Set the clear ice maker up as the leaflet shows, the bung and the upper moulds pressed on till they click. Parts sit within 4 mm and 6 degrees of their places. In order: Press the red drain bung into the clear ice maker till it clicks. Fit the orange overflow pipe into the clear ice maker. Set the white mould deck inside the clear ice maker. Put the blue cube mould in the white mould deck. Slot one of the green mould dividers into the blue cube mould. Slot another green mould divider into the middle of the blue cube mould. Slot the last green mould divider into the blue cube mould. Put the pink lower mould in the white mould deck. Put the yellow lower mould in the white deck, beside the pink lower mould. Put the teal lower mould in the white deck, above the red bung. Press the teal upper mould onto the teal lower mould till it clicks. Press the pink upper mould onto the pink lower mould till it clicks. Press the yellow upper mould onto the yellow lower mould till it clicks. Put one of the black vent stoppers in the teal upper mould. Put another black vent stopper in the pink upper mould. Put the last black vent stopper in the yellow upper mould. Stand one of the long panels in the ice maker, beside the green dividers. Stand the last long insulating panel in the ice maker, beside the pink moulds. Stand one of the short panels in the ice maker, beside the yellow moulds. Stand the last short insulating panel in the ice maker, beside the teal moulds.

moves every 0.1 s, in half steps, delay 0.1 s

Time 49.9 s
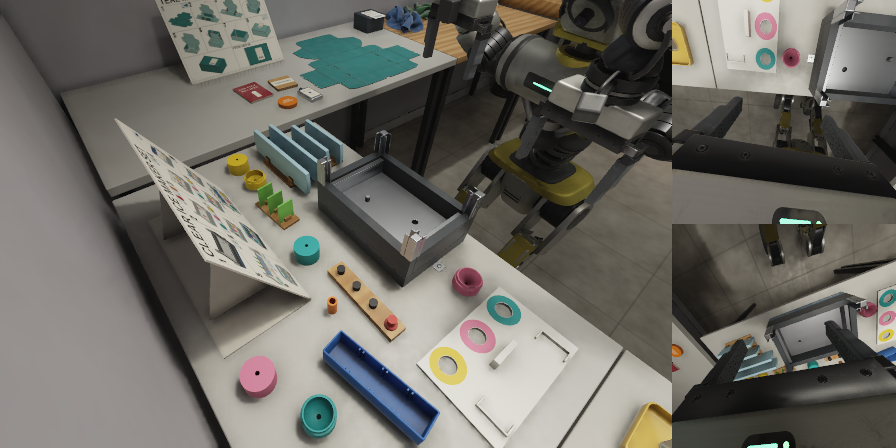C547 R558571427500600500550500413110e552530498 L584581350500600500450500586110e651539329

hold
B505500494
B517500480
B533499462
L492502500 B546498448
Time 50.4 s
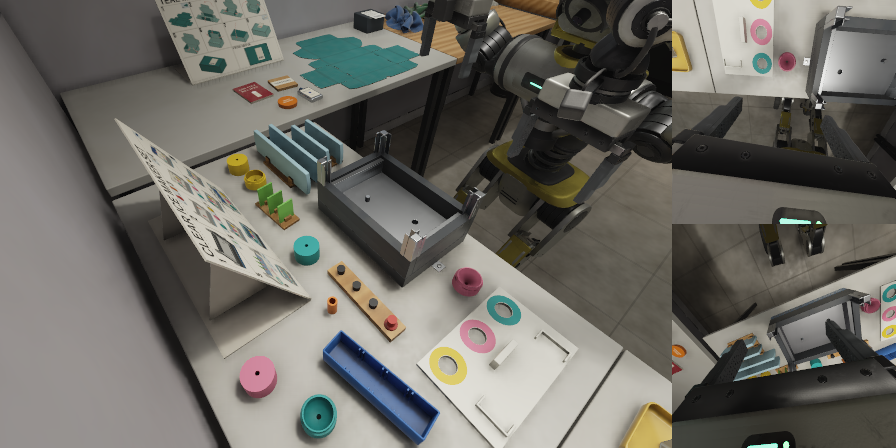C547 R554571428499600500547500412110e551530499 L577580351499600500453500588110e646539327

R494502502 B553497441
B552497441
L500500502 B545498448
B532499462
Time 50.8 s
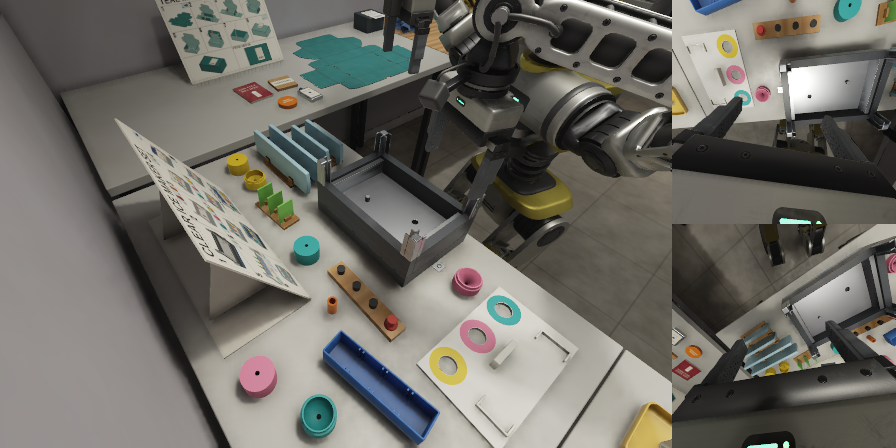C547 R530572436500600500529500404110e541530506 L537581355500600500471500596110e599539318

B516499481
R506498498 L508498498 B505499502
R506498498 L508498498 B504500523
R500500496 L502500496 B508501541
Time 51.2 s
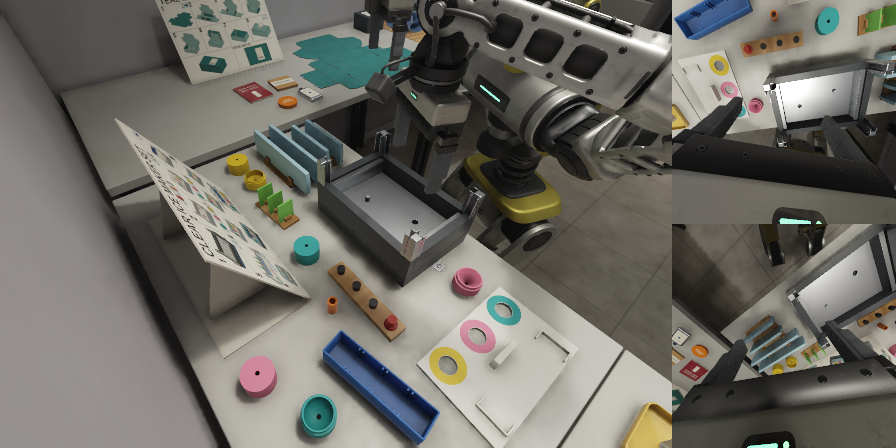C547 R526571436500600500527500404110e539530507 L532580355500600500473500596110e591539318

B512501554
B514501558
R502500500 L502498500 B514500555
B511500543
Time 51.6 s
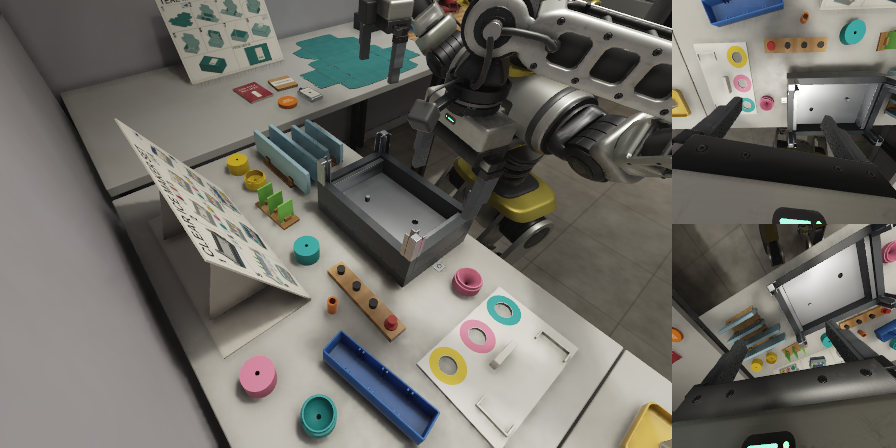C547 R521571420500600500542500409110e524530493 L540581341500600500458500591110e604539314

B507500526
L500500502
hold
hold
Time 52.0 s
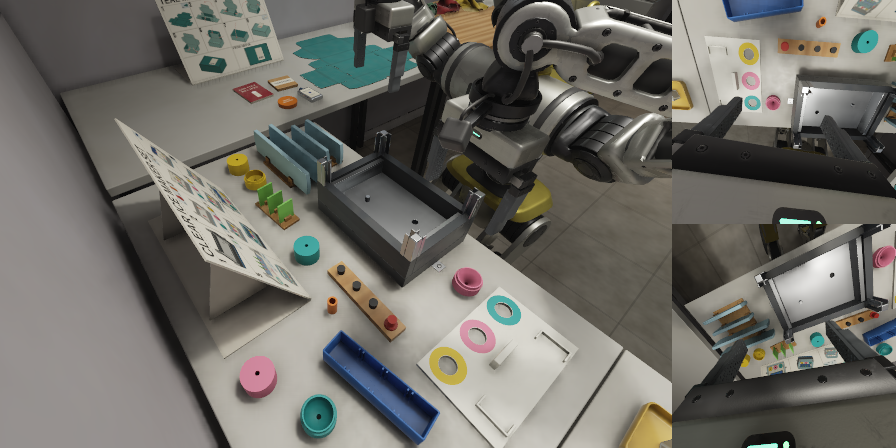C547 R520571414500600500548500412110e516530484 L544581336500600500452500588110e611539313

R500500502
hold
hold
L486518489502508496460
L473542479504518492460
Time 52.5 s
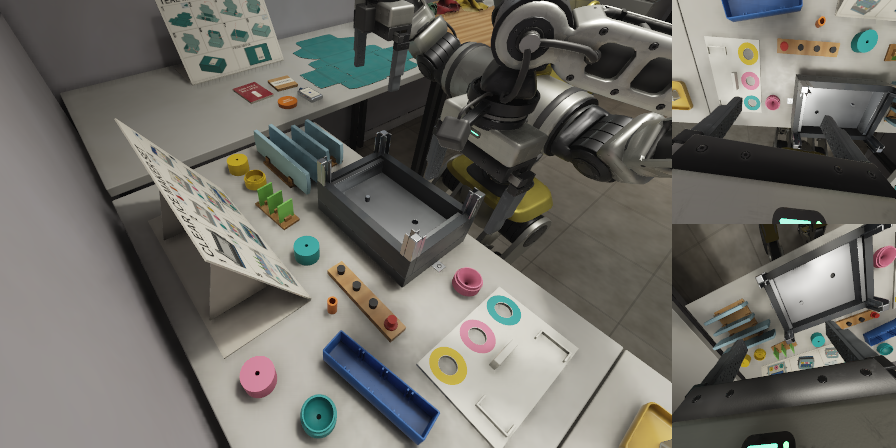C547 R520572414500600500548500412110e516530485 L544581336500600500452500588110e611539313

L463576468505524488460
L460600464505526486468e448538490
L460614464505526486500e444542491
L461618468503524488500e444546493
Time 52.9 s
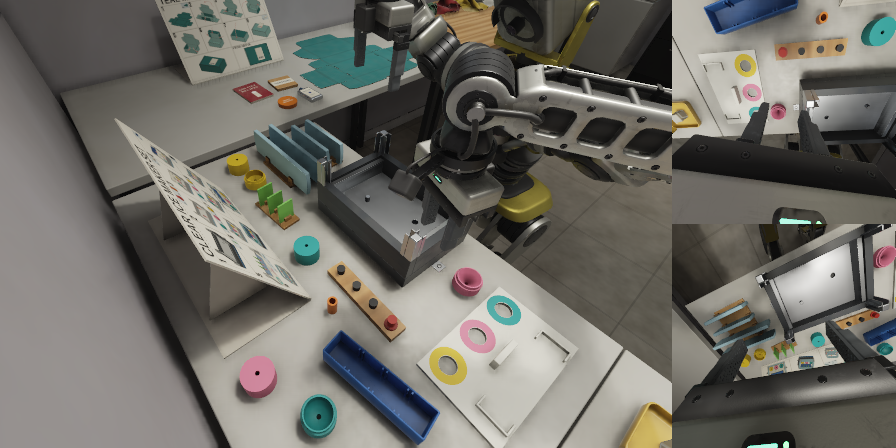C547 R520572414500600500548500412110e516530485 L537595330509600503467500594038e602545311

L467620472502520490500e446550496
L473620477502518492500e450552498
L481610481500512494500e460548498
L488596489500508496500e470542499
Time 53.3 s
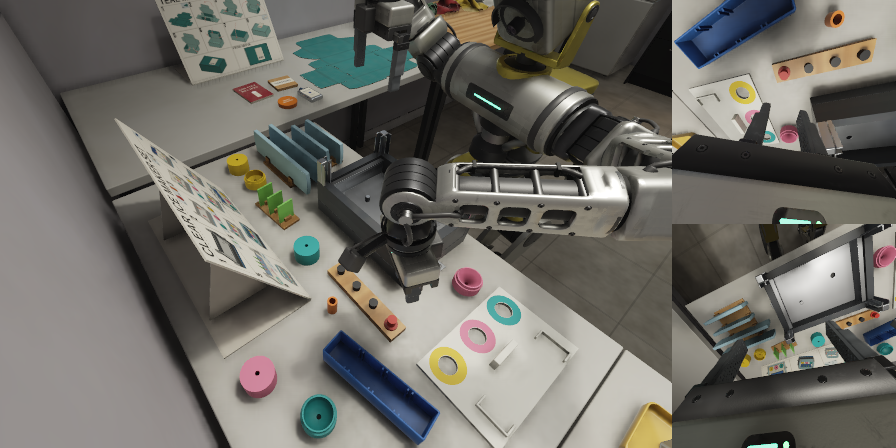C547 R520572414500600500548500412110e516530485 L530621324518598504482499598038e590556310

L494572496e482530499
L498548498
L500524500
hold
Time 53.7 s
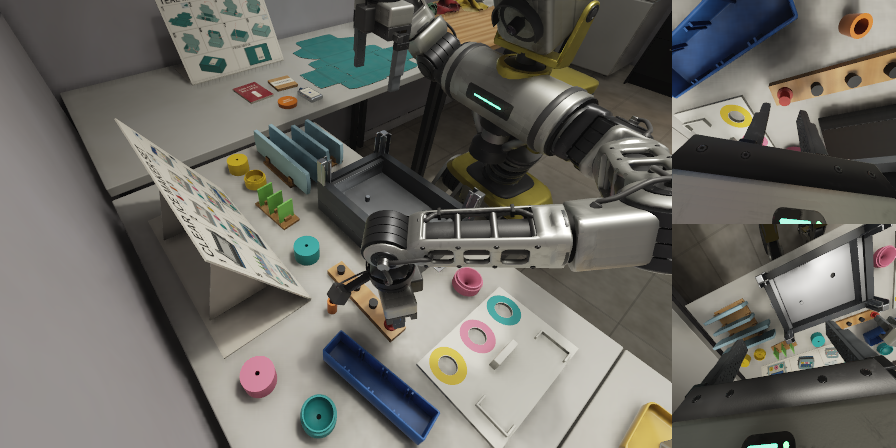C547 R520572414500600500548500412110e516530485 L528638322520598503486500599038e585563309

L500500500
hold
L500500500
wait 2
L500522500
L502542500
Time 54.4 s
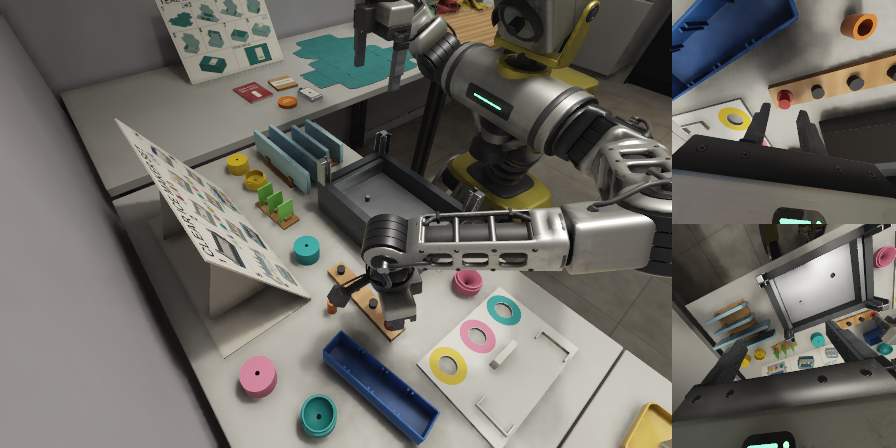C547 R520571414500600500548500412110e516530485 L528639322520598503486500599038e585563309

L502538500
L500520500
L498508500
hold
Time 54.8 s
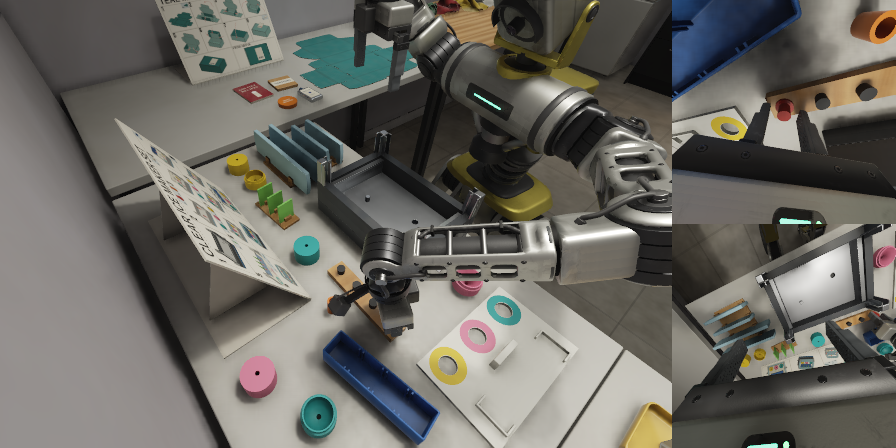C547 R520571414500600500548500412110e516530485 L528646322520598503486500599038e584567309

hold
hold
L500500500498500500462
hold
L500500500500500500500
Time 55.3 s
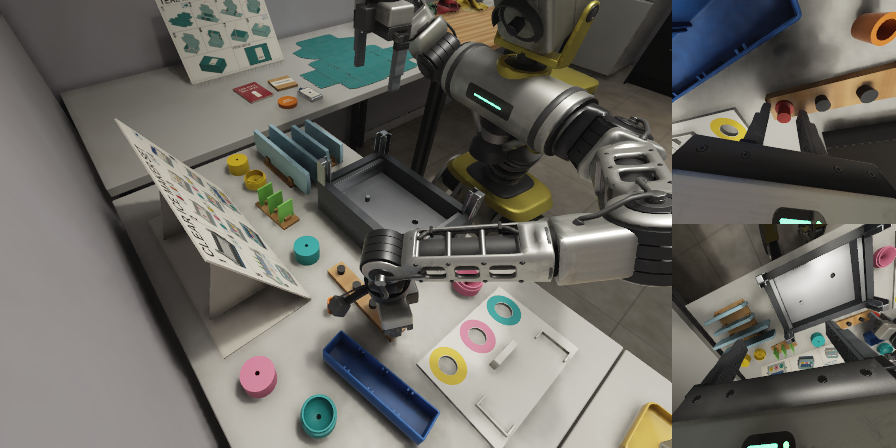C547 R520571414500600500548500412110e516530485 L528646322520598503486500599023e584567309

hold
L500482500
L500448502
L497414514e512456507
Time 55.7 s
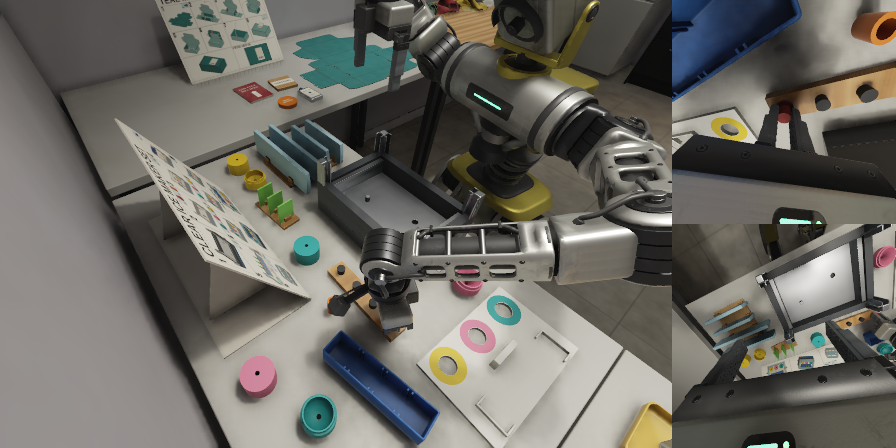C547 R520572414500600500548500412110e516530485 L528645322520598503486500599016e584566309

L497392528e507446514
L492386548e501446522
L489392566e491448530
L494408584
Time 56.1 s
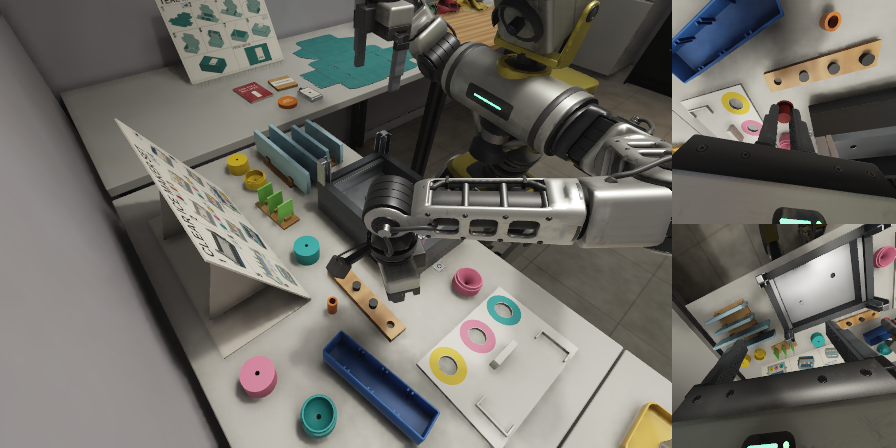C547 R520572414500600500548500412110e516530485 L527620330519598503486500599016e585553314

L503430600
L519464611
L539500612e493476522
L555532607e495484516
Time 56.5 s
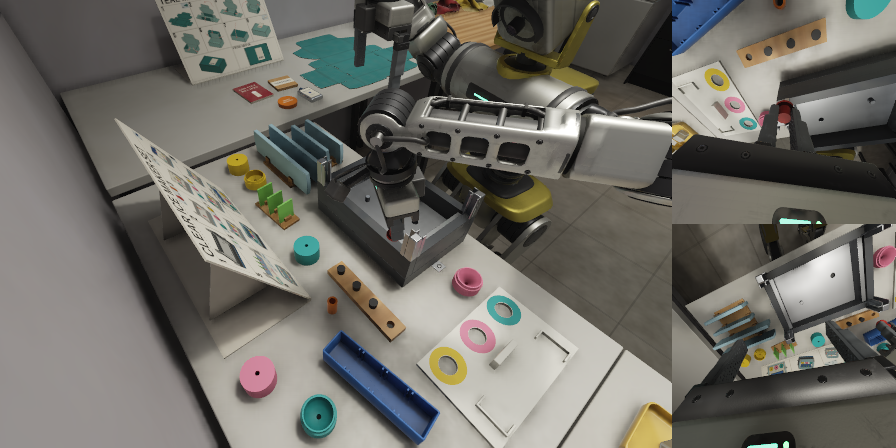C547 R520572414500600500548500412110e516530485 L529608352520598502486501599016e582546320

L564552597e492494510
L562566587e484502509
L558574579e475506515
L549572564e471512517
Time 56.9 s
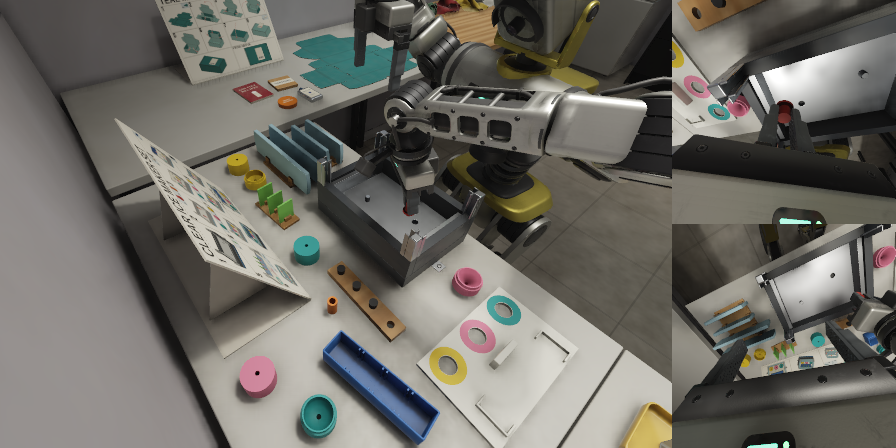C547 R520571414500600500548500412110e516530485 L540618370520598502486501599016e580545322

L536564546e471514515
L521550527
L508530510
L502514502
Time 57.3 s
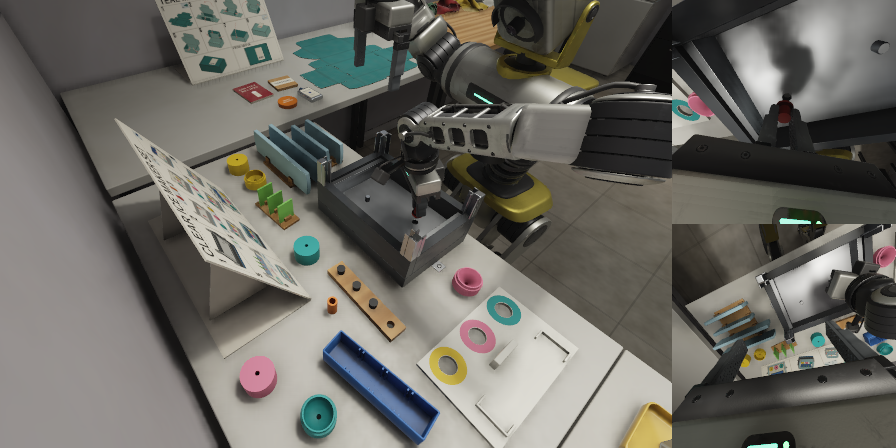C547 R520571414500600500548500412110e516530485 L548632381520598503486500599016e573548325

L500506500
hold
hold
hold
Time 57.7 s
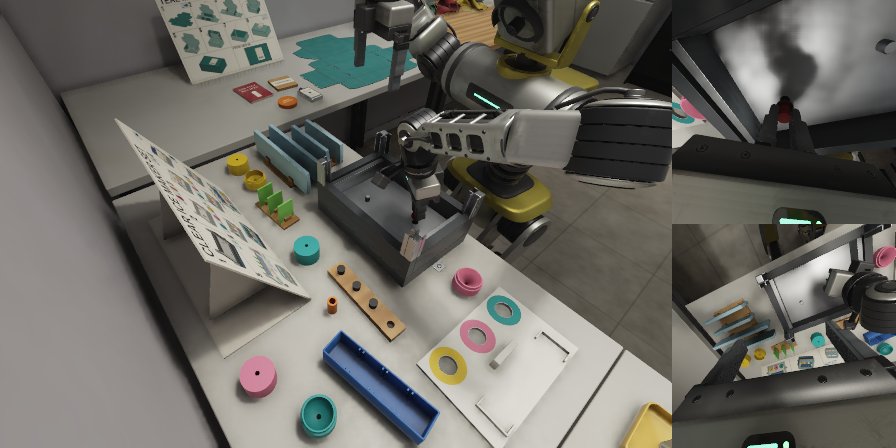C547 R520572414500600500548500412110e516530485 L548633381520598503486500599016e573549325

L500504500
L498508500502500500500
L500516500
L500520498
L500518500
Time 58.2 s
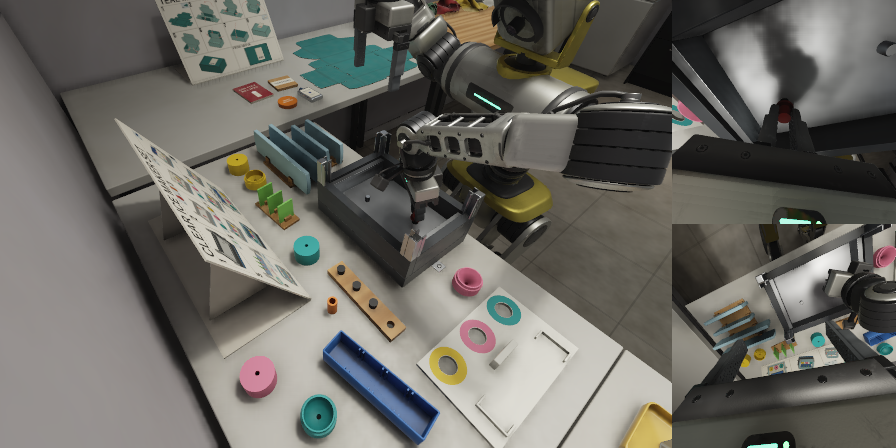C547 R520571414500600500548500412110e516530485 L548635381520598504486499599016e573550325

L500518500
L500522500
L500524500
hold
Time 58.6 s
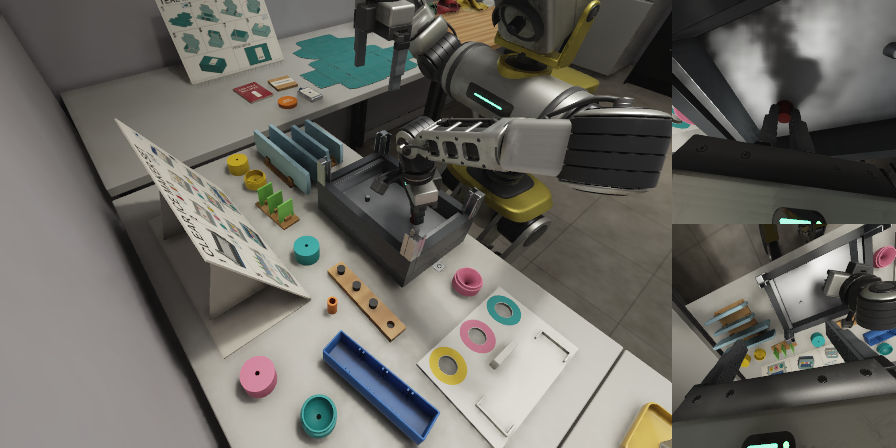C547 R520571414500600500548500412110e516530485 L548637381520598504486499599016e572551325

hold
hold
L500506500
L500500500
L500496500
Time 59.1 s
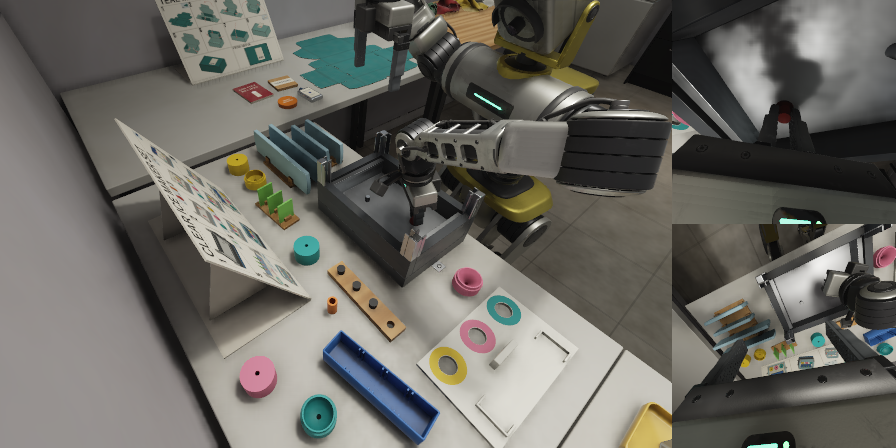C547 R520572414500600500548500412110e516530485 L548638381520598504486499599016e572552325

hold
L500494500
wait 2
R500500500500500500460 L500494500500500500522
R500500500500500500460
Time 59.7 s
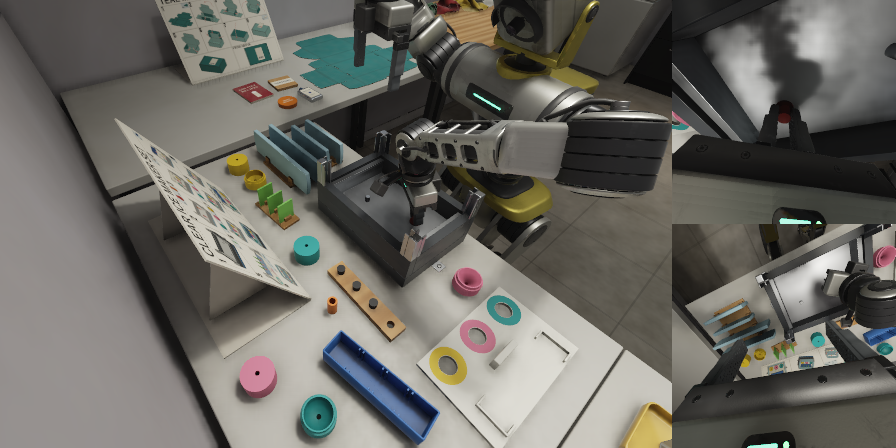C547 R520571414500600500548500412093e516530485 L548638381520598504486499599016e572551325

R502502500500500500460
R502502500500500500468 L500500500
hold
hold
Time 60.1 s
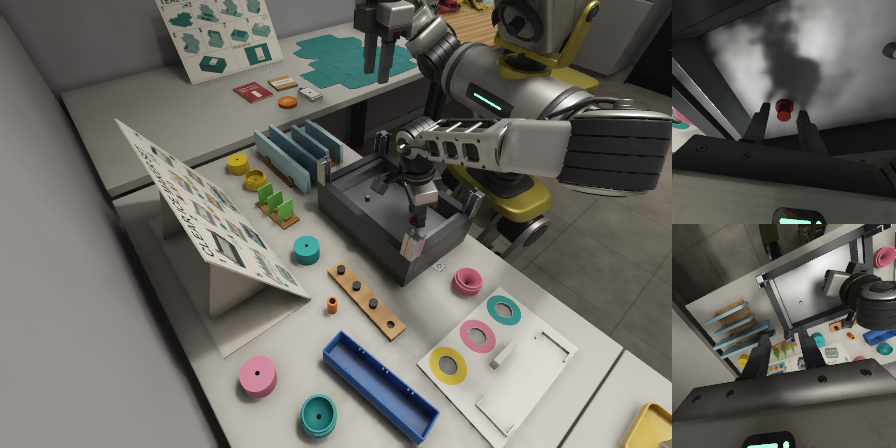C547 R520572414500600500548500412038e516530485 L548637381520598504486499599038e572551325

L500482500
L502450498e522470499
R497502488500510498500 L509432474500496502500
R492508464502526494500 L523436437498488506500
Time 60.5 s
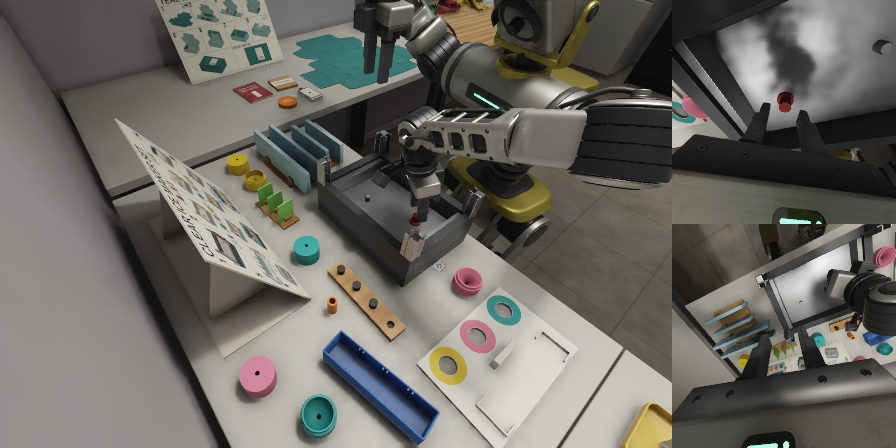C547 R520572414500600500547500412038e516530485 L548630381519598504485499599038e574548325

R485526433505544488500 L534454403498480508500
R482554411505558484500e490500417 L541476386498476508500
R478576403503566484500 L543492382498476506500
R478582403501568484500 L546502380498476508500
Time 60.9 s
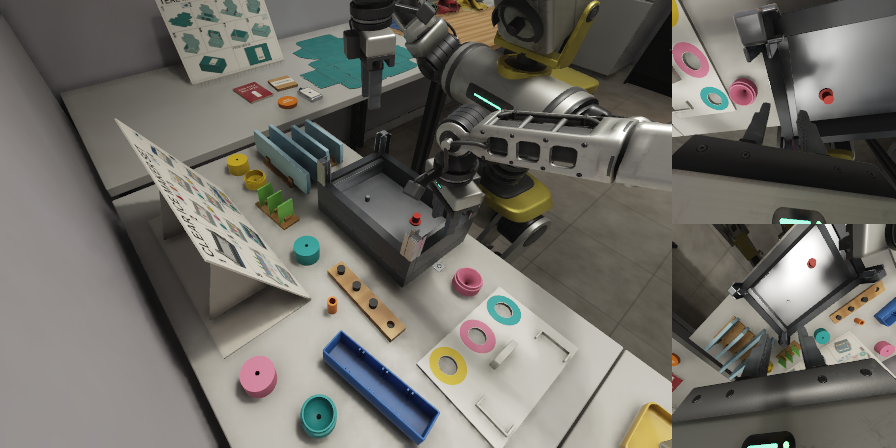C547 R516582396511599501507500400038e514530467 L557622357512599505469499595038e603548309

R477582401497568484500 L544510380496476508500
R477582399495568484500e483536425 L544518380494476508500e622590464
R477582399493568484500e487538427 L544526378494476506500
R477582397491566486500e489544433 L546534378494476506500
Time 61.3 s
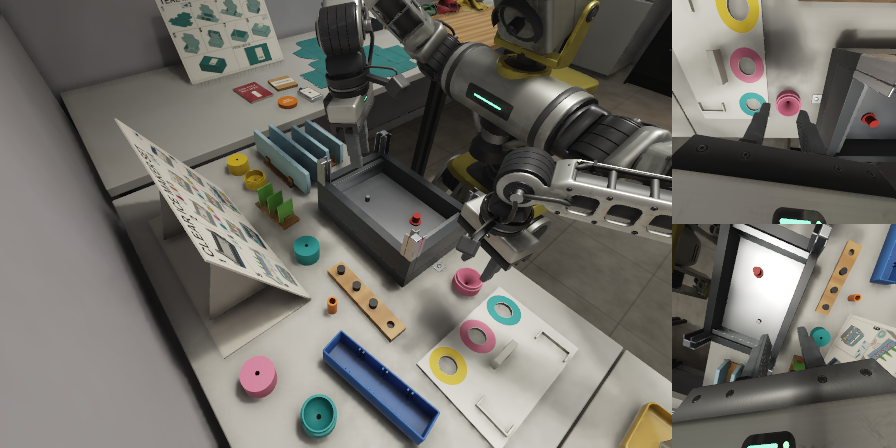C547 R511600375522597491458501409038e510538451 L567625331505600504452499588038e631566301

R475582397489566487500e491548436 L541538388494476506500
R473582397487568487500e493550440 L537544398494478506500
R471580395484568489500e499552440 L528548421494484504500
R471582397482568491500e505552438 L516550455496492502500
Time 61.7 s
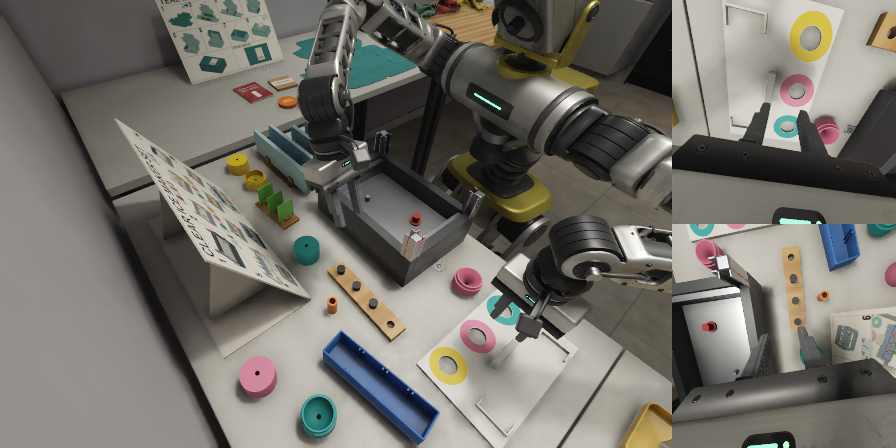C547 R507615355523594474423501436038e509546440 L575632312500600502440499580038e645577303

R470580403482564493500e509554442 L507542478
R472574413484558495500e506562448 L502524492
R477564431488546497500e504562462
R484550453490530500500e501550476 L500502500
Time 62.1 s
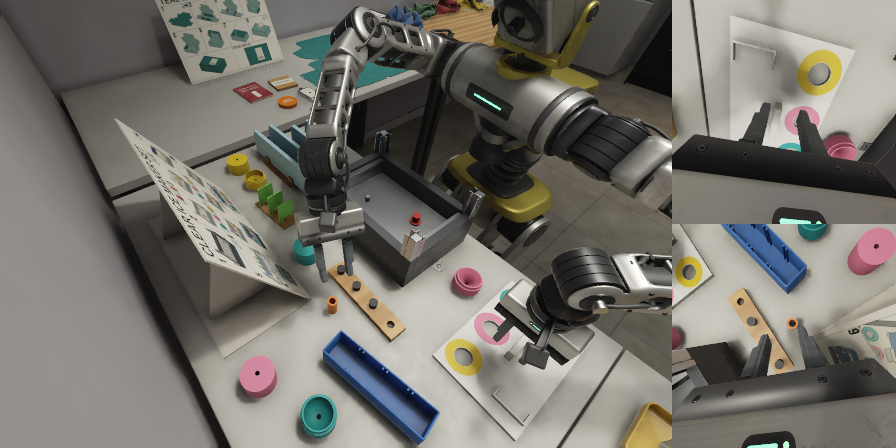C547 R501633334511589456402501478038e511562425 L576640308500600501439499579038e648581304

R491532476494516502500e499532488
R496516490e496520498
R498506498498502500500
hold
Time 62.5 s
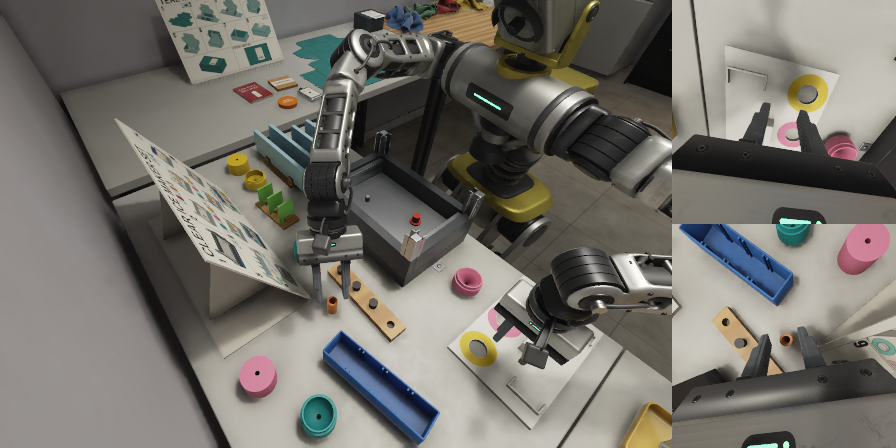C547 R500638330507588453401500486038e510567423 L576640308500600501439499579038e648581304

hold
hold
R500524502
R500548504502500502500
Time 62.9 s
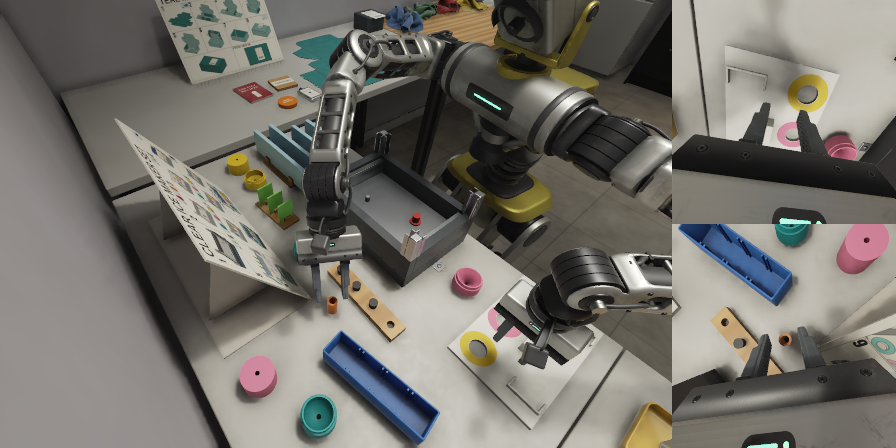C547 R500638330507588452401500486038e510567424 L576640308500600501439499579038e648581304

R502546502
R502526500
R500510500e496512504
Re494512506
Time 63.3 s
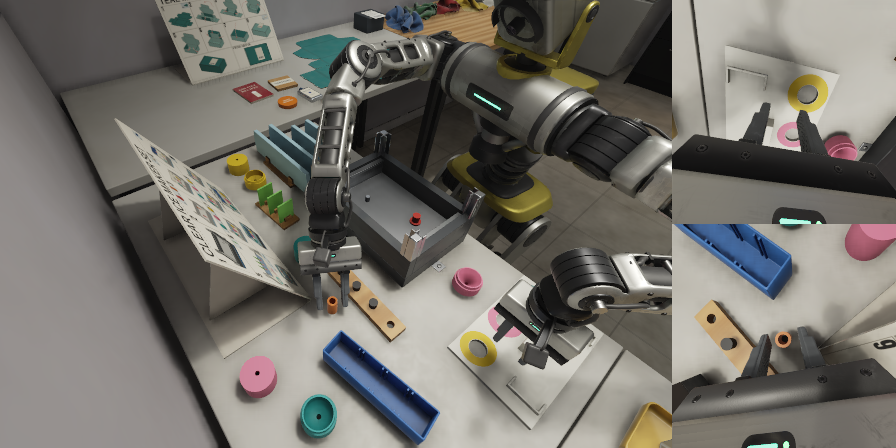C547 R500646331506588453401500486038e510572423 L576640308500600501439499579038e648581304

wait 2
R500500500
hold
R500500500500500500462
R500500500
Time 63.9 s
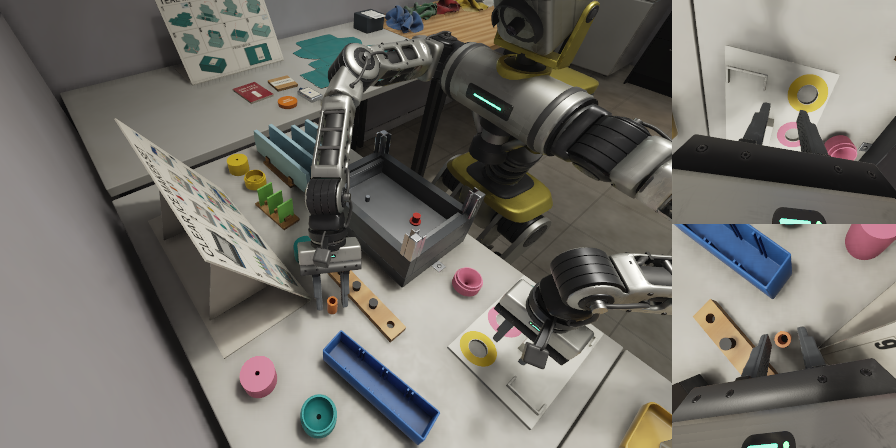C547 R500647331506588453401499486038e509573423 L576640308500600501439499579038e648581304

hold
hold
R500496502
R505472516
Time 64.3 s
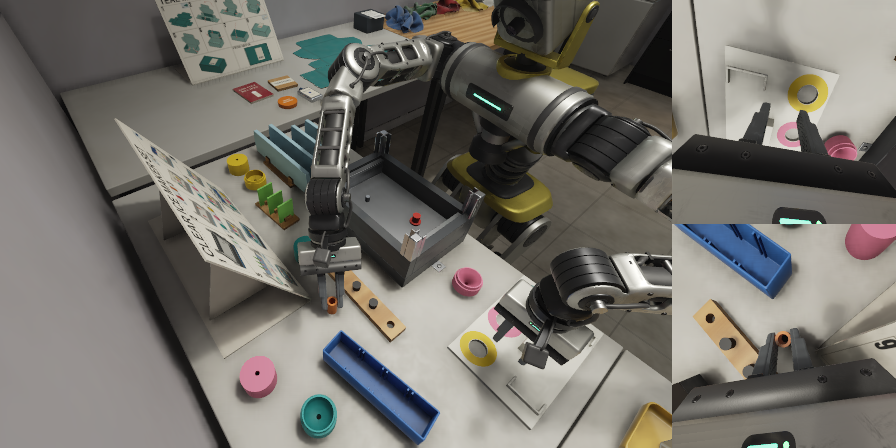C547 R500646331506588453401500486019e509573423 L576640308500600501439499579038e648581304

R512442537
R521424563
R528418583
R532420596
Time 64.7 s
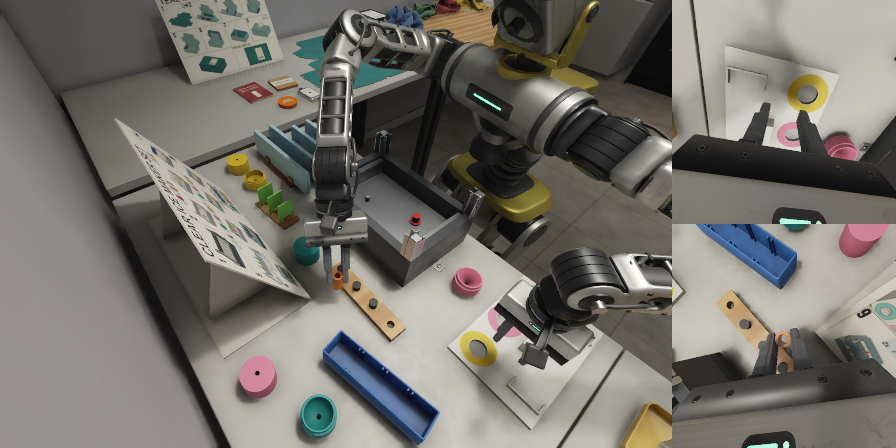C547 R504632343506588452401499486019e506556436 L576640308500600501439499579038e648581304

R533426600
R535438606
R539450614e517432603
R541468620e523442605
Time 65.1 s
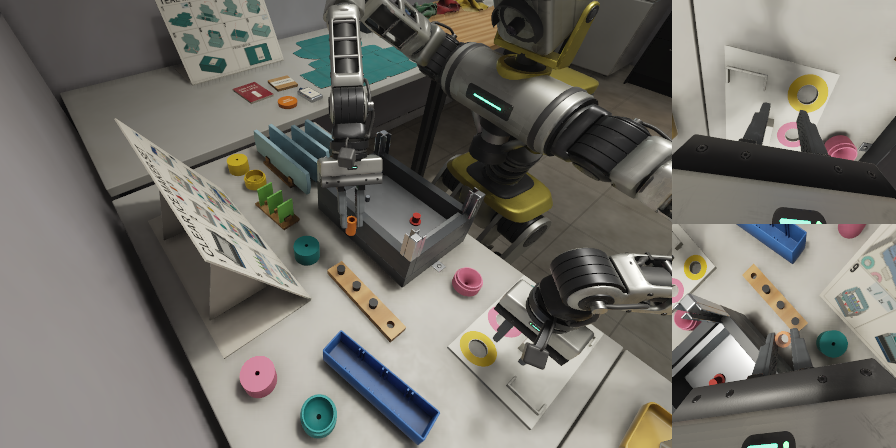C547 R511618366506588452401499486019e508539458 L576640308500600501439499579038e648581304

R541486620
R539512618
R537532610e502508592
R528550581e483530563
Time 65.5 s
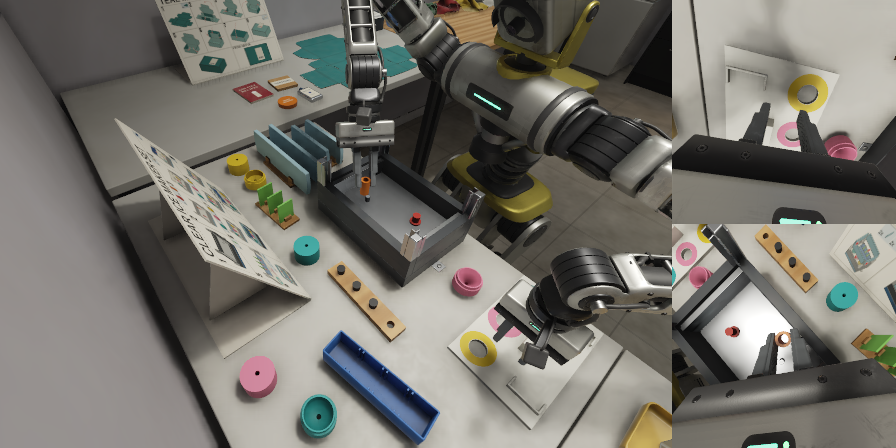C547 R518618388506588452401499486019e511533474 L576640308500600501439499579038e648581304

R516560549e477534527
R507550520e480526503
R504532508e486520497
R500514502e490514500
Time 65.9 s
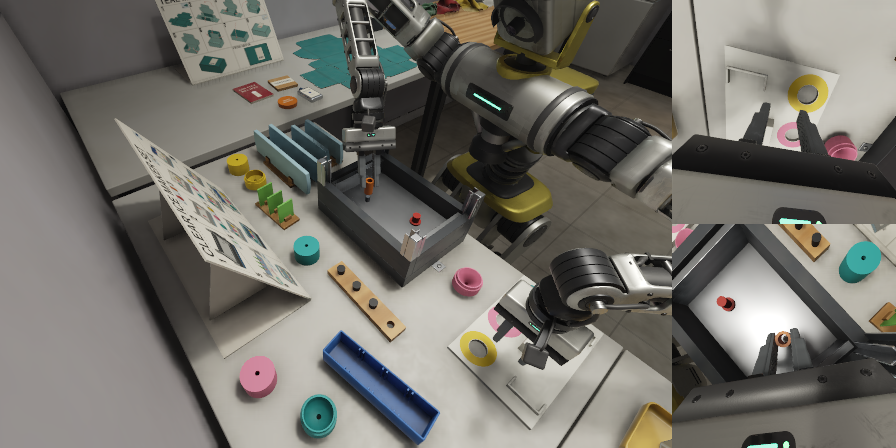C547 R521628398506588453401500486019e508539482 L576640308500600501439499579038e648581304

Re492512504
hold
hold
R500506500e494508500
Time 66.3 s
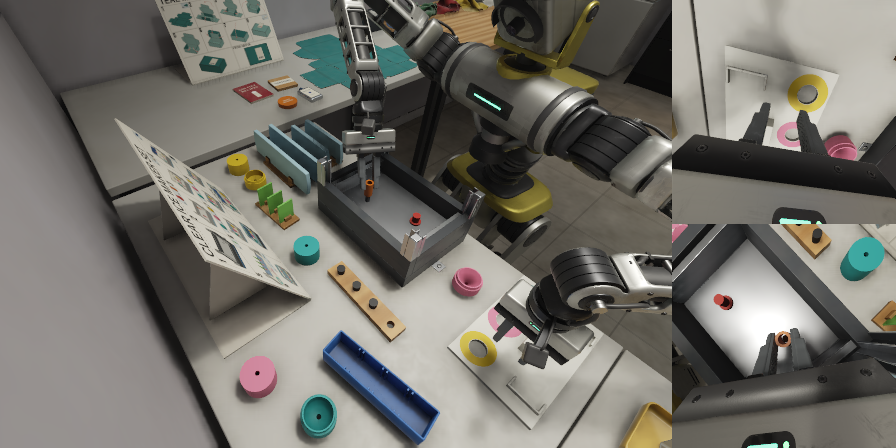C547 R521629398506588453401500486019e506541483 L576640308500600501439499579038e648581304

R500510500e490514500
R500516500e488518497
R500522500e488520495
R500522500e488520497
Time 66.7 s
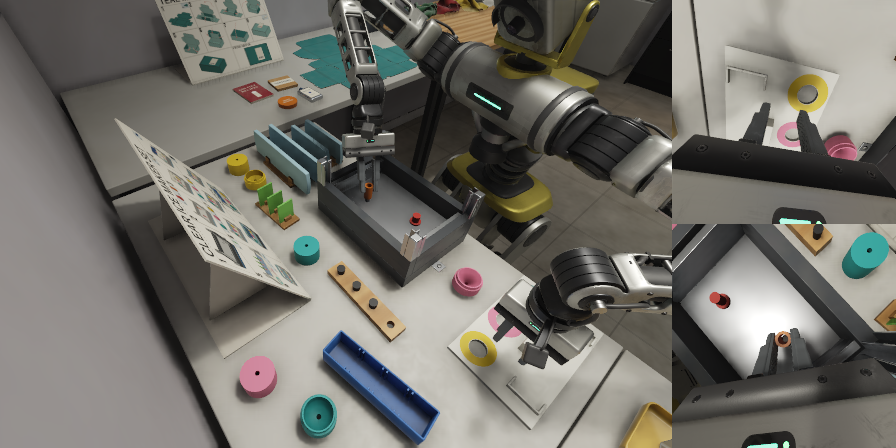C547 R521633398506588453401500486019e503544482 L576640308500600501439499579038e648581304

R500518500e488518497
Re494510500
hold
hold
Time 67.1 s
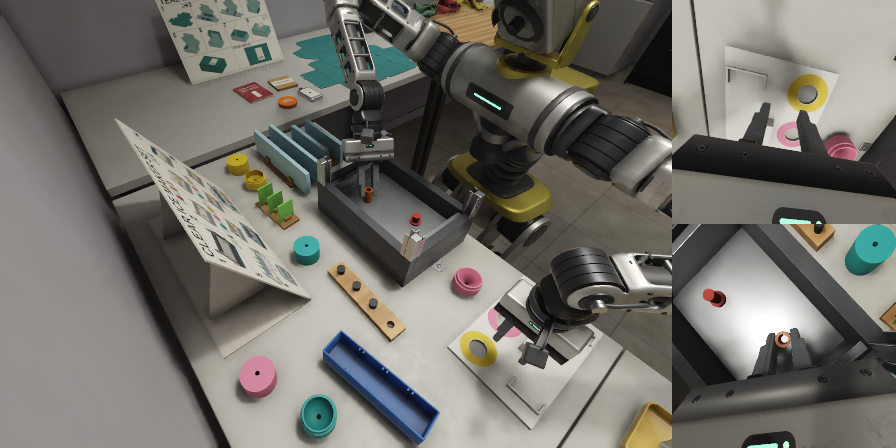C547 R521635398506588453401500486019e502547482 L576640308500600501439499579038e648581304

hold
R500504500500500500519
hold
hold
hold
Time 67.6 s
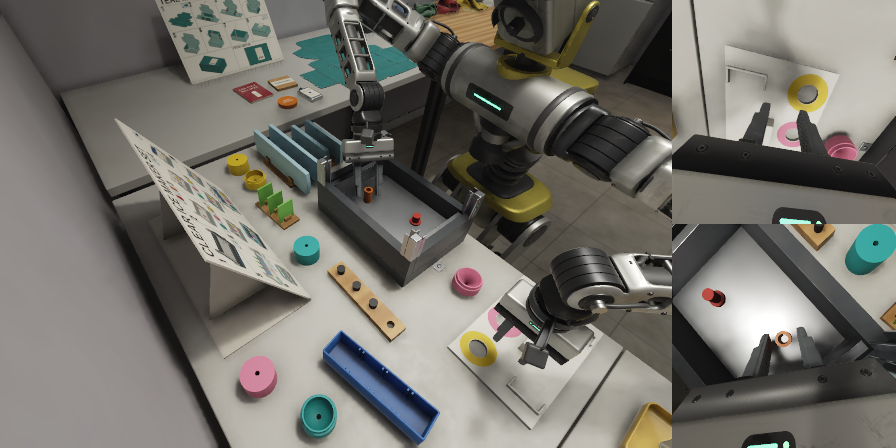C547 R521635398506588453401500486038e502547482 L576640308500600501439499579038e648581304

R498494500 L504496502
R496464500500502500500e503504524 L524482511
R490430500502504500500e504512546 L545472522
R474406505506512500500e512504547 L565484531e561544531
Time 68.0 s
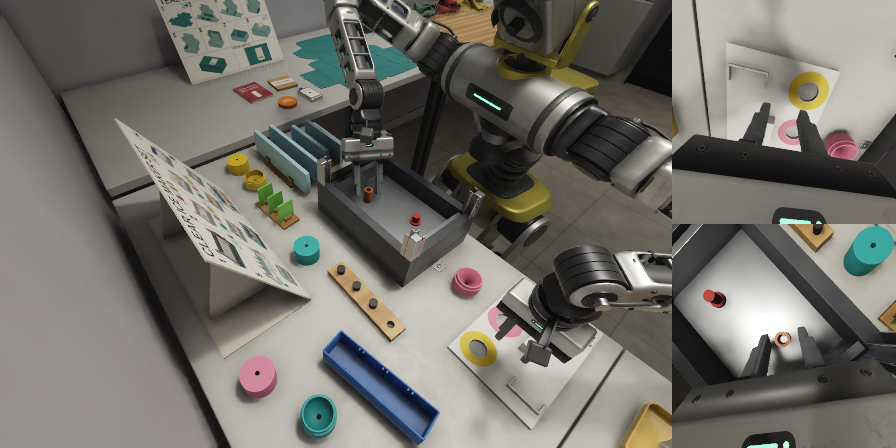C547 R520630398506588453401500487038e502548487 L579637309500600501439499579038e653585306

R452394508512520501500 L569506531
R426400509516530499500 L551518520
R405418512520540499500 L524520511
R387446515526548497500 L508516504
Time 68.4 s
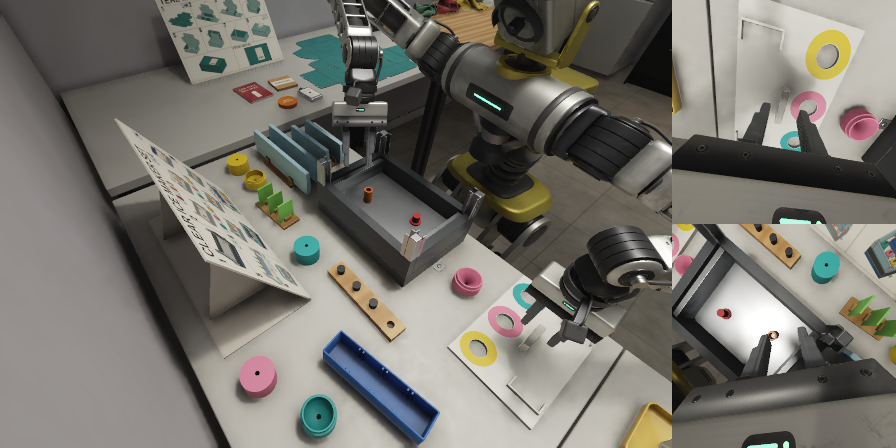C547 R508609399498592461400500505038e506544491 L591638315499600500438499579038e663592313

R377474516528552493500
R377512518526552491500e489494443
R381546519524550491500e479512439
R391570517522546491500e465542440
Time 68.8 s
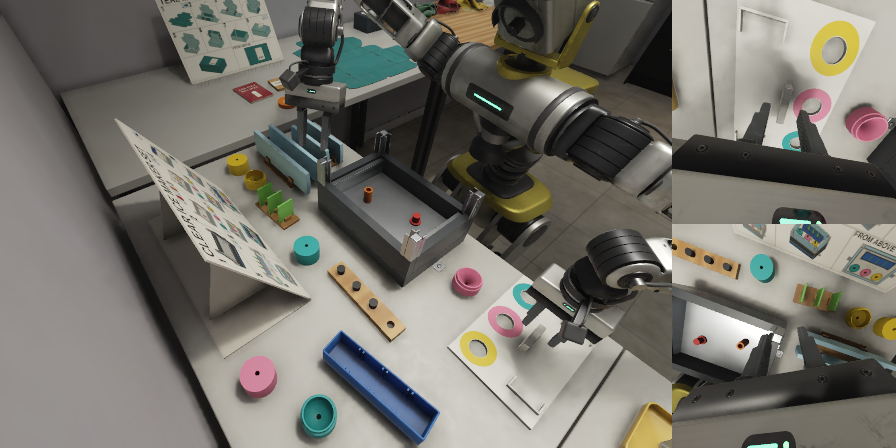C547 R482606403493598482409501541038e504543480 L592640315500600500439499579038e664592313

R403586514518542491500
R417590512514536491500e464564448
R431582511512530493500e470566455
R452566508510522494500e480554463
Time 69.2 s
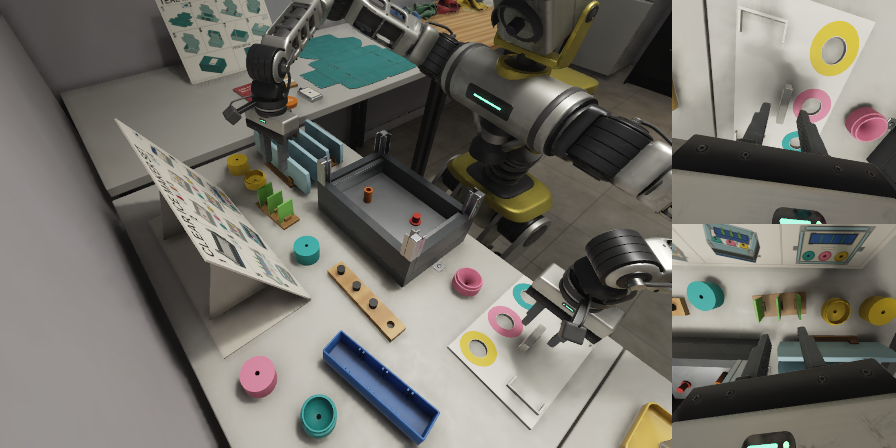C547 R463623405498600496424501565038e497556469 L592640315500600500439499579038e663592313

R470550505506514498500e489532473
R486528501502506500500e495516488
R496512500
hold
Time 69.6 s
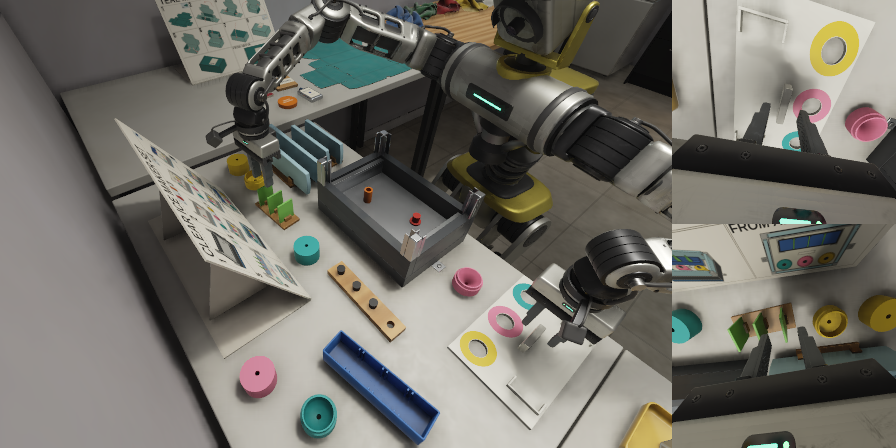C547 R458632406500600500431500572038e495561465 L592640315500600501439499579038e663592313

hold
hold
L500526500498500500500
L500548500
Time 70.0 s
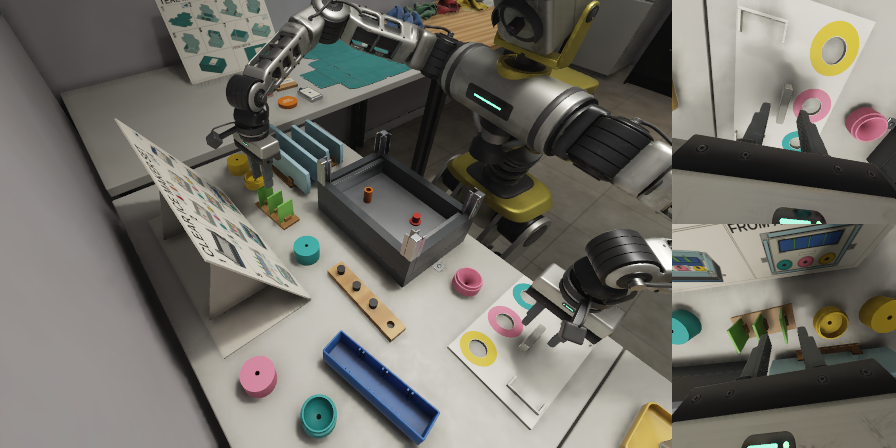C547 R458632406500600500430500572038e495561466 L592642315500600500439500579038e664592313

L502544500
L502526500
L500514500
hold
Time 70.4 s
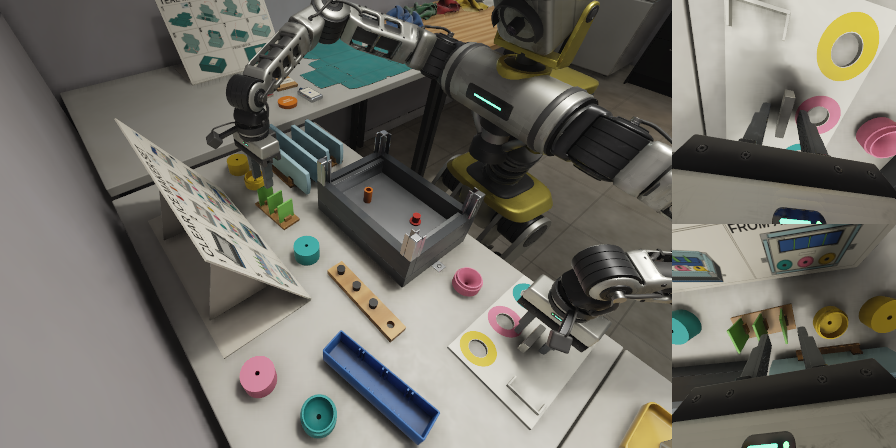C547 R458632406500600500430500572038e495561466 L592648315500600500439500579038e664591313

hold
hold
L500500500500500500462
hold
hold
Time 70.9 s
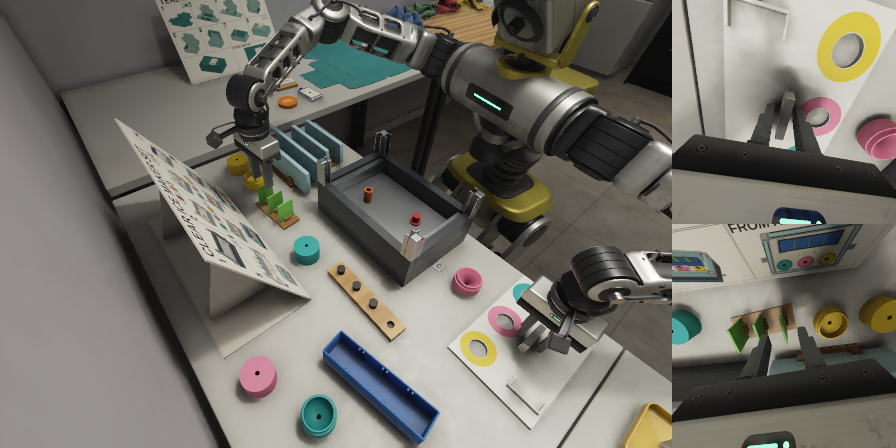C547 R458632406500600500430500572038e495561466 L592649315500600500439500579013e664591313

hold
L500480500
L500448500
L498412502500502500500
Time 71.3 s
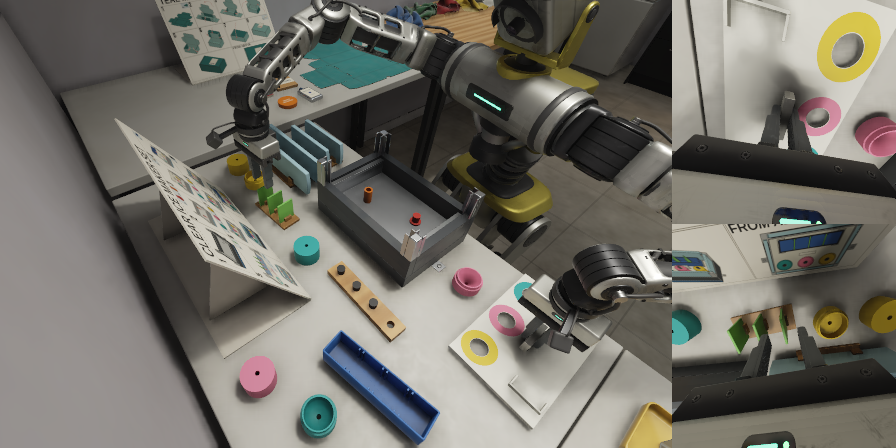C547 R458632406500600500430500572038e495561466 L592644315500600500439500579012e664591313

L496384506500504500500
L485376517500510500500
L472380535500520500500
L457394554500532500500
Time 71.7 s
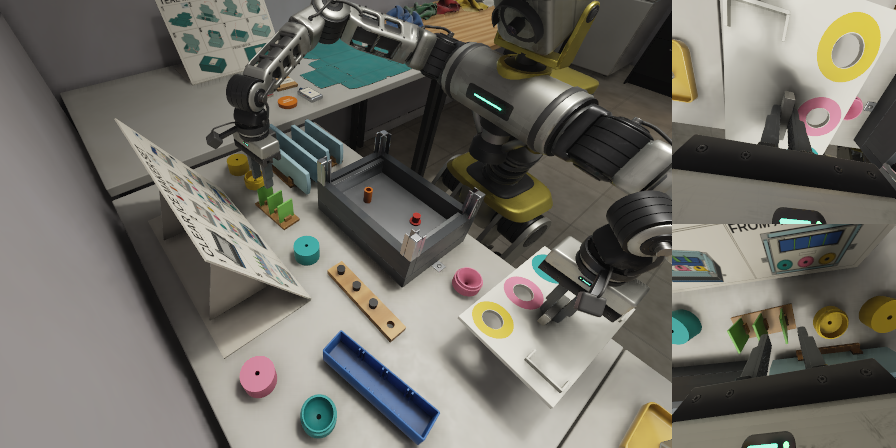C547 R458632406500600500430500572038e495561465 L589619319500600500445500584012e657586308

L445410572500544500500
L436426583500552500500
L430442593500556500500e391402485
L425454599500558500500e384402499
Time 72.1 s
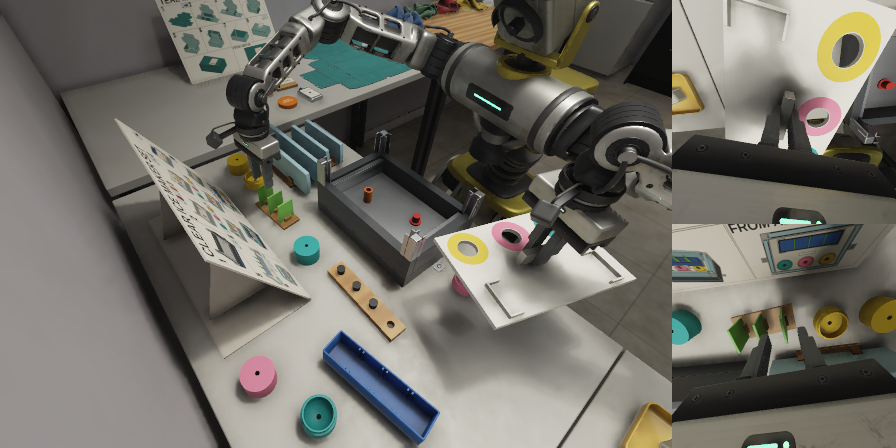C547 R458632406500600500430500572038e495561465 L576603336500600500479500598012e636567302

L421464600500560500500e377412512
L419478602502560500500e373428524
L421490604502562500500e370442536
L421500606502562502500e370458546
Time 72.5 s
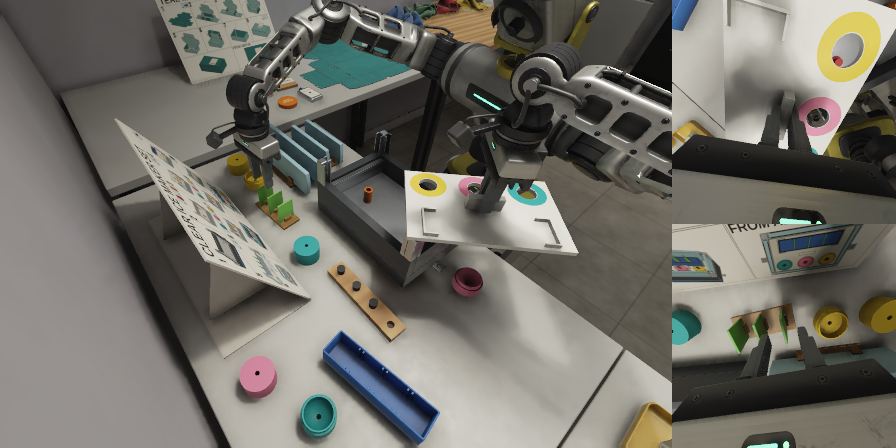C547 R458632406500600500430500572038e495561466 L559597357501600499523500597012e608551306

L419510606502562502500e371472556
L421520602502560500500e377486562
L423526599502558500500e387500567
L434530587502552502500e405508564
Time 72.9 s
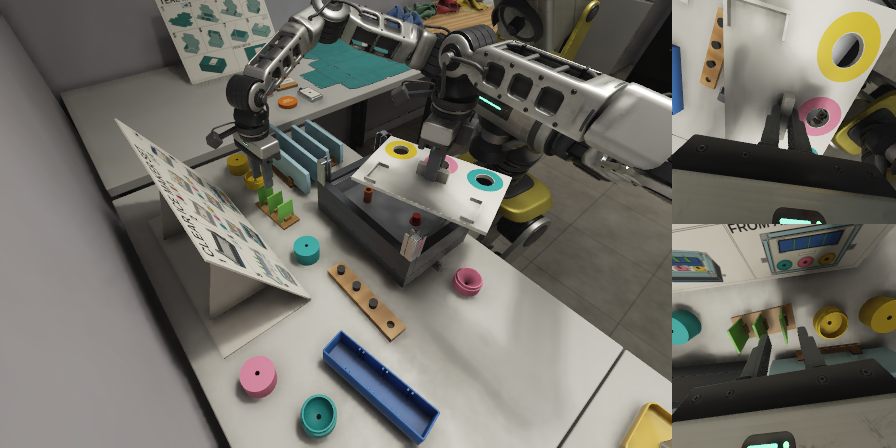C547 R458632406500600500430500572038e495561466 L542601379501600500563500577012e582548319

R500500500 L447530570502540502500e428514553
L464526546500526502500e452514536
L481520523500514502500e475510519
L492512508e492506506
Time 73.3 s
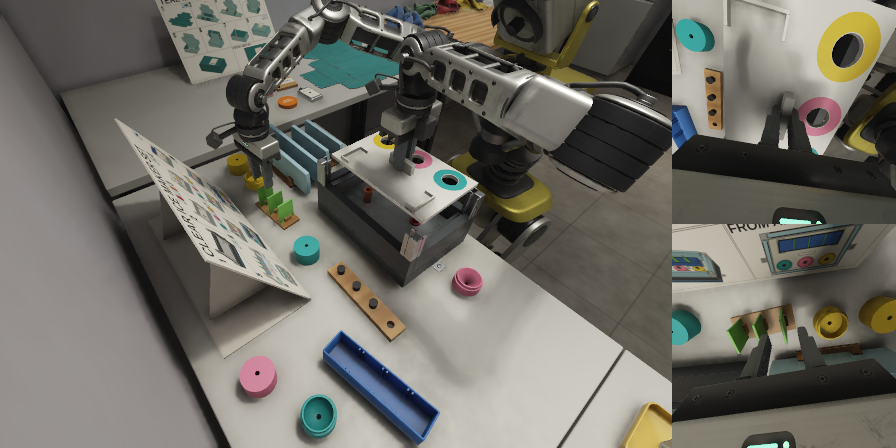C547 R458632406500600500430500572038e495561466 L534607389500600500578500563012e571550326

L498506500e498502500
hold
hold
hold
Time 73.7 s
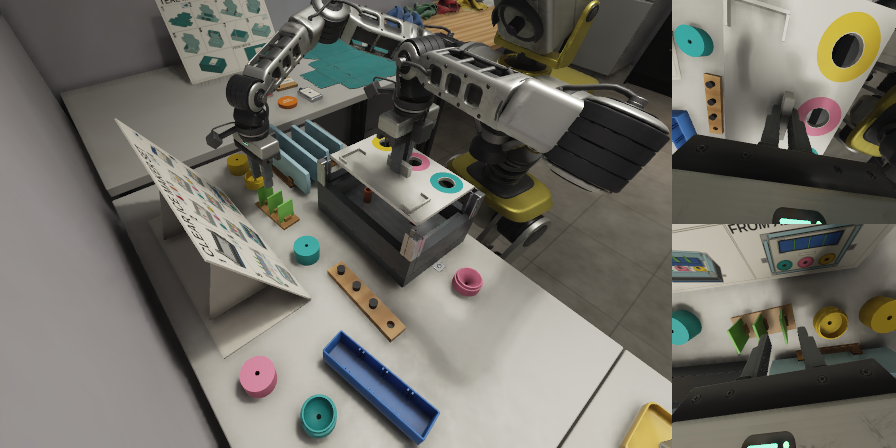C547 R458632406500600500430500572038e495561466 L534608389500600500579500562012e570551327

hold
L500504502
L500510502
L500518502
L500520500
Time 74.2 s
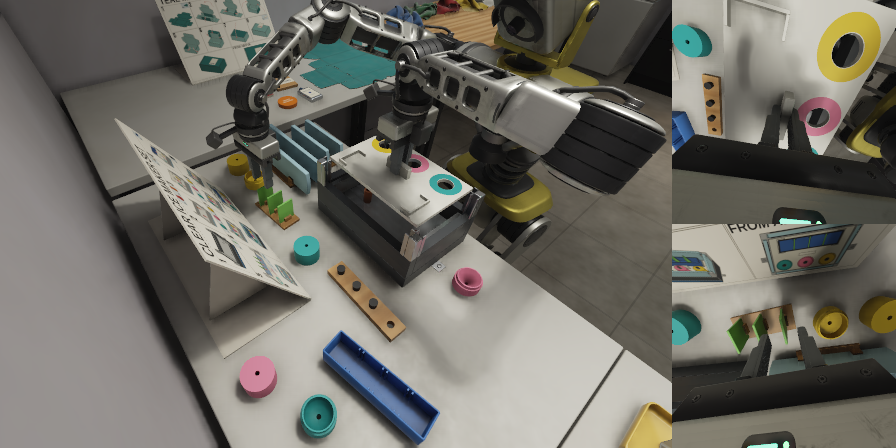C547 R458632406500600500430500572038e495561466 L534610389500600500579500562012e570551327

L500512500
L500502500
hold
hold
L500530500
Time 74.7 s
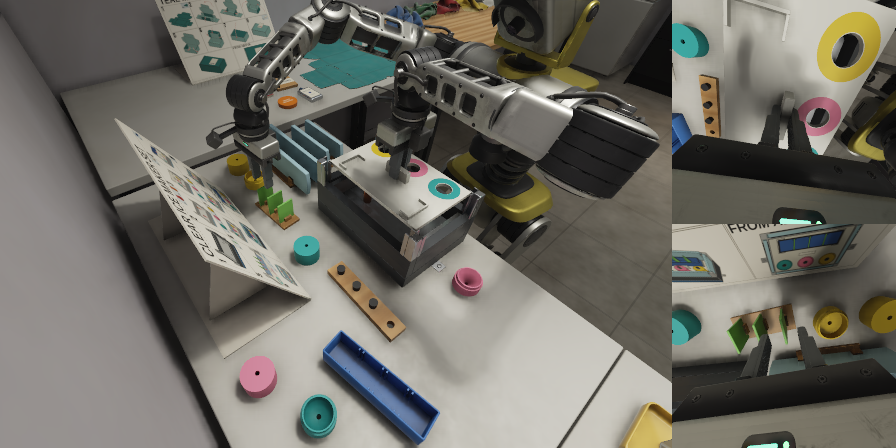C547 R458632406500600500430500572038e495561466 L534612389500600500579500562012e569552327

L500558500
L500566500502500498500e488528497
L500554500
L500534500500500500500
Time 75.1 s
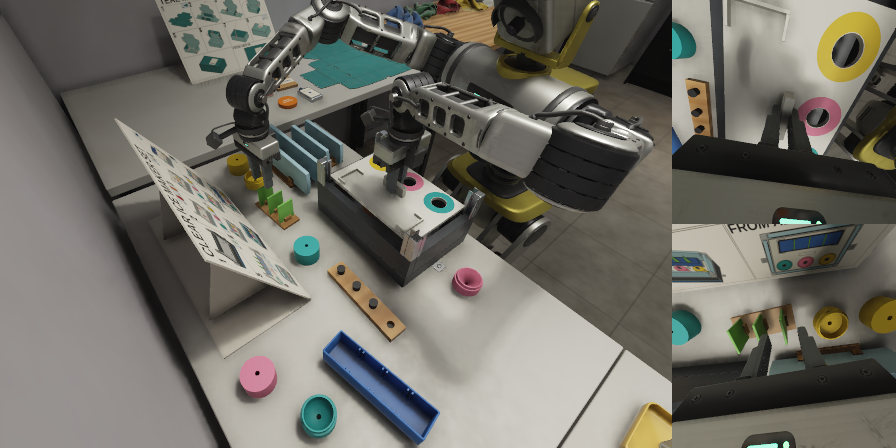C547 R458632406500600500430500572038e495561466 L533625389501600501578499562012e567558326

L500514500
hold
hold
L502502500500500500540
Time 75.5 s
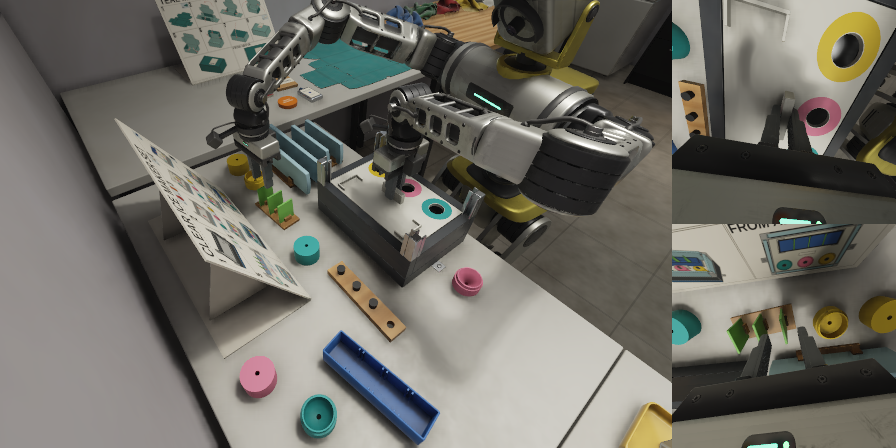C547 R458632406500600500430500572038e495561466 L533627389500600500578500562012e566559326

L502502500500500500540
L500502500500500500540
L500500500502500498516
hold
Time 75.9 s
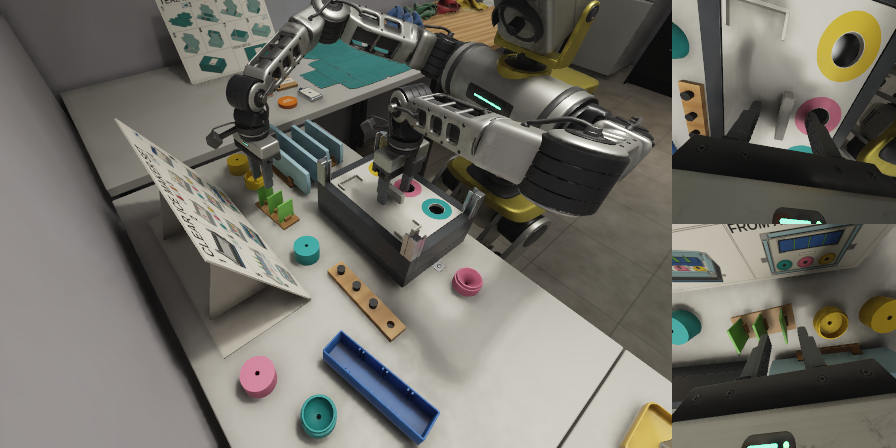C547 R458632406500600500430500572038e495561466 L534627390500600500578500562068e566559326

L500500500500500500500
L498494498
L497470484
L494444464500498500500
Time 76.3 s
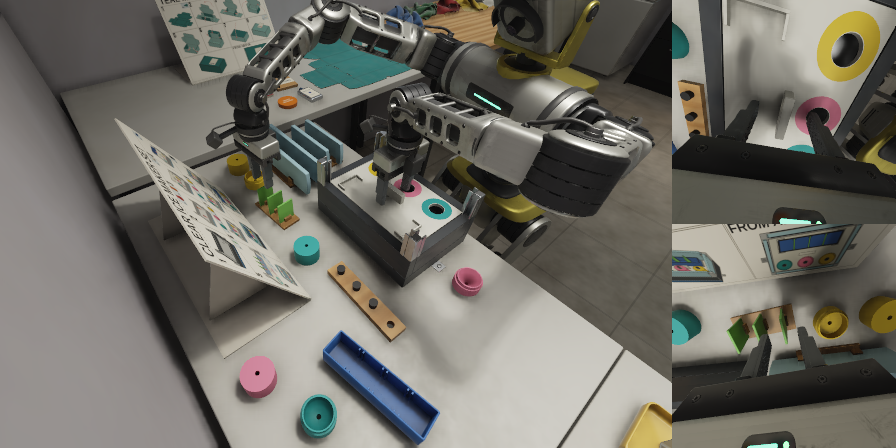C547 R458632406500600500430500572038e495561466 L533625388500600501579500562068e567558325

L489434433500496500500
L482436405500494500500e560484453
L479446387500494500500e564490453
L479456381500494500500
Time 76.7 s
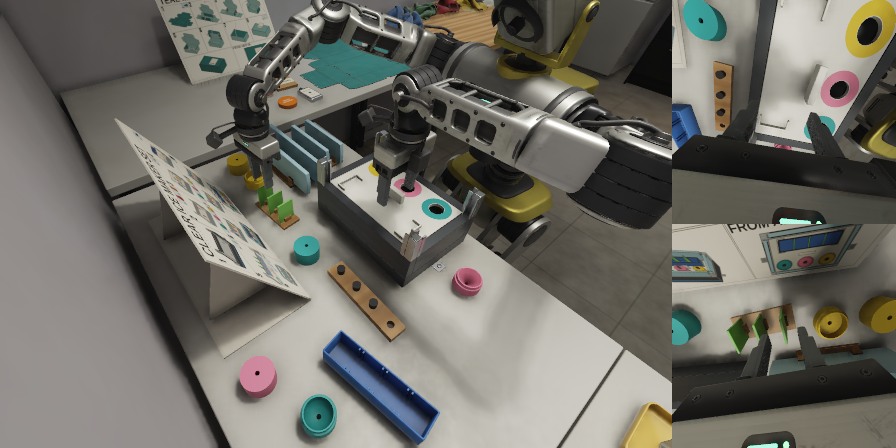C547 R458632406500600500430500572038e495561466 L530611369500600501576500565068e579555316

L480472377500492498500
L478486375498492500500
L478506375498494500500
L478524377498494500500e529522477
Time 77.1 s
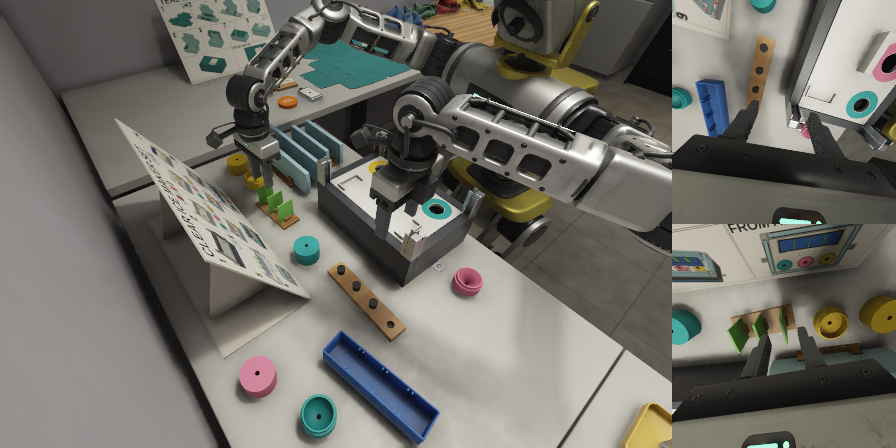C547 R458632406500600500430500572038e495561466 L526608343500600501573499569068e590559309

L477542381498492500500e521522483
L477554385498492500500
L479566389498494500500
L481572395500494500500
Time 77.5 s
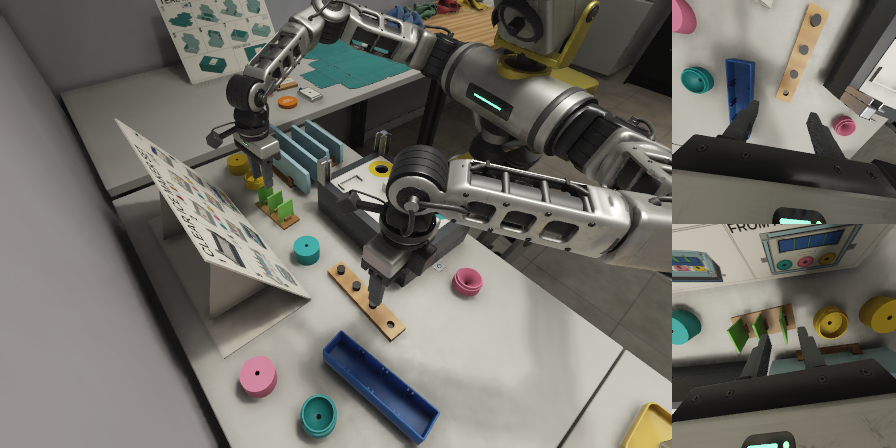C547 R458632406500600500430500572038e495561466 L522617320501600501569499572068e592564306

L482574403500494502500
L482572411498496502500
L485562431498496500500
L488548455
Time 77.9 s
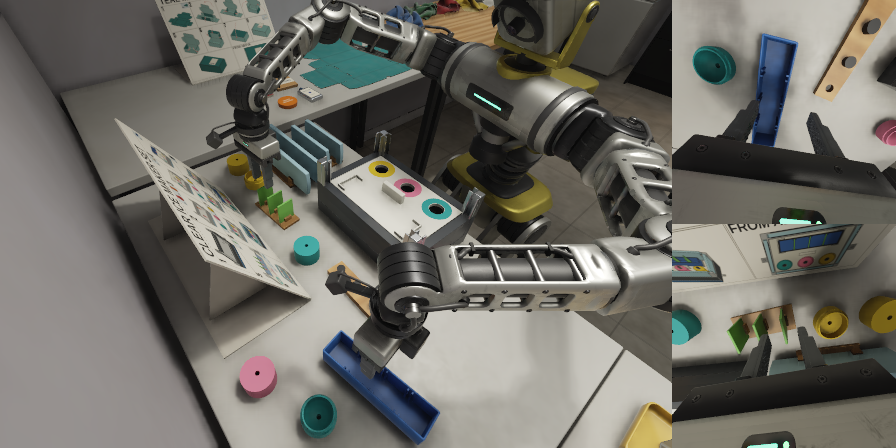C547 R458632406500600500430500572038e495561466 L519632300501600501567498574068e591572304

L493530478
L496516494498500502500
L498506500
hold
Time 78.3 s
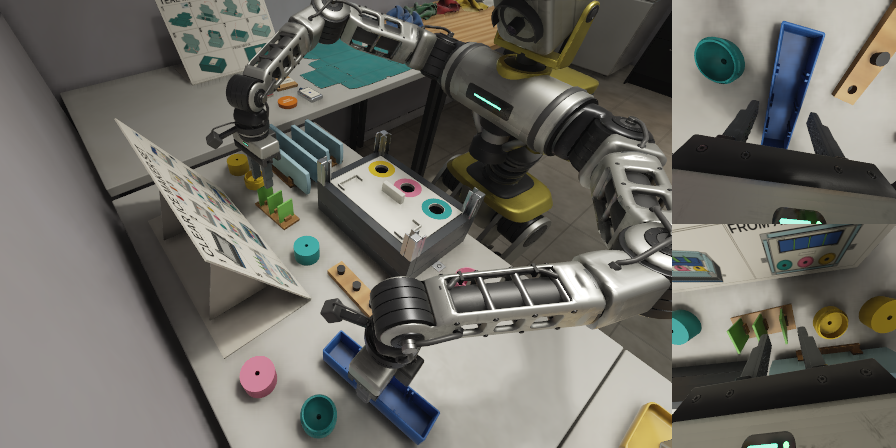C547 R458632406500600500430500572038e495561466 L518638296501600501566499575068e589576305

hold
L500524502e502504500
L500542502498498502500e498508500
L502538502
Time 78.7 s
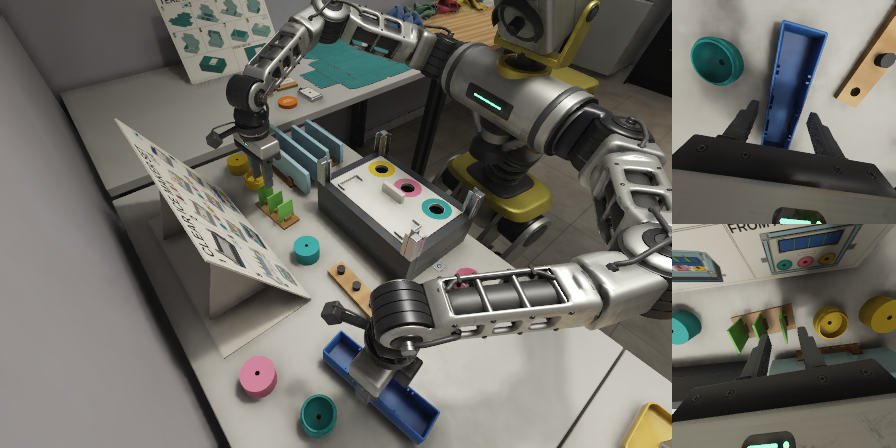C547 R458632406500600500430500572038e495561466 L518641296500600500566499575068e589577305

L500516500
L500506498
hold
hold
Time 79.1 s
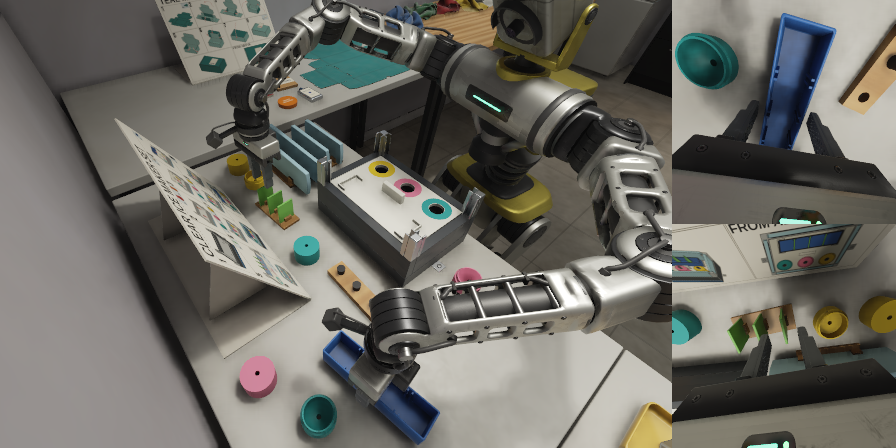C547 R458632406500600500430500572038e495561466 L518645296500600500565500576068e589578305

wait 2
L500500500500500500460
L500500500500500500460
L500500500500500500460
L500500500500500500490
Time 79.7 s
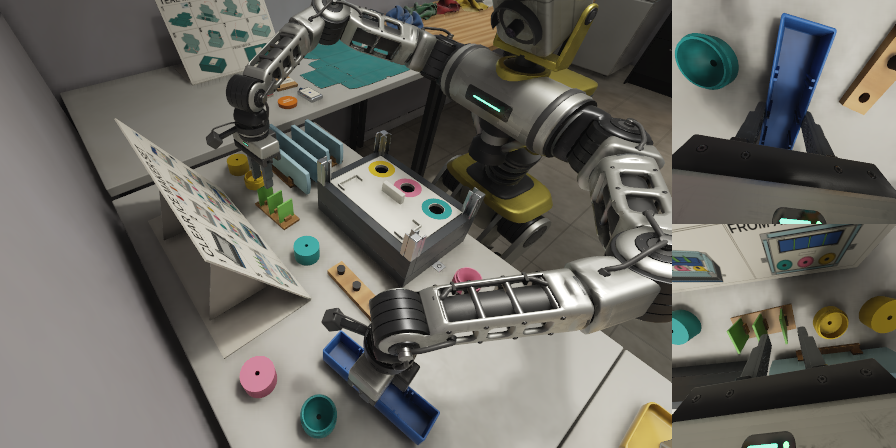C547 R458632406500600500430500572038e495561466 L518645296500600500565500576049e589578305

L502482506500500500490
L501452518500502500490
L502424540
L505410566500504498500
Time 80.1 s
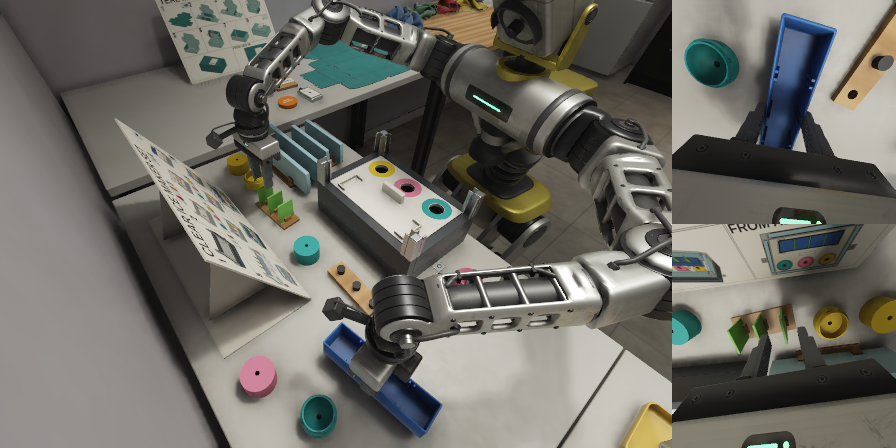C547 R458632406500600500430500572038e495561466 L518636300499600500566501575049e591574305

L508410586500506498500
L508414596500506500500e500454508
L509420603502506500500e493454512
L509426607502508498500e487456517
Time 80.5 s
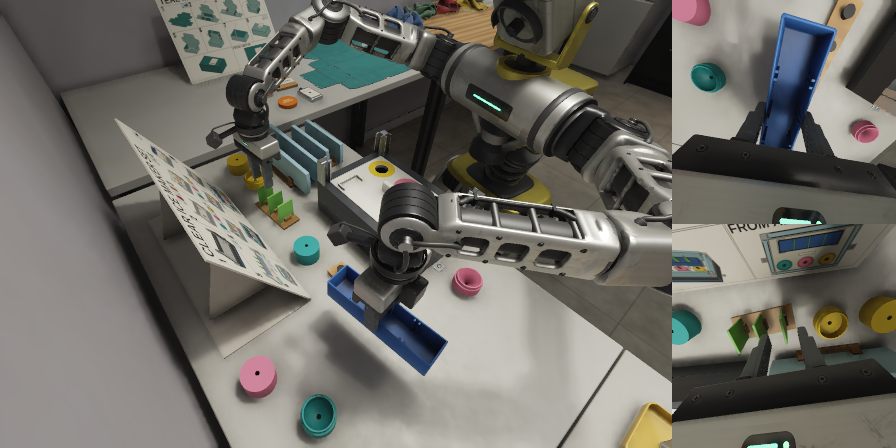C547 R458632406500600500430500572038e495561465 L520617320499600499569501572049e591565306

L509434611502508498500
L509440617500508500500
L511448619500508500500
L510460623502508498500e462464538
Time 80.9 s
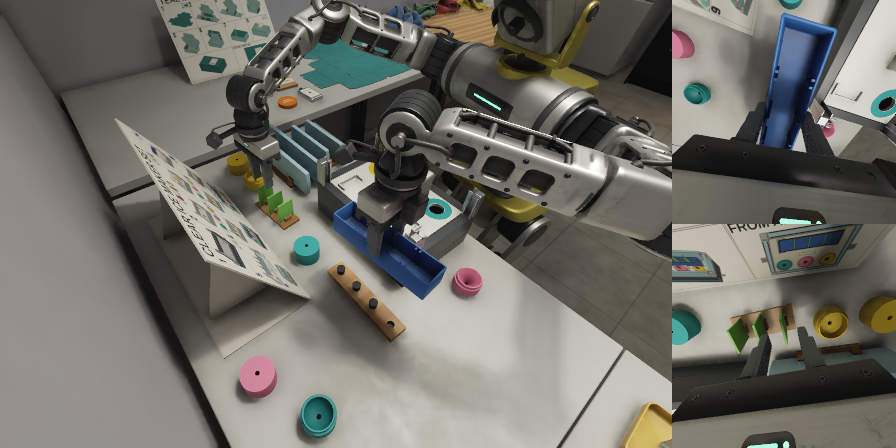C547 R458632406500600500430500572038e495561465 L521605341500600499573501568049e587559310

L508474625502508498500e458466544
L508488627502508500500e454474548
L510512621502508500500e452486548
L509542607500506500500
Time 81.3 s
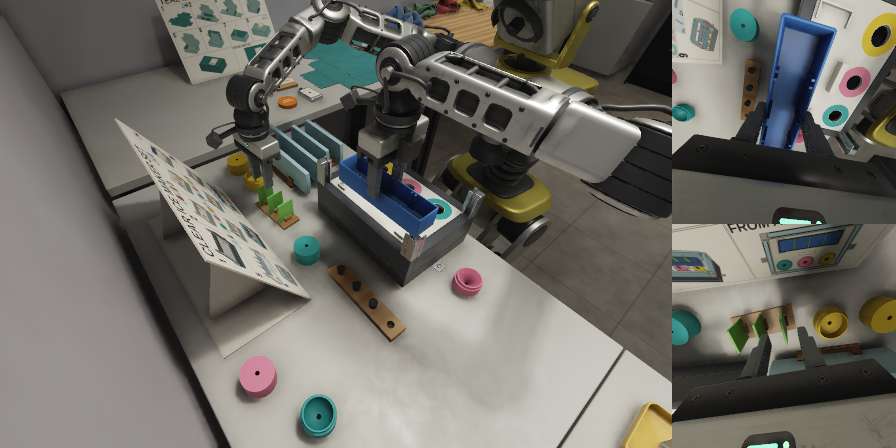C547 R458632406500600500430500572038e495561465 L523602371500600500577500563049e575551322

L506562578500504500500
L504568542
L501556516502502500500
L500536504
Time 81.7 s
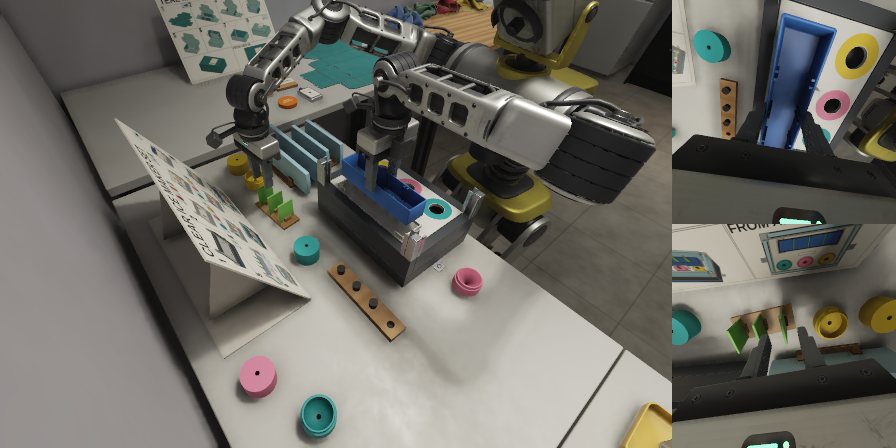C547 R458632406500600500430500572038e495561465 L524614382500600499579500562049e569554326

L500516500
L500506498
hold
hold
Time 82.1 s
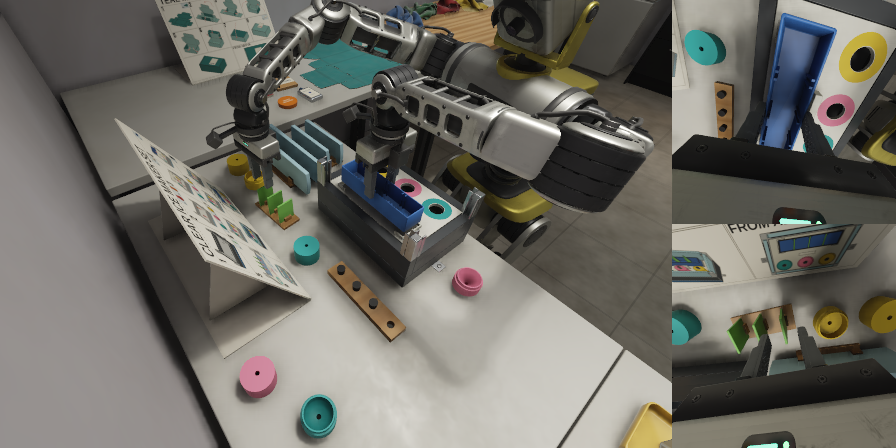C547 R458632406500600500430500572038e495561466 L524617383500600500579500561049e568557326

hold
R500526500500500500484 L498506500500498500500
R502548500 L498512500
R502544500 L498520500
R500526500 L500522500e498504498
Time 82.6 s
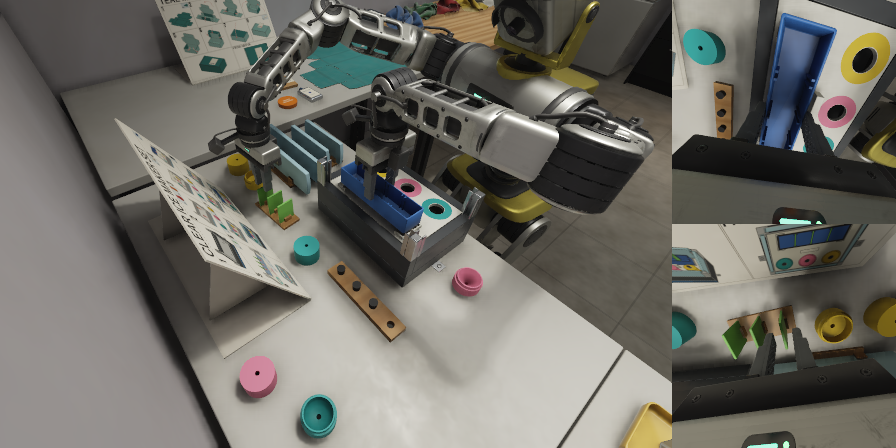C547 R458639406500600500430500572022e494564465 L524619382500600500578500562049e567558325

R500512500 L502514500
hold
hold
hold
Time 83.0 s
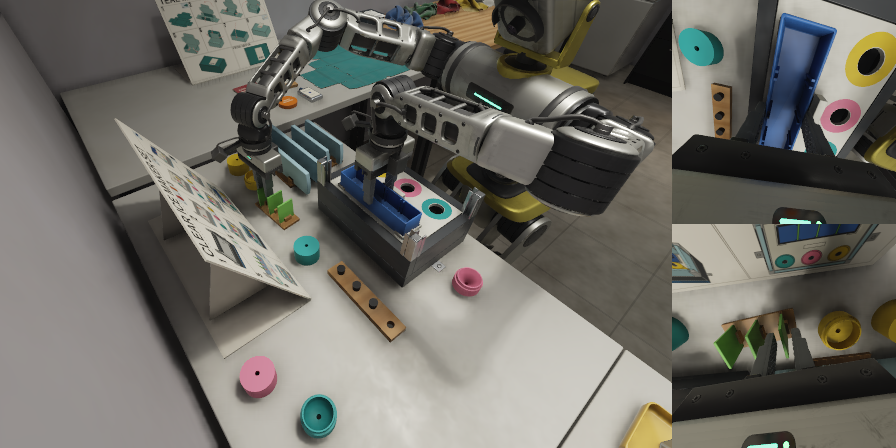C547 R458641406500600500430500572022e494565465 L524621382500600500578500562049e567558325

R500498500500502500478 L500504500500500498511
hold
R500500500
hold
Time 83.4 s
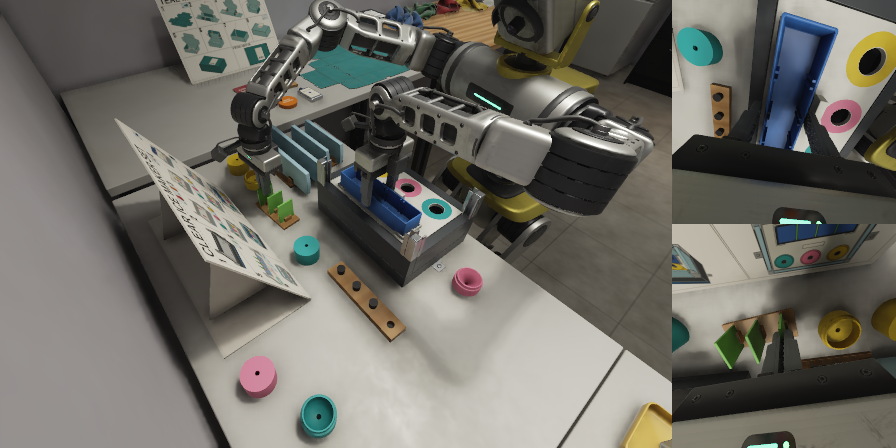C547 R458641406500600500431500572003e494565465 L524622382500600500578500562060e567558326

R500496500 L502494498500498500500
R502466500 L508468492500492500500
R506430498 L521444483498480500500
R522400493 L548452462496456496500
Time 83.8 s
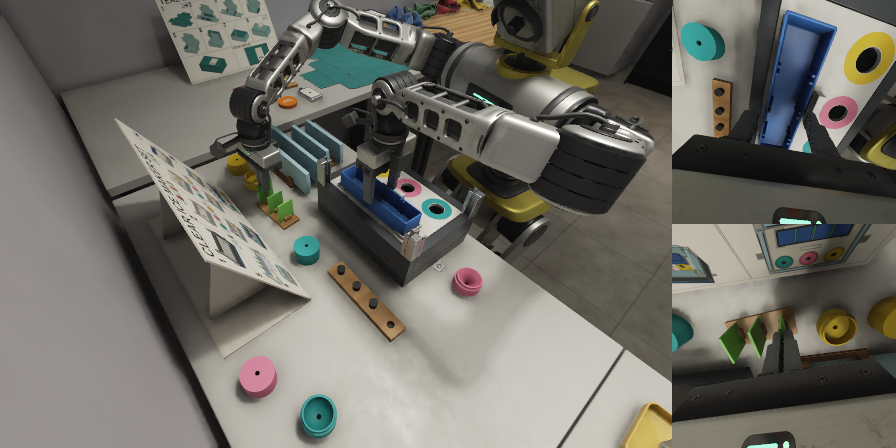C547 R458636406500600500431500572003e494563465 L525617381501600500575500566060e568557325

R541388490 L571478445494434494500e564472459
R561390483502504498500 L581496434494422492500e574478453
R577400482502506498500 L583504436496420490500e578490452
R589414476500504500500 L583514436499420488500e582502450
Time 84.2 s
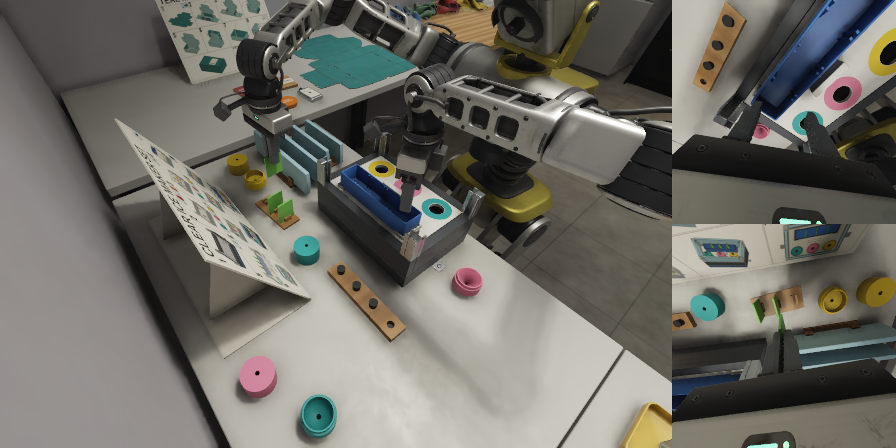C547 R468613404500600500432500574003e498552468 L540613370506600498535500594060e581551317

R599426475500504500500 L585524436499420488500e588514450
R611444471500506498500 L583534438499420488500e592524452
R618464469502506498500 L581542440501422488500e600536455
R620488469500506498500e529462481 L577552441502424490500e606548461
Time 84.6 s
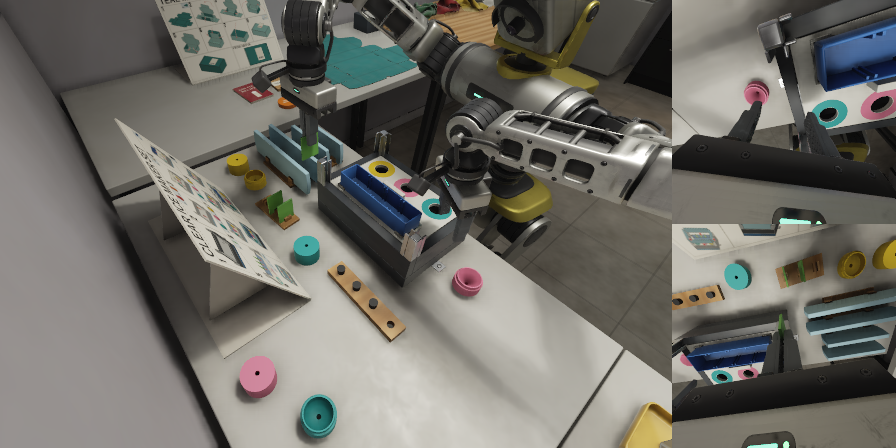C547 R491598398500600500435500576003e505541469 L558619357514599504476500597060e600554307

R616510469500506498500 L571562447502432490500
R595530476500506500500 L548570466502456494500
R569540483 L521570485500480498500
R537538490500502498500 L504552496500494498500
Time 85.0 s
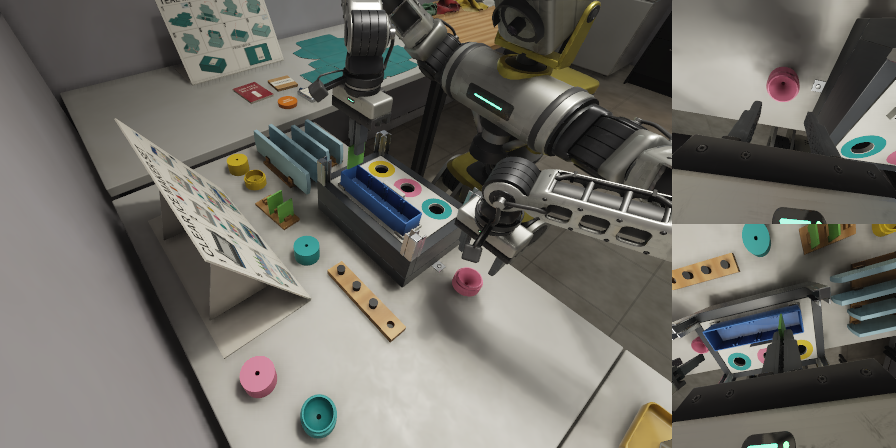C547 R515603393499600501439499579003e510534463 L571634347515598513438500579060e621567300

R514530497 L500532498
R504516500 L500514500
R500506500 L500504500
hold
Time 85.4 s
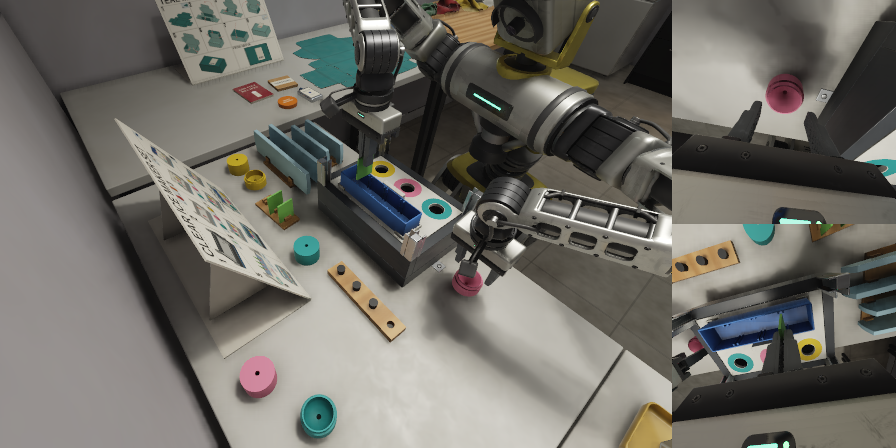C547 R517607392500600501439499579003e510535462 L571638347516598513438500579060e620568300

hold
hold
hold
R502504500498500500500
R502508498
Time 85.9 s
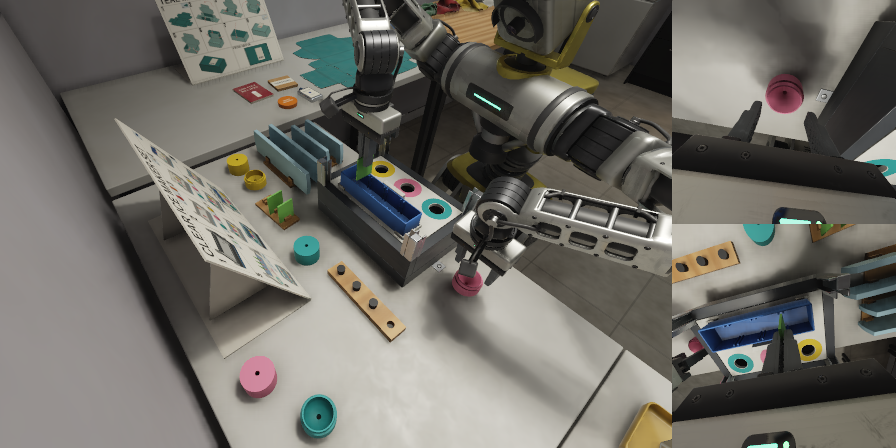C547 R517607392500600500439500579003e510535462 L571638347516598513438500579060e620568300

R502516500498498500500
R500520500
R500514500
hold
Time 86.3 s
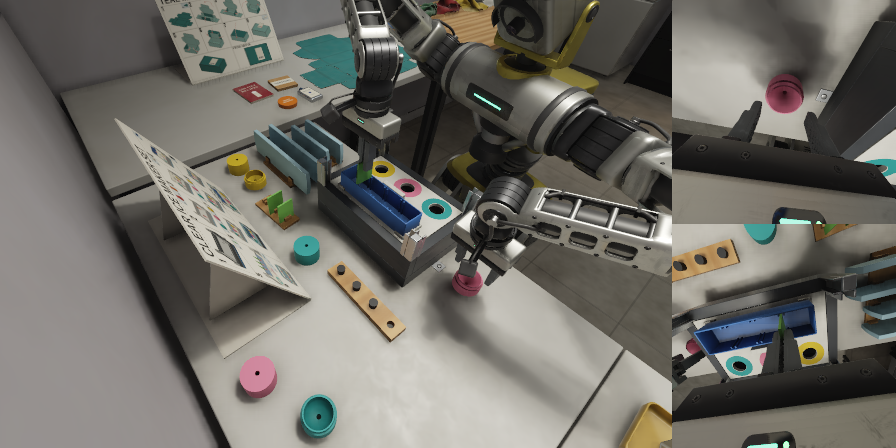C547 R517610392500600500438501579003e509536461 L571638347516598513438500579060e620568300

hold
hold
R500524500
R500546500
R500542500
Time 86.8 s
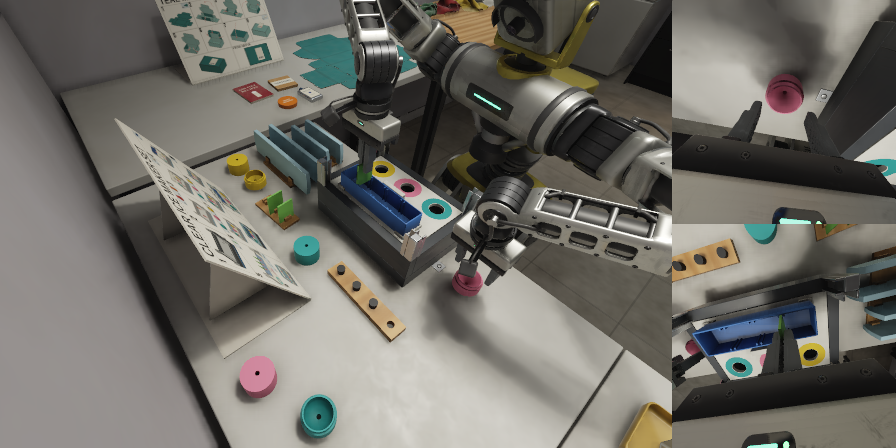C547 R517612392500600499438501579003e508537461 L571638347516598513438500579060e620568300

R500522500
R500508500
hold
R500502500
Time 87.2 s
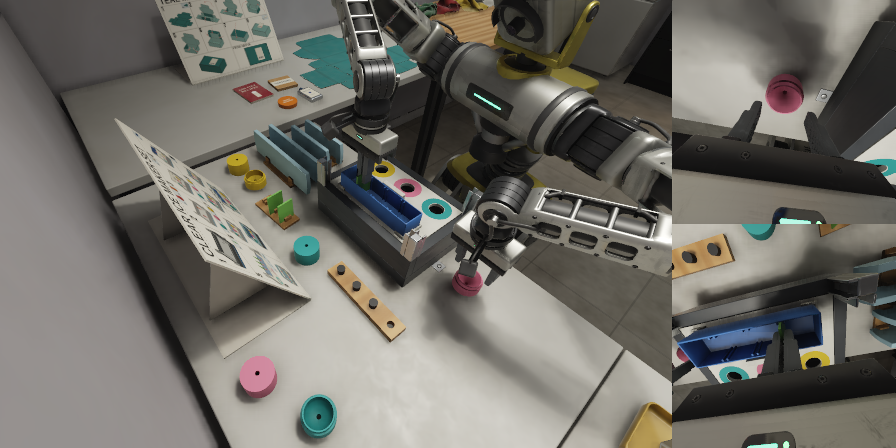C547 R517618392500600499438501579003e507539459 L571638347516598513438500579060e620568300

hold
R500502500500500500519
hold
hold
hold
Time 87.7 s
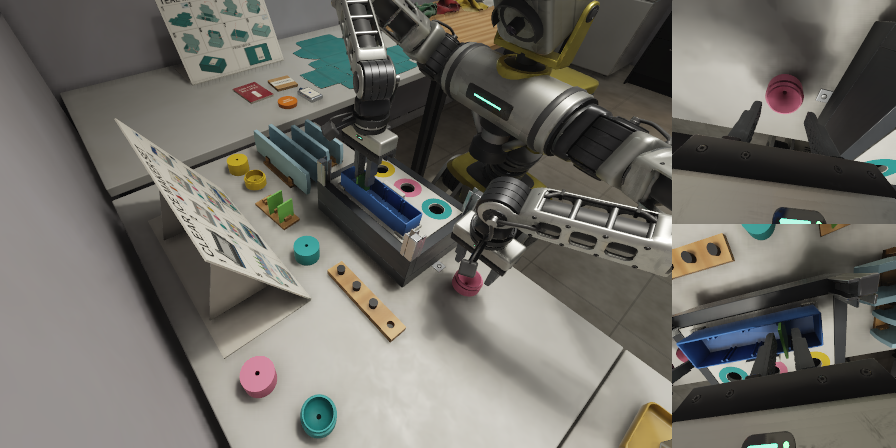C547 R517618392500600499438501579022e507539459 L571638347516598513438500579060e620568300

R498494500
R492466502
R480438503e513480519
R444440507500498500500
R403460514500494500500
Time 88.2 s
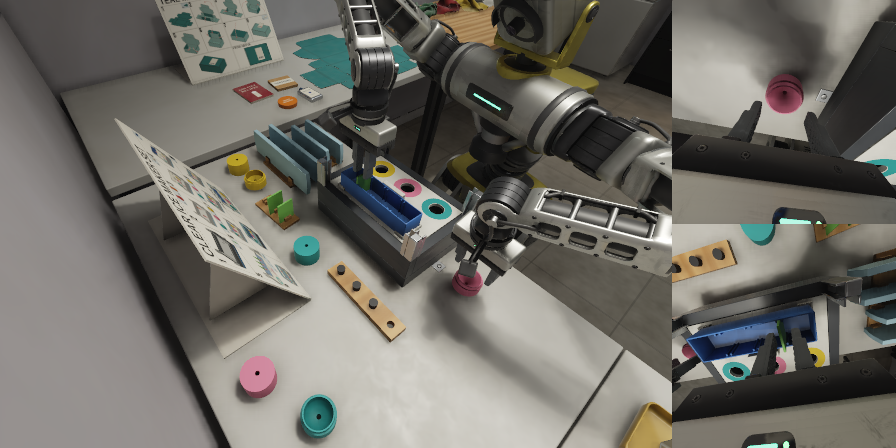C547 R513610392500600499438501578022e508537463 L571638347516598513438500579060e620568300

R381496519500492500500
R377524520500494502500
R381546519502494502500
R387558517502494500500
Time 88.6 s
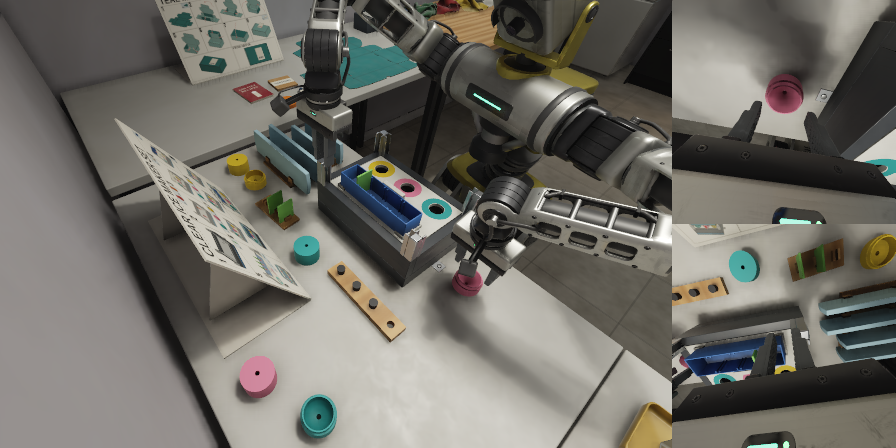C547 R492609395500600499435501576022e504543466 L571638347516598513438500579060e620568300

R397570515500494500500
R411574514500494502500
R438570509e485540483
R464560502
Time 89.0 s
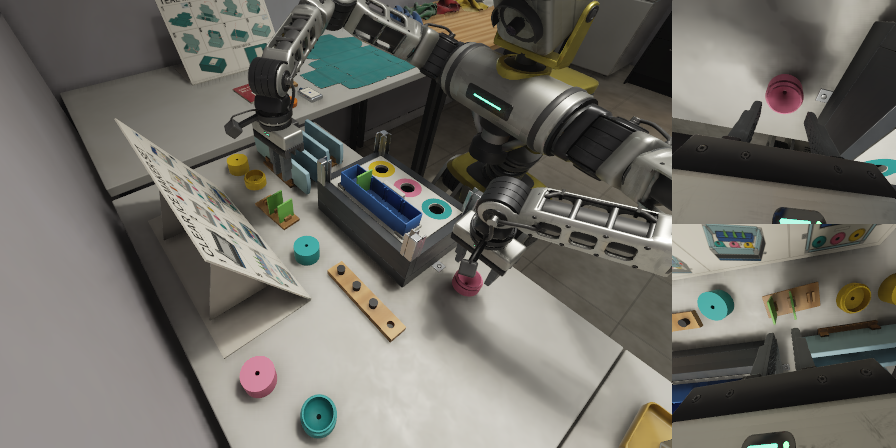C547 R469623399501600500431501573022e498555463 L571638347516598513438500579060e620568300

R484540499
R496520500
R500506500
hold
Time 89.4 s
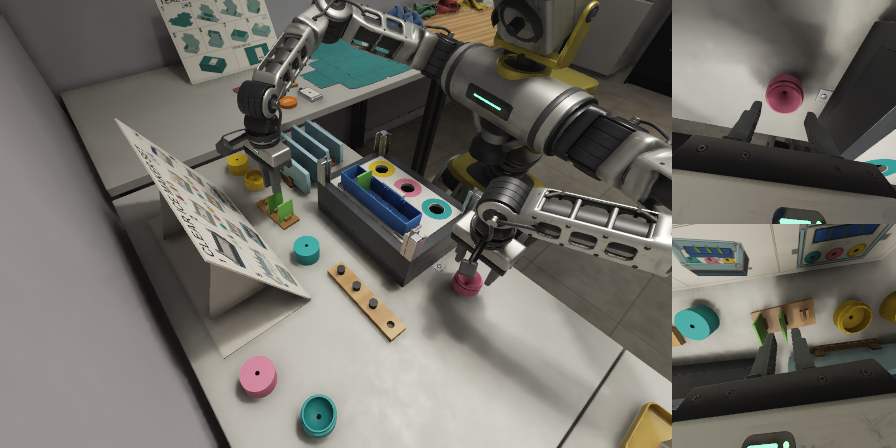C547 R464632399500600500431500572022e496559461 L571638347516598513438500579060e620568300

hold
hold
R502526498
R502550498500498500500
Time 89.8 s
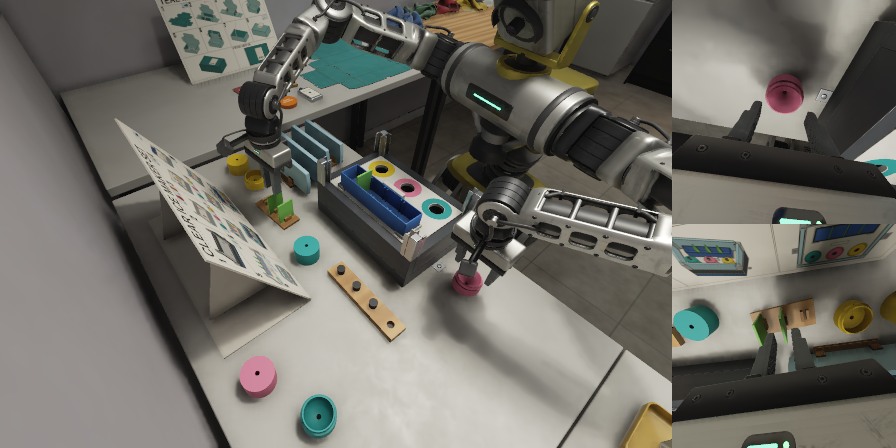C547 R464632399500600500431500572022e496559461 L571638347516598513438500579060e620568300

R502548500
R500528500
R500512500
R500504500
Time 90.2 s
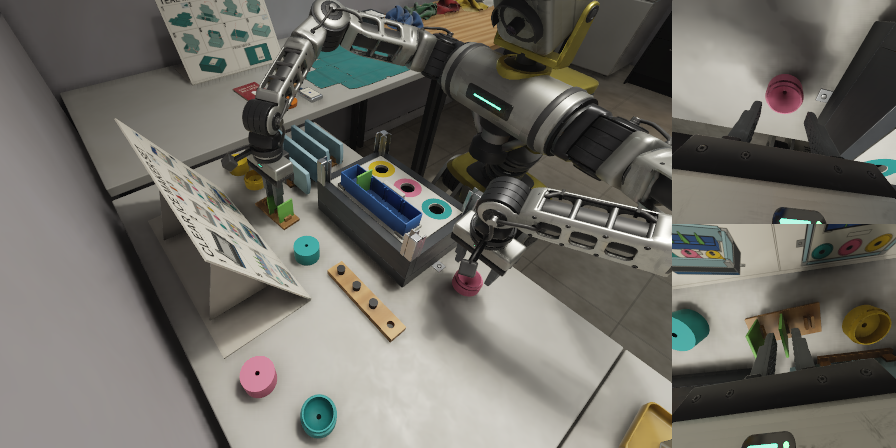C547 R465641399500600500430500572022e495563460 L571638347516598513438500579060e620568300

hold
hold
R500500500500500500478
hold
hold
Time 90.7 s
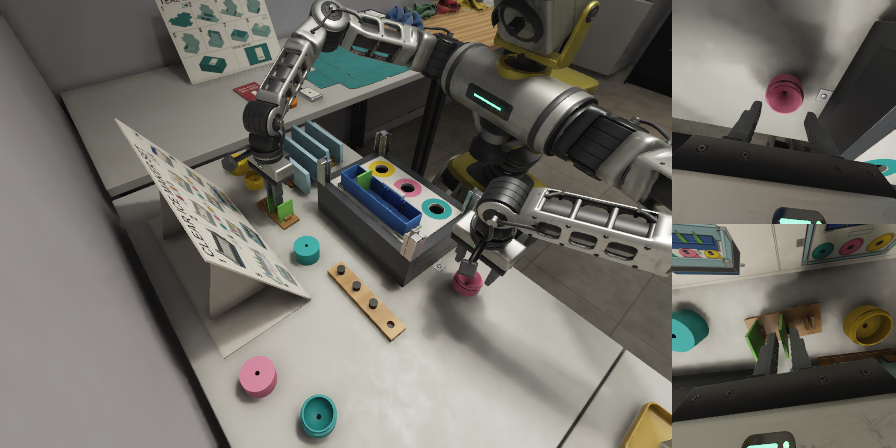C547 R465641399500600500430500572003e495563460 L571638347516598513438500579060e620568300

hold
R500494500
R500464500
R506430498
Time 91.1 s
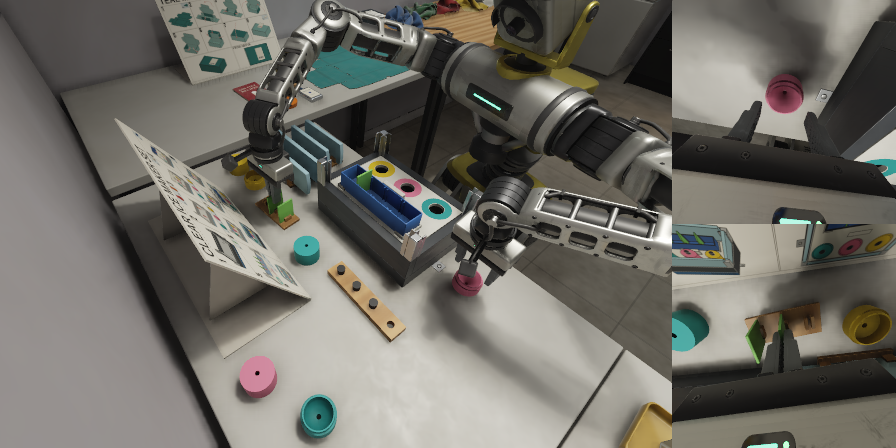C547 R465640399500600500430500572003e495563460 L571638347516598513438500579060e620568300

R526402491500502500500
R547392486
R565390481500504500500e528434505
R577396478e532434499
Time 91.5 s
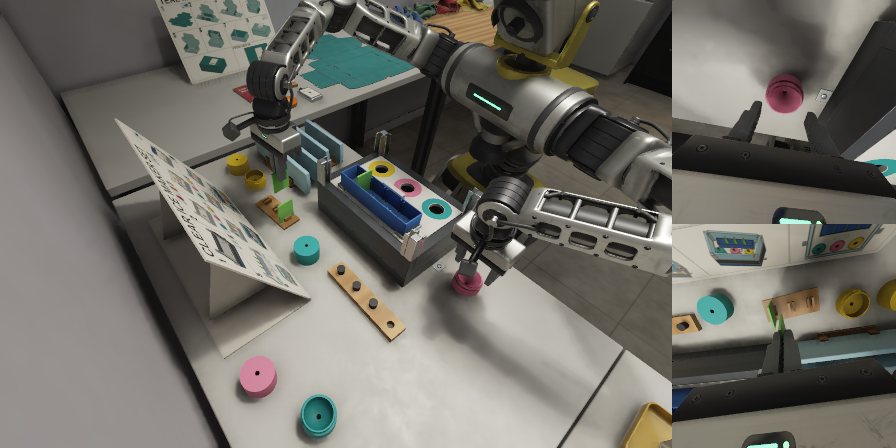C547 R474616396499600500432500573003e500550463 L571638347516598513438500579060e620568300

R585404474500504498500
R593414472500506498500
R604434469500506498500
R614460465500506500500
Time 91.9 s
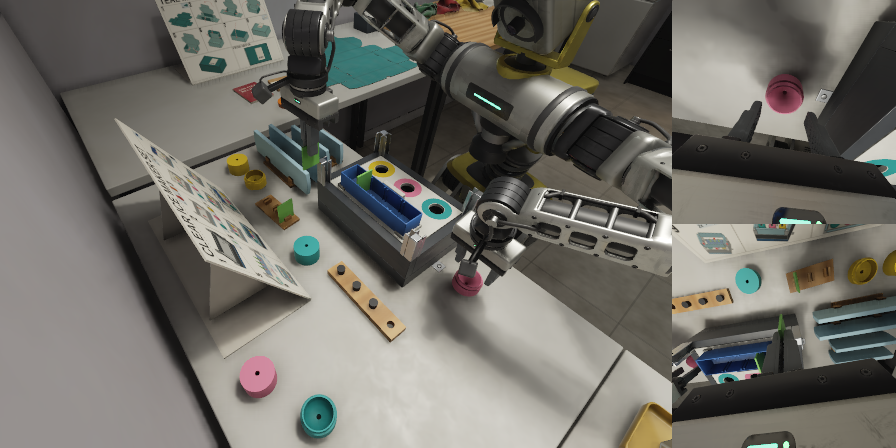C547 R491599391500600499434500575003e505541463 L571638347516598513438500579060e620568300

R618498465502506500500
R614526467500506498500e528478465
R595540470500504498500
R575542477500504498500
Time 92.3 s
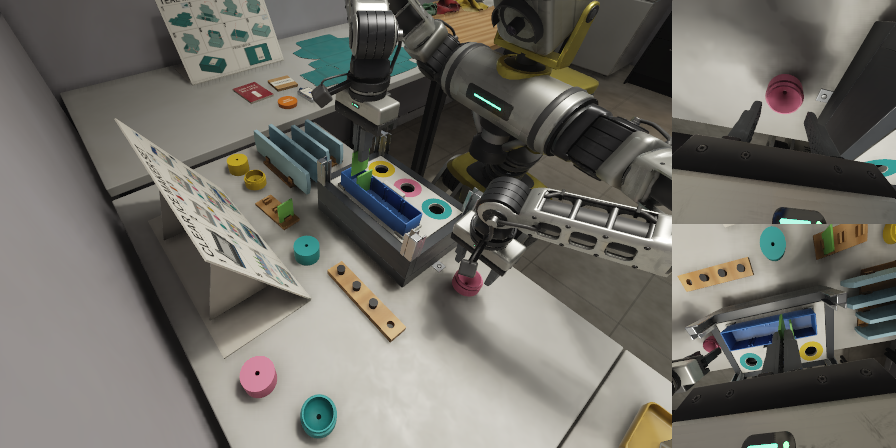C547 R518601384499600501438499578003e513533455 L571638347516598513438500579060e620569300

R545536486
R520526495
R504516498
hold
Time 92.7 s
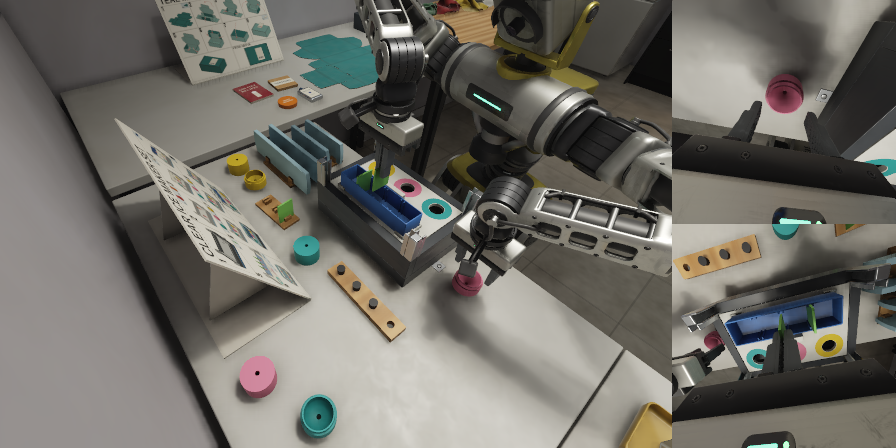C547 R524607382500600500438500579003e514534451 L571638347516598513438500579060e620569300

hold
hold
R500504500
R500510500498500500500
R500518502
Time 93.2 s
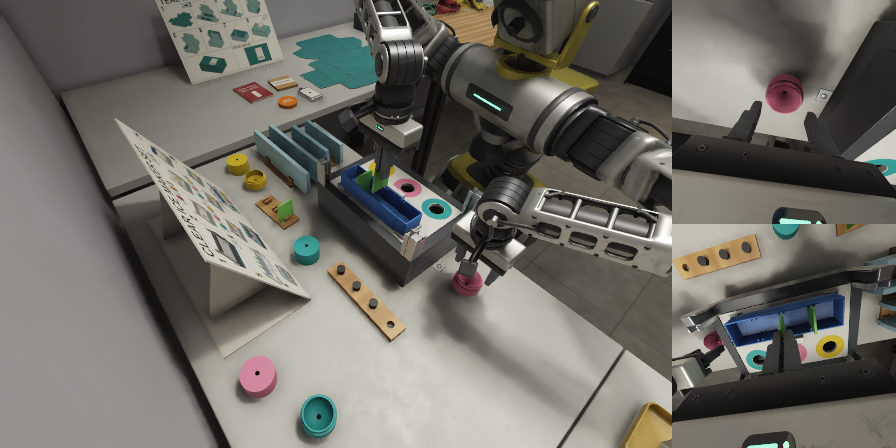C547 R524607382500600500438500579003e514534451 L571638347516598513438500579060e620569300

R500520502
R500514500
hold
hold
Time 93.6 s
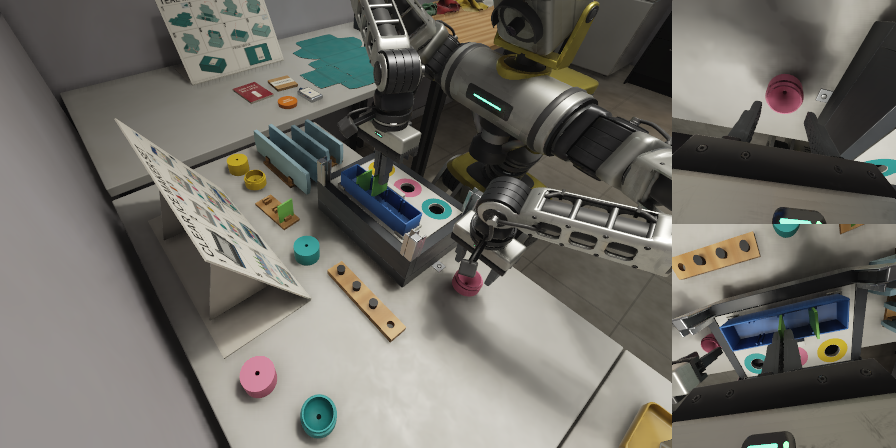C547 R524611382500600499438501579003e513535451 L571638347516598513438500579060e620569300

hold
R500524500
R500546500
R500542500
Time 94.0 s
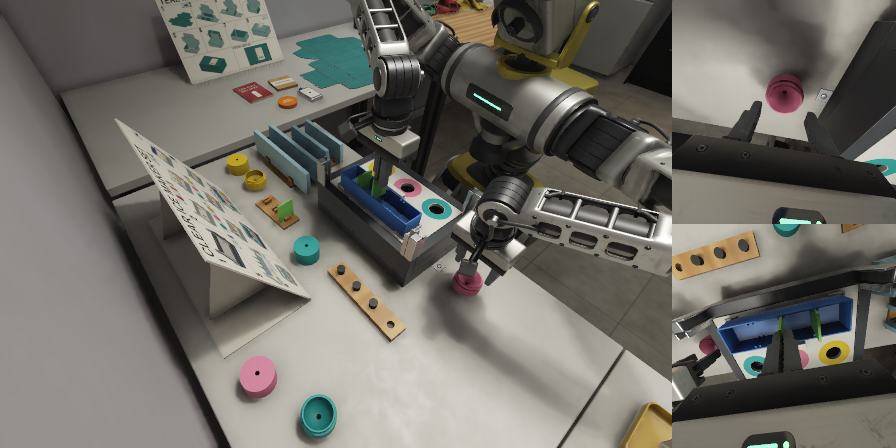C547 R524614382500600500438500579003e512536450 L571638347516598513438500579060e620569300

R500520500
R500508500
hold
R500502500
hold
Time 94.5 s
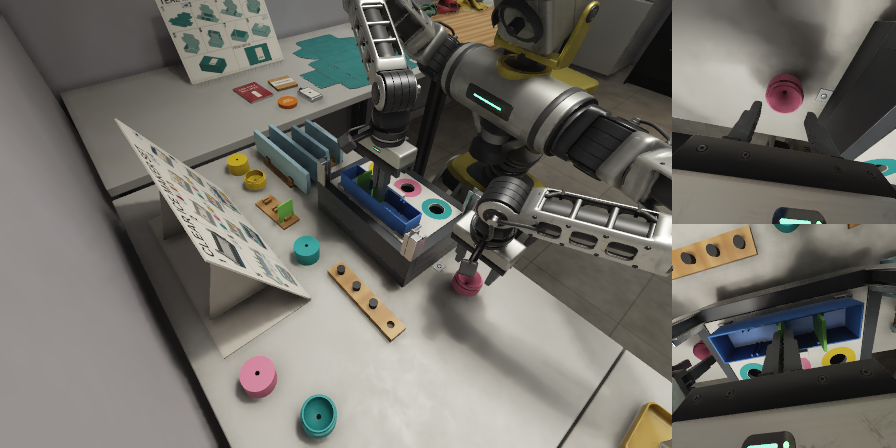C547 R524618382500600499438501579003e511538449 L571638347516598513438500579060e620569300

R500502500500500502519
hold
R500500500500500500500
R500500500
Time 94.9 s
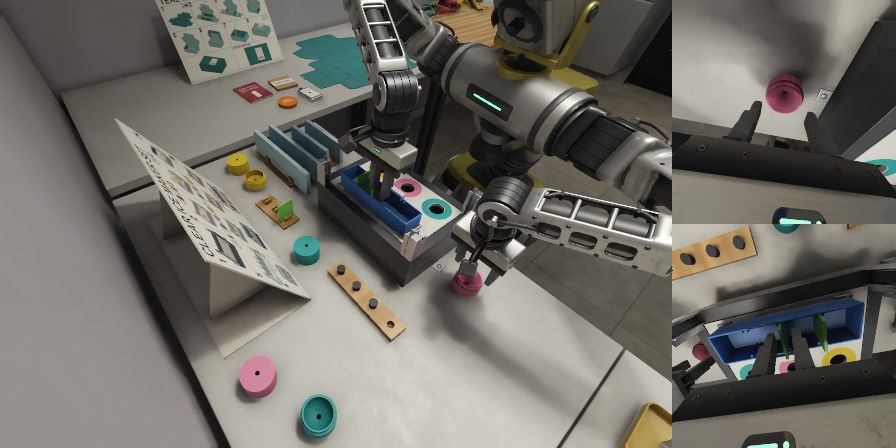C547 R524619382500600499438500579022e511537449 L571638347516598513438500579060e620569300

R500494500
R498466500
R490436502
R453442510500498500500
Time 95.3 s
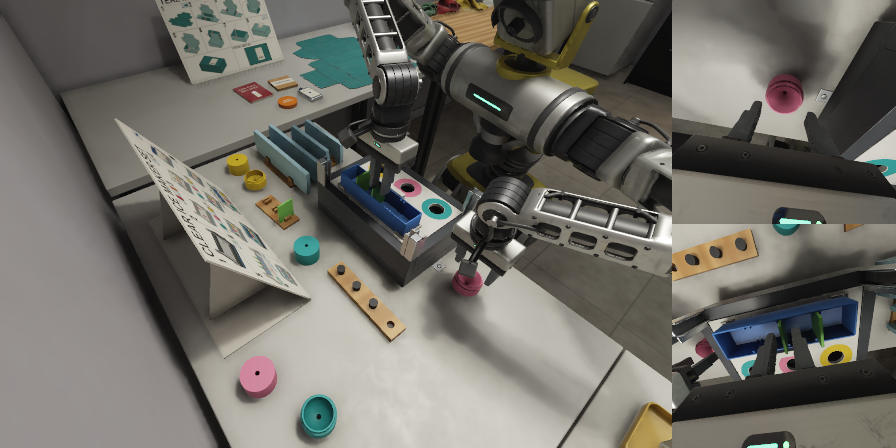C547 R523612382500600499438500579022e512536451 L571638347516598513438500579060e620569300

R411466518500494500500
R385500523502494500500e471524529
R379526522502494500500e469534521
R383546523500494500500e467544515
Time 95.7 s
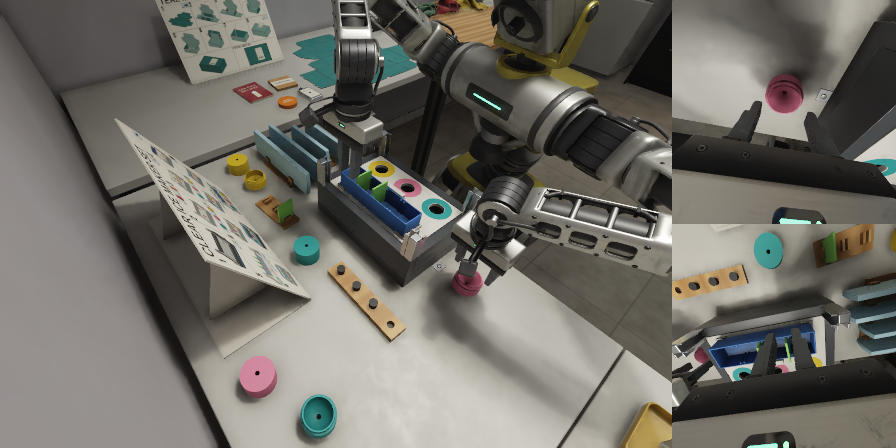C547 R504609386500600500436500577022e508538456 L571638347516598513438500579060e620568300

R387560523500494500500
R395566521500494502500
R405568518500494502500
R427562513
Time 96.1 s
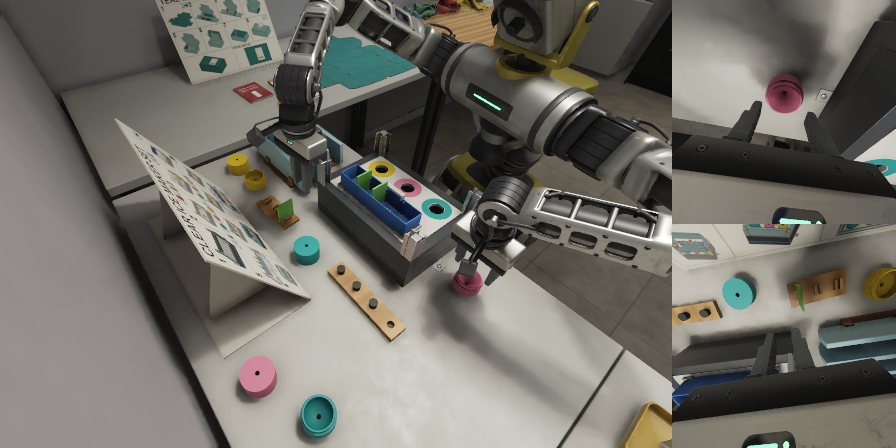C547 R478623391500600500432500573022e500552457 L571638347516598513438500579060e620568300

R450554510500498502500
R474536503
R492520500
R500508500
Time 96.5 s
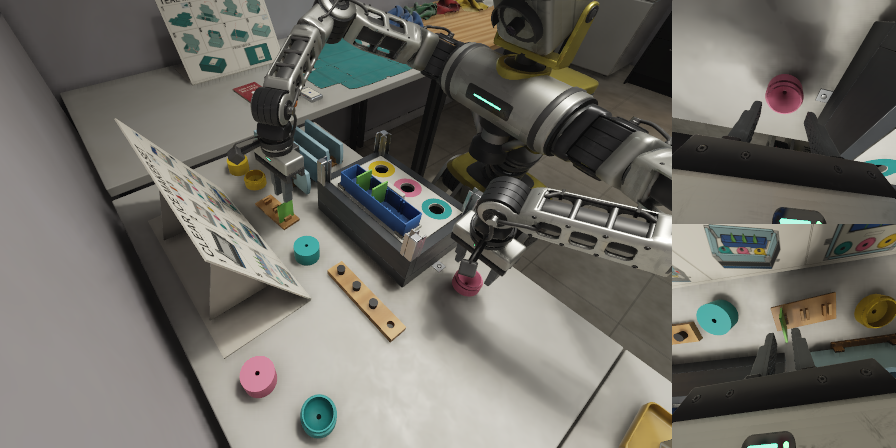C547 R471631392500600500431500572022e498557456 L571638347516598513438500579060e620568300

hold
R500500500
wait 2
R502526500
R502548500500500498500
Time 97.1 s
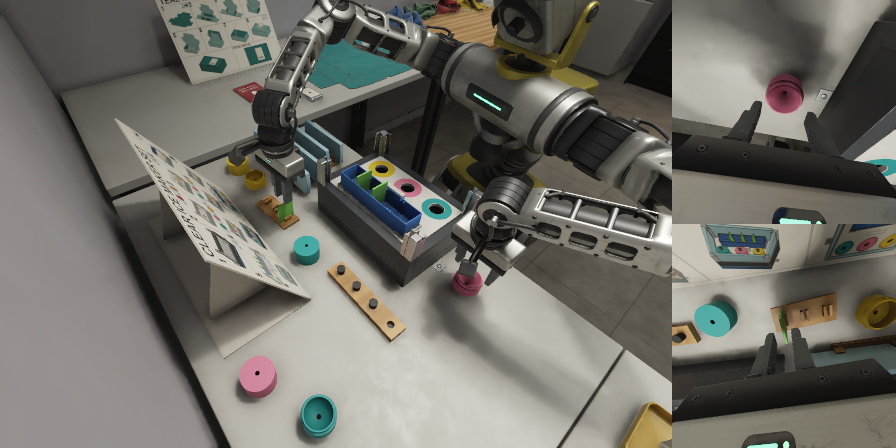C547 R471632392499600500431500572022e497559456 L571638347516598513438500579060e620568300

R502546500
R500526498
R500512500
hold
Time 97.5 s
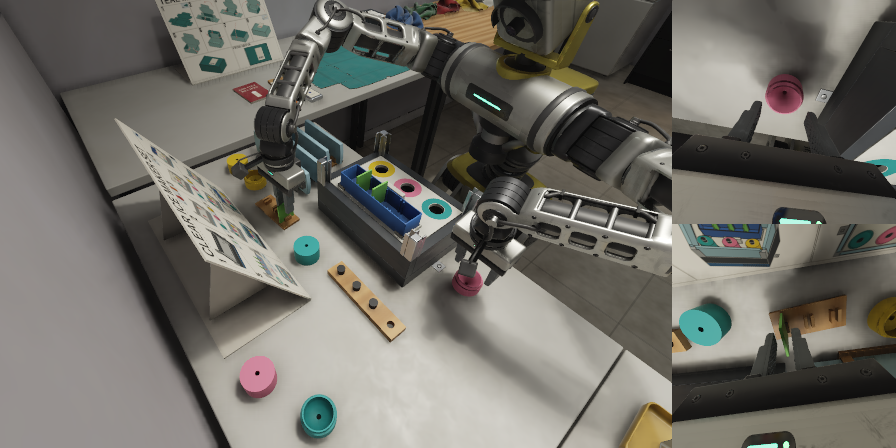C547 R472641392500600500431500572022e496562455 L571638347516598513438500579060e620568300

hold
R500500500
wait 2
R500500500500500500478
hold
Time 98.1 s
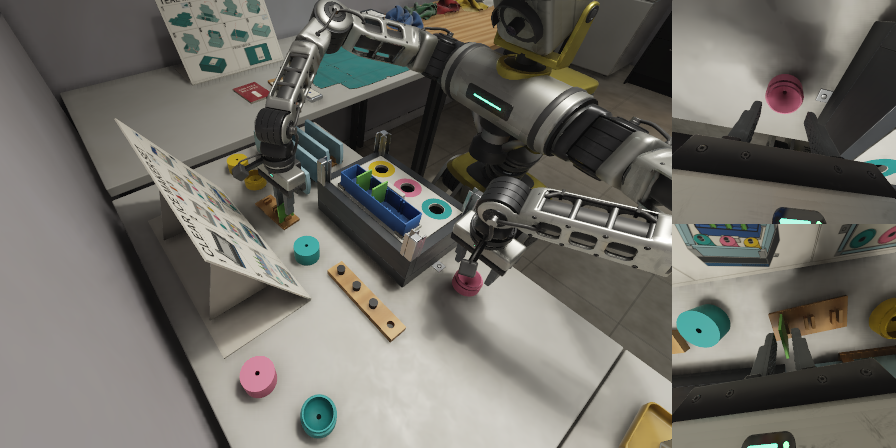C547 R472641392500600500431500572017e496562455 L571638347516598513438500579060e620568300

hold
hold
R500480500
R502448500
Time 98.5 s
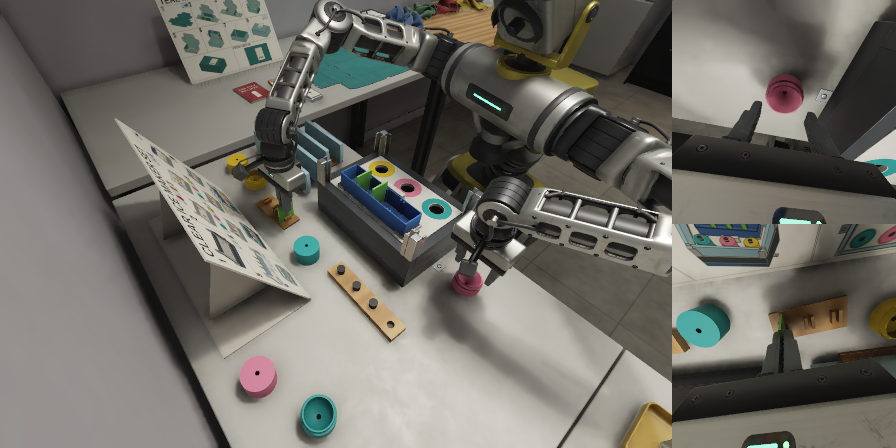C547 R472641392500600500431500572003e496562455 L571638347516598513438500579060e620568300

R516418495e516452507
R541402486500502500500
R565398477
R581406474502504500500
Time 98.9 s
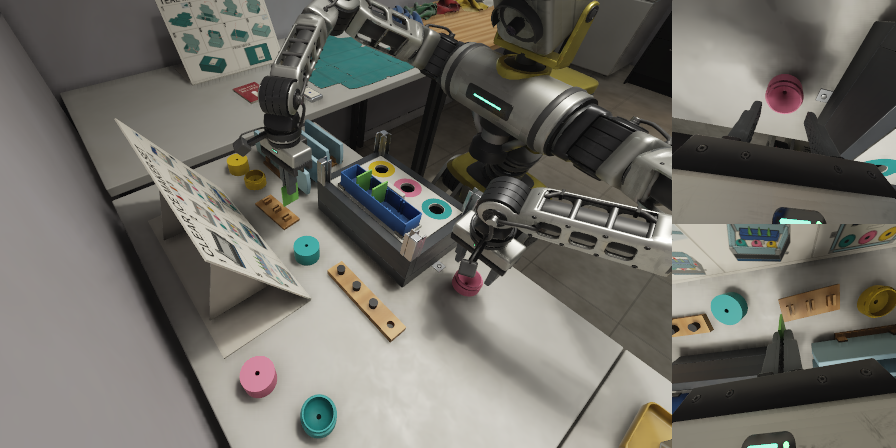C547 R478622390500600500432500573003e499553457 L571638347516598513438500579060e620568300

R591416470
R598422466500504498500
R604434465500506498500
R610450463500506500500
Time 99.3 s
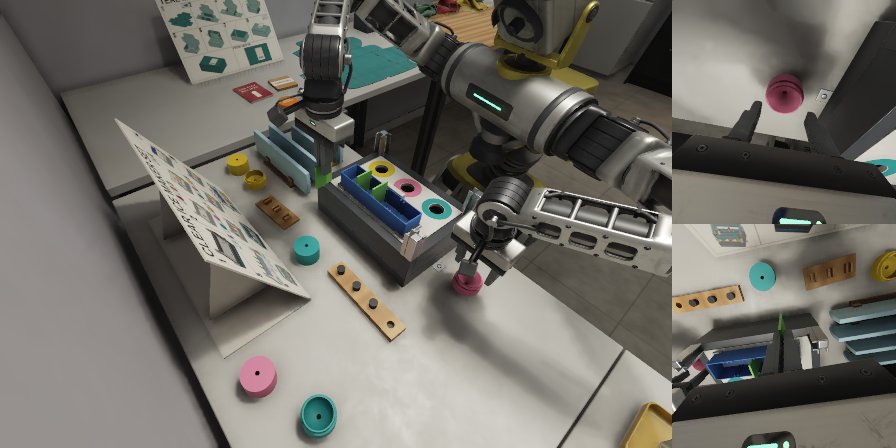C547 R498604383500600500434500575003e506542455 L571638347516598513438500579060e620568300

R614470461500504500500e544462464
R618488459500504498500
R606508465500504498500
R579528474500504500500
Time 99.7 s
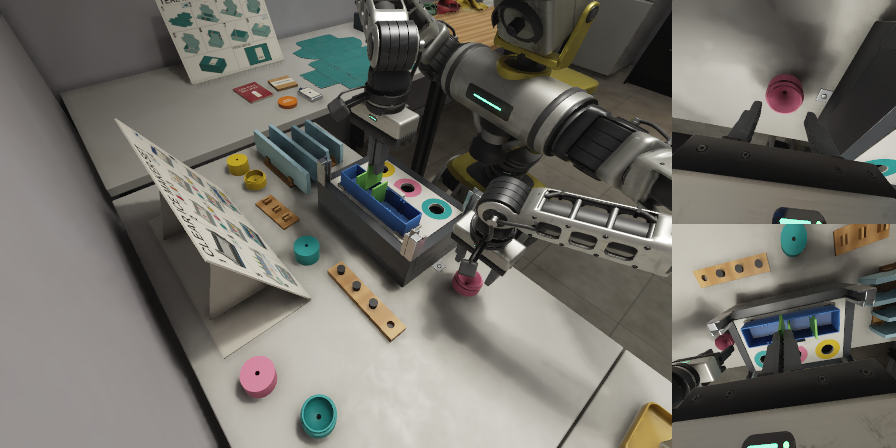C547 R525600375500600500437499578003e517533445 L571638347516598513438500579060e620569300

R549538484
R522534493
R504522498
R500510500
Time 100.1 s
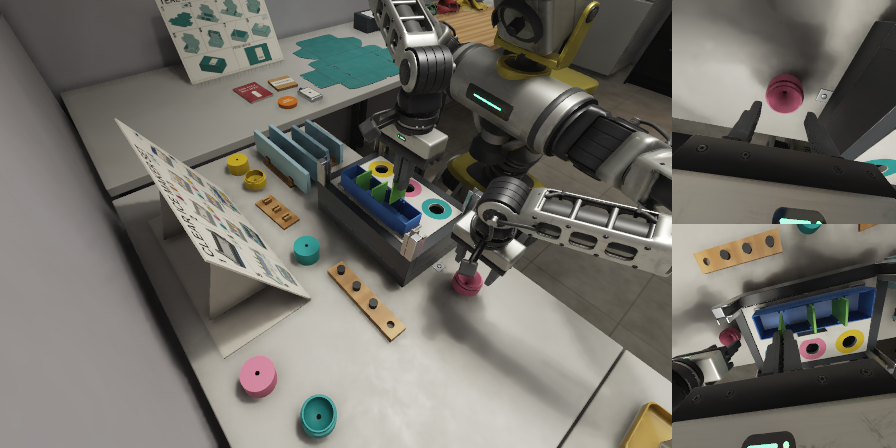C547 R532606373500600500438500578003e519534441 L571638347516598513438500579060e620569300

hold
hold
hold
R498504500500502500500 L500500500500500500514
R498508500
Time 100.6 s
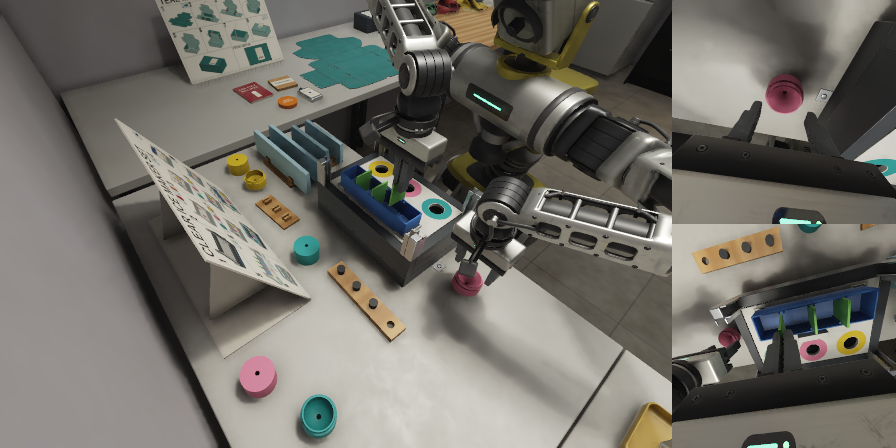C547 R532607373500600500438500578003e518534441 L571638347516598513438500579060e620569300

R500516500
R500520500
R500514500
R500506500
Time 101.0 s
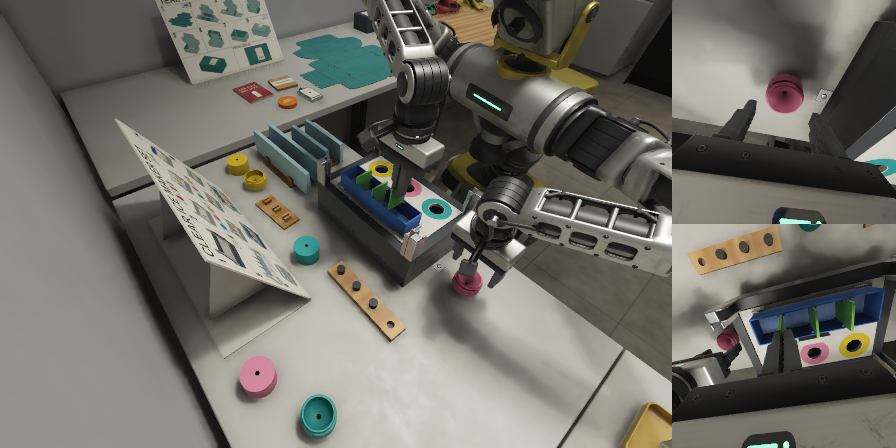C547 R532610373500600500439500579003e518535440 L571638347516598513438500579074e620569300

hold
hold
R500524500
R500546500
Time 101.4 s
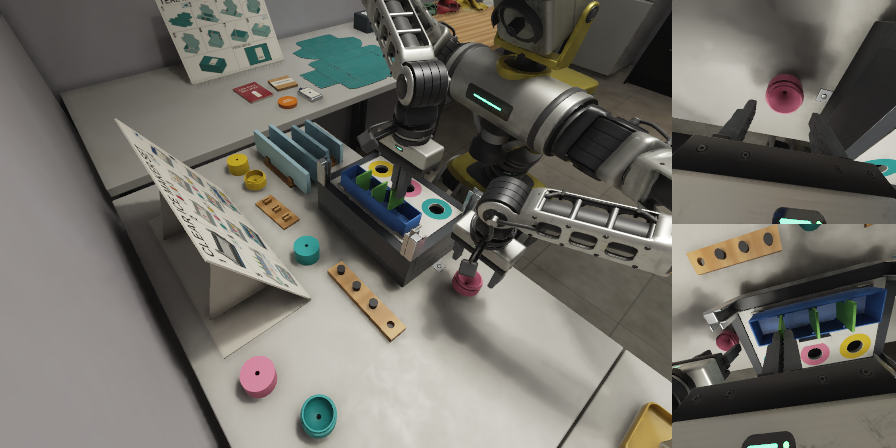C547 R532612373500600500439500579003e517536440 L571638347516598513438500579074e620569300

R500542500
R500522500
R500508500498500500500
R500502500
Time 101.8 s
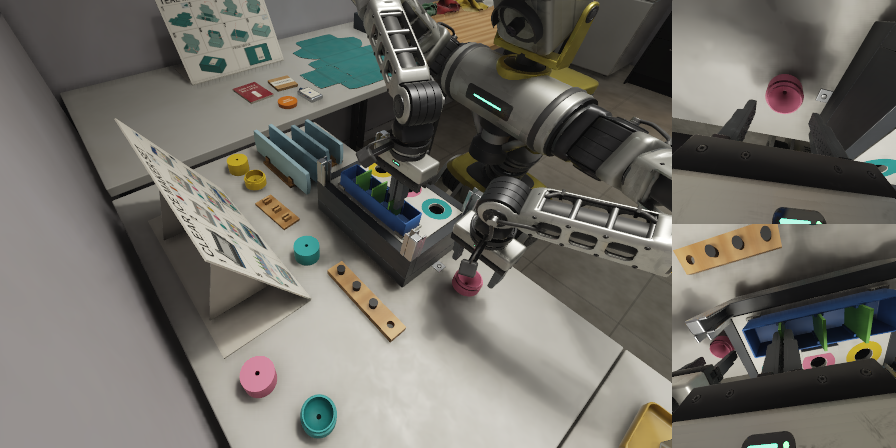C547 R532618373500600500439500579003e517538438 L571638347516598513438500579074e620569300

hold
hold
L496514496
L494530492500500502500
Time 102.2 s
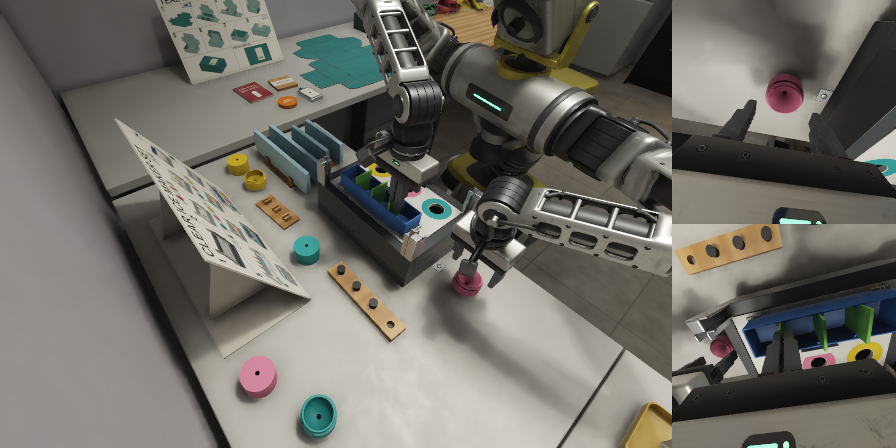C547 R532618373500600500438500579003e516538438 L571639347516598513438500579074e620569300

L496542494e490508500
L498546496
L498532500
L500514500e496514500
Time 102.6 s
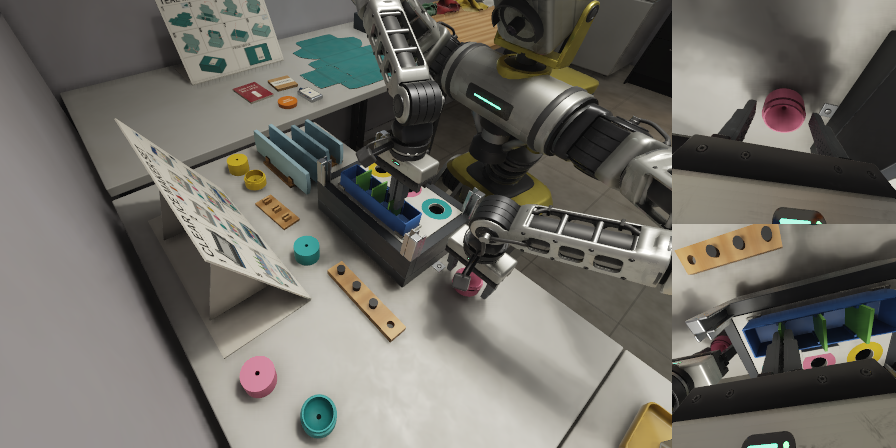C547 R532618372500600500438500579003e516538438 L570648346515598513438500579074e617571299

L500504500e500514500
Le504512498
hold
hold
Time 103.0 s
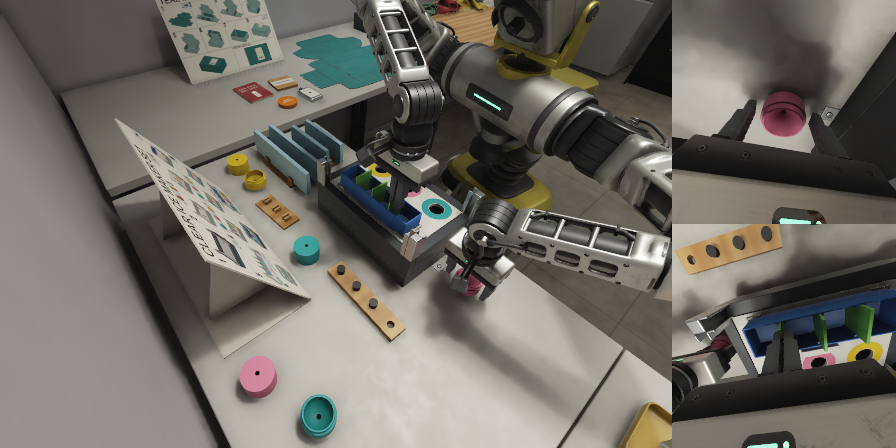C547 R532618372500600499438500579003e516537438 L570648346515598513438500579074e618573299

hold
R500502500500500500519 L500500500500500500460
L500500500500500500460
L500500500500500500460
L500500500500500500490
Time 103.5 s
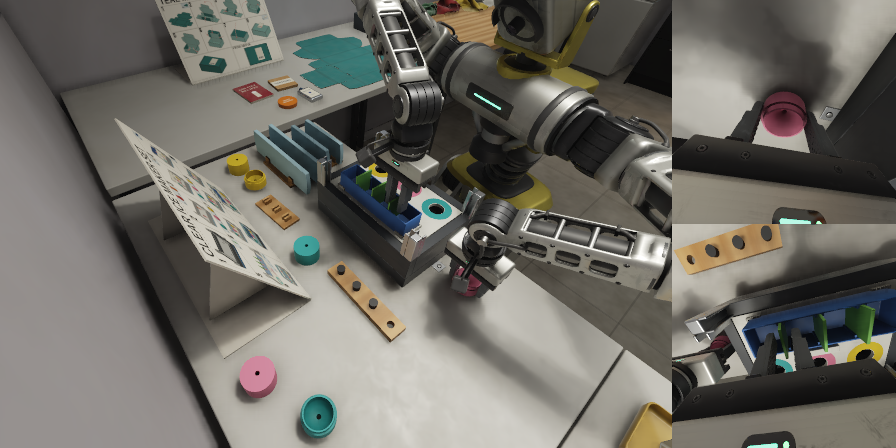C547 R532619373500600500438500579022e516538438 L570649346515598513438500579056e618573299

R500492500 L500494500500500500490
R498464500 L500466500500500500490
R492434506 L500430500
R463430526500494500500 L500398502
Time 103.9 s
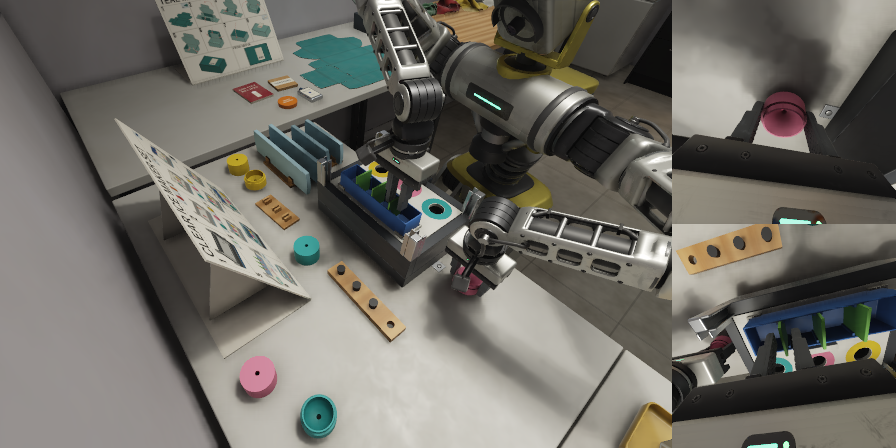C547 R531615372500600500438500579022e517537439 L570646346515598513438499579056e619572299

R428444547500486500500 L496386510
R401466562500482500500 L478406543e461446514
R393484567502480500500e467514575 L458440580e411436524
R391496569502480500500e469518569 L447470604e380440535
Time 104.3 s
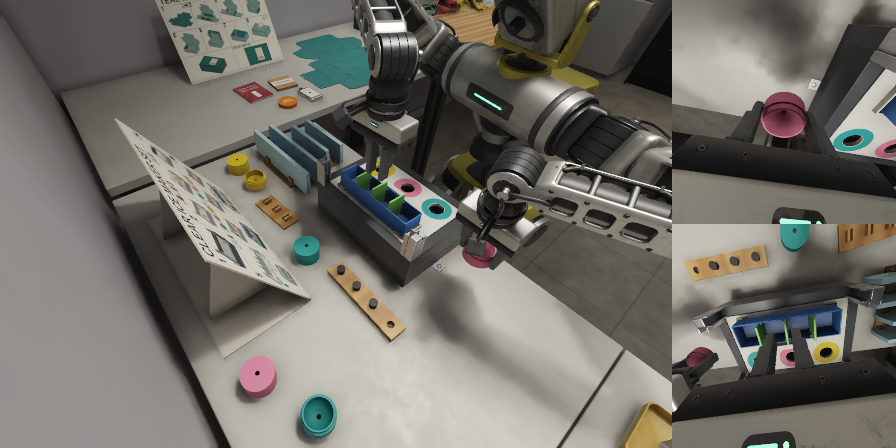C547 R518603381500600499432501573022e512535452 L569624350515598513438499579056e619564301

R391502569500482500500e469524567 L443486613e372452548
R393512569500482500500e471530563 L441494617e373462562
R393520569500480500500 L443496617e381470573
R395532567502480500500 L445496612e394478577
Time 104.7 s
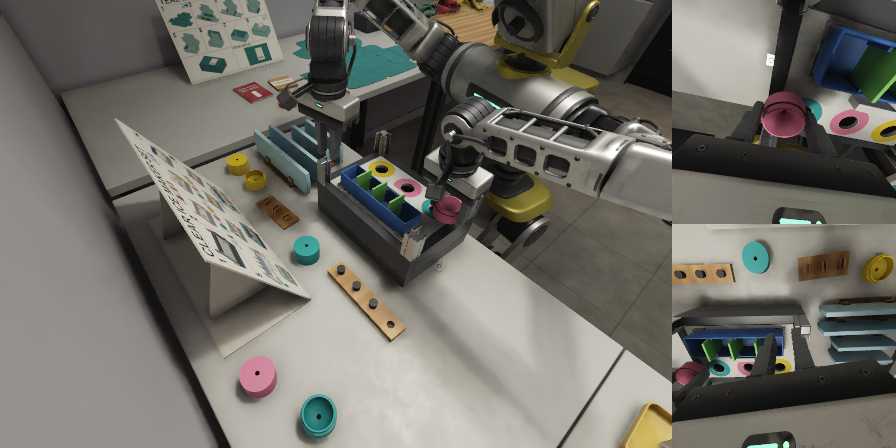C547 R491604397501600499421501561022e504543470 L555619376516598512438501579056e585551314

R397540565502482502500 L447498602e410486578
R399548563500482502500 L458508580
R401554562500482502500 L471518557
R403558562500482502500 L485518529
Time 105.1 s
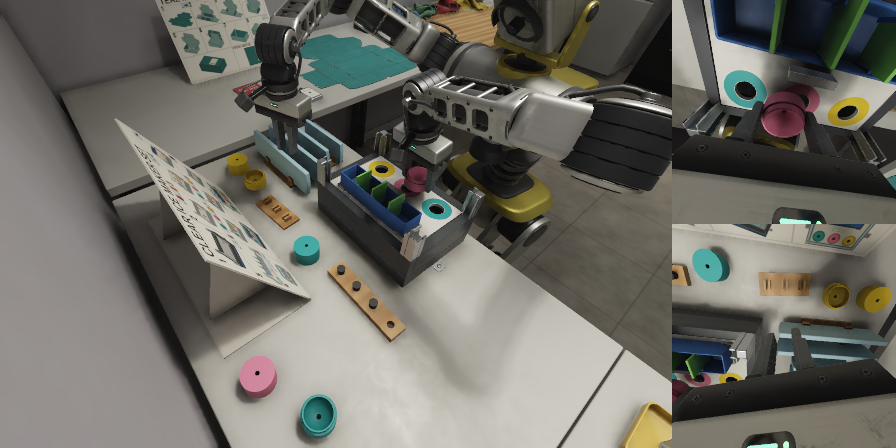C547 R469613411501600500413501550022e499552477 L545620395516598512438500579056e570550328

R407560560500482502500 L496512508
R422570550500486500500 L498506500
R440578537500490500500
R467574519500494502500
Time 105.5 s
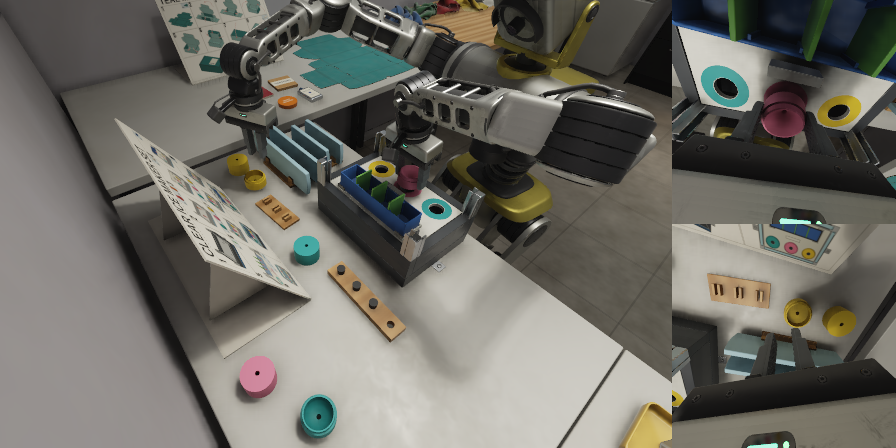C547 R452625422501600500409501540022e496560478 L544622397515598513438500579056e568551329

R488560505
R498536500
R500516498
R502504498
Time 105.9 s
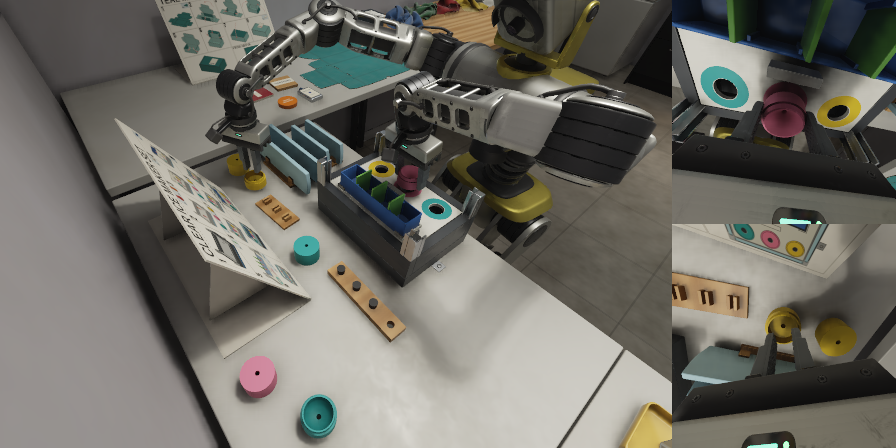C547 R447639425500600500407500538022e494567477 L544622397515598513438499579056e568551329

hold
hold
hold
R500500500500500500540 L500506500
R500500500500500500540 L500514500
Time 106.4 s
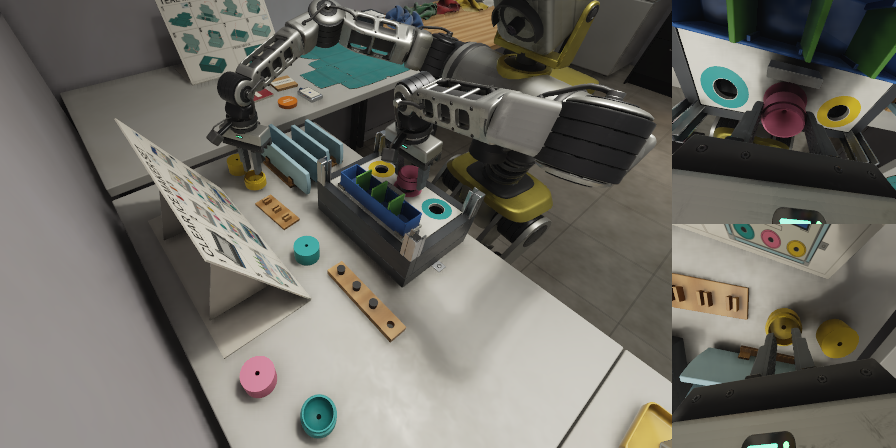C547 R447639425500600500407500538023e494567478 L544622397515598513438499579056e568551329

R500500500500500500538 L502522500
L502526500
L500518500
hold
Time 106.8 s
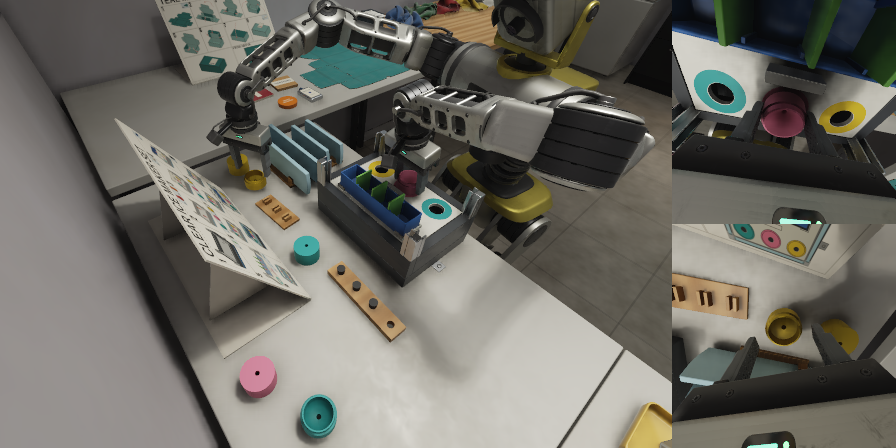C547 R447639425500600500407500538074e494567478 L544626397515598513438499579056e567553329

hold
hold
hold
R500528500e498506494
R500552500
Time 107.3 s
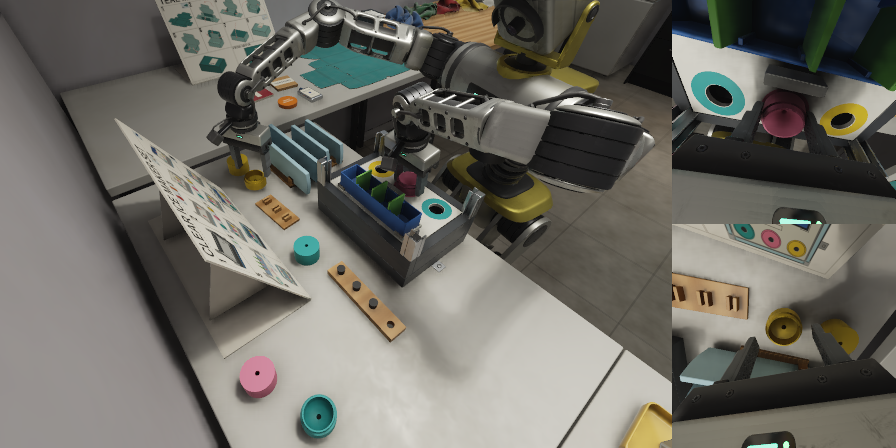C547 R447639425500600500407500538074e494567478 L544627397515598513438500579056e567553329

R500550500
R500532500
R500516500
hold
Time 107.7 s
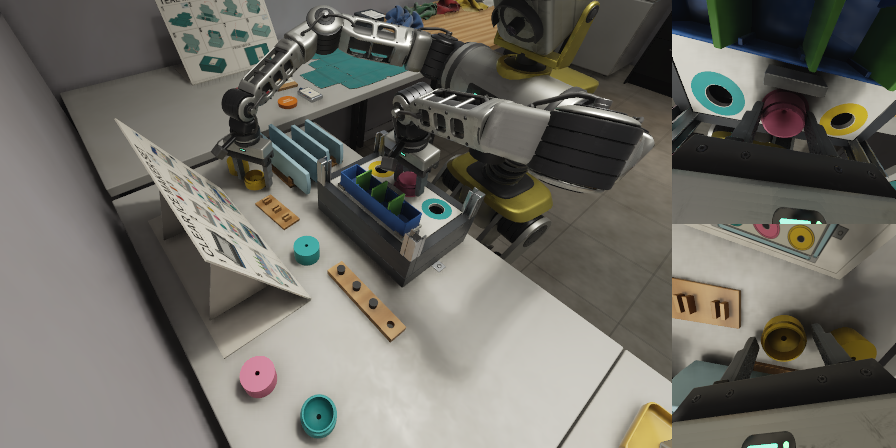C547 R448649425500600500407500538074e493571476 L544627397515598513438500579056e567553329

hold
R500500498500500500460 L500502500498500500518
R500500500500500500460
R500500500500500500460
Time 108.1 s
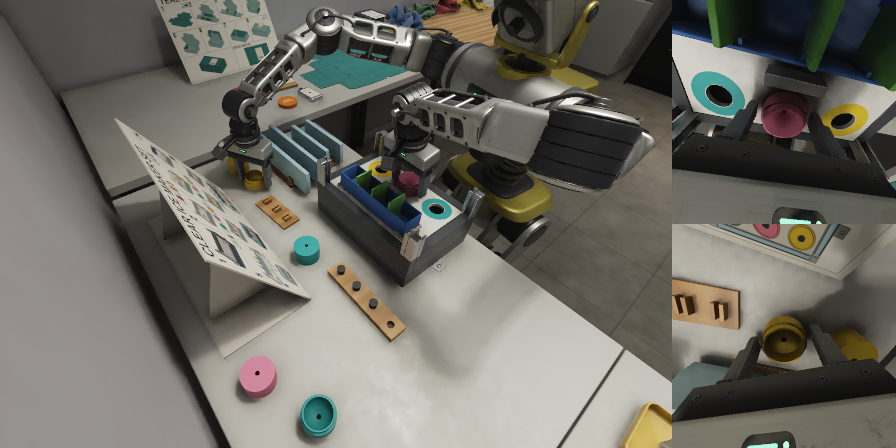C547 R448649425500600500407500538055e493571476 L544627397515598512438500579074e567553329

R500500500500500500490
R500494500500500500490 L500494500
R506466498500500500490 L498466496502502500500
R518432497 L495434488502508500500
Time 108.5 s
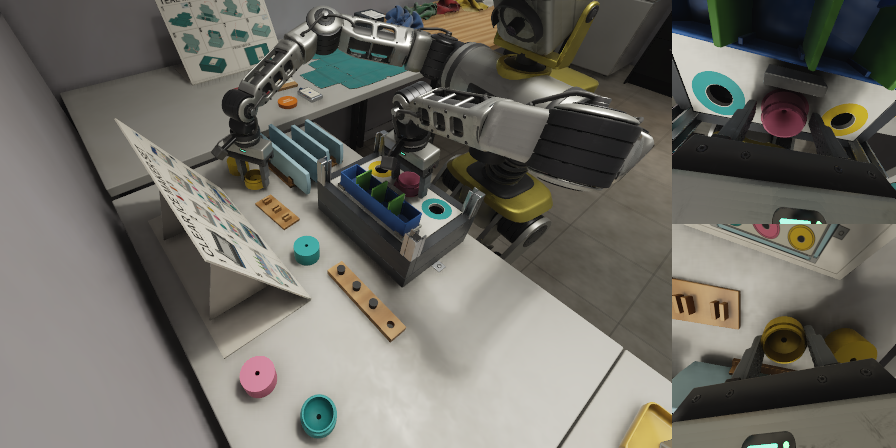C547 R448648425500600500407500538055e493571476 L544626397516598512438500579074e567553329

R546412494 L484416461500526498500e529476483
R572408491 L471418431500546498500
R593416488502500498500 L462442404502564496500
R605428485e525448529 L455470386500574494500
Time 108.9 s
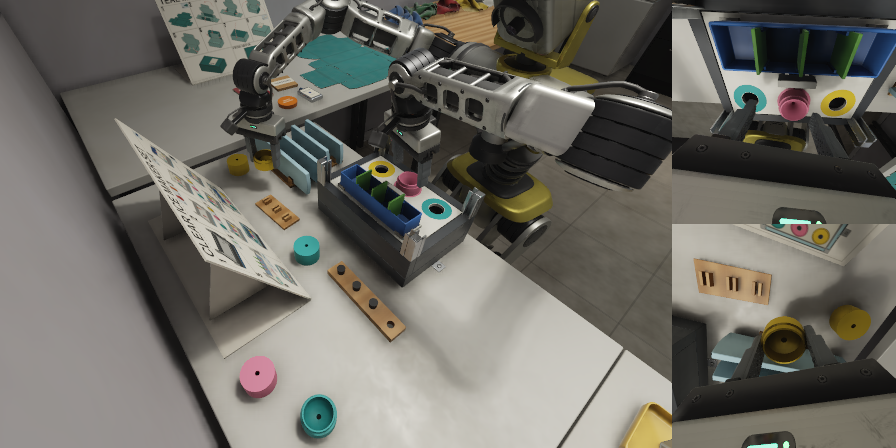C547 R459629423499600500407499538055e496561482 L539609387518598509460499591074e572549326

R613440483e525452525 L450490378500578494500
R619450483500498498500e525458521 L450498378498580496500
R623462484 L450506378498582496500e502516490
R627474484 L448514375496582496500e502504496
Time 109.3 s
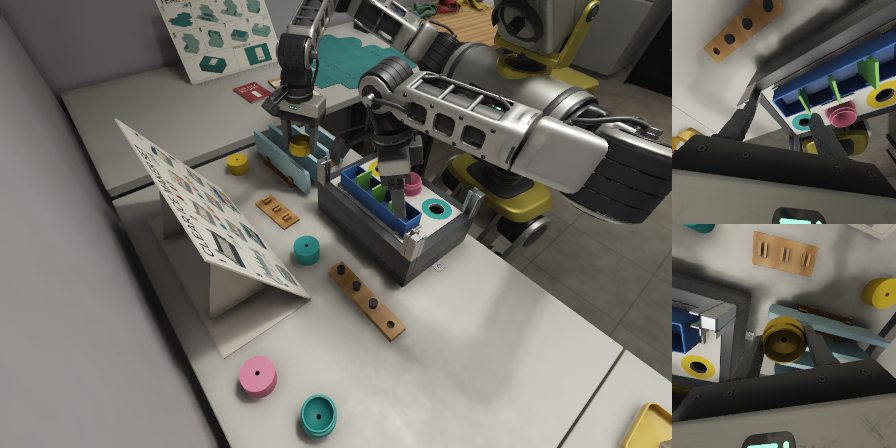C547 R484617420499600500407499537055e501551488 L529606361524597497516499599074e574555320

R629492482 L446520375496580496500e500508496
R627506482 L446526377494580498500e498518492
R623516482 L445534379494580498500e498526490
R615522483 L445542379494578498500e498526490
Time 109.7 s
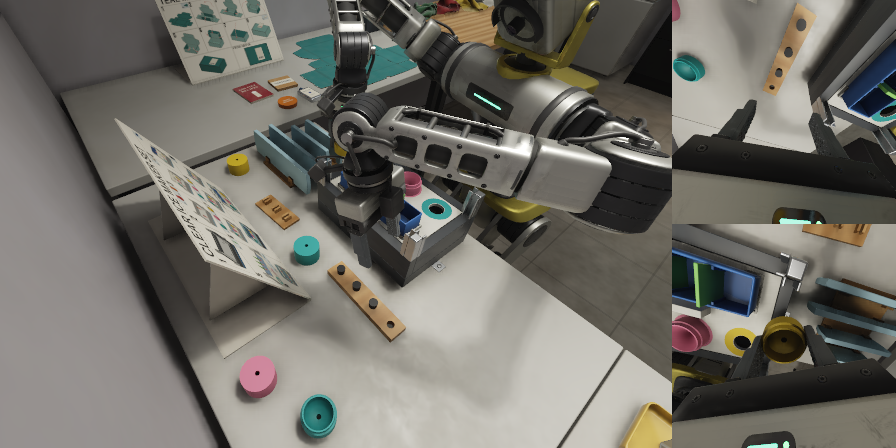C547 R511616417499600500407499537055e505544487 L518611334520596482569499572074e574558319

R593526486 L445550381494578500500
R569526489 L445554385494576500500
R538522494 L445556389494576500500
R514516499 L445558391494574502500
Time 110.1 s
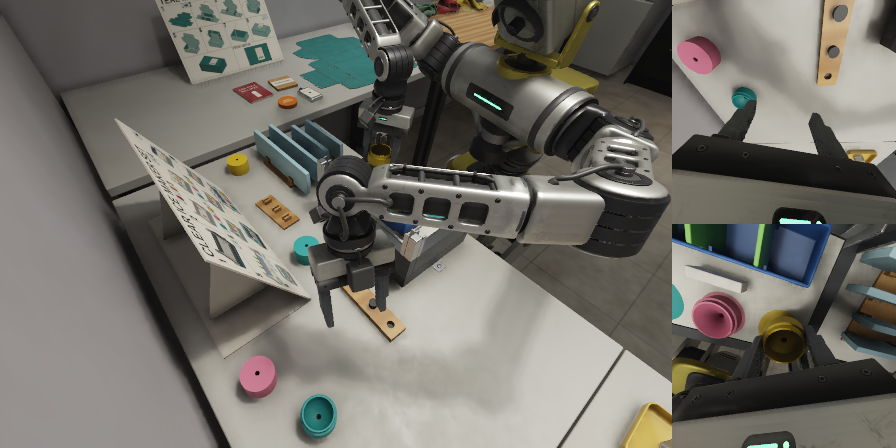C547 R529621414500600500407499537055e506540477 L506622307506595470598499518074e574567316

L447560395494570502500
L450558404494566502500
R500500498 L461552426494552504500
L472544449496536504500
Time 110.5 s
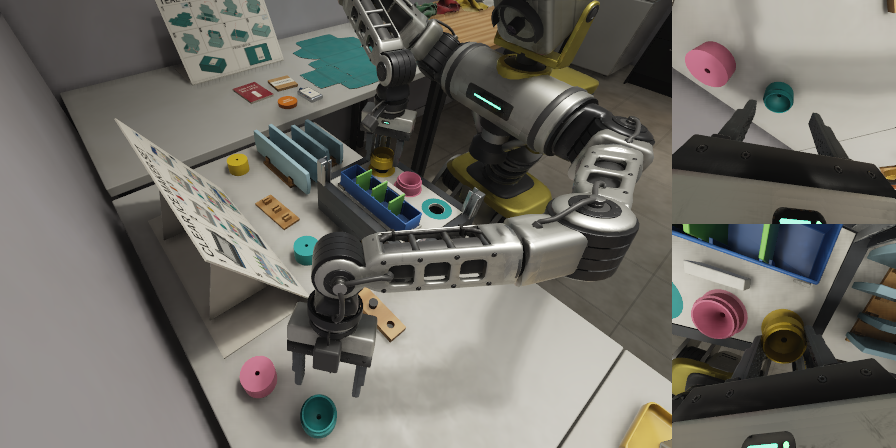C547 R529622414500600500407500537055e506540477 L497634287491594468596499472074e572576315

R500500500 L483530471498520502500
L492518490
L498506500498502502500
hold
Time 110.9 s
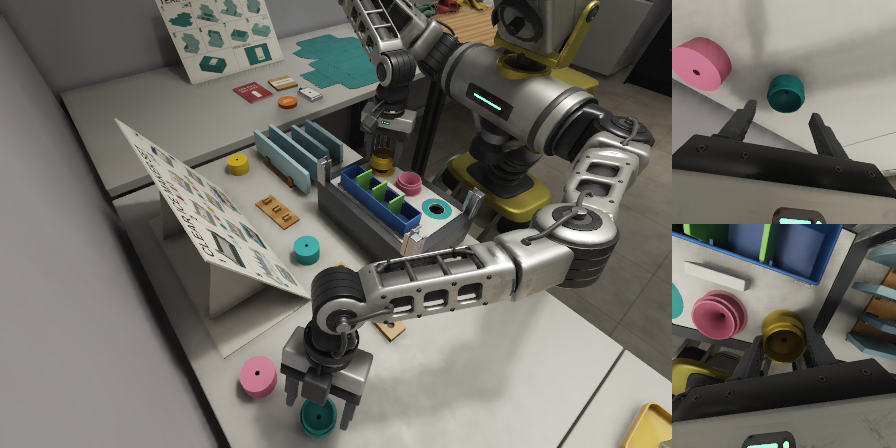C547 R529622414500600500407500537055e506540477 L495638283488594468593500463074e572579316

hold
L498502500
hold
hold
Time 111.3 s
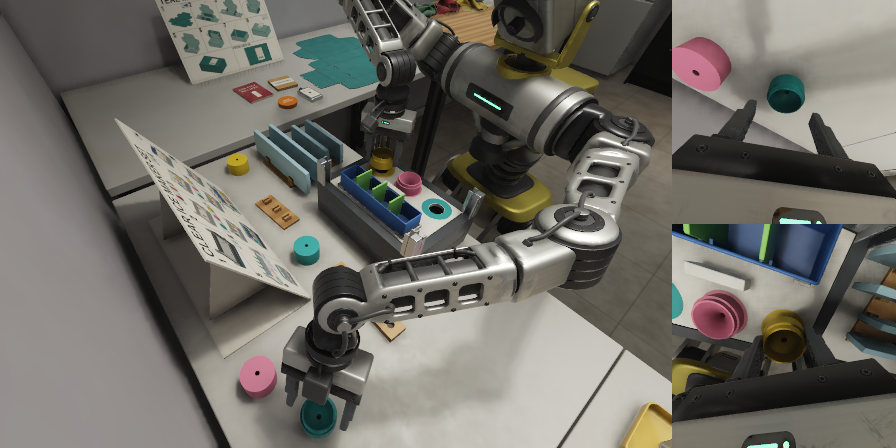C547 R529622414500600500407500537055e506540477 L494638283487594468593500463074e572579316

R502506500 L500526500
R504514500 L500552500
R502524498 L500550500
R500526498 L500530500
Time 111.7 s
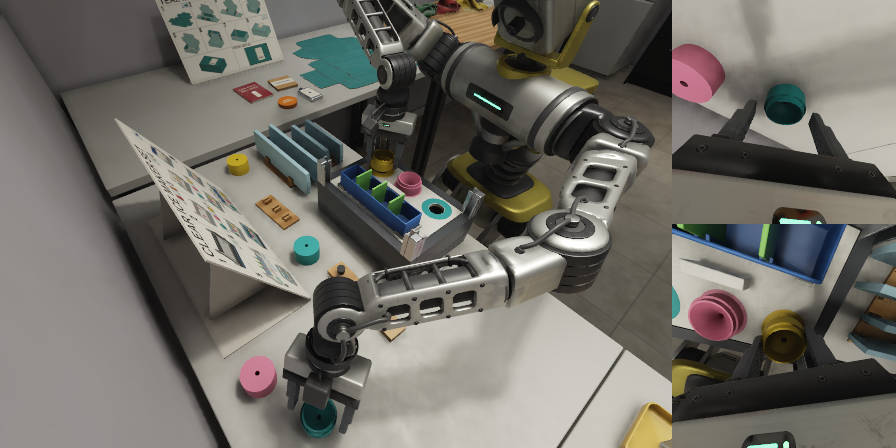C547 R530625414500600500407500537055e505541475 L494646283487594468593500463074e571583316

R500516500 L500514500
hold
R500502500
L500500500
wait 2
R500502500500500500519 L500500500500500498460
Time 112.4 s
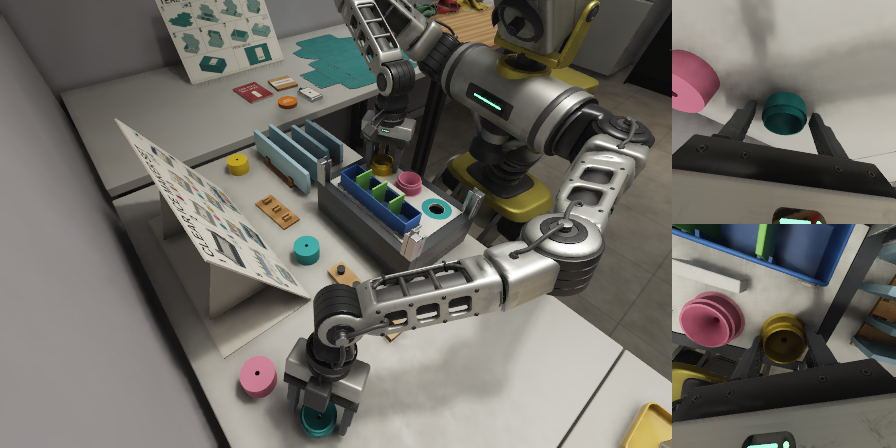C547 R530627414500600500407500537055e504542474 L494648283487594468593500463074e571584316

L500500500500500498460
L500500500502500500460
L500500500500500500490
R498482498 L506486508500498500490
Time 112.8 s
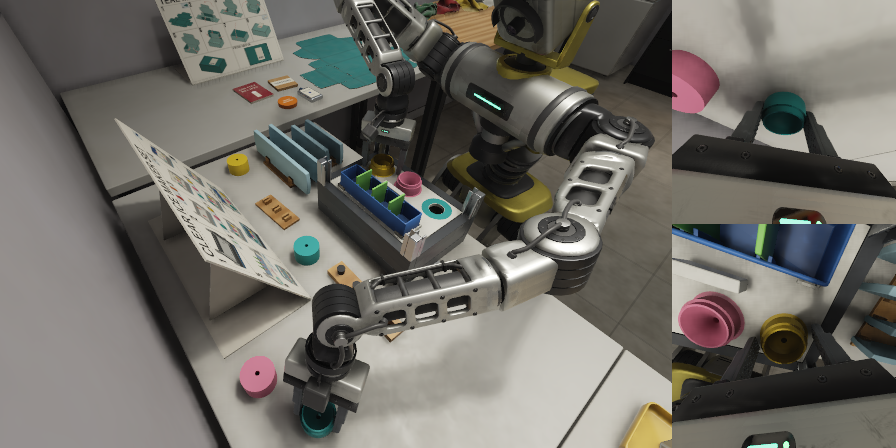C547 R530627414500600500407500537074e504542474 L494648283488594468593500463055e570584317

R492450494500502500500e506496506 L515458523500496500490e521464483
R477424477500508500500e518478511 L530432541500490500500
R456418452500516500500e520474491 L545420566500484500500
R437428431500522500500e512484464 L554420581500480500500
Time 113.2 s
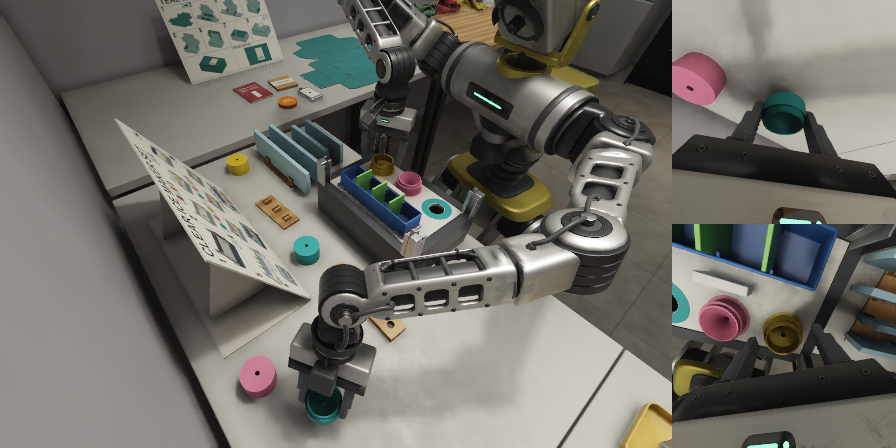C547 R526616411500600500409500541074e507538475 L499638290489594467595500468055e577575312

R424446416500524500500e503494444 L558420585502480498500
R416472410500528500500e497504426 L560424587502480498500
R412494408500530500500 L560426589500478498500
R414518408500528500500 L560428593500478498500
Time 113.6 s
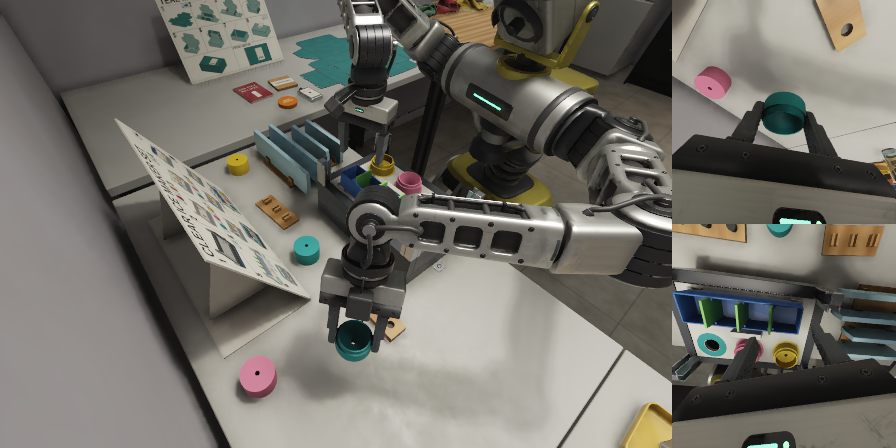C547 R510606392501600500418500558074e507539461 L511621308493594466598501482055e585565309

R416540412500528502500 L562434595502478498500e512456509
R422560418500526502500 L566446597502476498500e505458512
R429578425498524502500 L569458603502474498500e499464516
R443594439498518502500 L571470607500474498500e495454524
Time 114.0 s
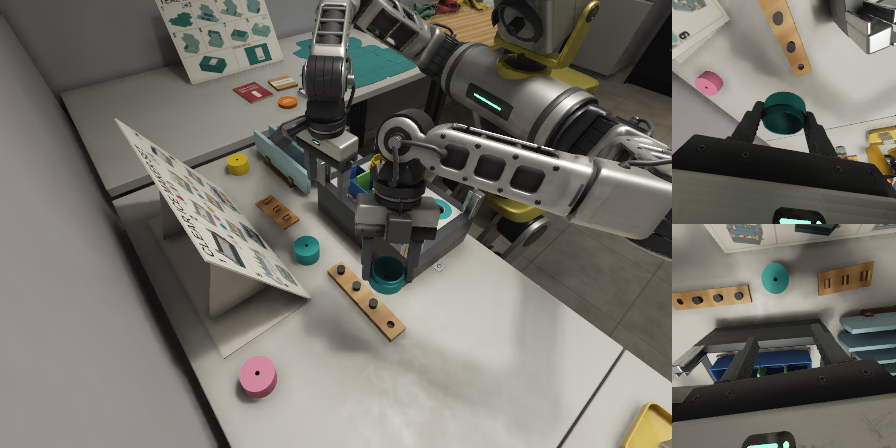C547 R493615374501600501431500573074e506551441 L524608329499594466600500500055e587556311

R460600458500512502500 L571482609500474498500e491448532
R477590477500508504500 L573494611502474498500e482458535
R488574489 L575506612502474498500e474470537
R496548496 L573516609502474498500e464476542
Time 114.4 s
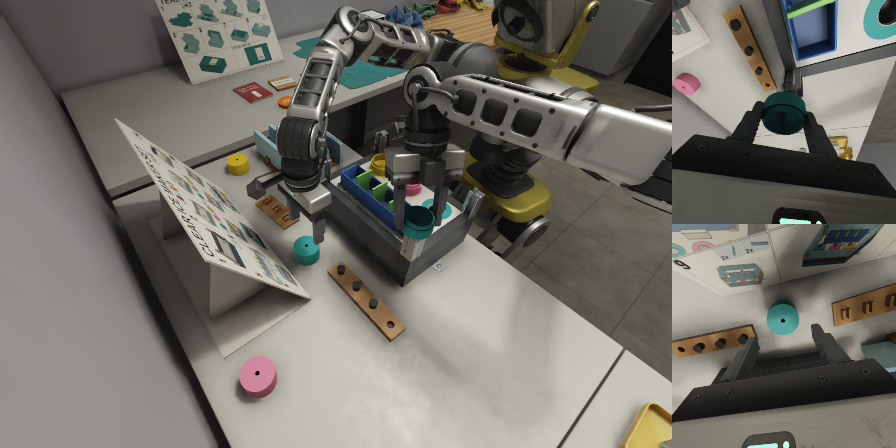C547 R486634366500600501438500579074e505563432 L540605352506594466598500518055e583547319

R500524500 L571526609502474498500e456480548
R500508500 L564540599502478498500e452488552
R500504500 L552554580502482498500e452500548
L535560556502486498500e458510536
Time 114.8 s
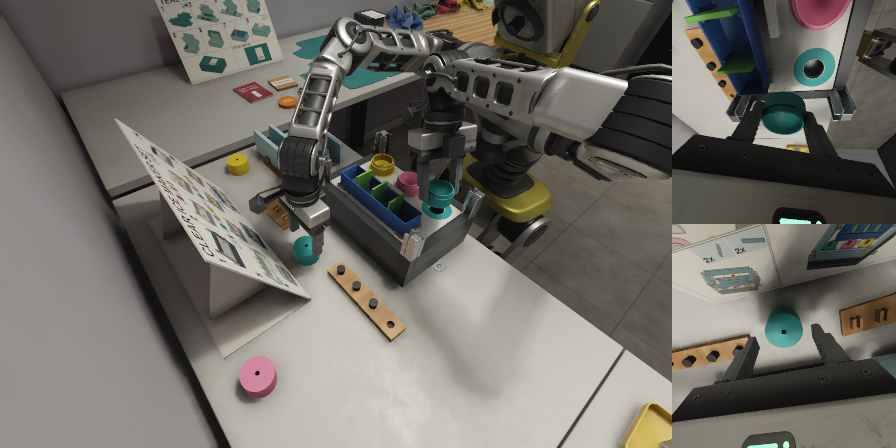C547 R485639365500600501438499578074e505565432 L552610372511594467594500533055e576544326

L517552529
L506536510
L502518504
hold
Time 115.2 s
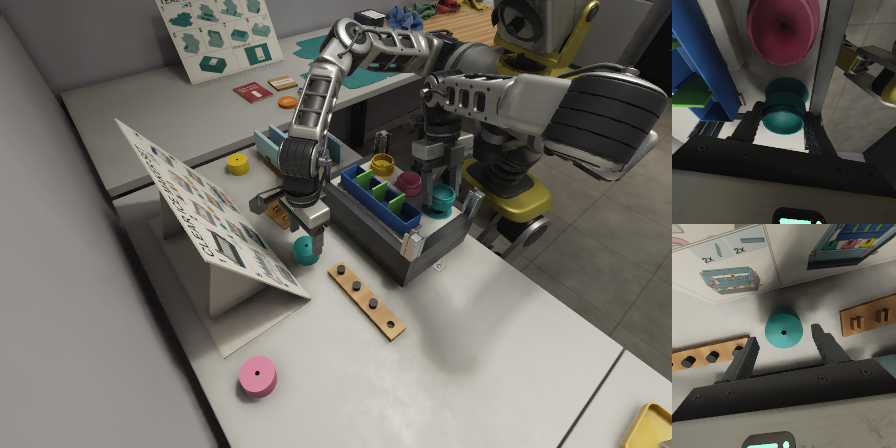C547 R485639365500600501438499578074e505565432 L557621379514594469592499539055e569547331

hold
hold
hold
R500528500 L500506498500500502500
R502552502498500498500 L500512498
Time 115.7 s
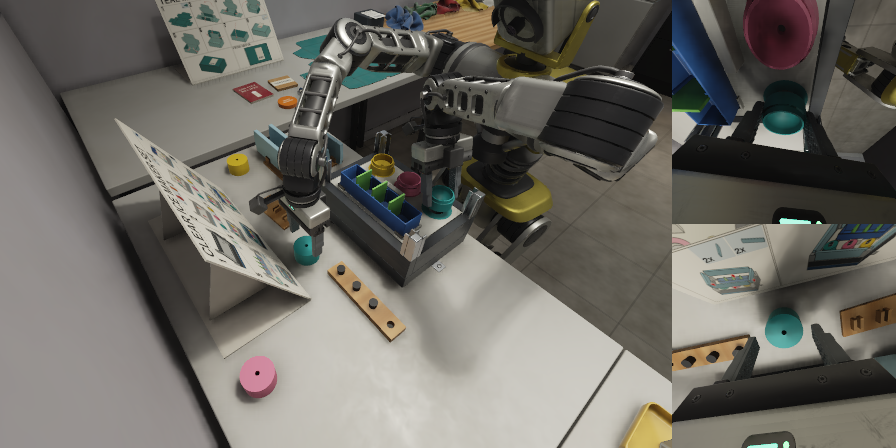C547 R485641365500600500438500579074e505566431 L557622380513594469592500539055e569547331

R502552502 L500522500
R500534500 L500526502
R500518500 L500518500
hold
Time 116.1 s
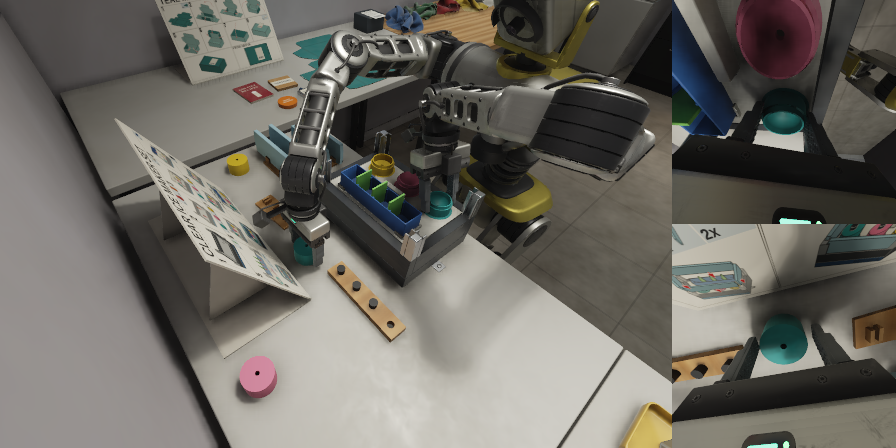C547 R486649365501600500438501578074e504570431 L557626380513594469592500539055e567549332

hold
hold
R500500500500500500460 L500502500500500502519
R500500500500500500460
R500500500500500500460
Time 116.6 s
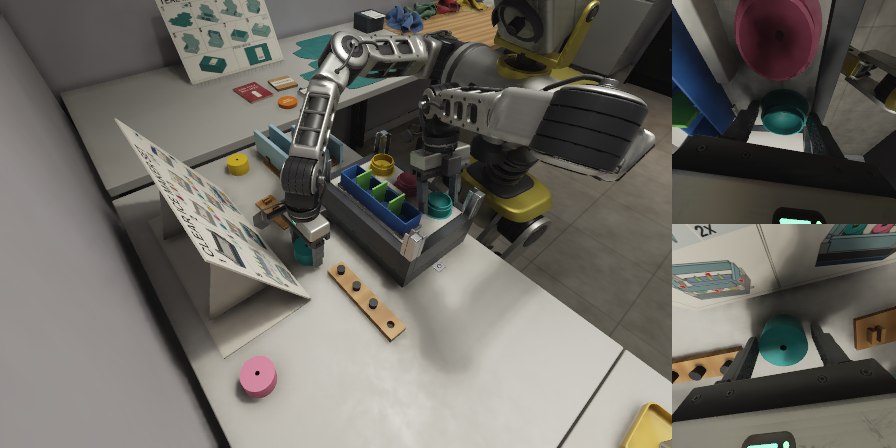C547 R486649366501600500438501578057e504570431 L557627380513594469592500539074e567549332

R500498500500500500490
R500498500500500500490 L498480498
R500500500500500500490 L496448496500498500500
R500500500 L481424483506490502500
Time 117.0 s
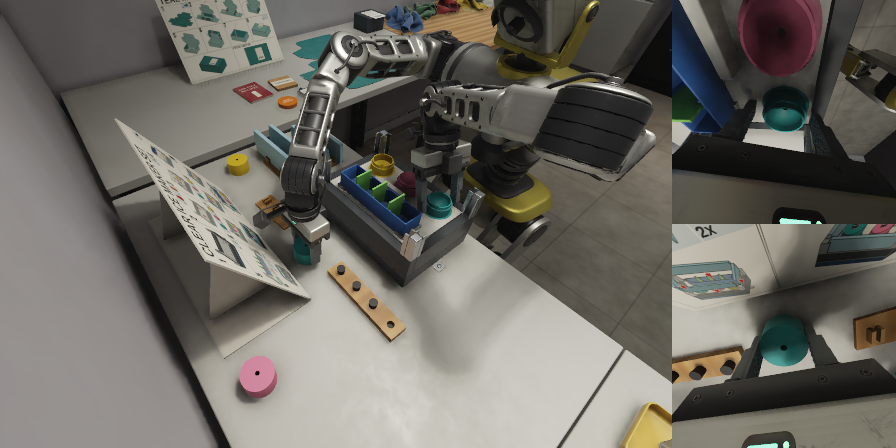C547 R486649366501600500438501578056e504570431 L557624379513594469592501539074e568548331

L458414464512482507500
R500500498 L435428443520472509500e563496445
L417454428523464513500e557514443
L408478420525460517500e544528448
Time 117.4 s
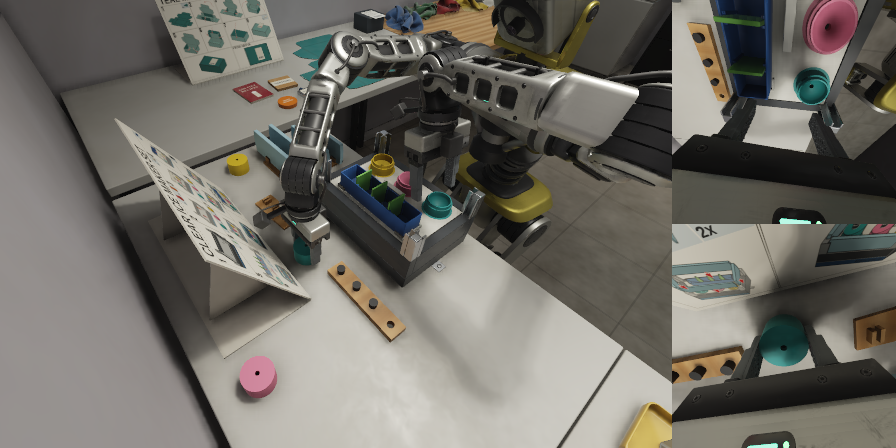C547 R486649365501600500438501578056e504571431 L544607368511598484582500557074e582546320

L404492417523460519500e532534457
L402502415521458523500e522534467
L400508415521458525500e515534473
L400514415519460527500e507534480
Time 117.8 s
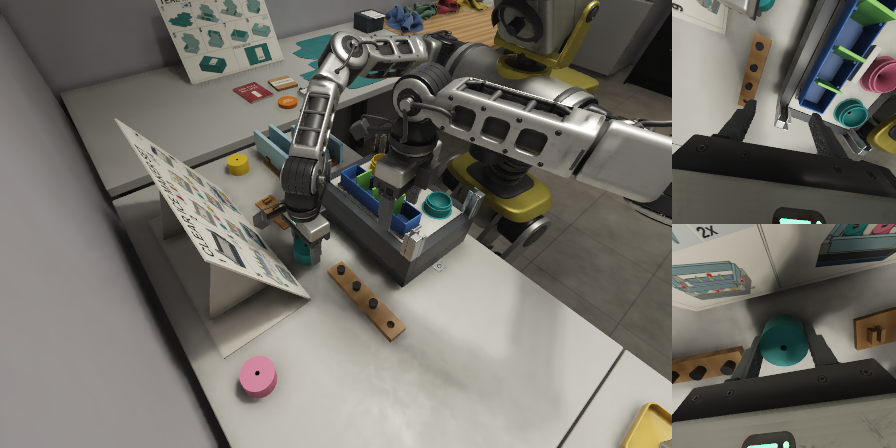C547 R486649365501600500438501578056e504570431 L523606350497600503561500579074e587553312

L400522415517460527500e497536486
R500480500 L400530415513460527500e492536490
R500446500 L400536415511460529500e490538492
R508412502 L402542415511460531500e484540495
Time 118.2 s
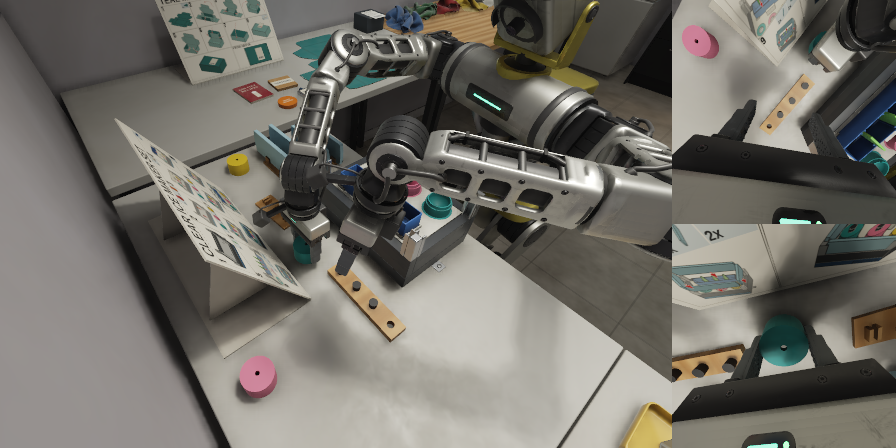C547 R486644365500600499438501578056e504568432 L502611331476597509535500594074e586561310

R520388505 L404546415509460530500e478542499
R540382508 L406552418505460530500e472542505
R562388511 L406554418503462530500e467546511
R581404516 L410556420501464530500e459550516
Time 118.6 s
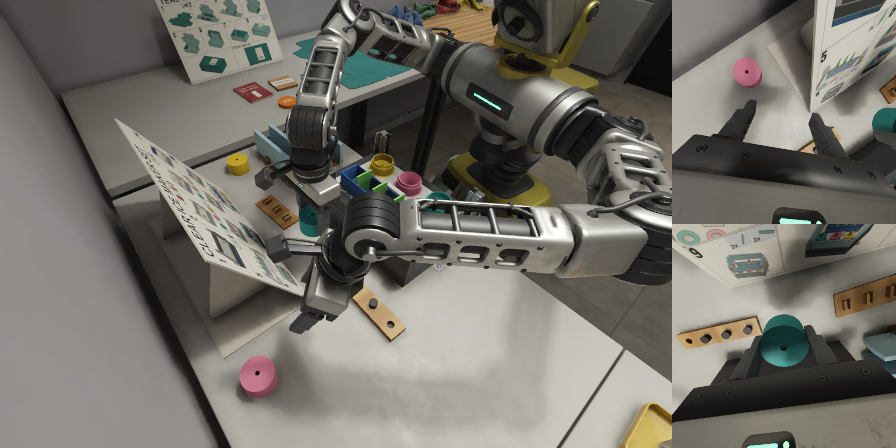C547 R494620367500600499438501578056e507552437 L482622312454589503507500600074e580570311

R595418518 L417560426499466528500e459550522
R609434521 L435560443497474522500e461548524
R619448523 L456556464497482514500e469542523
R623468524 L475544483500490510500e479532513
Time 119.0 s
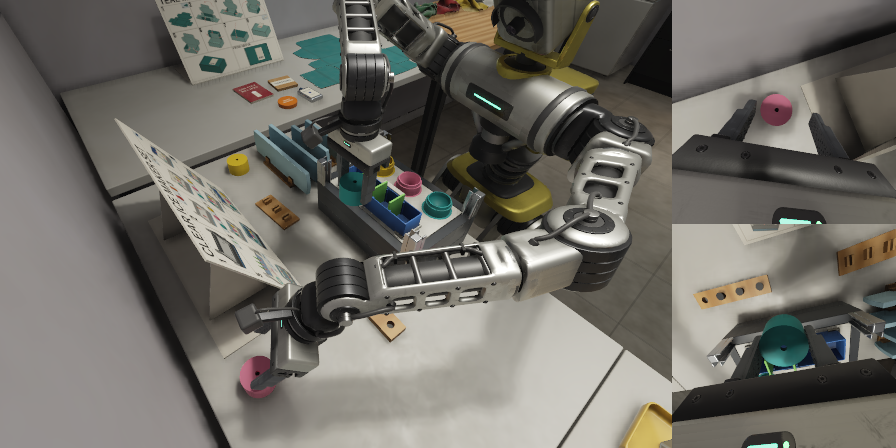C547 R516605372500600499438500578056e513538443 L469634299442581492487500599074e572580315

R627486524 L488526495e494516506
R629506524 L496512500
R625522524e541470486 L498504502
R611536521
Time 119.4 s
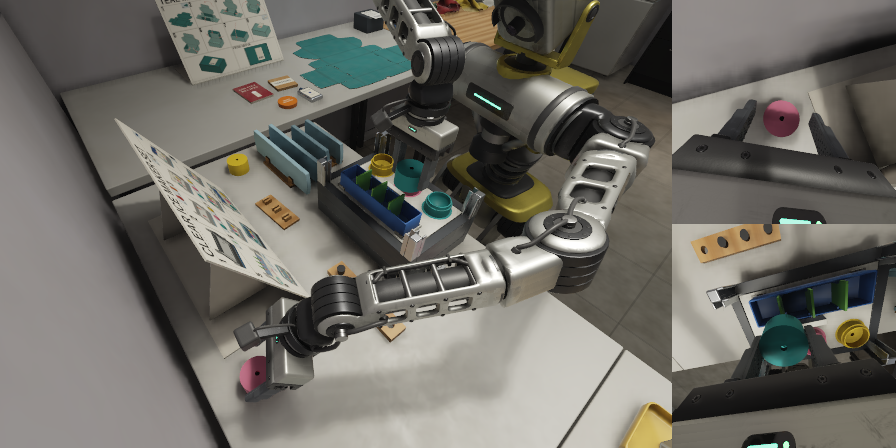C547 R540605377500600500438500578056e518532444 L468637298440579492486500599074e571582316

R587544516
R558544511
R528536505
R508524500
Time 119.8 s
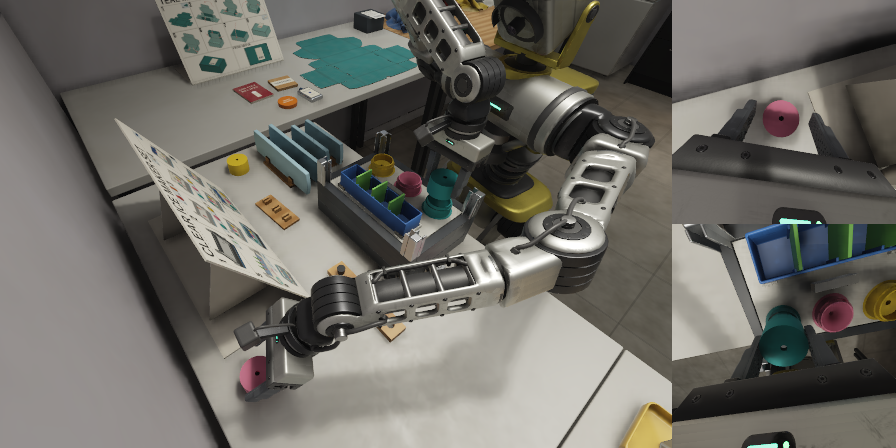C547 R556613380500600500438500578056e525529439 L468638298440579492486500599074e571583316

R502512500
hold
hold
hold
R500508500 L500528500
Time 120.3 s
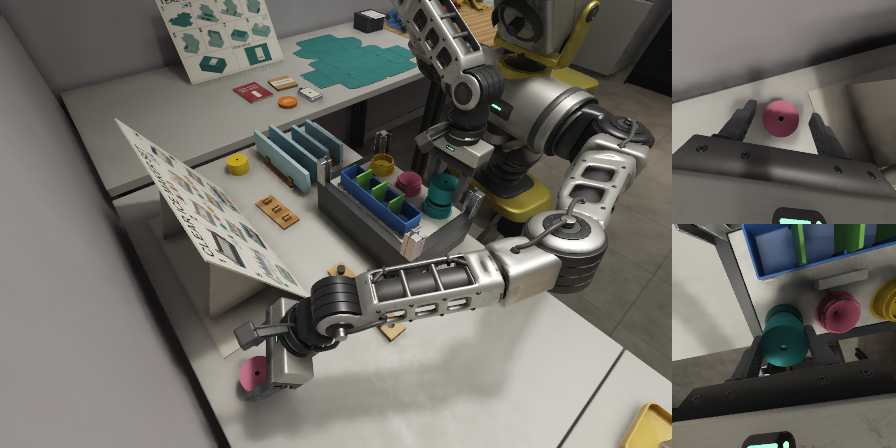C547 R557616380501600500438501578056e526530438 L468637298440579491486500599074e571583316

R500516500 L502554500500500498500
R500520500 L502556500
R500518500 L500534500
R500514500 L500516502
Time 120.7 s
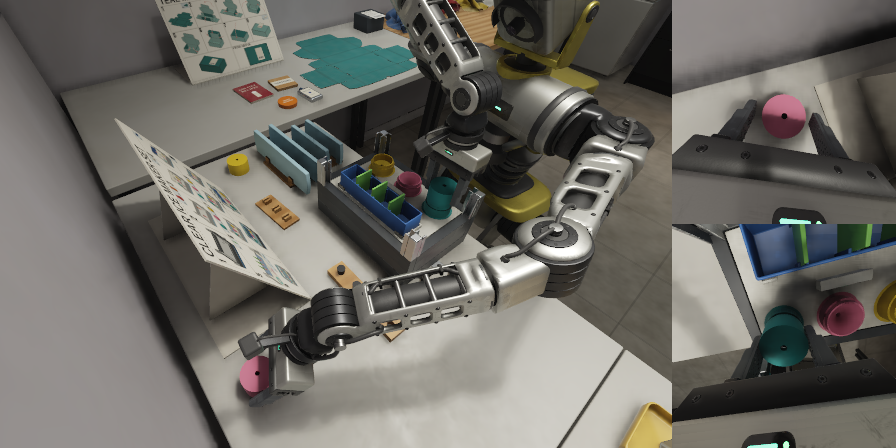C547 R557618380501600500438501578056e525530437 L468646298441580492486500599074e570587317

R500510500
hold
hold
R500512500
R500518500
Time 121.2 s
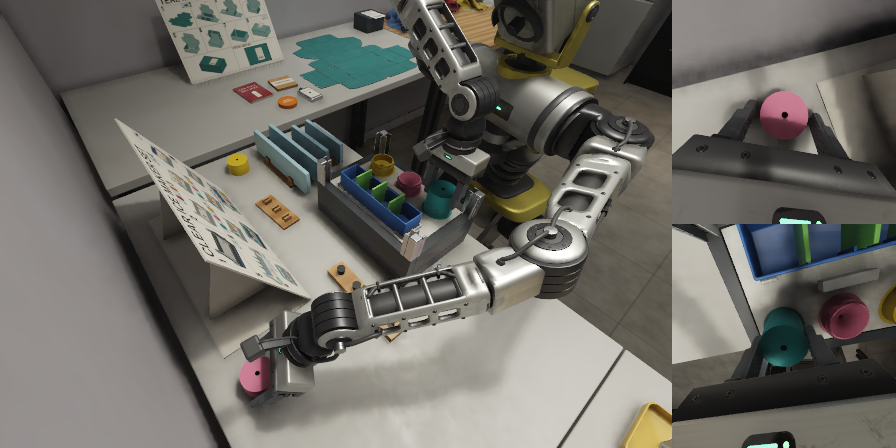C547 R557620380500600500438501578056e525531436 L468648298440580492486500599074e569589318

R500520500
R500518500
R500506500
R500496500
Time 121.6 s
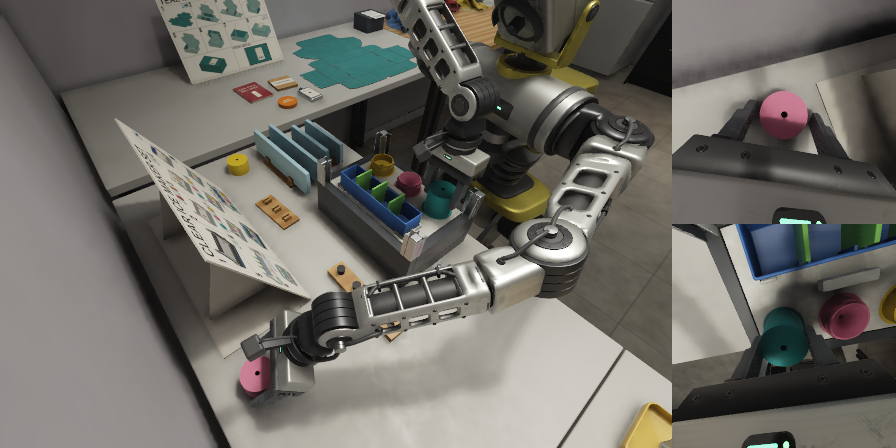C547 R557620380500600500438501579056e525531436 L468648298440580491486500599074e570589318

hold
R500502500
hold
hold
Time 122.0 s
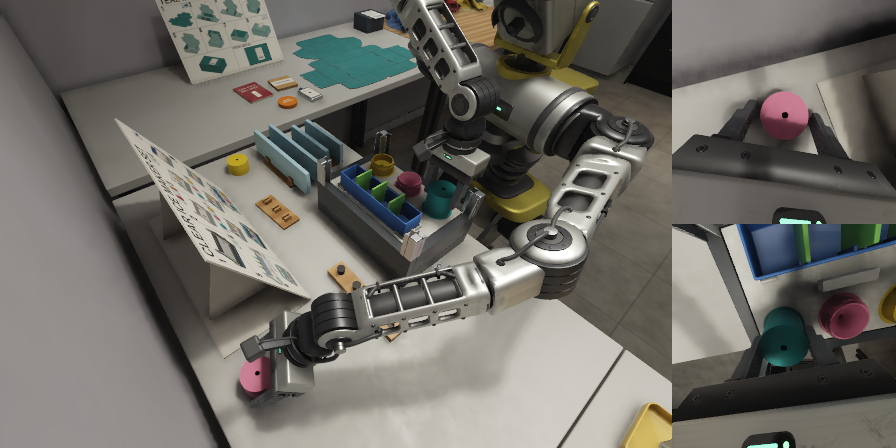C547 R557620380501600500438501578056e525531436 L468648298440580492486500599074e570589318

hold
R500502500500502500518 L500502500500500500460
L500502500500500500460
L500500500500500500460
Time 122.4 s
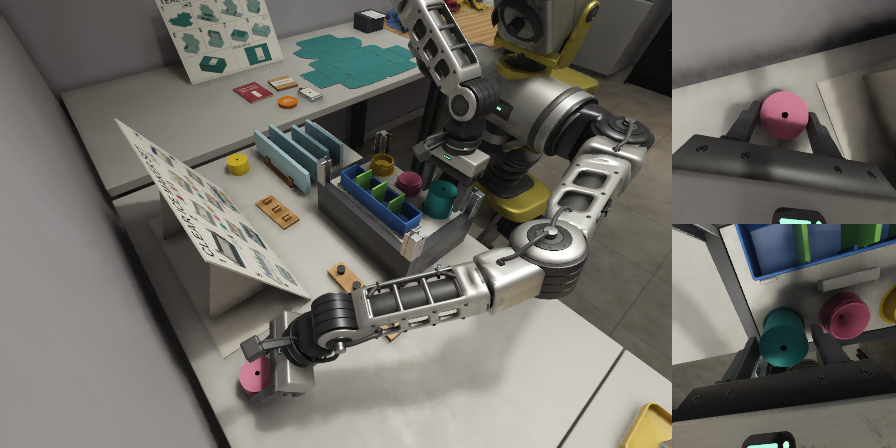C547 R557621380500600500439501579074e525531436 L468648298440580492486500599056e570589318

L500500500500500500490
R498480500 L506484506500502500490
R498448500500498500500 L519456517500508500490
R479430511500496500500e499492516 L538436536498516500500e550448458
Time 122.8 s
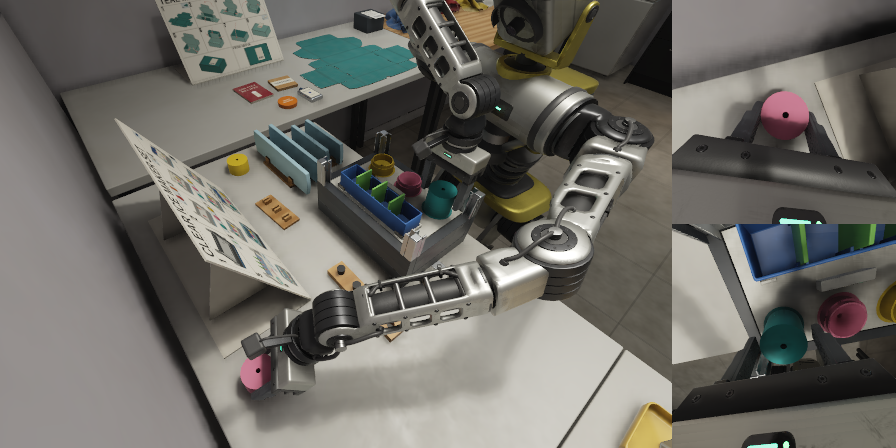C547 R556616380501600499438501579074e525530438 L469644300440580493488500599056e572586315

R445438529500490500500e471490565 L561434559500524500500e568444451
R412456546500484500500 L575440576500530500500e576448453
R393474557500480500500 L582440582500534498500
R387486559500480500500 L584436584502536498500
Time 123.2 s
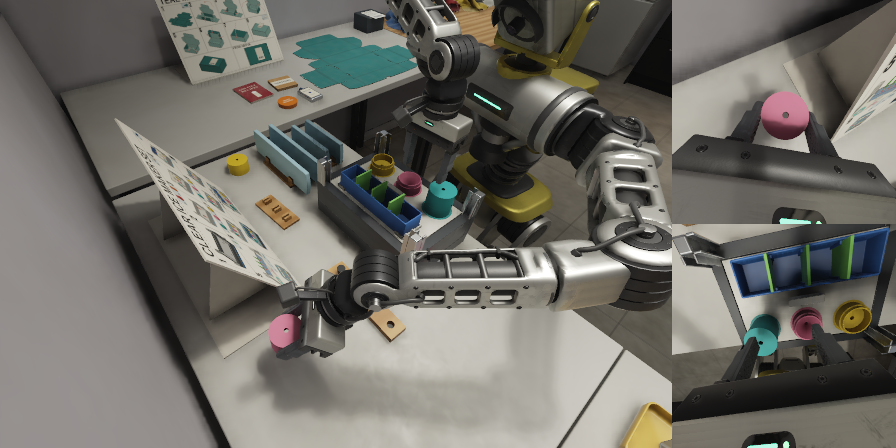C547 R540605389500600499430501572074e516530454 L484630315440580504508501600056e588574305

R385492559502480500500 L584436582502536498500
R385494559502478502500 L584436582500534500500e567476481
R383496559502478502500 L584436584500534500500e559478487
R383500559500480502500 L586438586502536498500e552482490
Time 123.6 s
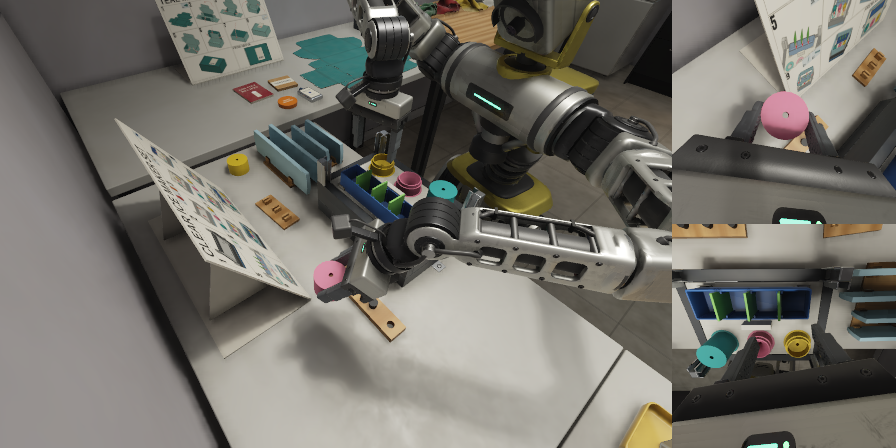C547 R518604399500600500421501561074e509535468 L500618330442580517530501595056e600571302

R383506559500480500500 L584442588502540498500e544484494
R385512559502478502500 L582450594500542498500e530488497
R385518559502478502500 L581458604500546498500e518492499
R385524559502480502500 L579470610500552498500e502492502
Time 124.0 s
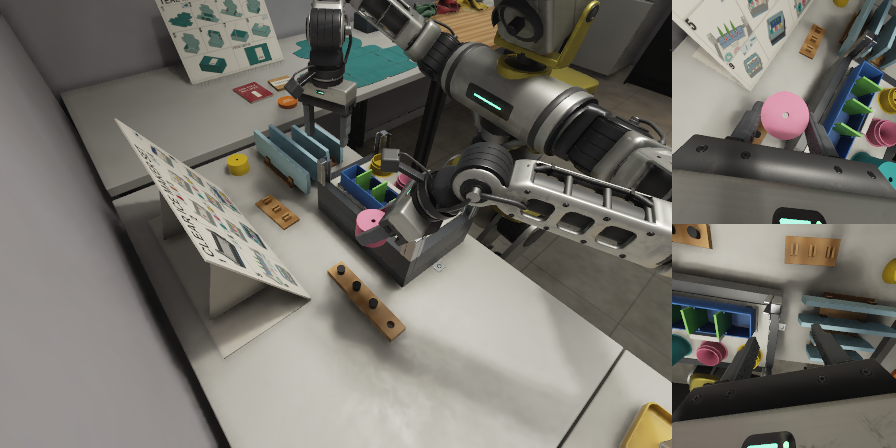C547 R493605412500600500412500548074e504544482 L518606350450580533556501583056e610567300

R385530557500480502500 L573482615502556500500e486492505
R387536555500480502500 L567494621502560500500e468494507
R389540555500480502500 L562506625500562498500e441496513
R389544555500480500500 L557516621500562498500e427498519
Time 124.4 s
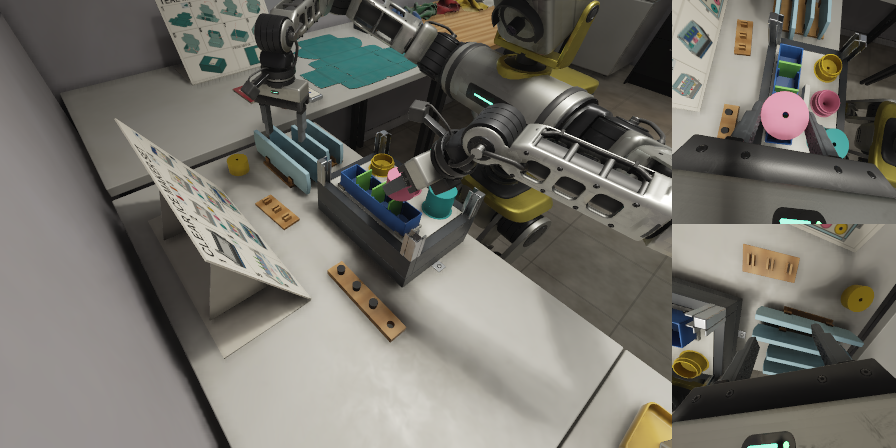C547 R466613425500600500405500533074e500554489 L534604378471580552588501548056e604565302

R389546555500480502500 L551524614502558500500e423500524
R391546553502480502500 L542532590502548500500
R391544553502480502500 L527542555502530498500
R406552544500482502500 L511540527502514500500
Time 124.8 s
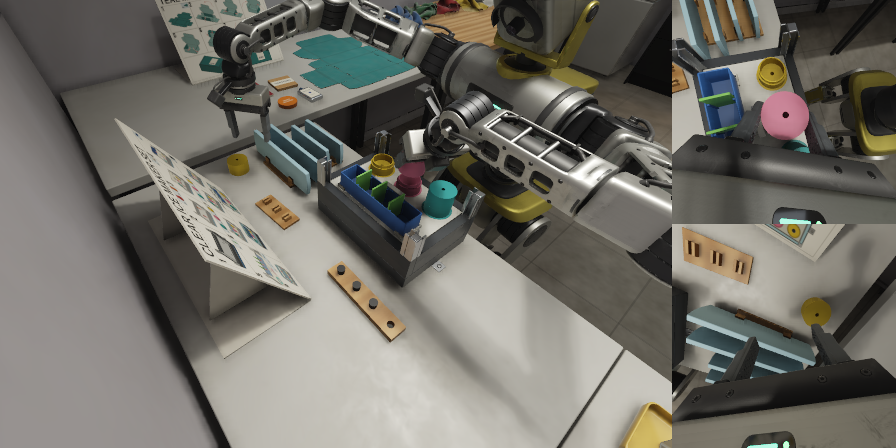C547 R445622436501600501402501520074e497561487 L542609397489580559598500517056e592565306

R435568529500488502500 L504526508
R463572514500494502500 L502510502
R484558503 L500502500
R494536498
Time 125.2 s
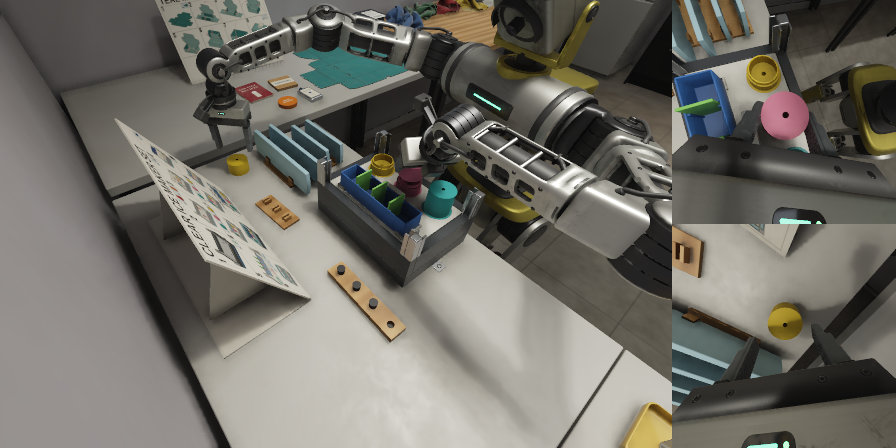C547 R433637442501600501401501512074e493572479 L543614399491580560599500514056e589569306

R498516498
R500504498
hold
R500502500
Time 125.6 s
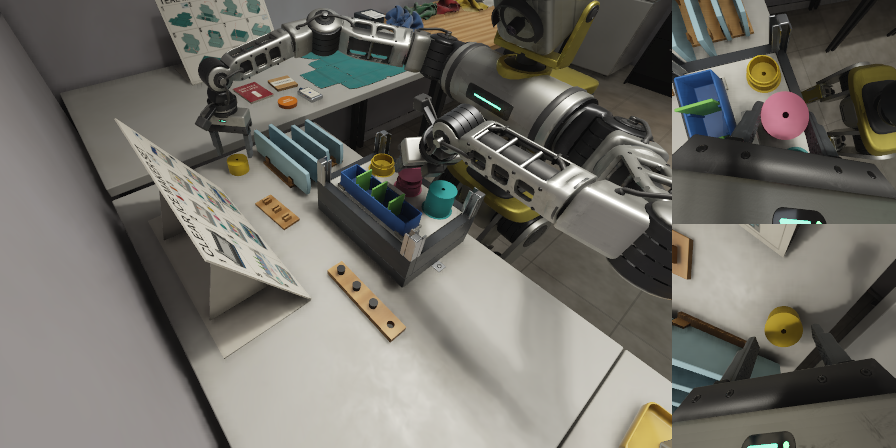C547 R433639442500600500401500512074e493573479 L543614399491580560599500514056e589569306

hold
R500500500
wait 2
R500528500 L500510498500500498500
R500554498 L500518498
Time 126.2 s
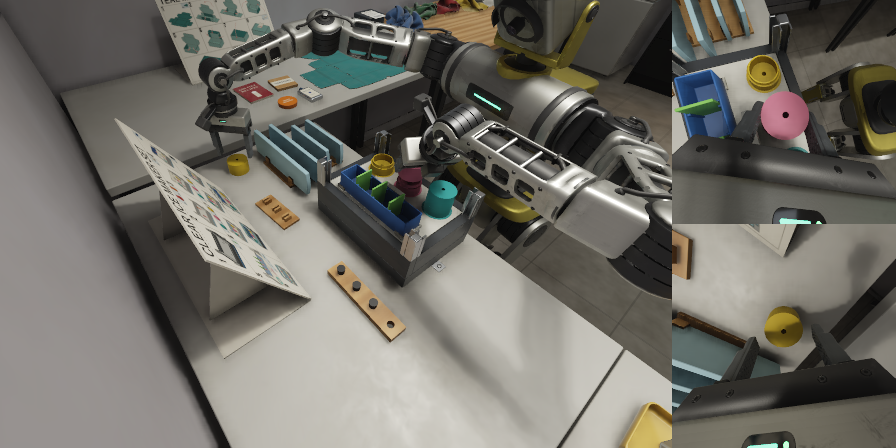C547 R433639442500600500401500513074e493574479 L543614399491580560599500514056e588569306

R500554500 L500522498
R500534500 L502520500
R502516500498500502500 L502514500
R500506498 L500508500
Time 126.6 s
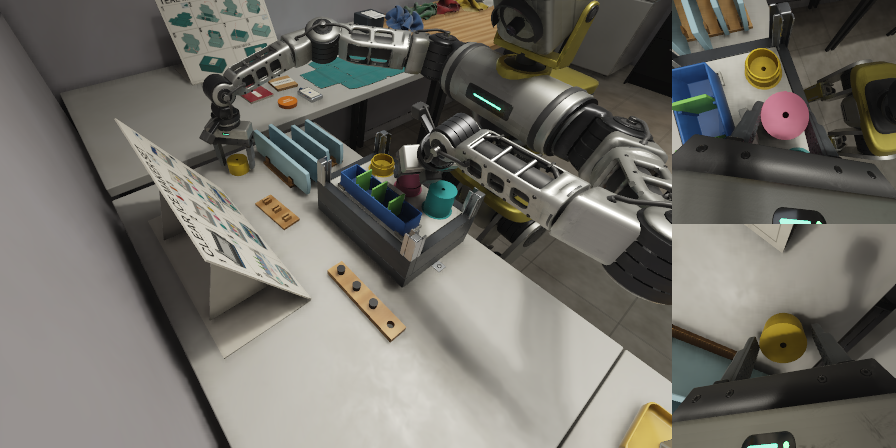C547 R433649442500600500401500513074e492578479 L543619398492580560599500514056e588571306

R500500500500500500500
hold
hold
L500512502
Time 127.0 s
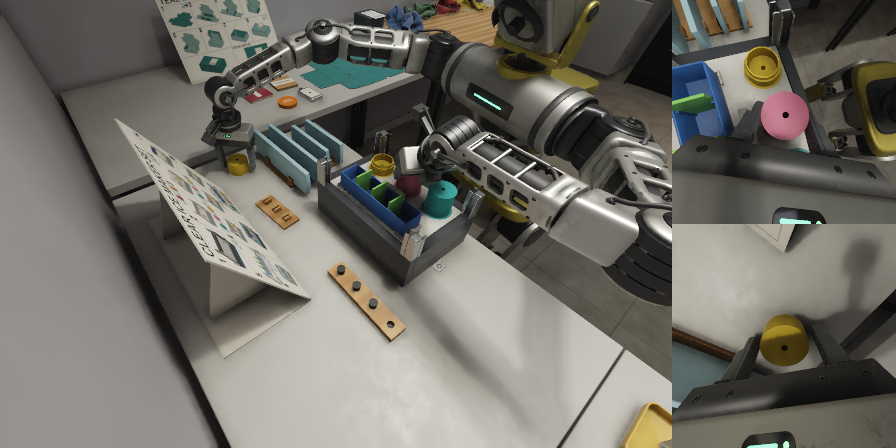C547 R433649442500600500401500512074e492578479 L543619398492580560599500514056e588571306

L500518504
R498500500
L500516502498500498500
L500506502
L500496500e498490504
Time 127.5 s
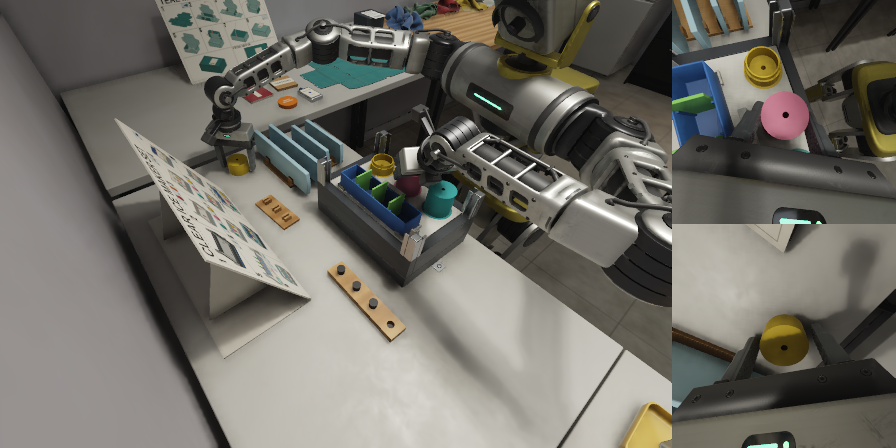C547 R433649442500600500401500512074e492578479 L543619398491580560599500514056e588571306

L500498500
L500502500
L500504500
hold
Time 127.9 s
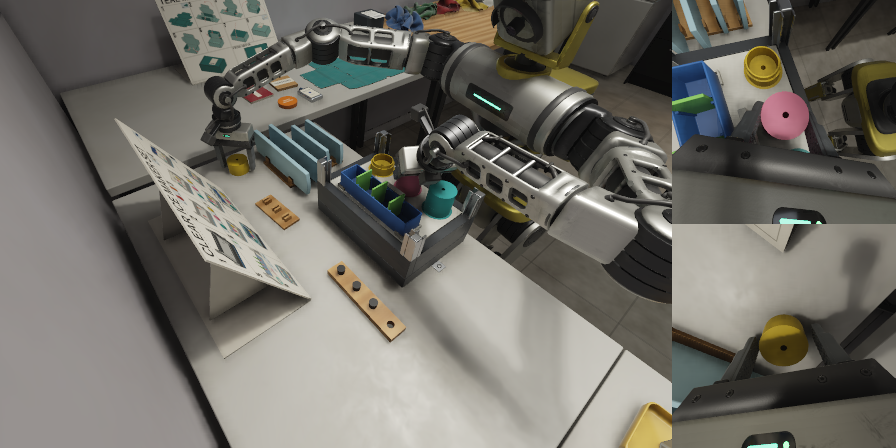C547 R433649442500600500401500512074e492578479 L543619399492580559599499514056e588570306

hold
R500500500500500500460 L500504500498500500518
R500500500500500500460
R500500500500500500460
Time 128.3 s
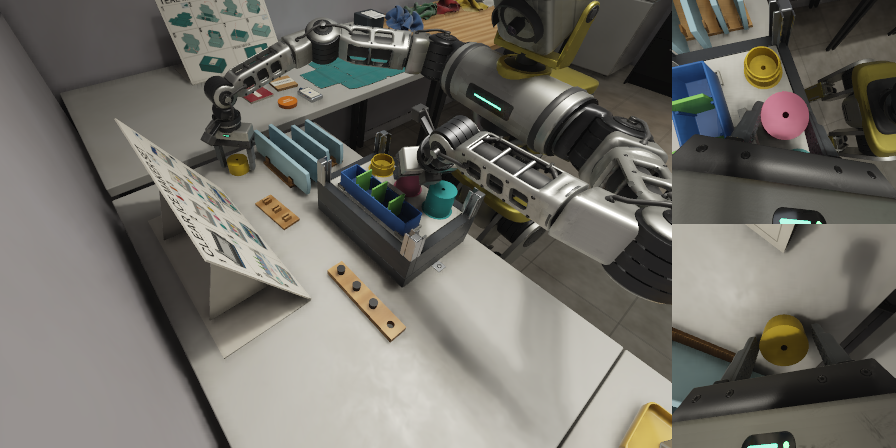C547 R433649441500600500401500512060e492578479 L543619399492580559599500514070e588571306

R500500500500500500490
R500482500500500500490 L500480498
R500448500500500500490e504470504 L500446496
R510418496e507452512 L491434474494500498500
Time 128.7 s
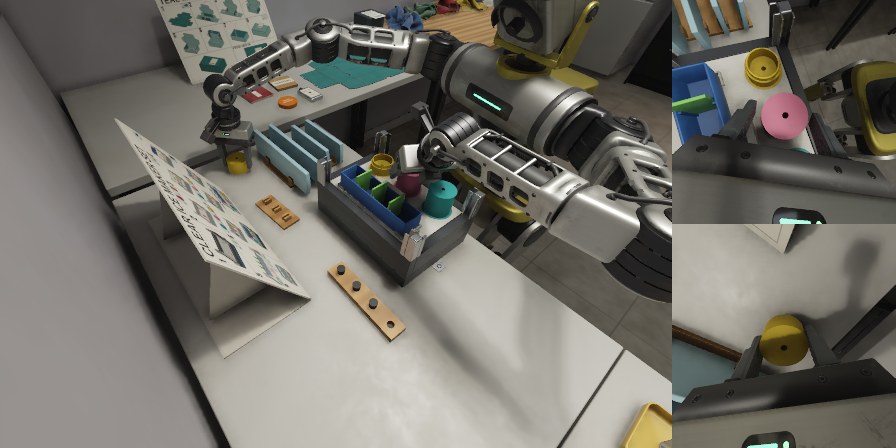C547 R433646442500600500401500512056e493577479 L543616398492580559599500514074e588570306

R530400491e513442527 L475446433482500497500
R559412483e520442543 L461470398472500497500
R589444474 L457490382466500496500
R612472467 L456504376464500494500
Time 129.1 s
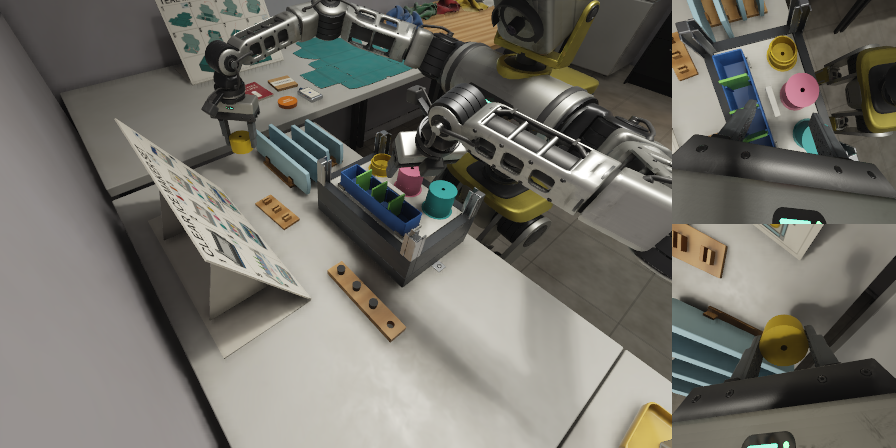C547 R445627438499600500401499512056e497563488 L536607379494590544599500514074e592563306

R620480463 L452508374464500494500e498484506
R624480464 L452510372462500496500e494484508
R624478464 L452508370462500496500e490484510
R624478462 L454514372462500496500e483490511
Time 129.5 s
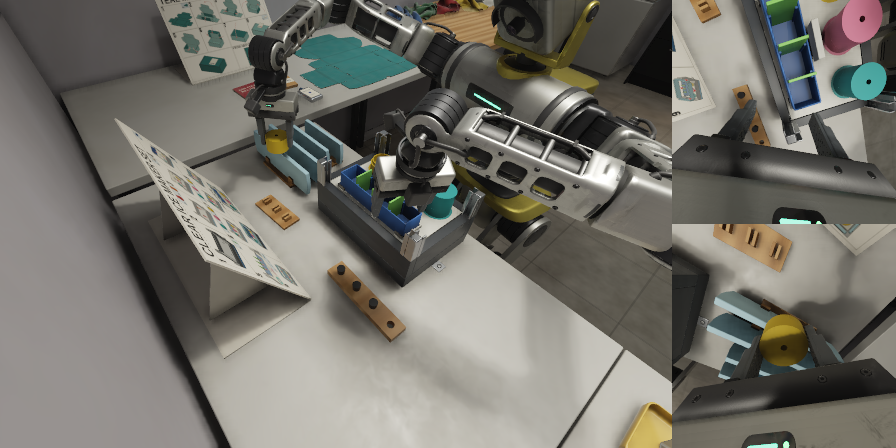C547 R471622431499600500401499512056e501558496 L527608352498598519599499514074e591560307

R624478462 L455532380464500496500e480502509
R624480462 L466560406472500497500e480514505
R624480462 L482598449e484532497
R624478462 L495616484494500500500
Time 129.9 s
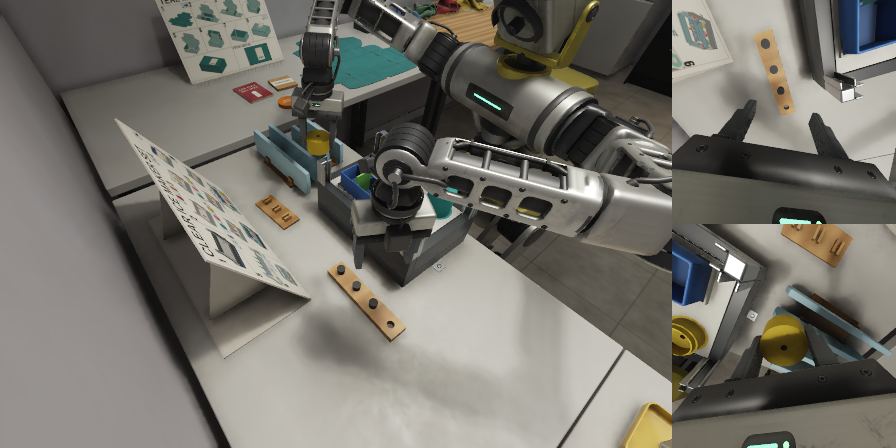C547 R494618424499600500401499512056e503554496 L520617333501600502599499514074e588561308

R624478462 L500612498
R618480463 L500588500
R606484467e510458446 L500560500
R583494474e510466452 L500534500
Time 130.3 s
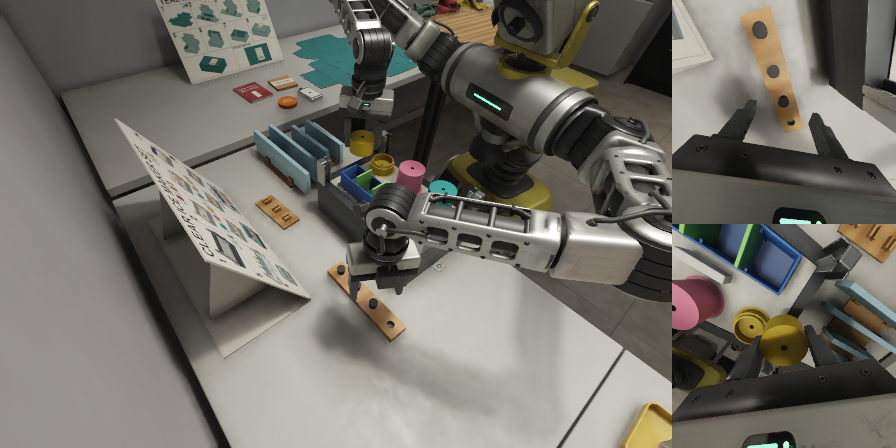C547 R519614417499600500401499512056e504546487 L520638332501600500599499514074e586571307

R555510483 L500514502
R528516491
R510510496 L498502500
R502504498
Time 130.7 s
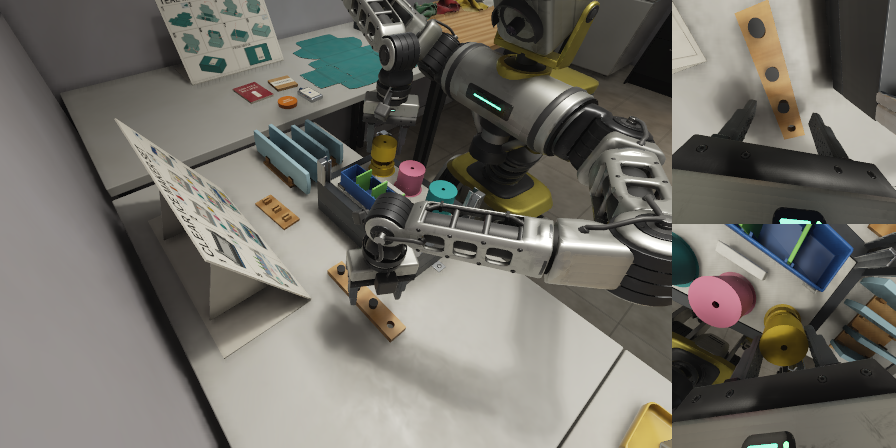C547 R530615414499600500401499512056e505541479 L520641332501600500599499514074e586573307

hold
hold
hold
R502508500500498500500 L502520500500500502460
R502518498 L502540500
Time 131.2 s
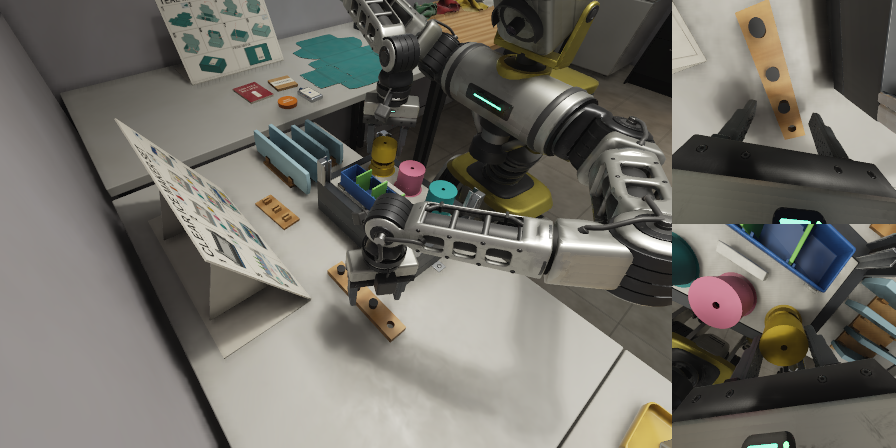C547 R530616414500600500401500512056e505542479 L520641332500600500599500514074e586574307

R502520498 L502536500
R500518500 L500516500e496500502
R500514502 L500504500
R500510500
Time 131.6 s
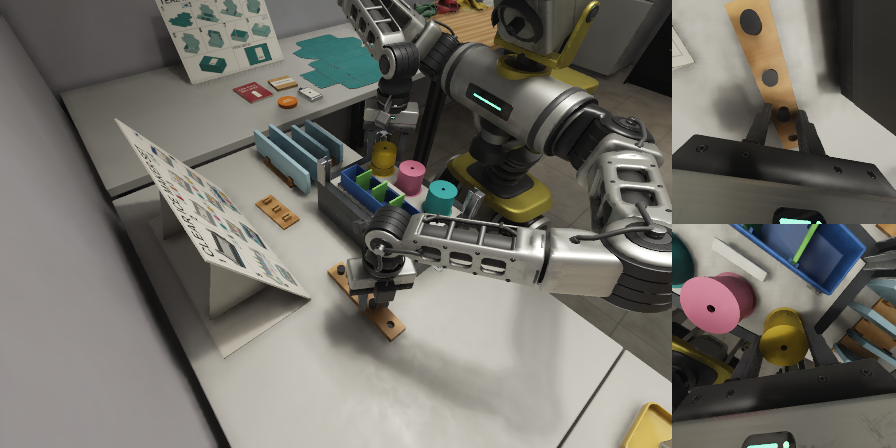C547 R530619414500600500401500512056e504542478 L520647332500600500599500514034e586575307

hold
R500506500
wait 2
R500514500
R500522500
R500522500
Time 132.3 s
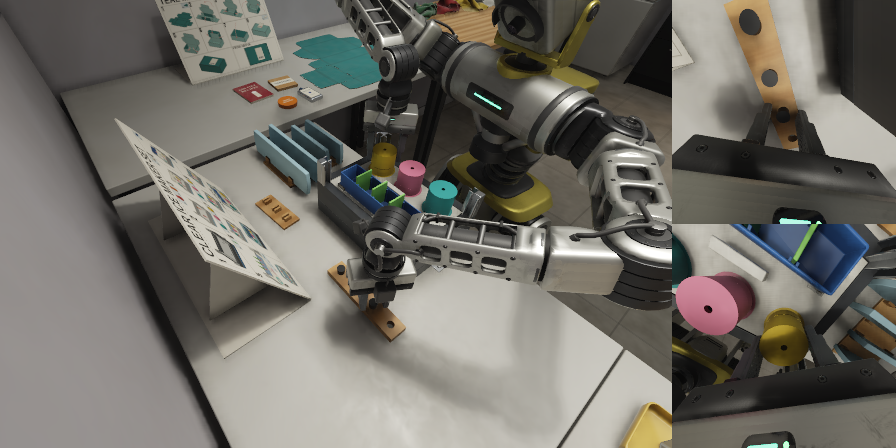C547 R530620414499600500401499512056e504543477 L520647332500600500599500514034e585575307

L498502500
R500508500
R500498500
R500500500
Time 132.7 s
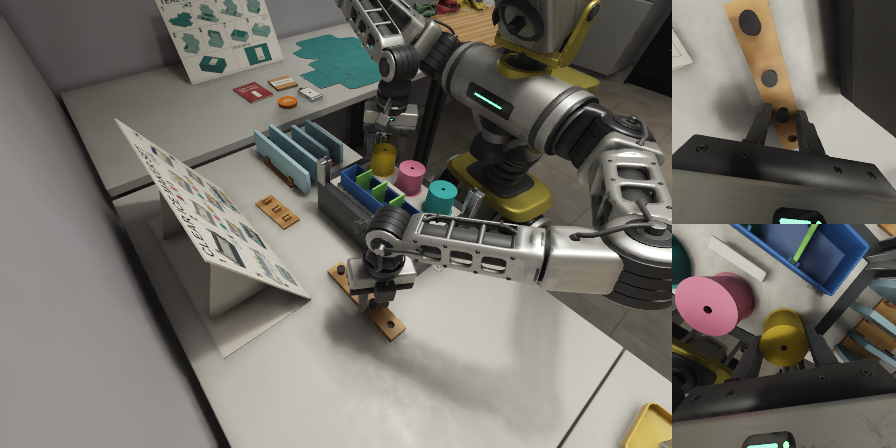C547 R530620414500600500401500512056e504543477 L520648332500600500599500514034e585575307

R500504500
hold
hold
hold
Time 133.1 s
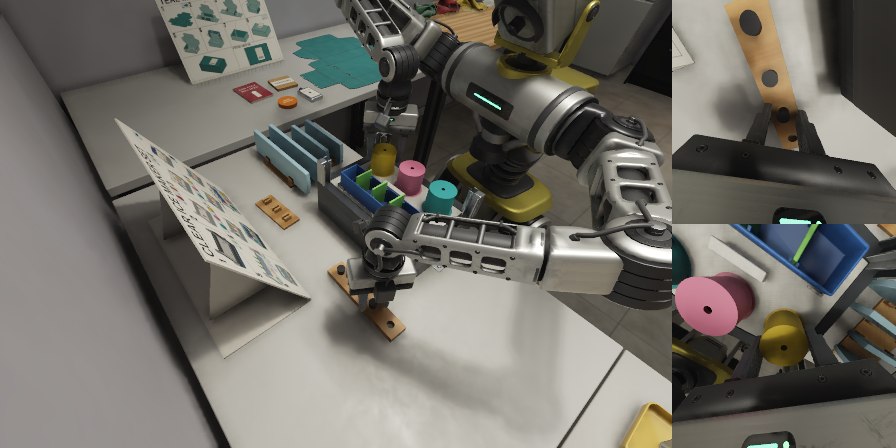C547 R530620414499600500401499512056e504543477 L520647332500600500599500514034e585575307

R500504502500500500518 L500502500500500500466
hold
L500500500
hold
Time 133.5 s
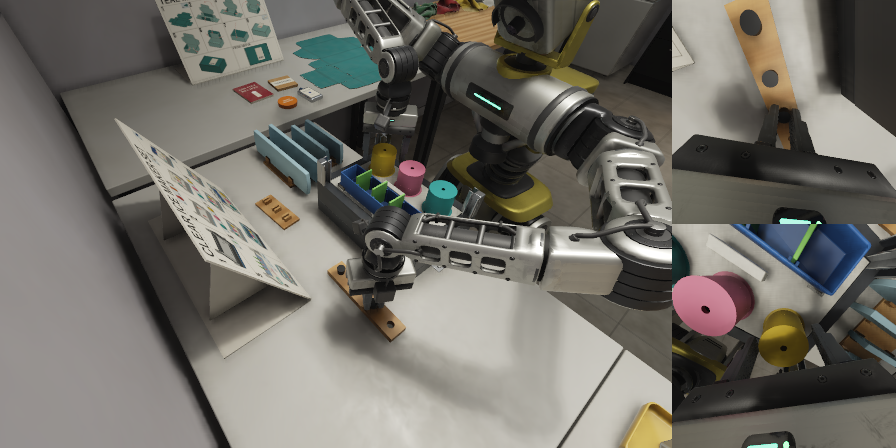C547 R530621414499600500401500512074e503543478 L520648332500600500599500514016e585575307

R500482500 L500482500
R500448500 L500448500
R476434509500492500500 L502412500
R433448525500476500500e505514560 L504388504e512450505
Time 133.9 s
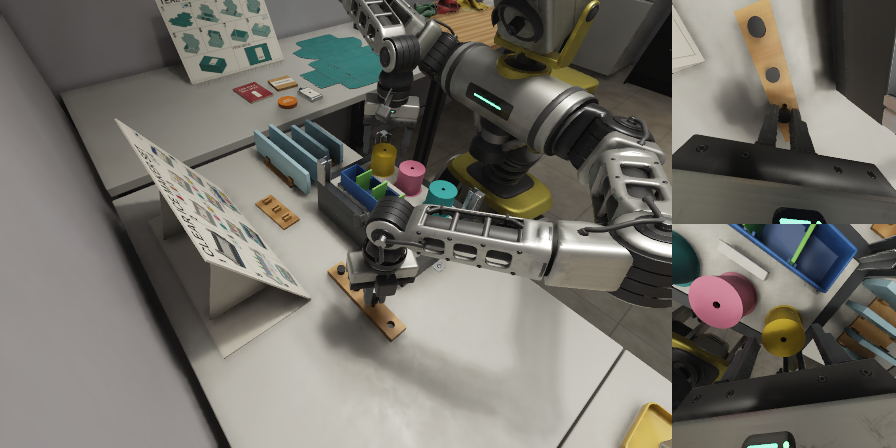C547 R529614414499600500401499511074e505542479 L520640332499600500599501514016e586573307

R400474539500464498500e497536570 L511378517e514444507
R386498545500460500500e493548566 L523380531e516444509
R382512547502458500500e494550554 L540396550
R380516547502456500500e496544544 L557418569
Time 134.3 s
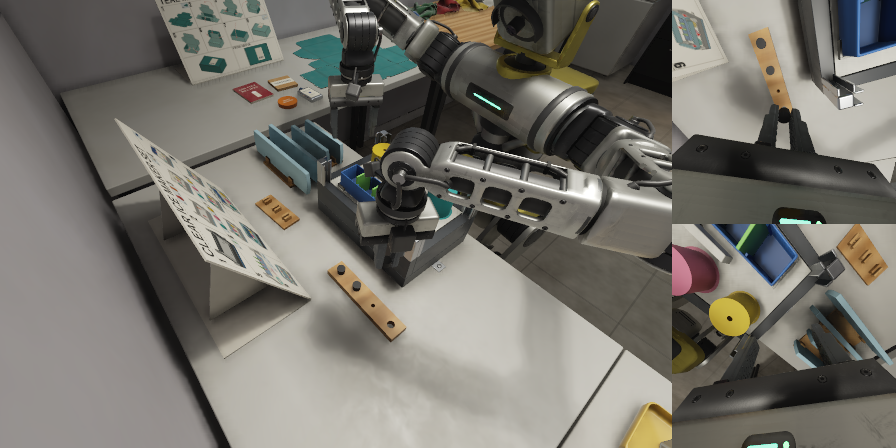C547 R505610423500600500402500481074e504551496 L525612339499600500599501514016e591559308

R378516548500456502500 L568440585
R378514548500458502500 L576460596
R382514545502458502500 L578478600e503468514
R390514541502460502500 L580492600e495468520
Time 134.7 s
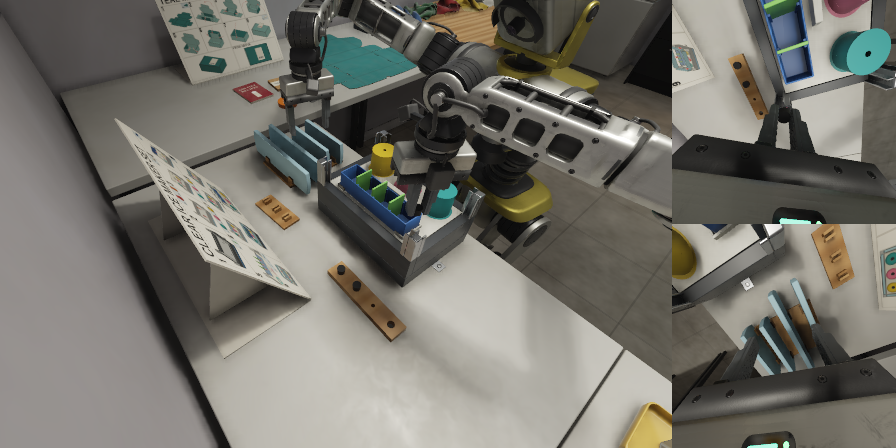C547 R482612432501600499411500455074e503557501 L538603356499600499599501514016e593554309

R408520534500468502500 L576504596502500496500e487470523
R435526525500478502500 L568514587
R463526514502486502500 L553520569
R484516505 L536524546
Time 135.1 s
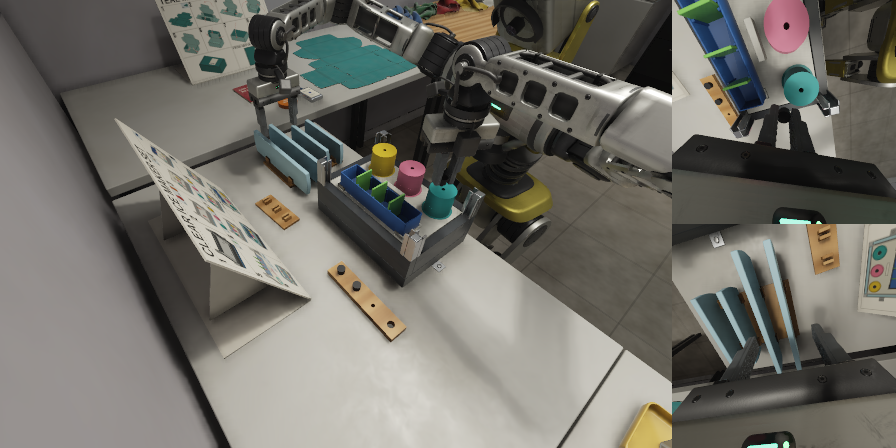C547 R464617439501600500423500436074e501562500 L554604377500600499599500514016e590546315

R496508498 L519522525
L508512510
L502506504
R500500500
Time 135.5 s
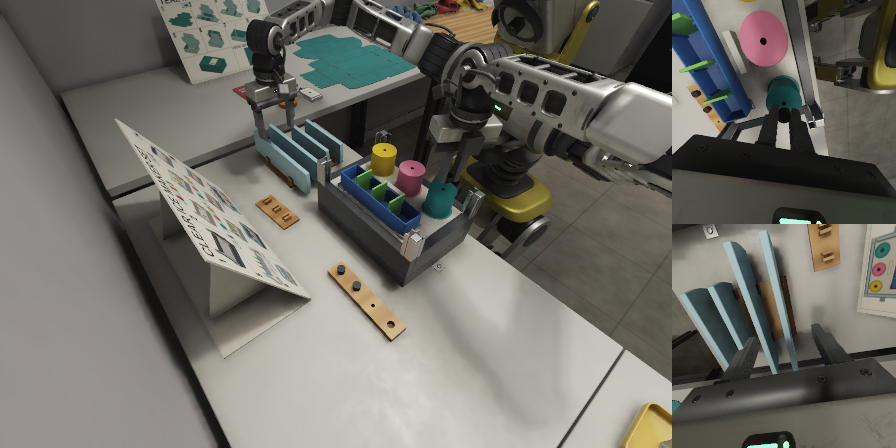C547 R464618439500600500424500436074e501562500 L557607380501600500599499514016e588546316

hold
hold
L500512500
L500524500
L498530500
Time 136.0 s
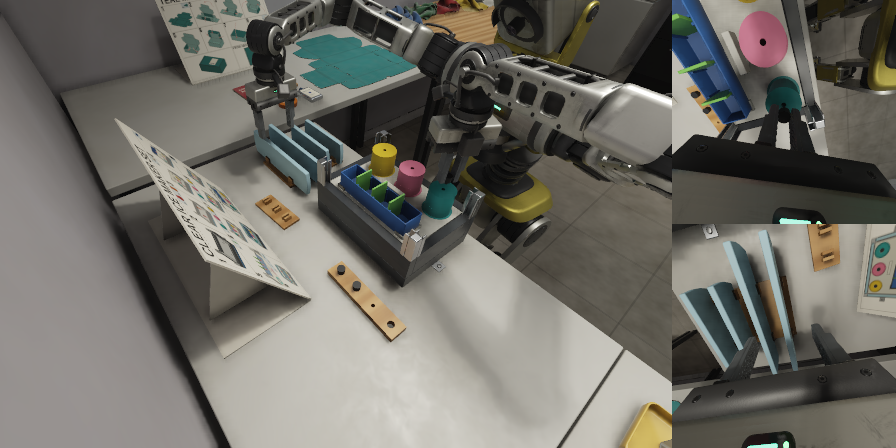C547 R464618439500600500424500436074e501562500 L557608380501600500599499514016e588547315

L500526502
L500514502
L500506500
hold
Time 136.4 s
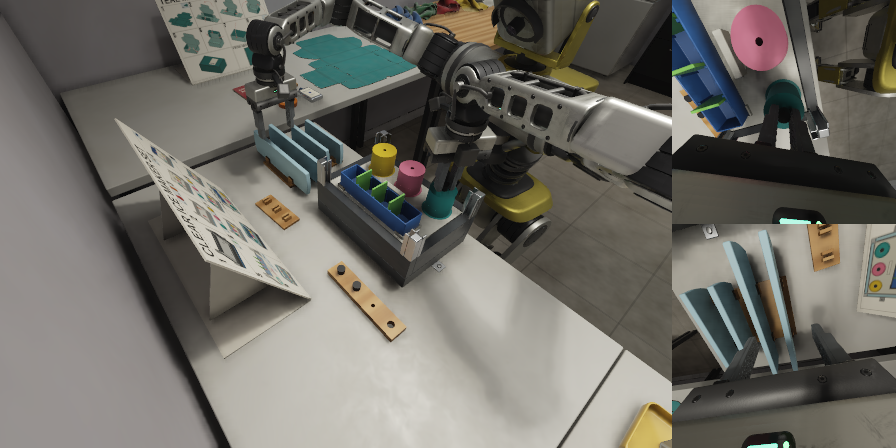C547 R464618439500600500423500436074e501562500 L557613380501600500599499514016e586549315

hold
L500502500500500500518
hold
hold
hold
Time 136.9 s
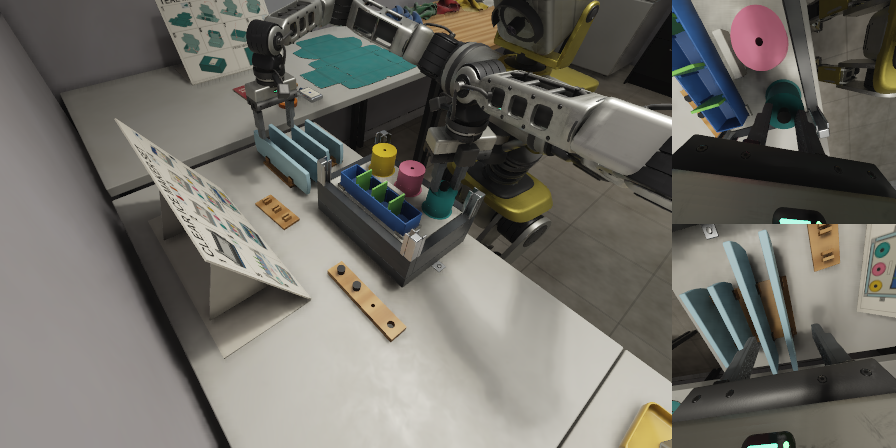C547 R464618439500600500423500436074e501562500 L557613380501600500599499514034e586549315

L494484496e508490502
L482454489e514482503
L455448476e510490500
L420470456e494510498
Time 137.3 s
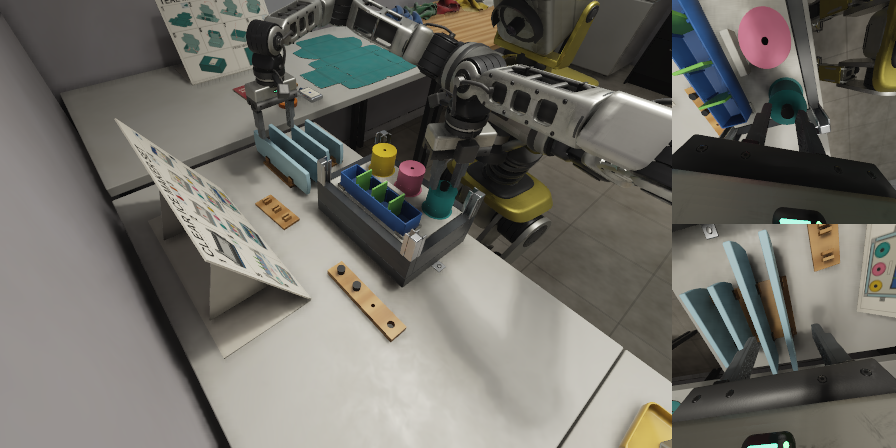C547 R464618439500600500423500436074e501562500 L554607379500600500599499514034e588547315

L395494441e480522499
L387506435e472524503
L391516431e468528505
L397528427e468530505
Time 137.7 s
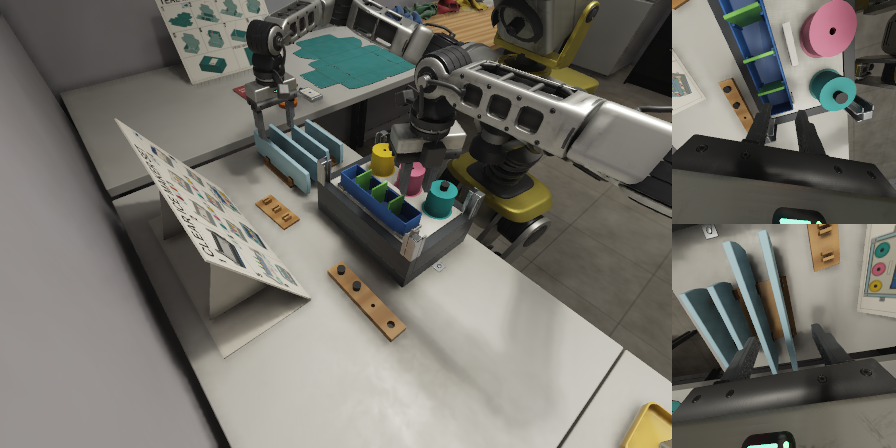C547 R464618439500600500423500436074e501562500 L535605368501600501599499514034e584550315

L412544420
L432562415498502504500
L452584422
L469602440e493550488
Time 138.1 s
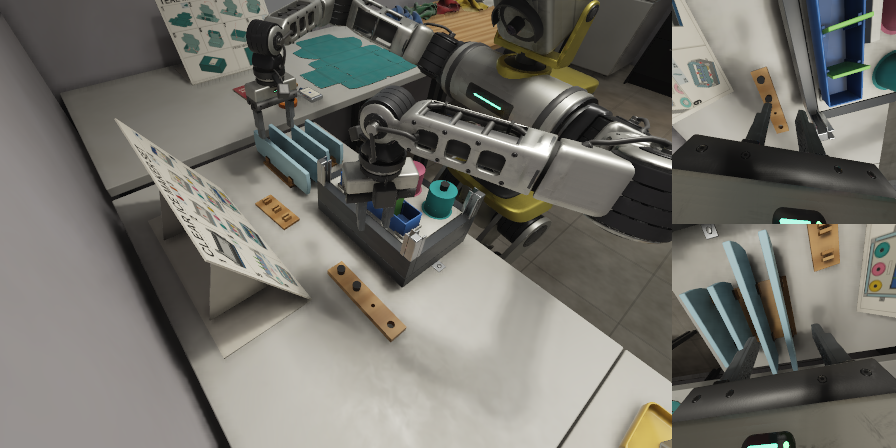C547 R464618439500600500423500436074e501562500 L517614351501600500599499514034e579559315

L484604465e492544492
L493592486
L498568498
L500542502
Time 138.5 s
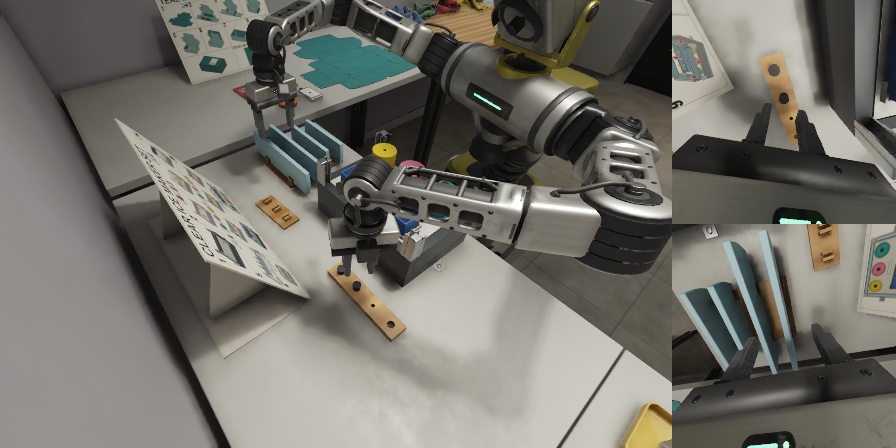C547 R464618439500600500423500436074e501562500 L512637342500600500599500514034e577570313

L500520502
hold
L500502500
hold
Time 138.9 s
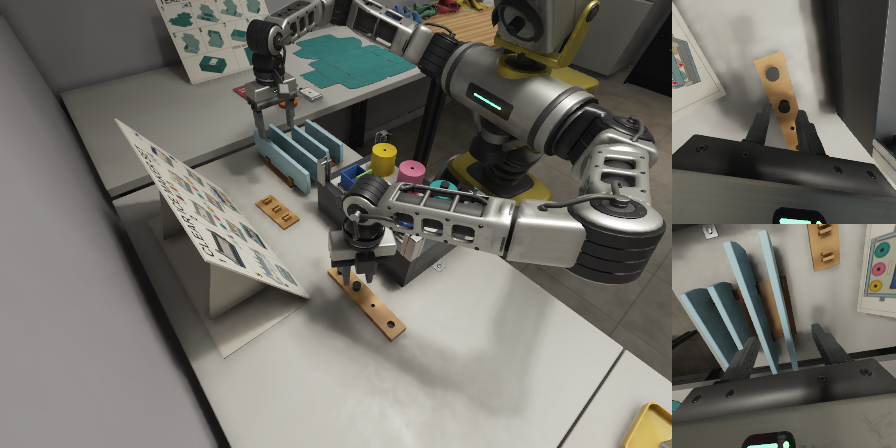C547 R464618439500600500423500436074e501562500 L512641342500600500599500513034e577572313

hold
L502522500
L502540500
L500534500
L500516500
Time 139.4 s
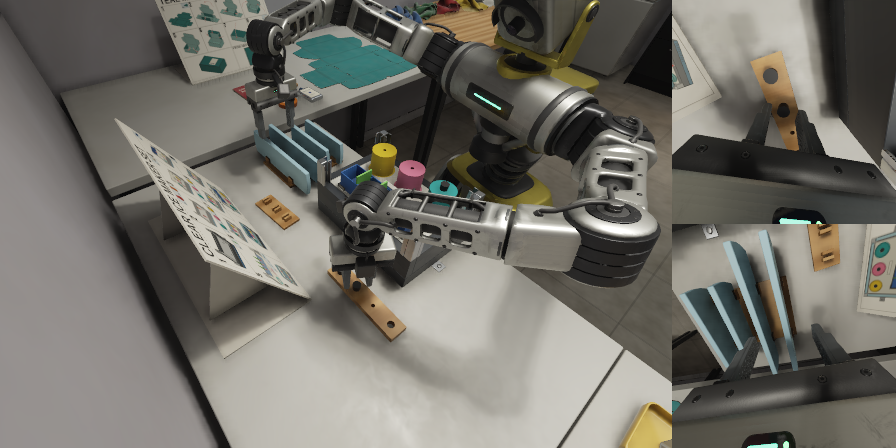C547 R464618439500600500423500436074e501562500 L512645342500600500599500513034e576574313

hold
L500502500
hold
hold
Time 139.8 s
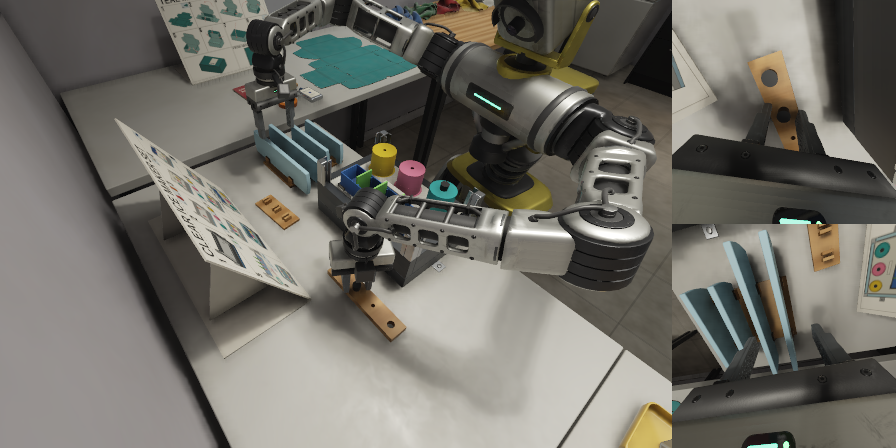C547 R464618439500600500423500436074e501562500 L512648342500600500599500514034e576575313

hold
L500500500500500498466
hold
hold
hold
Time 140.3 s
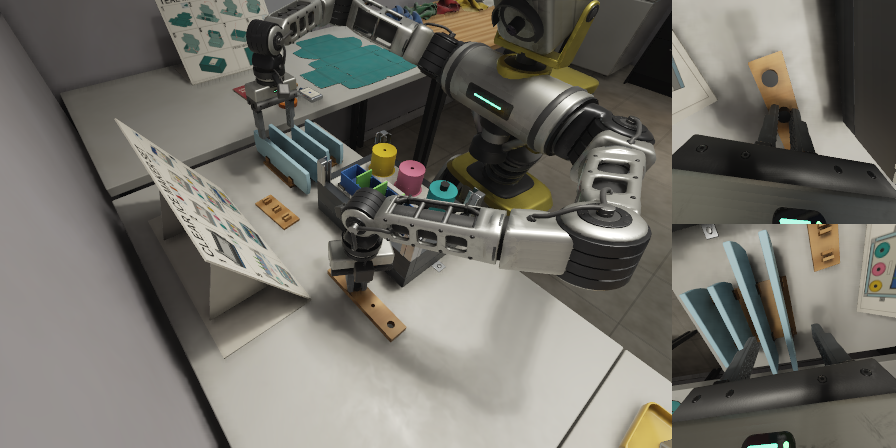C547 R464618439500600500423500436074e501562500 L512647342501600500599499513016e576575313

L502482502
L502448504e506472500
L507414512e512452501
L517392527e514444503
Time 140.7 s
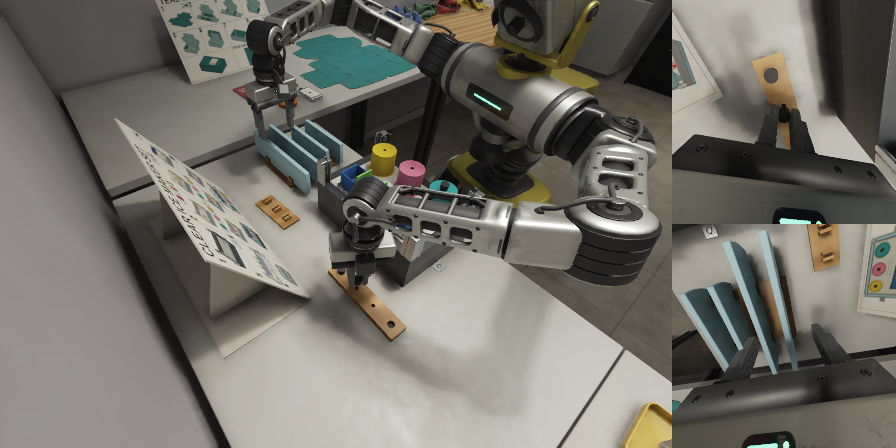C547 R464618439500600500423500436074e501562500 L513637343500600500599500513016e577570313

L526388543e514442507
L535394560e509444512
L543406574e507448516
L548416584502498498500e501450522
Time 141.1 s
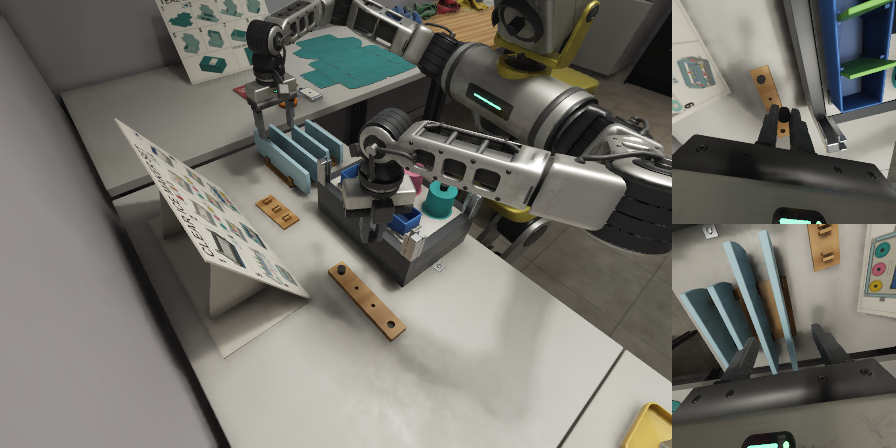C547 R464618439500600500423500436074e501562500 L520614356500600500599500514016e580557315

L554432595e497454526
L559446601e491456532
L561466605500500498500e484462537
L563488609e478466543
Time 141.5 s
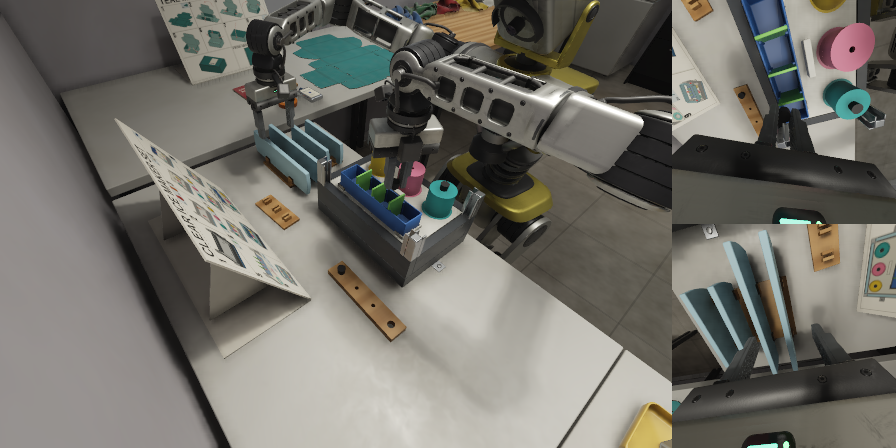C547 R464618439500600500423500436074e501562500 L530603374500600500599500514016e579550320

L557506601e474474545
L548516584502500498500e472482543
L535520562
L520520535502500498500
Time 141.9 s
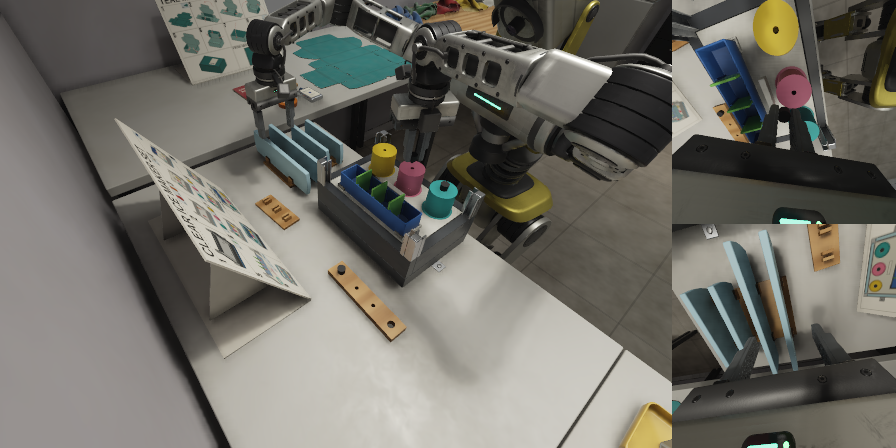C547 R464618439500600500423500436074e501562500 L542604394501600500599499515016e574543329

L507516514
L502510504
hold
hold
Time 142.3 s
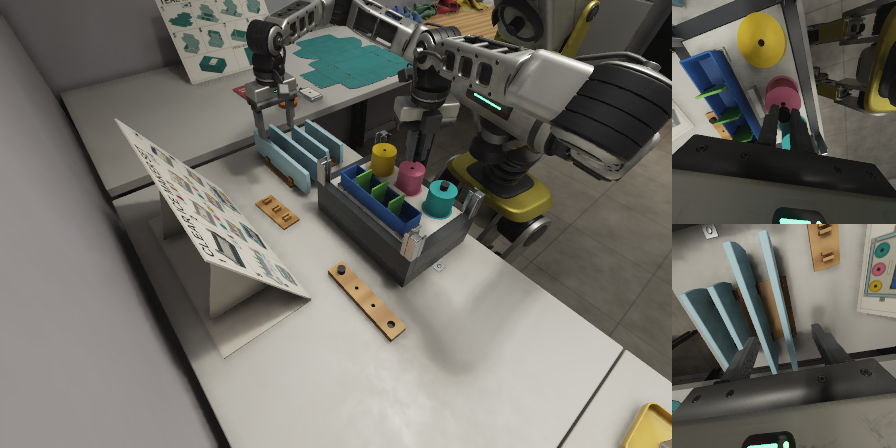C547 R464618439500600500423500436074e501562500 L544607397502600501599498515016e571544331

hold
L498512500498500502500
L498526500498500504500
L500530500
L500526498
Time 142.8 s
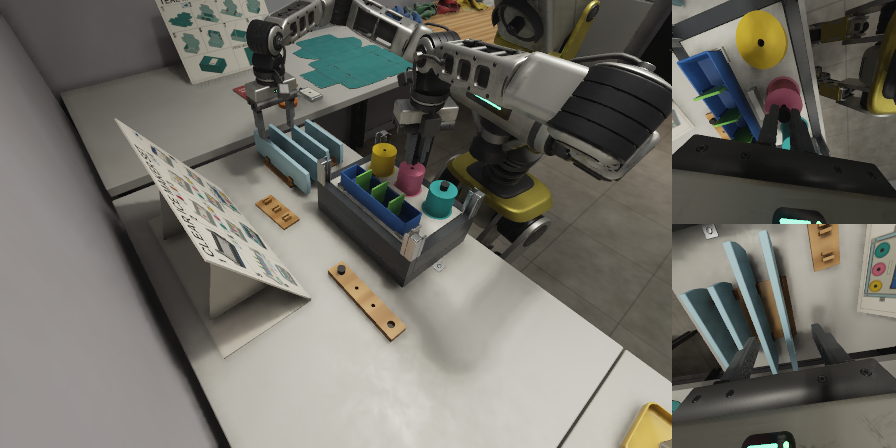C547 R464618439500600500423500436074e501562500 L543611397501600499599500514016e570545332

L500514500
hold
hold
L500502500500500500518
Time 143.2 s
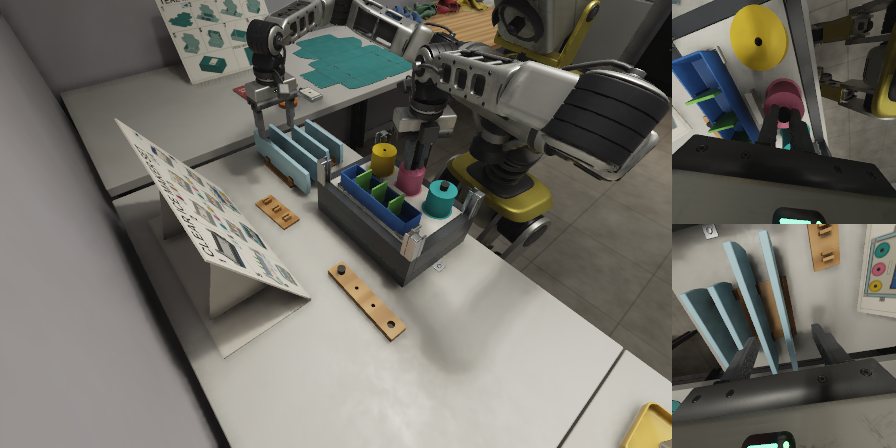C547 R464618439500600500423500436074e501562500 L543613397500600500599500514016e569546331

hold
hold
hold
L494484494
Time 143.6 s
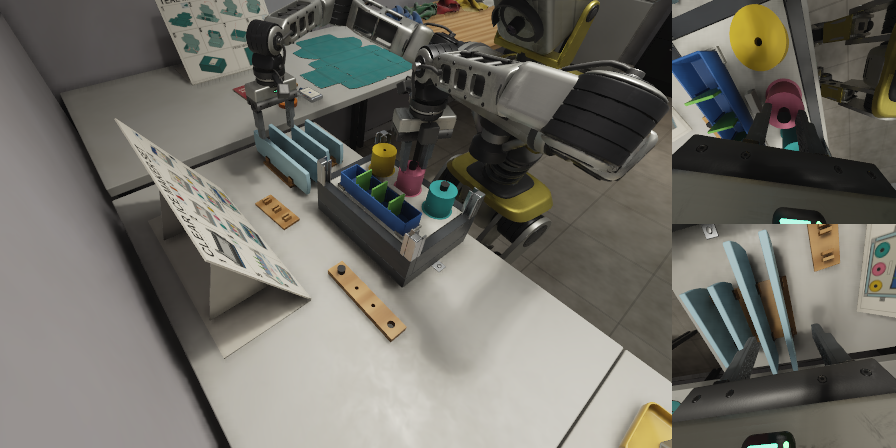C547 R464618439500600500423500436074e501562500 L543613397500600500599500514034e569546331

L485456483
L464442460e525488481
L441448433e525500473
L424468412e517516469
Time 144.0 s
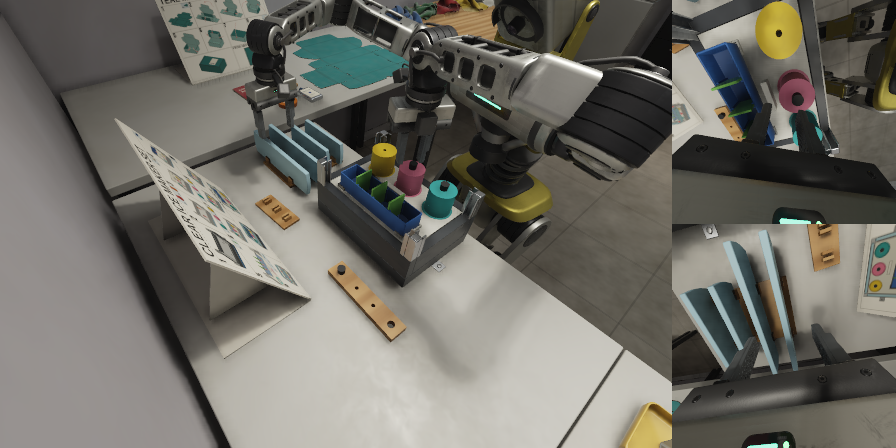C547 R464618439500600500423500436074e501562500 L538604391500600500599500514034e572544329

L416492406e507526472
L416518406e499532478
L422544410e491540482
L428566419500500502500e487548483
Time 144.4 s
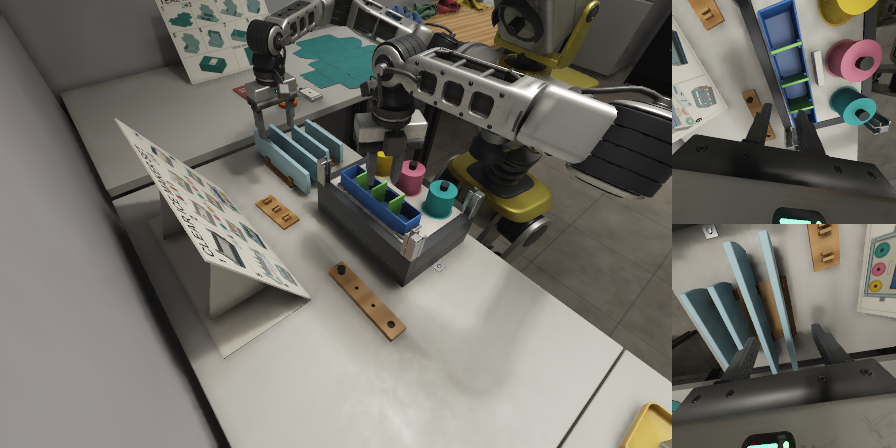C547 R464618439500600500423500436074e501562500 L519606368501600500599499514034e574552323

L431582427e482550489
L443596437
L454606450
L470604467
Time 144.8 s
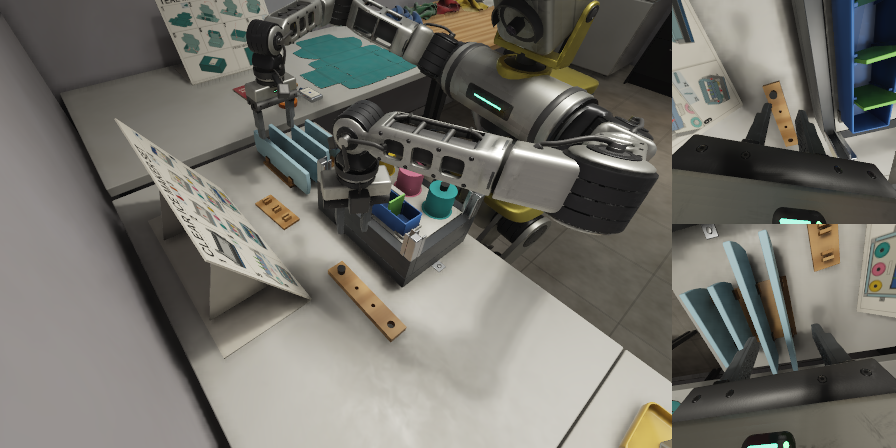C547 R464618439500600500423500436074e501562500 L507625354501600500599499515034e570564320

L483590483
L492566496e490530502
L496540500e496512502
L500520500
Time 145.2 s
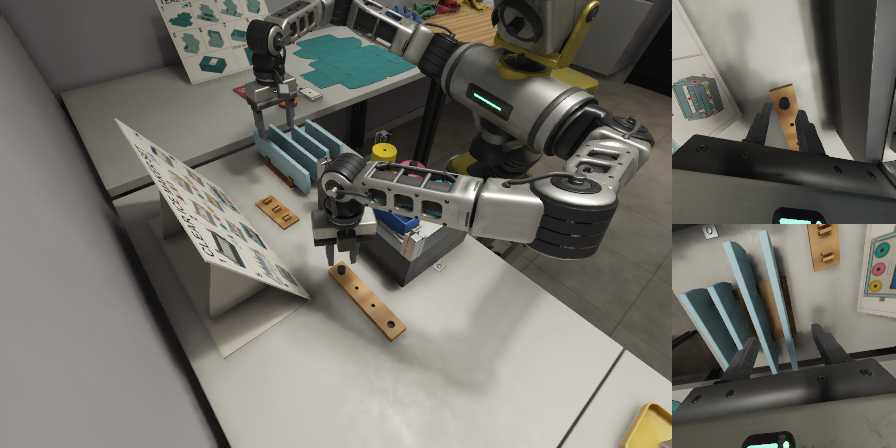C547 R464618439500600500423500436074e501562500 L504640352500600500599500515034e568571320

L500508502
hold
hold
L500500500
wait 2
L502520500
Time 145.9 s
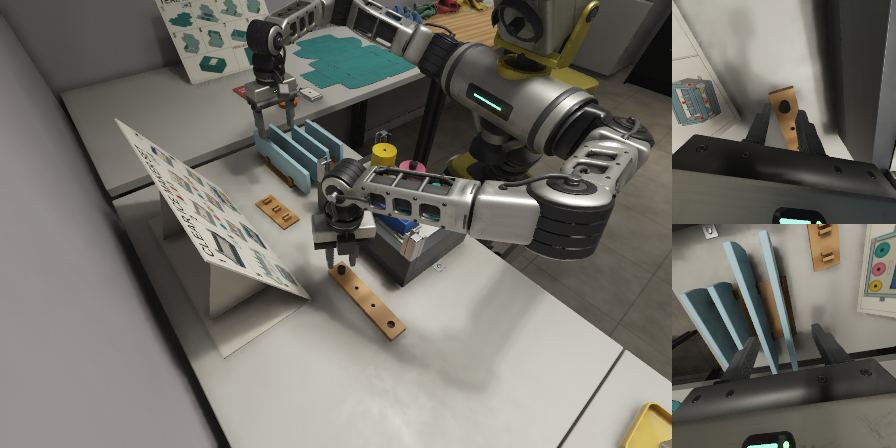C547 R464618439500600500423500436074e501562500 L504641352500600500599500514034e568571320

L502538498
L502534498
L500516500
L500506502
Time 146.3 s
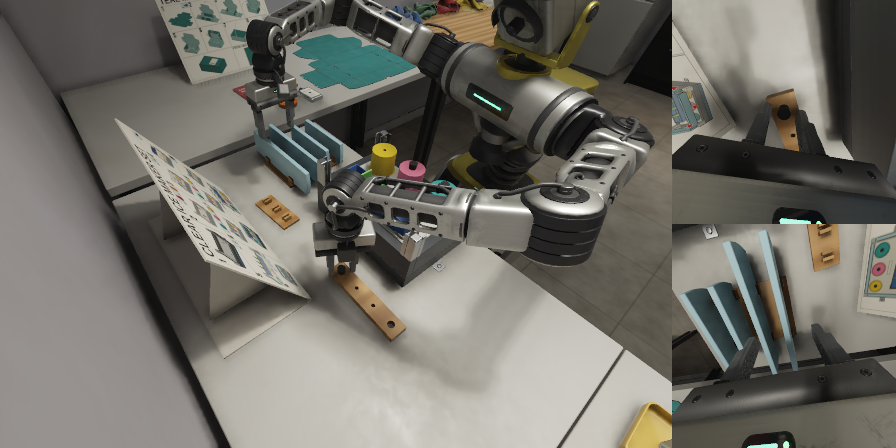C547 R464618438500600500423500436074e501562500 L505647352500600500599500514034e567574320

hold
hold
hold
L500500500500500500466
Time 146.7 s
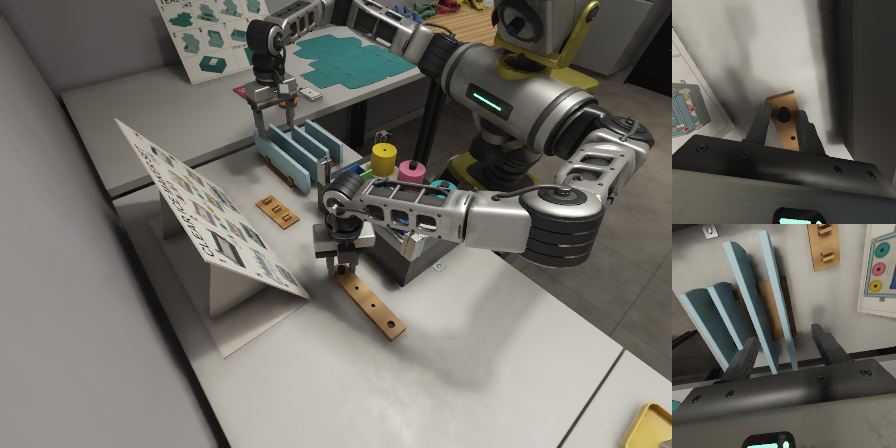C547 R464618439500600500423500436074e501562500 L505647352500600500599500514034e567575320

hold
hold
hold
L500480500
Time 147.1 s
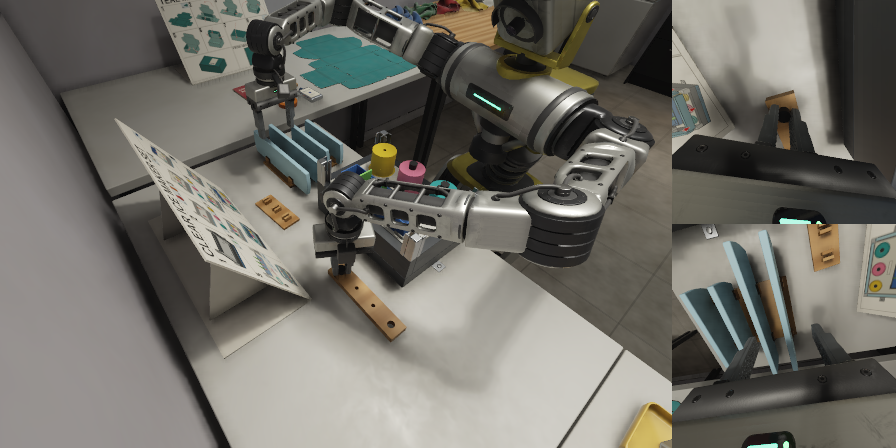C547 R464618439500600500423500436074e501562500 L505647352500600500599500514016e567575320

L502448504
L505414514e508452502
L513394529e508440508
L520388547e505440514
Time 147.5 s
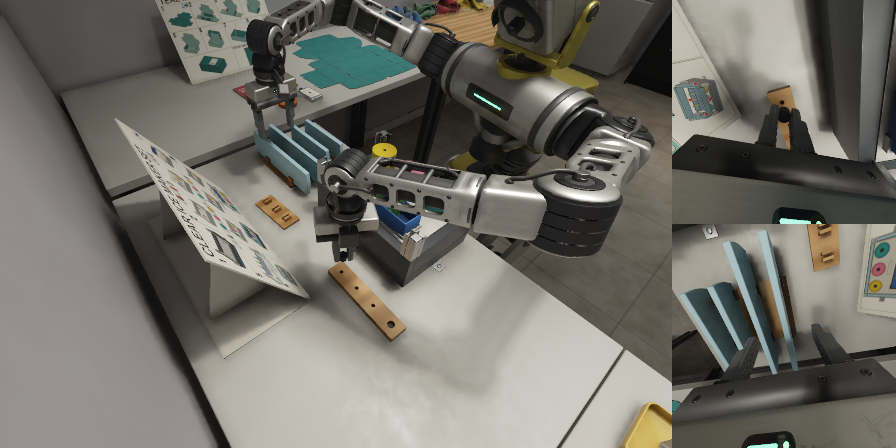C547 R464618438500600500423500436074e501562500 L505634354500600500599500515016e568569320

L529394565e503444520
L532404578e499448526
L536414588e496448534
L540426596e492450540
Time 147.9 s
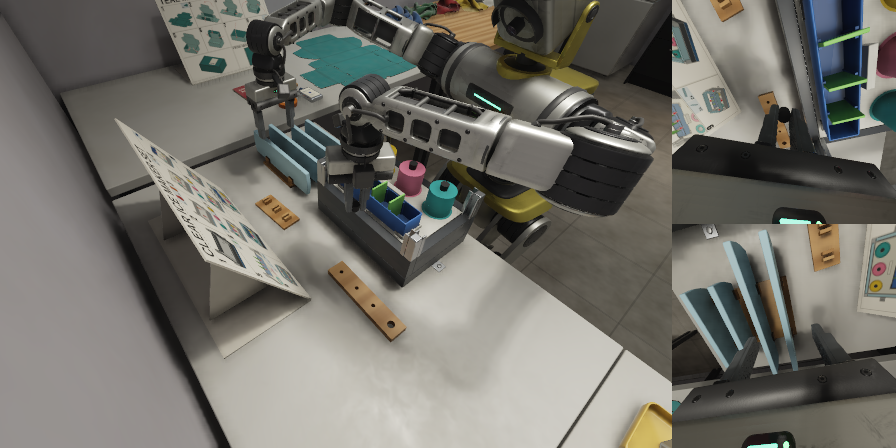C547 R464618439500600500423500436074e501562500 L512610371499600500599501514016e569554326

L543438604500502500500e488456545
L547454610e486462551
L549474614e481468559
L547494612e479476561
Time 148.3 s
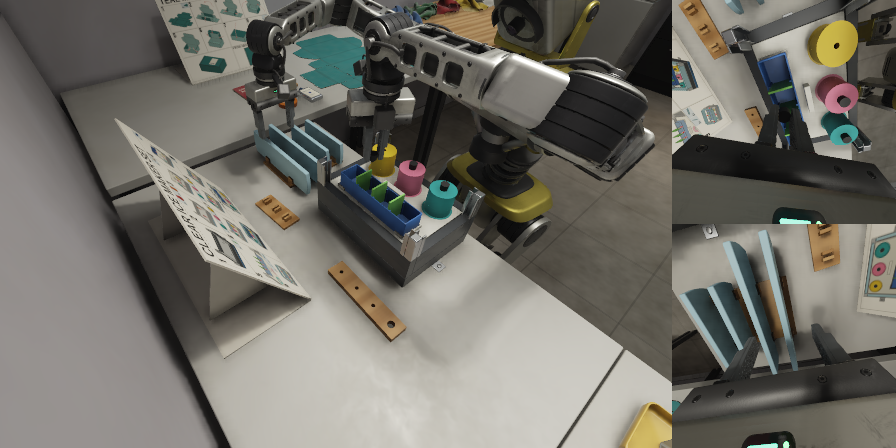C547 R464618439500600500423500436074e501562500 L521600392499600499599501514016e567547334

L543510606e477484561
L534524584
L522536553
L511534525
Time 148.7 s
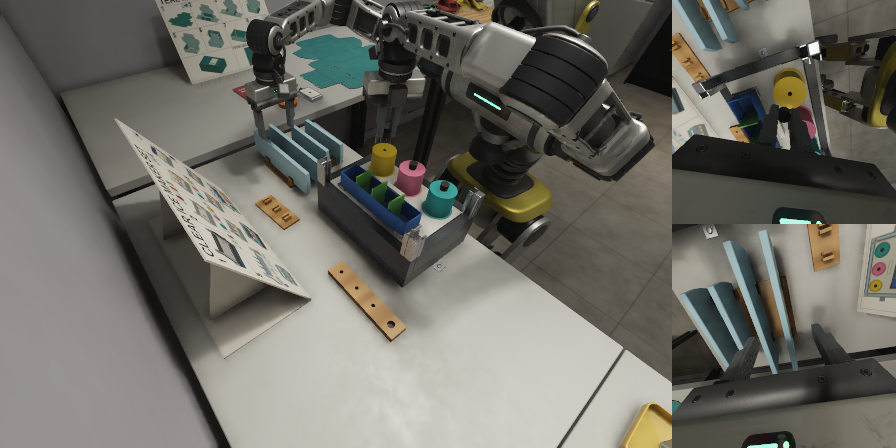C547 R464618439500600500423500436074e501562500 L529604413499600499599501514016e561544348

L504520508
L500508502
L500504500
hold
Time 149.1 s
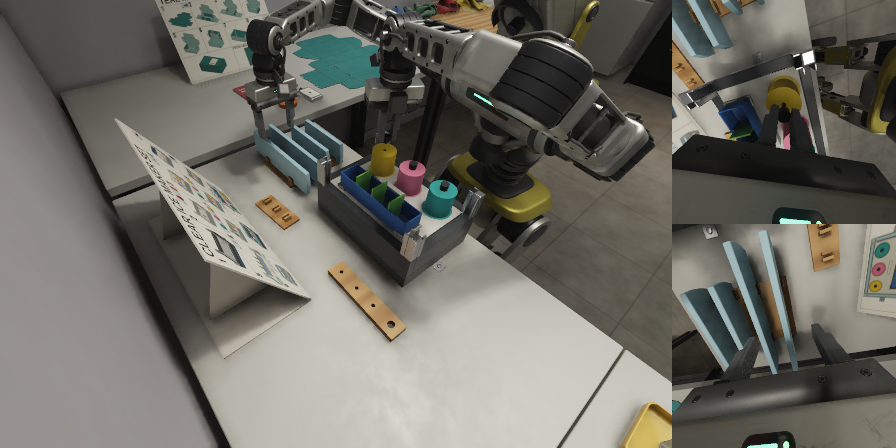C547 R464618439500600500423500436074e501562500 L530607414500600500599501514016e560545349

hold
hold
R500530500498502500460 L498512498
R500558502498502500460 L498524498
R500572502500500500462 L500530500
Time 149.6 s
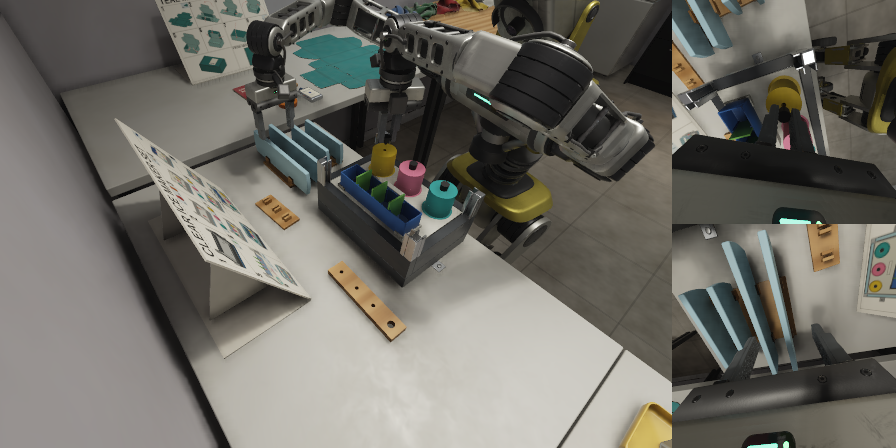C547 R464622439500600500423500436054e501565501 L530609414499600500599501514016e559546349

R500566500500500500500 L502526500
R500550500 L500516500
R500530500
R500512500 L500502500
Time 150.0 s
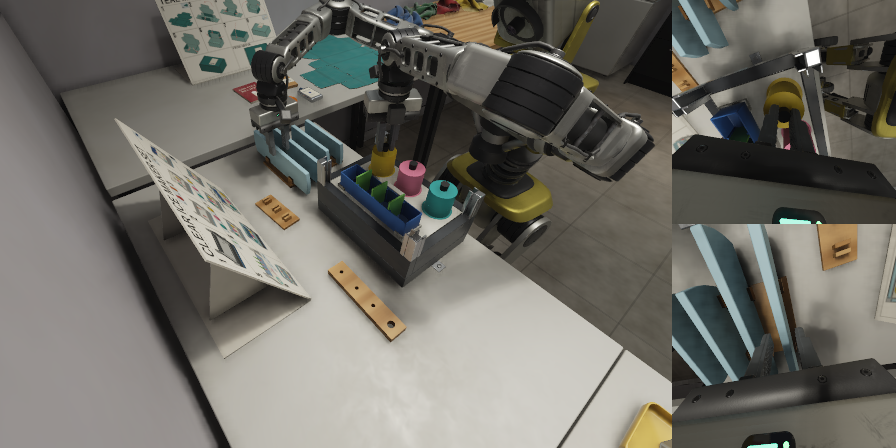C547 R464634439500600500423500436032e500568500 L530613414499600500599501514016e558548348

R500504500
Re502492500
hold
hold
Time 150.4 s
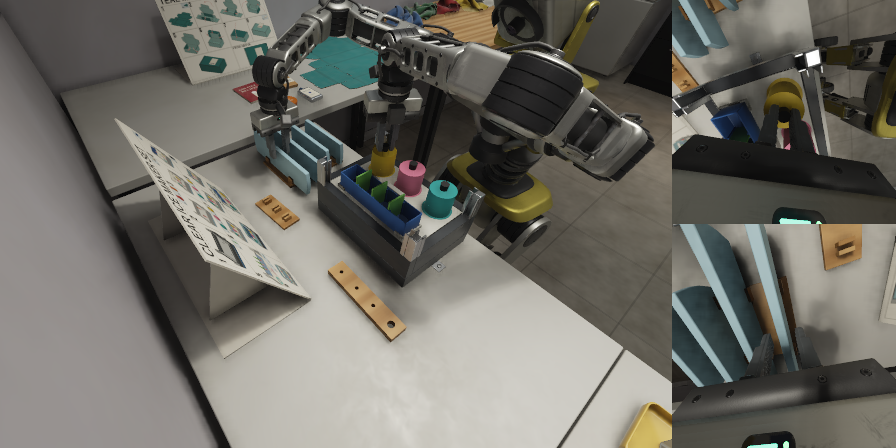C547 R464636439500600499423500436032e500568500 L530613414499600500599501514016e558548348

hold
R500500500500500500468 L500502500500500500518
hold
hold
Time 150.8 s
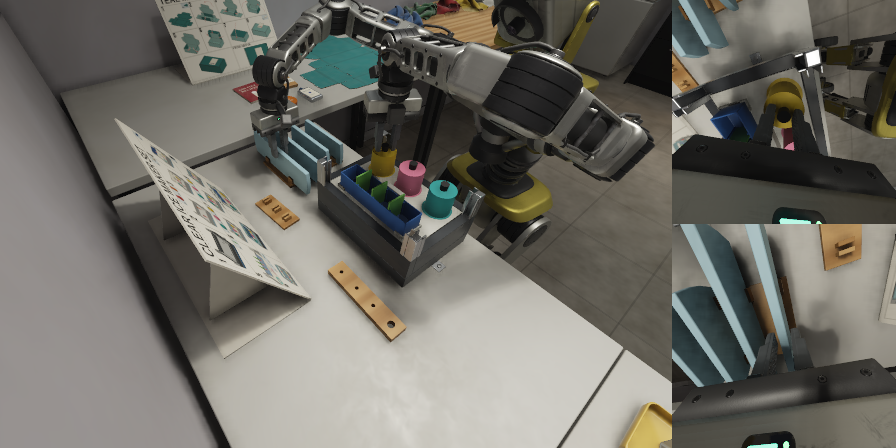C547 R464636439500600499423500436011e500568500 L530613414499600500599501514034e558548348

hold
R500494500 L500496496
R500466500 L501480474e517486479
R500430500 L502462446
R500396500 L504460412
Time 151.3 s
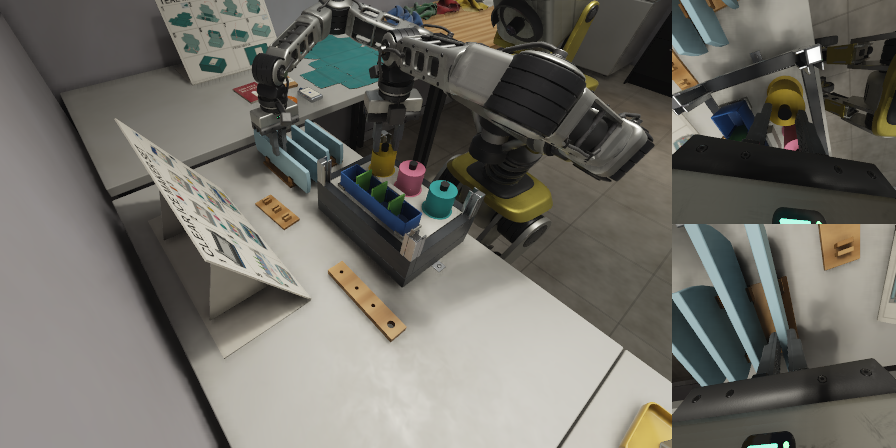C547 R464631439500600499423499436011e500566501 L530610410499600500599501514034e562546344

R500378500 L505468386
R500372498 L504474374e564506407
R504376492 L506478372e570508415
R528404465 L506480372e572514423
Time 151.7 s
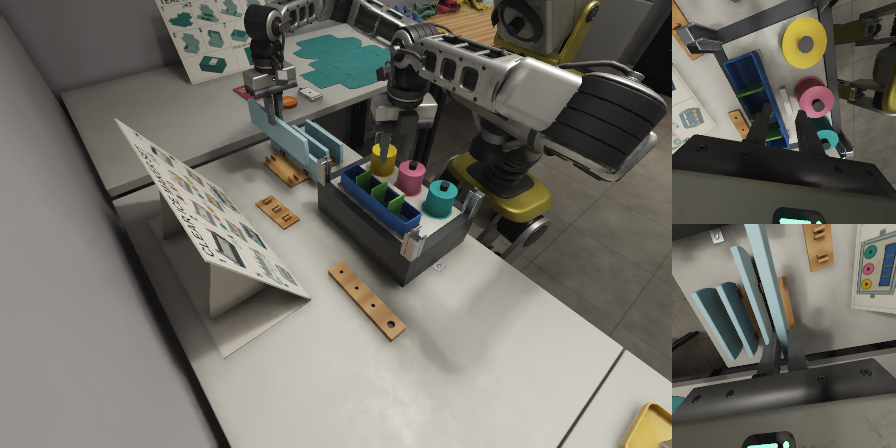C547 R464605438500600499423499436011e502557499 L531603386499600500599501514034e575547325

R553438432 L506480372e571518433
R570470411502502500500e498462448 L504480370e569520441
R577490401e497466440 L504480372e566520451
R581502400e495472434 L504480372e562520459
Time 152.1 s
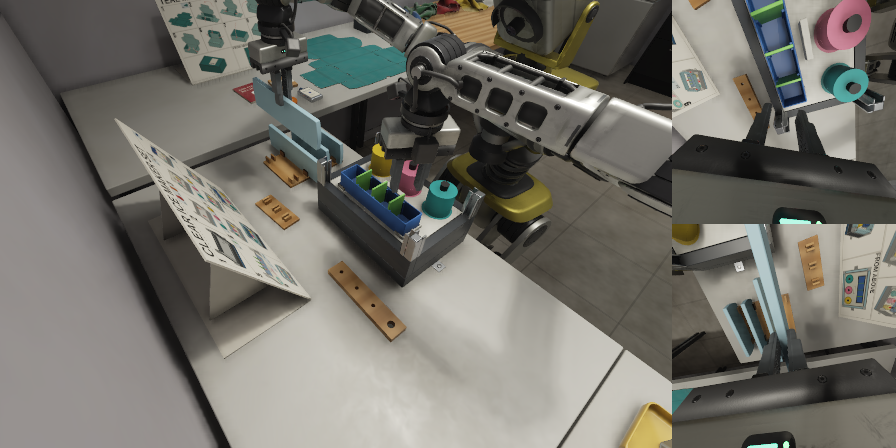C547 R476593424500600500422500437011e502549488 L533599358499600501599501514034e591551311

R581502400e497476428 L504480372e556520469
R579500398e502476420 L506484378e547518474
R581500398500502498500e506478412 L505488386e537516482
R581500400e512480408 L502496406
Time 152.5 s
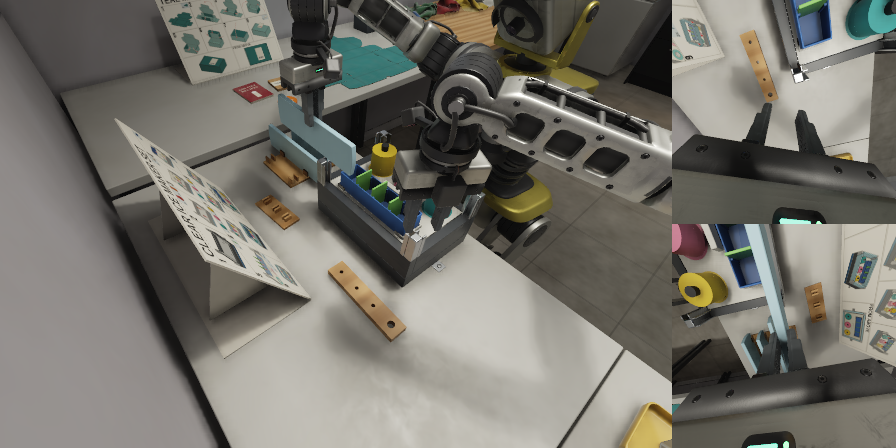C547 R491593405500600500422500437011e502545476 L534596335499600500599501514034e600555307

R579502402e518484407 L501504430
R572502407e522488413 L500508462
R562506421 L501510486
R545514444498502500500
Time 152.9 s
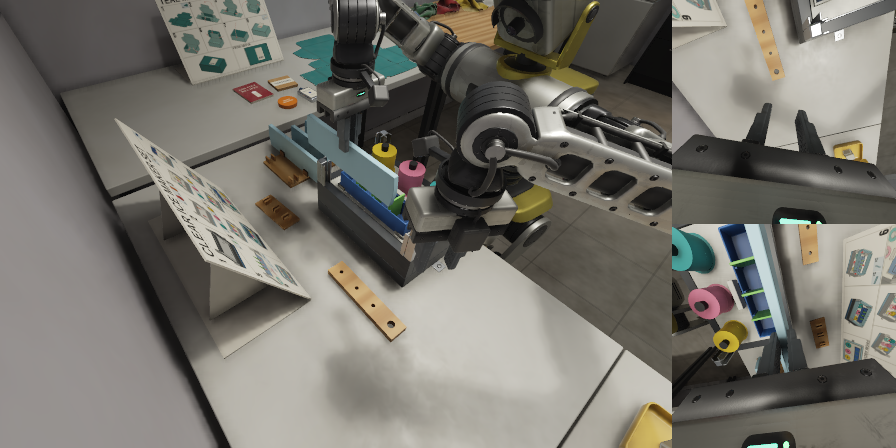C547 R508593384500600501422501438011e506541455 L535596319499600500599500514034e604557304

R528520467
R511516484
hold
hold
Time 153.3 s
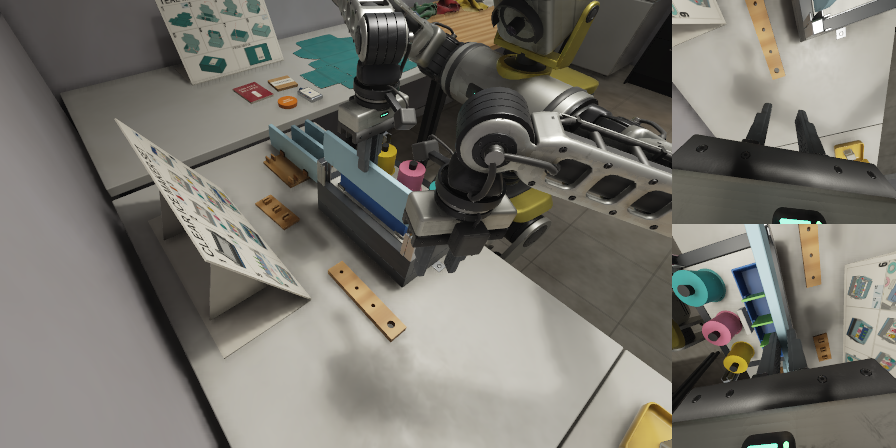C547 R516597375500600500421500439011e509542447 L535597319499600500599501514034e604558304

R500502502
hold
hold
hold
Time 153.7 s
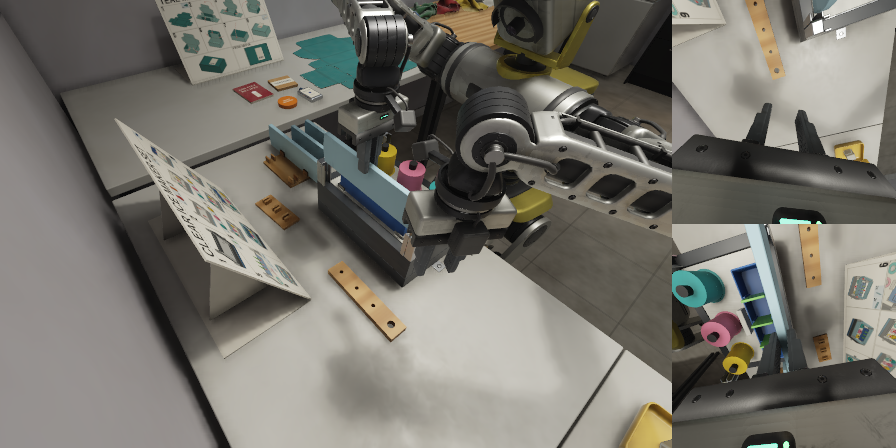C547 R515597375500600500421500439011e508542447 L535597319499600500599501514034e604558304

R500504500
R500510500
R500520500
R500528500
R500546500500498500500
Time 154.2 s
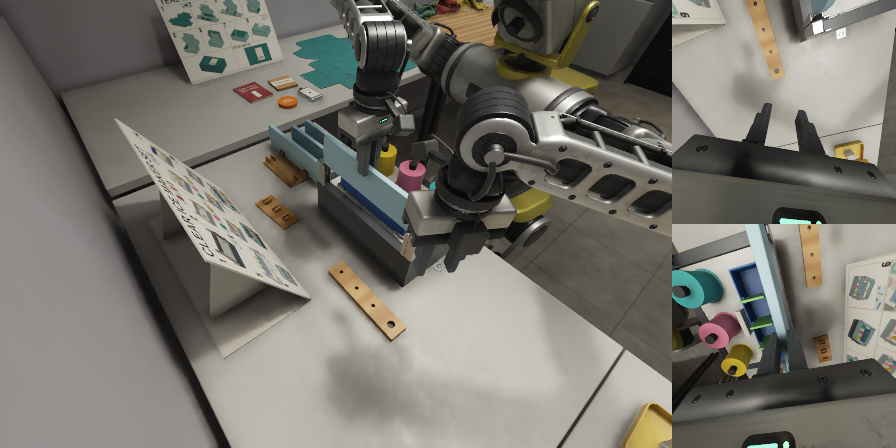C547 R516600375500600500421500439011e508543447 L535597319499600500599501514034e604558304

R500562500
R500560500
R500544500
R500524500
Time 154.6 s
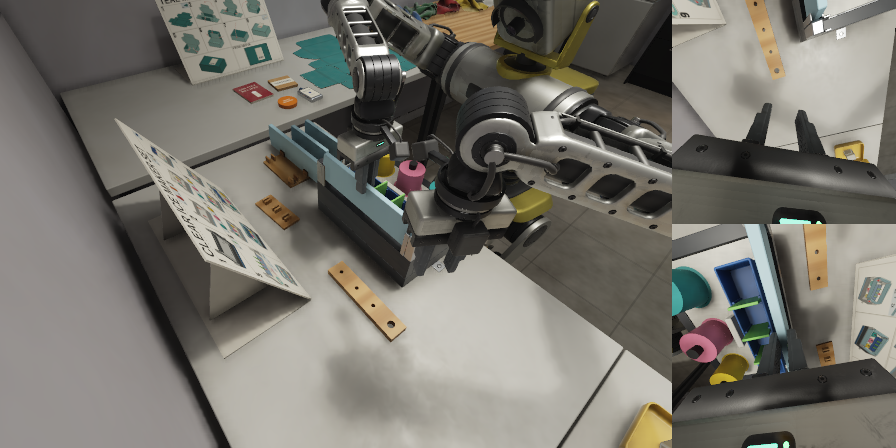C547 R515612375500600500422501438011e505548446 L535597319499600500599501514034e604558304

hold
hold
R500504500500500500510
R500504500500500500508
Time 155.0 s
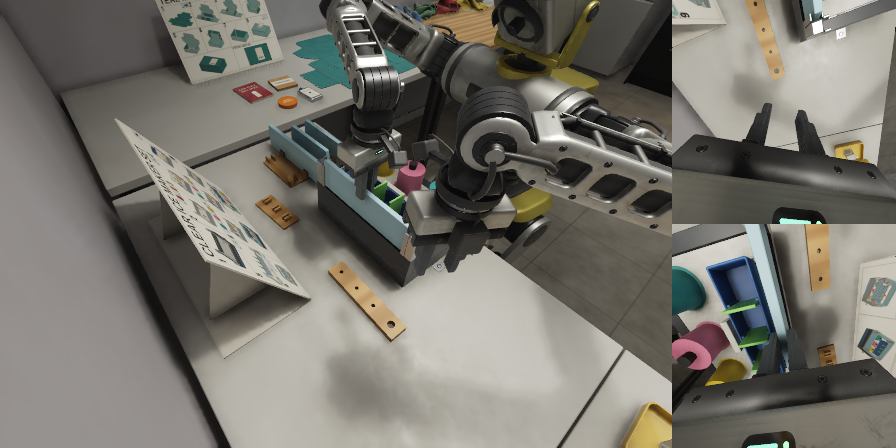C547 R515614375500600500422500438011e505549446 L535597319499600500599501514034e604558304

hold
hold
R500480500e508484502
R500446502
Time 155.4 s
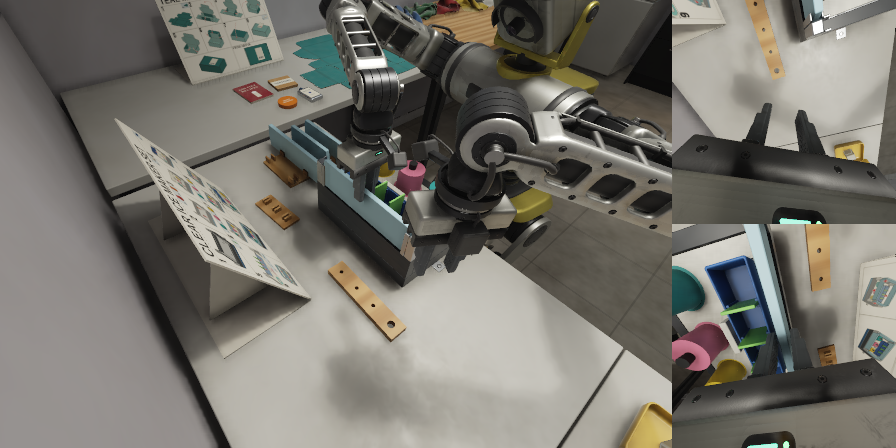C547 R516614375500600500422500438019e505548446 L535597319499600500599501514034e604558304

R487436523
R465452562 L500500500
R446478594 L498500500500500498500
R437502607
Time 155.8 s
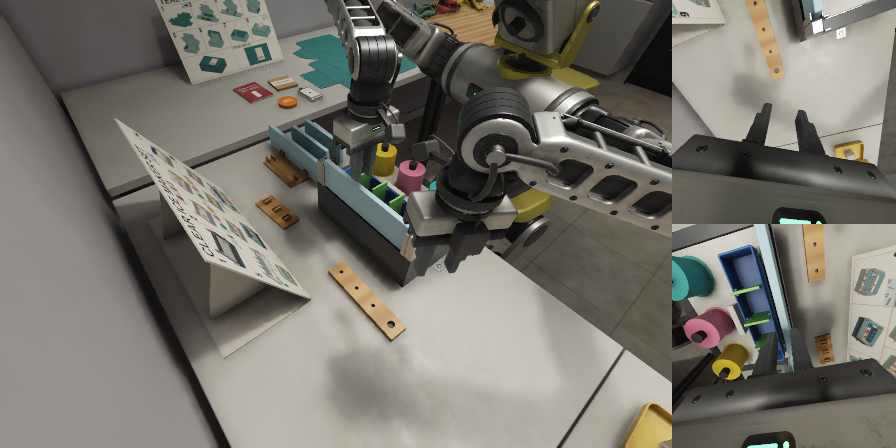C547 R512604381500600500422500438019e505544453 L535597319499600500599501514034e604558304

R437516611502498500500e483518607
R437522611e491522608
R437520611e499526604
R437520611e505532602
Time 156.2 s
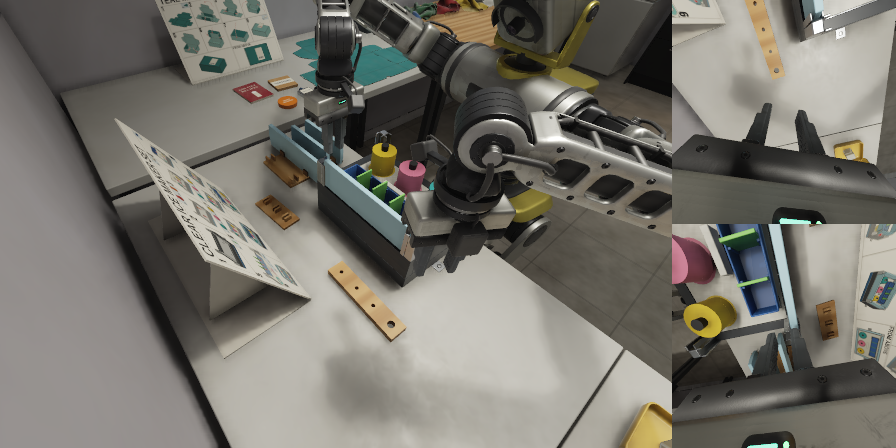C547 R498606405500600500422500437019e501548477 L535597319500600500599500514034e604558304

R437520611500498500500e512536597
R437520609e518538591
R441520605e520538579
R443520598e521534565
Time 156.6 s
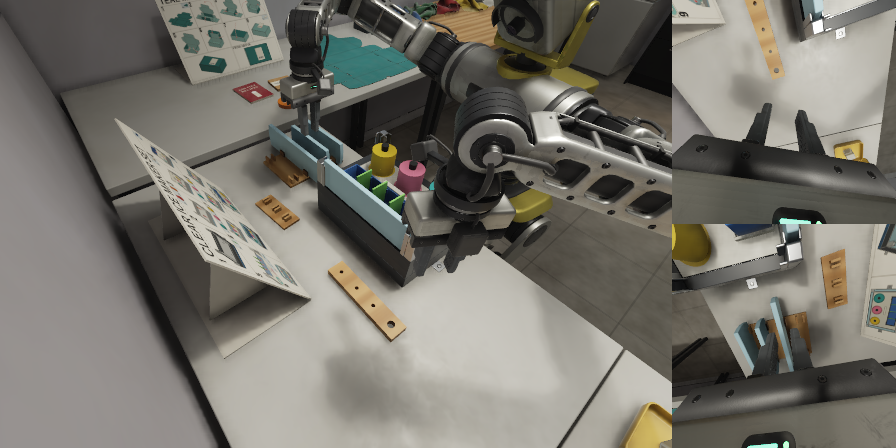C547 R482611431500600499423500437019e504558503 L535597319500600500599500514034e604558304

R454522578502498500500
R470526551
R485524525
R494514510
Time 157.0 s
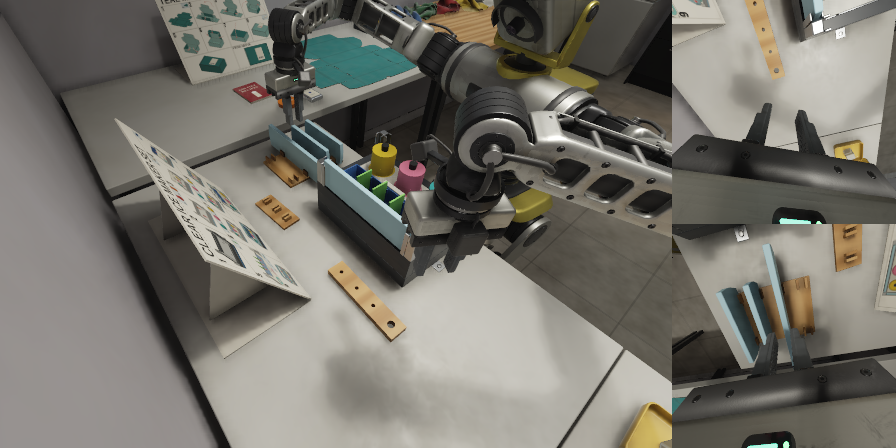C547 R474615445501600500423500436019e506562510 L535597319500600500599500514034e604558304

R500506502
R500502500
hold
hold
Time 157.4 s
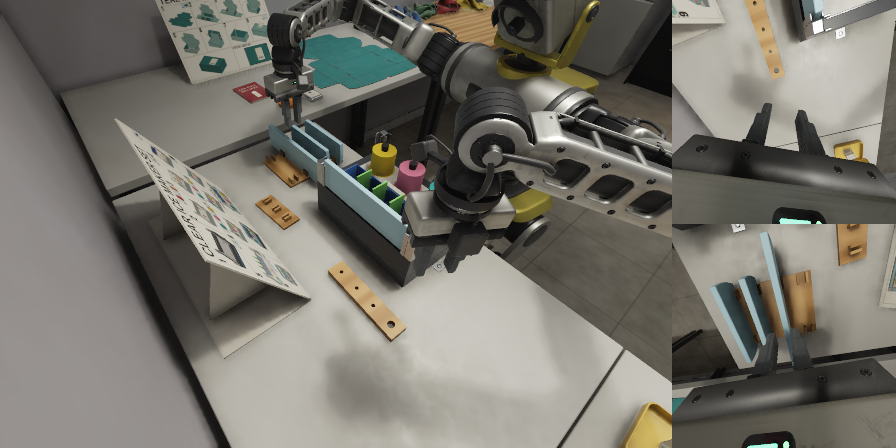C547 R473617447500600500423500436019e507563510 L535597319500600500599500514034e604558304

R500500500500500502513
hold
hold
hold
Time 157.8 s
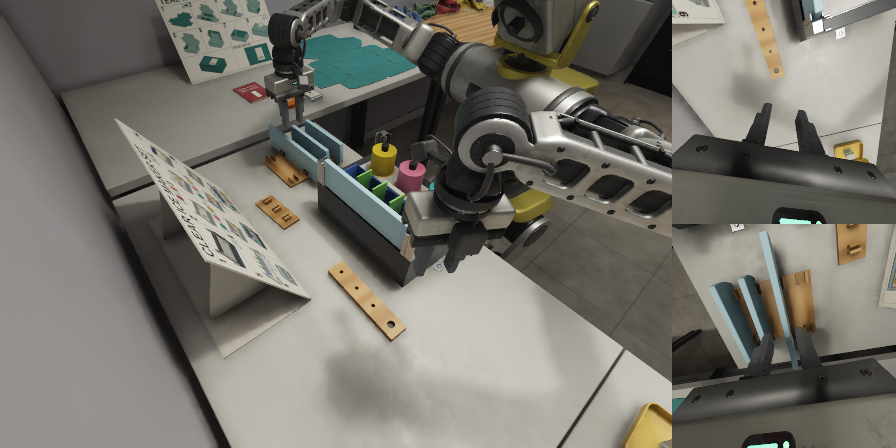C547 R473617447500600500423500436032e507563511 L535597319500600500599500514034e604558304

R500516500
R500544500500502500500
R500564500
R502570500
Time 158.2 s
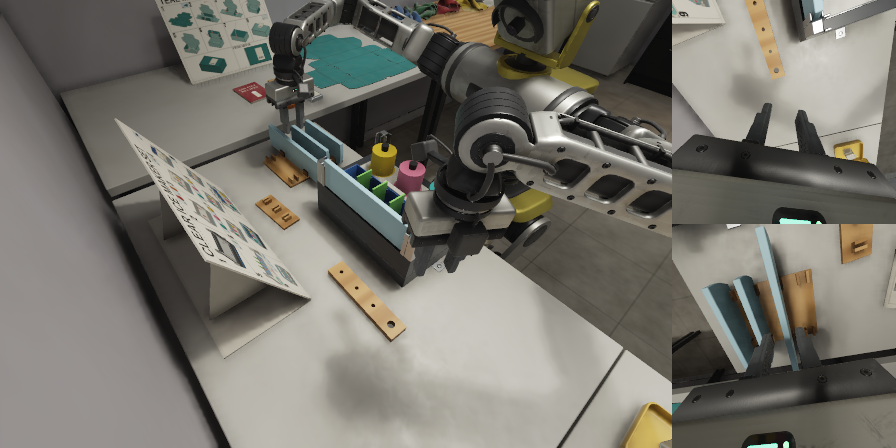C547 R473625447500600500423500437032e506566511 L535597319500600500599500514034e604558304

R502560498
R500540500
R500522500
hold
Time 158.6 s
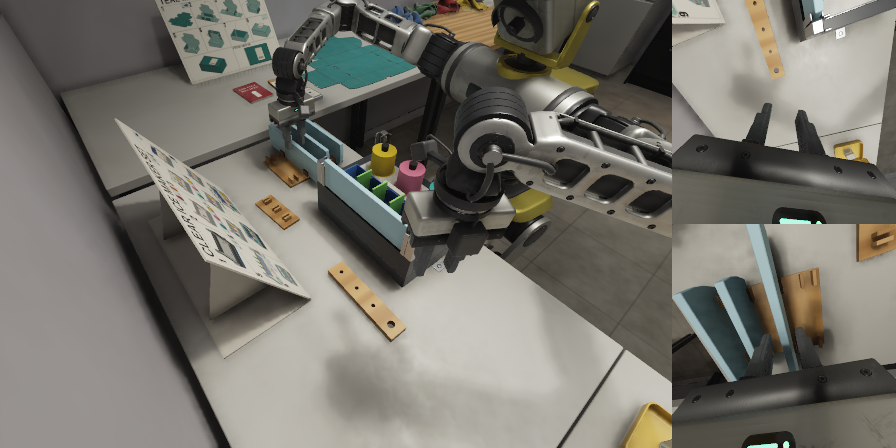C547 R474635446500600500423500436032e505569510 L535597319500600500599500514034e604558304

hold
hold
R500500500500500500468
hold
hold
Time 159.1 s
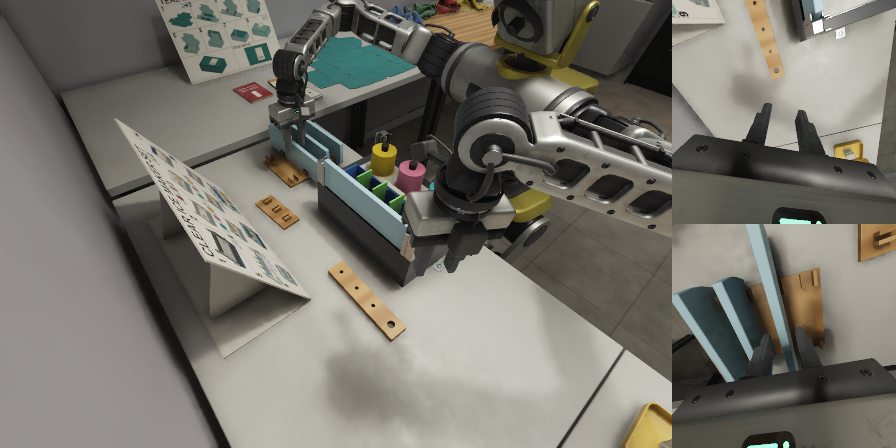C547 R474635446500600500423500436028e505569511 L535597319500600500599500514034e604558304

hold
R500482500
R500448500e506478500
R506412494
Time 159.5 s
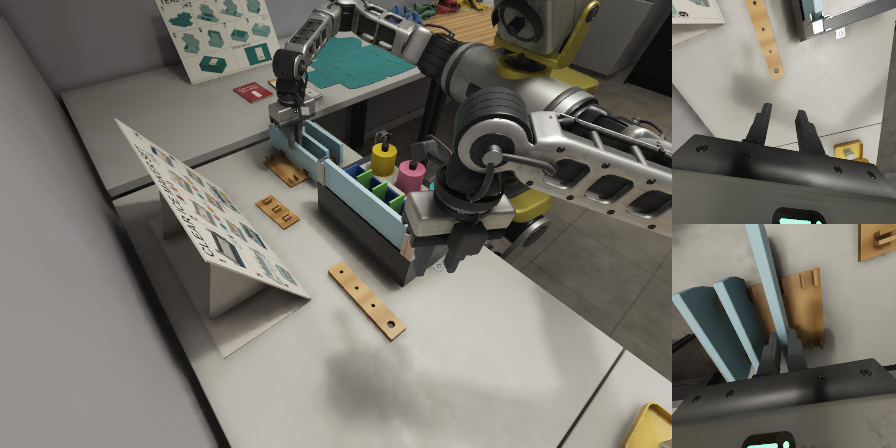C547 R474632447500600500423500436011e506567511 L535597319500600500599500514034e604558304

R521388489
R539384480
R558392469
R574408457e507450480
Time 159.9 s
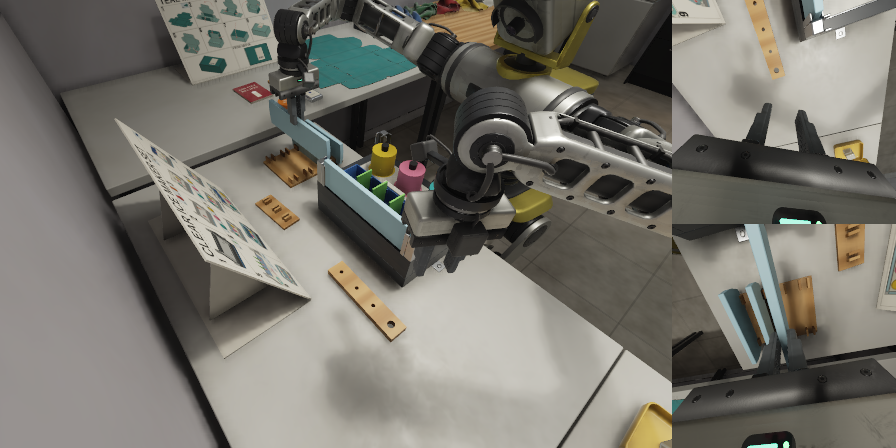C547 R478612444499600500423499437011e507562510 L535597319500600500599500514034e604558304

R588424450500502500500e507446472
R599438446e506448466
R605450443e504450460
R609460441e504448452
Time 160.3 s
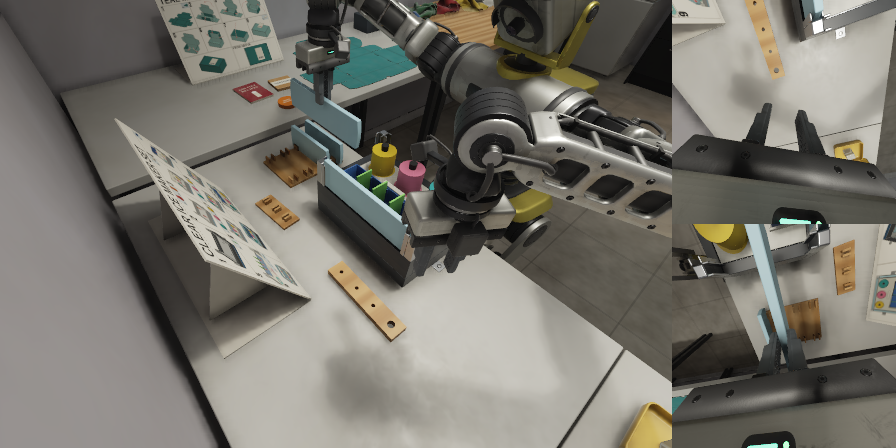C547 R496595434499600500422499437011e509551505 L535597319500600500599500514034e604558304

R611472439e509446444
R613484437500502498500e511446436
R613498435e511448428
R613508435e516450421
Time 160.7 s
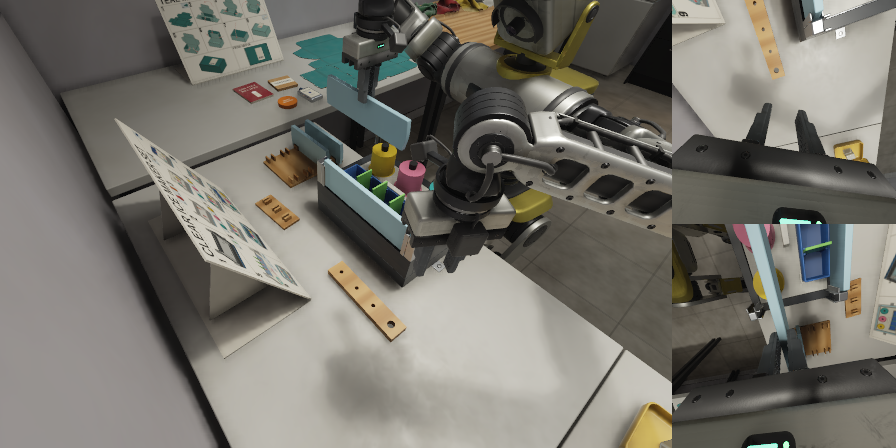C547 R520588422499600501422499438011e511539493 L535597319500600500599500514034e604558304

R611518437e522452415
R601524445498502498500e524460417
R586526452e523472427
R562526465e519484443
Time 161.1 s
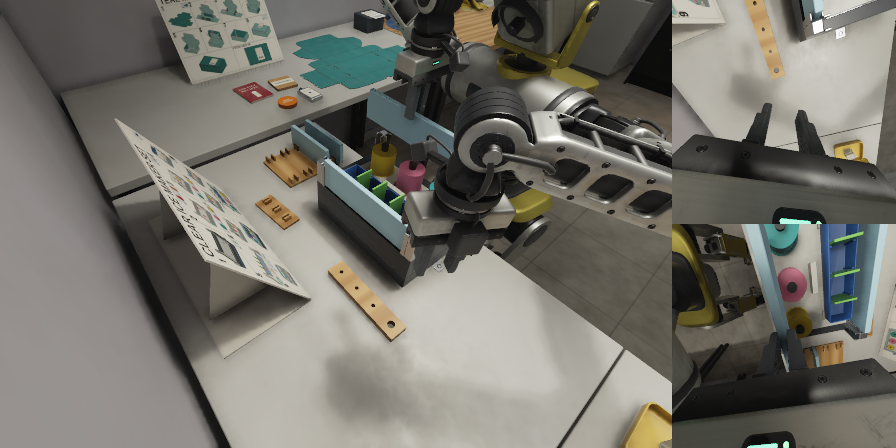C547 R544591410499600501421500438011e516528475 L535597319500600500599500514034e604557304

R535524478e510492464
R515516489
R504508496
hold
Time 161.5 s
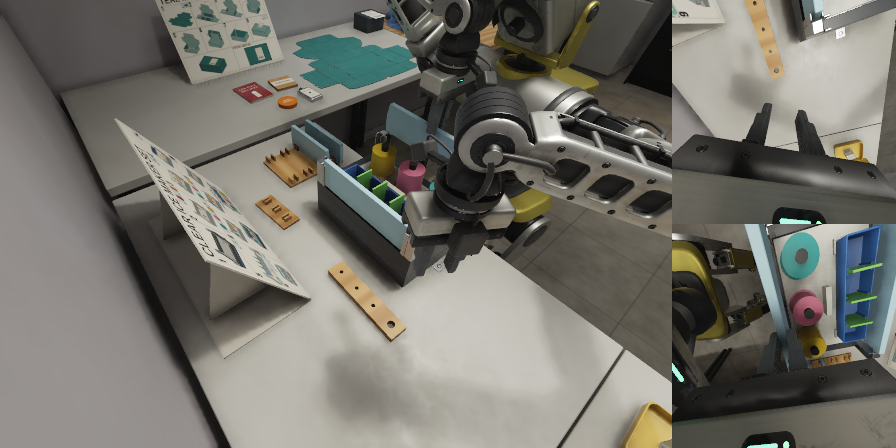C547 R553596405499600500421500439011e519526466 L535596319500600500599500514034e604558304

hold
R500500500
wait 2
R500506500500500498500
R502512500
R500518500500500498500
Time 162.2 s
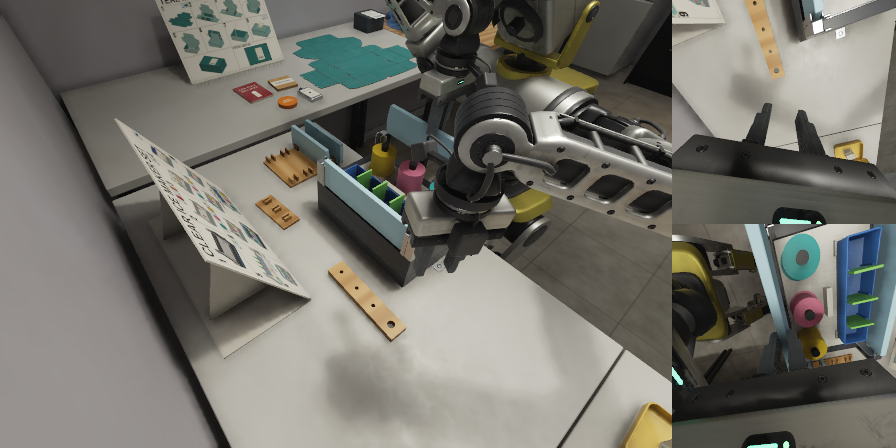C547 R553597405500600500421500439011e518526466 L535597319500600500599500514034e604558304

R500526500
R500546500
R500562500
R500560500
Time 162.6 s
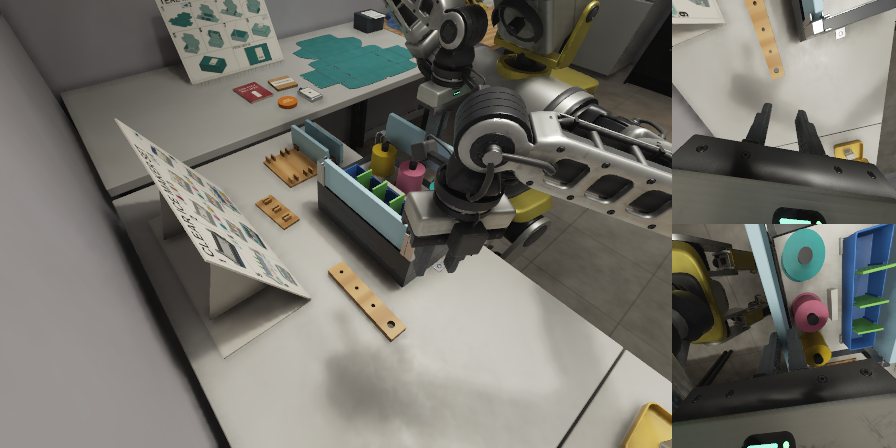C547 R553603405501600500421501439011e517528464 L535597319500600500599500514034e604558304

R500544500e499504480
R500524500
R500508500
hold
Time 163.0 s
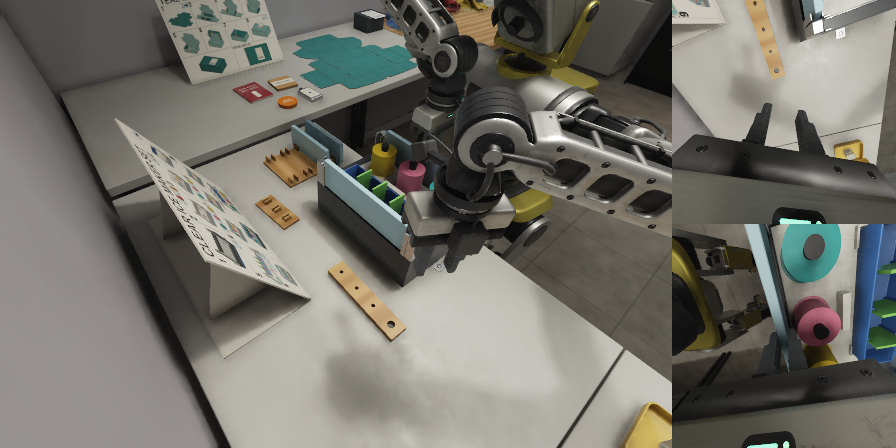C547 R553613405501600501421501438011e516529459 L535597319500600500599500514034e604557304

hold
R500500500500500498521
hold
hold
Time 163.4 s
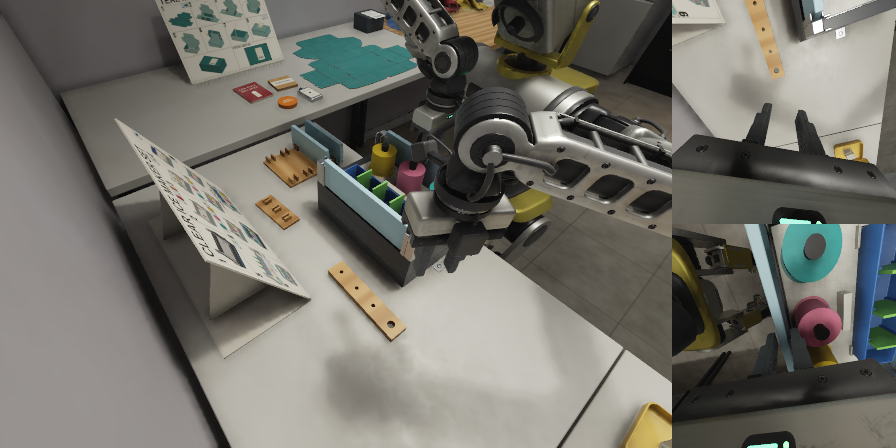C547 R553613405501600501421501438032e516529459 L535597319500600500599500514034e604557304

hold
R494486508
R479462521
R454454544
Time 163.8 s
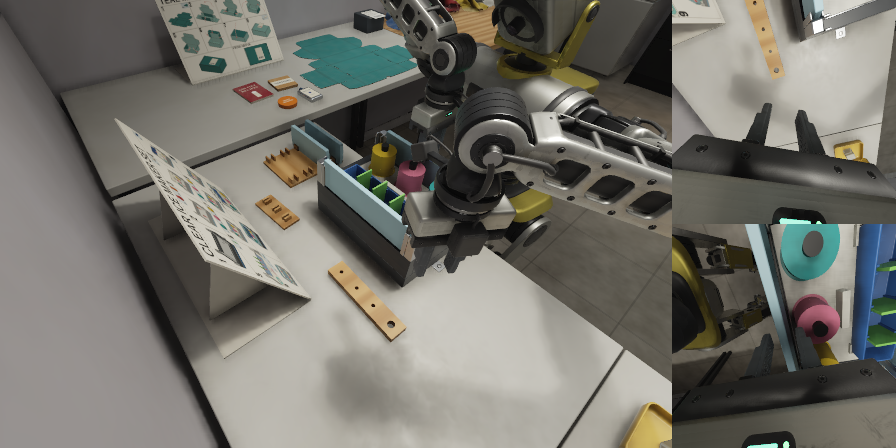C547 R551609407501600501421501439032e515529464 L535597319500600500599500514034e604557304

R429468571500498502500
R412488588e480544631
R408500594e488558636
R406510594e498568630
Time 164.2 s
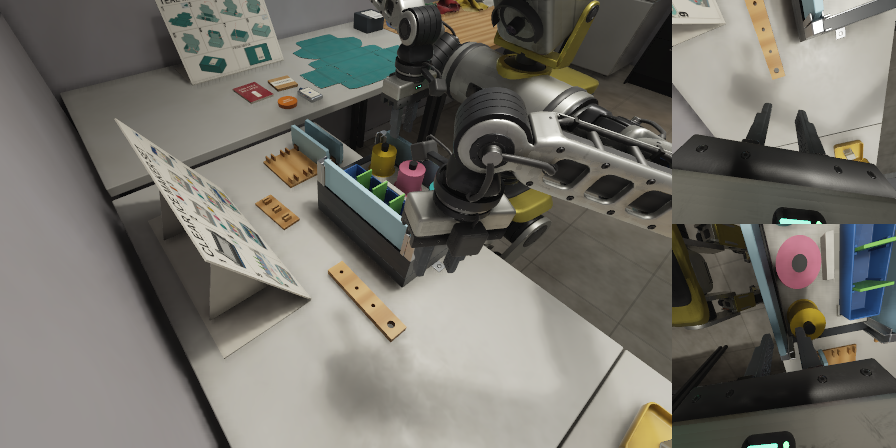C547 R533605423501600500422501438032e510538491 L535597319500600500599500514034e604558304

R406520592500498502500e506578620
R408528592e515586609
R410536592e524590595
R410542588e528590581
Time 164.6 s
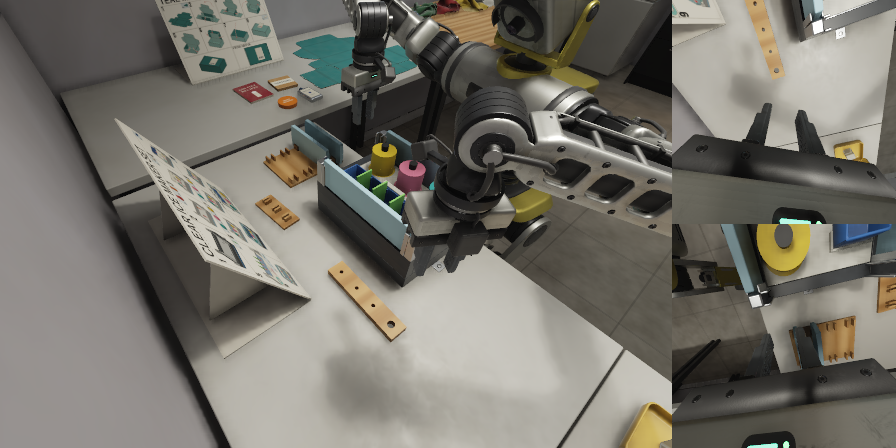C547 R516610440501600499422500437032e511552510 L535597319500600500599500514034e604557304

R412546586502498502500e533582566
R420548578
R433546567
R452540548
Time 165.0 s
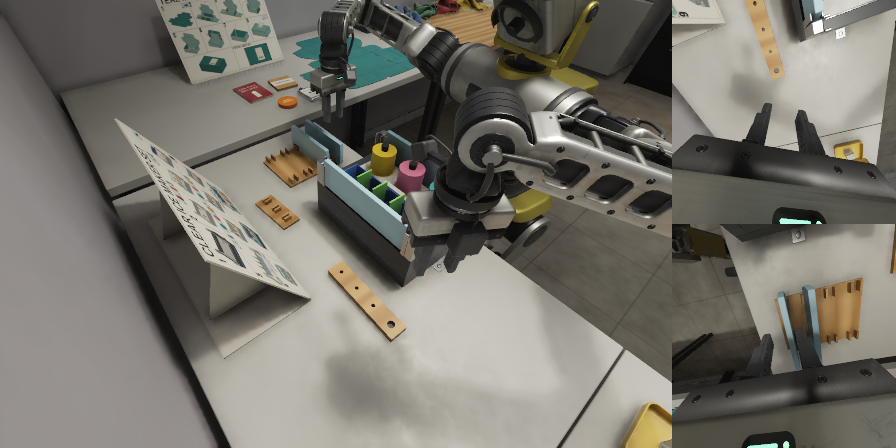C547 R498620458501600499423500437032e518570526 L535597319500600500599500514034e604558304

R473530527
R487520511
hold
R498502500
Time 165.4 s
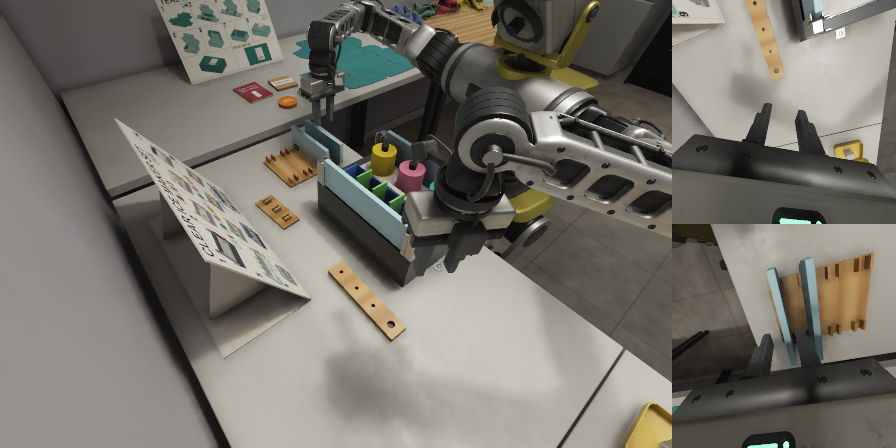C547 R493625463500600500423500437032e521576529 L535597319500600500599500514034e604558304

hold
hold
hold
R498530500
R498558500502498500500
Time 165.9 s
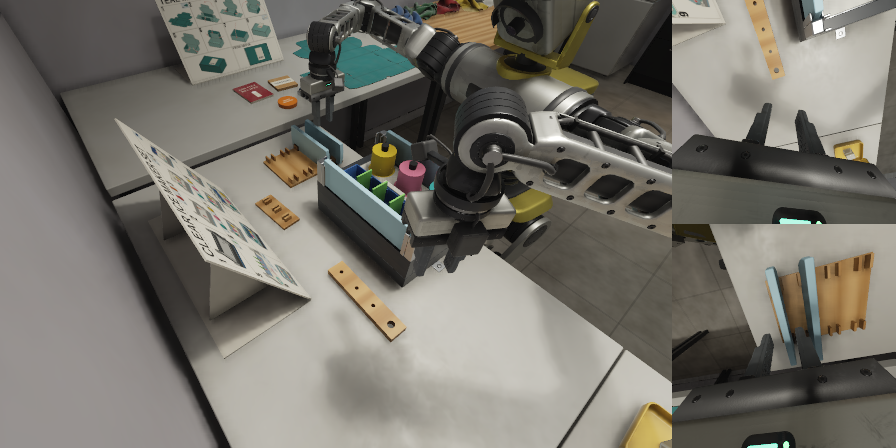C547 R493626463500600500423499437032e521576529 L535597319500600500599500514034e604558304

R498556500
R500536500
R500518500
hold
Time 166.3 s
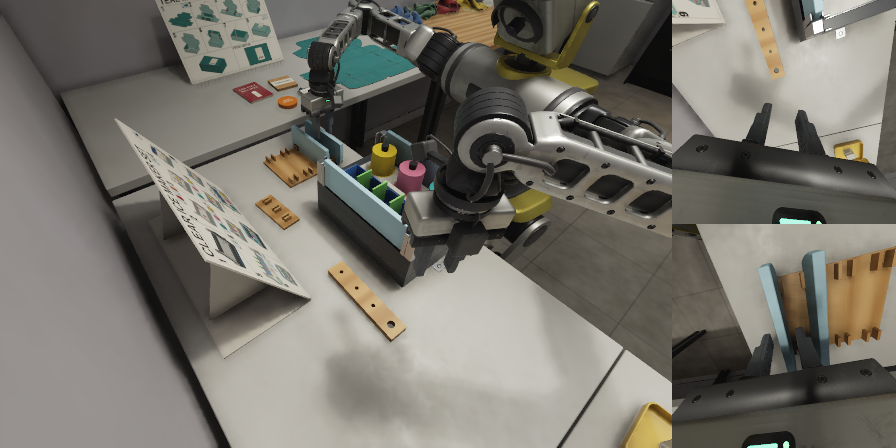C547 R493636463500600501423501436032e520577529 L535597319500600500599500514034e604558304

hold
hold
R500500500500500500468
hold
hold
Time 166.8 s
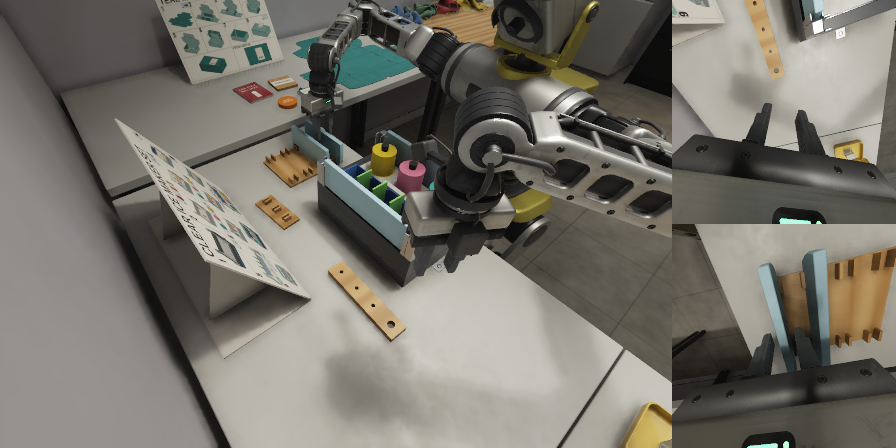C547 R492637463500600501423500436011e520577529 L535597319500600500599500514034e604558304

hold
R500480500
R500448498
R505416486498488500500
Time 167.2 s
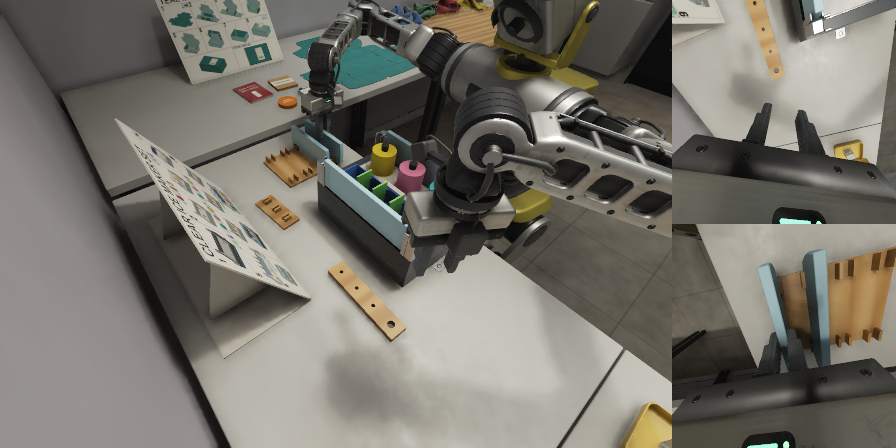C547 R492635463500600501423500436011e520577529 L535597319500600500599500514034e604558304

R514398467500468500500
R523392445500448500500
R529396429500434500500
R534408423500426498500
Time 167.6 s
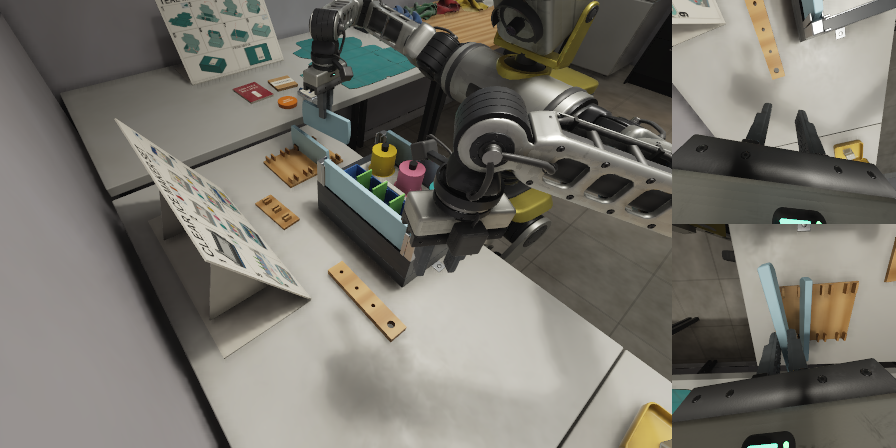C547 R495615456499600500439500421011e517569524 L535597319500600500599500514034e604558304

R536422420500422498500
R534438417500420500500
R534456417498420500500
R534476419498422498500
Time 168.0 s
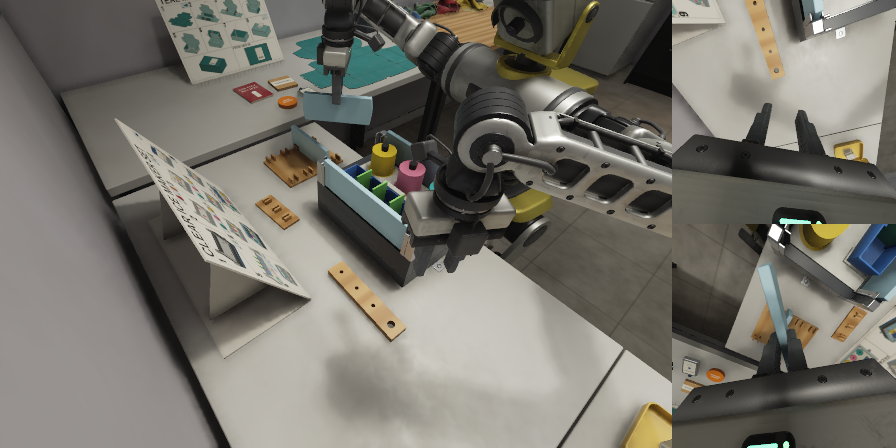C547 R504596437499600500500500400011e508553505 L535597319500600500599500514034e604558304

R534492421498424500500
R529504429498432500500
R525512443500444500500e484488445
R516518463500464500500
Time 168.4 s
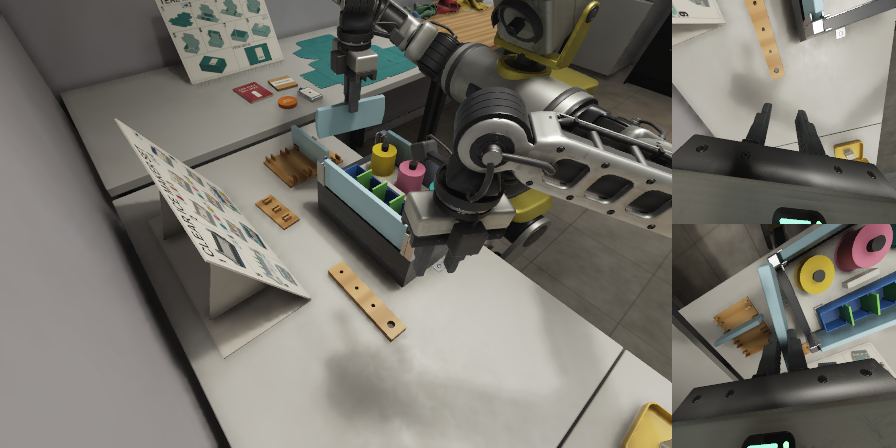C547 R510594422500600500547500412011e504550494 L535597319500600500599500514034e604558304

R507518482500482500500
R502512496
R500506500
hold
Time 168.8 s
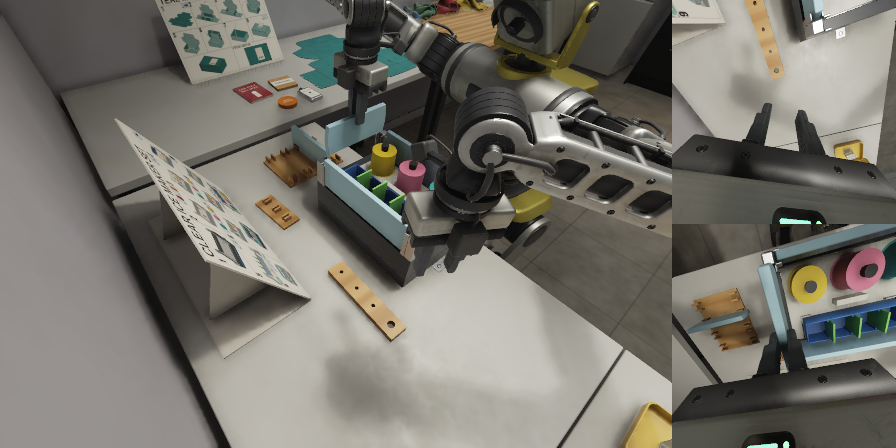C547 R512598417500600500562500421011e502550488 L535597319500600500599500514034e604558304

hold
hold
R500506500
R500512500
R500518500
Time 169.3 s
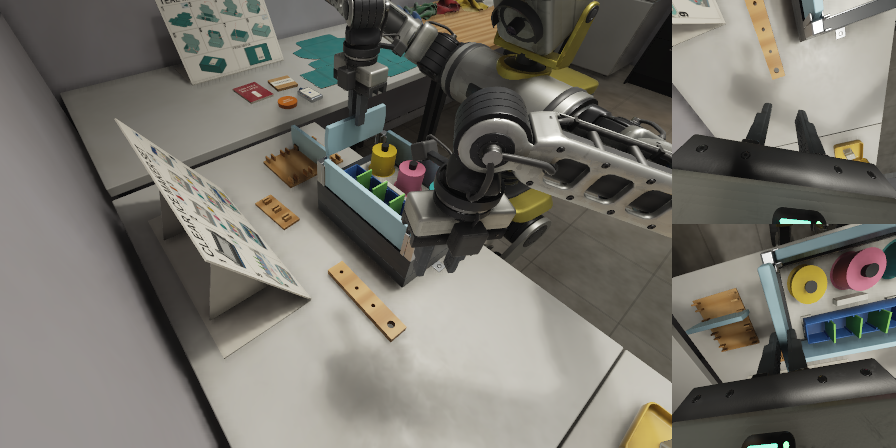C547 R512599417500600500562500421011e502550488 L535597319500600500599500514034e604558304

R500526500
R500546500
R500564500
R500560500e490520502
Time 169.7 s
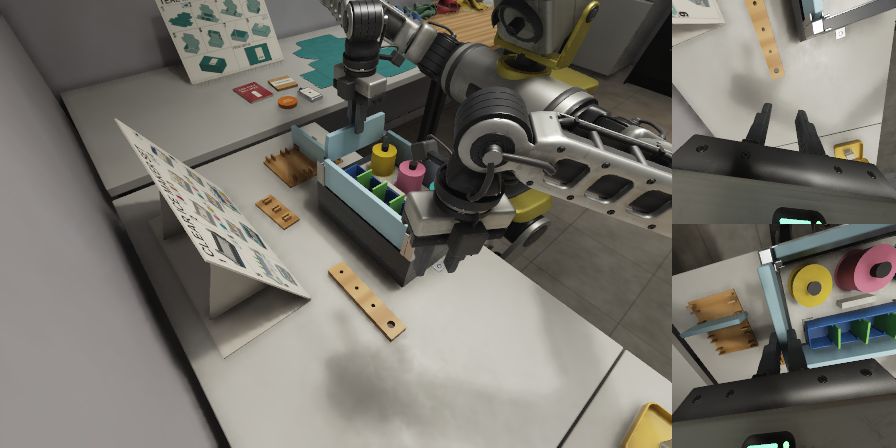C547 R512605417500600500561500421011e501553488 L535597319500600500599500514034e604558304

R500544500e494512500
R500524500
hold
hold
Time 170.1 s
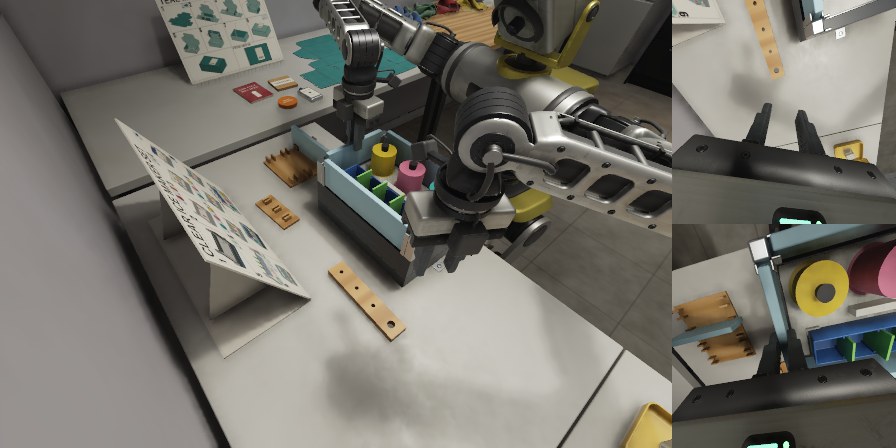C547 R512615417500600500561500421011e499556488 L535597319500600500599500514034e604557304

R500502500500500498521
hold
hold
hold
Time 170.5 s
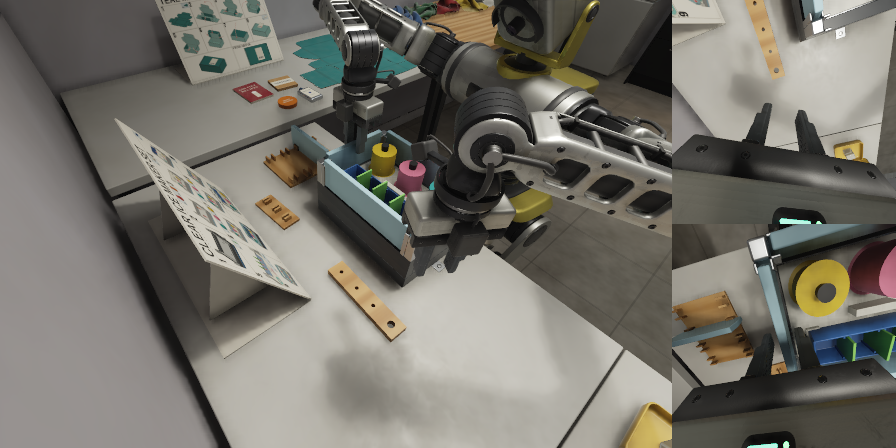C547 R512615417501600500561499421032e499556488 L535597319500600500599500514034e604558304

R500494502
R496468508500508500500
R485444517500522500500
R470454539500546500500
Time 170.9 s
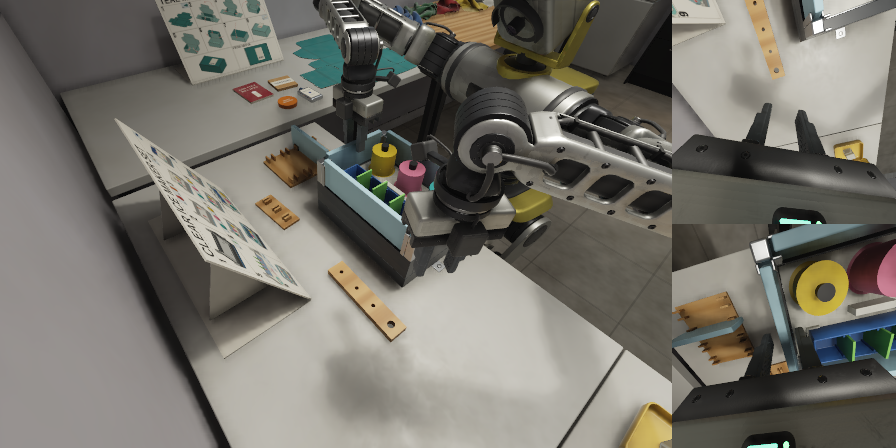C547 R512612418501600500560499420032e500555489 L535597319500600500599500514034e604558304

R455482558500568500500e523504561
R449502568500578500500e525514567
R449508568502580500500e523520563
R449518568502580500500e523526559
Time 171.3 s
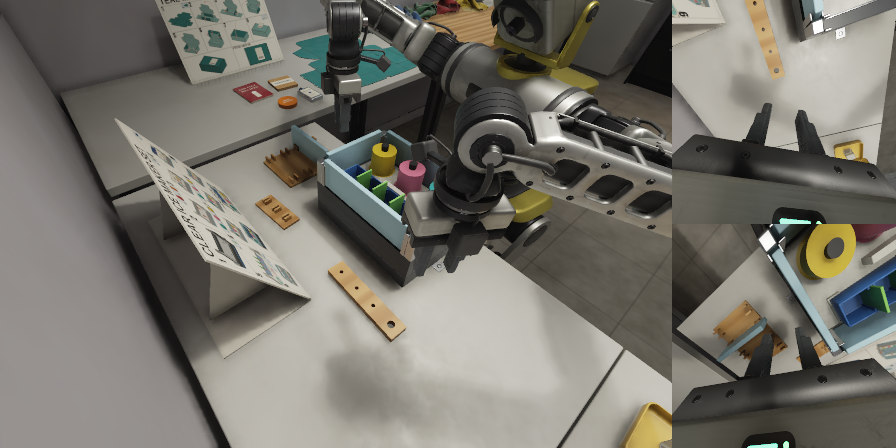C547 R502607430501600499511499401032e505557505 L535597319500600500599500514034e604558304

R447530568502578500500
R447540568500578500500
R449546568500578500500
R455548560502570500500
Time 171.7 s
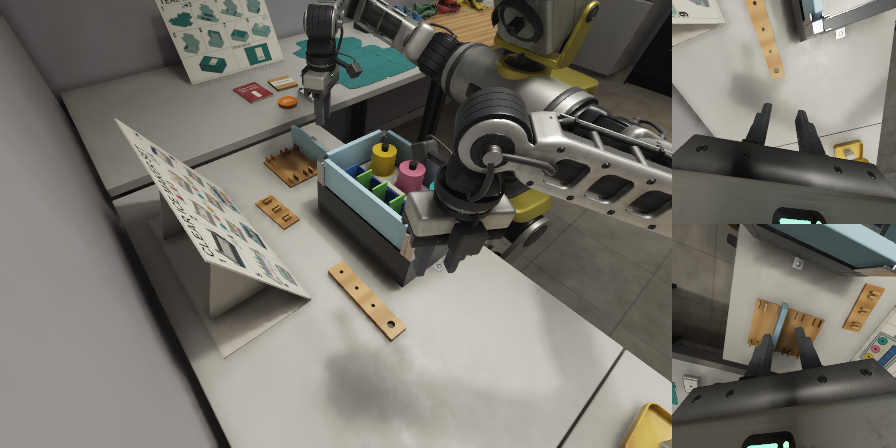C547 R490614445501600499454499411032e510566516 L535597319500600500599500514034e604558304

R462546550502558502500
R474542533502540502500
R487534517500522500500
R496520506
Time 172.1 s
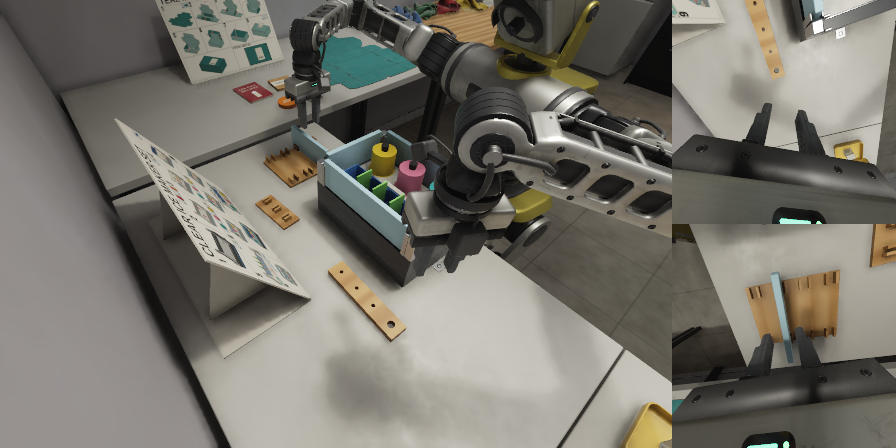C547 R484622454500600500425500434032e512570520 L535597319500600500599500514034e604558304

R498508502
hold
hold
hold
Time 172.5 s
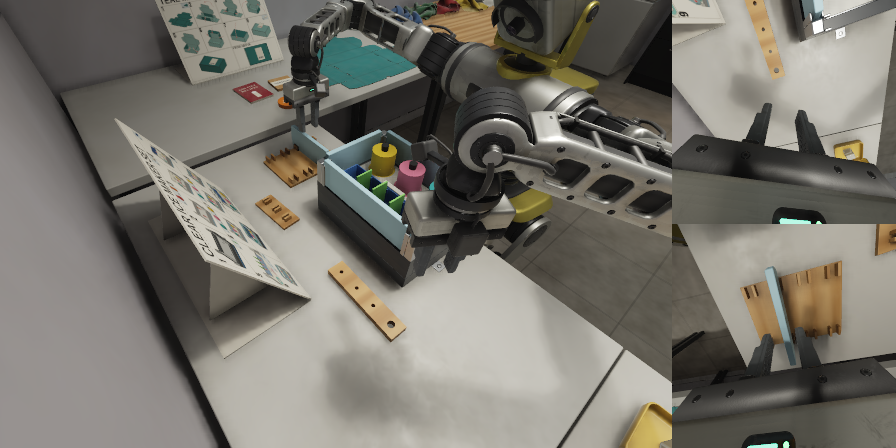C547 R483625455500600499423500436032e513571521 L535597319500600500599500514034e604558304

R502528498502500502500
R502554498e498504500
R502556500
R500540500
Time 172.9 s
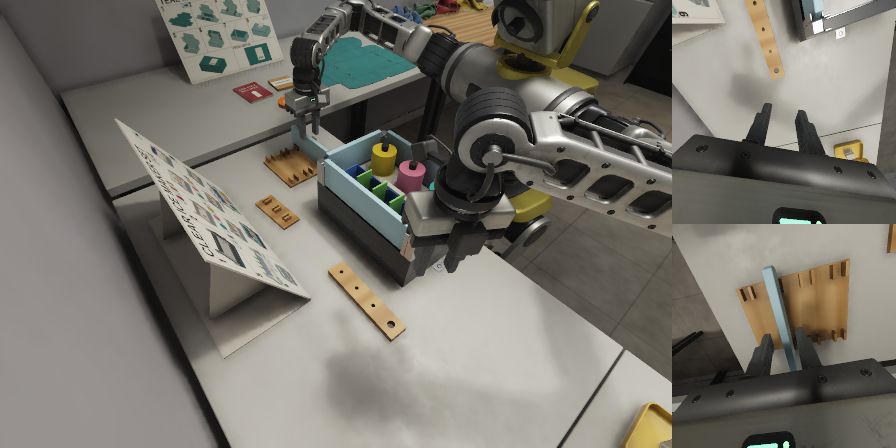C547 R483633455500600500423500436032e512572520 L535597319500600500599500514034e604558304

R500522500
hold
hold
R500500500
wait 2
R500500500500500500468
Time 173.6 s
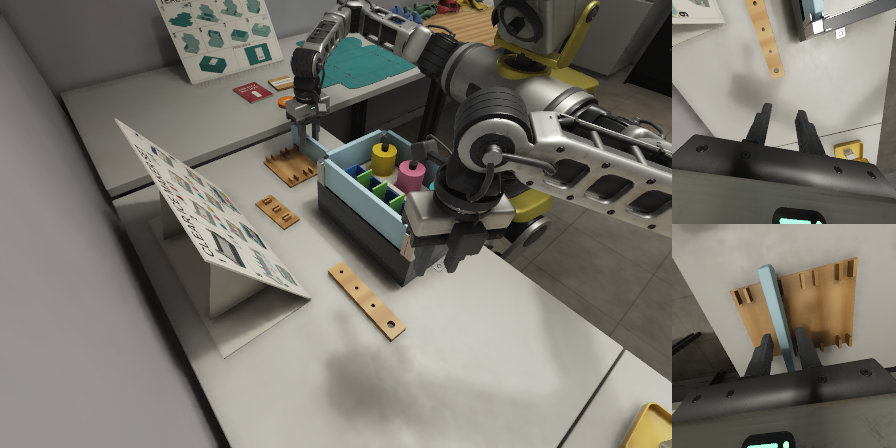C547 R483637455499600500423500436032e512573520 L535597319500600500599500514034e604558304

hold
hold
hold
R500482500
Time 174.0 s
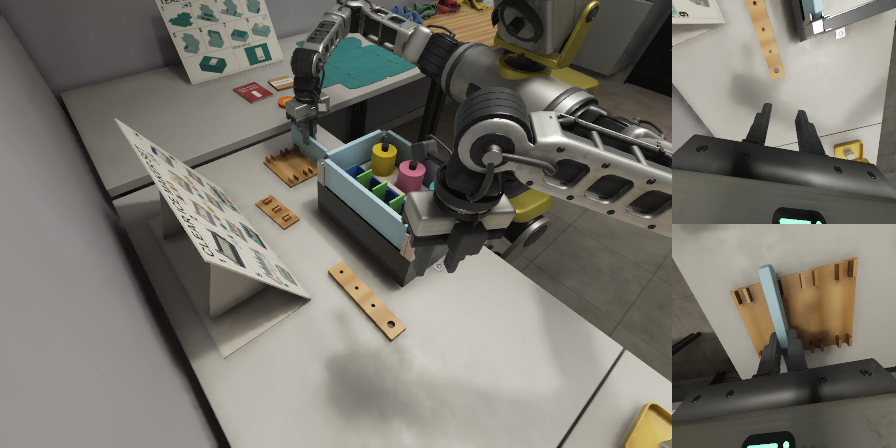C547 R483637455499600500423500436011e512573520 L535597319500600500599500514034e604558304

R500448500
R500412500
R500386500
R506376492500496500500e499458486
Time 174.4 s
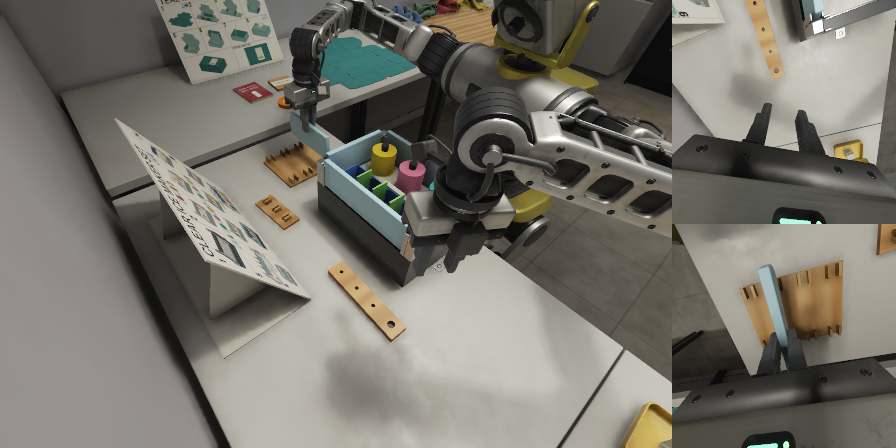C547 R483623455499600500423499436011e513571521 L535597319500600500599500514034e604558304

R515376479500490500500e493450476
R532390457502480498500e488442463
R549410434502470498500
R564436417500460500500
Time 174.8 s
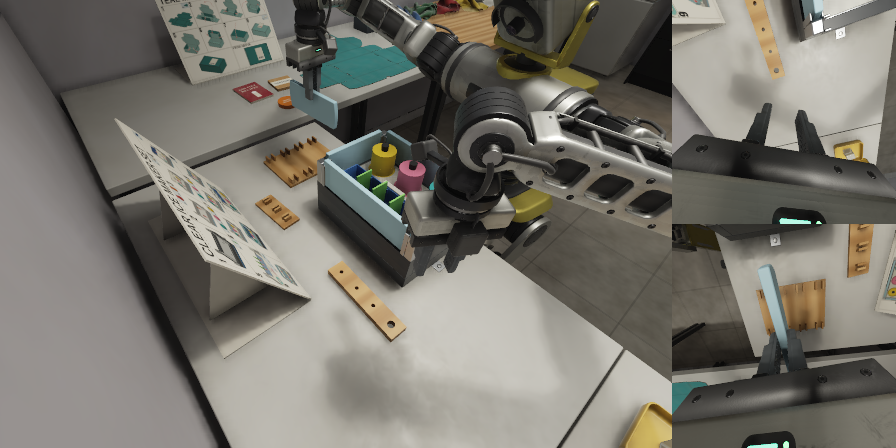C547 R488598448500600500430500428011e512561516 L535597319500600500599500514034e604558304

R572462405500454500500
R577478399500452498500e480448423
R577486395498452498500e484450413
R579490396498452500500e486456407
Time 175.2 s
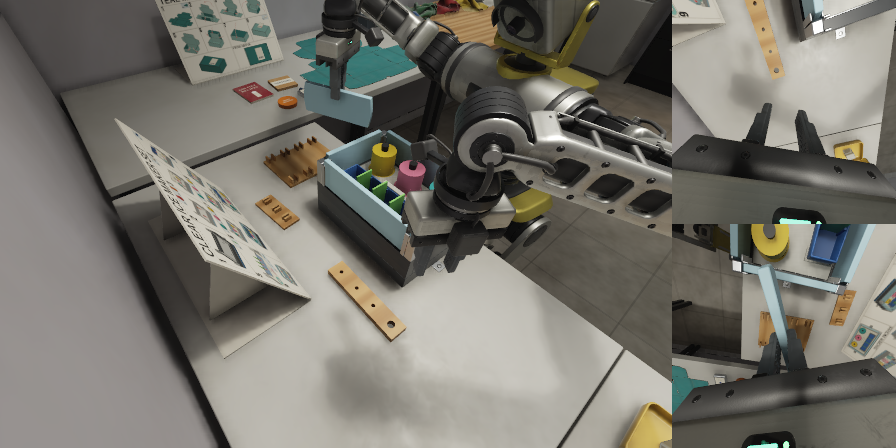C547 R506589425499600501462500407011e507546496 L535597319500600500599500514034e604557304

R579494398498452500500e491464399
R579498396498452498500e495470392
R579502396500450498500e501476386
R577506395498450498500e507482382
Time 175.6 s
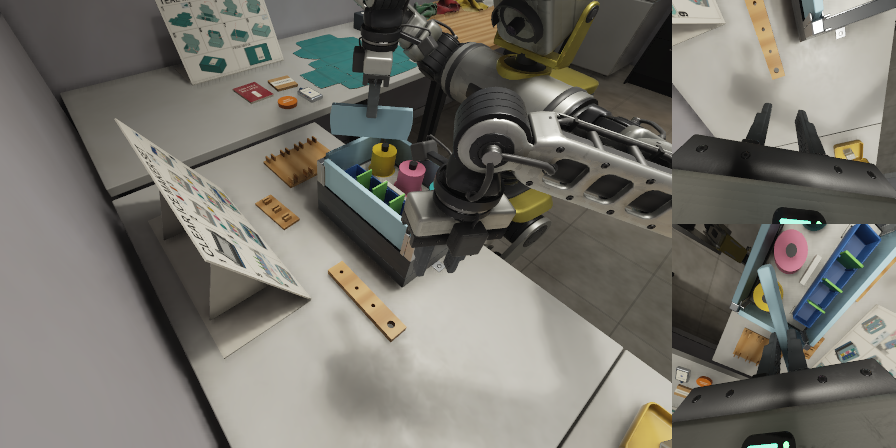C547 R521588406500600501493501400011e506541479 L535597319500600500599500514034e604558304

R577510395498452498500e513492382
R579514396498452500500e521500381
R579516396498450500500e531506381
R575518397498452500500e539512388
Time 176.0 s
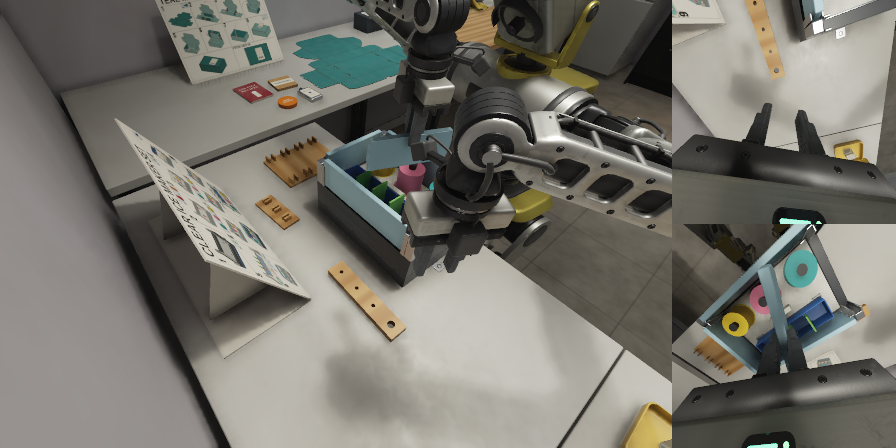C547 R541591382500600501534501406011e511538447 L535597319500600500599500514034e604558304

R571522403498456500500e543518396
R560524419498462498500e540522414
R543524438498472500500
R526522461498482500500
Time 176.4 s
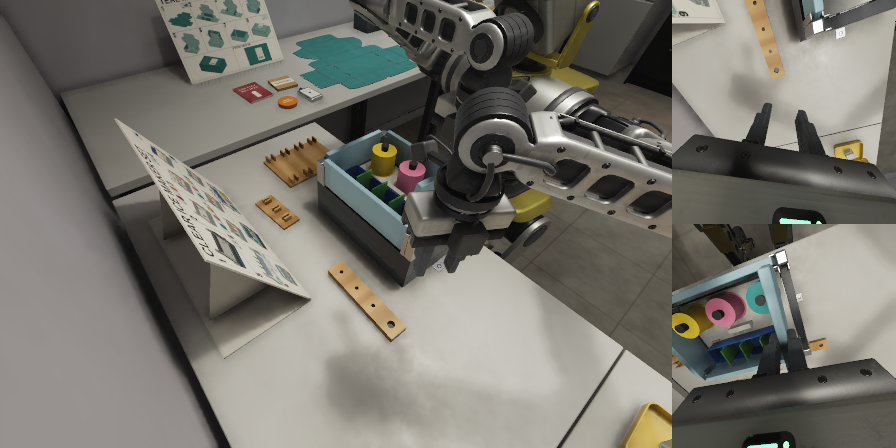C547 R553595366500600501557501418011e519541431 L535597319500600500599500514034e604558304

R511516482
R500508494498498500500
R498504498
hold
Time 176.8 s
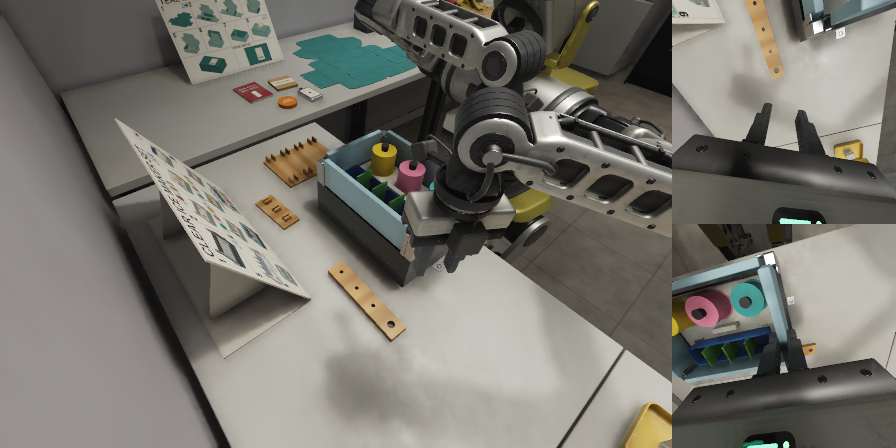C547 R556598362500600500562500421011e521544426 L535597319500600500599500514034e604558304

hold
hold
R500506502
R500512502
R500520500
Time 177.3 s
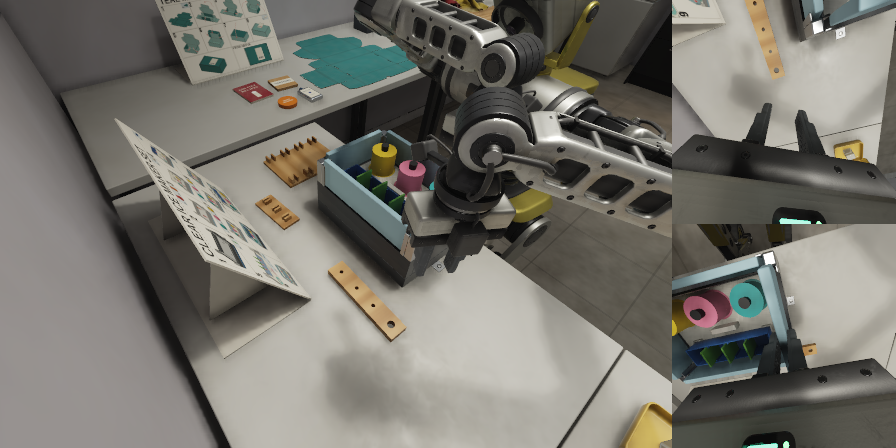C547 R556599362500600500562500421011e521544426 L535597319500600500599500514034e604558304

R500528500
R500546500
R500562500
R500560500500500498500
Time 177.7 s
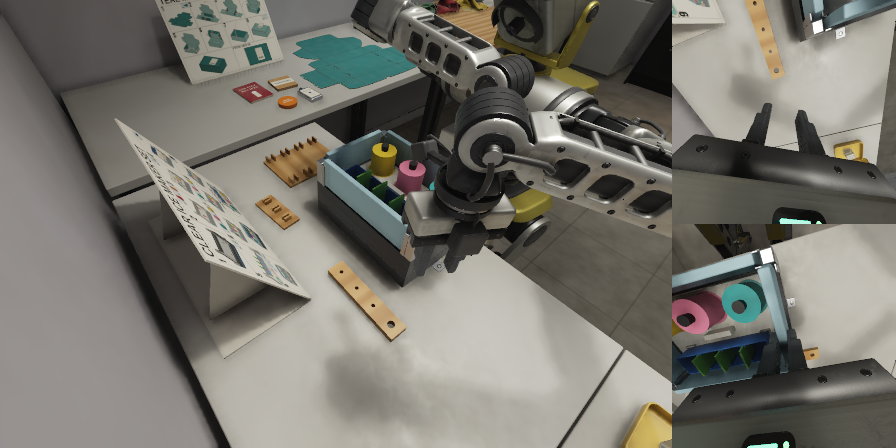C547 R556607362500600500562500421011e520547425 L535597319500600500599500514034e604558304

R500544500
R500524500
R500508500
R500502500500500500500
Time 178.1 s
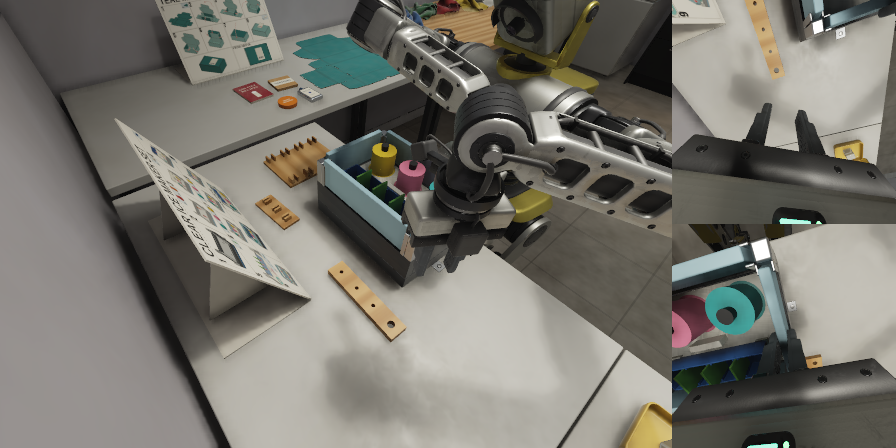C547 R556615362500600500562500421011e518551423 L535597319500600500599500514034e604558304

hold
hold
R500502500500500500521
hold
hold
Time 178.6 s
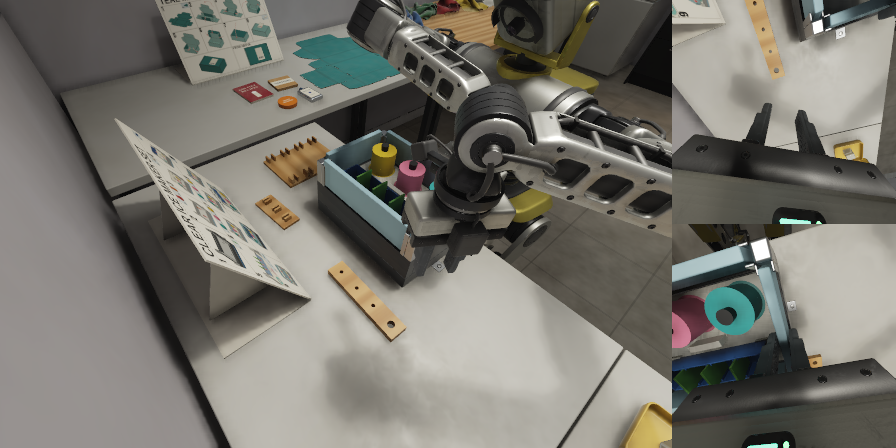C547 R556615362500600499562500421032e518551423 L535597319500600500599500514034e604558304

hold
R496482506
R491452516e497474522
R478440543e484466547
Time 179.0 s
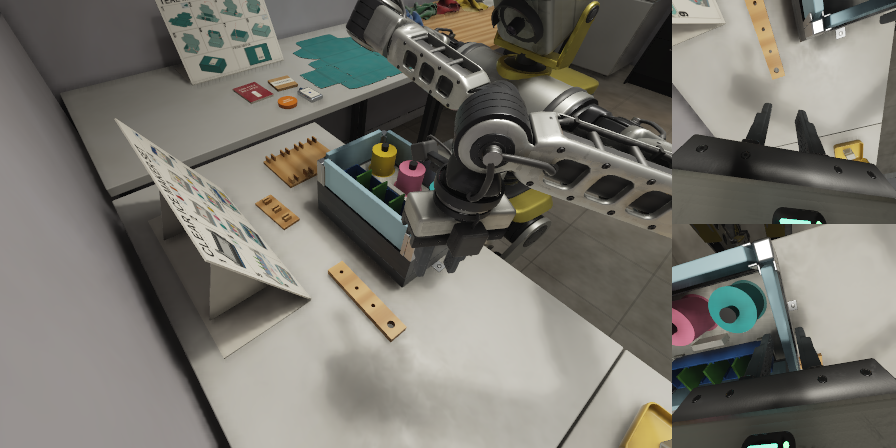C547 R555612363500600500562500421032e518550424 L535597319500600500599500514034e604558304

R458454578e460472580
R441470603e445484606
R437480613e447492616
R439482615e454500622
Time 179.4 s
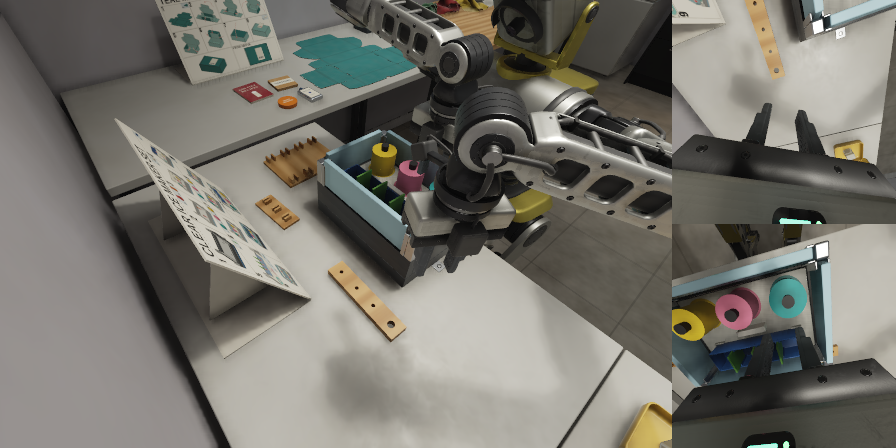C547 R545603380500600499562499421032e510544440 L535597319500600500599500514034e604558304

R439482615e464506626
R439482615e474514629
R437482615e486522631
R437482615e498530630
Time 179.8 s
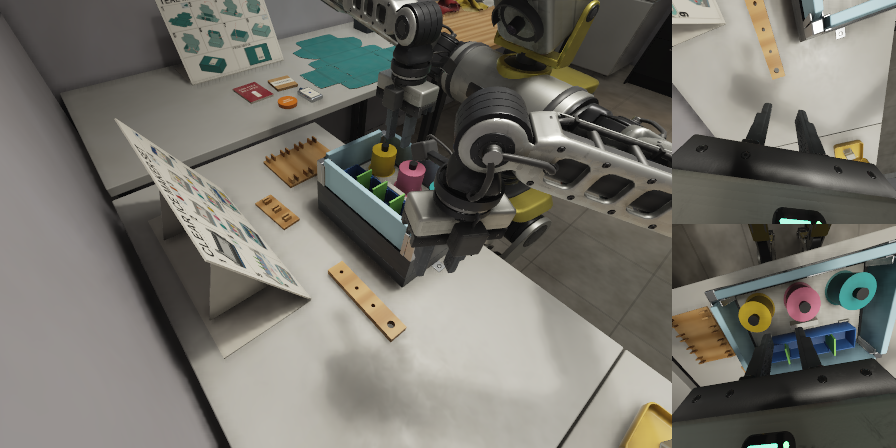C547 R530599408500600499562499421032e501547475 L535597319500600500599500514034e604557304

R439482615e508538629
R439482613e520540623
R437484613e531544616
R443488603504500500500e532544596
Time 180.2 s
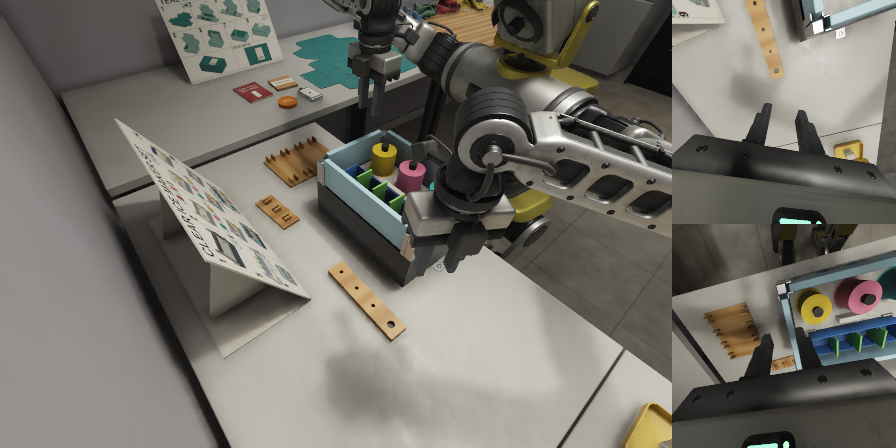C547 R516595432500600499562499421032e505556502 L535597319500600500599500514034e604558304

R452492590e533538576
R465502564
R480514535
R491516514
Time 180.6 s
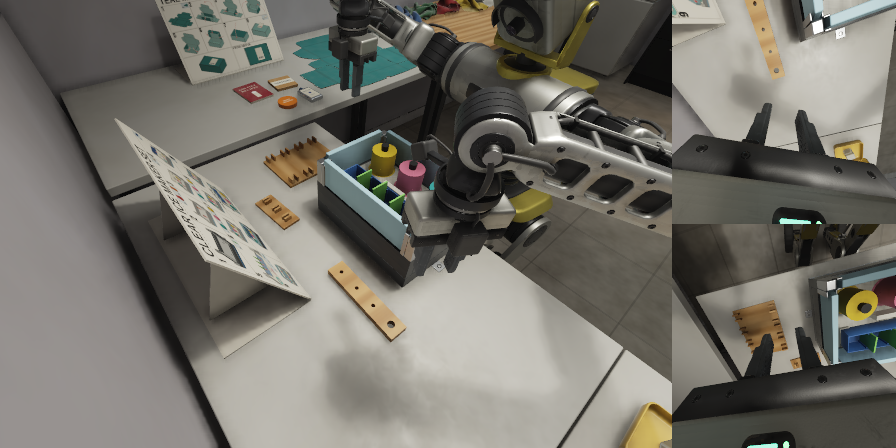C547 R509595446500600500562499421032e509562514 L535597319500600500599500514034e604558304

R496508504
hold
hold
hold
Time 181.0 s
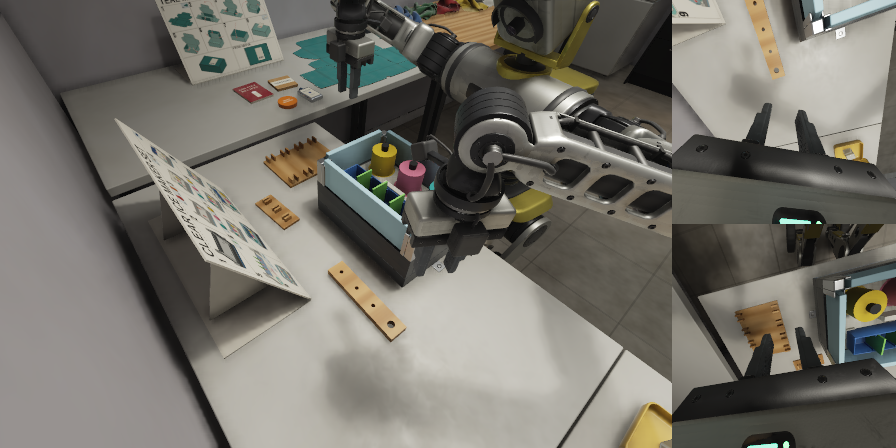C547 R508596447500600500562500421032e510564515 L535597319500600500599500514034e604558304

hold
hold
hold
hold
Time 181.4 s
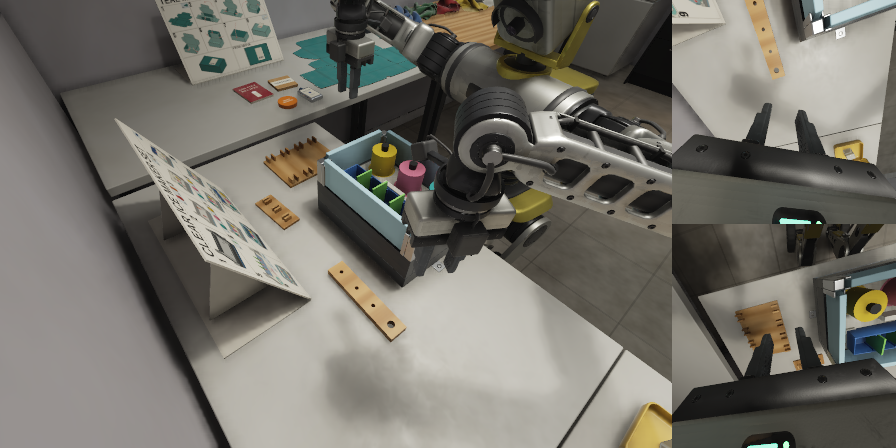C547 R508596447500600500562500421032e510564515 L535597319500600500599500514034e604558304

hold
hold
hold
hold
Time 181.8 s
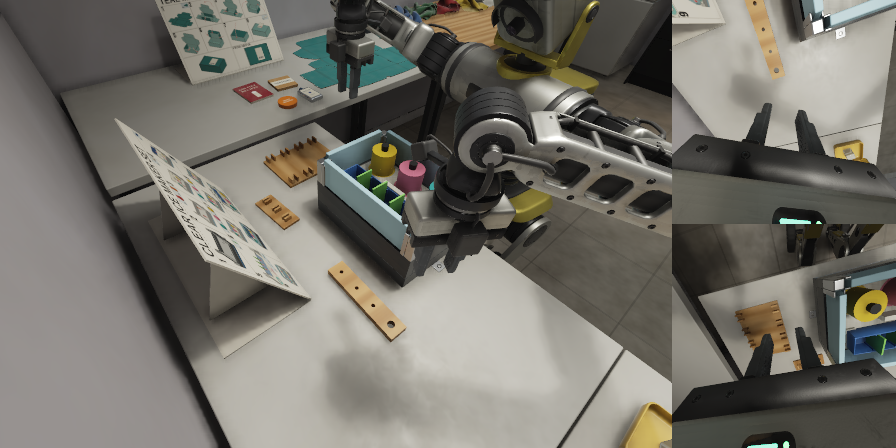C547 R508596447500600500562500421032e510564515 L535597319500600500599500514034e604558304

done
